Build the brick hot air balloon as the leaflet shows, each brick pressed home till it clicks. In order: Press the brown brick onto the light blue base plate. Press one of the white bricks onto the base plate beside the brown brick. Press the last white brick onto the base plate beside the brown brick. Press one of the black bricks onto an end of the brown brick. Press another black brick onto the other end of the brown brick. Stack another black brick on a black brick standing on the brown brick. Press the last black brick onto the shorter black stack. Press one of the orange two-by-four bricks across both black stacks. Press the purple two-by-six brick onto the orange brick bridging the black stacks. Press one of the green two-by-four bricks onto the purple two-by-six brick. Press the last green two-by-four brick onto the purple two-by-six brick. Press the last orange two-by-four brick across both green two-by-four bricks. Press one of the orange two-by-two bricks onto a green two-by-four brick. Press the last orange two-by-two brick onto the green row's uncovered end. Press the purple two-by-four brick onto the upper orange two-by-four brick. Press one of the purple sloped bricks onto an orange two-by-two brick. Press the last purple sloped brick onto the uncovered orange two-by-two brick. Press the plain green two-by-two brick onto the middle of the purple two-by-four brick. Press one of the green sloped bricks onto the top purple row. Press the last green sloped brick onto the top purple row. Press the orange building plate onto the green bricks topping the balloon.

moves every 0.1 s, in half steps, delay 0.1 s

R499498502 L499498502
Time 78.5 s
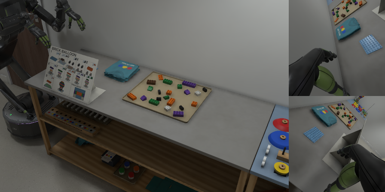C534 R313724743499600500593501464096t515488623i521606624m504606625r487607622l472604602e245672690 L361719808500600500407500536096t515512623i521394624m504394625r487393622l472396602e312731855

E499510
E497532
E495555
E494566
E495554
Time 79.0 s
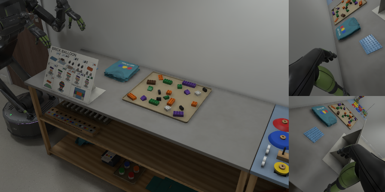C534 R313724743499600500593501464096t515488623i521606624m504606625r487607622l472604602e245672690 L361719808500600500407500536096t515512623i521394624m504394625r487393622l472396602e312731855

hold
hold
hold
hold
hold
hold
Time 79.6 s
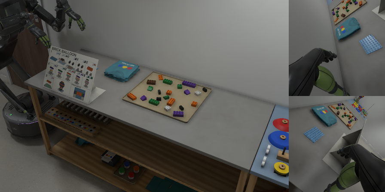C534 R313724743499600500593501464096t515488623i521606624m504606625r487607622l472604602e245672690 L361719808500600500407500536096t515512623i521394624m504394625r487393622l472396602e312731855

hold
B500498501
B498494504
B496488508
B495481512
B494475516
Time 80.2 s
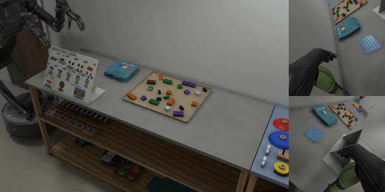C534 R312724742499600500594501466096t515488623i521606624m504606625r487607622l472604602e245672686 L358719808500600500406500534096t515512623i521394624m504394625r487393622l472396602e308731853

B492469520
B490464523
B489459526
B489455529
R498498498 B488450532
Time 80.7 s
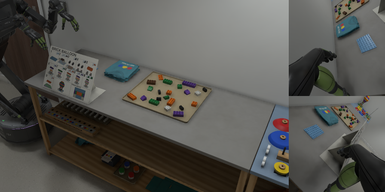C534 R306724732499600500597501475096t515488623i521606624m504606625r487607622l472604602e245672671 L346719803500600500403500525096t515512623i521394624m504394625r487393622l472396602e293731843

B487446535
B486443537
B485439539
B485438540
B484436541
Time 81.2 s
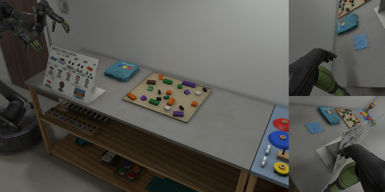C534 R300724719499600500599501487096t515488623i521606624m504606625r487607622l472604602e247672653 L331719794500600500401500513096t515512623i521394624m504394625r487393622l472396602e275731829

B484434542
B484433543
B484434542
B484435542
B485436541
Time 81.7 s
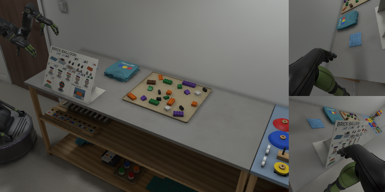C534 R295724699499600500600501505096t515488623i521606624m504606625r487607622l472604602e255672622 L312719778500600500400500495096t515512623i521394624m504394625r487393622l472396602e248731801

B485438540
B485440539
B486442537
B487446535
B488450532
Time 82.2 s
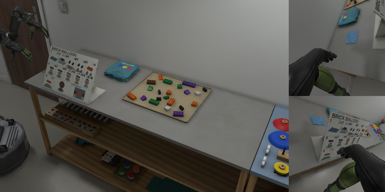C534 R293724682499600500598501520096t515488623i521606624m504606625r487607622l472604602e265672601 L298719763500600500402500480096t515512623i521394624m504394625r487393622l472396602e233731776

B488454530
B489460526
B491465523
B492470519
B493475516
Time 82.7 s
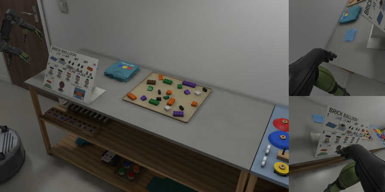C534 R294724672499600500596501528096t515488623i521606624m504606625r487607622l472604602e272672590 L291719753500600500404500472096t515512623i521394624m504394625r487393622l472396602e225731762

B495481512
B497488508
B499494504
hold
hold
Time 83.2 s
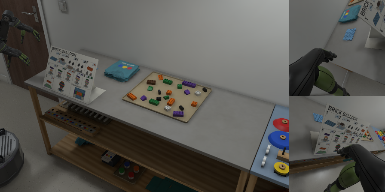C534 R294724669499600500595501532096t515488623i521606624m504606625r487607622l472604602e276672584 L289719749500600500405500468096t515512623i521394624m504394625r487393622l472396602e222731754

hold
hold
hold
L498498499
Li501500500r500511501l500502501
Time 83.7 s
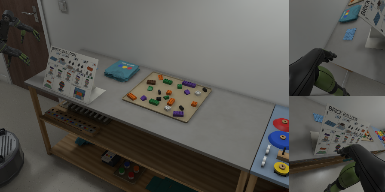C534 R294724668499600500595501532096t515488623i521606624m504606625r487607622l472604602e276672584 L289719749500600500405500468096t515512623i521394624m504394625r487393622l472396602e222731754

Li502500500m501500500r500542494l502524507
Li502500500m502500500r502564467l506554496
Lr503551448l507561468
Lr502524456l505539455
Lr501504479l501511465
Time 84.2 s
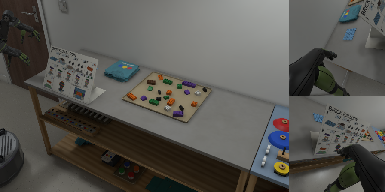C534 R294724669499600500595501532096t515488623i521606624m504606625r487607622l472604602e276672584 L289719749500600500405500468096t515512623i523394624m506394625r490460575l479462577e222731754

Ll500499483
L497498501t500499500i501501500m500501500r500499495
L489494510500498500500t500488501i501515501m500512500l501500497e489488534
L476488524500492500500i500515501e474474572
L460478545500486500500t500486501i500513500m500512500e460458598
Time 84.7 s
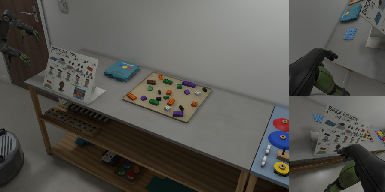C534 R294724668499600500595501532096t515488623i521606624m504606625r487607622l472604602e276672584 L287718752500600500406500466083t515503624i524407626m506403625r490460566l479461560e219728762

L441470561498480499500t500488500i500511500m500512500e442444612
L430464572498474499500t500487500i500512500m500512500e429432613
L425464573498470499500t500487500i500511500m500512500e423430597
L424464575500468500500t500495500i500505500m500506500e420432580
L423466577500466500500t500497500i500503500m500505500e417436566
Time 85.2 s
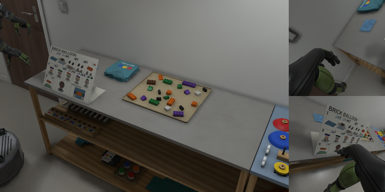C534 R294724669499600500595501532096t515488623i521606624m504606625r487607622l472604602e276672584 L269710771500600500418500443050t515486624i524422625m506420625r490460566l479461560e200711789

L426470576499466502500t500497500m500504500e417442552
L426472576499464502500i500503500m500502500l500500499e415446543
L423472577500464500500t501488498i499507499m500506498r500500497l500500498e405438536
L423476577500466500500t500496500i500502500m500503500r500500499l500500499e397432528
L424478575500468500500t500502500i500498500m501500500r500500501l500500501e396428516
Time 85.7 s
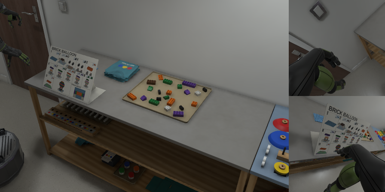C534 R294724669499600500595501532096t515488623i521606624m504606625r487607622l472604602e276672584 L249703793500600500441500419035t516477624i523428625m506426624r490460565l479461558e174693801

L427482574500472500500l500500501e399440505
L439484562502478501500r500500501
L456488544502484501500m500499500
L474492523
L490496508
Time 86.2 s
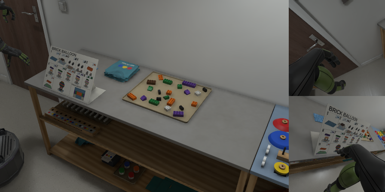C534 R294724669499600500595501532096t515488623i521606624m504606625r487607622l472604602e276672584 L234700808500600500456500410044t515483624i524424625m507423625r490460566l479461560e154682801

L498496499500500500500
hold
hold
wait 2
L496496494
hold
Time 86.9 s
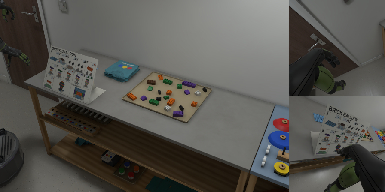C534 R294724669499600500595501532096t515488623i521606624m504606625r487607622l472604602e276672584 L234700808500600500456500410044t515483624i524424625m507423625r490460566l479461560e154682801

hold
hold
B502499499
B506495498
B512489496
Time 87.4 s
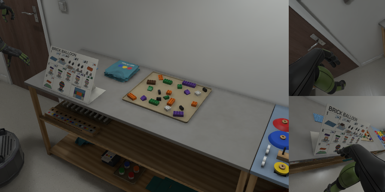C534 R295724669499600499595501531096t515488623i521606624m504606625r487607622l472604602e277672583 L235700808500600500456500410044t515483624i524424625m507423625r490460566l479461560e156682800

B518483494
B524478491
B529472489
B533468488
B538464487
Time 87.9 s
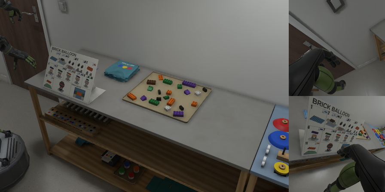C534 R312724656499600500596501528096t515488623i521606624m504606625r487607622l472604602e291673571 L257700797500600500453500412044t515483624i524424625m507423625r490460566l479461560e178682793

B542461485
B544458484
B547455483
B549454482
L499496496 B550453481
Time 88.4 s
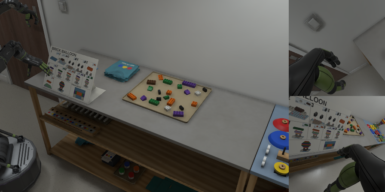C534 R342724633499600500598501522096t515488623i521606624m504606625r487607622l472604602e315673550 L296700777500600500448500415044t515483624i524424625m507423625r490460566l479461560e216682778

B551451481
B551451482
B549453483
B548455483
B545457483
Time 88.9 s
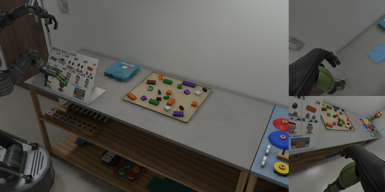C534 R374724605499600500599501515096t515488623i521606624m504606625r487607622l472604602e341672524 L338700751500600500442500419044t515483624i524424625m507423625r490460566l479461560e258682758

B543459484
B540462486
B535467487
B531471488
B526476491
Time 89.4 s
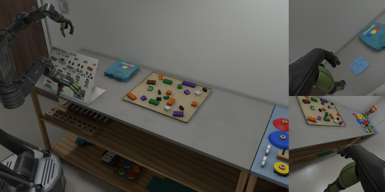C534 R396724582499600500600501510096t515488623i521606624m504606625r487607622l472604602e359672503 L369700730500600500438500422044t515483624i524424625m507423625r490460566l479461560e288682741

B520481493
B514486495
B509492497
B504497499
B504498498
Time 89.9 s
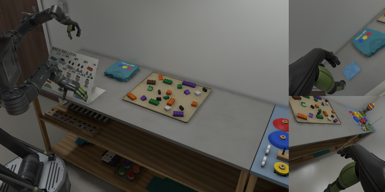C534 R404724574499600500600501508096t515488623i521606624m504606625r487607622l472604602e365672496 L378700723500600500436500423044t515483624i524424625m507423625r490460566l479461560e298681735

B510496497
B517492495
B524489493
B530486491
B536483489
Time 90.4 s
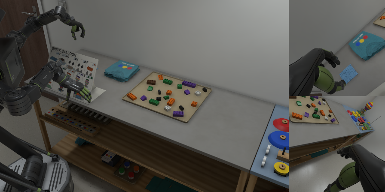C534 R413724568499600500600501506096t515488623i521606624m504606625r487607622l472604602e373673490 L391700718500600500435500424044t515483624i524424625m507423625r490460566l479461560e313682731

B541480487
B545478486
B549477485
B553475484
B555473483
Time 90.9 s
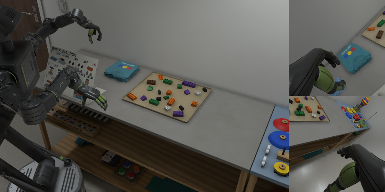C534 R438724551499600500600501500096t515488623i521606624m504606625r487607622l472604602e394672476 L424700702500600500431500428044t515483624i524424625m507423625r490460566l479461560e346682720

B557472482
B560471482
B561471482
B560471482
B560471481
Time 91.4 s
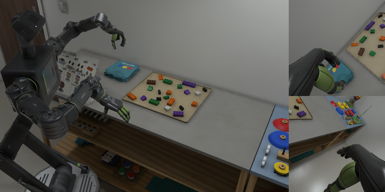C534 R468724527499600500600501493096t515488623i521606624m504606625r487607622l472604602e419672455 L465700678500600500426500433044t515483624i524424625m507423625r490460566l479461560e388682702

B558471482
B556473483
B553474484
B550476484
B546478486
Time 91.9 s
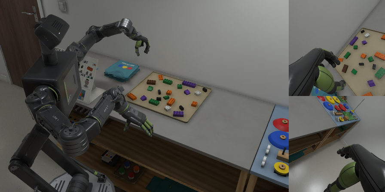C534 R492724505499600500599501487096t515488623i521606624m504606625r487607622l472604602e436672438 L498700656500600500422500438044t515483624i524424625m507423625r490460566l479461560e418682686

B541481487
B536483489
B531486491
B524488493
B517491494
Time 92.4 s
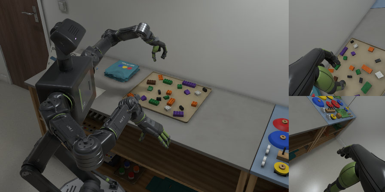C534 R509724487499600500599501483096t515488623i521606624m504606625r487607622l472604602e453672421 L522700638500600500419500441044t515483624i524424625m507423625r490460566l479461560e447681670

B511495496
B505498499
hold
hold
hold
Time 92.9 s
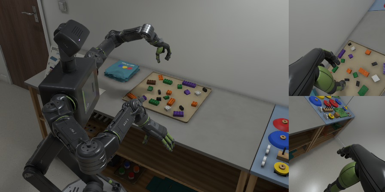C534 R511724485499600500598501482096t515488623i521606624m504606625r487607622l472604602e455672419 L525700636500600500419500442044t515483624i524424625m507423625r490460566l479461560e451681668

hold
hold
hold
hold
hold
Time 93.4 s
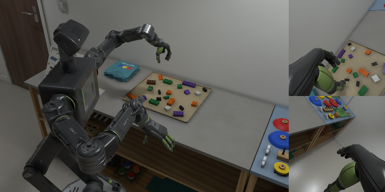C534 R512724485499600500598501482096t515488623i521606624m504606625r487607622l472604602e455672419 L525700636500600500419500442044t515483624i524424625m507423625r490460566l479461560e451682668

E506499
E528495
E559489
E593483
E617479
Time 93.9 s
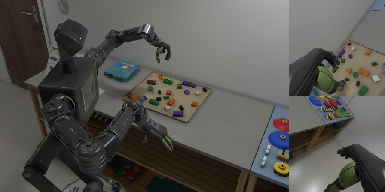C534 R512724485499600500598501482096t515488623i521606624m504606625r487607622l472604602e455672419 L525700636500600500419500442044t515483624i524424625m507423625r490460566l479461560e451682668

E628478
E622479
E600482
E566488
hold
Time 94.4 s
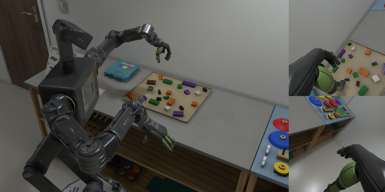C534 R511724485499600500598501482096t515488623i521606624m504606625r487607622l472604602e455672419 L525700636500600500419500442044t515483624i524424625m507423625r490460566l479461560e451682668

hold
hold
hold
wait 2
L493510513500496500500
L489526531500490500500
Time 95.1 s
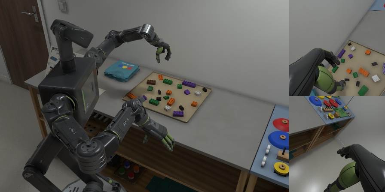C534 R511724485499600500598501482096t515488623i521606624m504606625r487607622l472604602e455672419 L525700636500600500419500442044t515483624i524424625m507423625r490460566l479461560e450681668

L485544552500482500500
L481556568501476499500
L478564577501472499500
L479568578500468500500
L481570579500466500500
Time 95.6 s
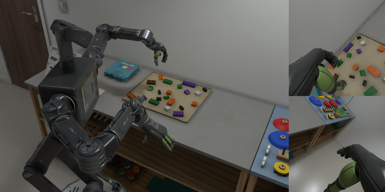C534 R511724485499600500598501482096t515488623i521606624m504606625r487607622l472604602e455672419 L521715653500600500433500426044t515483624i524424625m507423625r490460566l479461560e434668670

L479572578501466499500
L478572577501466499500
L478572577501464499500
L479572575501466499500
L481574574500468500500
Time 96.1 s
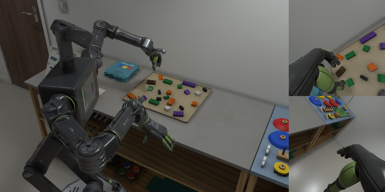C534 R511724485499600500598501482096t515488623i521606624m504606625r487607622l472604602e455672419 L516736675500600500461500408044t515483624i524424625m507423625r490460566l479461560e434666670

L481576574500468500500
L479576572503470500500
L479572569503474500500
L481568565501476499500
L485554552501482499500
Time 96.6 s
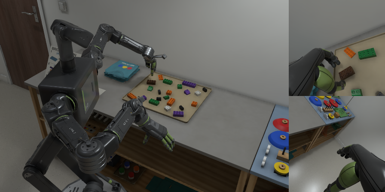C534 R512724485499600500598501482096t515488623i521606624m504606625r487607622l472604602e455672419 L511758695500600500487500401044t515483624i524424625m507423625r490460566l479461560e440674670

L489536534500488500500
L493514516
hold
L499496499
hold
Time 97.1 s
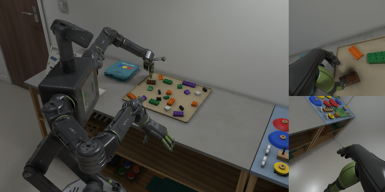C534 R511724485499600500598501482096t515488623i521606624m504606625r487607622l472604602e455672419 L509765702500600500495500400044t515483624i524424625m507423625r490460566l479461560e442677670

hold
L499500493501504499500
L499504490501510499500
L498510484501516501500
L498518482501518501500
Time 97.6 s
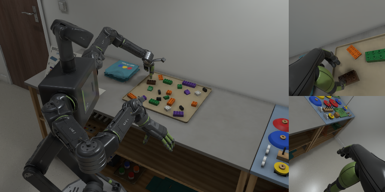C534 R511724485499600500598501482096t515488623i521606624m504606625r487607622l472604602e455672419 L509767700500600501488501401044t515483624i524424625m507423625r490460566l479461560e441676670

L498532484500514500500
L499542493500508500500
L499540496
L499526499
L497510500
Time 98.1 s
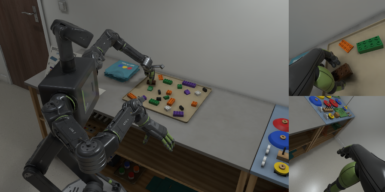C534 R512724485499600500598501482096t515488623i521606624m504606625r487607622l472604602e455672419 L510776698499600501481501402044t515483624i524424625m507423625r490460566l479461560e444681670

hold
hold
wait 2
L499498499
hold
L501498499
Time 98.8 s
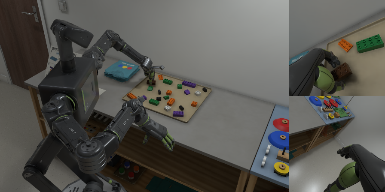C534 R511724485499600500598501482096t515488623i521606624m504606625r487607622l472604602e455672419 L509777698500600501481501402044t515483624i524424625m507423625r490460566l479461560e444681670

hold
L499496499
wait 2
Lt500495500i500505500m500505500
hold
Lt500495500m500505500
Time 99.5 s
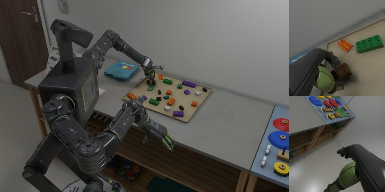C534 R511724485499600500598501482096t515488623i521606624m504606625r487607622l472604602e455672419 L510777698500600501481501402043t515482624i524425625m507424625r490460566l479461560e444681670

Lt500496500i500505500m500505500
Lt500496500m500505500
Li500504500m500505500
Lt500501500i500505500m500505500
Lt500497500i500501500m500501500
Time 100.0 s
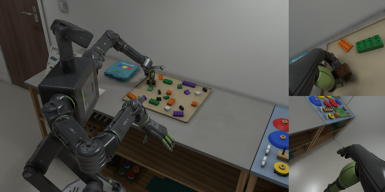C534 R511724485499600500598501482096t515488623i521606624m504606625r487607622l472604602e455672419 L510777698500600501481501402029t515477624i524432625m507432625r490460566l479461560e444681670

Lt501489498i499503499m500503499r500500498l500500498
Lt501480495i499505498m499505497r500500497l501500497
L499492499t501481495i499508498m499508497r500500497
L499480499t501481495i499510497m499510496r500500497l501499497
L497464497t501482495r500500497
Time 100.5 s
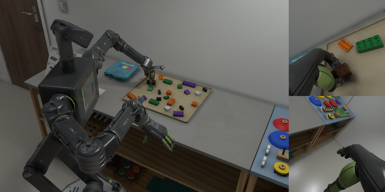C534 R511724485499600500598501482096t515488623i521606624m504606625r487607622l472604602e455672419 L510776698500600501481501402027t515474624i523432625m506433625r490460563l479461557e443680670

L497452497r500500497l500500498
L497456500i499510498r500500497l500500498
L497476500
Lr500499497l500499498
L499498499
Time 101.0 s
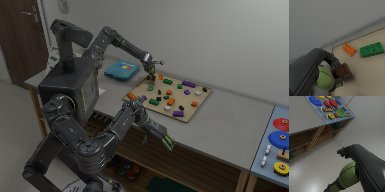C534 R511724485499600500598501482096t515488623i521606624m504606625r487607622l472604602e455672419 L509768698500600501481501402026t515474624i523433625m506433625r490460559l479460553e441676670

hold
L500490497499502499500r500499499l500499498
L501476496500506497500
L503462494501510496500
L504450493500516497500r499499499
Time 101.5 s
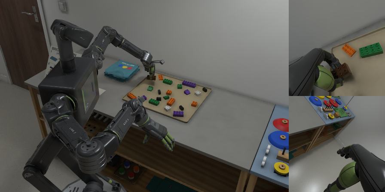C534 R511724485499600500598501482096t515488623i521606624m504606625r487607622l472604602e455672419 L510765698501600501478501402026t515474624i523433625m506433625r490459557l478458551e439673670

L504450493500518497500
L504458493500514497500
L503472494500508497500
L500486497
hold
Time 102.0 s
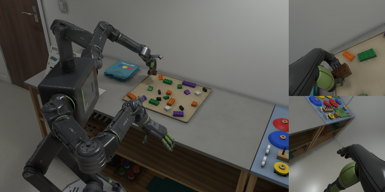C534 R511724485499600500598501482096t515488623i521606624m504606625r487607622l472604602e455672419 L512755697503600500467501406026t515474624i523433625m506433625r490458556l478458551e435667670

hold
B499500500
B494501499
B488503498
B482505497
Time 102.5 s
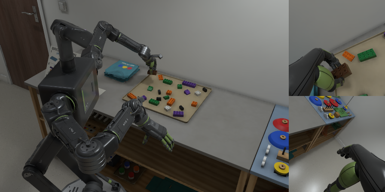C534 R510725485498600500598502482096t515488623i521606624m504606625r487607622l472604602e454672419 L511755697503600500467501406026t515474624i523433625m506433625r490458556l478458551e435667670

B476507496
B470508495
B465509494
B460511494
B455512493
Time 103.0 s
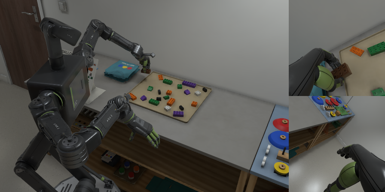C534 R492724491499600500598501480096t515488623i521606624m504606625r487607622l472604602e434672427 L497755703503600500465501406026t515474624i523433625m506433625r490458556l478458551e420667678

B450513492
B446515491
B442516490
R497498500 B439517490
B437517490
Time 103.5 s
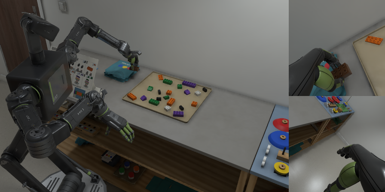C534 R462724502499600500597501477096t515488623i521606624m504606625r487607622l472604602e401672440 L474755713503600500462501408026t515474624i523433625m506433625r490458556l478458551e396667691

B434518489
B433518488
B431519489
B430519489
B430519489
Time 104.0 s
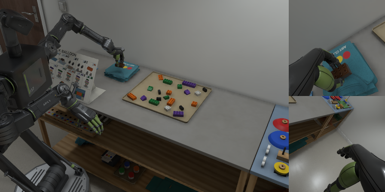C534 R425724517499600500596501473096t515488623i521606624m504606625r487607622l472604602e362672457 L446755727503600500458502409026t515474624i523433625m506433625r490458556l478458551e368667708

B431519488
B432519488
B433518489
B435518490
B438517490
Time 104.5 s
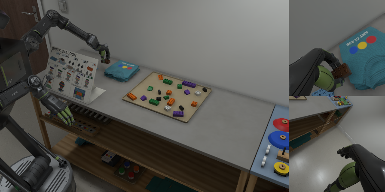C534 R389724533499600500595501469096t515488623i521606624m504606625r487607622l472604602e324673476 L419755742504600500454501411026t515474624i523433625m506433625r490458556l478458551e340667726

B440516490
B444515490
B448514491
Lt500482495m500509497r500499500 B452513492
B456512493
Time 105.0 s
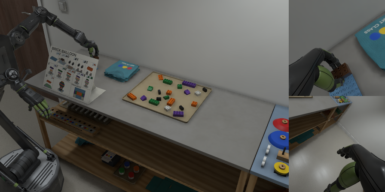C534 R360724547499600500594501465096t515488623i521606624m504606625r487607622l472604602e293673492 L398755755504600500451501413026t515474624i523433625m506433625r490458556l478458551e318667742

B462510494
B467509495
B473508496
B478506496
B484504497
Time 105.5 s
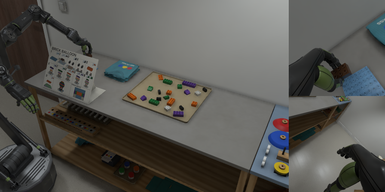C534 R344724556499600500593501463096t515488623i521606624m504606625r487607622l472604602e276673502 L386755763504600500449501414026t514474624i523433625m506433625r490457556l478458551e306667752

B490502498
hold
hold
hold
hold
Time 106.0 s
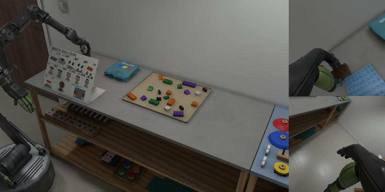C534 R342724557499600500593501463096t515488623i521606624m504606625r487607622l472604602e273673503 L385755764504600500449502414026t514474624i523433625m506433625r490457556l478458551e304667753

hold
Lt502482495i499510497
hold
hold
hold
L500506488500498500500t503478493i498512496m500511496
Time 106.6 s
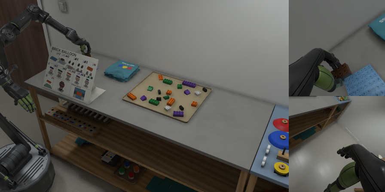C534 R342724557499600500593501463096t515488623i521606624m504606625r487607622l472604602e273673503 L385755764503600500449501414026t514474624i524433625m506433625r490457556l478458551e305667753

L502516475t504467488i498518494m499517494l500500501
L502532461502496501500t505465486m499517493
L504546453501494503500t505464486i498519494m499517493
L505558460501496503500l501500500
L503560473502498501500
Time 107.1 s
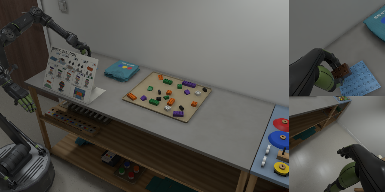C534 R342724557499600500593501463096t515488623i521606624m504606625r487607622l472604602e273673503 L386764755502600500452501413025t515474624i524434625m506434625r490457556l478458551e310676752

L499552487
L498536496
L497516498
hold
hold
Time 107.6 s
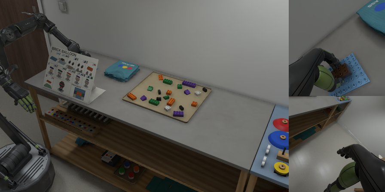C534 R342724557499600500593501463096t515488623i521606624m504606625r487607622l472604602e273672503 L386775753502600501452501412025t515474624i524434625m506434625r490457556l478458551e313682751

hold
hold
L499496502
hold
L497496501497502501500
L498498499
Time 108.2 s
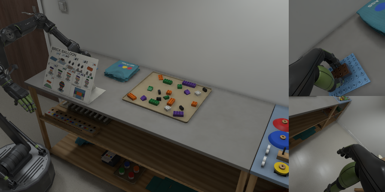C534 R342724557499600500593501463096t515488623i521606624m504606625r487607622l472604602e273672503 L386775753502600500452501412025t515474624i524434625m506434625r490457556l478458551e313681751

L498504499
L498508499
L497512501
L497516501
L497520501
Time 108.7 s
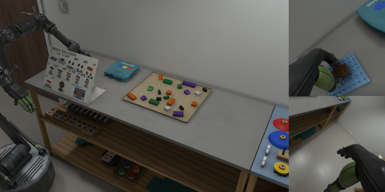C534 R342724556499600500593501463096t515488623i521606624m504606625r487607622l472604602e273672504 L386776753502600500451501413025t515475624i524434625m506434625r490457556l478458551e314682750

L497522501
L497522501
L496520499
hold
hold
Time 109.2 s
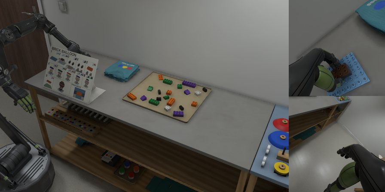C534 R342724556499600500593501463096t515488623i521606624m504606625r487607622l472604602e274672504 L386776753502600500451501413025t515475624i524435625m506434625r490457556l478458551e314683750

L497524501
L497530501
L496530499
hold
hold
L498508499t504468488i498514495m499514495r500500499
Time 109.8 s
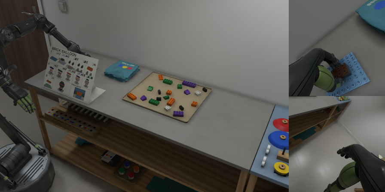C534 R341724556499600501593501463096t515488623i521606624m504606625r487607622l472604602e274672504 L387777753503600500451501413025t515475624i524435625m506435624r490457556l478458551e314684750

L498488499t503471490i498513496m500512496
L498478499t503474491i498512496m500512496
L498466499500500500500t502476493i499511497m500511496
L499452502t502477493
L503442507t502478493i499510497m499510496
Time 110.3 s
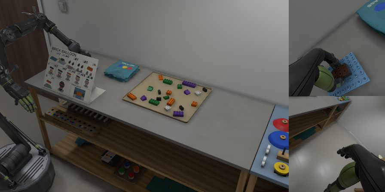C534 R342724557499600500593501463096t515488623i521606624m504606625r487607622l472604602e273672503 L387772754501600500451500413026t515475624i524434625m507434625r490457556l478458551e312679751

L509436520t502479494
L516432527
L515438529t502480494
L512448525
L506468513i499509498m500509497
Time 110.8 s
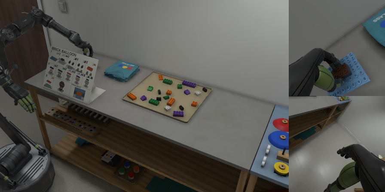C534 R342724557499600500593501463096t515488623i521606624m504606625r487607622l472604602e273672503 L390756760501600500451500413026t515475624i524434625m506434625r490457556l478458551e309673752

Lt502480495
hold
hold
B501500500
B504499501
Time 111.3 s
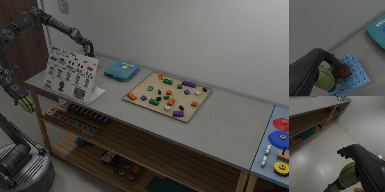C534 R342724557499600500593501463096t515488623i521606624m504606625r487607622l472604602e273673503 L391754761501600500451500413026t515475624i524434626m507434625r490457556l478458551e309673752

B508497502
B512495503
B516493503
B521491504
B525490506
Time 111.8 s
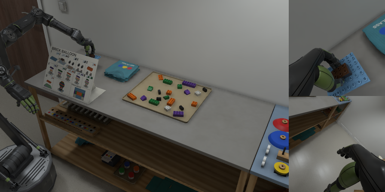C534 R348724552499600500593501464096t515488623i521606624m504606625r487607622l472604602e280673498 L395754757501600499452500412026t515475624i524434626m507434625r490457556l478458551e313673747

B528489507
B531488507
B536486508
B539485509
B542483509
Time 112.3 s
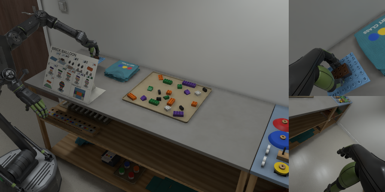C534 R365724542499600500594501467096t515488623i521606624m504606625r487607622l472604602e299673486 L406754748501600499455500411026t515475624i524434626m507434625r490457556l478458551e324673736

B545482509
B548481511
B551480512
B554479512
B557478512
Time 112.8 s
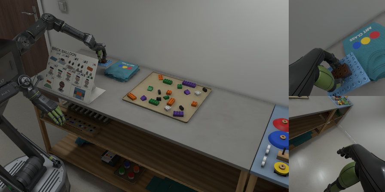C534 R390724527499600500596501471096t515488623i521606624m504606625r487607622l472604602e327673468 L422754735501600500459500409026t515475624i524434626m507434625r490457556l478458551e341673719

B558477513
Lm499510496 B560477514
B562476514
B563476514
B563475514
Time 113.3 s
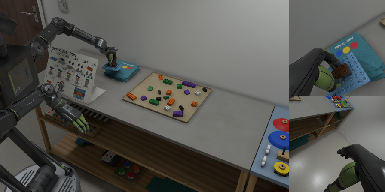C534 R423724511499600500597501476096t515488623i521606624m504606625r487607622l472604602e362673449 L444754719501600500463500407026t515475624i524434626m506434625r490457556l478458551e363673700

B565475514
B566475514
B566475515
B565474515
B566474515
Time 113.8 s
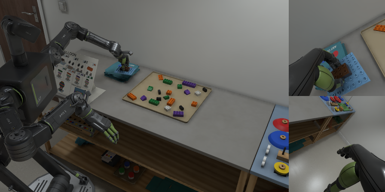C534 R458724495499600500598501481096t515488623i521606624m504606625r487607622l472604602e401672429 L468754704501600500469500405026t515475624i524434626m506434625r490457556l478458551e388673680

B566475514
B564475514
B564475514
B563476514
B561477514
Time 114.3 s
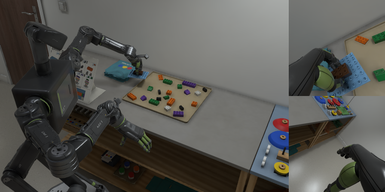C534 R494724481499600500599501487096t515488623i521606624m504606625r487607622l472604602e440672412 L492754691501600500474500403026t515475624i524434626m506434625r490457556l478458551e414673662

B559477514
B556478513
B554478512
B553479511
B550481511
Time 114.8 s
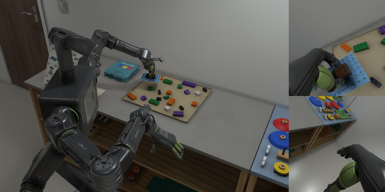C534 R523724471499600500600501491096t515488623i521606624m504606625r487607622l472604602e469672402 L511754681501600500478500402026t515475624i524434626m506434625r490457556l478458551e432673650

B547482510
B543483510
B540484509
B537485509
B533487508
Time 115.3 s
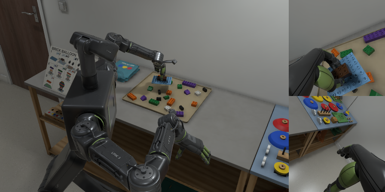C534 R550724464499600500600501495096t515488623i521606624m504606625r487607622l472604602e502672391 L530754672501600500482500402026t515475624i524434626m506434625r490457556l478458551e455673637

B530488507
B526490505
B522491505
B518493504
B514494503
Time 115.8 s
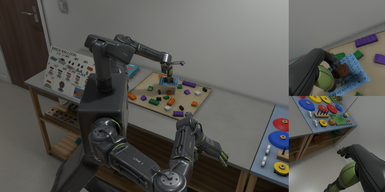C534 R565724460499600500600501497096t515488623i521606624m504606625r487607622l472604602e518672386 L540754668501600500484500401026t515475624i524434626m506434625r490457556l478458551e465673632

B510496502
B506498501
hold
Lt501481495
hold
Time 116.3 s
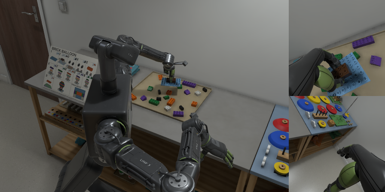C534 R567724459499600500600501498096t515488623i521606624m504606625r487607622l472604602e521672385 L542754668501600500485500401026t515475624i524434626m506434625r490457556l478458551e468673631

hold
hold
hold
hold
hold
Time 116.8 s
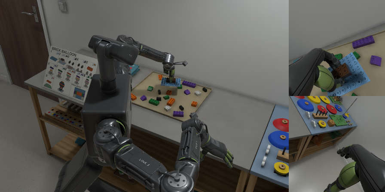C534 R567724459499600500600501498096t515488623i521606624m504606625r487607622l472604602e521673385 L542754667501600500485500401026t515476624i524434626m506434625r490457556l478458551e468673631

L509494486500502500500
L526492471500504500500
L543490451500506500500
L554488435502508499500
L561488425502510499500
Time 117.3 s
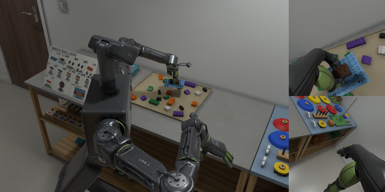C534 R567724459499600500600501498096t515488623i521606624m504606625r487607622l472604602e521673385 L549752660501600500481500402026t515476624i524434626m506434625r490457556l478458551e470676631

L562488419500512500500
L558488414500514500500
L554490412502514499500
L552492409502514499500
L547492408500514500500
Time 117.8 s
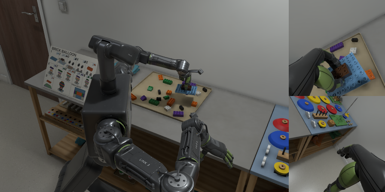C534 R567724459499600500600501498096t515488623i521606624m504606625r487607622l472604602e521672385 L567750635502600501468502405026t515476624i524434626m506434625r490457556l478458551e483691629

L541494405500514500500
L537498403502514499500m500511495
L533500401502514499500e551534475
L528502400500514500500e551532472
L524502398500516500500e552530469
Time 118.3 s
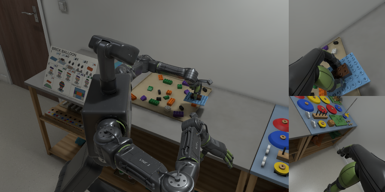C534 R567724459499600500600501498096t515488623i521606624m504606625r487607622l472604602e521672385 L578750608502600502456502410026t515476625i524434626m507434624r490457556l478458551e497702622

L518506400500514500500
L510506403500512500500
L505506409500512500500
L501504427500508500500
L499502451500506500500
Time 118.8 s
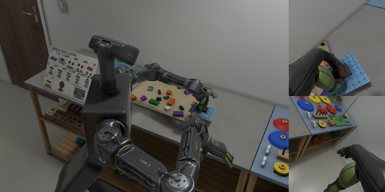C534 R567724459499600500600501498096t515488623i521606624m504606625r487607622l472604602e521672385 L581752584502600502446503416026t515476625i524435626m507435624r490457556l478458551e508710613

L498500474
hold
hold
hold
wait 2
L497498502
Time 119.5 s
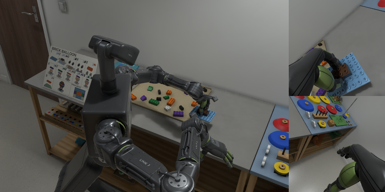C534 R567724459499600500600501498096t515488623i521606624m504606625r487607622l472604602e521672385 L581752580502600502445503417026t515476625i524435626m507435624r490457556l478458551e510711612

hold
hold
hold
B504501502
B514504507
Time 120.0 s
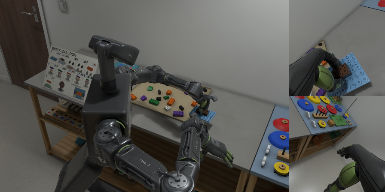C534 R567724459499600500600501498096t515488623i521606624m504606625r487607622l472604602e521672385 L581752581502600502445503417026t515476625i524435626m507435624r490457556l478458551e509711612

B526509512
L507502502500500500500 B534511515
L510506503 B531510514
B520506509
hold
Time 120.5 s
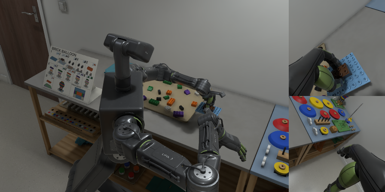C534 R586725470498600500600502502096t515488623i521606624m504606625r487607622l472604602e542672393 L594754592502600502449502414026t515476625i524435626m507435624r490457556l478458551e519711619

hold
hold
hold
hold
hold
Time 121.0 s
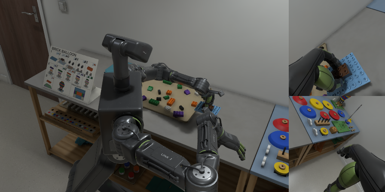C534 R583724469499600500600501502096t515488623i521606624m504606625r487607622l472604602e541672393 L591752590503600502449503414026t515476625i524435626m507435624r490457556l478458551e519711619

hold
hold
hold
hold
R499502498 L499502498
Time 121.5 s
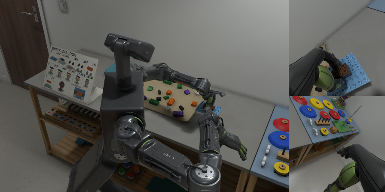C534 R583724469499600500600501502096t515488623i521606624m504606625r487607622l472604602e541672393 L591752591503600502449503414026t515476625i524435626m507435624r490457556l478458551e519711619

R500516500e501516502 L502514499e503516498
R500532500e501534502 L500530500e502534499
R497544499e500546500 L497542499e500544500
R497548499e500548500 L496546498e499546498
R497546499e500546500 L497546499e499544498
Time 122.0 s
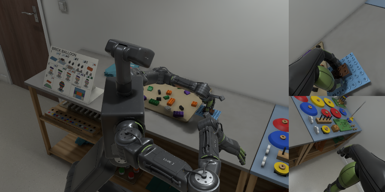C534 R584734469499600500600501502096t515488623i521606624m504606625r487607622l472604602e542681393 L591762591503600502449503414026t515476625i524435626m507435624r490457556l478458551e518720619

R499540498e500542500 L499540498e502542499
R499536498e500540500 L499536498e502540499
R497528499e500534500 L499526498e503536501
R497512499e500520500 Le503522501
hold
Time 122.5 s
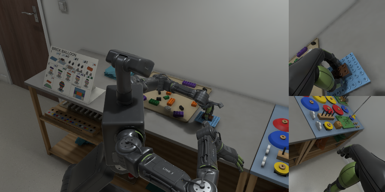C534 R584743469499600500600501503096t515488623i521606624m504606625r487607622l472604602e541691393 L591771591503600502449503414026t515476625i524435626m507435624r490457556l478458551e519729619

hold
hold
hold
L497500499
hold
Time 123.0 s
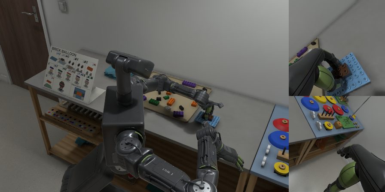C534 R584743469499600500600501502096t515488623i521606624m504606625r487607622l472604602e541691393 L591771591503600502449503414026t515476625i524435626m507435624r490457556l478458551e519729619

L499504498
L500510500499500498500
L500516500
L500516500497498499500
L501512497
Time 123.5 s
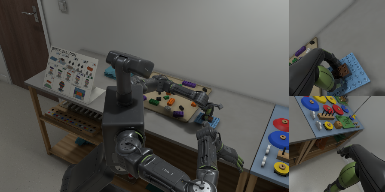C534 R584743469499600500600501502096t515488623i521606624m504606625r487607622l472604602e541691393 L591774591503600501449502414026t515476625i524435626m507435624r490457556l478458551e518731619

L499504498499500498500
Lt502481495
hold
hold
L498500501
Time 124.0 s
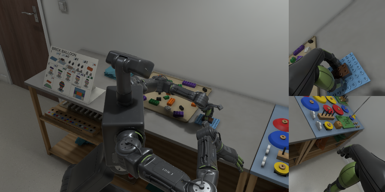C534 R584743469499600500600501502096t515488623i521606624m504606625r487607622l472604602e541691393 L592775591504600500449502414026t516476625i524434626m507435624r490457556l478458551e518731619

L500504500
L499508498
L499510498
L497496499
hold
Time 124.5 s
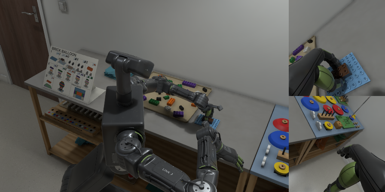C534 R584743469499600500600501502096t515488623i521606624m504606625r487607622l472604602e541691393 L592776591504600500449502414026t516476625i524435625m507435624r490457556l478458551e518731619

L500498500
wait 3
Lt501484496i499507498m499508497
L499500498t500494499i500503499m500503499
Lt500501500i500499500m500499500
L497498499t500503500i500497500m500497500
L497486499t500505500i500495500m500495500
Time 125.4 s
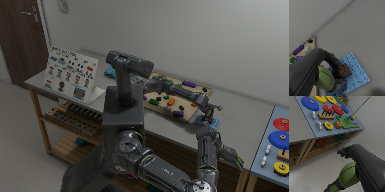C534 R584743469499600500600501502096t515488623i521606624m504606625r487607622l472604602e541691393 L592776591504600500449502414030t516478625i524433626m507433624r490457556l478458551e518731618

L497470499t500508500i500489500m500490501r500501502l500501501
L494454502500496500500t500504500i500492500m500492501r500502506l501502505
L486448507500490500500r500501504l500501504
L472460519500480500500r500501503l500501503
L458478528501470502500r500502503l500500502
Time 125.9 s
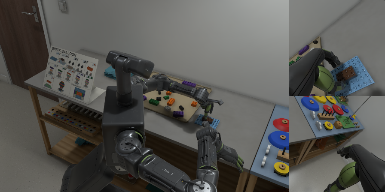C534 R584743469499600500600501502096t515488623i521606624m504606625r487607622l472604602e541691393 L589766593504600500456502410045t516484625i524424625m507424625r490459561l478460555e518728620

L451490531499464503500t499499500r500502504e486492512
L451492531498462501500e487468521
L451492528500462500500r500500502l500500502e493440526
L450492526501464502500e493426529
L447492526499464503500r500499501e490434524
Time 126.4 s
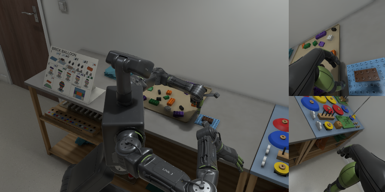C534 R584743469499600500600501502096t515488623i521606624m504606625r487607622l472604602e541691393 L577764600503600501486502401044t515483625i524424625m507424625r490461565l478460558e515721624

L447494526498462501500r500499501l501500501e485444520
L446494524498462501500e481452518
L443494523498462501500e478460514
L441496523499464503500l500501501e474466515
L438496522499464503500e472476512
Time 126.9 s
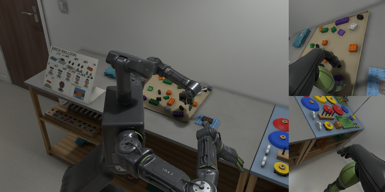C534 R584743469499600500600501502096t515488623i521606624m504606625r487607622l472604602e541691393 L560763608501600501525501403044t515483625i524424625m507424625r490460566l479460559e508705631

L433498523498462501500e460484515
L427500527498464501500e449482517
L416504532498468501500
L412504535498472501500
L428504529501482502500
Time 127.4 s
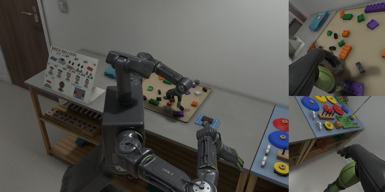C534 R584743469499600500600501502096t515488623i521606624m504606625r487607622l472604602e541691393 L539764617500600500554500416044t515483625i524424625m507424625r490460566l478461560e492701635

L448502520501490502500
L475500509
hold
L501498497500500500500
hold
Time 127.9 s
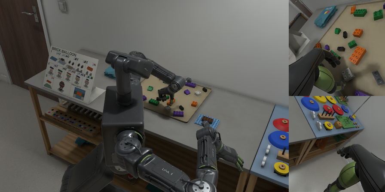C534 R584743469499600500600501502096t515488623i521606624m504606625r487607622l472604602e541691393 L533765620500600500558500418044t515483625i524424625m507424625r490460566l478461560e485700636

L499500498
L501508502500502500500
L503520505500504500500
L501534504
L498542501
L499536498
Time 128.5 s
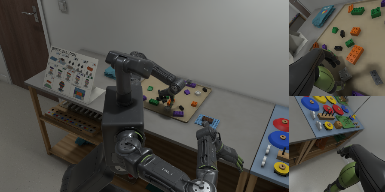C534 R584743469499600500600501502096t515488623i521606624m504606625r487607622l472604602e541691393 L533771621500600500556500417044t515483625i524424625m507424625r490460566l478461560e486701636

L499524498
L499512498
hold
hold
hold
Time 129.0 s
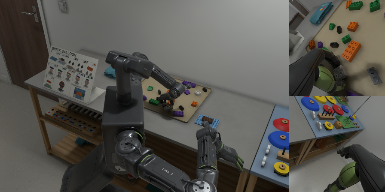C534 R584743469499600500600501502096t515488623i521606624m504606625r487607622l472604602e541691393 L533776621500600500556500417044t515483625i524424625m507424625r490460566l478461560e488702636

hold
L499496498
hold
L501496497
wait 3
Lt500494500i500505500m500505500
hold
Li500505500m500505500
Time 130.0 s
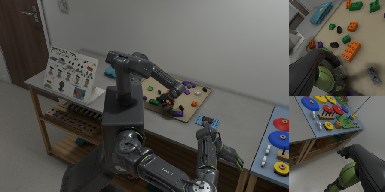C534 R584743469499600500600501502096t515488623i521606624m504606625r487607622l472604602e541691393 L534776621500600500556500417042t515482625i524425625m507425625r490460566l478461560e488702636

Lt500495500i500505500m500505500
Lt500495500i500505500m500505500
Lt500495500i500505500m500505500
Lt500497499i499502499m500501499
Lt501489497i499504498m499504498r500500498l500499498
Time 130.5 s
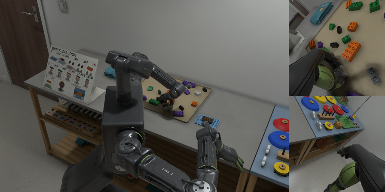C534 R584743469499600500600501502096t515488623i521606624m504606625r487607622l472604602e541691393 L534776621500600500556500417029t515476625i524432626m507432626r490460566l478461560e488702636

Lt502482495i499507498m499507497r500500497l501500497
Lt502481494i499509498m499508497l501499497
L496492498t502482495m500509497r500500497l501499497
L496480498i499510498r500500497
L499466498t501483495l500500498
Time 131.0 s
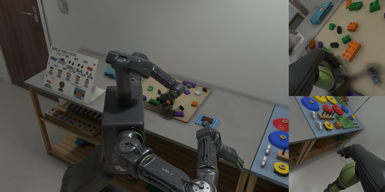C534 R584743469499600500600501502096t515488623i521606624m504606625r487607622l472604602e541691393 L533775621500600500556500417027t515473624i524432625m506432625r490460562l479460556e487701636

L499452498r500500497l500500498
L499456498
Lr500499497l500499498
L499494498
hold
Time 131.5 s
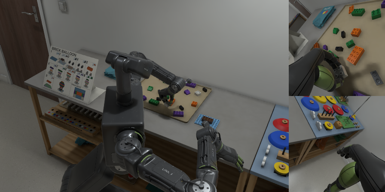C534 R584743469499600500600501502096t515488623i521606624m504606625r487607622l472604602e541691393 L533767621500600500556500417027t515474624i524432625m507432625r490459558l478459552e485700636

Lr500499498l500499498
L503496498502504499500
L512494497502510499500
L521492496500518500500r499498499
L532490493500526500500
L539488490502530499500
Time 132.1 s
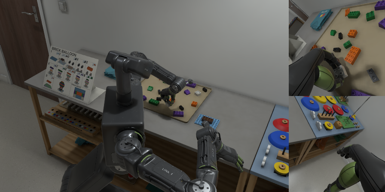C534 R584743469499600500600501502096t515488623i521606624m504606625r487607622l472604602e541691393 L537766620500600500548500412027t515474624i524432625m507432625r490457556l478458551e487701636

L543488488502534499500
L542488487502536499500
L542488484500536500500
L543488481500536500500
L544490480502536499500
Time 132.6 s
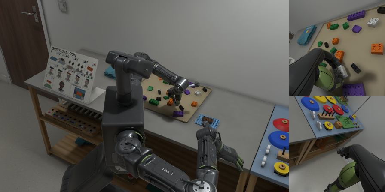C534 R584743469499600500600501502096t515488623i521606624m504606625r487607622l472604602e541691393 L548764617500600501520501402027t515474624i524432625m507432625r490457556l478458551e492701635

L544492475502536499500e527494497
L544494473502534499500e527498494
L542496469502534499500e527502494
L542498465500536500500e527500494
L543498459499536498500
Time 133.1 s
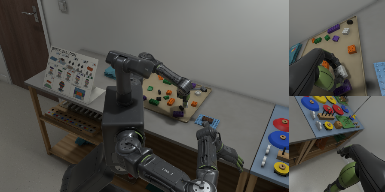C534 R584743469499600500600501502096t515488623i521606624m504606625r487607622l472604602e541691393 L561763610500600502483502401027t515474624i524432625m507432625r490457556l478458551e501701633

L544502454501536497500
L544510444502534499500
L542518433502532499500
L534520436500526500500
L523518451500516500500
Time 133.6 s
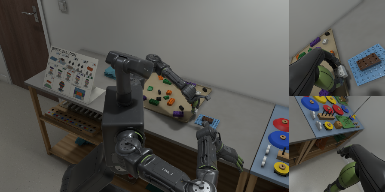C534 R584743469499600500600501502096t515488623i521606624m504606625r487607622l472604602e541691393 L573765597501600502455502411027t515474624i524432625m507432625r490457556l478458551e511703630

L510512469
L503504486499502498500
hold
hold
L497498499
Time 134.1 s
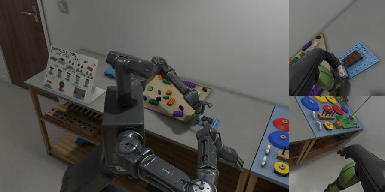C534 R584743469499600500600501502096t515488623i521606624m504606625r487607622l472604602e541691393 L576768589502600501448502415027t515474624i524432625m507432625r490457556l478458551e517705627

hold
hold
L497498499
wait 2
L497498499
hold
L497500499t502479494i498512497m499511497
L497508499500498500500t503471490i498516495m499514495
L494516499500496500500t504470489m499515494
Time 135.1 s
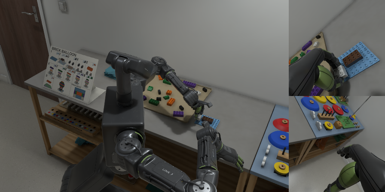C534 R584743469499600500600501502096t515488623i521606624m504606625r487607622l472604602e541691393 L576769590502600501448502415026t515474624i524432625m506432625r490457556l478458551e516705627

L496522501t504469489i498517495m499516494
L500524500
L500514500
hold
hold
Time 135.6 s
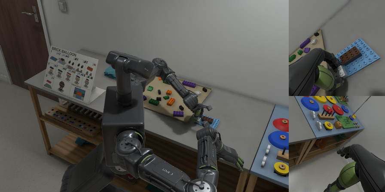C534 R584743469499600500600501502096t515488623i521606624m504606625r487607622l472604602e541691393 L576774590502600501449502414026t515474624i524433625m506434625r490457556l478458551e517707627

hold
L499498498t504468488m500514494
hold
L502498499498502501500
L504496499497502502500
L504500499
L500506500
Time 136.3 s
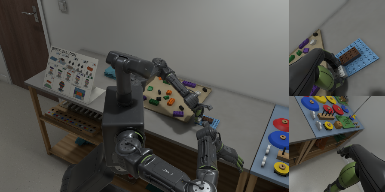C534 R584743469499600500600501502096t515488623i521606624m504606625r487607622l472604602e541691393 L577774590501600500449500414026t515474624i524433625m506433625r490457556l478458551e517707627

L498510501
L498512501
L497518499
L497520499
L498516501
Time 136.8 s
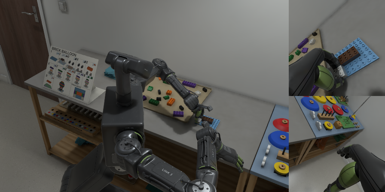C534 R583743469499600500600501502096t515488623i521606624m504606625r487607622l472604602e541691393 L577776590501600500449501414025t514474624i524434625m506434625r490457556l478458551e517708626

hold
hold
L497506499t502483496i499508498m500507498
L497498499t500499500i500500501m500501500
L499498498t500502500i500498500m500498500
L499496498t500504500i500496500m500496500
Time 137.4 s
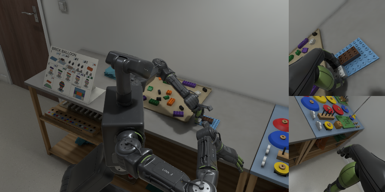C534 R584743469499600500600501502096t515488623i521606624m504606625r487607622l472604602e541691393 L577776590500600500449500414029t514476625i524432626m506432625r490457556l478458551e517708626

L496484498t500509499i500491499m500490499r500501502l500501501
L497470499500502500500i500491500m500491500r501504503l501503503e496480505
L498458504t501504500i500495500m500495500r500501505l500501504
L500452514500502500500r500501504l500501503
L507458546500506500500r500500507l501501506
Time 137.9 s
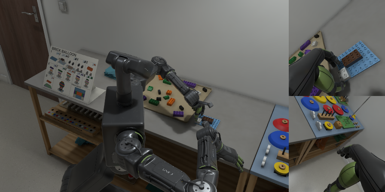C534 R584743469499600500600501502096t515488623i521606624m504606625r487607622l472604602e541691393 L577768591500600500448500415046t515484624i524423626m506423625r490459560l478460554e515704628

L510470580500512500500t500499500r500501505
L512480598500518500500r500500504
L513486602502520499500
L513488602502520499500
L513490602500520500500
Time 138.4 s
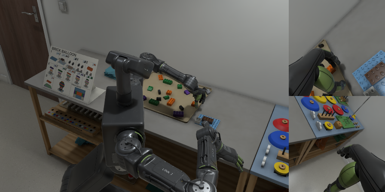C534 R584743469499600500600501502096t515488623i521606624m504606625r487607622l472604602e541691393 L581763616500600500435500424045t515483624i524423626m506423625r490460566l479461559e498701634

L513494602500522500500
L513498602502522499500
L515500601502522499500
L515500601502520499500
L512502598502518499500
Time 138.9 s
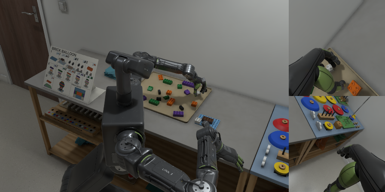C534 R584743469499600500600501502096t515488623i521606624m504606625r487607622l472604602e541691393 L585763642499600499422499437045t515483624i524423626m506423625r490460566l479461559e491700635

L511504589502516499500
L509502567502512499500e513498498
L506500544502508499500e512496499
L503498522e509496499
hold
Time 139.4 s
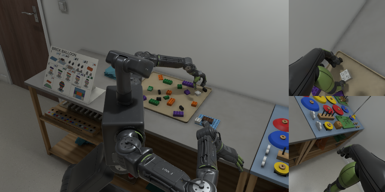C534 R584743469499600500600501502096t515488623i521606624m504606625r487607622l472604602e541691393 L588765662500600500415499447045t515483624i524423626m506423625r490460566l479461559e493700635

L499496498502500499500
hold
L496500498
L497510495
L496524493
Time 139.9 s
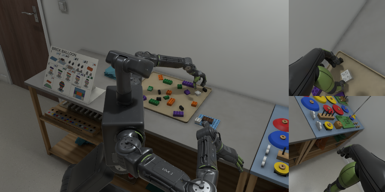C534 R584743469499600500600501502096t515488623i521606624m504606625r487607622l472604602e541691393 L588765662500600500415500447045t515483624i524423626m506423625r490460566l479461559e493700635

L498536494
L498542497
L499538498
L499526498
L499512498
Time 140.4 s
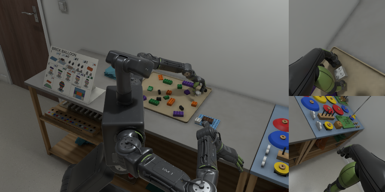C534 R584743469499600500600501502096t515488623i521606624m504606625r487607622l472604602e541691393 L588776661500600500415500447045t515483624i524423626m506423625r490460566l479461559e496702634

hold
hold
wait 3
L499494498
hold
hold
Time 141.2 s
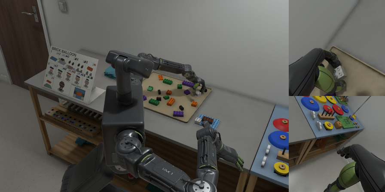C534 R584743469499600500600501502096t515488623i521606624m504606625r487607622l472604602e541691393 L588776661500600500415500447045t515483624i524423626m506423625r490460566l479461559e496702634

hold
Lt500495500i500505500m500504501
hold
Li500505500m500505500
Lt500496500i500506500m500506500
Lt500496500i500506500m500506500
Lt500496500i500506500m500505500
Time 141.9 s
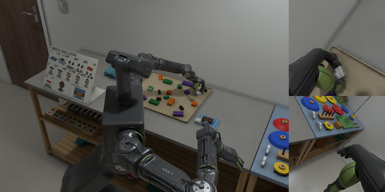C534 R584743469499600500600501502096t515488623i521606624m504606625r487607622l472604602e541691393 L588776661500600500415500447034t515478624i524430626m506429625r490460566l479461559e496702634

Lt500501500i500503500m500506500
Lt500496499i499503499m500502499
Lt501488497i499505498m500504498r500500498l500499498
Lt502479495i499507498m499506497r500500497l501500497
L498490497i499508498m499508497l501500497
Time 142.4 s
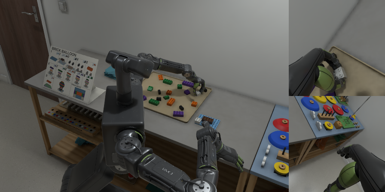C534 R584743469499600500600501502096t515488623i521606624m504606625r487607622l472604602e541691393 L588776661500600500415500447028t515476624i524434625m507433625r490459565l479461558e496702634

L498480497i499509498r500500497l501500497
L499464498i499510497r500500497
L499452498t501482495m500509497l500500498
L498456497r500500497l500500498
L498476497
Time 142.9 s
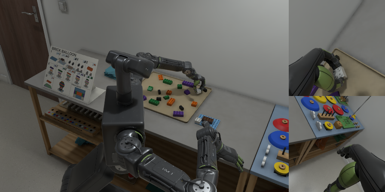C534 R584743469499600500600501502096t515488623i521606624m504606625r487607622l472604602e541691393 L588768661500600500415500447026t515475624i524434625m506433625r490460560l479461554e494701635

hold
Lr500499498l500499499
hold
L502496489500502500500
L507492471500508500500r499499499l500499499
L514486445500516500500
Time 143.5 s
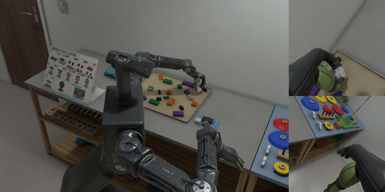C534 R584743469499600500600501502096t515488623i521606624m504606625r487607622l472604602e541691393 L589767659500600500415500448026t515475624i524434625m506433625r490459557l479460552e494701635

L520482419500524500500
L524482402500532500500r500499499l500499499
L522482396500536500500
L519484396500536500500
L517486400500538500500
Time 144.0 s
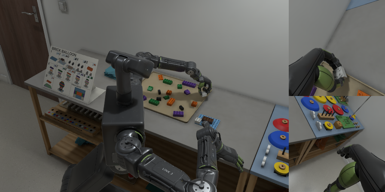C534 R584743469499600500600501502096t515488623i521606624m504606625r487607622l472604602e541691393 L594763636500600500404500473026t515475624i524434625m506433625r490458556l478458551e496701635

Re500500500 L514488402500538500500e521494496
L510490404498538501500e521494496
L509490402497538499500e527498494
L506494405500536500500
L505498403500536500500
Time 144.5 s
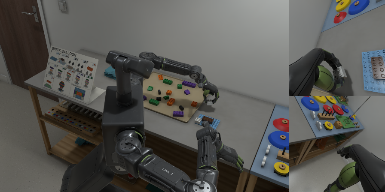C534 R584743469499600500600501502096t515488623i521606624m504606625r487607622l472604602e541691393 L598761609500600500400500509026t515475624i524434625m506433625r490457556l478458551e502700633

L503504400500538500500
L500512399500536500500
L499522402500532500500
L498526415498528501500e538508484
L497522435498520501500e532502486
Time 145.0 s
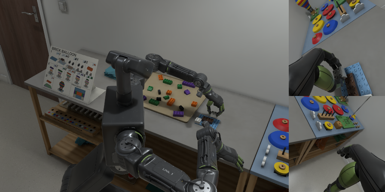C534 R584743469499600500600501502096t515488623i521606624m504606625r487607622l472604602e541691393 L598765582499600501409499541026t515475624i524434625m506433625r490457556l478458551e513702629

L496512462499510498500
L497504485
hold
L498496501500500500500
hold
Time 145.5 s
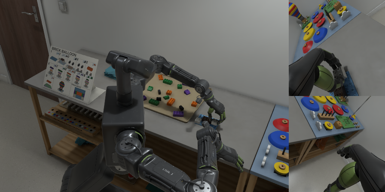C534 R584743469499600500600501502096t515488623i521606624m504606625r487607622l472604602e541691393 L598768576500600500412500547026t515475624i524434625m506433625r490457556l478458551e515702628

L499498498
L498502497t503473491i498513496m499513495
L494510494501504497500t503469489i498515495m499515494
L495518496t503468489i498517495
L496526501m500515494
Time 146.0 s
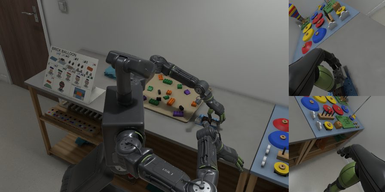C534 R584743469499600500600501502096t515488623i521606624m504606625r487607622l472604602e541691393 L598770575501600500413501549026t515475624i524434625m506434625r490457556l478458551e515703628

L497524502502500499500
hold
hold
hold
L498498501497496502500
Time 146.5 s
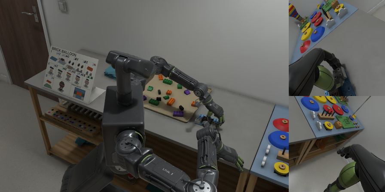C534 R584743469499600500600501502096t515488623i521606624m504606625r487607622l472604602e541691393 L598774576501600501413501549026t515475624i524435625m507434625r490457556l478458551e515704628

L499500503496494505500
L499504503498496504500
L498506501
L497510499t504468488
L499512498
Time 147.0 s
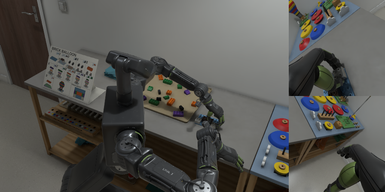C534 R584743469499600500600501502096t515488623i521606624m504606625r487607622l472604602e541691393 L598775576499600499411500546026t515475624i524435625m507434625r490457556l478458551e515705628

L497516499500500500500
L497518499
hold
L497514499
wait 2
L497504499t502483496i498508498m499508498
L497496499t500499500i500500501m500501500
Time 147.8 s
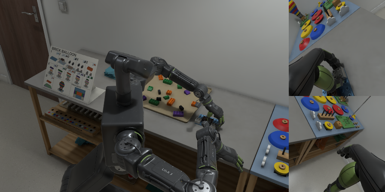C534 R583743469499600500600501502096t515488623i521606624m504606625r487607622l472604602e542691393 L598776576500600498411501546025t515475624i524435625m507434625r490457556l478458551e515706628

L499496498t500502500i500498500m500498500
L499494498t500504500i500496500m500496500
L497482499t500507499i500490499m500492499r500501502l500501501
L497468499m500493500r500503503l501503503
L493454504500498500500t501502500i500495500r500502506l500501504
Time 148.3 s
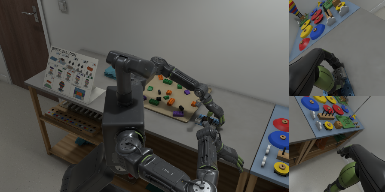C534 R584743469499600500600501502096t515488623i521606624m504606625r487607622l472604602e541691393 L598773576499600499411500546039t514481624i524428626m507428625r490458557l478459551e515704628

L483448514500492500500m499499500r500501504l501501503
L462458537500480500500r500500503l501500505
L442474558500470500500t500499500r500500502
L437486564500464500500t500499500r500500502l500500504
L440490562500462500500r500500502
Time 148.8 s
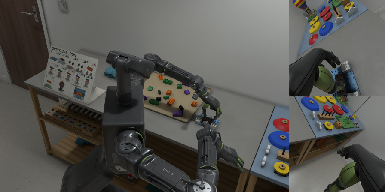C534 R584743469499600500600501502096t515488623i521606624m504606625r487607622l472604602e541691393 L590764584499600498406500534042t515482624i524425626m506425625r490460563l479461557e504701633

L446492556501464502500r500500502
L447494554501464502500r500500502
L447496554502464499500
L446498553502464499500
L445500554501464502500
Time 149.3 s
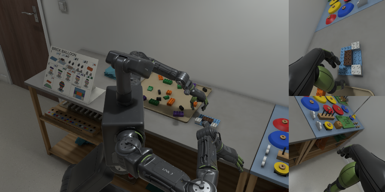C534 R584743469499600500600501502096t515488623i521606624m504606625r487607622l472604602e541691393 L574763602501600499400501495041t515481624i524425626m506425625r490460566l478461560e480699636

L444502557501462502500
L442502558501464502500e439496495
Re501502502 L444504557501468502500e440500492
L454502546500474500500
L466500535502482499500
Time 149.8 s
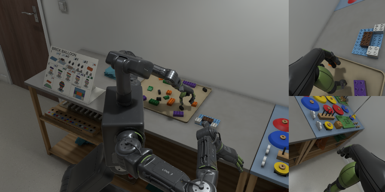C534 R584742469499600500600501502096t515488623i521606624m504606625r487607622l472604602e542691393 L559764618500600499407500463041t515481624i524425626m506425625r490460566l478461560e464698634

L481502518501490502500
L495500503
hold
hold
hold
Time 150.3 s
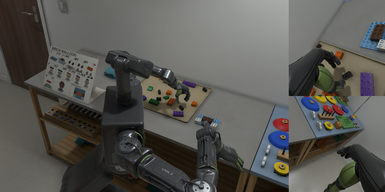C534 R584743469499600500600501502096t515488623i521606624m504606625r487607622l472604602e542691393 L556764622500600500410500457041t515481624i524425626m506425625r490460566l478461560e462697634

hold
L498510497t500496500i499506499m500504500
L498526497502500499500
L498538497t500496500i500506500m500504500
L499544498t500496500m500503500
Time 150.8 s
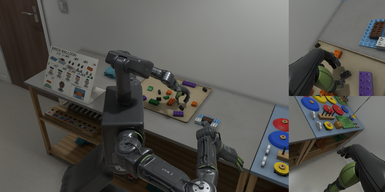C534 R584743469499600500600501502096t515488623i521606624m504606625r487607622l472604602e542691393 L556770622500600500410500457033t515478624i523431625m506429625r490460566l478461560e464697634

L499538498i500501500
L499528498t501488498i499505499m500506499r500499498l501500498
L501512497t500497500i500502500m500501500r500499500l501500500
L499502498t500492498i500504499m500504499r500500498l500500498
Lt499505501i500497501m500498501r500500501l500501501
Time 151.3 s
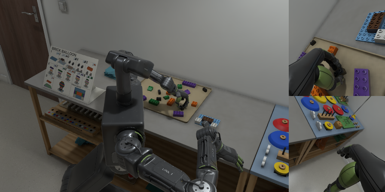C534 R584743469499600500600501502096t515488623i521606624m504606625r487607622l472604602e542691393 L556777622500600500410500457019t516469623i524435625m506434624r490460564l479460558e466698635

hold
Lt499500502i500503501m500503501
Lt500496500r500500501
Lt500494500i500507500m500505500
Lt500494500i500507500m500505500
Li500507500m500505500
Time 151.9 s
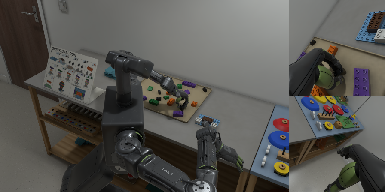C534 R584743469499600500600501502096t515488623i521606624m504606625r487607622l472604602e542691393 L556777622500600500410500457017t515469624i524438626m506437625r490460566l479461560e466698635

Lt500501500i500502499m500506500
Lt501494498i499504498m500502498
Lt502486495i499506497m500504497r500500498l500499498
Lt502479492i499509497m500506496r500500497l501500497
Lt502480493l501500497
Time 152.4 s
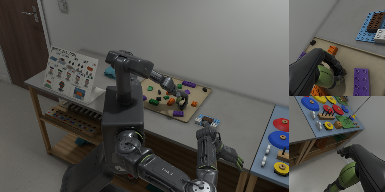C534 R584743469499600500600501502096t515488623i521606624m504606625r487607622l472604602e542691393 L556777622500600500410500457011t515467624i524441625m506440625r490460565l479461559e466698635

L499496498i498510497m499508497r500500497l501499497
L501486497t502482494r500500497l501500497
L501472497l500500498
L499458498r500500497l500500498
L499452498
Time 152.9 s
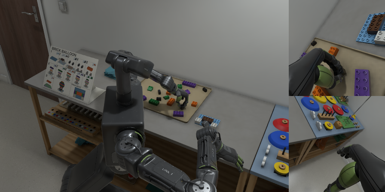C534 R584743469499600500600501502096t515488623i521606624m504606625r487607622l472604602e542691393 L556774622500600500410500457011t515466624i524441626m506440625r490460561l479461555e465697635

L499466498
L499486498r500499498l500499498
hold
hold
Li498511496r499499499l500499499
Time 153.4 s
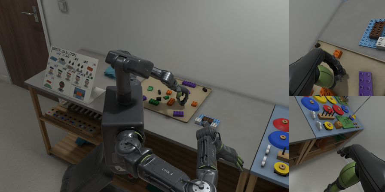C534 R584743469499600500600501502096t515488623i521606624m504606625r487607622l472604602e542691393 L556767622500600500410500457010t515466624i524441626m506440625r490459557l478459551e463697634

hold
hold
L502500499r500499499
hold
L499498498
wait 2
L510494493500506500500
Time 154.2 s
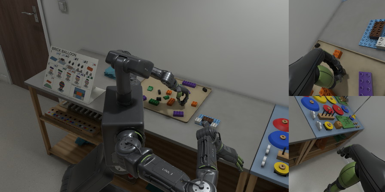C534 R584743469499600500600501502096t515488623i521606624m504606625r487607622l472604602e542691393 L556768622500600500410500457010t515466624i524441626m506440625r490458556l478459551e463697634

L524490486500514500500
L539488479500524500500
L548486470499532498500
L547486466501534497500
L545486463502536499500
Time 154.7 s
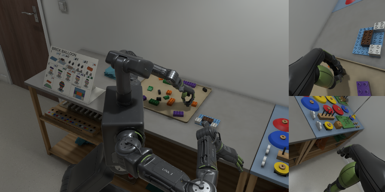C534 R584743469499600500600501502096t515488623i521606624m504606625r487607622l472604602e542691393 L566765616501600500402501479010t515466624i524441626m506440625r490458556l478459551e471698636

L541488461500538500500
L538490460499536498500
L534490461499536498500
L533492459500536500500
L533494459499536498500
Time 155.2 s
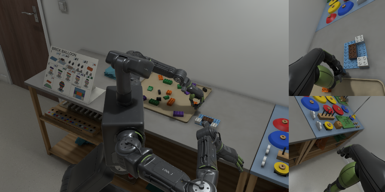C534 R584743469499600500600501502096t515488623i521606624m504606625r487607622l472604602e542691393 L576763606500600499401501511010t515466624i524441626m506440625r490458556l478459551e480699636

L532494457499538498500
L530498458501536497500
L528498459501532497500
L523498466500526500500e540498495
L517498474500518500500
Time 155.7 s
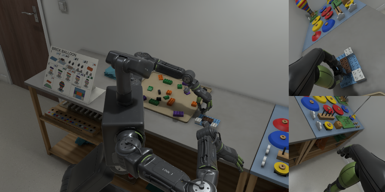C534 R584743469499600500600501502096t515488623i521606624m504606625r487607622l472604602e542691393 L585763595501600498409502542010t515466624i524441626m506440625r490458556l478459551e492701635

L508498487
L499500496500502500500
hold
hold
hold
hold
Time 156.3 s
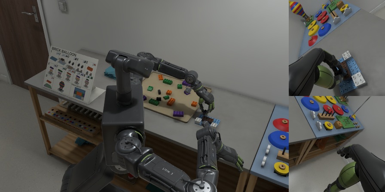C534 R584743469499600500600501502096t515488623i521606624m504606625r487607622l472604602e542691393 L586763593501600498412502548010t515466624i524441626m506440625r490458556l478459551e496701634

hold
L497498499
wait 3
L499508498t503477491i497514494m500510495r500499500
L500520500502500499500t503476490
L499526498t503475490i497515494m500511494
L499524498m500511495
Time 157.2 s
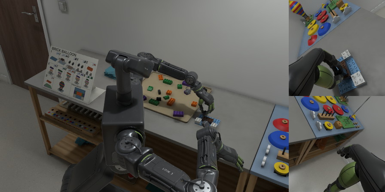C534 R584743469499600500600501502096t515488623i521606624m504606625r487607622l472604602e542691393 L586767593501600499412502548010t515466624i524442625m506440625r490457556l478459551e497701634

L499514498
hold
hold
hold
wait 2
L499494498
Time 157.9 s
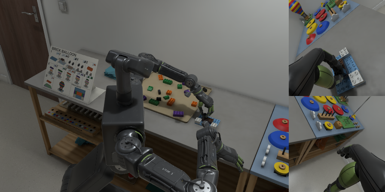C534 R584743469499600500600501502096t515488623i521606624m504606625r487607622l472604602e542691393 L586770593501600499412502548010t515466624i524442625m507441625r490457556l478459551e498702634

hold
L499496498
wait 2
L499498498500498500500
L499500498498496501500
L498504497498496501500
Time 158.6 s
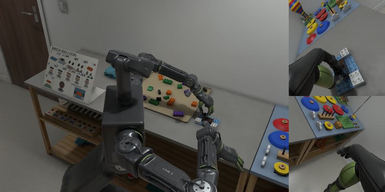C534 R584743469499600500600501502096t515488623i521606624m504606625r487607622l472604602e542691393 L587769593501600498411502546010t515466624i524442625m507441625r490457556l478459551e498702634

L499506498t504475490
L499508498
L499510498
L497512499
L497512499
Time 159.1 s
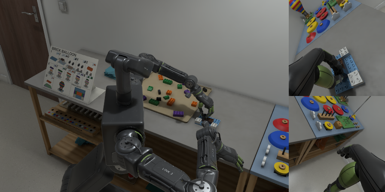C534 R584743469499600500600501502096t515488623i521606624m504606625r487607622l472604602e542691393 L587771593501600498411502545010t515466624i524442625m507441625r490457556l478459551e498702634

hold
hold
L497512499501500502500
hold
hold
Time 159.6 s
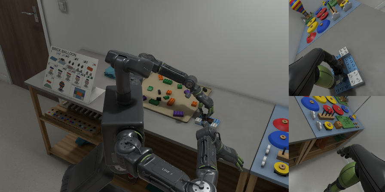C534 R583743469499600500600501502096t515488623i521606624m504606625r487607622l472604602e542691393 L587771593502600498411502545010t515466624i524442625m507441624r490457556l478459551e498702634

L499504498t503480493i498510496m499508497
L499498498t501493498i499504499m500503499
L499498498t500501500i500499500m500499500
L499496498t500503500i500497500m500497500
L499484498t500504500i500495500m500495500
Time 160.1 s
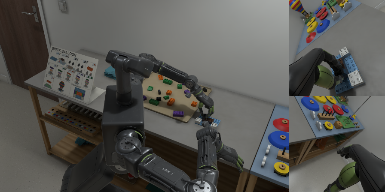C534 R584743469499600500600501502096t515488623i521606624m504606625r487607622l472604602e542691393 L587771593501600498411501545014t515469624i524441626m507439625r490457556l478459551e498702634

L497468499t500506500i500491500m500492500r500502503l500500503
L495454503500498500500i500493500m500495500r500501503l500501503
L492448510500492500500t500502500r500502507l501502506
L485460527500480500500i500499500m499500500r500501505l500501504
L477478544500470500500r500500504l500500503
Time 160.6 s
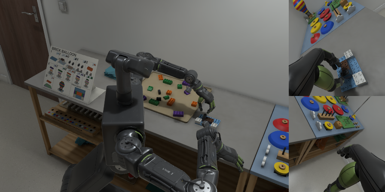C534 R584743469499600500600501502096t515488623i521606624m504606625r487607622l472604602e542691393 L585761596501600498408501538026t515474624i524432626m507433625r490459563l479460557e493700635

L473486549500464500500r500500502l500500502
L473490549500462500500r500500502
L473492549500464500500
L472494548501464502500l501500501
L471496546501464502500r500501501
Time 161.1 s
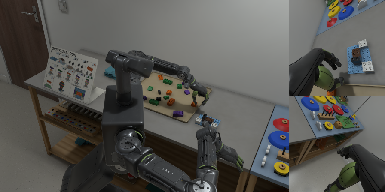C534 R584743469499600500600501502096t515488623i521606624m504606625r487607622l472604602e542691393 L578759611501600499400501505026t515474624i524432626m506433625r490459565l478461559e482698636

L470496544502462499500e464502500
L467498544502462499500e464504500
Re502502499 L464498543500464500500e466504499
L463496542501464502500
L462498540501462502500
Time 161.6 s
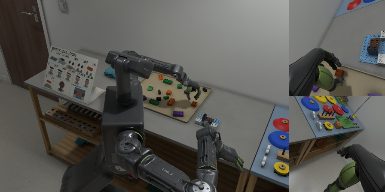C534 R584742469499600500600501502096t515488623i521606624m504606625r487607622l472604602e542691393 L571759622502600499404501473026t515474624i524432626m506433625r490460566l479460559e474699636

L460502537501464502500
L458500538500464500500
L454500536500462500500
L451502535500462500500
L450502533500464500500
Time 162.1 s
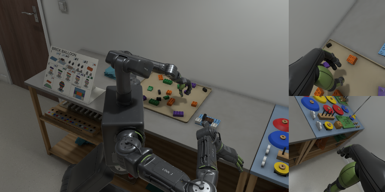C534 R584743469499600500600501502096t515488623i521606624m504606625r487607622l472604602e542691393 L558759634501600500422501438026t515474624i524432626m506433625r490460566l479460559e463698634

L450502529499464503500
L446502527499464503500
L445504525500464500500
L442506525500462500500e470506491
L440506521501462502500
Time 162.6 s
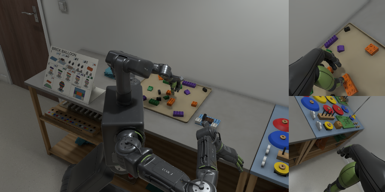C534 R584743469499600500600501502096t515488623i521606624m504606625r487607622l472604602e542691393 L543761642501600500448500414026t515474624i524432626m506433625r490460566l479460559e454697632

L439504517501464502500
L435506515500464500500
L436508512500464500500
L438508508499466503500
L448506506499474503500
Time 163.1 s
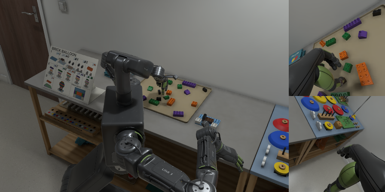C534 R583743469499600500600501502096t515488623i521606624m504606625r487607622l472604602e542691393 L526763647500600500480500402026t515474624i524432626m506433625r490460566l479460559e445697628

L463504503500484500500
L483502499500492500500
L496498498
L501498497
hold
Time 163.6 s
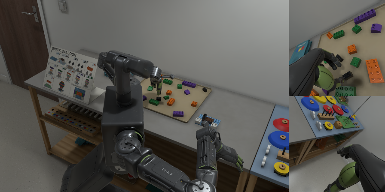C534 R583743469499600500600501502096t515488623i521606624m504606625r487607622l472604602e542691393 L521764647500600500488500401026t515474624i524432626m506433625r490460566l479460559e443696627

hold
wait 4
L502510496500498500500
L504526495500496500500e513510508
L503538498
L502544499
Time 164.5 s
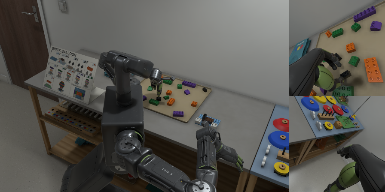C534 R584742469499600500600501502096t515488623i521606624m504606625r487607622l472604602e542691393 L521770647500600500489500401026t515474624i524432626m506433625r490460566l479460559e445697628

L499538498
L501526497
L501512497
hold
hold
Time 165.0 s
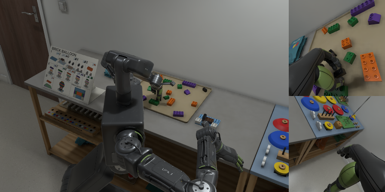C534 R583743469499600500600501502096t515488623i521606624m504606625r487607622l472604602e542691393 L521776647500600500490500401026t515474624i524432626m506433625r490460566l479460559e448697629

Lt500495500i499506500m500504500
hold
Lt500495500i500506500m500504501
Lt500496500i500506500m500504500
Lt500496500i500506500m500505500
Lt500496500i500506500m500505500
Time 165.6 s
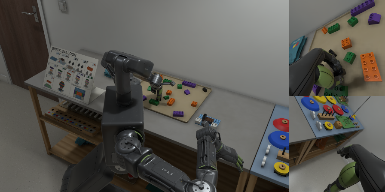C534 R584743469499600500600501502096t515488623i521606624m504606625r487607622l472604602e542691393 L521776647500600500490500401014t515468625i524440626m506438625r490460566l479460559e448697629

Lt500499500i500502499m500501500
Lt501492497i499505498m500502498r500500499
Lt502484495i498507497m500505497r500500497l500500497
Lt502479492i498510496m500508496
L499496498t502481493r500500497
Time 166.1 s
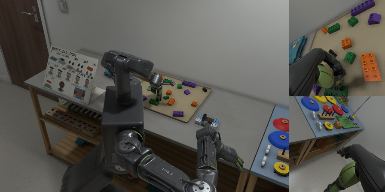C534 R584743469499600500600501502096t515488623i521606624m504606625r487607622l472604602e542691393 L521776647500600500490500401011t515467624i524442626m507440625r490460564l479460557e448697629

L499486498i498511496r500500497l501500498
L501472497t502482494m499509496r500500497l501499498
L501458497r500500497l500499498
L499452498
L499468498t503482494r500499497l500500498
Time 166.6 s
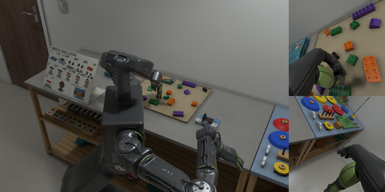C534 R584743469499600500600501502096t515488623i521606624m504606625r487607622l472604602e542691393 L521770647500600500490500401011t515466624i524442626m507440625r490460560l479459554e446697628

hold
hold
Lm499508497r499499498l500499498
L503496498
L515492497500506500500
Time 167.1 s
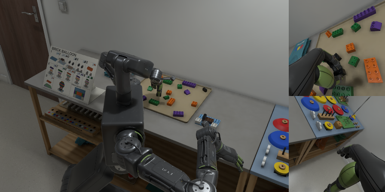C534 R583743469499600500600501502096t515488623i521606624m504606625r487607622l472604602e542691393 L522767647500600500490500401011t515467624i524442626m506440625r490459556l478459551e445696628

L531488496500514500500r500498499e514508507
L552484494500524500500
L567478491502532499500
L573478487502534499500
L573480483500536500500
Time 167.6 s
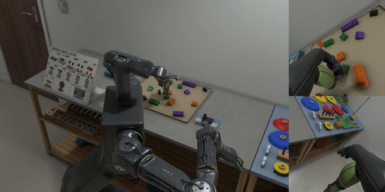C534 R584743469499600500600501502096t515488623i521606624m504606625r487607622l472604602e542691393 L536763645500600500467500406011t515467624i524442626m506440625r490457556l478459551e453697631

L569482478499538498500
L567484477501538497500
L564486474501536497500
L562488470500536500500
L559490465500538500500
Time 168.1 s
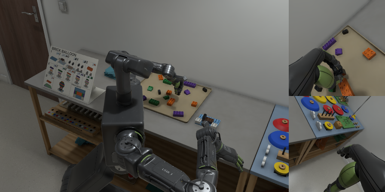C534 R584743469499600500600501502096t515488623i521606624m504606625r487607622l472604602e542691393 L553760639501600500439500421011t515467624i524442626m506440625r490457556l478459551e461697634

L558490464499538498500
L554490462501536497500
L551490461501536497500
L549490458499536498500
L546492457500536500500
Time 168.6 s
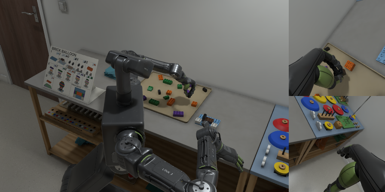C534 R584743469499600500600501502096t515488623i521606624m504606625r487607622l472604602e542691393 L570758628501600499413500450011t515467624i524442626m506440625r490457556l478459551e473698636

L545492456500538500500
L544492454499536498500
L541494451499536498500
L536494449500538500500
L535494448500538500500
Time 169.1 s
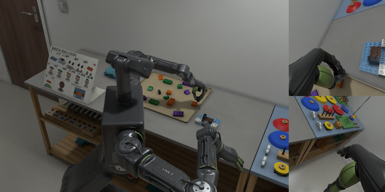C534 R584743469499600500600501502096t515488623i521606624m504606625r487607622l472604602e542691393 L581757615500600498401500484011t515467624i524442626m506440625r490457556l478459551e484699636

L534496446499536498500
L533498444499536498500
L530500444499536498500
L529504442499536498500e546498493
L529512442500536500500e549498491
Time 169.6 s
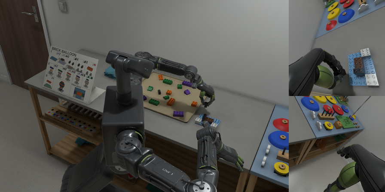C534 R584743469499600500600501502096t515488623i521606624m504606625r487607622l472604602e542691393 L590758601500600497402500519011t515467624i524442626m506440625r490457556l478459551e496700634

L528518441502536499500e552504487
L524522443500534500500e550508485
L519518453500526500500
L514512467499518498500
L507506481499510498500
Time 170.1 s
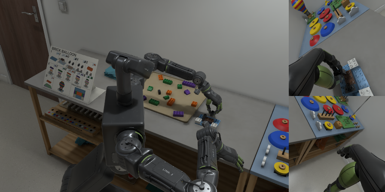C534 R584743469499600500600501502096t515488623i521606624m504606625r487607622l472604602e542691393 L597763587499600497411500545011t515467624i524442626m506440625r490457556l478459551e508701631

hold
hold
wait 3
L497498499
L496498501
hold
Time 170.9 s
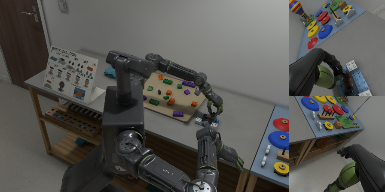C534 R584743469499600500600501502096t515488623i521606624m504606625r487607622l472604602e542691393 L597764587499600497411501546011t515467624i524442626m506440625r490457556l478459551e509701631

hold
hold
L498508497t503477491i498513495m500511495
L497520495502498499500t503475491
L498524497i497514495
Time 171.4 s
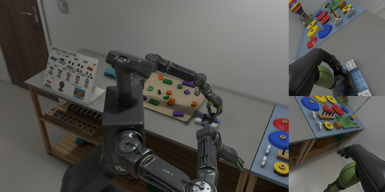C534 R584743469499600500600501502096t515488623i521606624m504606625r487607622l472604602e542691393 L597766587499600498411501546010t515466624i525442626m507440625r490457556l478459551e509702631

L499522498t503475490
L499512498
hold
hold
hold
L498498501500498500500
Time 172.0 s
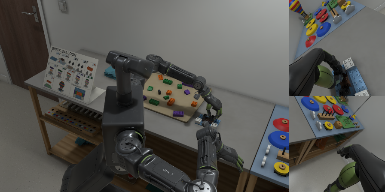C534 R584743469499600500600501502096t515488623i521606624m504606625r487607622l472604602e542691393 L597769586500600498411501546010t515466624i524442626m507440625r490457556l478459551e509703631

L498502501
L499508498
L499510498
L499510498
L497510499
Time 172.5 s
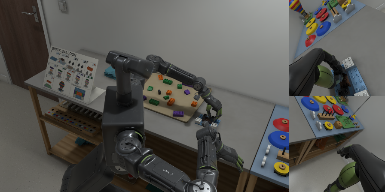C534 R584743469499600500600501502096t515488623i521606624m504606625r487607622l472604602e542691393 L597771587500600498411501545010t515466624i524442626m507440625r490457556l478459551e510704630

L497510499
L497510499
hold
hold
L497502499t502487496i499507498m499506498
L497496499t500499500i500500501m500500501
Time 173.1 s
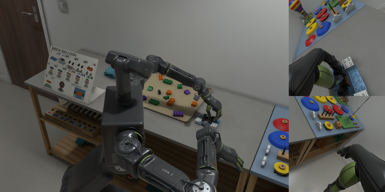C534 R584743469499600500600501502096t515488623i521606624m504606625r487607622l472604602e542692393 L597771587500600498411501545010t515466624i524442626m507440625r490457556l478459551e510704630

L497496499t500502500i500498500m500498500
L497494499t500504499i500496499m500496499
L497484499t500507499i500490499m500492499r500501502l500501501
L499468498t500507500i500490499m500492500r500503503l501503503
L501454504500498500500t500504501i500494500m500496501r500502506l500502505
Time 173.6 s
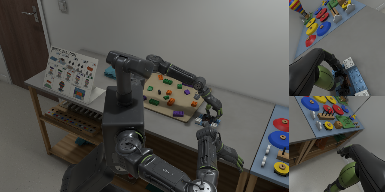C534 R584743469499600500600501502096t515488623i521606624m504606625r487607622l472604602e542691393 L597769587500600498411501545023t515472624i524435626m507434625r490458557l478459551e509703631

L506448516500494500500i500499500r500501504
L515460548500486500500t500499500m499501500l500500502
L526474581502476499500r500500502l500499503e495486503
L526486600502468499500
L525490601502466499500r500500502
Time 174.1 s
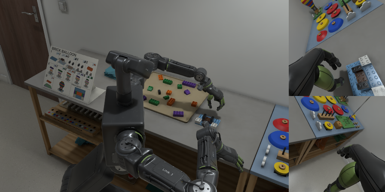C534 R584743469499600500600501502096t515488623i521606624m504606625r487607622l472604602e542691393 L602759603500600498404501529027t515474624i524432626m506432625r490460563l478460558e507700632

L520496602500464500500r500500502l501500501
L515498601500464500500r500500502
L507500601503464501500r500500502
L504500603503464501500r500500502l500501501
L500502604502464499500
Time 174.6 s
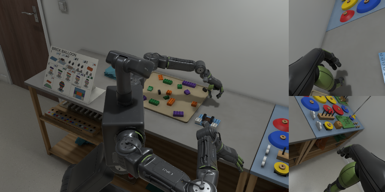C534 R584743469499600500600501502096t515488623i521606624m504606625r487607622l472604602e541691393 L606760632500600498400500495027t515474624i524432626m506432625r490460565l479460559e507701632

L495506604502466499500
L491508602503466501500e509498496
L487508603503468501500e516498494
L483508600503470501500
L480510593503474501500
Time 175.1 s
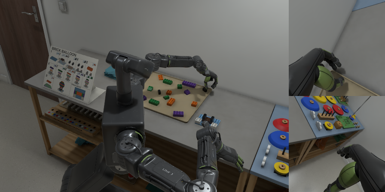C534 R584743469499600500600501502096t515488623i521606624m504606625r487607622l472604602e541691393 L604763661500600499407500464027t515474624i524432626m506432625r490460566l478461560e510701630

L484508569502480499500
L486504548502486499500
L491500523
hold
hold
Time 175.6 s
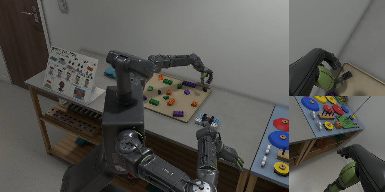C534 R584743469499600500600501502096t515488623i521606624m504606625r487607622l472604602e541691393 L602765672500600500411500454027t515474624i524432626m506432625r490460566l478461560e512703629

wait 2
L498510497i500501500
L496524498
L496540498
L499546498
L498540497
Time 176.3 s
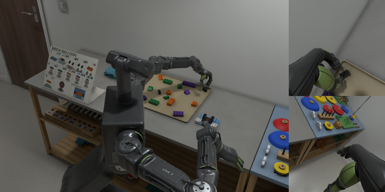C534 R584743469499600500600501502096t515488623i521606624m504606625r487607622l472604602e541691393 L601772673500600500411500454027t515474624i524433625m506432625r490460566l478461560e514707628

L498526497
L497510499
hold
L498496497
hold
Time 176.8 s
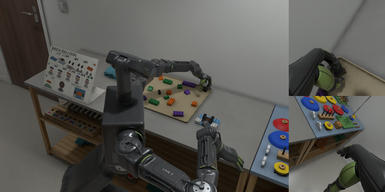C534 R584743469499600500600501502096t515488623i521606624m504606625r487607622l472604602e541691393 L601777673500600500411500454027t515474624i524433625m506432625r490460566l478461560e515709628

Lt500496500i500505500m500505500
hold
Lt500496500i500506500m500505500
Lt500496500i500506500m500505500
Li500506500m500505500
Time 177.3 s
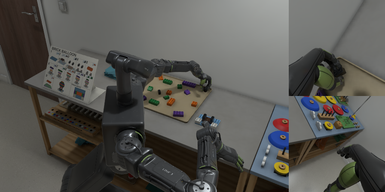C534 R584743469499600500600501502096t515488623i521606624m504606625r487607622l472604602e541691393 L601777672500600500411500454017t515470624i524438626m506437625r490460566l478461560e515709628

Lt500496500i500506500m500505500
Lt500499500i499502500m500501500
Lt501492497i499504498m500502498r500500499l501500499
Lt502484495i498507497m500505497r500500497l501500497
Lt502481493i498509496m500508496
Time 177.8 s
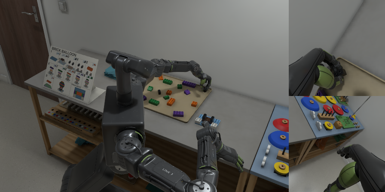C534 R584743469499600500600501502096t515488623i521606624m504606625r487607622l472604602e541691393 L601777672500600500411500454012t515468624i524442626m506441625r490460566l479461559e515709628

Lr500500497
L498486497t502483494i498510496r500500497l501499497
L498472497m499508497
L499456498r500500497
L499450498r500500497l500500498
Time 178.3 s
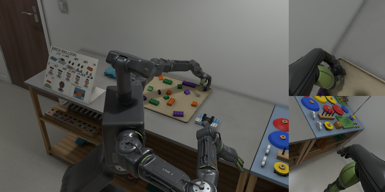C534 R584743469499600500600501502096t515488623i521606624m504606625r487607622l472604602e541691393 L601774672500600500411500454011t515467624i523442625m507441625r490460561l479460555e513706628

L498466497
L498486497r500499497l500500498
hold
hold
L497492481500504500500r499499499l500499499e492488506
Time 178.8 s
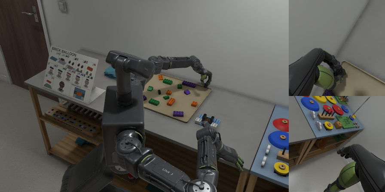C534 R584743469499600500600501502096t515488623i521606624m504606625r487607622l472604602e541691393 L601768672500600500411500454011t515467624i523442625m506441625r491459557l479460552e512705629

L492488460500510500500
L485482435500518500500
L482478416500526500500r500498499l500499499
L483476406499530498500
L483478403499534498500
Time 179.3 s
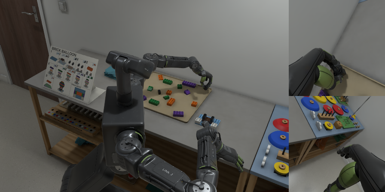C534 R584743469499600500600501502096t515488623i521606624m504606625r487607622l472604602e541692393 L599765660500600501406500466011t515467624i523442625m506441625r490458556l478459551e504701633

L483482403500536500500
L484484407498536501500
L483484410497536499500
L483486410497534499500
L483488410500534500500
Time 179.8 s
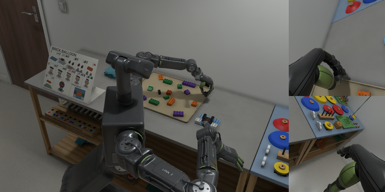C534 R584743469499600500600501502096t515488623i521606624m504606625r487607622l472604602e541692393 L594761632501600500400501502011t515467624i523442625m506441625r490457556l478458550e494700635

L483492410500536500500
L484492407497536499500
L483492406497534499500e507496500
L481496404500532500500e512494499
L484496407500528500500e513496498
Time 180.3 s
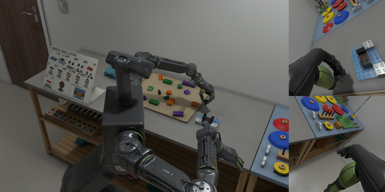C534 R584743469499600500600501502096t515488623i521606624m504606625r487607622l472604602e542691393 L590759607501600499406502534010t515467624i523442625m506441625r490457556l478458550e494700635

L487498427498522501500
L490498449497514499500
L492498474
L497496492500502500500
hold
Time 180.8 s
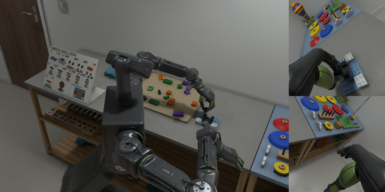C534 R584743469499600500600501502096t515488623i521606624m504606625r487607622l472604602e542691393 L587759593501600498412502547010t515467624i523442625m506441625r490457556l478458550e497700634

hold
L497510499t501480493i498511496m499510495
L494522499501500497500t502477492i498512496m499511495
L496526498t502477491i498513495m499512494
L497522499
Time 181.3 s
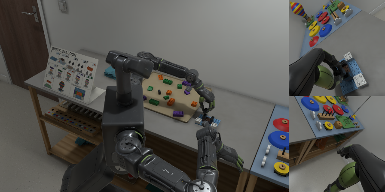C534 R584743469499600500600501502096t515488623i521606624m504606625r487607622l472604602e542691393 L587762593502600498412503548010t515467624i523442626m506441625r490457556l478458550e496701634

L497512499
hold
L499498498
L499498498
hold
L498498497500498500500
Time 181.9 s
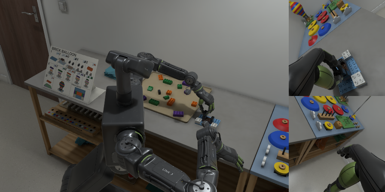C534 R584743469499600500600501502096t515488623i521606624m504606625r487607622l472604602e542691393 L587765593502600498412503548010t515467624i524442626m505441625r490457556l478458550e497701634

hold
L499502498
L499506498
L499508498
L499510498
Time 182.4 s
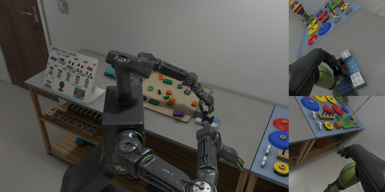C534 R584743469499600500600501502096t515488623i521606624m504606625r487607622l472604602e542691393 L587766593502600498412503547010t515467624i524443625m505441625r490457556l478458550e497701634

L499512498
L499510498
hold
L497510499
L497510499501500502500
Lm500510495
hold
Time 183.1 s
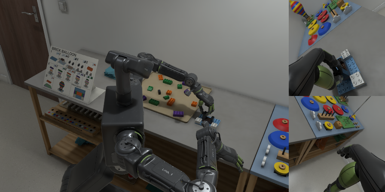C534 R583743469499600500600501502096t515488623i521606624m504606625r487607622l472604602e542691393 L587767593502600498412503547010t514467624i524443625m505442624r490457556l478458550e497701634

L497508499t502482494i498509497m500508497
L497502499t500494498i499503499m500503499
L499496498t500501500i500499500m499499500
L499496498t500503500i500497500m499497500
L499494498t500505500i500495500m499495500
L496482498t500507500i500489500m500492500r500502504l500501503
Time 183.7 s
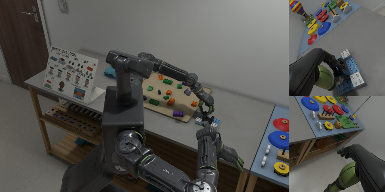C534 R584743469499600500600501502096t515488623i521606624m504606625r487607622l472604602e542691393 L587767593502600498412502547015t514470624i524441625m505439625r490457556l478458550e497701634

L497468499t501505500i500492500m501494500
L495456503t501502501r500502507l501502506
L488450515m501498501r500500504l500501503
L474456547500498500500r500500504
L460470577500494500500r500500502l500500502
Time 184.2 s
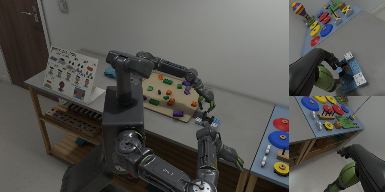C534 R584743469499600500600501502096t515488623i521606624m504606625r487607622l472604602e542691393 L586759594502600499412502547028t515475624i524432625m506432625r490459562l479460556e494700635

L450482591500492500500r500500502
L443492591500490500500r500500502
L440498591500486500500l500500502
L441502588501484502500r500501501e436500497
L437504586501482502500l501500501e433502494
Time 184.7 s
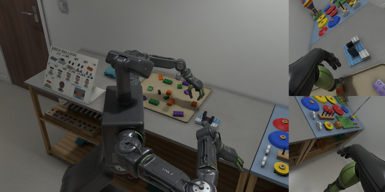C534 R584743469499600500600501502096t515488623i521606624m504606625r487607622l472604602e542691393 L573755618502600498408503539028t515475625i524432625m506431626r490459565l478461558e476698636

Re501502502 L433506583501480502500l501500501e436502490
Re500490500 L430508583501478502500e436500487
L428512580501476502500
L426514576501474502500
L423514571501472502500
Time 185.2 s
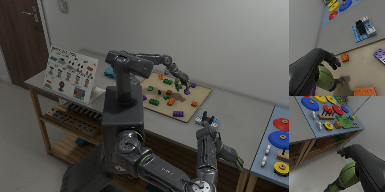C534 R584743469499600500600501502096t515488623i521606624m504606625r487607622l472604602e541691393 L555757642501600499402501520028t515475625i524432625m506431626r490460566l479461560e458698633

L420514568503472501500
L417516563501474502500
L416516558500474500500
L419516552501476502500
L438512537501482502500
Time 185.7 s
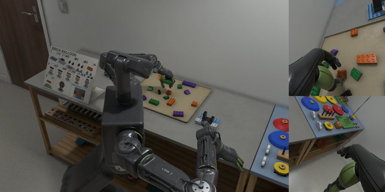C534 R583743469499600500600501502096t515488623i521606624m504606625r487607622l472604602e541691393 L530763662501600500400501492028t515475625i524432625m506431626r490460566l479461560e441697626

L455508523500488500500e475508488
L478504510500494500500e487508492
Le496504498
L502498499501500502500
hold
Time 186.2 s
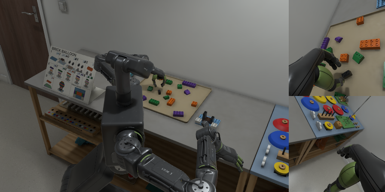C534 R583743469499600500600501502096t515488623i521606624m504606625r487607622l472604602e541691393 L522765667500600500401500484028t515475625i524432625m506431626r490460566l479461560e438698624

L501500497
L503510498
L503524498500502500500
L502540499
L502546499
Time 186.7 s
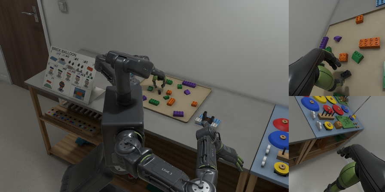C534 R583743469499600500600501502096t515488623i521606624m504606625r487607622l472604602e541691393 L523769667500600500401500485028t515475625i524432625m506431626r490460566l479461560e439700625

L502540499
L499528498
L501512497
hold
hold
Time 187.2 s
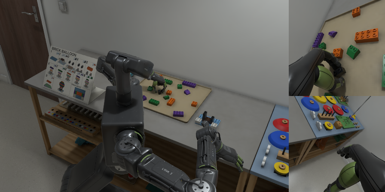C534 R583743469499600500600501502096t515488623i521606624m504606625r487607622l472604602e541691393 L523777667500600500401500485028t515475625i524432625m506431626r490460566l479461560e441702625

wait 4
L502498499
hold
hold
hold
Lt500494500i500505500m500506500
hold
Lt500494500i500505500m500506500
Lt500494500i500505500m500506500
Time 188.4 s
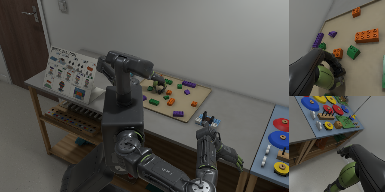C534 R583743469499600500600501502096t515488623i521606624m504606625r487607622l472604602e541691393 L523777667500600500401500485019t515470625i524436625m506437626r490460566l479461560e441702626

Lt500495500i500505500m500506500
Lt500495500i500505500m500506500
Lt500495498i500502499m500503498
Lt501488496i499504498m500505497r500500498l500500498
Lt502481493i499507497m499508495r500500497
Lt502480493i498509497m499509496l501500497
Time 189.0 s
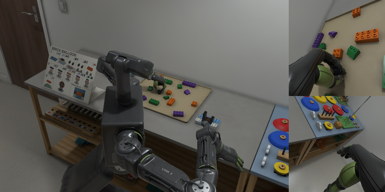C534 R583743469499600500600501502096t515488623i521606624m504606625r487607622l472604602e541691393 L523777667500600500401500485011t515467625i524440625m507441626r490460565l479461559e441702626

L501490497m499510496r500500497
L501480497t501481493r500500497l501500498
L499466498r500500497l500500498
L499452498r500500497l500500498
L499458498
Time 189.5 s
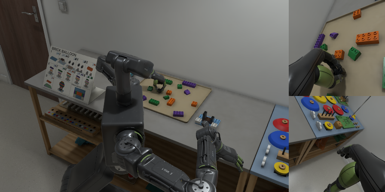C534 R583743469499600500600501502096t515488623i521606624m504606625r487607622l472604602e541691393 L523773667500600500401500485010t515466624i523440625m506441626r490460561l479460556e440701625

L501478497r500499497l500499498
hold
hold
Lr499499499l500499498
L508496494500502500500
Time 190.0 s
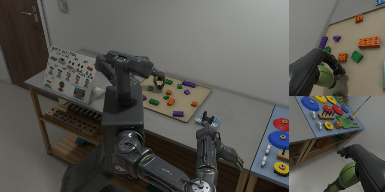C534 R583743469499600500600501502096t515488623i521606624m504606625r487607622l472604602e541691393 L523768667500600500401500485010t515466624i523440625m506441626r490459557l479459552e439699625

L522490483500508500500
L541484468500514500500m500510495r500499499
L561478454500520500500
L574476441500526500500
L578474433500530500500
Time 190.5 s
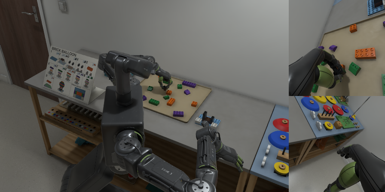C534 R583743469499600500600501502096t515488623i521606624m504606625r487607622l472604602e541691393 L535764657500600500400500500010t515466624i523440625m507441626r490458556l478459551e445698628

L579474430502530499500
L576474430501530497500
L575476428499530498500
L574476427499528498500
L570480424500526500500
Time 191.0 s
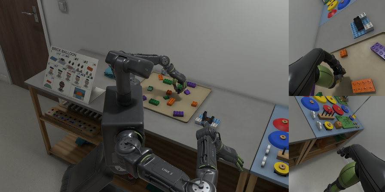C534 R584743469499600500600501502096t515488623i521606624m504606625r487607622l472604602e541691393 L557758638501600500404501528010t515466624i523440625m507441626r490458556l478459551e460698634

L570482422500526500500
L569482420499524498500
L567484421499520498500
L566486419499518498500
L565488418500516500500
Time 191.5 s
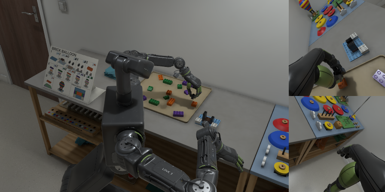C534 R584743469499600500600501502096t515488623i521606624m504606625r487607622l472604602e541691393 L574754619501600500412501547010t515466624i523440625m507441626r490458556l478459551e476699636

L564492416500514500500
L561500416501512497500e579498493
L558510418501508497500e579498488
L554520423499506498500e575502483
L543524435500504500500e561504483
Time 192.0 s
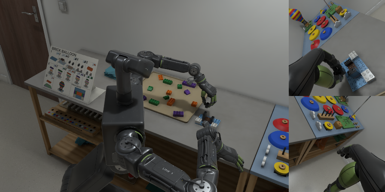C534 R584743469499600500600501502096t515488623i521606624m504606625r487607622l472604602e541691393 L593756594501600499418501557010t515466624i523440625m507441626r490458556l478459551e502699633

L531518450
L518510469
hold
hold
L497498499
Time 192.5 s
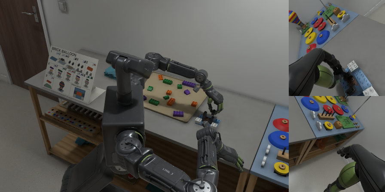C534 R584743469499600500600501502096t515488623i521606624m504606625r487607622l472604602e541691393 L597759587501600500418501557010t515466624i523440625m507441626r490458556l478459551e509700631

hold
L499504498t501477491i499512496m499512494r500499499
L497514499502502499500t501476491m499513494
L496522498t501475490
L496524498t502475490
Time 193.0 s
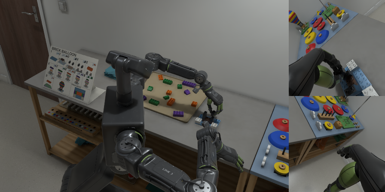C534 R584743469499600500600501502096t515488623i521606624m504606625r487607622l472604602e541691393 L597763587502600500419501558010t515466624i524441625m507441626r490457556l478459551e509701631

L497518499
L499506498499500498500
hold
hold
hold
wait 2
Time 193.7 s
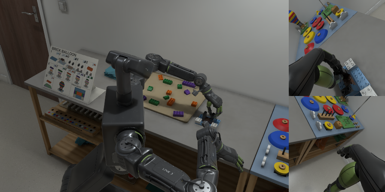C534 R584743469499600500600501502096t515488623i521606624m504606625r487607622l472604602e541691393 L597765587502600499419502558010t515466624i524441625m507441626r490457556l478459551e509701631

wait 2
L497496499500498500500
L497498499t504475490m498514493
L499502498503498501500
L499506498
L498508497
L496510498
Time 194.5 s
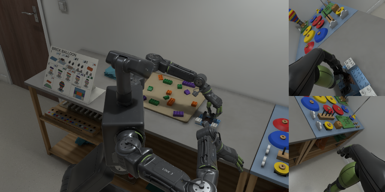C534 R584743469499600500600501502096t515488623i521606624m504606625r487607622l472604602e541691393 L597766587502600500418501557010t516466624i524441625m507441625r490457556l478459551e509701631

L496512498
L497514499
hold
L497508499
hold
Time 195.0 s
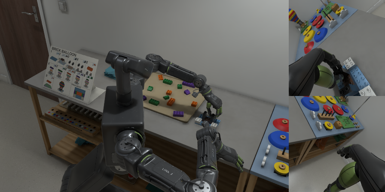C534 R584743469499600500600501502096t515488623i521606624m504606625r487607622l472604602e541691393 L597767587502600500418502557010t516466624i524441625m507441625r490457556l478459551e509702631

Lm499512494
Lt502481493i498508497m499509496
L497502499t501493498i499503499m500503499
L497496499t500501500i500499500m500499500
L497494499t500503500i500497500m500497500
L496492498t500505500i500495500m500495500
L496482498t500516499i501484499m500484499r500500503l500500503
L497468499t500515500i500486500r500501504l500501503
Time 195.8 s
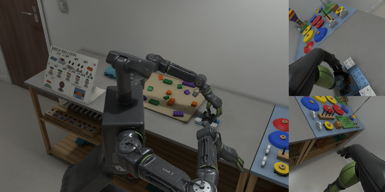C534 R584743469499600500600501502096t515488623i521606624m504606625r487607622l472604602e541691393 L597767587502600500418501557017t516469625i524437625m507438625r490457556l478459551e509702631

L494454506t499510500r500502507l501502506
L488448518m499497500r500501504
L470456544r500499504l500500503
L450470572498498501500r500500502l500500502
L436480588498496501500r500500502l500500502
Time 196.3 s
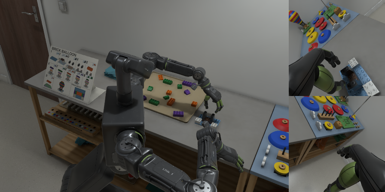C534 R584743469499600500600501502096t515488623i521606624m504606625r487607622l472604602e541691393 L592756594502600501418501557045t515483624i524423625m506424625r490458563l479460557e499699634

L431488587500496500500
L428498580501496502500r500501501
L423508576501496502500r500501501
L420514571501496502500
L416518568501496502500r500500501e421500497
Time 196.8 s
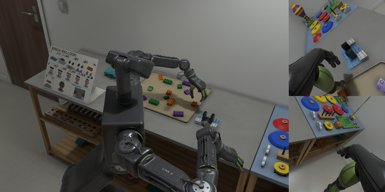C534 R584743469499600500600501502096t515488623i521606624m504606625r487607622l472604602e541691393 L573755618501600500415501553045t515483624i524423625m506424625r490460565l479461559e476698636

Re501502502 L413522563501496502500e422504492
L411524557498496501500e425502488
L410524549498496501500e428498486
L412526542501496502500e434500484
L431518530e451502485
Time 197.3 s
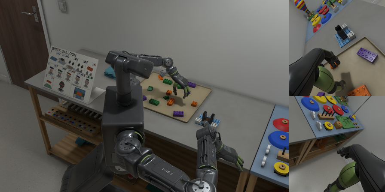C534 R584743469499600500600501502096t515488623i521606624m504606625r487607622l472604602e541691393 L549762634501600500413501550045t515483624i524423625m506424625r490459566l479461559e456699632

L453512520e467502491
L477506508e485502496
Le497500499
hold
hold
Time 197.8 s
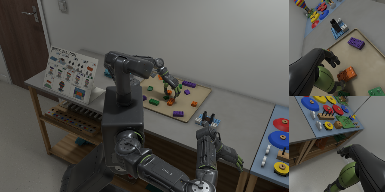C534 R583743469499600500600501502096t515488623i521606624m504606625r487607622l472604602e541691393 L540765638500600500413500549045t515483624i524423625m506424625r490459566l479461559e451699631

hold
hold
L500510500
L500524500
L499538498
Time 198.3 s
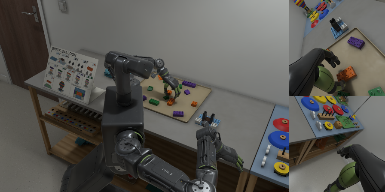C534 R584743469499600500600501502096t515488623i521606624m504606625r487607622l472604602e541691393 L540768638500600500413500549045t515483624i524423625m506424625r490459566l479461559e452699631

L499544498
L499538498
L499526498501500502500
L499512498
hold
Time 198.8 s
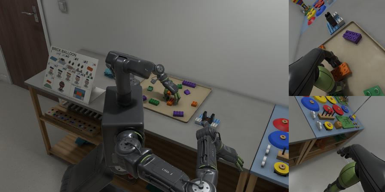C534 R584743469499600500600501502096t515488623i521606624m504606625r487607622l472604602e541691393 L540777638499600500413499549045t515483624i524423625m506424625r490459566l479461559e455700632

L499498498
hold
Lt500495500i500505500m500504500
hold
Lt500495500i500505500m500504500
Lt500495500i500505500m500504500
Lt500496500i500505500m500504500
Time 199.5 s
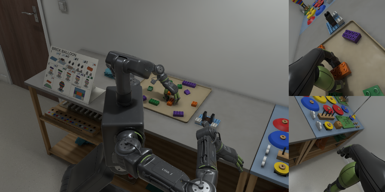C534 R584743469499600500600501502096t515488623i521606624m504606625r487607622l472604602e541691393 L540777638499600500413499549035t515478625i524429625m506428625r490459566l479461559e455700632

Lt500495500i500505500m500504500
Lt500500499i500505500m500504500
Lt500498499i499501500m501500500
Lt501491498i499503499m500502499r500500499l500500499
Lt502482496i499505498m500504498r500500497l500500497
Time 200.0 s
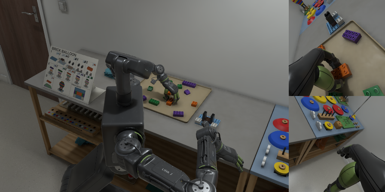C534 R584743469499600500600501502096t515488623i521606624m504606625r487607622l472604602e541691393 L540777638499600501413499549030t515477624i524433626m506432625r490459566l479461559e455700632

L499496498t502480495i499509497m499508497l501500497
L499486498r500500497
L499474498i499510497r500500497l501499498
L499458498l500500498
L501450497i499510498r500500497l500500498
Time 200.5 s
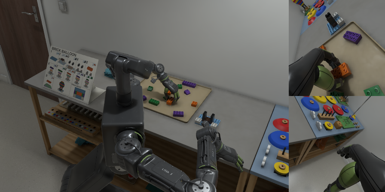C534 R584743469499600500600501502096t515488623i521606624m504606625r487607622l472604602e541691393 L540773638499600501413499549027t515474624i524433625m506432625r490460562l479460555e453699631

L501466497r500500497l500500498
L499488498
Lr500499497l500499498
hold
hold
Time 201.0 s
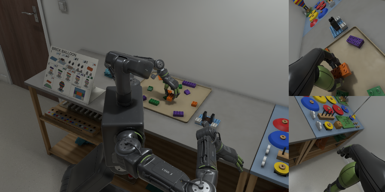C534 R584743469499600500600501502096t515488623i521606624m504606625r487607622l472604602e541691393 L540768638499600501413499549027t515474624i524433626m506432625r491459557l479459552e452698631

Lr499499499l500499499
L501498497
L502498496
hold
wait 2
L517494493499494498500
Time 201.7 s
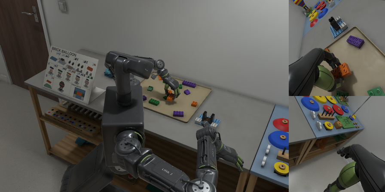C534 R584743469499600500600501502096t515488623i521606624m504606625r487607622l472604602e541691393 L540768638499600501413499549027t515474624i524433626m506432625r490458556l478458551e452698631

L538488489499488498500
L563482482500480500500
L582478479500472500500
L589478474500468500500
L588476473499466498500
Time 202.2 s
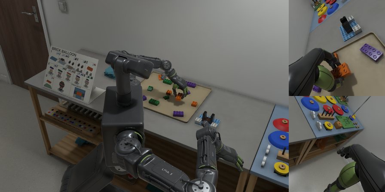C534 R584743469499600500600501502096t515488623i521606624m504606625r487607622l472604602e541691393 L558764633499600500405499530027t515474624i524433626m506432625r490458556l478458551e463697634

L579476471499464498500
L570478472499464498500
L563480475499464498500
L557482474500464500500
L552484473500462500500t501483495r500499499
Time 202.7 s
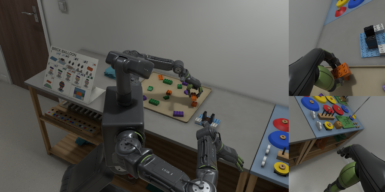C534 R584743469499600500600501502096t515488623i521606624m504606625r487607622l472604602e541691393 L577759626500600499400500497027t515474624i524433626m506432625r490458556l478458551e478699636

L546484472499462498500
L540484470499464498500e549502498
L535484469500464500500e554500498
L531486467500464500500e554500495
L528488467500464500500e552500494
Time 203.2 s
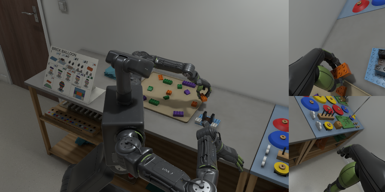C534 R584743469499600500600501502096t515488623i521606624m504606625r487607622l472604602e541691393 L589756618501600499407500463027t515474624i524433626m506432625r490457556l478458551e493700635

L522486464500464500500
L517488460502464499500
L513490458502464499500
L508490454500464500500
L504494449499464498500
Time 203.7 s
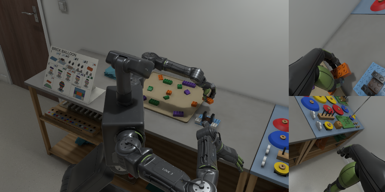C534 R584743469499600500600501502096t515488623i521606624m504606625r487607622l472604602e541691393 L594753608501600500425501434027t515474624i524433626m506432625r490457556l478458551e507700631

L501498444499464498500
L495500438500466500500
L491500436500468500500e558498471
L490502449500476500500
L492500462501484502500
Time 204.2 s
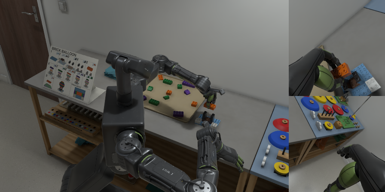C534 R584743469499600500600501502096t515488623i521606624m504606625r487607622l472604602e541691393 L593754593503600500448502415027t515474624i524433626m506432625r490457556l478458551e522701624

L493500478501492502500
hold
hold
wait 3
L497498499
hold
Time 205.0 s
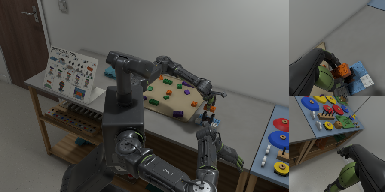C534 R584743469499600500600501502096t515488623i521606624m504606625r487607622l472604602e541691393 L592754590502600501451502413027t515474624i524433626m506432625r490457556l478458551e524701623

hold
hold
L500510500500498500500t502475492i498515495m500512496
L500522500500496500500t503471490i498517495m500514495
L499526498t503470489i498517494m500515494
L499524498
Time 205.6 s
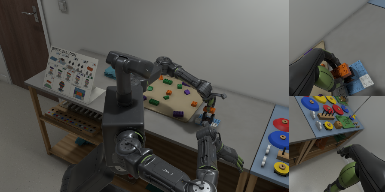C534 R584743469499600500600501502096t515488623i521606624m504606625r487607622l472604602e541691393 L592757590502600501452502412026t514474624i524434625m506432625r490457556l478458551e525702622

L499514498t504469489m499514495
hold
hold
hold
L500498500499496503500
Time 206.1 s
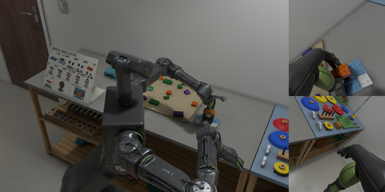C534 R584743469499600500600501502096t515488623i521606624m504606625r487607622l472604602e541691393 L592760590502600501452502412026t514474624i524434625m506433625r490457556l478458551e525704622

L500498500500494507500
L500502500501496504500
L499506498
L497510499
L497514499
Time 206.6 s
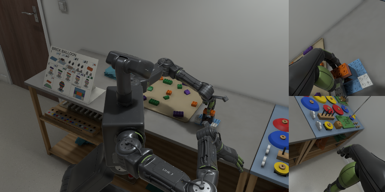C534 R584743469499600500600501502096t515488623i521606624m504606625r487607622l472604602e541691393 L592761590499600501455500411026t514474624i524434625m506433625r490457556l478458551e526704621

L497516499
L496520501t506468488
hold
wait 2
L497506499t504476492i498512496m500510496
L498498501t501492498i499504499m500504499
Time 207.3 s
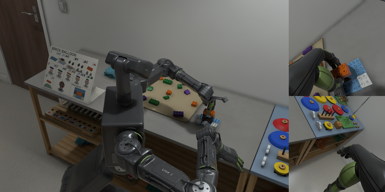C534 R584743469499600500600501502096t515488623i521606624m504606625r487607622l472604602e541691393 L592762591500600501455501411025t514474624i524434625m506433624r490457556l478458551e526705621

L500496500t500501500i500499500m500499500
L497494499t500503500i500497500m500497500
L496482498t500504500i500495500m500495500
L497468499t501507500i500492500m500492500r500500503l501502502
L497454507t501505500i500494500m500495500r500501504l501503503
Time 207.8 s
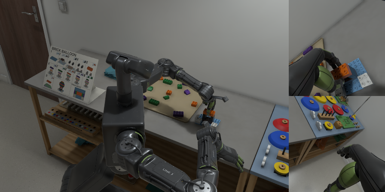C534 R584743469499600500600501502096t515488623i521606624m504606625r487607622l472604602e541691393 L593760591499600501455500411034t514478624i524430625m506429625r490457556l478458551e526703621

L495448521t501502500m500498500r500502507l500501504e485472513
L489456555r500501504l500501503
L484470588r500500504
L479482605500502500500r500500502l500500502
L479490608r500500502
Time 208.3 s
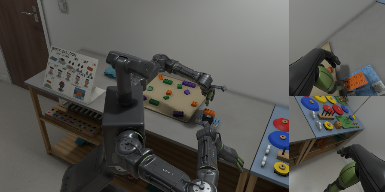C534 R584743469499600500600501502096t515488623i521606624m504606625r487607622l472604602e541691393 L590750605499600501455500411042t515482624i524425625m506425625r490459563l478461556e514699629

L480500607r500500502l501500502
L482508606499502498500l501500502
L480510607r500501501
L479510605502502499500r500501501l500500502
L479514605502502499500
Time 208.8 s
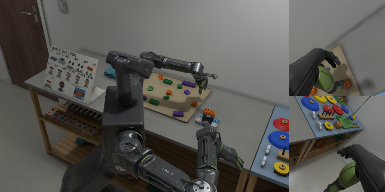C534 R584743469499600500600501502096t515488623i521606624m504606625r487607622l472604602e541691393 L585751635499600500453499412042t515482624i524425625m506425625r490459565l479461559e498700634

L479516605502502499500
L479518605502502499500
L481518604
L481522604501502497500
L481522602
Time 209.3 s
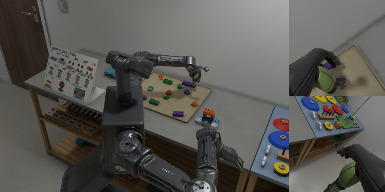C534 R584743469499600500600501502096t515488623i521606624m504606625r487607622l472604602e541691393 L581756662499600500451500413042t515482624i524425625m506425625r490460566l479461560e492700635

L480522600e513498501
L483522593502502499500
L487518571
L490516546
L496506519
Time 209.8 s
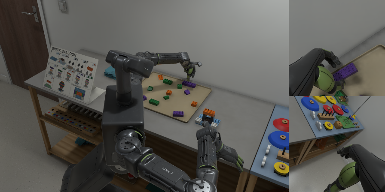C534 R584743469499600500600501502096t515488623i521606624m504606625r487607622l472604602e541691393 L576764689500600500450500414042t515482624i524425625m506425625r490460566l479461560e496701634

L498500504
hold
hold
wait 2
L499496496
hold
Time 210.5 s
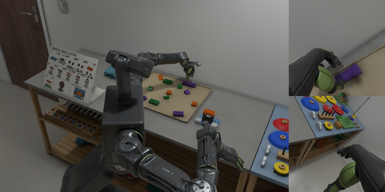C534 R584743469499600500600501502096t515488623i521606624m504606625r487607622l472604602e541691393 L576765691500600500450500413042t515482624i524425625m506425625r490460566l479461560e496702634

hold
hold
L501508497t500497500i499500500
L502522496t500492499i499503500m500503500r500500498l500500498
L502534496t500497500i499501500m500501500r500500499l501500500
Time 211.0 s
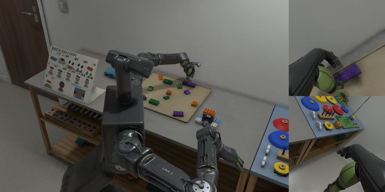C534 R584743469499600500600501502096t515488623i521606624m504606625r487607622l472604602e541691393 L577766690500600500450500413040t515480624i524425625m506425625r490460566l479461560e497702634

L501540497t500493499i500504500m500504500r500500498l500500498
L499534498500500500500t500504501i500500501m500499501r500500501l500500501
L498524497l500500501
L492512488i500498500
L486504478t500502500
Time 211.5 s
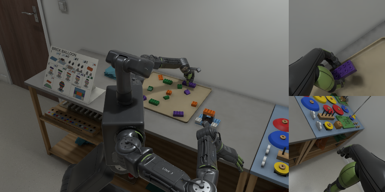C534 R584743469499600500600501502096t515488623i521606624m504606625r487607622l472604602e541691393 L577776689500600500450500414038t515480625i523427626m506426626r490460566l479461560e499705634

L483504475
L484504477
L492502484
hold
hold
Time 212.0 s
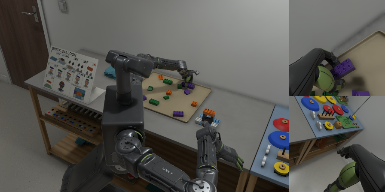C534 R584743469499600500600501502096t515488623i521606624m504606625r487607622l472604602e541691393 L574777685500600500450500413039t515480624i523426625m506426626r490460566l479461560e495704635

hold
hold
hold
L498494501
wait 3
Lt500494500i500504500m500506500
hold
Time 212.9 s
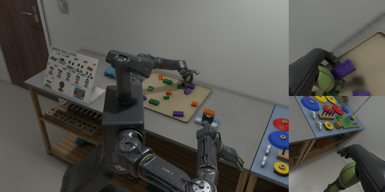C534 R584743469499600500600501502096t515488623i521606624m504606625r487607622l472604602e541691393 L574777686500600500450500413039t515480624i523426625m506426626r490460566l479461560e495704635

Li500504500m500506500
Lt500495500i500504500m500506500
Lt500501500i500504500m500501499
Li500504500m500500499
Lt500492498i500502499m500505498l500500499
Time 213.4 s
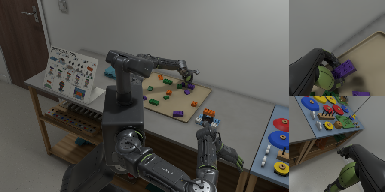C534 R584743469499600500600501502096t515488623i521606624m504606625r487607622l472604602e541691393 L574777686500600500450500414029t515476625i524431625m507432626r490460566l479461560e495704635

Lt501483496i500504499m499508498r500500497l500500497
L498494497t502478494i499506498m499510497l501500497
L498484497i499507498r500500497
L499472498i499508498m500511496r500500497l501499497
L499458498t501482495
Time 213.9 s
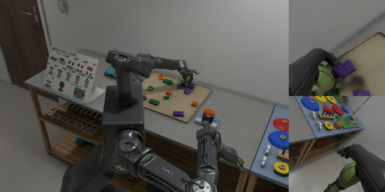C534 R584743469499600500600501502096t515488623i521606624m504606625r487607622l472604602e541691393 L574775685500600500450500413027t515474624i523432625m506432625r490460563l479461557e494703635

L497452499r500500497
L497466499r500500497l500500498
hold
Lr500499497l500500498
hold
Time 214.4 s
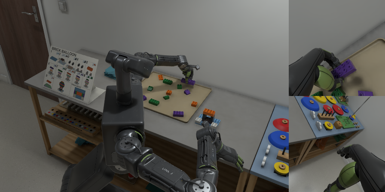C534 R584743469499600500600501502096t515488623i521606624m504606625r487607622l472604602e541691393 L574768686500600500450500414027t515474624i524432625m507433625r490460558l479460552e492702635

hold
L498496497r499499499l500499499
L504492488
L515488476
L528482455500502500500r500498499l500499499
L539474433
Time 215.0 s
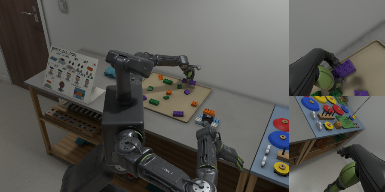C534 R584743469499600500600501502096t515488623i521606624m504606625r487607622l472604602e541691393 L577766680500600500449500414027t515474624i524432625m507433625r490458556l478459551e493701635

L545470417
L545468409
L543466406e528492495
L539468404e530490494
L534470400500502500500
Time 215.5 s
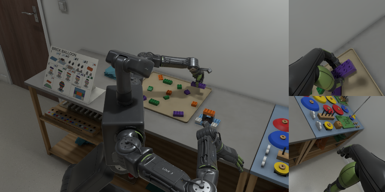C534 R584743469499600500600501502096t515488623i521606624m504606625r487607622l472604602e541691393 L590758656500600500449501414027t515474624i524432625m507433625r490457556l478458551e500700634

L529472399
L525470397501502502500
L519472396
L512476393498502501500
L506476395e539492486
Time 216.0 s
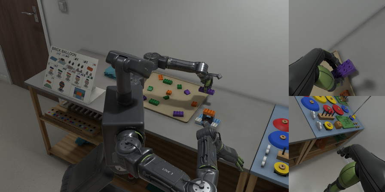C534 R584743469499600500600501502096t515488623i521606624m504606625r487607622l472604602e541691393 L596751628500600501448501415027t515474624i524432625m507433625r490457556l478458551e509700631

L500480392e542488484
L495482392501502502500
L489488394
L484496397
L481502414
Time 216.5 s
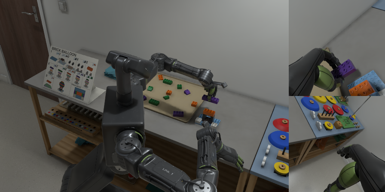C534 R584743469499600500600501502096t515488623i521606624m504606625r487607622l472604602e541691393 L595748602499600502447501415027t515474624i524432625m507433625r490457556l478458551e518698627

L484502436
L489500462
L494498484
hold
hold
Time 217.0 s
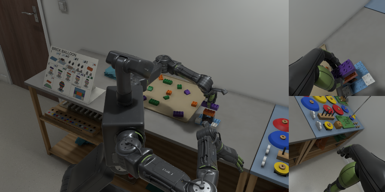C534 R584743469499600500600501502096t515488623i521606624m504606625r487607622l472604602e541691393 L592749590499600501447501415027t515474624i524432625m507433625r490457556l478458551e524700623

hold
hold
L497500499
hold
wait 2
L501510502t502473490i498513496m499516493l500500501
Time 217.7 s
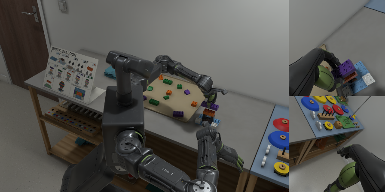C534 R584743469499600500600501502096t515488623i521606624m504606625r487607622l472604602e541691393 L592749590499600501447501415027t515474624i524432625m507433625r490457556l478458551e524700623

L502522503502500499500t503466486i498516495m499519491e503500498
L501526502t503465486m499520491e502502499
L500522500i498517495l501500500
L497514499
L497504499
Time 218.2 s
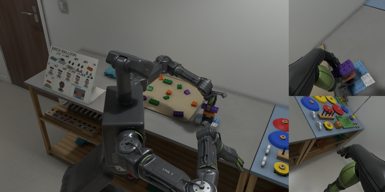C534 R584743469499600500600501502096t515488623i521606624m504606625r487607622l472604602e541691393 L593755591499600502447501415025t515473624i523433625m507433625r490457556l478458551e524701623

hold
hold
L497498499499500498500
L497498499498500497500
L497502499
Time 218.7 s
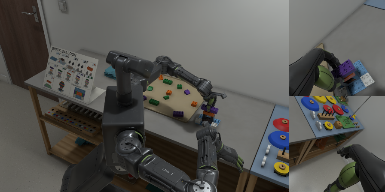C534 R584743469499600500600501502096t515488623i521606624m504606625r487607622l472604602e541691393 L592755591500600501447501415025t515473624i523433625m507433625r490457556l478458551e524701623

L497506499
L499512498
L497516499
L497522499
L497528499499500503500
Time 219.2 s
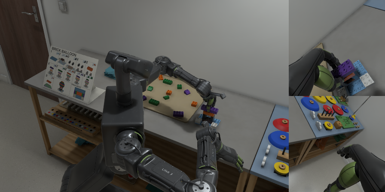C534 R583743469499600500600501502096t515488623i521606624m504606625r487607622l472604602e542691393 L592756591502600501447502415025t515473624i523433625m507433625r490457556l478458551e524702623

Lt504464485m499518493
hold
hold
L497508499
L497492499
L499490498
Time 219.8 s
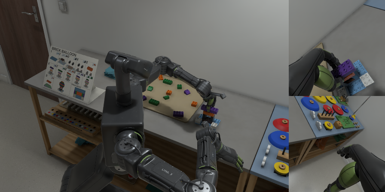C534 R584743469499600500600501502096t515488623i521606624m504606625r487607622l472604602e541691393 L592756591500600501447501415025t515473624i523433625m507433625r490457556l478458551e524702623

hold
hold
hold
hold
hold
L499498498502500499500
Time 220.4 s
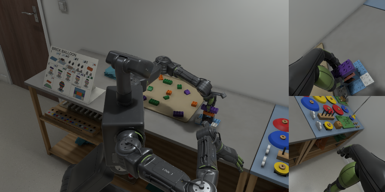C534 R584743469499600500600501502096t515488623i521606624m504606625r487607622l472604602e541691393 L592755591500600501447501415025t515473624i523433625m507433625r490457556l478458551e524701623

L498498497504498499500
L498502497
L499506498502500499500
L499512498
L497514499
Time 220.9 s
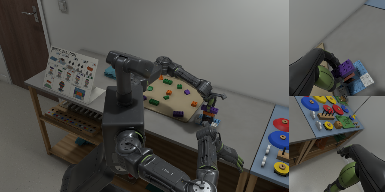C534 R584743469499600500600501502096t515488623i521606624m504606625r487607622l472604602e541691393 L593756591501600503448503415025t515473624i523433625m507433625r490457556l478458551e524702623

L496520501
L496524501
L496524501
hold
hold
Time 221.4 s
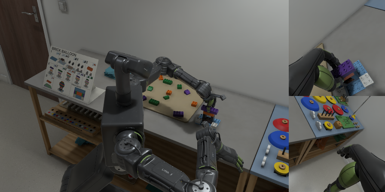C534 R583743469499600500600501502096t515488623i521606624m504606625r487607622l472604602e541691393 L592757591502600503448504415025t515473624i523433625m507433625r490457556l478458551e524703623

hold
L496526501
L496532501
hold
hold
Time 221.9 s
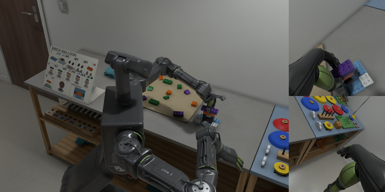C534 R583743468499600500600501502096t515488623i521606624m504606625r487607622l472604602e542691393 L592758591503600503448504415025t515473624i523433625m507433625r490457556l478458551e524703623

hold
L497512499t502481495i499508498m499510497
L497496499t500499500i500500501m500501500
L500494500t500502500i500498500m500498500
L497492499t500504500i500496500m500496500
L496482498t500509499i500490499m500491499r500501502l500501501
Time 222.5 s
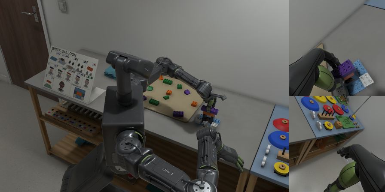C534 R584743469499600500600501502096t515488623i521606624m504606625r487607622l472604602e541691393 L593757591501600503447503415029t515476625i523431626m506432625r490457556l478458551e525703622

L497468499i500491500m500491500r500503503l500500503e498482504
L497454507t500505500i500496500m500495500r500501505l500501503
L495446521r500501503l501502506
L488454554m500501500r500499505
L481468587r500501505l500500503
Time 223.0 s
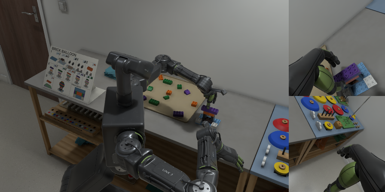C534 R584743469499600500600501502096t515488623i521606624m504606625r487607622l472604602e541691393 L592748593501600503448503415046t515484624i523423625m506423625r490459560l478460555e523699624

L475480603t500499500l500500502
L473488607r500501503e423494532
L470498607
L468508603498500501500
L463514599
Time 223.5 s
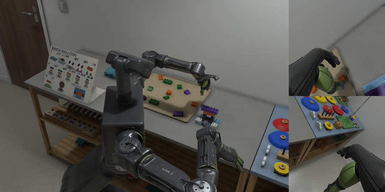C534 R584743469499600500600501502096t515488623i521606624m504606625r487607622l472604602e541691393 L585744623500600502447502415045t515483624i523423625m506423625r490460566l478461559e500698634

L461512601
L459514600
L455516598
L451518596499500498500
L450518594
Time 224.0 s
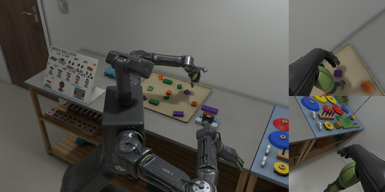C534 R584743469499600500600501502096t515488623i521606624m504606625r487607622l472604602e541691393 L575749651500600501447501415045t515483624i523423625m506424625r490460566l478461559e482699636

L447520593
L446522592
L444522588
L440522586
L436524584e470502498
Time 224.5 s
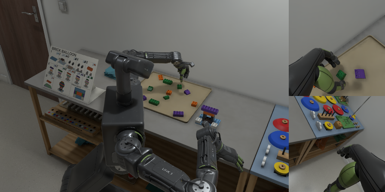C534 R584743469499600500600501502096t515488623i521606624m504606625r487607622l472604602e541691393 L560756676500600500447500415045t515483624i523423625m506424625r490460566l478461559e472698636

L435526582e477504498
L437524578500502500500e483502499
L438522573e493500500
L449518556e497500502
L464512536e499500503
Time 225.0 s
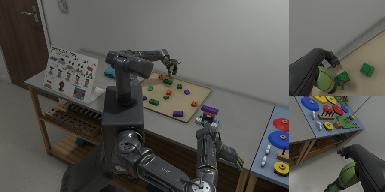C534 R584743469499600500600501502096t515488623i521606624m504606625r487607622l472604602e541691393 L543763698500600500446500416045t515483624i523423625m506424625r490460566l478461559e468698635

L482504517e501500502
Le500502500
hold
hold
hold
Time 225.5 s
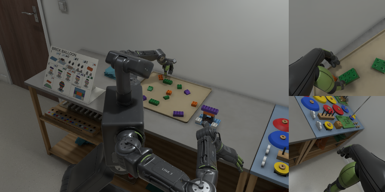C534 R584743469499600500600501502096t515488623i521606624m504606625r487607622l472604602e541691393 L540765702500600500446500416045t515483624i523423625m506424625r490460566l478461559e468698635

hold
L501496497
L501496494
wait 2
L499498498
hold
L503504493
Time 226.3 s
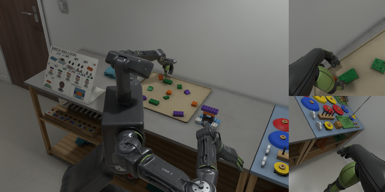C534 R584743469499600500600501502096t515488623i521606624m504606625r487607622l472604602e541691393 L540765701500600500446500416045t515483624i523423625m506424625r490460566l478461559e468698635

L506512484
L507526481
L503542486
L502546492
L499536498
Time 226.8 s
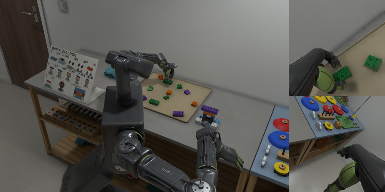C534 R584743469499600500600501502096t515488623i521606624m504606625r487607622l472604602e541691393 L542774698500600500446500416045t515483624i523423625m506424625r490460566l478461559e470699635

L499522498
hold
hold
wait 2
Lt500495500i501504500m500504500
hold
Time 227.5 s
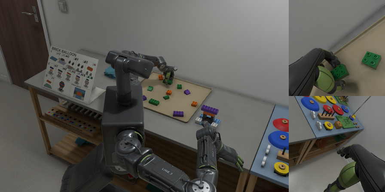C534 R584743469499600500600501502096t515488623i521606624m504606625r487607622l472604602e541691393 L542777698500600500446500416044t515483624i523423625m506424625r490460566l478461559e471699636

Li500505500m500504500
Lt500496500i500505500m500504500
Lt500496500i500505500m500504500
Lt500496500i500504500m500504500
Lt500496500i500505500m500504500
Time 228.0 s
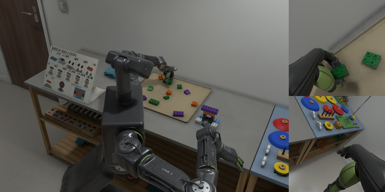C534 R584743469499600500600501502096t515488623i521606624m504606625r487607622l472604602e541691393 L542777698500600500446500416030t515476624i524431625m506430625r490460566l478461559e471699636

Lt501500500i499500500m500499500
Lt501493498i499503499m500502499r500500499
L499498498t501485496i499506498m500505498r500500497l501500498
L499496498t501481495i499509498m499509497
L499486498r500500497l501500497
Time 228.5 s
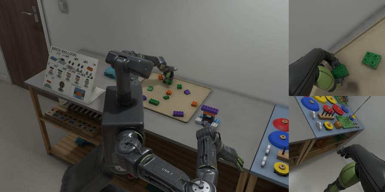C534 R584743469499600500600501502096t515488623i521606624m504606625r487607622l472604602e541691393 L542777698500600500446500416027t515474624i523432625m506431625r490460564l479460558e471699636

L499472498i499510498r500500497
L499458498r500500497l500500498
L498452497r500500497l500500498
L499466496r500500497l500500498
L499486498
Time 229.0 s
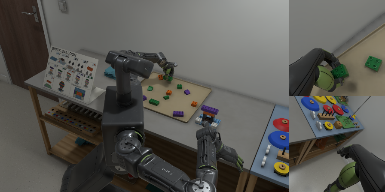C534 R584743469499600500600501502096t515488623i521606624m504606625r487607622l472604602e541691393 L541768698500600500446500416027t515474624i523432625m506432625r490460560l479460554e468698635

Lr500499497l500499498
hold
L502496496
L512490482500498500500r499499499l500499499
L525484466
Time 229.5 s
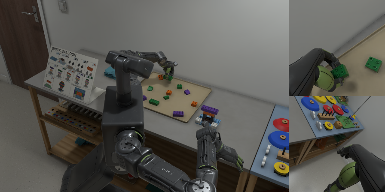C534 R584743469499600500600501502096t515488623i521606624m504606625r487607622l472604602e541691393 L542768698500600500447500415027t515474624i523432625m506432625r490459557l478459552e468698635

L543476445
L555470427r500498499l500499499
L561466416
L561464411
L558464411499498498500
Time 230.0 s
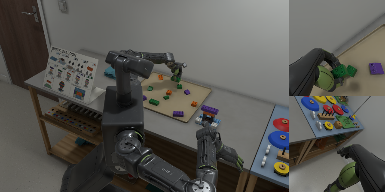C534 R584743469499600500600501502096t515488623i521606624m504606625r487607622l472604602e541691393 L557760678500600500447500415027t515474624i523432625m506432625r490457556l478458551e471698635

L556466407
L554466404
L551468403500500500500
L547470401500498500500
L544472401
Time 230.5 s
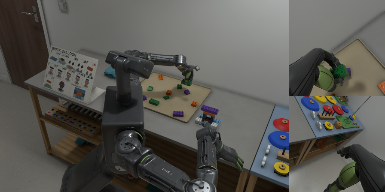C534 R584743469499600500600501502096t515488623i521606624m504606625r487607622l472604602e541691393 L571752652501600501449501414027t515474624i523432625m506432625r490457556l478458551e481698636

L542472397
Re498500501 L539474397500500500500e562496495
L535476397e564490491
L532476394500498500500
L529482392500498500500
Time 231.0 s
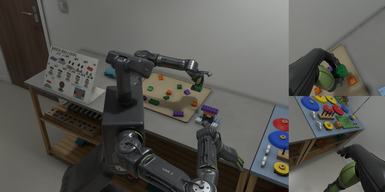C534 R584743469499600500600501502096t515488623i521606624m504606625r487607622l472604602e541691393 L582745624501600501450502414027t515474624i523432625m506432625r490457556l478458551e498698634

L526484391
L521492392
L519500398
L511504420500498500500
Re500500500 L505504446e539496479
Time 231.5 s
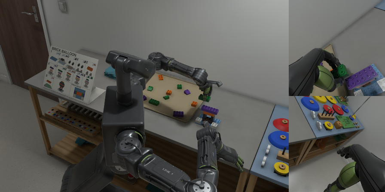C534 R584743469499600500600501502096t515488623i521606624m504606625r487607622l472604602e541691393 L588744597502600502451502413027t515474624i523432625m506432625r490457556l478458551e518698627

L501500473
L499498491
hold
hold
hold
Lt500483495
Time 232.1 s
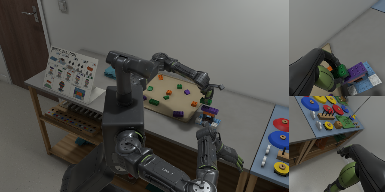C534 R584743469499600500600501502096t515488623i521606624m504606625r487607622l472604602e541691393 L588745594502600501451502413027t515474624i523432625m506432625r490457556l478458551e520697625

hold
hold
hold
L496508501501500497500t503474491i499514495m500513495
L494520499501498497500t504467487i498518494m500516494
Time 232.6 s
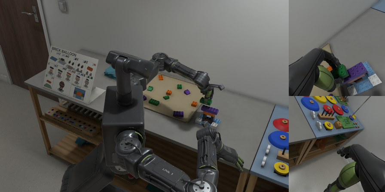C534 R584743469499600500600501502096t515488623i521606624m504606625r487607622l472604602e541691393 L588745594502600501451502413026t513474624i523433625m506432625r490457556l478458551e520698626

L494526499501498497500t504466487
L497524499i497518494m499517494
L497514499t505466486
hold
hold
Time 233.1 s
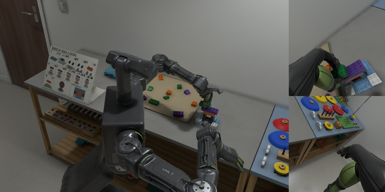C534 R584743469499600500600501502096t515488623i521606624m504606625r487607622l472604602e541691393 L588751594503600502452503413025t513473624i523433625m506432625r490457556l478458551e519700626

hold
L499496498501496502500
L500498500503494505500
L501502497
L499506498
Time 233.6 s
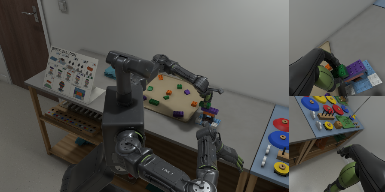C534 R584743469499600500600501502096t515488623i521606624m504606625r487607622l472604602e541691393 L588751594501600503454503411025t513473624i523433625m506432625r490457556l478458551e521700625

L497510499
L496514501
L496520501
L497524502
L497524502t506466487m499517493
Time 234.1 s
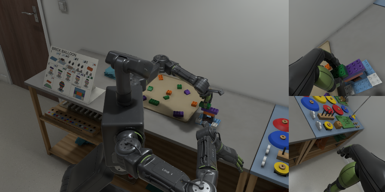C534 R583743469499600500600501502096t515488623i521606624m504606625r487607622l472604602e541691393 L588752594502600503454504411025t513473624i523433625m506432625r490457556l478458551e521701625

Lt506465486
hold
hold
L497508502t503482495i500509498m500509497
L498498501t501500500i500501500m500501500
L498496501t500502500i500498500m500498500
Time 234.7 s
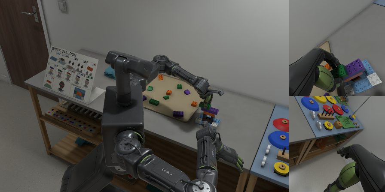C534 R584743469499600500600501502096t515488623i521606624m504606625r487607622l472604602e541691393 L588752594501600503454503411027t513474624i523433625m506432625r490457556l478458551e521701625

L497494499t500503500i499496500m500496500
L496478498t501509500i500490500m500490500r500501502l500501501
L497460499r500503503l501502505
L497452499t501506500i501495500m500496500r500502506l500501503
L497454499t501501500r500501504l501502505e501478497
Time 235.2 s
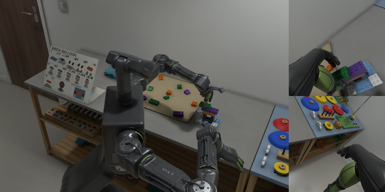C534 R584743469499600500600501502096t515488623i521606624m504606625r487607622l472604602e541691393 L588746594501600503454503411046t514484624i523423625m506422625r490460559l478459554e521699625

L499470498l500500503
Li500501500r500500502
Lr500500502l500500502
Lr500500502
Re500498500 Lr500500502e503498501
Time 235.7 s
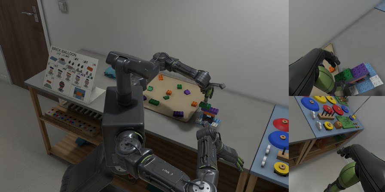C534 R584743469499600500600501502096t515488623i521606624m504606625r487607622l472604602e541691393 L588742594501600503454503411045t514483624i523424625m506423625r490460563l478460558e521696625

R497490499e500492500 L497490499r500500502l501500501e503492501
R497476499e500478500 L497476499r500500502e503478501
R499462498e500466500 L497462499e500466500
R499450498e500458500 L499450498l500501501e502460499
R499452498e500458500 L499450498e502460499
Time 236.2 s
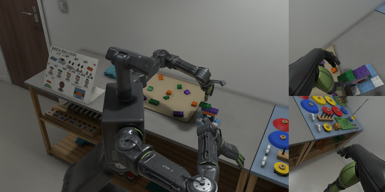C534 R584735469499600500600501502096t515488623i521606624m504606625r487607622l472604602e541684393 L588735594501600503454503411045t514483624i523424625m506423625r490460566l479460559e521690625

R497458499e500460500 L499456498e502460499
R497464499e500466500 L497462499e502464499
R497466499e500470500 L497466499e503468501
R499466498e500468500 L497468499e503468501
R499466498e500466500 L499466498e503466501
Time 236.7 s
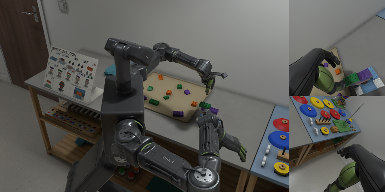C534 R584725469499600500600501502096t515488623i521606624m504606625r487607622l472604602e541674393 L588724594501600503454503411045t514483624i523424625m506423625r490460566l478461560e521680625

R497464499e500466500 L498462497e503466501
R496466498e500468500 L496464498e502468499
R497464499e500466500 L497464499e503466501
R499468498e501468502 L497468499e502468499
R497480499e503476501 L499480498e502474499
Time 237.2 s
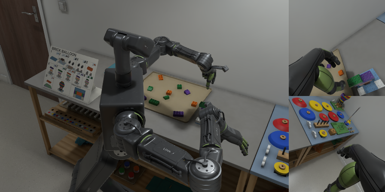C534 R584716469499600500600501502096t515488623i521606624m504606625r487607622l472604602e541665393 L588715594501600503454503411045t514483624i523424625m506423625r490460566l479461560e521670625

hold
hold
hold
hold
hold
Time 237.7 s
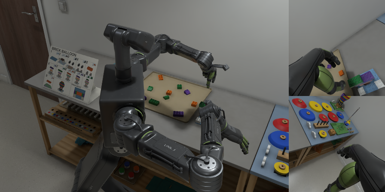C534 R584715469499600500600501502096t515488623i521606624m504606625r487607622l472604602e542663393 L588715594501600503454503411045t514483624i523424625m506423625r490460566l479461560e521669625

R499498498 L497496499 B498502505
B492506519
B484512537
B478516550
B476518553
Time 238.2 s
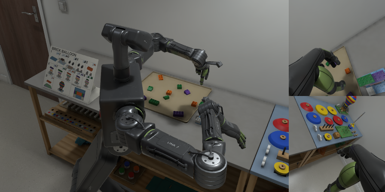C534 R581716483499600500599501512096t515488623i521606624m504606625r487607622l472604602e546663405 L573715608500600504463504407045t515483624i523424625m506423625r490460566l479461560e502669633

B479516547
B486511533
B494505515
hold
hold
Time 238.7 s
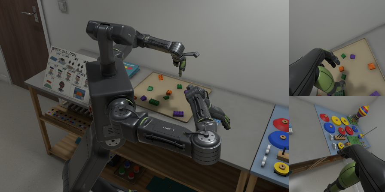C534 R574715500499600500597501522096t515488623i521606624m504606625r487607622l472604602e548664417 L553714624501600503472503404045t514483624i523424625m506423625r490460566l479461560e483669640

hold
hold
hold
hold
hold
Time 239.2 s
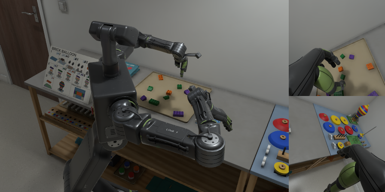C534 R574715501499600500597501522096t515488623i521606624m504606625r487607622l472604602e548663417 L553715624501600503473503404045t514483624i523424625m506423625r490460566l479461560e482669641

hold
hold
L486510502500502500500
L469526508500504500500
L450546516500508500500
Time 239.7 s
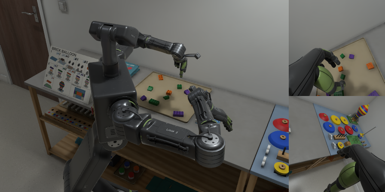C534 R575715500499600500597501522096t515488623i521606624m504606625r487607622l472604602e548663417 L551718624500600503471503404045t514483624i523424625m506423625r490460566l479461560e479670642

L437562521498512501500
L430572524498514501500
L430576524498514501500
L429578523498516501500
L431576522499516498500
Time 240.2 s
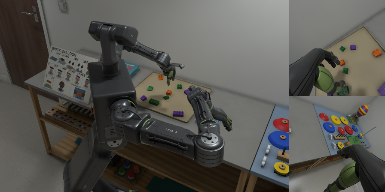C534 R575715500499600500597501522096t515488623i521606624m504606625r487607622l472604602e548663417 L533738631500600501459501409045t515483624i523424625m506423625r490460566l479461560e457674645

L431578522500514500500
L431578522498514501500
L436576522498514501500
L441572520500512500500
L454556515500508500500
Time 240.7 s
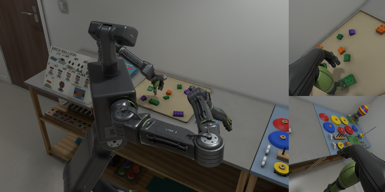C534 R575715500499600500597501522096t515488623i521606624m504606625r487607622l472604602e548663418 L516760637500600500447500415045t515483624i523424625m506423625r490460566l479461560e441673644

L467536509500504500500
L482516503
hold
L499498498500500500500
hold
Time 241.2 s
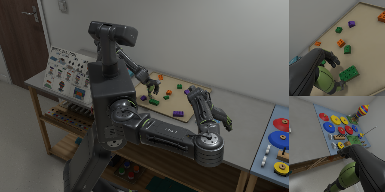C534 R575715500499600500597501522096t515488623i521606624m504606625r487607622l472604602e548663418 L511765639500600500445500416045t515483624i523424625m506423625r490460566l479461560e439673643

hold
L499510498
L499524498
L499536498
L498544496
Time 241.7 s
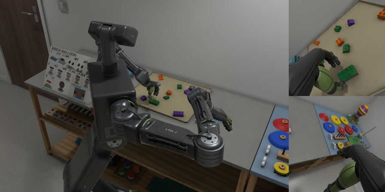C534 R575715500499600500597501522096t515488623i521606624m504606625r487607622l472604602e549663418 L511770639500600500445500416045t515483624i523424625m506423625r490460566l479461560e442675644

L499538498
L499526498
L498512496
hold
hold
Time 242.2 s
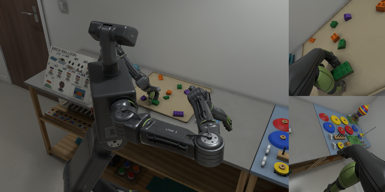C534 R575715500499600500597501522096t515488623i521606624m504606625r487607622l472604602e548663418 L511777639500600500446500416045t515483624i523424625m506423625r490460566l479461560e446678644

hold
Lt500495500i500505500m501505500
hold
Li500505500m500505500
Lt500496500i500505500m500505500
Li500505500m500505500
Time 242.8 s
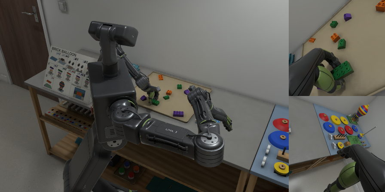C534 R575715500499600500597501522096t515488623i521606624m504606625r487607622l472604602e548663418 L511777639500600500446500416034t515478624i523430625m506429625r490460566l479461560e446678644

Lt500497500i500505500m500505500
Lt500496500i500505500m500505500
Lt501500500i500501500m500501500
Lt501493499i500503499m500502499r500500499l500500499
Lt501485497i499506498m499505498r500500497l501500497
Lt502480495i499509497m499508497
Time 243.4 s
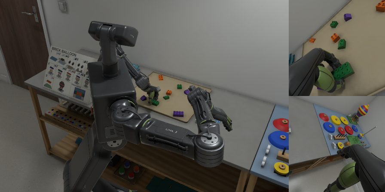C534 R575715500499600500597501522096t515488623i521606624m504606625r487607622l472604602e549663418 L511777639500600500446500416028t515477624i524434626m507433625r490460565l478461559e446677644

Lr500500497l501499497
L497492499t502481495i499511497m500510496r500500497l501499497
L497480499
L499466498r500500497l500500498
L499452498l500500498
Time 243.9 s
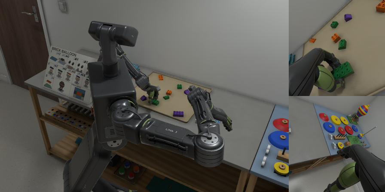C534 R575715500499600500597501522096t515488623i521606624m504606625r487607622l472604602e549663418 L511774639500600500446500416026t515475624i524434625m506434625r490460561l479460555e444676644

L499456498m499509497r500499497l500500498
L499478498
L499494498r500499498l500499498
hold
hold
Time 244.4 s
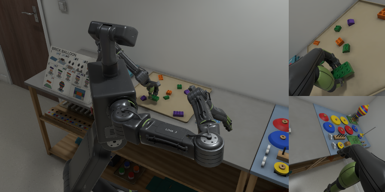C534 R575715500499600500597501522096t515488623i521606624m504606625r487607622l472604602e549663418 L511768639500600500446500416026t515475624i524434625m506434625r490459557l479460552e441674644

L510486487m500509497r499499499l500499499
L524474475
L540462462
L554454452500498500500
L563450444e563512506
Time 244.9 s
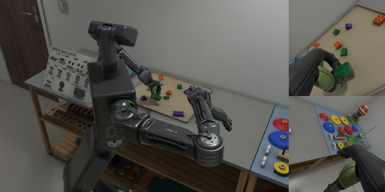C534 R575715500499600500597501522096t515488623i521606624m504606625r487607622l472604602e548663418 L518762633500600500446500416026t515475624i524434625m506434625r490458556l478458551e447676644

L571448441e577512503
L574448444500498500500e584508500
L572452442
L577452445
L580454448500498500500
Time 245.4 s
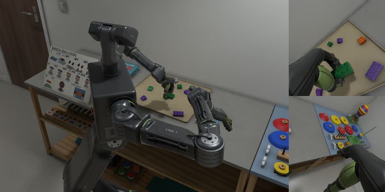C534 R575715500499600500597501522096t515488623i521606624m504606625r487607622l472604602e549664418 L538749618500600500447500415026t515475624i524434625m506434625r490458556l478458551e470678643

L582456453
L585458454499498498500
L587464458e589492464
L590470461e588488457
L592484462
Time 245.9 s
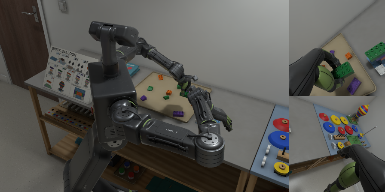C534 R575715500499600500597501522096t515488623i521606624m504606625r487607622l472604602e548663418 L559739607500600500448500414026t515475624i524434625m506434625r490458556l478458551e490678637

L592496462500498500500
R497498499 L593506464
L592514466501498497500
L588522466
L580524467
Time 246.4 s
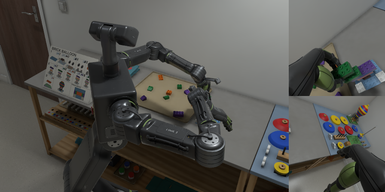C534 R575715500499600500597501522096t515488623i521606624m504606625r487607622l472604602e548663417 L588740596500600500450500414026t515475624i524434625m506434625r490458556l478458551e515680618

L561520475e545510441
L539514484
L517506495
L502502499
hold
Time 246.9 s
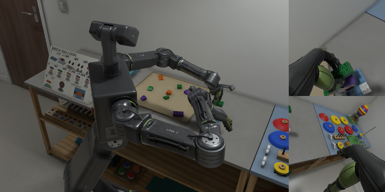C534 R575715500499600500597501522096t515488623i521606624m504606625r487607622l472604602e548663417 L601744590500600500450500414026t515475624i524434625m506434625r490458556l478458551e522682608

hold
hold
hold
L498498501
L497498503
hold
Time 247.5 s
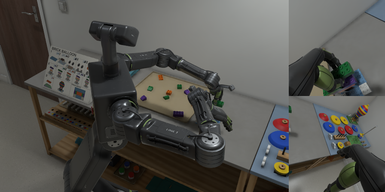C534 R575715500499600500597501522096t515488623i521606624m504606625r487607622l472604602e548663417 L600744591500600500450500414026t515475624i524434625m506434625r490458556l478458551e522682609

hold
L497498499
hold
L495502493500498500500t502472491i498515496m499513495r500499500
L491510482499498503500t503465486i497519494m499517493
L488520481t504464486
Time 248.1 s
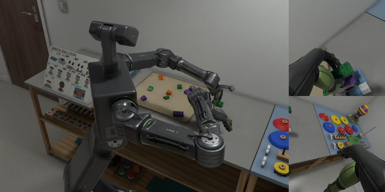C534 R575715500499600500597501522096t515488623i521606624m504606625r487607622l472604602e548663417 L600745589500600500450500413026t514475624i524435626m506434625r490457556l478458551e522683608

L491528493t505463485i497520493m500518492
L494526500
L496512502
hold
hold
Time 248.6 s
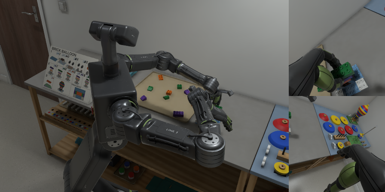C534 R575715500499600500597501522096t515488623i521606624m504606625r487607622l472604602e548663417 L599751588499600500451499413025t514475624i524435626m508434625r490457556l478458551e522686607

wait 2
L496498502499494498500
L494500502498490496500
L494502500499492498500
L496506500
L498512501
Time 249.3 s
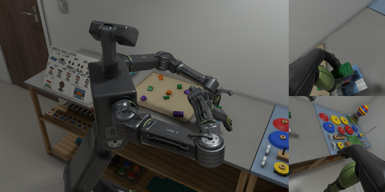C534 R575715500499600500597501522096t515488623i521606624m504606625r487607622l472604602e548663417 L598751588501600499455499411025t514475624i524435626m508434625r490457556l478458551e522686606

L496514502
L496520502t507463485m497518493
L496526502
hold
L494520502t505463485i497519493
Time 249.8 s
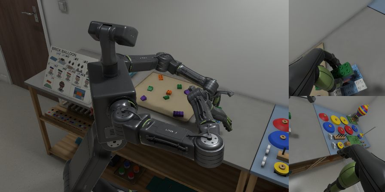C534 R574715500499600500597501522096t515488623i521606624m504606625r487607622l472604602e548663418 L598752588501600499455500411025t513475624i524435625m506434625r490457556l478458551e522687606

hold
hold
L496508502t503480495i499510497m500509497
L496498500t501500500i501500500m500500501e504492498
L496496500t500502500i500498500m500498500
L496496500t500504500i500496500m500496500
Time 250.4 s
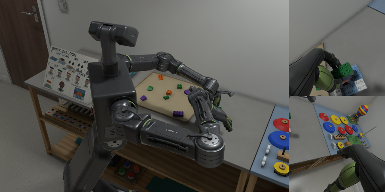C534 R575715500499600500597501522096t515488623i521606624m504606625r487607622l472604602e549663418 L599752588500600499455499411029t513477624i524434626m506433626r490457556l478458551e522686606

L496484500t501508499i500489499m500490499r500501502l500501501
L496468500t502508500i500489500m500490500r500501504l501503503
L493454503t502504500i500493500m500494500l501502505
L482450508t501500500m500499500r500501506
L450458521500504500500r500501505l500500502
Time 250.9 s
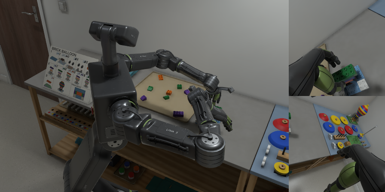C534 R575715500499600500597501522096t515488623i521606624m504606625r487607622l472604602e548663417 L597744589501600499455500411046t515484624i524423625m506423625r490459561l479461555e521682609

L420470533500506500500t500498500r500501505l500499503
L404478540500506500500r500500502e436480576
L399484537500506500500r500500502l500500503
L397494534501508502500
L396500532501508502500
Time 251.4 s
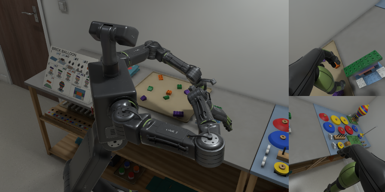C534 R575715500499600500597501522096t515488623i521606624m504606625r487607622l472604602e548663417 L572739598501600500449500414044t515483624i524423625m506423625r490460566l478461559e503679629

L397506534499508503500
L399510533498508501500
L397514534500508500500e408492540
L398514536501508502500
L400514537501508502500
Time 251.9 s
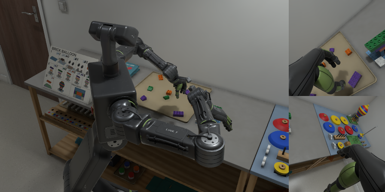C534 R575715500499600500597501522096t515488623i521606624m504606625r487607622l472604602e548663417 L544742608501600499443500418044t515483624i524423625m506423625r490460566l478461559e477677642

L401516538501508502500
L404516540500508500500
L405518543500508500500
L404520546501510502500
L408520549500510500500
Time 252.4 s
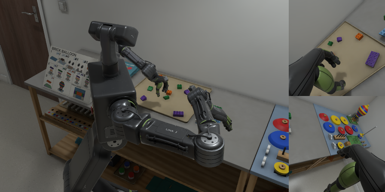C534 R575715500499600500597501522096t515488623i521606624m504606625r487607622l472604602e548663417 L518747620500600500436500423044t515483624i524423625m506423625r490460566l478461559e443673644

L411522552500508500500
L413524557500508500500e393466460
L415526561500510500500
L419526561502510499500
L423530564503508501500
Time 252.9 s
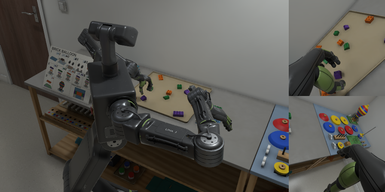C534 R575715500499600500597501522096t515488623i521606624m504606625r487607622l472604602e549663418 L495755636500600500430500429044t515483624i524423625m506423625r490460566l478461559e415663633

L426532567500508500500
L430532568500508500500
L438530560500508500500
L454524547500506500500
L468518533500504500500
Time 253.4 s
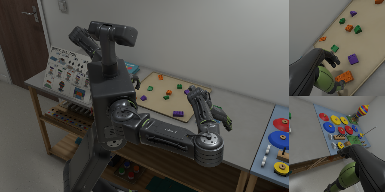C534 R575715500499600500597501522096t515488623i521606624m504606625r487607622l472604602e549663418 L477764653500600500425500434044t515483624i524423625m506423625r490460566l478461559e408659628

L485508515
hold
hold
hold
hold
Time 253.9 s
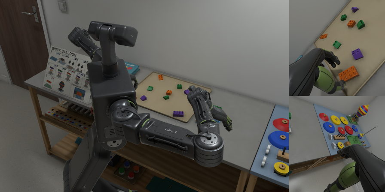C534 R575715500499600500597501522096t515488623i521606624m504606625r487607622l472604602e548663417 L475765655500600500424500435044t515483624i524423625m506423625r490460566l478461559e408659628

hold
L501498497
L503496497
hold
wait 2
L501510493500504500500
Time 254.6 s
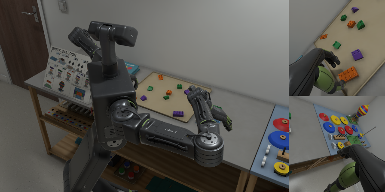C534 R575715500499600500597501522096t515488623i521606624m504606625r487607622l472604602e548663418 L476765655500600500424500435044t515483624i524423625m506423625r490460566l478461559e408659628

L504526490500506500500
L503538492502506499500
L502546495
L501540497
L499526498
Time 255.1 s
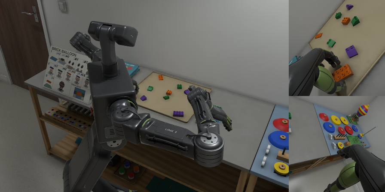C534 R575715500499600500597501522096t515488623i521606624m504606625r487607622l472604602e549663418 L477774654500600500422500438044t515483624i524423625m506423625r490460566l478461559e409667629

L498512496
hold
hold
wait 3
L497498499
hold
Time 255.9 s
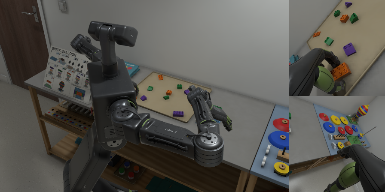C534 R575715500499600500597501522096t515488623i521606624m504606625r487607622l472604602e548663418 L477777654500600501422500438044t515483624i524423625m506423625r490460566l478461559e409671630

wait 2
Lt500496500i500505500m500505500
hold
Lt500496500i500505500m500505500
Lt500496500i500505500m500505500
Li500505500m500505500
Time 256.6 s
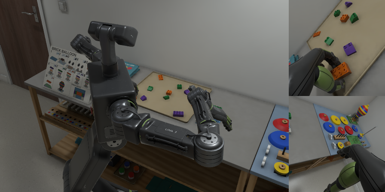C534 R575715500499600500597501522096t515488623i521606624m504606625r487607622l472604602e548663418 L476777654500600501422500438035t515479624i524429625m506429625r490460566l478461559e409671630

Lt500497500i500505500m500505500
Lt500496500i500505500m500505500
Lt500499500i499501500m500501500
Lt501492499i499503499m500503499r500500499
Lt501485496i499506498m500506497r500500497l501500497
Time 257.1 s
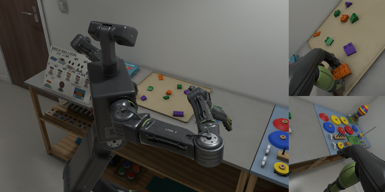C534 R575715500499600500597501522096t515488623i521606624m504606625r487607622l472604602e548663418 L476777654500600501422500438029t515477625i524433626m506433626r490460566l478461559e409671630

Lt502481495i499509498m500508497
Li499509498m500508497r500500497
L499490498t501482495i499510497m500510496r500500497l501499498
L499480498l501499498
L499466498r500500497l500499498
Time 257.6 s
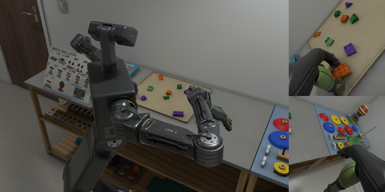C534 R575715500499600500597501522096t515488623i521606624m504606625r487607622l472604602e548663418 L476775654500600500422500438026t515475624i524434625m507434625r490460562l479460555e409669629

L499452498
L499458498t502481495m499509497r500500497l500500498
L499478498
Lr500499497l500499498
hold
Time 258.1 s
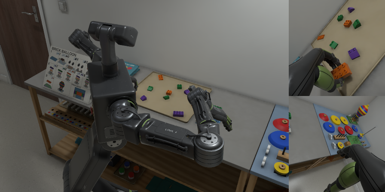C534 R575715500499600500597501522096t515488623i521606624m504606625r487607622l472604602e549663418 L476768654500600500422500438026t515475624i524434625m506434625r490459557l478459552e408662628

hold
L516492508
L533486521500498500500r499499499l500500499
L554482536
L574476548500496500500
L586474551500496500500
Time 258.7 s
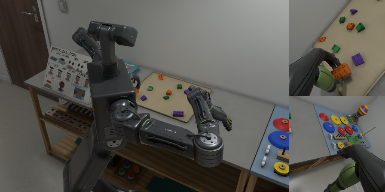C534 R574715500499600500597501522096t515488623i521606624m504606625r487607622l472604602e549663418 L485765660500600500422500437026t515475624i524434625m506434625r490458556l478458551e418661635

L590472550502496499500
L593470546502494499500
L593468542502494499500
L596468538502494499500
L597468536500494500500
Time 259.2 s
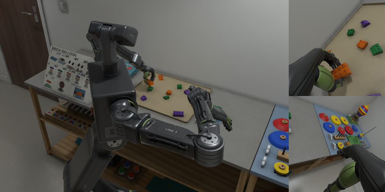C534 R575715500499600500597501522096t515488623i521606624m504606625r487607622l472604602e548663417 L508759672500600500425500433026t515475624i524434625m506434625r490458556l478458551e431664641

L598470529500494500500
L599470520501492497500
L601470510501492497500
L602470501502492499500e580536504
L603472488502492499500e586532499
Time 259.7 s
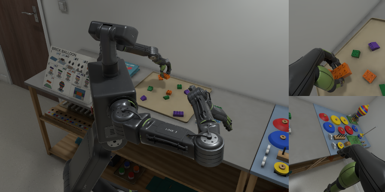C534 R575715500499600500597501522096t515488623i521606624m504606625r487607622l472604602e548663417 L539752680500600499430500428026t515475624i524434625m506434625r490458556l478458551e453678644

L600470476502492499500
L592476462502490499500
L589476448502490499500
L583478433500492500500
L575480424500492500500
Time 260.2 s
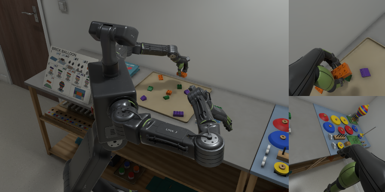C534 R575715500499600500597501522096t515488623i521606624m504606625r487607622l472604602e548663417 L563746672500600500436500423026t515475624i524434625m506434625r490458556l478458551e471684642

L565482415502492499500
L558484409502494499500
L549486404500494500500e560504473
L543488400500494500500e560502471
L536490399500494500500e554508469
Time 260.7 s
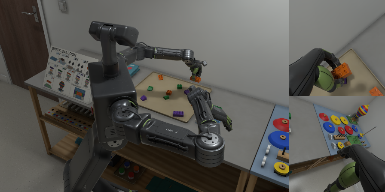C534 R575715500499600500597501522096t515488623i521606624m504606625r487607622l472604602e548663417 L582741646500600500442500419026t515475624i524434625m506434625r490458556l478458551e492687634

L531492396500494500500e555508466
L528490394500496500500
L523492393501496502500
L518494391498496501500
L517496394500496500500
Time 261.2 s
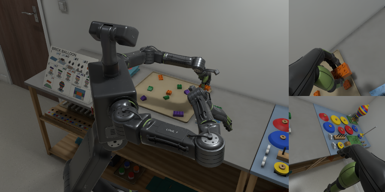C534 R575715500499600500597501522096t515488623i521606624m504606625r487607622l472604602e548663417 L590740621500600501446501416026t515475624i524434625m506434625r490458556l478458551e503689627

L512498398500496500500e549504452
L510500403
L506498424500498500500
L501500450
L498498475
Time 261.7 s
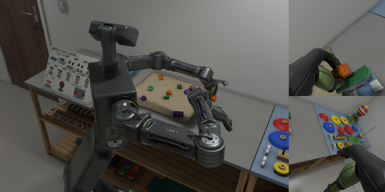C534 R575715500499600500597501522096t515488623i521606624m504606625r487607622l472604602e548663417 L593739593500600501449501414026t515475624i524434625m506434625r490458556l478458551e516691614

hold
L498498501
hold
L498500501t504477493i498511497m499511496r500499500
L497510499t505466487i497516495m499516493
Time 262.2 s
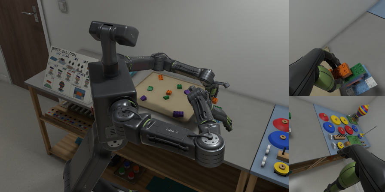C534 R575715500499600500597501522096t515488623i521606624m504606625r487607622l472604602e548663417 L593740591500600501449501414026t515475624i524434625m506434625r490458556l478458551e516691613

L496522500498498501500t505464486i497517495m499517493
L496528500i498519494
L496526502500500500500
L498516501
hold
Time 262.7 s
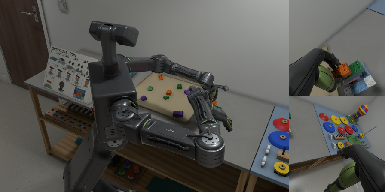C534 R575715500499600500597501522096t515488623i521606624m504606625r487607622l472604602e548663417 L593745591499600500449500414025t516475624i524434625m505435625r490457556l478458551e515694612

hold
hold
Lt503464486
hold
L496496502
hold
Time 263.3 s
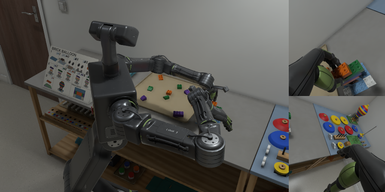C534 R575715500499600500597501522096t515488623i521606624m504606625r487607622l472604602e548663417 L593746591499600500449500414025t515475624i524434625m505434625r490457556l478458551e515694612

hold
hold
L497498499501502497500
L497500499500504496500
L496504500500504496500
L496506502
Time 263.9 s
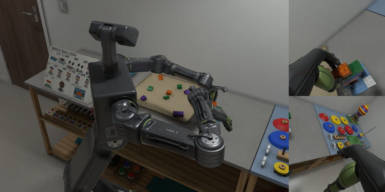C534 R575715500499600500597501522096t515488623i521606624m504606625r487607622l472604602e548663417 L593746591502600501447501415025t515475624i524434625m505434625r490457556l478458551e514695613

L496510502
L496516502
L496522502
L496526502e501504497
L496526502
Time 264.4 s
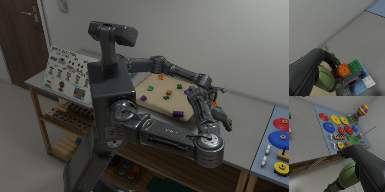C534 R574715500499600500597501522096t515488623i521606624m504606625r487607622l472604602e548663418 L593748591503600501447502415025t515475624i524434625m505435625r490457556l478458551e514695613

hold
L496520502499500503500
hold
L496518502t503472491i498514496m500513495
L496508502t501490498i499505499m500505499
L496500502t500501500i500499500m500499500
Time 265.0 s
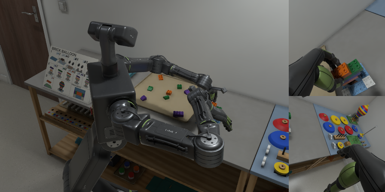C534 R575715500499600500597501522096t515488623i521606624m504606625r487607622l472604602e549663418 L593748591503600500447502415026t515475624i524434625m506435625r490457556l478458551e514695613

L496498502t500503500i500497500m500497500
L496496500t500504500i500495500m500495500
L496484500t500508500i500489500m500489500r500501502l501501504
L496470500t500506500i500492500m500492500r500502506l500501503
L497456503500502500500t500503500r500501504l501502506
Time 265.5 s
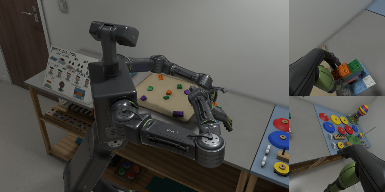C534 R575715500499600500597501522096t515488623i521606624m504606625r487607622l472604602e548663417 L593747591502600500447501415037t515481624i524428626m506429625r490458557l478459551e514695614

L502450514500504500500m501499500l500501503
L508456546500514500500t500499500r500500502l500500503
L510466578500526500500l500500502
L507478590500532500500r500500502e458476550
L502490588500534500500r500500502l501500502
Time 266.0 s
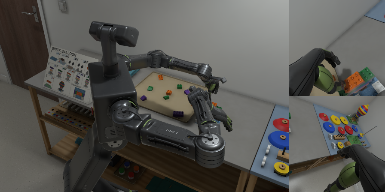C534 R575715500499600500597501522096t515488623i521606624m504606625r487607622l472604602e548663417 L595736603501600500436501423045t515483624i524424626m506424625r490459562l478460558e508688623

L497504581500536500500r500500502
L491516573500536500500r500500502l501500501
L484520567502536499500
L478520563501534497500r500501501
L472520559499534498500r500501501
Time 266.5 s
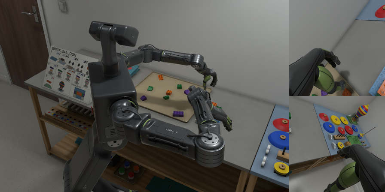C534 R575715500499600500597501522096t515488623i521606624m504606625r487607622l472604602e548663417 L594738622501600500416501446045t515483624i524424626m507424625r490459565l479461559e498687631

L469520556500536500500
L464522554502536499500
L458524550502534499500
L453524548501534502500
L445526546501536502500e463496515
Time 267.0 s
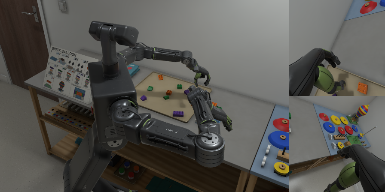C534 R575715500499600500597501522096t515488623i521606624m504606625r487607622l472604602e548663417 L584746639501600500402501480045t515483624i524424626m507424625r490460566l479461559e482688638

L439526547500536500500
L432528545502536499500
L425530544502536499500
L419532544500534500500
L414532544500534500500
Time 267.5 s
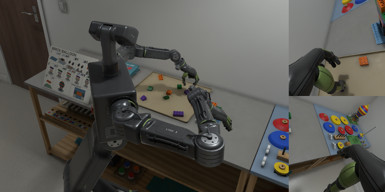C534 R575715500499600500597501522096t515488623i521606624m504606625r487607622l472604602e548663417 L568754651501600500401501510045t515483624i524424626m507424625r490460566l479461559e472688641

L413532540501532502500
L413530536503528501500
L418528532502524499500
L438522523500518500500
L459514515500512500500
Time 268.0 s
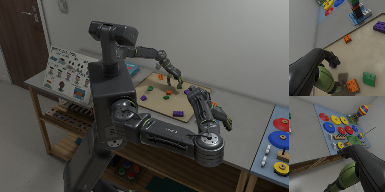C534 R575715500499600500597501522096t515488623i521606624m504606625r487607622l472604602e548663417 L543764664501600500408501538045t515483624i524424626m507424625r490460566l479461559e459689643

L476506505
L491498499501502502500
hold
hold
L499498498
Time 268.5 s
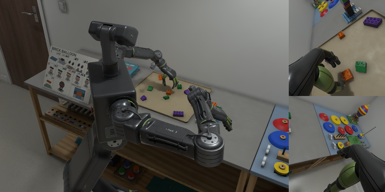C534 R575715500499600500597501522096t515488623i521606624m504606625r487607622l472604602e548663417 L539765665500600500409500542045t515483624i524424626m507424625r490460566l479461559e458689643

hold
L497504499
L497516497
L496530495
L498542496
L499542498
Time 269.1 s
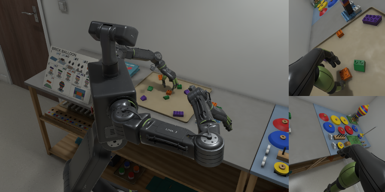C534 R575715500499600500597501522096t515488623i521606624m504606625r487607622l472604602e548663417 L539770665500600500409500542045t515483624i524424626m507424625r490460566l479461559e460693642

L498534496
L497518497
L497506497e509500501
hold
hold
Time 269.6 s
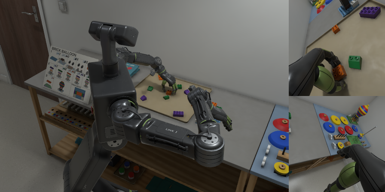C534 R575715500499600500597501522096t515488623i521606624m504606625r487607622l472604602e548663417 L539777665500600500409500542045t515483624i524424626m507424625r490460566l479461559e462695641

L499496498
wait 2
L501496497
hold
L500496496
L498496496
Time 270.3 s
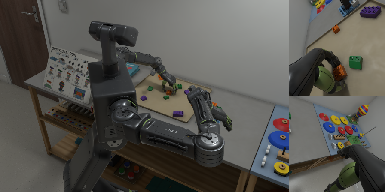C534 R575715500499600500597501522096t515488623i521606624m504606625r487607622l472604602e548663417 L539777665500600500409500542045t515483624i524424626m507424625r490460566l479461559e463695641

hold
Lt500495500i499506500m500505500
hold
Lt500495500i500506500m500505500
Lt500496500i500506500m500505500
Lt500496500i500506500m500505500
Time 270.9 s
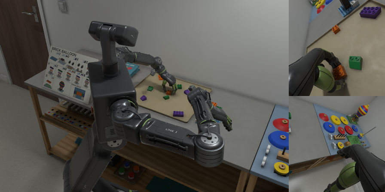C534 R575715500499600500597501522096t515488623i521606624m504606625r487607622l472604602e548663417 L539777665500600500409500542034t515478624i524430626m506429625r490460566l479461559e463695641

Lt500496500i500506500m500505500
Lt500501500i500501500m500505500
Lt501495499i500503499m500501499
Lt501487497i499506498m500504498r500500498l500500498
Lt502480495i499509497m499506497r500500497
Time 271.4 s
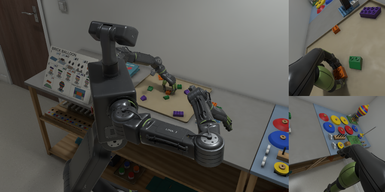C534 R575715500499600500597501522096t515488623i521606624m504606625r487607622l472604602e548663417 L539777665500600500409500542029t515478625i524434626m507433625r490460566l479461559e463695641

L499494498t502480494i499509497m499507497l501500497
L499486498t502481495i499510497m499508497r500500497
L498472496r500500497l501499498
L498458496l500500498
L498450496r500500497l500500498
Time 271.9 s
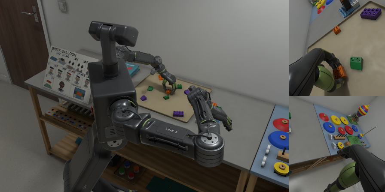C534 R575715500499600500597501522096t515488623i521606624m504606625r487607622l472604602e548663417 L539773665500600500409500542027t515475624i524434625m506433625r490460561l479460555e460692642

L499466498
L499486498r500499497l500499498
hold
hold
L507490484500494500500i498511497r500499498l500499498
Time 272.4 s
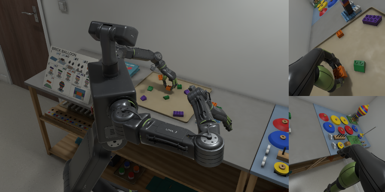C534 R575715500499600500597501522096t515488623i521606624m504606625r487607622l472604602e548663417 L539768665500600500409500542027t515475624i524434625m506433625r490459558l478459553e459690642

L518480469500486500500
L527468454500478500500
L533462443500470500500r500498499
L537462437500466500500
L537462437499464498500
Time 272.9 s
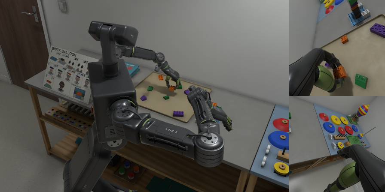C534 R575715500499600500597501522096t515488623i521606624m504606625r487607622l472604602e548663417 L546762654499600500403499524027t515475624i524434625m506433625r490458556l478458551e456684644

L534464441499462498500
L533466443498462501500
L534468445498462501500
L533470448500462500500
L531472448500462500500
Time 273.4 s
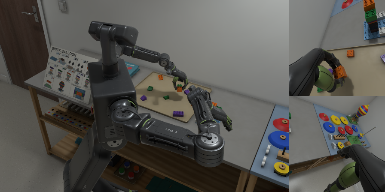C534 R575715500499600500597501522096t515488623i521606624m504606625r487607622l472604602e548663417 L556753639499600500401499489026t515475624i524434625m506433625r490457556l478458551e459684644

L531472448500464500500
L533472448499464498500e551512492
L531474448499462498500e554516489
L531474448500462500500e560524484
L530476447498462501500e567524479
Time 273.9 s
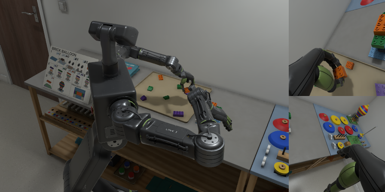C534 R575715500499600500597501522096t515488623i521606624m504606625r487607622l472604602e549663418 L564746625500600500411500455026t515475624i524434625m506433625r490457556l478458551e472688641

L532476446500464500500
L534476445500464500500
L535478442500462500500t501482495
L534478441501464502500
L535482438501466502500
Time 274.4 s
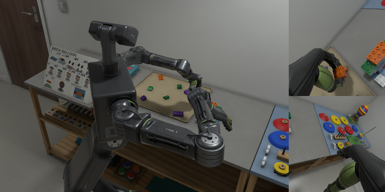C534 R575715500499600500597501522096t515488623i521606624m504606625r487607622l472604602e548663418 L574740610500600499432500427026t515475624i524434625m506433625r490457556l478458551e492694632

L536488440500466500500
L529500449500474500500e564506450
L520506464500482500500
L508504482
L500500496500498500500
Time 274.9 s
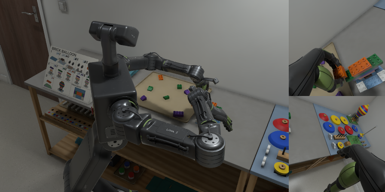C534 R575715500499600500597501522096t515488623i521606624m504606625r487607622l472604602e548663417 L582739597500600499451499413026t514475624i524434625m506433625r490457556l478458551e507696621

hold
hold
hold
hold
L498500501
L496500502
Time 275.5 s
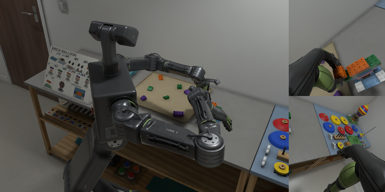C534 R575715500499600500597501522096t515488623i521606624m504606625r487607622l472604602e548663417 L582739597500600499451499413026t514475624i524434625m506433625r490457556l478458551e507696621

hold
hold
hold
L498508501502498499500t502473492i498515496m500512496
L499518503502496499500t503470490i498517495m500514495
L500526500502498499500
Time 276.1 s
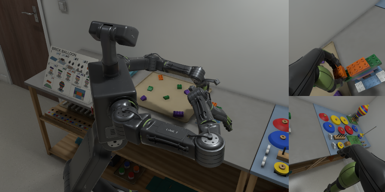C534 R575715500499600500597501522096t515488623i521606624m504606625r487607622l472604602e548663417 L582741598500600500452500412026t514475624i524435626m506433625r490457556l478458551e506697620

L499526498t504469489
L499516498
hold
hold
L497498499
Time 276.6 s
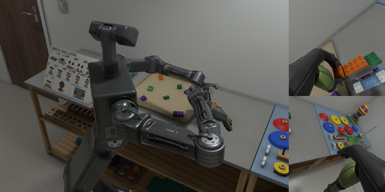C534 R575715500499600500597501522096t515488623i521606624m504606625r487607622l472604602e548663417 L582746597500600501453501412026t514475624i524435626m507434625r490457556l478458551e506699620

hold
L499498498500498500500
L501498497501494497500
L501500497
L497506499
L498510501
L498512501
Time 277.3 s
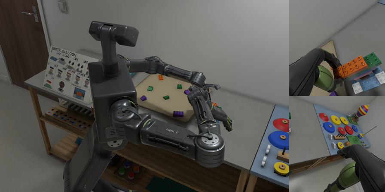C534 R575715500499600500597501522096t515488623i521606624m504606625r487607622l472604602e548663417 L583747597502600501455502411026t514475624i524435626m507434625r490457556l478458551e507700619

L498516501
L500520500
hold
Lt506469489i497517494
hold
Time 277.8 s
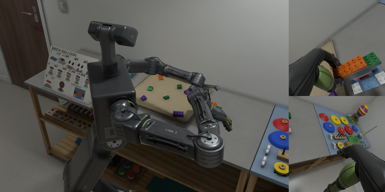C534 R574715500499600500597501522096t515488623i521606624m504606625r487607622l472604602e549663418 L583748597502600501455502411025t513475624i524435626m507434625r490457556l478458551e507701618

hold
L497506499t503484496i499509498m500507498
L496498500t500499500i501500500m500500501
L496496500t500502500i500498500m500498500
L497494499t500504500i500496500m500496500
L497484499t500507499i500490499m500492499r500501502l500501501
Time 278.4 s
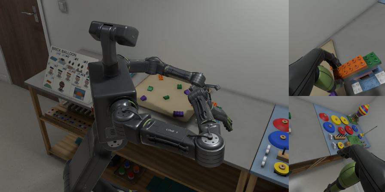C534 R575715500499600500597501522096t515488623i521606624m504606625r487607622l472604602e549663418 L583747597501600501455501411030t513477624i524433626m507432625r490457556l478458551e507700618

L496468502t501506500r500503503l501503503
L497456510t501503500i500495500m500496500r500502506l501502505
L503452523500504500500t501499500r500501504e502470514
L511472554500512500500t501498500r500500503l500500502
L519500583500522500500r500500502l500500502
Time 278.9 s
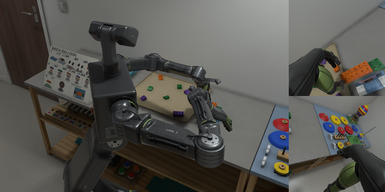C534 R575715500499600500597501522096t515488623i521606624m504606625r487607622l472604602e548663417 L584738603502600501451502413042t514482624i524425626m507425625r490459561l479461556e506695622

L520520585500530500500
L518528570500534500500r500500502
L517528551500536500500r500500502l500500502
L513524538499538498500
L509522527499538498500r500500502
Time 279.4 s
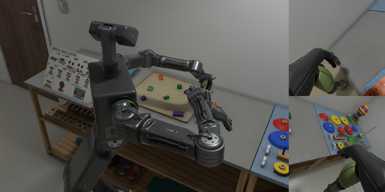C534 R575715500499600500597501522096t515488623i521606624m504606625r487607622l472604602e548663417 L590745621501600500426501433041t515481624i524425626m507425625r491459564l478461558e497694629

L507520521500536500500l501500501
L505520517500536500500
L500520515502536499500e487494510
L496518510501538497500
L495516509499538498500
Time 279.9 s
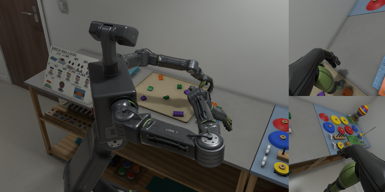C534 R575715500499600500597501522096t515488623i521606624m504606625r487607622l472604602e548663417 L591751625501600501409501459041t515481624i524425626m507425625r491459566l479461559e493694631

L492518508500536500500
L490516506500536500500
L485516506500536500500
L483516505500536500500
L480518504500538500500
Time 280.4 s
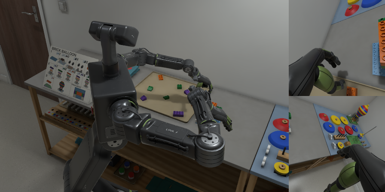C534 R575715500499600500597501522096t515488623i521606624m504606625r487607622l472604602e548663417 L588757628501600500400501496041t515481624i524425626m507425625r491459566l479461559e489694634

L476518504502538499500
L474516504502536499500
L470516506501536502500
L468518507501536502500
L468518507500534500500
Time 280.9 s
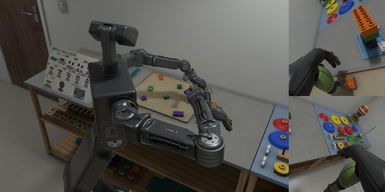C534 R575715500499600500597501522096t515488623i521606624m504606625r487607622l472604602e548663417 L581763630500600500405500531041t515481624i524425626m507425625r491459566l479461559e485697634

L473512507500528500500
L480506504502520499500
L489502500502510499500
hold
hold
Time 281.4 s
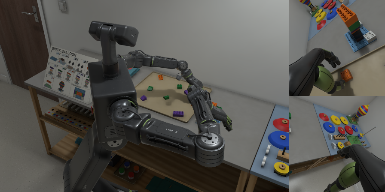C534 R575715500499600500597501522096t515488623i521606624m504606625r487607622l472604602e548663417 L577765631500600500411500545041t515481624i524425626m507425625r491459566l479461559e484698634

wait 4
L497496497
hold
hold
hold
L500510500t500498500i500502500m499501500
L500522500t501493499i499504499m499503499r499500499l500500499
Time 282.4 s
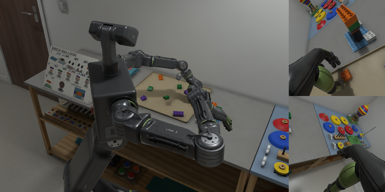C534 R575715500499600500597501522096t515488623i521606624m504606625r487607622l472604602e548663417 L577766631500600500411500545041t515481624i524425626m507425625r491459566l479461559e484699634

L502532499t500498500i500502500m500501500r499500500l499500500
L501536497500500500500t500501500i500499500r500500501l500500501
L497532499l500500501
L496524500i500499500
L490512502
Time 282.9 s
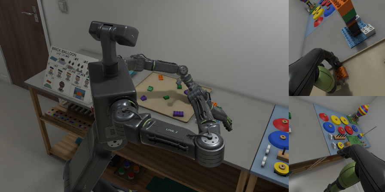C534 R575715500499600500597501522096t515488623i521606624m504606625r487607622l472604602e548663417 L577775631500600500411500545039t515480624i524426625m507426625r490460566l479461560e486703631

L483504505
L480502508500500500500
L483504507
L490502502
hold
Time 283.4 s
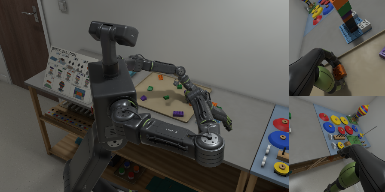C534 R575715500499600500597501522096t515488623i521606624m504606625r487607622l472604602e548663417 L573777633500600500411500545039t515480624i524426625m507426625r490460566l479461560e483704632

hold
Lt500496500i500505500m500505500
hold
Li500505500
Lt500497500i500505500m500505500
Li500505500
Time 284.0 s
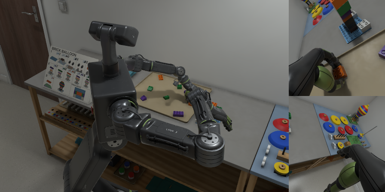C534 R575715500499600500597501522096t515488623i521606624m504606625r487607622l472604602e548663417 L573777633500600500411500545031t515477624i524431625m507431625r490460566l479461560e483704632

Lt500502500i500501500m500505500
Lt500494499i499502499m500502499r500500499l500500499
Lt501486497i499505498m499504498r500500497l501500497
L497496499t502480495i499508497m499506497
L497486499i499509498r500500497l501499497e502488506
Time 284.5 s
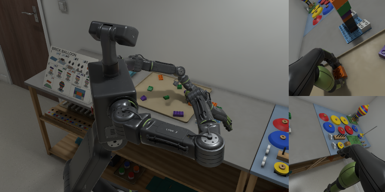C534 R575715500499600500597501522096t515488623i521606624m504606625r487607622l472604602e548663417 L573777633500600500411500545027t515476624i523433625m506433625r490460564l479461558e483704632

L497472499i499510498m500508497r500500497l501500497
L499458498t501483496
L498452496r500500497l500500498
L499466498
L497486499r499500497l500500498
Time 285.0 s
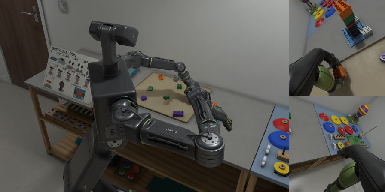C534 R575715500499600500597501522096t515488623i521606624m504606625r487607622l472604602e548663417 L573768633500600500411500545027t515475624i524434625m506433625r491460560l479461554e481699635

hold
Lr500499498l500499498
L500494496
L505482487500494500500
L512466478500486500500r499499499l500499499
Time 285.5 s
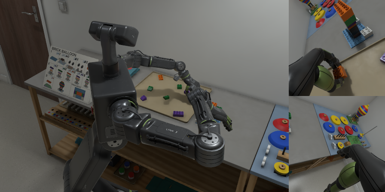C534 R575715500499600500597501522096t515488623i521606624m504606625r487607622l472604602e548663417 L574767632500600500410500543027t515475624i524434625m506433625r490459557l479460552e481698636

L519448468500476500500
L524434458500470500500
L526430453500466500500r500499499l500499500
L525432455500464500500
L524436458498462501500
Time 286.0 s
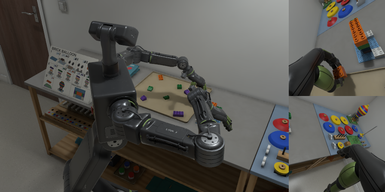C534 R575715500499600500597501522096t515488623i521606624m504606625r487607622l472604602e548663417 L580750622500600500401500517027t515475624i524434625m506433625r490458556l478458551e482691638

L524440460497462499500
L524442460499462498500
L523444460500462500500
L521452461498462501500e543484484
L521464461498464501500e545490479
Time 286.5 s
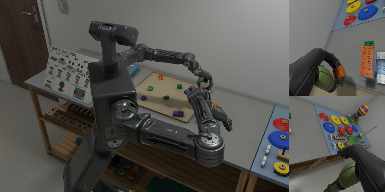C534 R575715500499600500597501522096t515488623i521606624m504606625r487607622l472604602e548663417 L587736612500600499402500481027t515475624i524434625m506433625r490458556l478458551e490688635

L521478461500464500500
L521492461500464500500
L522500463500464500500
L523500460500462500500
L521502461500462500500
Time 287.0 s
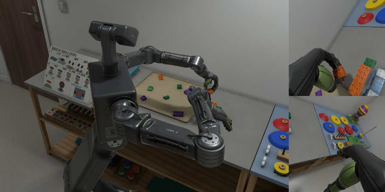C534 R575715500499600500597501522096t515488623i521606624m504606625r487607622l472604602e548663417 L593734601500600499414500448027t515475624i524434625m506433625r490458556l478458551e503689626

L523506460500464500500
L523512460500464500500
L524514458500464500500
L525516455500464500500
L524516458500468500500e550504432
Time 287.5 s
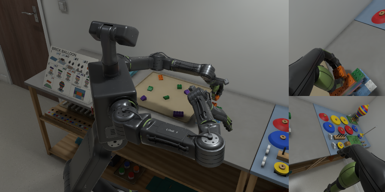C534 R575715500499600500597501522096t515488623i521606624m504606625r487607622l472604602e548663417 L601737590501600499437499422027t515475624i524434625m506433625r490458556l478458551e517692611

L518512465500474500500e537498444
L514508475502482499500
L505504487
L499500498499498498500
hold
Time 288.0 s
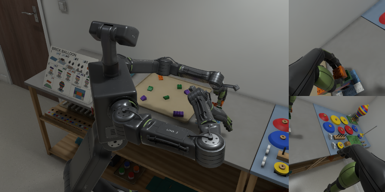C534 R575715500499600500597501522096t515488623i521606624m504606625r487607622l472604602e548663417 L604740584501600500449500414027t515475624i524434625m506433625r490458556l478458551e523692602

L496498502t503482495
hold
hold
L498498501
hold
hold
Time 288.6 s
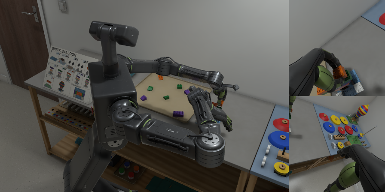C534 R575715500499600500597501522096t515488623i521606624m504606625r487607622l472604602e548663417 L604740584501600499449500414027t515475624i524433625m506433625r490458556l478458551e523692602

L497508503502502499500t502479494i498512497m499509497r500499500
L497518503t503472491i498515495m499513495
L496524502t503471490i498516495
L496524502t503470489i498517494m500514494
L496516502
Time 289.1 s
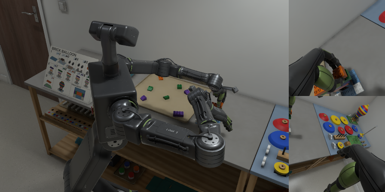C534 R575715500499600500597501522096t515488623i521606624m504606625r487607622l472604602e548663417 L604745585501600500448501414026t515475624i523434625m506434625r490457556l478458551e522695602

Lm500514495
Lm499514495
hold
L496496500500502500500
hold
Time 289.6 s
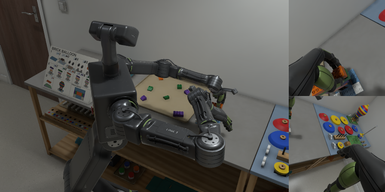C534 R575715500499600500597501522096t515488623i521606624m504606625r487607622l472604602e548663417 L604746585501600500448501415026t515474624i523434625m506434625r490457556l478458551e522695602

L494500502
L494504502
L496506502
L496508502
L496514502
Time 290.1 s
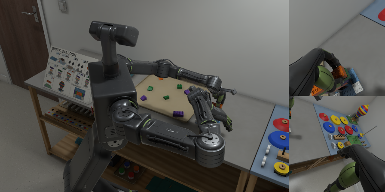C534 R575715500499600500597501522096t515488623i521606624m504606625r487607622l472604602e548663417 L603746585502600500447501415026t515474624i523434625m506434625r490457556l478458551e521696602

L494518502
L494520502
L494518502
hold
hold
L496506502t501484496i499508498m500507498
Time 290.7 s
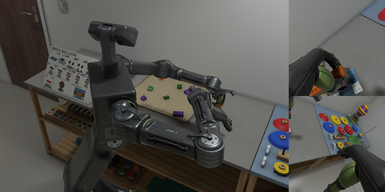C534 R575715500499600500597501522096t515488623i521606624m504606625r487607622l472604602e548663418 L603747585502600500447501415025t515475624i523434625m506434625r490457556l478458551e521697602

L496498502t500499500i500501500m500501500
L498498501t500502500i500498500m500498500
L496496500t500504500i500496500m500496500
L496484500t500507500i500491500m500490500r500501502l500501501
L496468500i500492500r500502505l501502505
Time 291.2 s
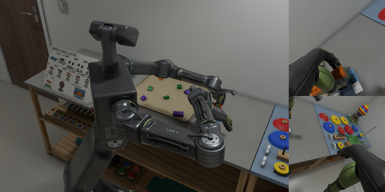C534 R575715500499600500597501522096t515488623i521606624m504606625r487607622l472604602e548663417 L603746585501600500447501415035t515480624i523429625m506429625r490457557l478458551e521696602

L488454503500498500500t500503500m500495500r500501504l500501503e503476512
L475448508500496500500r500503504l501502504
L445456523500490500500r500502504l501502503
L414472533500482500500
L401504538499478503500l500500502
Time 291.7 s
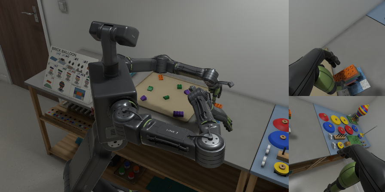C534 R575715500499600500597501522096t515488623i521606624m504606625r487607622l472604602e548663417 L595736588502600500452501412044t515483624i523424625m506424625r490461563l479461557e519692608

L401530538499476503500r500500502
L407550536501478502500l500500501e446530542
L410562533501478502500r500499501l500500501e447530535
L413566531499478503500r500499501e444530532
L413566531499480503500e442530528
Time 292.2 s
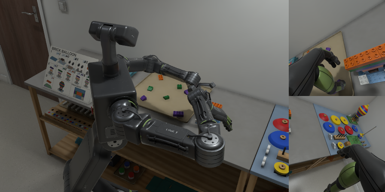C534 R575715500499600500597501522096t515488623i521606624m504606625r487607622l472604602e548663417 L567749599501600500474500403044t515483624i523424625m506424625r490460566l478461559e501701623

L418564532501482502500e443526525
L423562529501484502500e446522522
L440548522500488500500e459514515
L459532515500492500500
L479514507
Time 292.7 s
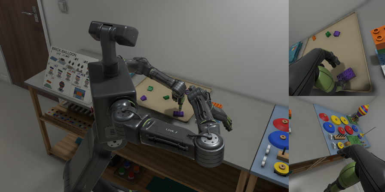C534 R575715500499600500597501522096t515488623i521606624m504606625r487607622l472604602e548663417 L550764606500600500487500401044t515483624i523424625m506424625r490460566l478461559e487706629

hold
L499498498
hold
hold
hold
L500510500
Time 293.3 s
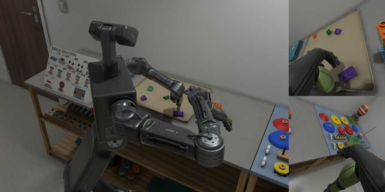C534 R575715500499600500597501522096t515488623i521606624m504606625r487607622l472604602e548663418 L549764606500600500487500401044t515483624i523424625m506424625r490460566l478461559e487706629

L503526501500498500500
L501540502
L500546500
L497540499
L497528499
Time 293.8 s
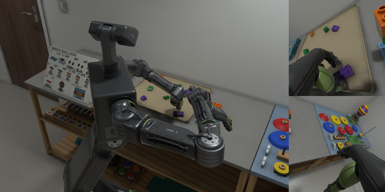C534 R575715500499600500597501522096t515488623i521606624m504606625r487607622l472604602e548663418 L549774606500600500488500401044t515483624i523424625m506424625r490460566l478461559e487710627

L497512499
hold
hold
hold
Lt500495500i500505500m500505500
hold
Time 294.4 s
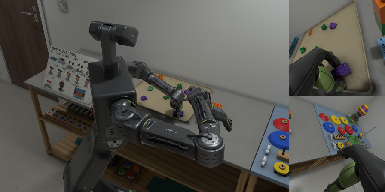C534 R575715500499600500597501522096t515488623i521606624m504606625r487607622l472604602e548663417 L549777606500600500488500401044t515483624i523424625m506424625r490460566l478461559e487711626

Li500505500m500505500
Lt500497500i500505500m500505500
Lt500497500i500505500m500505500
Lt500497500i500505500m500505500
Lt500501500i500505500m500505500
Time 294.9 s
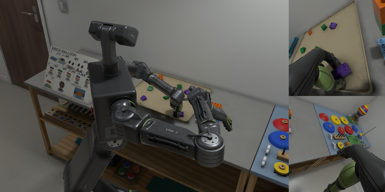C534 R575715500499600500597501522096t515488623i521606624m504606625r487607622l472604602e548663417 L549777606500600500488500401030t515477624i523433626m506433626r490460566l478461559e487711626

Lt500497499i500502499m500502499
Lt501489498i500504499m500504498r500500498l501499499
Lt501480496i499505498m500506497r500500497l501499497
L500492500t501480495i499507498m500507497
L499480498i499509498m499509497r500500497l501500497
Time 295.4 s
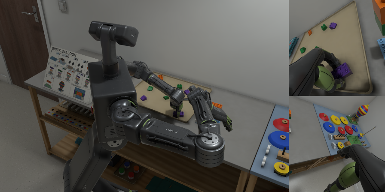C534 R575715500499600500597501522096t515488623i521606624m504606625r487607622l472604602e548663417 L549776606500600500488500401027t515475624i523433625m507433625r490460564l479460557e487711626

L499466498i499510497r500500497
L497452499m499510496l500500498
L497458499r500500497l500500498e506480510
L498478501e507486506
Li499509498m500509497r500499497l500499498
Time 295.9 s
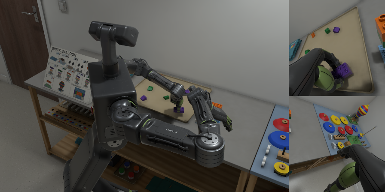C534 R575715500499600500597501522096t515488623i521606624m504606625r487607622l472604602e548663417 L549768606500600500488500401026t515475624i523434625m506434625r490460560l479460554e487707629

hold
hold
L509484496500502500500r499499498l500499499
L521468493500504500500
L535448490500508500500
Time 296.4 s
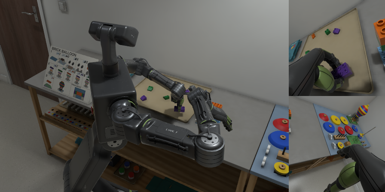C534 R575715500499600500597501522096t515488623i521606624m504606625r487607622l472604602e548663417 L552764606500600500487500401027t515475624i524434625m506434625r490458557l478459552e489706628

L545432488500512500500
L554422484500516500500r500498499l500500499
L558420483500518500500
L559420480499518498500e545462488
L561422479499518498500
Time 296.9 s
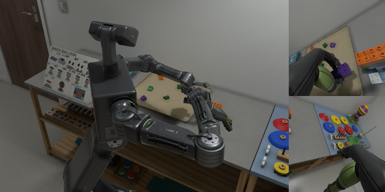C534 R575715500499600500597501522096t515488623i521606624m504606625r487607622l472604602e548663417 L567745602500600500472500404027t515475624i524434625m506434625r490457556l478459551e499698626

L567434474500522500500
L574450470500524500500
L577474466499524498500
L577494466499522498500
L560504471499516498500
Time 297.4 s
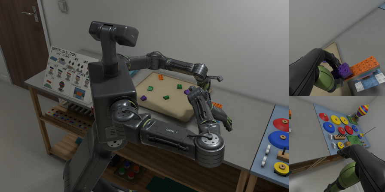C534 R575715500499600500597501522096t515488623i521606624m504606625r487607622l472604602e548663417 L587734594499600499452499412027t515475624i524434625m506434625r490457556l478459551e512693617

L539502480499510498500
L518500491499506498500
hold
hold
L496500502
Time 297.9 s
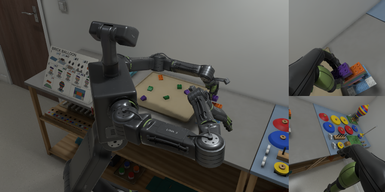C534 R575715500499600500597501522096t515488623i521606624m504606625r487607622l472604602e548663417 L593735591500600499448499415027t515475624i524434625m506434625r490457556l478459551e515692613

Lt502482495
hold
L498504501t503472491i498514496m499514495r500500501l501500501
L496514502501500497500t504465487i498518494m499517493
L494524502t504465486
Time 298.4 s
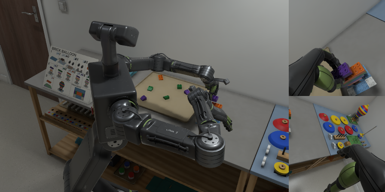C534 R575715500499600500597501522096t515488623i521606624m504606625r487607622l472604602e548663417 L593737591501600499448500415026t515475624i523434625m506434625r490457556l478459551e515693613

L494526502502498499500t504464485i498519493m499518492r500500499e499506498
L496518502l500500499
L498506501
hold
hold
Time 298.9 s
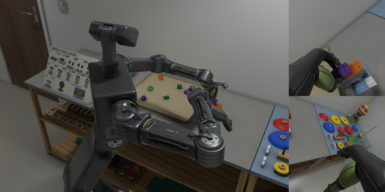C534 R575715500499600500597501522096t515488623i521606624m504606625r487607622l472604602e548663417 L593741591501600500449501414025t515475624i524434625m506434625r490457556l478459551e514694613

hold
L497498499499502498500
hold
L497502499
L497506499
L498512501
L496516502
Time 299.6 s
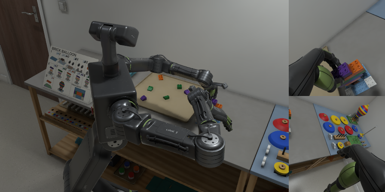C534 R575715500499600500597501522096t515488623i521606624m504606625r487607622l472604602e548663417 L593742591502600500448501415025t515475624i524434625m506434625r490457556l478459551e514695614

L496522502
L496526502
hold
L496520500
hold
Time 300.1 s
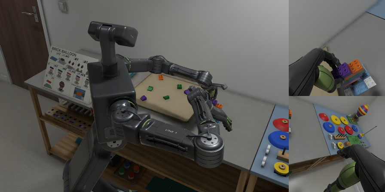C534 R575715500499600500597501522096t515488623i521606624m504606625r487607622l472604602e549663418 L593743591503600500448501415025t515475624i524435625m506435625r490457556l478459551e514696613

hold
L496508500t501481495i498509498m500509497
L497498499t500500501i500501500m500501500
L497496499t500502500i500498500m500498500
L497496499t500503500i501496500m500496500
L496484500t500508499i500490500m500490500r500501502l500501501
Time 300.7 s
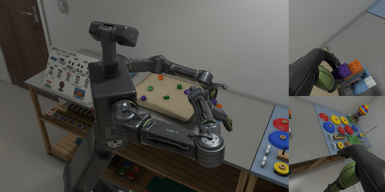C534 R575715500499600500597501522096t515488623i521606624m504606625r487607622l472604602e548663418 L593743591502600500448501415031t515478624i524432625m506432625r490457556l478459551e514696613

L496468500i500491500m500491500r500504504l501502505
L493454505500498500500t500504500r500501505l500501504
L487452516500494500500r500501503l500501503
L468460543500484500500t500498501r500499505l501501504
L446476570500474500500l501501504e465486542
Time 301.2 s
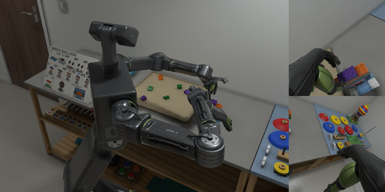C534 R575715500499600500597501522096t515488623i521606624m504606625r487607622l472604602e548663417 L590732596502600500453501412045t515484624i524423625m506424625r490459561l478461556e512692617

L434492581500468500500t500499500l501500504
L427504580498466501500r500500502
L425514574499466503500
L424518572501466502500r500501501
L420520568501466502500r500501501
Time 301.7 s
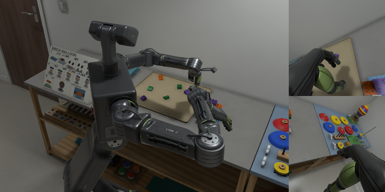C534 R575715500499600500597501522096t515488623i521606624m504606625r487607622l472604602e548663417 L572734615502600500480500402044t515483624i524423625m506423625r490459565l479461559e501692627

L416522563501466502500e439500536
L413524557500466500500
L412524554500466500500
L410526550498468501500
L407530547499468503500
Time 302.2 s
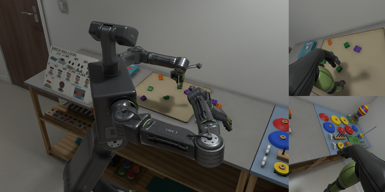C534 R575715500499600500597501522096t515488623i521606624m504606625r487607622l472604602e548663417 L549741632501600500512500401044t515483624i524423625m506423625r490460566l479461560e483693637

L406532541501470502500
L409532535501474502500
L407536532500476500500
L406538530500476500500
L405542526499480503500
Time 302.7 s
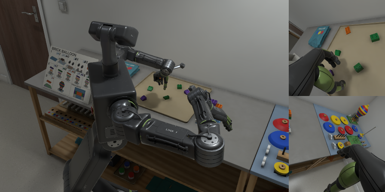C534 R575715500499600500597501522096t515488623i521606624m504606625r487607622l472604602e548663417 L521752644501600500540500408044t515483624i524423625m506423625r490460566l479461560e459689643

L406544524499484503500
L410546518500488500500
L417544515500490500500
L437534509500494500500
L457524505
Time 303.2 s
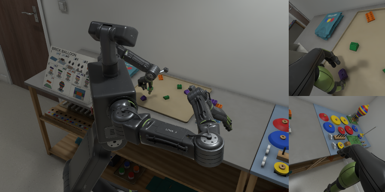C534 R575715500499600500597501522096t515488623i521606624m504606625r487607622l472604602e548663418 L499765649500600499549499413044t515483624i524423625m506423625r490460566l479461560e446680644

L477510501
hold
hold
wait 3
L501498497
hold
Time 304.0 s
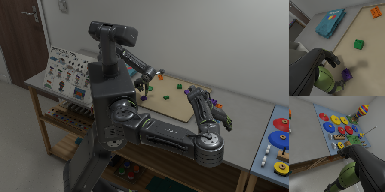C534 R575715500499600500597501522096t515488623i521606624m504606625r487607622l472604602e548664418 L496766649500600499550499413044t515483624i524423625m506423625r490460566l479461560e445679644

hold
L498496496
hold
L499498498
L500510500502498499500
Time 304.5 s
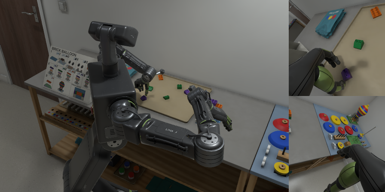C534 R575715500499600500597501522096t515488623i521606624m504606625r487607622l472604602e548663418 L496766649500600499550499413044t515483624i524423625m506423625r490460566l479461560e445679644

L501524502
L501538502
L500544500501500502500
L497538499
L497526499
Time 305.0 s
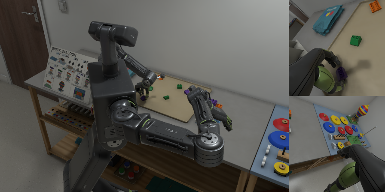C534 R575715500499600500597501522096t515488623i521606624m504606625r487607622l472604602e548664418 L497776650500600500550500414044t515483624i524423625m506423625r490460566l479461560e448686643

L497512497
L498502496
hold
hold
Lt500495500i499505500m500505500
hold
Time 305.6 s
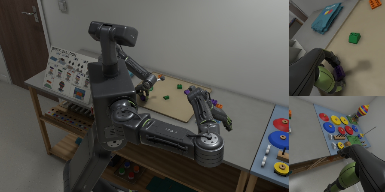C534 R575715500499600500597501522096t515488623i521606624m504606625r487607622l472604602e548663418 L496778650500600500550500414043t515482624i524424625m506424625r490460566l479461560e449687643

Li500505500
Lt500496500i500505500m500505500
Li500505500
Lt500496500i500505500m500505500
Lt500496500i500505500m500505500
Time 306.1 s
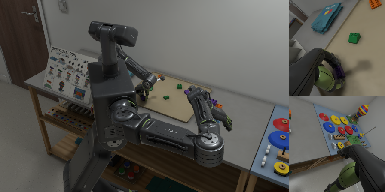C534 R575715500499600500597501522096t515488623i521606624m504606625r487607622l472604602e548663418 L496778650500600500550500414030t515477624i524432625m506431625r490460566l479461560e449687643

Lt500499500i500501500m501500500
Lt500493499i499503499m500502499r500500499l500500499
Lt501485496i499506498m500505497r500500497l500500497
L499496498t502480495i499509498m499509497
L499486498t502482495i499509497r500500497
L499472498t502482495i499511497m499509497r500500497l501499498
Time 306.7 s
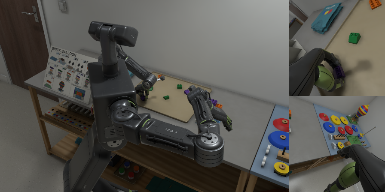C534 R575715500499600500597501522096t515488623i521606624m504606625r487607622l472604602e548664418 L496778650500600500550500414027t515475624i524433626m506433625r490460563l479461557e448686643

L498458496l501499498
L497452497r500500497l501499498
L497466499r500500497l500500498
hold
Lr500499497l500500498
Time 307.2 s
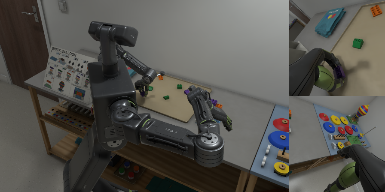C534 R575715500499600500597501522096t515488623i521606624m504606625r487607622l472604602e548663418 L496769650500600500550500414026t515475624i524434625m506433625r490460560l479460554e446681644

hold
L503496497
L516490496500506500500r499499499l500499499
L533480497500514500500
L556470494500522500500e520510501
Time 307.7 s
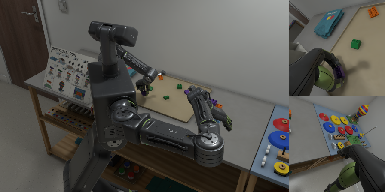C534 R575715500499600500597501522096t515488623i521606624m504606625r487607622l472604602e548664418 L500767650500600500546500411026t515475624i524434625m506433625r490459557l478459552e447682644

L574462491502530499500r500498499l500499499e529510501
L585458487502536499500
L587458481500538500500
L588458477500536500500
L590460472499536498500
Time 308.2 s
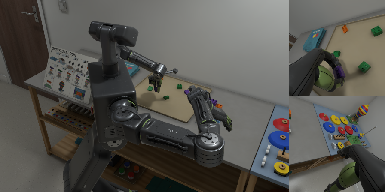C534 R575715500499600500597501522096t515488623i521606624m504606625r487607622l472604602e548663418 L523757646500600500515500401026t515475624i524434625m506433625r490457556l478458551e457687643

L591460465501536497500
L589460459502536499500
L589460453500536500500
L588460446500534500500
L584462442501532497500
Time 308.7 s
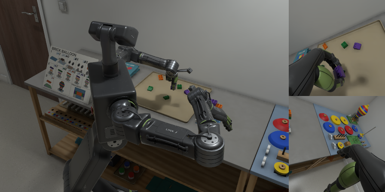C534 R575715500499600500597501522096t515488623i521606624m504606625r487607622l472604602e548663418 L548746635500600500481500402026t515475624i524434625m506433625r490457556l478458551e473693640

L581464439501528497500
L577464434500526500500e573504472
L574466428500524500500e574498470
L572466423499520498500
L564470420499516498500
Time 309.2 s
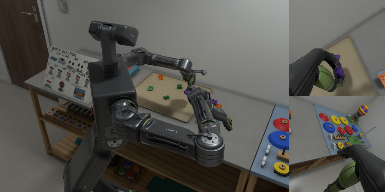C534 R575715500499600500597501522096t515488623i521606624m504606625r487607622l472604602e548663418 L570737616500600500458500409026t515475624i524434625m506433625r490457556l478458551e492694632

L559476417499512498500
L552486420500510500500
L536498435502506499500
L523508456
L509508479499500498500
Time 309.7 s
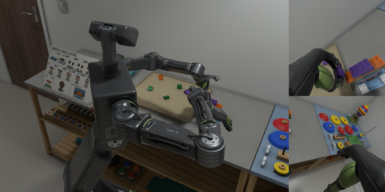C534 R575715500499600500597501522096t515488623i521606624m504606625r487607622l472604602e548663417 L582735598501600501451501413026t515475624i524434625m506433625r490457556l478458551e506696622

L500502494
hold
hold
hold
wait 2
L496498502
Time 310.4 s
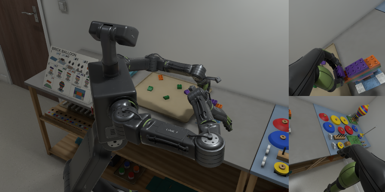C534 R575715500499600500597501522096t515488623i521606624m504606625r487607622l472604602e548663417 L583736597501600500451501413026t515475624i524434625m506433625r490457556l478458551e508697620

hold
hold
hold
L497508499498502501500t503473491i498514496m500513495e501496502
L498520501499504503500t503470489i498516495m500514494
L498526501t503469489m500515495
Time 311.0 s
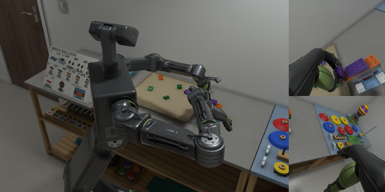C534 R575715500499600500597501522096t515488623i521606624m504606625r487607622l472604602e548663417 L583737597500600500451500413026t515474624i524434625m506433625r490457556l478458551e507696620

L500526500
L499516498m499515494
hold
L497498499
hold
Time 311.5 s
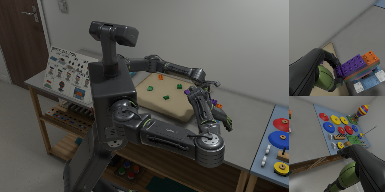C534 R575715500499600500597501522096t515488623i521606624m504606625r487607622l472604602e548663417 L583742597500600500450500413026t515474624i524434625m507433625r490457556l478458551e507698620

hold
L499498498500498500500
L499498498500496500500
L499502498
L500506500
L500510500
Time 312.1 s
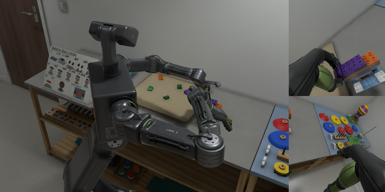C534 R575715500499600500597501522096t515488623i521606624m504606625r487607622l472604602e548663417 L583743597500600500451500413026t515474624i524434625m507434625r490457556l478458551e507699619

L497514499
L497518499
L499520498
Lt505469488
L497516499
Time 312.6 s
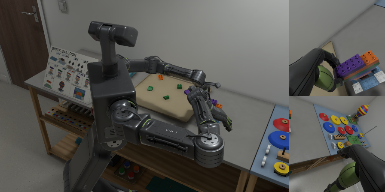C534 R574715500499600500597501522096t515488623i521606624m504606625r487607622l472604602e549663418 L584744597501600500452500412025t514474624i524434625m507434625r490457556l478458551e507699619

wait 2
L497506499t503484496i499508498m499507498
L496498500t500500501i500500501m500500501
L496498500t500502500i500498500m500498500
L496496500t500503500i500496500m500496500
L495486498t500507499i500490499m500491499r500501502l500501501
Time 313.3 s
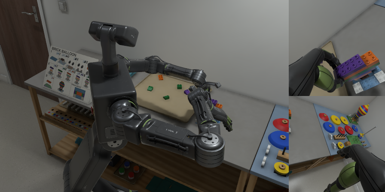C534 R575715500499600500597501522096t515488623i521606624m504606625r487607622l472604602e549663418 L584744597500600500451500413029t514477625i524433626m507433625r490457556l478458551e507699619

L496470500i500491500m500491500r500504504l501503503
L497456503t500504500i500494500m500495500r500501505l500501504
L502450514500502500500r500501503l500501503
L506456545500506500500r500499505l500499504e490468523
L508466577500512500500t501499500l501501504
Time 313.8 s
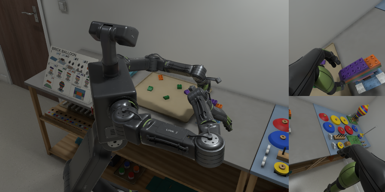C534 R575715500499600500597501522096t515488623i521606624m504606625r487607622l472604602e548663417 L584735599500600500450500413045t514483624i524424625m507424625r490459561l478460555e507694622

L505482595500516500500l501501504
L502500599499518498500r500500502
L498524594499518498500
L493542589500518500500r500501501
L487552585500518500500r500501501
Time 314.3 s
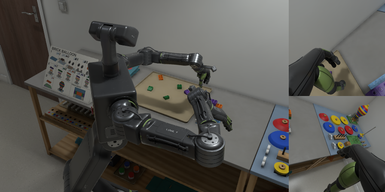C534 R575715500499600500597501522096t515488623i521606624m504606625r487607622l472604602e548663417 L585735625500600499437499422044t515483624i524424625m507424625r490459565l479461559e495692631

L482554583501518497500
L477556581501516497500e458504519
L472556579501516497500
L467558578502516499500
L464558575500514500500
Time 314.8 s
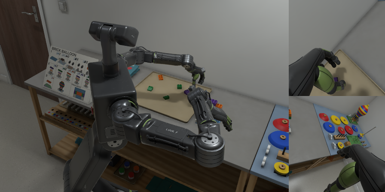C534 R575715500499600500597501522096t515488623i521606624m504606625r487607622l472604602e548663417 L580752648500600500425500434044t515483624i524424625m507424625r490460566l479461559e483694636

L461554568499512498500
L462550561501512497500
L468536548502508499500
L476524531500504500500
L488510513500502500500
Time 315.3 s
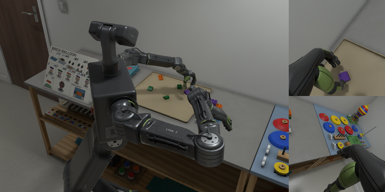C534 R575715500499600500597501522096t515488623i521606624m504606625r487607622l472604602e548663417 L571765665500600499419500442044t515483624i524424625m507424625r490460566l479461559e477696638

hold
hold
hold
hold
L498496496
L498496494
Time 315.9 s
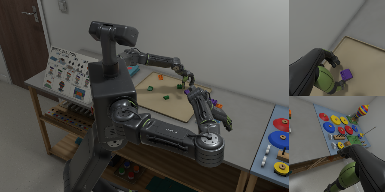C534 R575715500499600500597501522096t515488623i521606624m504606625r487607622l472604602e548663417 L570767666500600499418500442044t515483624i524424625m507424625r490460566l479461559e477696638

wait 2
L499496498
hold
L499502498
L498516501502500499500
L498530501
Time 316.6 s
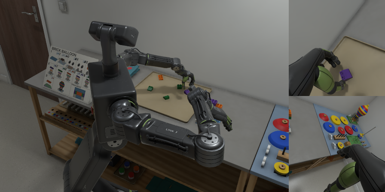C534 R575715500499600500597501522096t515488623i521606624m504606625r487607622l472604602e548663417 L570768666500600500419500442044t515483624i524424625m507424625r490460566l479461559e477697637

L499540498
L498540496
L498532496
L499518498
hold
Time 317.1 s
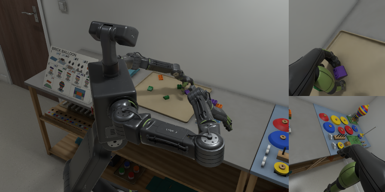C534 R575715500499600500597501522096t515488623i521606624m504606625r487607622l472604602e548663417 L570778666500600500418500442044t515483624i524424625m507424625r490460566l479461559e480701635

hold
hold
Lt500495500i500505500m499504500
hold
Li500505500m500504500
Lt500497500i500505500m500504500
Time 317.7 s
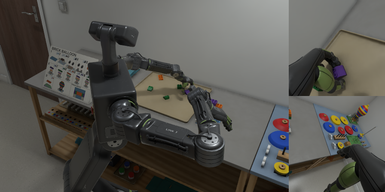C534 R575715500499600500597501522096t515488623i521606624m504606625r487607622l472604602e548663417 L570778666500600500418500442035t515478624i524428625m506428625r490460566l479461559e480702634

Lt500497500i500505500m500504500
Lt500497500i500505500m500504500
Lt500497500i500505500m500504500
Lt500501500i499500500m500504500
Lt500497500i499502500m500501500
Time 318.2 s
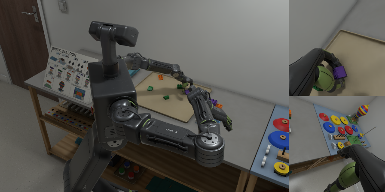C534 R575715500499600500597501522096t515488623i521606624m504606625r487607622l472604602e548663417 L570778666500600500418500442029t515477624i524433626m506433625r490460566l479461559e480702634

Lt501489498i499505499m500503499r500500498l500500498
Lt501481495i499509497m500506497r500500497
Lt501481495i499509497m500507497l501500497
L499490498t501481495i499511497m500509497r500500497
L499480498r500500497l501499497e500486504
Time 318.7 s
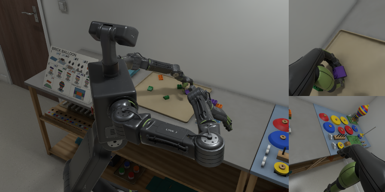C534 R575715500499600500597501522096t515488623i521606624m504606625r487607622l472604602e548663417 L570778666500600500418500442027t515475624i524434625m507433625r490460563l479461557e480702634

L498464496
L498450496t502481495m499509497r500500497l500500498
L497456499l500500498
L497478499r500499497l500500498
hold
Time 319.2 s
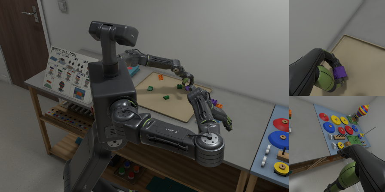C534 R575715500499600500597501522096t515488623i521606624m504606625r487607622l472604602e548663417 L570769666500600500418500442026t515475624i524434625m506433625r490460559l479460553e478697637

hold
Lr499499498l500499499
L498496496
L503490490
L509480479500498500500t503481495r500498499l500499499
L516466459500496500500
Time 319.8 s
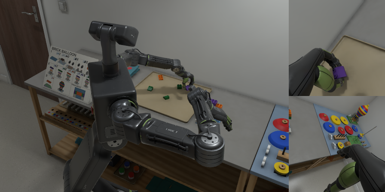C534 R575715500499600500597501522096t515488623i521606624m504606625r487607622l472604602e548663417 L571768664500600500419500442026t515475624i524434625m506433625r490458556l478459551e478697637

L523452441500492500500
L529442430500490500500
L533438422500488500500
L533438422500486500500
L535438421500486500500e546490485
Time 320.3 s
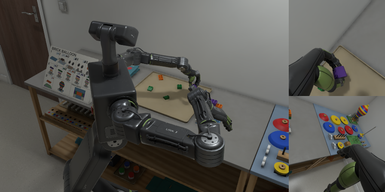C534 R575715500499600500597501522096t515488623i521606624m504606625r487607622l472604602e548663417 L578755648501600500424501435026t516475624i524434625m506434625r490457556l478458551e481695637

L534438419500486500500
L534440419500486500500
L536440418498484501500
L536442418498484501500
L535446416501484502500
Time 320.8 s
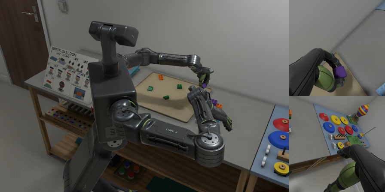C534 R575715500499600500597501522096t515488623i521606624m504606625r487607622l472604602e548663417 L588738626501600500435500424026t516475624i524434625m506434625r490457556l478458551e495693631

L536450414501484502500e572484449
L537466411500484500500e570484443
L538488409500484500500
L537510411500486500500
L536522414500488500500
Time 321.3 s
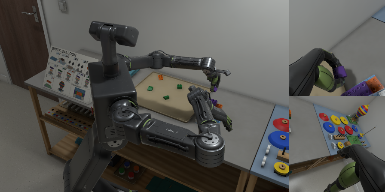C534 R575715500499600500597501522096t515488623i521606624m504606625r487607622l472604602e548663417 L600731600500600500448500415026t516475624i524434625m506434625r490457556l478458551e517691612

L530524427500490500500
L522520448500492500500
L512512471
L502504488
hold
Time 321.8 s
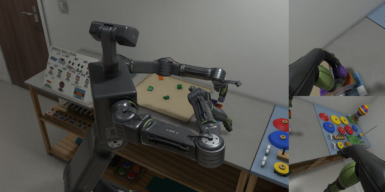C534 R575715500499600500597501522096t515488623i521606624m504606625r487607622l472604602e548663417 L605736587500600500453500412026t516475624i524434625m506434625r490457556l478458551e524693600

hold
hold
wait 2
L497498503
hold
L497498503
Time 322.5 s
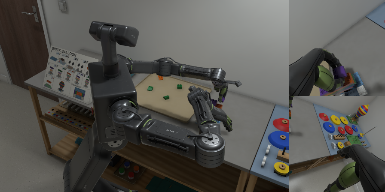C534 R575715500499600500597501522096t515488623i521606624m504606625r487607622l472604602e548663417 L605736587500600500453500412026t516475624i524434625m506434625r490457556l478458551e524693600

hold
hold
L492504490t501477493i498512496m500510496
L486512482502502499500t502470490i498516495m499513495
L488524486t503469489
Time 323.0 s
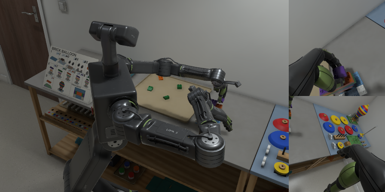C534 R575715500499600500597501522096t515488623i521606624m504606625r487607622l472604602e548663417 L604737586500600501452501412026t515475624i524435625m506434625r490457556l478458551e523694600

L492530497499502498500i498517495m499514495
L496520500
Lm500515494
Li497517494
hold
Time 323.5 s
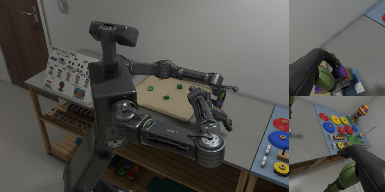C534 R575715500499600500597501522096t515488623i521606624m504606625r487607622l472604602e548663417 L603742585501600500452501413026t515475624i524435626m507434625r490457556l478458551e522697600

hold
L496498502500498500500
L494498502502496499500
L494502500502496499500
L496508500
L496510502
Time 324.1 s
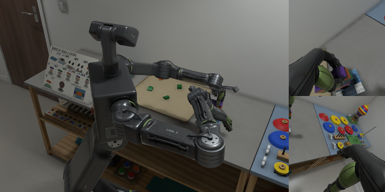C534 R575715500499600500597501522096t515488623i521606624m504606625r487607622l472604602e548663417 L603743585501600501454502411026t515475624i524435626m507434625r490457556l478458551e522697600

L496512502e500500500
L494516502
L494520502498500501500
hold
L494514502
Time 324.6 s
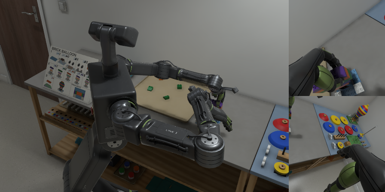C534 R575715500499600500597501522096t515488623i521606624m504606625r487607622l472604602e548663417 L603744585502600501454502411025t515475624i524435625m507434625r490457556l478458551e522697600

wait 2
L496506502t502484496i499508498m499507498
L498498501t500499500i500501500m500501500
L497496499t500502500i500498500m500498500
L496494500t500504500i500496500m500496500
L496484500t500508500i500489500m500490500r500501502l500501501
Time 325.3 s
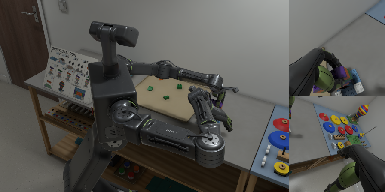C534 R575715500499600500597501522096t515488623i521606624m504606625r487607622l472604602e548663418 L603743585501600501454501411030t515477624i524433626m507432625r490457556l478458551e522697600

L496468502i500490500m500490500r500504504l501502505
L495452509t500504500i500494500m500495500r500501505l500501504
L489446520500498500500t501500500r500501503l501502504
L476452551500494500500t500499500r500499505l501501504
L463466582500490500500t500499500l501501504e468482559
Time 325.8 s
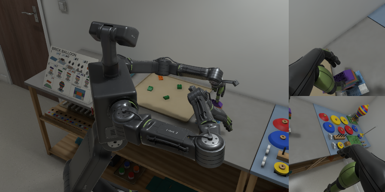C534 R575715500499600500597501522096t515488623i521606624m504606625r487607622l472604602e548663417 L601732590501600501455501411045t515484624i524424626m507424625r490459561l479461556e521693605

L454474599500488500500
L450482600500488500500r500500502
L452498600498486501500l500500501
L453510597499484503500r500501501
L454526594501486502500r500501501
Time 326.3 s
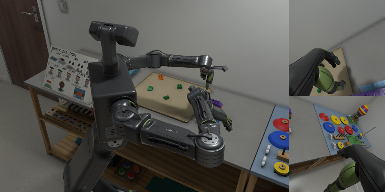C534 R575715500499600500597501522096t515488623i521606624m504606625r487607622l472604602e548663417 L588730618501600500467501406045t515483624i524424626m507424625r490459565l479461560e508692622

L456536594500486500500e452508537
L456540592500484500500e455502533
L456542592500484500500
L455544590500486500500
L457544589500486500500
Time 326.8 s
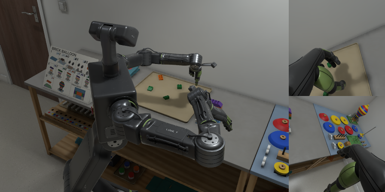C534 R575715500499600500597501522096t515488623i521606624m504606625r487607622l472604602e548663417 L577742644500600500481500402045t515483624i524424626m507424625r490460566l479461560e495694631

L459544588500486500500
L456548587501486502500
L457548585502488499500
L458548587502488499500
L459546584500490500500
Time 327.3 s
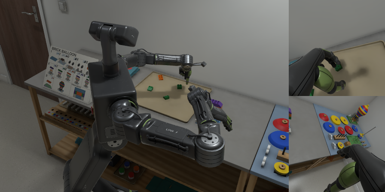C534 R575715500499600500597501522096t515488623i521606624m504606625r487607622l472604602e548663417 L566756668500600500493500400045t515483624i524424626m507424625r490460566l479461560e487697634

L461544579500490500500e499504498
L469534560502492499500
L479522539
L490510517502498499500
hold
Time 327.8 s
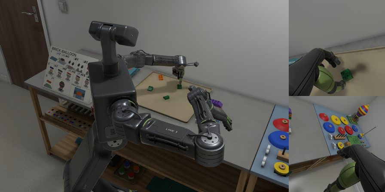C534 R575715500499600500597501522096t515488623i521606624m504606625r487607622l472604602e548663417 L559765683500600500499500400045t515483624i524424626m507424625r490460566l479461560e487698633

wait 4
L498496496
hold
L498496496
hold
hold
L498510496500502500500
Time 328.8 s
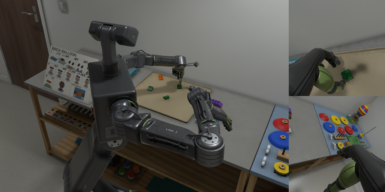C534 R575715500499600500597501522096t515488623i521606624m504606625r487607622l472604602e548663417 L559765683500600500499500400045t515483624i524424626m507424625r490460566l479461560e487698633

L499524498500506500500
L499538498
L499544498
L498538496
L498526496
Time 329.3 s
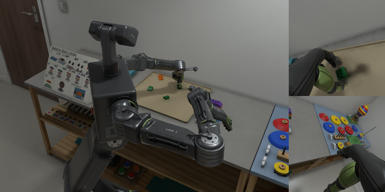C534 R575715500499600500597501522096t515488623i521606624m504606625r487607622l472604602e548663417 L559775683500600500496500400045t515483624i524424626m507424625r490460566l479461560e490702630

L497512497
hold
L497496499
hold
hold
Lt500495500i500506500m500505500
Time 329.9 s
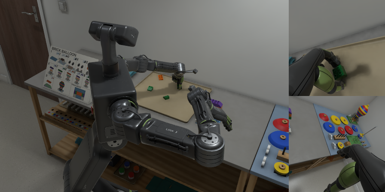C534 R575715500499600500597501522096t515488623i521606624m504606625r487607622l472604602e548663417 L559777683500600500496500400045t515483624i524424626m507424625r490460566l479461560e490703629

hold
Lt500495500i500507500m500505500
Lt500496500i500507500m500505500
Lt500496500i500507500m500505500
Lt500496500i500507500m500505500
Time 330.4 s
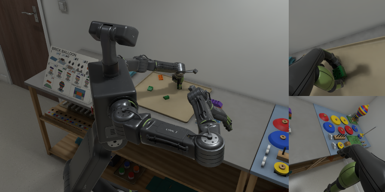C534 R575715500499600500597501522096t515488623i521606624m504606625r487607622l472604602e548663417 L559777683500600500496500400030t515477625i524433626m507432625r490460566l479461560e490703629

Lt500501500i500502499m500505500
Lt500495499i499504499m499502499
Lt501487497i499507498m499504498r500500498l500499498
Lt502479494i498509497m499506497r500500497l501500497
L498494496t502479494i498510497m500507497l501500497
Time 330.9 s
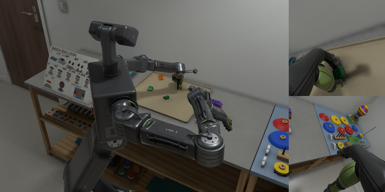C534 R575715500499600500597501522096t515488623i521606624m504606625r487607622l472604602e548663417 L559777683500600500496500400027t515476624i524435626m506434625r490460564l479461558e490703629

L498484496i498511497m500508497r500500497l501499497
L497472499t502481495r500500497l501499497
L499458498
L499452498r500500497l500500498
L499466498
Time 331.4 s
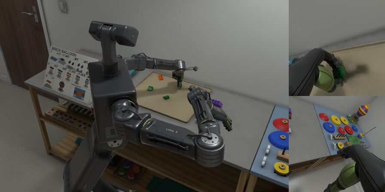C534 R575715500499600500597501522096t515488623i521606624m504606625r487607622l472604602e548663417 L559770683500600500496500400026t515476624i524435626m506434625r490460560l479460554e488700632

L498486496r500499497l500500498
hold
hold
L507488486500502500500r499499499l500499499
L518478471500504500500
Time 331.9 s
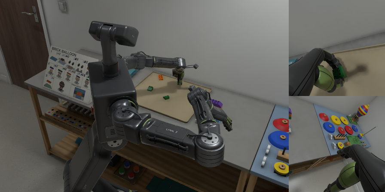C534 R575715500499600500597501522096t515488623i521606624m504606625r487607622l472604602e548663417 L560768682500600500496500400026t515476624i524435626m506434625r490459557l479460552e487700632

L532464452500506500500
L541454438500508500500t501481495r500499499l500499499e516484498
L546448429500510500500
L547448425500510500500
L545450421499512498500
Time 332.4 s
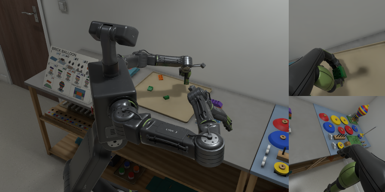C534 R575715500499600500597501522096t515488623i521606624m504606625r487607622l472604602e548663417 L571756665500600500488500401026t514476624i524435626m506434625r490458556l478458551e491697632

L545448419499512498500
L540448419500512500500
L539450415500514500500
L536452414500514500500e534484484
L534452415499514498500
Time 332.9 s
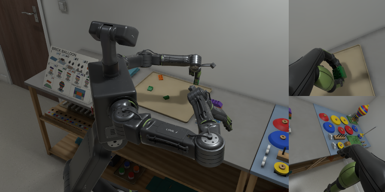C534 R575715500499600500597501522096t515488623i521606624m504606625r487607622l472604602e548663417 L582744645501600500477500403026t514476624i524435626m506434625r490458556l478458551e497695629

L531454412499514498500
L527456409500514500500
L525456408500514500500
L520458407499514498500
L517470404499514498500
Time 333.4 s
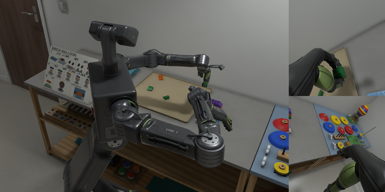C534 R575715500499600500597501522096t515488623i521606624m504606625r487607622l472604602e548663417 L590731618502600500463501407026t514476624i524435626m506434625r490458556l478458551e507692622

L514482401500514500500e536496466
L510492403500512500500e533498465
L504500410500512500500e529504466
L499504429498510501500
L498502453
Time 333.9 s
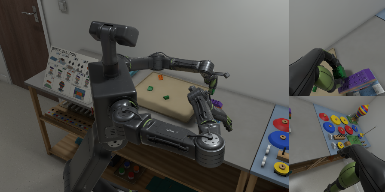C534 R575715500499600500597501522096t515488623i521606624m504606625r487607622l472604602e548663417 L593730594502600500453501412026t514476624i524435626m506434625r490458556l478458551e515693614

L499500477
hold
hold
hold
hold
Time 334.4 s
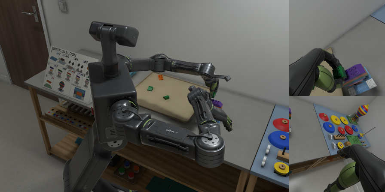C534 R575715500499600500597501522096t515488623i521606624m504606625r487607622l472604602e548663417 L593730591502600499452500412026t514476624i524435626m506434625r490458556l478458551e516693612

hold
L496498502
L497498503
L497498503
hold
hold
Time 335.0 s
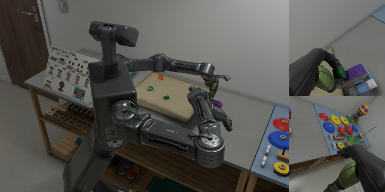C534 R575715500499600500597501522096t515488623i521606624m504606625r487607622l472604602e548663417 L593730591502600499452500412026t514476624i524435626m506434625r490458556l478458551e516693612

hold
L499510498502500499500t504473491i498516494m499512495r500499500
L499522498504498498500t504469489i498518493m499514494
L499526498t504468489i498519493m499515494
L500522500i497518494
L498514501
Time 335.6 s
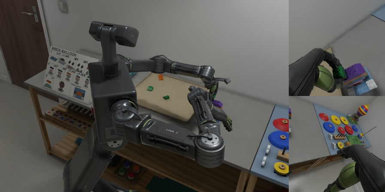C534 R575715500499600500597501522096t515488623i521606624m504606625r487607622l472604602e548663417 L593735591503600501453502412026t514476624i525436625m506434625r490457556l478458551e516696611

hold
hold
hold
L498496501497500499500
L498498501496500500500
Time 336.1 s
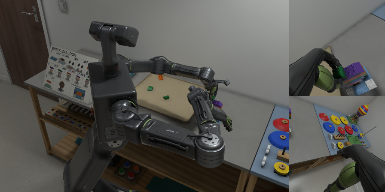C534 R575715500499600500597501522096t515488623i521606624m504606625r487607622l472604602e548663417 L593736591503600501453502412026t514476624i523436626m506435625r490457556l478458551e516696611

L498502501496500500500
L498506501
L498510501
L498512501
L496516500
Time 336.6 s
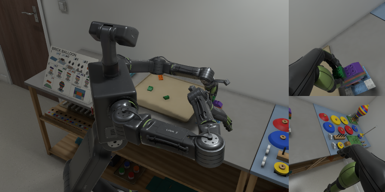C534 R575715500499600500597501522096t515488623i521606624m504606625r487607622l472604602e548663417 L593737591503600498453500412026t514476624i523436626m506435624r490457556l478458551e515697612

L496518500
L498516501
hold
L496514500m500513495
hold
L496512500t503475493i499513496m500510497
L497504499t501491498i500505499m500503499
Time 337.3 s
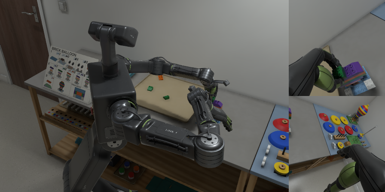C534 R575715500499600500597501522096t515488623i521606624m504606625r487607622l472604602e548663418 L593738591504600498453500412026t514476624i524436626m506435624r490457556l478458551e515698611

L497496499t500501500i500499500m500499500
L497494499t500503500i499497500m499497500
L497492499t500505500i499495500m499495500
L496482500t501508499i500487499m500489500r500502503l500502504
L496468502t501505500i500490500m501492501r500503504l500501503
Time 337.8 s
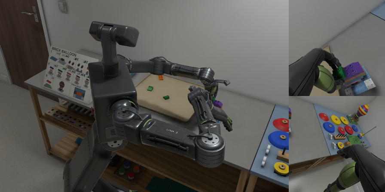C534 R575715500499600500597501522096t515488623i521606624m504606625r487607622l472604602e548663417 L593737591503600498453500412038t514482624i523429626m505428625r490458557l478459552e515697612

L494456507t501501500m501495500r500502506l501502506e505474507
L491450519i500499500
L480462551i500501500l500500503
L469480582500502500500r500500502l500500502
L458498597500506500500r500500502l500500502
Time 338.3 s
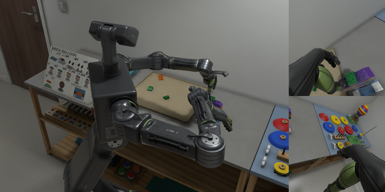C534 R575715500499600500597501522096t515488623i521606624m504606625r487607622l472604602e548663417 L590727602503600498453500412045t515483624i523424626m506423625r490460563l478460558e510692619

L454512599500508500500r500500502
L450526594500510500500r500500502e426500556
L447532587500512500500e420498552
L442538580501514502500e416496548
L439542577503518501500
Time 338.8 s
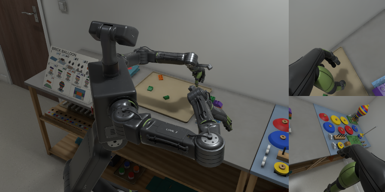C534 R575715500499600500597501522096t515488623i521606624m504606625r487607622l472604602e548663417 L576735627502600498444500417044t515483624i523424626m506423625r490460566l479461559e488691635

L435546568500520500500
L431546563500522500500
L426552556502526499500
L423554549502528499500
L419556540503530501500
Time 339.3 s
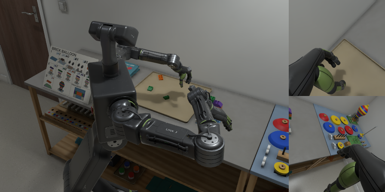C534 R575715500499600500597501522096t515488623i521606624m504606625r487607622l472604602e548663417 L559748643501600499428500431044t515483624i523424626m506423625r490460566l479461559e467689642

L420556531503530501500
L420554522500528500500
L423552517500526500500
L437540509500520500500
L458526502500514500500
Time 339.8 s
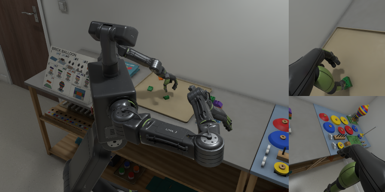C534 R575715500499600500597501522096t515488623i521606624m504606625r487607622l472604602e548663417 L536764651500600500412500453044t515483624i523424626m506423625r490460566l479461559e447679644

L478512500
L493502499502502499500
hold
L499496498500500500500
L499496498
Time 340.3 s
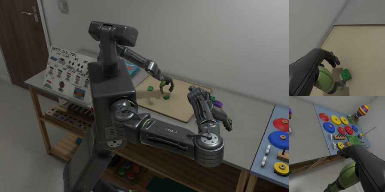C534 R575715500499600500597501522096t515488623i521606624m504606625r487607622l472604602e548663417 L533766651500600500410500456044t515483624i523424626m506423625r490460566l479461559e445678644

hold
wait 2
L500498496
hold
L500496496
hold
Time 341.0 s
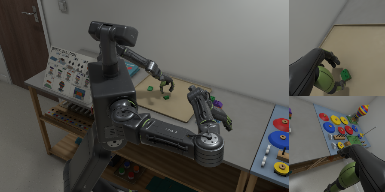C534 R575715500499600500597501522096t515488623i521606624m504606625r487607622l472604602e548663417 L534766651500600500410500456044t515483624i523424626m506423625r490460566l479461559e446678644

hold
hold
L500510500
L500526500501498502500
L499538498
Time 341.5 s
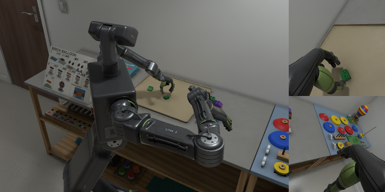C534 R575715500499600500597501522096t515488623i521606624m504606625r487607622l472604602e548663417 L534769651500600500411500455044t515483624i523424626m506423625r490460566l479461559e447680644

L500544500
L499538498
L497526497
L497510499
hold
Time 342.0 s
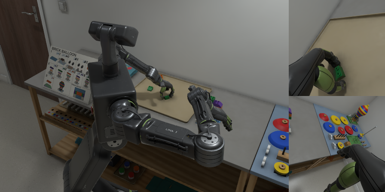C534 R575715500499600500597501522096t515488623i521606624m504606625r487607622l472604602e548663417 L534778651500600500411500455044t515483624i523424626m506423625r490460566l479461559e449685643

hold
L498498496
hold
Lt500495500i500506499m500504500
Li500506499
Li500505500m500504500
Lt500496500i500503500m500504500
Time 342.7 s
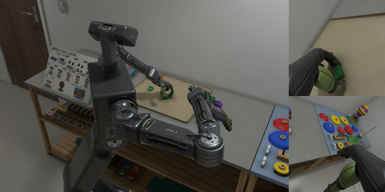C534 R575715500499600500597501522096t515488623i521606624m504606625r487607622l472604602e548663417 L534778651500600500411500455035t515479624i523429625m506427625r490460566l479461559e450685643

Li500503500m500504500
Lt500496500i500504500m500504500
Lt500496500i500504500m500504500
Lt500501500i500499500m500504500
Lt500497500i500501500m500501500
Lt501489498i500504499m500503499r500500498l500500499
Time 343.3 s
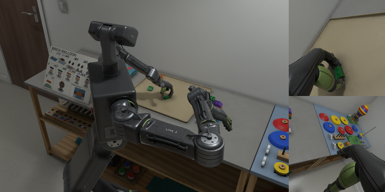C534 R575715500499600500597501522096t515488623i521606624m504606625r487607622l472604602e548663417 L534778651500600500411500455029t515477625i523432625m506432625r490460566l479461559e450685643

Lt501481495i499508498m500506497r500500497l501500497
Lt501481495i499509498m500508497
L499496498t501481495i499510498m500509497r500500497
L499486498t501482495r500500497l501500498
L499472498i499510497l500500498
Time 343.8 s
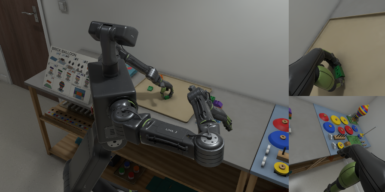C534 R575715500499600500597501522096t515488623i521606624m504606625r487607622l472604602e548663417 L534778651500600500411500455027t515474624i524433625m507432625r490460562l479461556e449685643

L499456498r500500497l500500498
L499450498m499509497l500500498
L498466496r500499497l500499498
hold
hold
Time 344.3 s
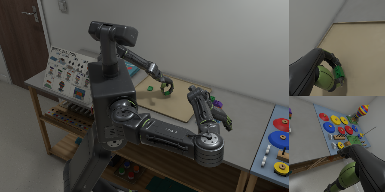C534 R575715500499600500597501522096t515488623i521606624m504606625r487607622l472604602e548663417 L534769651500600500411500455026t515474624i524433625m506432625r490460559l479460553e447680644

Lr499499499l500499499
L501496497
L508486488500498500500
L520472475500494500500t502481495r500499499l500499499
L535458460499490498500
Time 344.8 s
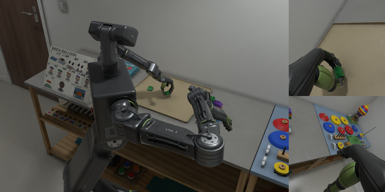C534 R575715500499600500597501522096t515488623i521606624m504606625r487607622l472604602e548663417 L535768649500600500411500454026t515474624i524433625m506432625r490458557l478459552e448681644

L547448446499486498500
L555440439500484500500e543518500
L558436435500482500500
L558436435500480500500
L557438433500478500500
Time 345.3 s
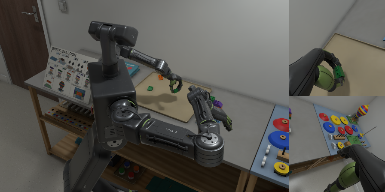C534 R575715500499600500597501522096t515488623i521606624m504606625r487607622l472604602e548663418 L550753635501600500419500441026t515474624i524433625m506432625r490458556l478458551e459686643

L559440433500478500500
L559442433500478500500
L559442433500476500500
L561444432500476500500
L562450431500478500500
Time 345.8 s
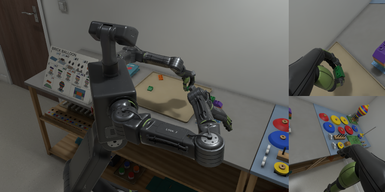C534 R575715500499600500597501522096t515488623i521606624m504606625r487607622l472604602e549663418 L566737616501600499434500425026t515474624i524433625m506432625r490458556l478458551e485694636

L564456428500478500500e606500443
L564472428500478500500
L559490433502482499500
L545504447502486499500
L530506464500492500500
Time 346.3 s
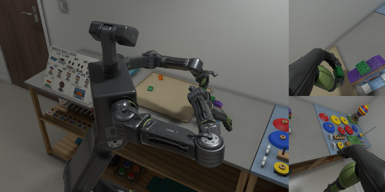C534 R575715500499600500597501522096t515488623i521606624m504606625r487607622l472604602e548663418 L584730598501600500449500414026t515474624i524433625m506432625r490458556l478458551e509695619

L512506482500496500500
hold
hold
L498498501
Lt503478493i498511497m500511496r500499500
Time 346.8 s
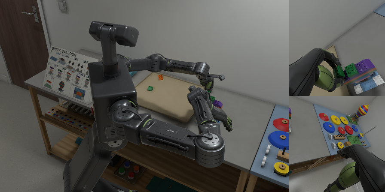C534 R575715500499600500597501522096t515488623i521606624m504606625r487607622l472604602e548663417 L586731595501600500452501412026t515474624i524433625m506432625r490458556l478458551e511695617

L498508501500502500500t504471490i498515496m500514495
L498520501501504502500t504470488i498516495m499514494
L498526501t503469488m499515494
L500526500
L500516500t503470489
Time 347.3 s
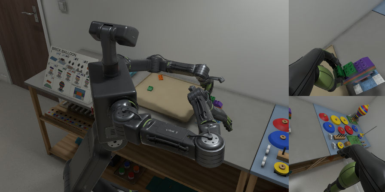C534 R575715500499600500597501522096t515488623i521606624m504606625r487607622l472604602e548663417 L587736595500600501450500413026t516474624i524433625m506433625r490457556l478458551e511698616

L497506499
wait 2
L498496501
hold
L496496502
L497496503
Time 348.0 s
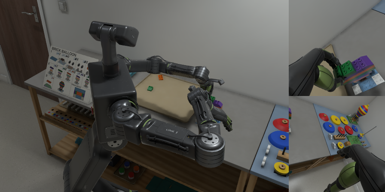C534 R575715500499600500597501522096t515488623i521606624m504606625r487607622l472604602e548663417 L587737595500600501450500413026t516474624i524433625m506433625r490457556l478458551e510698616

hold
hold
hold
L498498496499502498500
L498500496499504498500
L498504496
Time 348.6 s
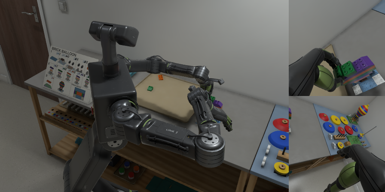C534 R575715500499600500597501522096t515488623i521606624m504606625r487607622l472604602e548663417 L587737595501600500449500414026t516474624i524433625m506433625r490457556l478458551e510698617

L497508499
L498510501499500498500
L498514501
L498518501
L498520501
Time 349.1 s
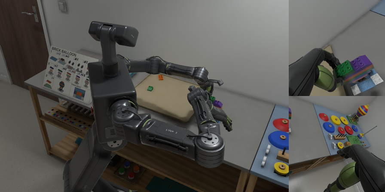C534 R575715500499600500597501522096t515488623i521606624m504606625r487607622l472604602e548663417 L587739594502600500449501414026t516474624i524433625m506433625r490457556l478458551e509699616

Lt502469489
hold
hold
L496506500t501484496i499508498m500507498e501494502
L496498500t501500500i501500500m500501500
L496498502t500502500i500498500m500498500
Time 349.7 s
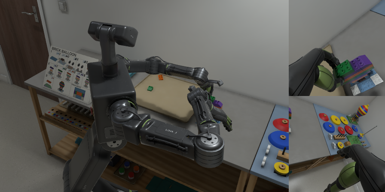C534 R575715500499600500597501522096t515488623i521606624m504606625r487607622l472604602e549663418 L587739594502600500449501414026t516474624i524433625m506433625r490457556l478458551e510699617

L496496500t500504500i500496500m500496500
L496484500t500508499i499490500m500490500r500501502l500501501
L498468501t499508500m500491500r500500504l501502505
L499454507500502500500t499505500i500495500m500495500r500501504l500501503
L501448517500504500500t499501500l501501505
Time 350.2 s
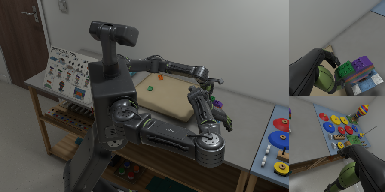C534 R575715500499600500597501522096t515488623i521606624m504606625r487607622l472604602e548663417 L587735595501600500448500414045t515484624i523423625m506423625r490458559l478460554e510696618

L505452550500514500500t500499500r500503504l500501504
L508464583500524500500r500502504
L505480602500530500500r500501505l500501502
L500496604500534500500r500500502e446482548
L490514601500536500500r500500502l501500501e439488547
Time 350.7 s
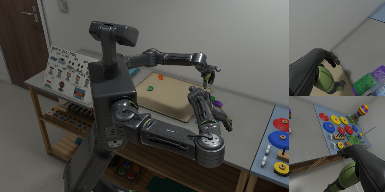C534 R575715500499600500597501522096t515488623i521606624m504606625r487607622l472604602e548663417 L589726614500600500433500426045t515483624i524423625m506423625r490460565l478461559e500690628

L484522593499536498500
L475528586499536498500
L468526580502536499500
L461528574502536499500
L455528568500536500500
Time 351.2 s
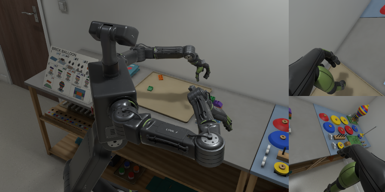C534 R575715500499600500597501522096t515488623i521606624m504606625r487607622l472604602e548663417 L584732636500600499413500450045t515483624i524423625m506423625r490460566l479461559e486689636

L445530566500536500500
L439532562502538499500
L431532559502538499500
L423534555502536499500
L417534551500536500500
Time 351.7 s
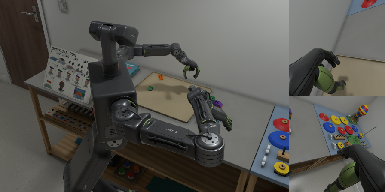C534 R575715500499600500597501522096t515488623i521606624m504606625r487607622l472604602e548663417 L567743656500600499401500486045t515483624i524423625m506423625r490460566l479461559e466688642

L413534547500536500500
L409536542500534500500
L408536538500532500500
L406534534502530499500
L404532531502528499500
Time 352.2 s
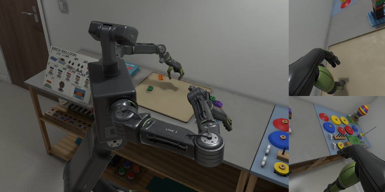C534 R575715500499600500597501522096t515488623i521606624m504606625r487607622l472604602e548663417 L543753669500600499402500518045t515483624i524423625m506423625r490460566l479461559e453685643

L401534528501526502500
L402534525501524502500
L405532522500522500500
L411528519500520500500
L430522514500516500500
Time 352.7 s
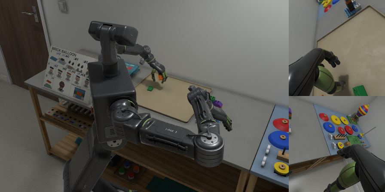C534 R575715500499600500597501522096t515488623i521606624m504606625r487607622l472604602e548663417 L517763677500600499408501539045t515483624i524423625m506423625r490460566l479461559e446683643

L451514507500510500500
L475506502
hold
hold
hold
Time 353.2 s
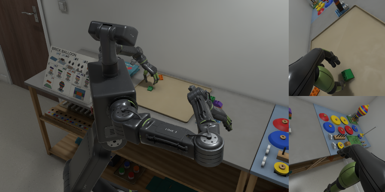C534 R575715500499600500597501522096t515488623i521606624m504606625r487607622l472604602e548663417 L508766679501600499410501545045t515483624i524423625m506423625r490460566l479461559e445683643

hold
hold
L497498493
hold
hold
hold
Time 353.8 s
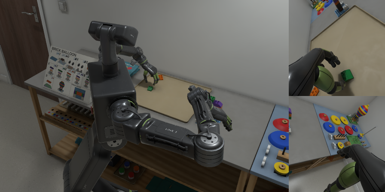C534 R575715500499600500597501522096t515488623i521606624m504606625r487607622l472604602e548663417 L508767678500600499410501544045t515483624i524423625m506423625r490460566l479461559e445682643

L497510497503500501500
L497524497e511512500
L496536495
L499540498
L497538497
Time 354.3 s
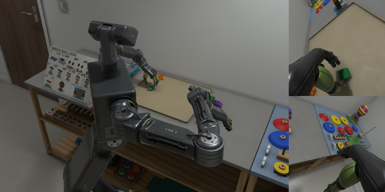C534 R575715500499600500597501522096t515488623i521606624m504606625r487607622l472604602e548663417 L507773678500600500410500544045t515483624i524423625m506423625r490460566l479461559e447687643

L499526498
hold
L498500496
hold
hold
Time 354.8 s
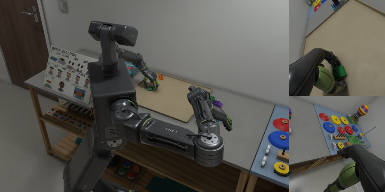C534 R575715500499600500597501522096t515488623i521606624m504606625r487607622l472604602e548663417 L507778678500600500410500545045t515483624i524423625m506423625r490460566l479461559e448690642

hold
hold
hold
L498496501
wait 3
Lt500495500i500505500m500504500
hold
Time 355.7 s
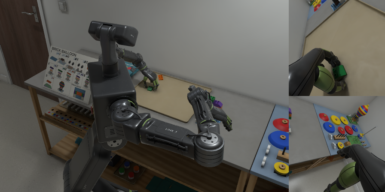C534 R575715500499600500597501522096t515488623i521606624m504606625r487607622l472604602e548663417 L507778678500600500410500545043t515482624i524424625m506424625r490460566l479461559e448690642

Li500505500m500504500
Lt500496500i500505500m500504500
Lt500496500i500505500m500504500
Li500505500m500504500
Lt500496500i500505500m500504500
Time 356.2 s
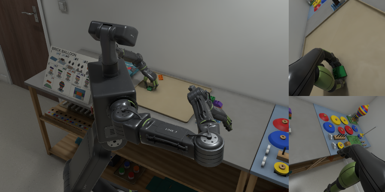C534 R575715500499600500597501522096t515488623i521606624m504606625r487607622l472604602e548663417 L507778678500600500410500545030t515476624i524432626m506431625r490460566l479461559e449690642

Lt500501500i500499500m500504500
Lt500497499i500502499m500501500
Lt501489498i499505499m500503499r500499498l500500499
Lt501482496i499509498m500505498r500500497l500500497
Lt501481495i499509498m500507497
L498490496t501481495i499511497m499509497r500500497l501500497
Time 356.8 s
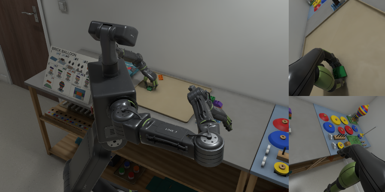C534 R575715500499600500597501522096t515488623i521606624m504606625r487607622l472604602e548663417 L507778678500600500410500545027t515475624i524433625m507432625r490460565l479461558e448690642

L498480496r500500497l501499498
L499466498r500500497l501499498
L499452498t502481495r500500497l500500498
L498456496
L498476496r500499497l500500498
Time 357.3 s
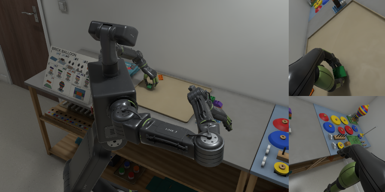C534 R575715500499600500597501522096t515488623i521606624m504606625r487607622l472604602e548663417 L507770678500600501410500544027t515475624i524434625m506433625r490460560l479460554e445683643

hold
hold
Lr499499498l500499499
L507492495500498500500
L521486489500494500500
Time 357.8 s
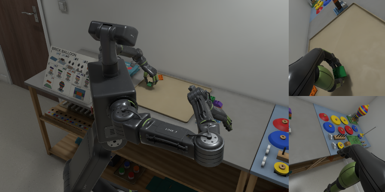C534 R575715500499600500597501522096t515488623i521606624m504606625r487607622l472604602e548663417 L508769678500600500410500544027t515475624i524434625m506433625r490459557l479459552e445683643

L544476480500490500500r500498499l500499499
L564466472500484500500
L578458464502478499500
L585454459501476497500
L586454456499474498500
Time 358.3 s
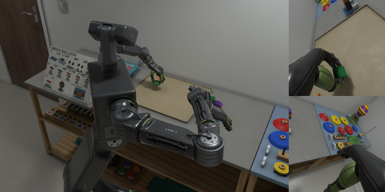C534 R575715500499600500597501522096t515488623i521606624m504606625r487607622l472604602e548663417 L521763673499600501406499533027t515475624i524434625m506433625r490457556l478458551e446680644

L586454456499472498500
L584456452500470500500
L581456449500468500500
L582456447499466498500
L581456445499466498500
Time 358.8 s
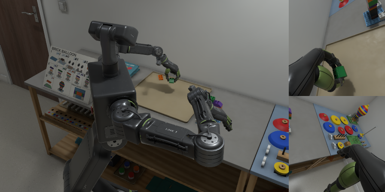C534 R575715500499600500597501522096t515488623i521606624m504606625r487607622l472604602e548663417 L547750659499600501400499504027t515475624i524434625m506433625r490457556l478458551e453683644

L579458444500464500500
L575458441500464500500
L573458440500464500500e569518489
L569458437500462500500
L566460434501462497500
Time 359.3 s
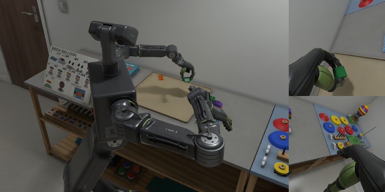C534 R575715500499600500597501522096t515488623i521606624m504606625r487607622l472604602e548663417 L569738644499600500404499471026t515475624i524434625m506433625r490457556l478458551e471689641

L561464432501464497500
L559464428500464500500
L556464425500464500500
L554466421500464500500
L550466417500464500500
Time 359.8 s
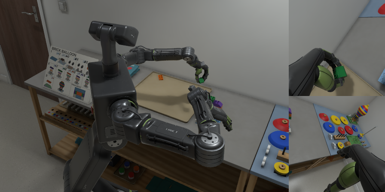C534 R575715500499600500597501522096t515488623i521606624m504606625r487607622l472604602e548663418 L584730626500600500418500443026t515475624i524434625m506433625r490457556l478458551e490693634

L548474411500464500500e594494433
L544490408501466502500e588494425
L540508408501468502500e578500421
L534524410502472499500
L525526425502478499500
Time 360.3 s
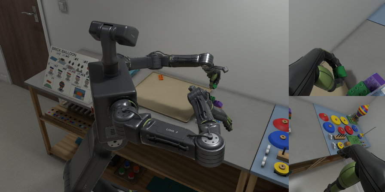C534 R575715500499600500597501522096t515488623i521606624m504606625r487607622l472604602e548663417 L598727600499600500443500418026t515475624i524434625m506433625r490457556l478458551e517693611

L515520446500484500500
L506512467500490500500
L501504487
hold
hold
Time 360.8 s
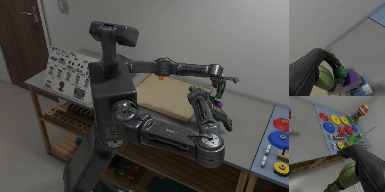C534 R575715500499600500597501522096t515488623i521606624m504606625r487607622l472604602e548663417 L602731589499600501452501412026t515475624i524434625m506433625r490457556l478458551e522694602

hold
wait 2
L496498502
L497500503
hold
hold
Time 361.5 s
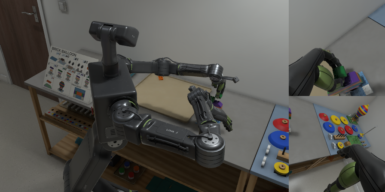C534 R575715500499600500597501522096t515488623i521606624m504606625r487607622l472604602e548663417 L602731590499600501452500412026t515475624i524434625m506433625r490457556l478458551e522694603

hold
L491502489499500498500t504473491i498515495m500512495
L486510477t504470489i497517494m500514494
L487522484t504469489
L491530495
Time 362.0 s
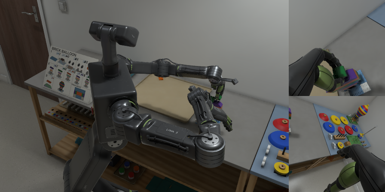C534 R575715500499600500597501522096t515488623i521606624m504606625r487607622l472604602e548663417 L600734587500600501452501412026t515474624i523434625m507433625r490457556l478458551e521697602

L496520502
L498506501499500498500m499514495
hold
hold
L494496502500504500500
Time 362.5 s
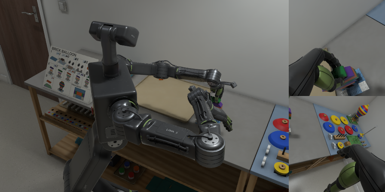C534 R575715500499600500597501522096t515488623i521606624m504606625r487607622l472604602e548663417 L600737587501600501452501412026t516474624i523434625m506433625r490457556l478458551e520698602

L493498503499506498500
L495504504499504498500
L496506502
L496510502
L496512502
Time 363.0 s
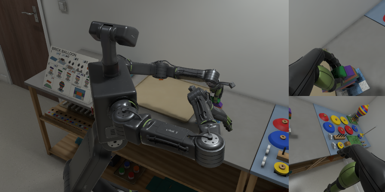C534 R575715500499600500597501522096t515488623i521606624m504606625r487607622l472604602e548663417 L599738587502600500449501414026t516474624i523434625m506434625r490457556l478458551e519699604

L496516502
L496520502
L496518502
hold
hold
L496506502t501484496i500509498m500507498
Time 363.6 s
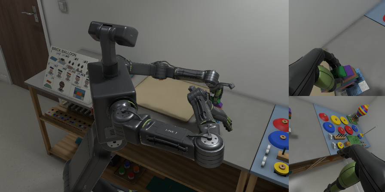C534 R575715500499600500597501522096t515488623i521606624m504606625r487607622l472604602e548663418 L600739587502600500449501414026t516474624i523434625m506434625r490457556l478458551e519700604

L498498501t501500500i500501500m500501500
L498496501t500502500i500498500m500498500
L497494499t500503500i499496500m500496500
L497486499t500508500i500490500m500490500r500501502l500501501
L497472499r500503503l501503503
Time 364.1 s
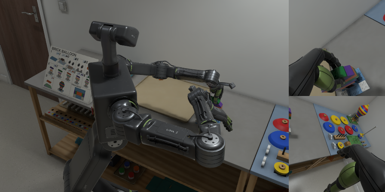C534 R575715500499600500597501522096t515488623i521606624m504606625r487607622l472604602e548663417 L600738587501600500449501414035t516479625i523429625m506429625r490457556l478458551e519699604

L496458500t499504500i501495500m500495500r500501505l500501504e508476503
L496448502r500501503l500501503
L498444501r500499505l500499504
L498446501t500499500r500501505l501501504
L497466499r500501505l501501504
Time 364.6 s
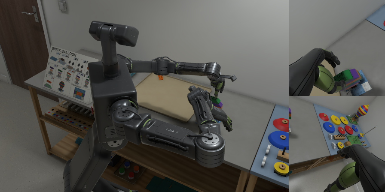C534 R575715500499600500597501522096t515488623i521606624m504606625r487607622l472604602e548663417 L600726587501600500449501414045t515483625i524424625m506424625r490459562l478460556e521694605

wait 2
L498498501
hold
Lt500503501i499495501m500504498
Lt500512501i497486501m499520487
Lt500522500i495478500m499528472
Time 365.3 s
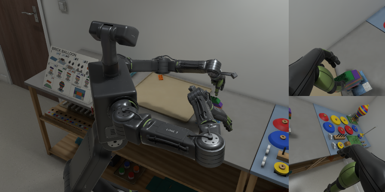C534 R575715500499600500597501522096t515488623i521606624m504606625r487607622l472604602e548663417 L600723587501600500449501414047t515487625i523418626m506431621r490460566l479461559e521692605

Lt500525498i494479498m500526458
Lt500518497i494484497m501513464
Lt500509498m501505482
Lm501502493
Lm500500497
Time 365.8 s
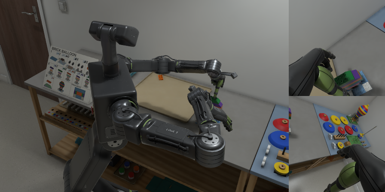C534 R575715500499600500597501522096t515488623i521606624m504606625r487607622l472604602e548663417 L600723587501600500449501414071t515512623i515394624m506457577r490460566l479461559e521692605

L497498503t500490501i500506502
L499496520500502500500t500489501i500512502
L502492542500504500500t500487500i500511501
L504490572500506500500t500490496i500512497
L503488596500510500500t500488490i500510491
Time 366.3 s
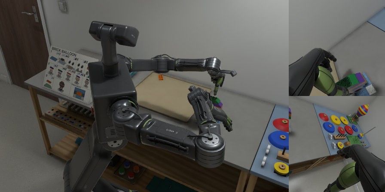C534 R575715500499600500597501522096t515488623i521606624m504606625r487607622l472604602e548663417 L601723596501600501447501415050t515497623i515408625m506456575r490460566l479461559e519691609

L497486607499512498500t501487484i501514483e467484552
L491486610499512498500t501490486i501511485e465484551
L485486610500512500500t500497498i500501500e461484548
L480486610500512500500t500492498i500505500m500500498r500500498l500499499
L473488608500512500500t500499499i500500499m500500499r499500500l500499500
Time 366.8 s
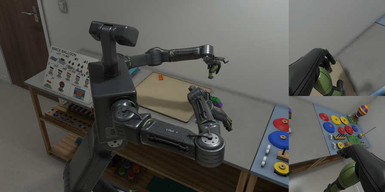C534 R575715500499600500597501522096t515488623i521606624m504606625r487607622l472604602e548663417 L599719626500600500438500422029t516483611i515422613m506456574r490460566l479461559e508687623

L468490606500512500500t500494497i501508494m500500498r500500499l500500499
L462490602500514500500t500490497i502511494m500500497r500500497l500500497
L455490601502512499500t501484494i503517491l501500497
L449492597501512497500t500504499i499495500m500500502r500500502l500500502
L444494595500512500500m500500502r500500502l501501502
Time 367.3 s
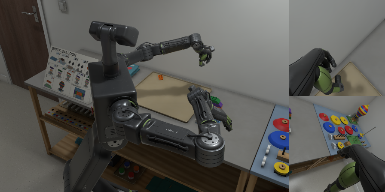C534 R575715500499600500597501522096t515488623i521606624m504606625r487607622l472604602e548663417 L588718655501600500428500430009t517470604i518436603m506457571r490460563l479461557e494686633

L438494592500510500500m500500502r500500502l500500502e449484529
L434494588500510500500m500500501r500500501l500500501
L428494584500510500500
L424498579500510500500m500500501
L419498577502508499500
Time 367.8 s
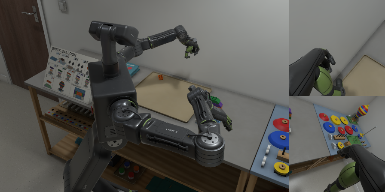C534 R575715500499600500597501522096t515488623i521606624m504606625r487607622l472604602e548663417 L572717677500600499422500437026t516481606i516424607m506456574r490460566l478461559e482683639

L417498571502508499500
L413500566500506500500
L408502561500506500500
L407502558500506500500
L405502554500506500500
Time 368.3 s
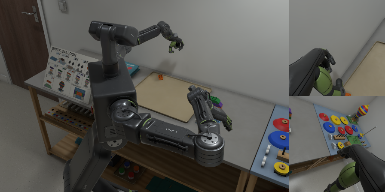C534 R575715500499600500597501522096t515488623i521606624m504606625r487607622l472604602e548663417 L549718697500600500418500442026t516481606i516424607m506456574r490460566l478461560e466681644

L401504549500506500500
L398504546
L398504540500504500500
L396506536502504499500
L394506533502504499500
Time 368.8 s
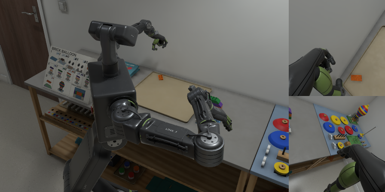C534 R575715500499600500597501522096t515488623i521606624m504606625r487607622l472604602e548663417 L522721710500600500415500447026t516481606i516424607m506456574r490460566l478461560e449675645

L392506527
L393506523500502500500
L393506518
L395506513500502500500
L400506509
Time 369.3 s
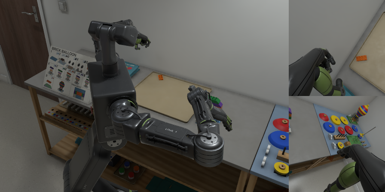C534 R575715500499600500597501522096t515488623i521606624m504606625r487607622l472604602e548663417 L489724718500600500414500448026t516481606i516424607m506456574r490460566l478461560e434661642

L419506503
L444502501
L473500498
hold
hold
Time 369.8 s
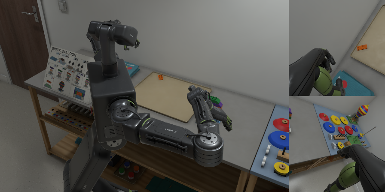C534 R575715500499600500597501522096t515488623i521606624m504606625r487607622l472604602e548663417 L477725719501600500414501449026t516481606i516424607m506456574r490460566l478461560e431659640

hold
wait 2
L498496494
L500496494
hold
hold
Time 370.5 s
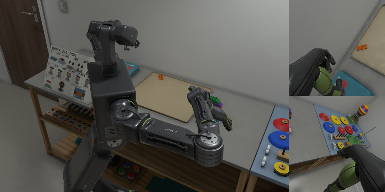C534 R575715500499600500597501522096t515488623i521606624m504606625r487607622l472604602e548663417 L477725719500600500414500449026t516481606i516424607m506456574r490460566l478461560e430659640

hold
B498502496
B491507485
B482513470
B473520455
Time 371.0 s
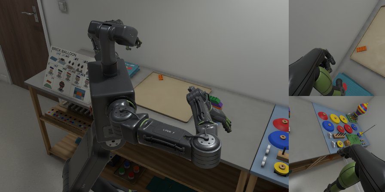C534 R573716498498600500598502519096t515488623i521606624m504606625r487607622l472604602e545663417 L481725719500600500413500451026t516481606i516424607m506456574r490460566l478461560e431659641

B467526444
B462530436
L498500501 B459533431
B460533431
B462531434
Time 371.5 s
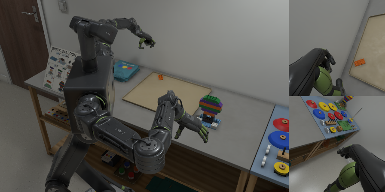C534 R540715483499600500600501494096t515488623i521606624m504606625r487607622l472604602e492663411 L508725721501600500403500475026t516481606i516424607m506456574r490460566l478461560e442659658

B467527441
B473522452
B480516465
B488508481
hold
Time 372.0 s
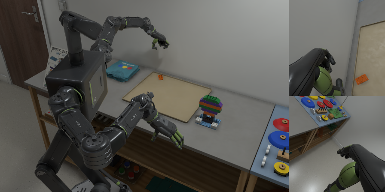C534 R519715479499600500597501477096t515488623i521606624m504606625r487607622l472604602e459663415 L526725718500600500400500491026t516481606i516424607m506456574r490460566l478461560e451659667

hold
hold
hold
hold
hold
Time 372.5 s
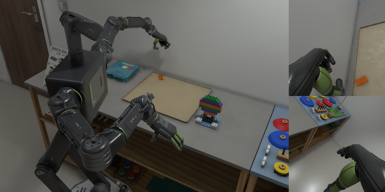C534 R520715478499600500597501478096t515488623i521606624m504606625r487607622l472604602e460663415 L527725717500600500400500491026t516481606i516424607m506456574r490460566l478461560e451659667

hold
hold
hold
R499502499 L497498497
R497508500e503510503 L499508499e503514500
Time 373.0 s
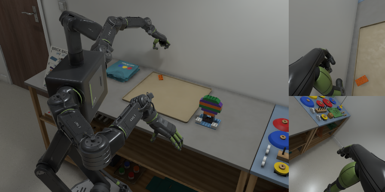C534 R520715478499600500597501478096t515488623i521606624m504606625r487607622l472604602e460663415 L527725718500600500400500491026t516481606i516424607m506456574r490460566l478461560e451659667

R497518500e501522501 L499520499e503526500
R496530499e501532501 L497530497e503536500
R497540497e501542501 L496538499e500544500
R497550497e501548501 L497548497e501550501
R499552499e501548501 L499550499e504548501
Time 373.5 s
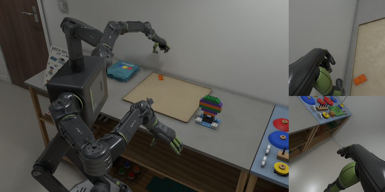C534 R520724478499600500597501478096t515488623i521606624m504606625r487607622l472604602e460670415 L527734718500600500400500491026t516481606i516424607m506456574r490460566l478461560e451666667

R499542499e501540501 L499540499e503540500
R499532499e501534501 L499530499e503536500
R499536499e501538501 L497534497e500540500
R499538499e501540501 L497538497e500544500
R499540499e501542501 L499538499e503544500
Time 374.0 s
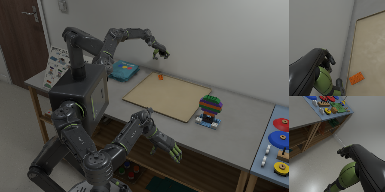C534 R520737478499600500597501478096t515488623i521606624m504606625r487607622l472604602e460684415 L527747718500600500400500491026t516481606i516424607m506456574r490460566l478461560e451680667

R499540499e501542501 L499538499e503544500
R499542499e501542501 L500540497e501546501
R499536499e501538501 L500536497e500542500
R499534499e501536501 L499532499e501538499
R500538497e501540501 L499536499e503542500
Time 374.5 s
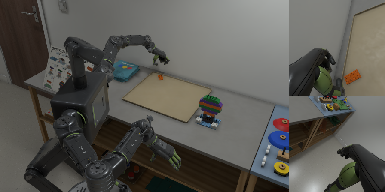C534 R520748478499600500597501478096t515488623i521606624m504606625r487607622l472604602e460696415 L527758718500600500400500491026t516481606i516424607m506456574r490460566l478461560e451691667

R500540497e501542501 L499538499e500544500
R499536499e501538501 L500534497e500540500
R499532499e501534501 L500530497e500536500
R499526499e501528501 L497524497e500532500
R500514497e501520501 L499512499e500524500
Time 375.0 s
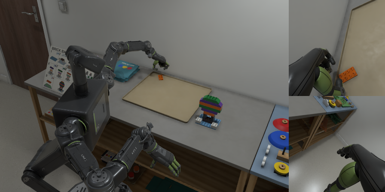C534 R520758478499600500597501478096t515488623i521606624m504606625r487607622l472604602e460706415 L527768718500600500400500491026t516481606i516424607m506456574r490460566l478461560e451701667

hold
hold
hold
R499502499
hold
L500504494t500501500i500499500
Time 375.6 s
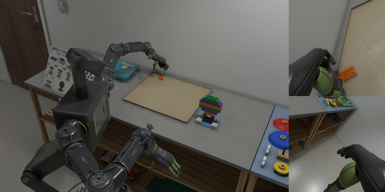C534 R520758478499600500597501478096t515488623i521606624m504606625r487607622l472604602e460707415 L527768718500600500400500491026t516481606i516424607m506456574r490460566l478461560e451702667

L499518489
L501532487500502500500t500501500
L501546490
L501550493
L500540497
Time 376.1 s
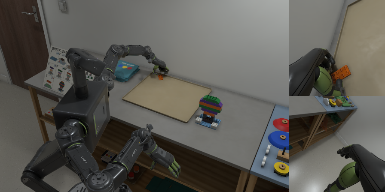C534 R519758478499600500597501478096t515488623i521606624m504606625r487607622l472604602e460707415 L527778715500600500400500492027t516482607i516424607m506456574r490460566l478461560e452705667

L500524497
L499508499
hold
hold
L500498497
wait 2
L501498499
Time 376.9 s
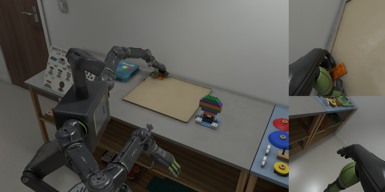C534 R519758478499600500597501478096t515488623i521606624m504606625r487607622l472604602e460707415 L527782715500600500400500492027t516482607i516424607m506456574r490460566l478461560e453707667

L503498497
hold
hold
hold
L499500499
L497504500501500501500
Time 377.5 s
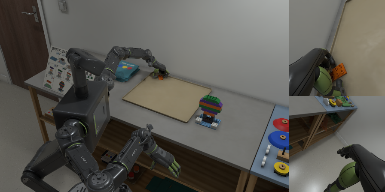C534 R519758478499600500597501478096t515488623i521606624m504606625r487607622l472604602e460707415 L527782715500600500400500492027t516482607i516424607m506456574r490460566l478461560e453707667

L497506500
L499508499
L499506499
L499496499
hold
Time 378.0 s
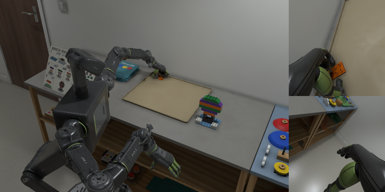C534 R519758478499600500597501478096t515488623i521606624m504606625r487607622l472604602e460707415 L527783716500600500400500492027t516482606i516423607m506456574r490460566l478461560e454708667

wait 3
L500498497
Lt500499500i500502500
Lt501495500i501505500
hold
Li501505500
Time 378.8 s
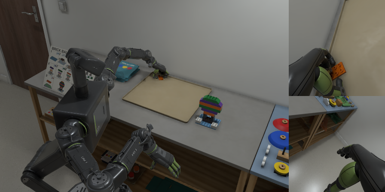C534 R519758478499600500597501478096t515488623i521606624m504606625r487607622l472604602e460707415 L527784716500600500400500492022t517479606i517427607m506456574r490460566l478461560e454708667

Lt500498500i500505500
Li500505500
Lt499504500i500504500
Li500505501
L499498499t500499500i500501500
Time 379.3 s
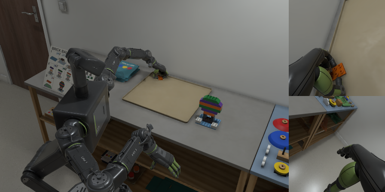C534 R519758478499600500597501478096t515488623i521606624m504606625r487607622l472604602e460707415 L527784716500600500400500492020t516480607i517434608m506457574r490460566l478461560e454708667

L499500499t500494499i500502499m500500498r500499498l501500498
Lt501491498i501504498m500500497r500500497
Li501505498m500500497l501499497
Lt501494499i501506498m500500497r500500497
L500500497m500500497r500500497l501500497
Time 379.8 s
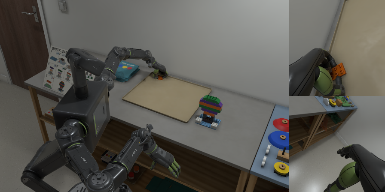C534 R519758478499600500597501478096t515488623i521606624m504606625r487607622l472604602e460707415 L527784716500600500400500492016t517476606i518433607m506456571r490460563l479460557e454708667

Lm500500497r500500497l500500498
Lm500500497r500500497l500500498
Lm500500497r500500497l500500498
hold
Lm500500497r500499498l500499498
hold
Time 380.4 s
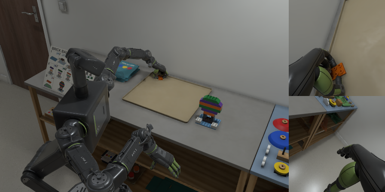C534 R519758478499600500597501478096t515488623i521606624m504606625r487607622l472604602e460707415 L527784716500600500400500492016t517475607i517433608m506456566r490460558l479460553e454708667

L500496497
L500488497t500495498m500499499r499499499l500499499
L499478499
L499468499
L500458497i501507497m500499499r500499499
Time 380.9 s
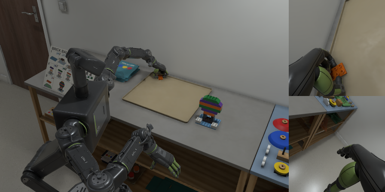C534 R520758478499600500597501478096t515488623i521606624m504606625r487607622l472604602e460707415 L527781716500600500400500492016t517475607i517433608m506456563r490459557l478459551e452706667

L499452499
L499462499
hold
hold
L516492491
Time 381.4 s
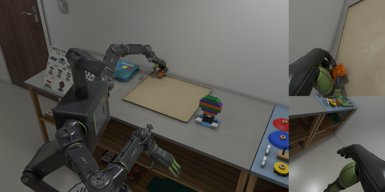C534 R519758478499600500597501478096t515488623i521606624m504606625r487607622l472604602e460707415 L527773716500600500400500492016t517475607i517433608m506455562r490458556l478459551e451703667

L537482480
L558472466500498500500
L574462456
L583458446500496500500
L585458441500494500500
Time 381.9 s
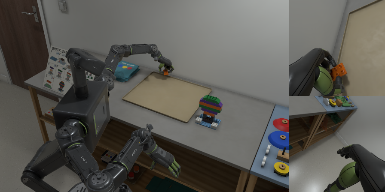C534 R519758478499600500597501478096t515488623i521606624m504606625r487607622l472604602e460707415 L541767708499600500400499491016t517475607i517433608m506455562r490458556l478459551e457706666

L582460442500494500500
L580458440499494499500
L577458438500492500500
L576458433500488500500
L572458428500488500500
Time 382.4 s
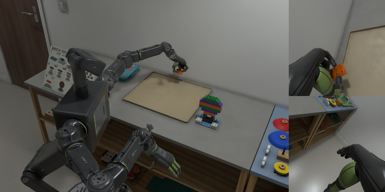C534 R520758478499600500597501478096t515488623i521606624m504606625r487607622l472604602e460707415 L562757693499600499401499485016t517475607i517433608m506455562r490458556l478459551e469717663

L568458427499488501500e570510463
L565458424499484501500
L562458421501482501500
L556460416501482501500
L553462413499482501500
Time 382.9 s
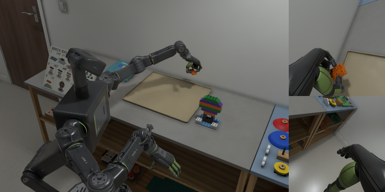C534 R520758478499600500597501478096t515488623i521606624m504606625r487607622l472604602e460707415 L581746673498600498404498471016t517475607i517433608m506455562r490458556l478459551e488720653

L547464411497478500500
L543462407497476500500
L536462403499476501500
L531464399499474501500
L524466398499474501500
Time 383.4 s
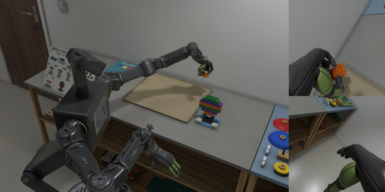C534 R520758478499600500597501478096t515488623i521606624m504606625r487607622l472604602e460707415 L594736647498600496412496452016t517475607i517433608m506455562r490458556l478459551e503716638

L517468397496472502500
Re500500500 L510468396496470502500e535474437
L503470395497470500500
L497476393497472500500
L491488393497472500500t498495497r500499500
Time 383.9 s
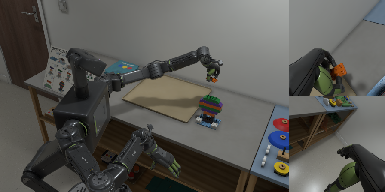C534 R520758478499600500597501478096t515488623i521606624m504606625r487607622l472604602e460707415 L599727616499600493431494428016t517475607i517433608m506455562r490458556l478459551e515710618

L486502396497474500500
L482516406497476500500
L483520429497482503500
L487516451499488501500
L492508476
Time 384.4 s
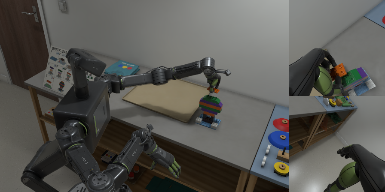C534 R520758478499600500597501478096t515488623i521606624m504606625r487607622l472604602e460707415 L595730592500600490448492415016t516475607i517433608m506455562r490457556l478458551e519712605

L495500493
L497498500499500501500
L497498500
L497498500
L497504500500496497500
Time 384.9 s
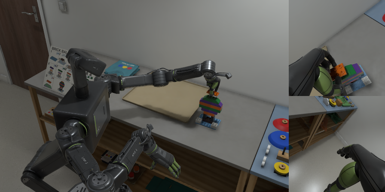C534 R520758478499600500597501478096t515488623i521606624m504606625r487607622l472604602e460707415 L595731590500600490449491414016t515475607i517433608m506455562r490457556l478458551e519713604

L496514502498492496500
L496524502498492496500
L496530502500494497500
L497520500
L499506501500498500500
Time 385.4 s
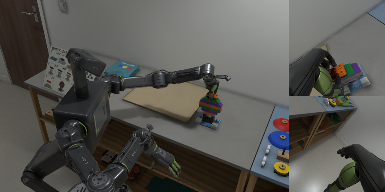C534 R520758478499600500597501478096t515488623i521606624m504606625r487607622l472604602e460707415 L594737590503599490454492412016t515475607i517433608m506455562r490457556l478458551e519717606

hold
L497496500
hold
hold
L496498502
hold
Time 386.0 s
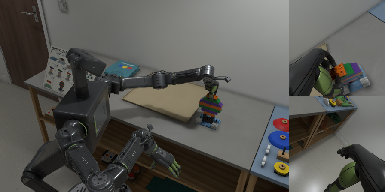C534 R520758478499600500597501478096t515488623i521606624m504606625r487607622l472604602e460707415 L594737590503599489454492411016t515475607i517433608m506455562r490457556l478458551e519717606

hold
L497496500t501495497i501507498
Le499496501
hold
hold
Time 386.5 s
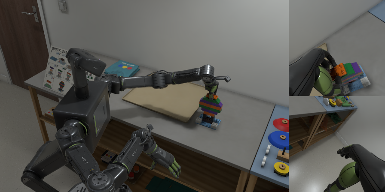C534 R520758478499600500597501478096t515488623i521606624m504606625r487607622l472604602e460706415 L594737590503599490454492411016t516475607i517433608m506455562r490457556l478458551e518717606

L497498500501500499500
L499500501503500497500
L500504500
L499508499
L497510500
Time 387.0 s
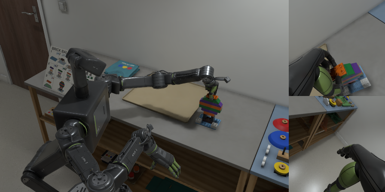C534 R520758478499600500597501478096t515488623i521606624m504606625r487607622l472604602e460706415 L595737590504599491454494411016t516475607i517433608m506455562r490457556l478458551e518718607

L497512500
hold
hold
L499502501t499497499i501506498
L499498501t500499500i500502500
L499498501t500501500i500499500
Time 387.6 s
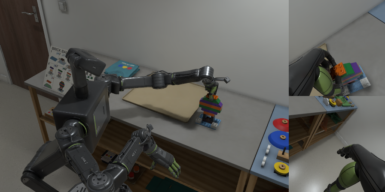C534 R520758478499600500597501478096t515488623i521606624m504606625r487607622l472604602e460706415 L594738590504599491454494411016t517474606i517433608m506455562r490457556l478458551e518718607

L497496500t500504501i500497500
L497486500t500505500i500496500
L497476500
L492476500506500503500t500501499i499497499m500501505r500502504l500501503
L487482502512500505500m500501506r500501503
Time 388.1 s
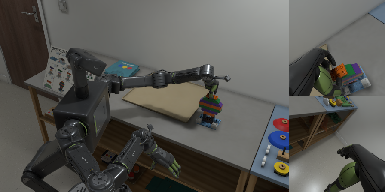C534 R520758478499600500597501478096t515488623i521606624m504606625r487607622l472604602e460706415 L594734591503600492454495411023t516479606i517428608m506455563r490458557l478459552e519716606

L489490501514500505500t500500501m500500506r500503504l501503504
L492496500510500504500t500500501m500500506r500501505l501501504
L494498500506500503500m500501505l500500503
Lm500501504r500500504l500500503
hold
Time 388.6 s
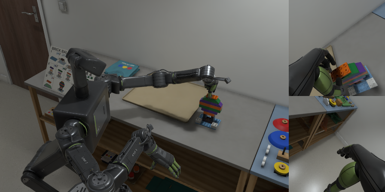C534 R520758478499600500597501478096t515488623i521606624m504606625r487607622l472604602e460706415 L592734591500600500454500411022t517479607i516427607m506456573r490460564l478461558e519715604

Lm500500501r500500502
Lt501495500i501505500m500500501l501500501
hold
L499498499i501505500
Li500505500
Lt500499500i500505501
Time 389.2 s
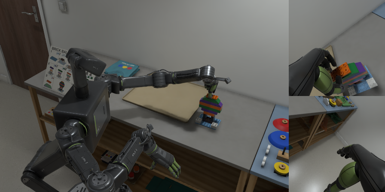C534 R520758478499600500597501478096t515488623i521606624m504606625r487607622l472604602e460706415 L592734591500600500454500411014t517474607i517433607m506457574r490460566l479461559e519715604

Lt500498499i500505500
Lt500497500i501505500
Lt500496500i501506500
L497500500
L497504500t500496500i500505500
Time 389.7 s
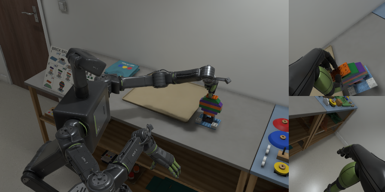C534 R520758478499600500597501478096t515488623i521606624m504606625r487607622l472604602e460706415 L592734591500600500454500411006t517470607i518441608m506457574r490460566l479461559e519715604

L499510501i500505500
L499522501t500497500i500505500
L496532502t500497500i501506500
L496542499t500496500
L497550500499500504500i500502502
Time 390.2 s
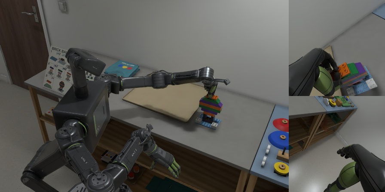C534 R519758478499600500597501478096t515488623i521606624m504606625r487607622l472604602e460706415 L592736591503600500454501411000t518464605i520450605m506457574r490460566l479461559e519717605

L500554503t500498502
L500554503t500498502
L500548503e497514506
L501538501
L501508501t500501502i499497504
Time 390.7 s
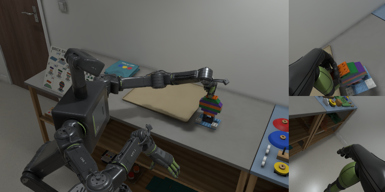C534 R519758478499600500597501478096t515488623i521606624m504606625r487607622l472604602e460707415 L592736591504600499454501411000t518462604i520450603m506457574r490460566l479461559e519718606

L500480497t500499501i499499503m500500498r500500498l500500498
L499476499t500495498i500502500m500500497r500500497
Li501504498m500500497l501500497
Li501504498m500500497r500500497
Lt501495499m500500497r500500497l501499497
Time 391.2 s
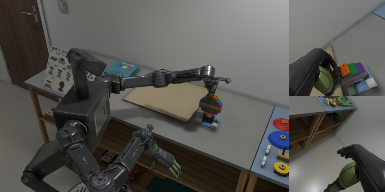C534 R520758478499600500597501478096t515488623i521606624m504606625r487607622l472604602e460707415 L592733591500600500454500411000t517461605i520450606m506456571r490460563l479461556e519714605

Lm500500497r500500497
L500498500t501495498i500504498m500500497r500500497l500500498
Lm500500497r500500497l500500498
Lt500498499i500502499m500500497l500500498
Lt500499500i500501500m500500497r499499499l500499499
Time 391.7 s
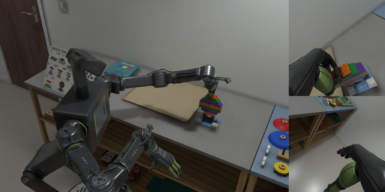C534 R520758478499600500597501478096t515488623i521606624m504606625r487607622l472604602e460707415 L592733591500600500454500411000t518460605i519449606m506456566r491460558l479460553e519714604

L497502500t500500499m500499500r499498500l500499500
L497510500i500501500m500500501r500498501l500499501
L499524501t500499499m500500502r500499502l500500502
L497536503m500500502
L496540502m500500502
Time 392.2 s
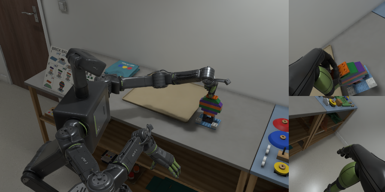C534 R519758478499600500597501478096t515488623i521606624m504606625r487607622l472604602e460707415 L592736591501600500454500411000t517461605i520450606m506456566r490458560l478459554e519716605

L497552503t500497500i500501501
L497558503t501495499i501504500m500500499r500500499
L499560504t501494500m500499497r500499498l500499498
L500556503i500505502m500500497r500499497
L501546501m500500497
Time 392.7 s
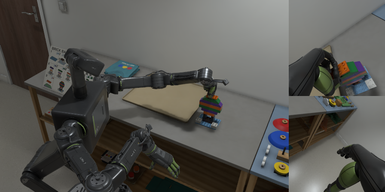C534 R519758478499600500597501478096t515488623i521606624m504606625r487607622l472604602e460707415 L592737591504600499454501411000t519460602i521449603m506456565r490458558l478459553e518718606

L501520501m500500498r500499498l500500498
L501484499
L501474499m500499499
L497478500i501504498
Lt501494497i501505497
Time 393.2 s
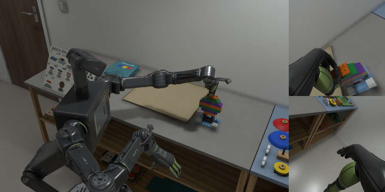C534 R520759478499600500597501478096t515488623i521606624m504606625r487607622l472604602e460707415 L593734591500600500454500411000t518460606i520450607m506455563r490457556l478459551e519715604

hold
hold
L500504500r500500499
L499510499
L497522500t500497499i500502499m500500499r499500498l500499499
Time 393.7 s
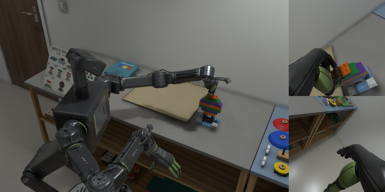C534 R520758478499600500597501478096t515488623i521606624m504606625r487607622l472604602e460707415 L592734591500600500454500411000t517460606i519450607m506455563r490457556l478459551e519715604

L497536503t500499499i500501499m500500501r500501501l501500501
L497542503t500498500i500502500m500501503r500501503l501501502
L497554503t500496500i500504500m500501504r500501504l501501503
L499558504
L499562504m500500502
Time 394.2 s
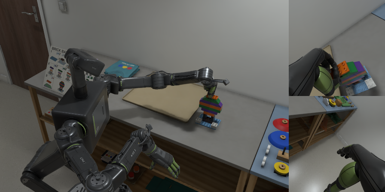C534 R519758478499600500597501478096t515488623i521606624m504606625r487607622l472604602e460707415 L592736591504600499454501411000t518460603i520449604m507456566r490458559l478459553e519718606

L502558504
L502550504
L500522503i500504502l500500501e503496497
L501486501
L500474500
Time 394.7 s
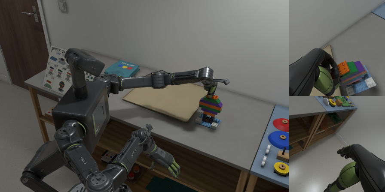C534 R520758478499600500597501478096t515488623i521606624m504606625r487607622l472604602e460706415 L592736591500600499454499411000t518460606i519450607m507456567r490458559l478459554e519716605

L497478500l501500500
Lt501495497i501504497
Li501505497m500500499r500500499l501500499
Lt501494497m500500498r500500498l500499498
Lt501494497i501506497m500500497r500499497
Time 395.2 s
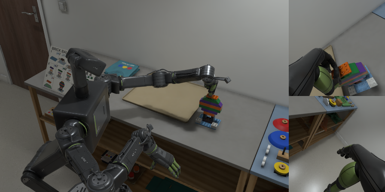C534 R519758478499600500597501478096t515488623i521606624m504606625r487607622l472604602e460706415 L592733591500600500454500411000t517460606i519450607m507456566r490458559l479459553e519714604

L500502503m500499498l500499498
L500504503i501505497m500499498r500499498
L499504501t500498499i500501499
L497504500m500501501r500501501l501501501
Lt501499499m500501503r500501503l501501502
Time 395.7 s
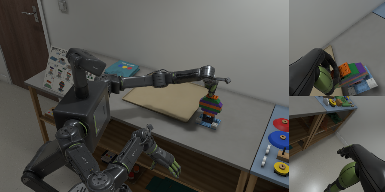C534 R520758478499600500597501478096t515488623i521606624m504606625r487607622l472604602e460706415 L593734591500600500454500411000t517460606i519449608m507455563r490457556l478458551e519715605

L497500500t501499499i501501499m500501504r500501503l501501503
L497500500r500501502
Lr500501501
Lm500500501r500500501
Lr500500501
L497500500
L497504500
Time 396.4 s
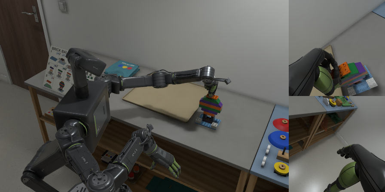C534 R520758478499600500597501478096t515488623i521606624m504606625r487607622l472604602e460706415 L593735591500600500454500411000t518461606i520449607m507456568r490459560l479459554e519715605

L499506501
L499506501
Lt500498499
Lt500495498i500504499
Lt501494497i500505498m500500498r500499498l500500499
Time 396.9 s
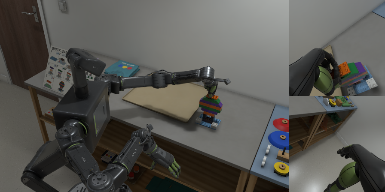C534 R520758478499600500597501478096t515488623i521606624m504606625r487607622l472604602e460706415 L593736591501600500454500411000t517460606i520449606m507456568r490459560l479459554e519716605

Lm500500497l500500498
Lt501494497i501505498r500499497
L497506500m500499498r499499497l500499498
Lm500499498
Li500505498l500499499
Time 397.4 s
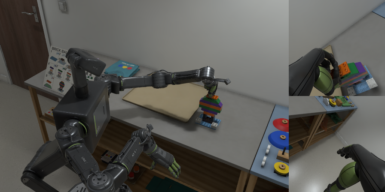C534 R519758478499600500597501478096t515488623i521606624m504606625r487607622l472604602e460706415 L592736592501600500454500411000t517460605i521450606m507455564r490457556l478458552e519716605

L499502499
L499500499m500500499
L497500497t501498500i499501500r500499499l500500499
Lm500500501r500500501l501501501
L496500496t500499499i499500500m500501503r500501502l501501502
L494502497m500501504r500502503l501501503
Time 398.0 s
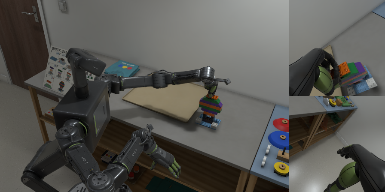C534 R520758478499600500597501478096t515488623i521606624m504606625r487607622l472604602e460706415 L593735591500600500454500411000t517461606i520450607m507455563r490457557l478459551e519716605

Lt500497498i500502499m500501504r500501503
Lt501497499i501504498m500500501r500500501
L497498500t501496499
Lt501495499i501505498m500499498r500499498l500499499
Lt500497499i500504498m500499498l500499498
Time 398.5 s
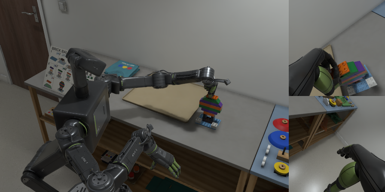C534 R520758478499600500597501478096t515488623i521606624m504606625r487607622l472604602e460706415 L592736591500600500454500411000t517460606i520449607m507456566r490458559l479459554e519716605

L497502500
Lt501496498
L497502500t501495498i501505497r500500499
L497502497m500500499
L496502496t501494498i501506497r500500499l500500499
Lt501494497i501507496m500500498
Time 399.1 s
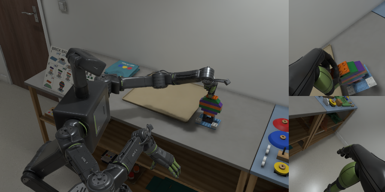C534 R520758478499600500597501478096t515488623i521606624m504606625r487607622l472604602e460706415 L592736590500600500454500411000t517460606i519449608m507455564r490457557l478458552e519716605

hold
Lr500499499
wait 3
L499500501
L499496501
L499492501
L499486501i501506496
L497482500
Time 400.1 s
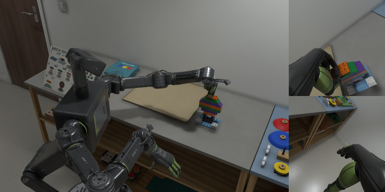C534 R520758478499600500597501478096t515488623i521606624m504606625r487607622l472604602e460706415 L592735590500600500454500411000t517460606i519449608m507455563r490457556l478458551e519715605

L497486500
hold
hold
hold
L496498499500508500500t501496498i501503497m500500501r500501501
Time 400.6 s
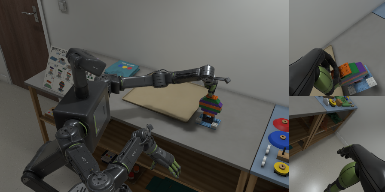C534 R520758478499600500597501478096t515488623i521606624m504606625r487607622l472604602e460706415 L592733590500600500454500411000t517460606i519449608m507455563r490457556l478458551e519715604

L493498499500514500500t500506502i499492500m500499503r500500503l501502502
Lt498516502i498482500m499501508r500504506l500501504
Lt498521502i497479501m499502509r500502505l501502505
Lt499517500i498482500m500501508r500501503
Lr500500502l500500502
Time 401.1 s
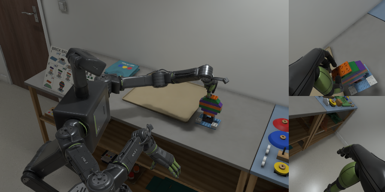C534 R520758478499600500597501478096t515488623i521606624m504606625r487607622l472604602e460706415 L591733590500600500449500414022t516479608i517428608m506457572r490460562l479461556e519716606

Lt500504499r500500502l500500502
Lm500500501r500500502
Lt500501499r500500502l501501502
Lr500500502l501500502
hold
Lr500500501
L499500501
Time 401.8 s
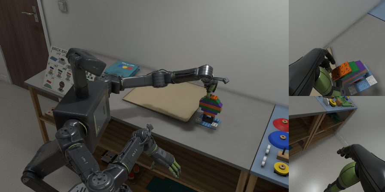C534 R520758478499600500597501478096t515488623i521606624m504606625r487607622l472604602e460706415 L591733590500600500449500414028t516483606i516424608m506456574r490460566l479461559e519716606

L499506501
L497512500
L497516500
L499518501
L499518501
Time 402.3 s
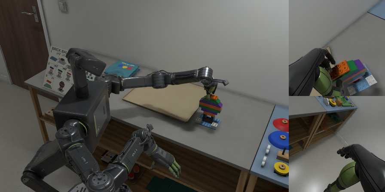C534 R520758478499600500597501478096t515488623i521606624m504606625r487607622l472604602e460706415 L591737590500600500449500414028t516483606i516424608m506456574r490460566l479461559e518718607

L497510497
L496502496
L494498495
hold
hold
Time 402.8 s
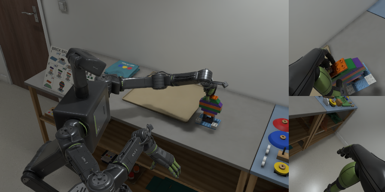C534 R520758478499600500597501478096t515488623i521606624m504606625r487607622l472604602e460706415 L591739590500600500449500414028t516483606i516424608m506456574r490460566l479461559e518719607

hold
L497498497
L496498496
hold
hold
hold
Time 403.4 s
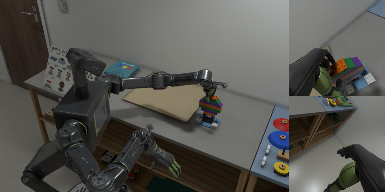C534 R520758478499600500597501478096t515488623i521606624m504606625r487607622l472604602e460706415 L591739589500600500449500414028t516483606i516423608m506456574r490460566l479461559e518720607

L500496503
L502492504
L502486504
L502480504
L500476503
L500476500
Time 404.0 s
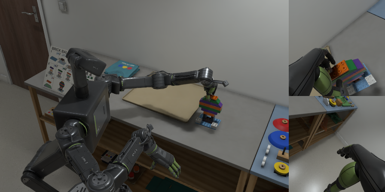C534 R520758478499600500597501478096t515488623i521606624m504606625r487607622l472604602e460706415 L592736590500600500449500414028t516483606i516423608m506456574r490460566l479461559e519717606

L500484500
hold
hold
Lt501495500i500505500
L499500501
L499500501501500499500i500505500
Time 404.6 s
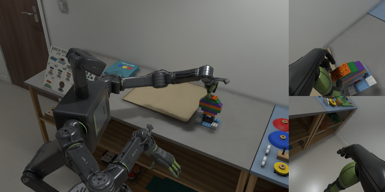C534 R520758478499600500597501478096t515488623i521606624m504606625r487607622l472604602e460706415 L592734590500600500449500414025t516481606i516426608m506456574r490460566l479461559e519716606

Lt500498500i500505500
Lt500498500i501505500
Li501505500
Lt500504500i501505500
Li500505500
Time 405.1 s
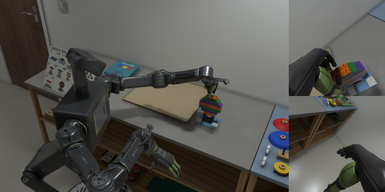C534 R520758478499600500597501478096t515488623i521606624m504606625r487607622l472604602e460706415 L592734590500600500449501414017t517477607i518434608m506456574r490460566l479461559e519716606

Li500505500
Li500505500
Li501505500
L497498500i501505500
L497502500i501505500
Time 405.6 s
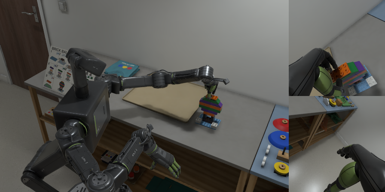C534 R520758478499600500597501478096t515488623i521606624m504606625r487607622l472604602e460706415 L592734590500600500449501414017t517481607i518441608m506456574r490460566l479461559e519716606

L497510500i500505500
L496522502i500505500
L497532503t500499500i500501500e498516509
L497540500t500496499i500501500m500500499r500500499l500500499e496516510
L497544500t500493499i500501501m500500497r500500497l500500497e497520506
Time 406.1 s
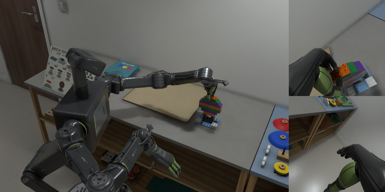C534 R519758478499600500597501478096t515488623i521606624m504606625r487607622l472604602e460707415 L592737591502600500449502414012t517481607i520450603m507456574r490460566l479461559e518718608

L499544499t500493498
L500544500m500500497r500500497l501500497
L501534501t500495498i499499506m500500497r500500497l501499498
L501522499m500500497l501499498
L501492496m500500497r500500497l500500498
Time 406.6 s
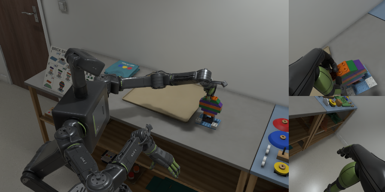C534 R519758478499600500597501478096t515488623i521606624m504606625r487607622l472604602e460707415 L592738591503600500449502414006t517475607i521452600m507456570r490460561l479460555e518719608

L500466494m500500497l500500498
L498466496t500496498i500503501m500500497r500499497l500500498
L496480499t500496499m500500497l500499498
Lt500497502i499497503m499500508r500500507l500501506
Lt500497502l500501507
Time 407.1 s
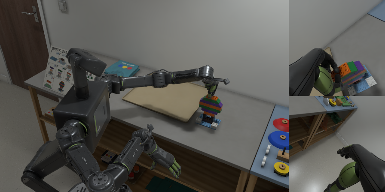C534 R520758478499600500597501478096t515488623i521606624m504606625r487607622l472604602e460706415 L592734590501600500449501414000t517469604i520454605m507456565r490459558l479460552e519716606

Lt500496501
Lt500496500i499494501
L491486498t500509500i498482500
L483468495t498520503i497477501e499470513
Re500498500 L468460490t498518502i498480501e488436538
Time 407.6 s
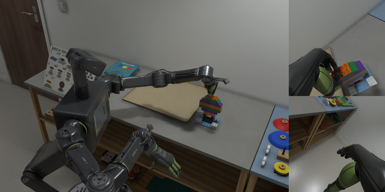C534 R520758478499600500597501478096t515488623i521606624m504606625r487607622l472604602e460706415 L591732590500600500449500414009t517471607i518438608m506456574r490460566l479461559e518713607

L451462489499500499500i498487500e480422552
L440470489e474426550
L428472484t500501500i499497500e471426544
L415474478t500501500e466428542
L421478480e469436529
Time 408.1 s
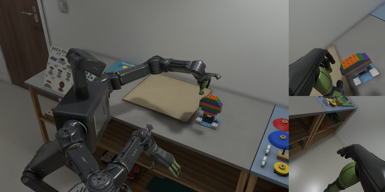C534 R520758478499600500597501478096t515488623i521606624m504606625r487607622l472604602e460706415 L576723586501600501449501414032t516485608i516421609m506456574r490460566l479461559e511692621

L440486486e477456517
L465490491e488476508
L486494495
hold
hold
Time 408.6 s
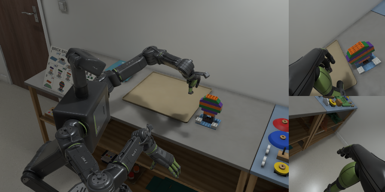C534 R520758478499600500597501478096t515488623i521606624m504606625r487607622l472604602e460706415 L565721584501600500449501414032t516486608i515421609m506456574r490460566l479461559e508686624

hold
L497498500
hold
hold
hold
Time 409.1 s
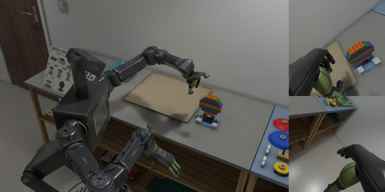C534 R520758478499600500597501478096t515488623i521606624m504606625r487607622l472604602e460706415 L565721584501600500449501414032t516486608i515421609m506456574r490460566l479461559e508686624

hold
hold
hold
hold
hold
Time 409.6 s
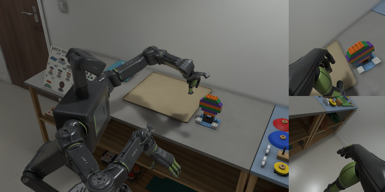C534 R520758478499600500597501478096t515488623i521606624m504606625r487607622l472604602e460706415 L565721584501600500449501414032t516486608i515421609m506456574r490460566l479461559e508686624

done
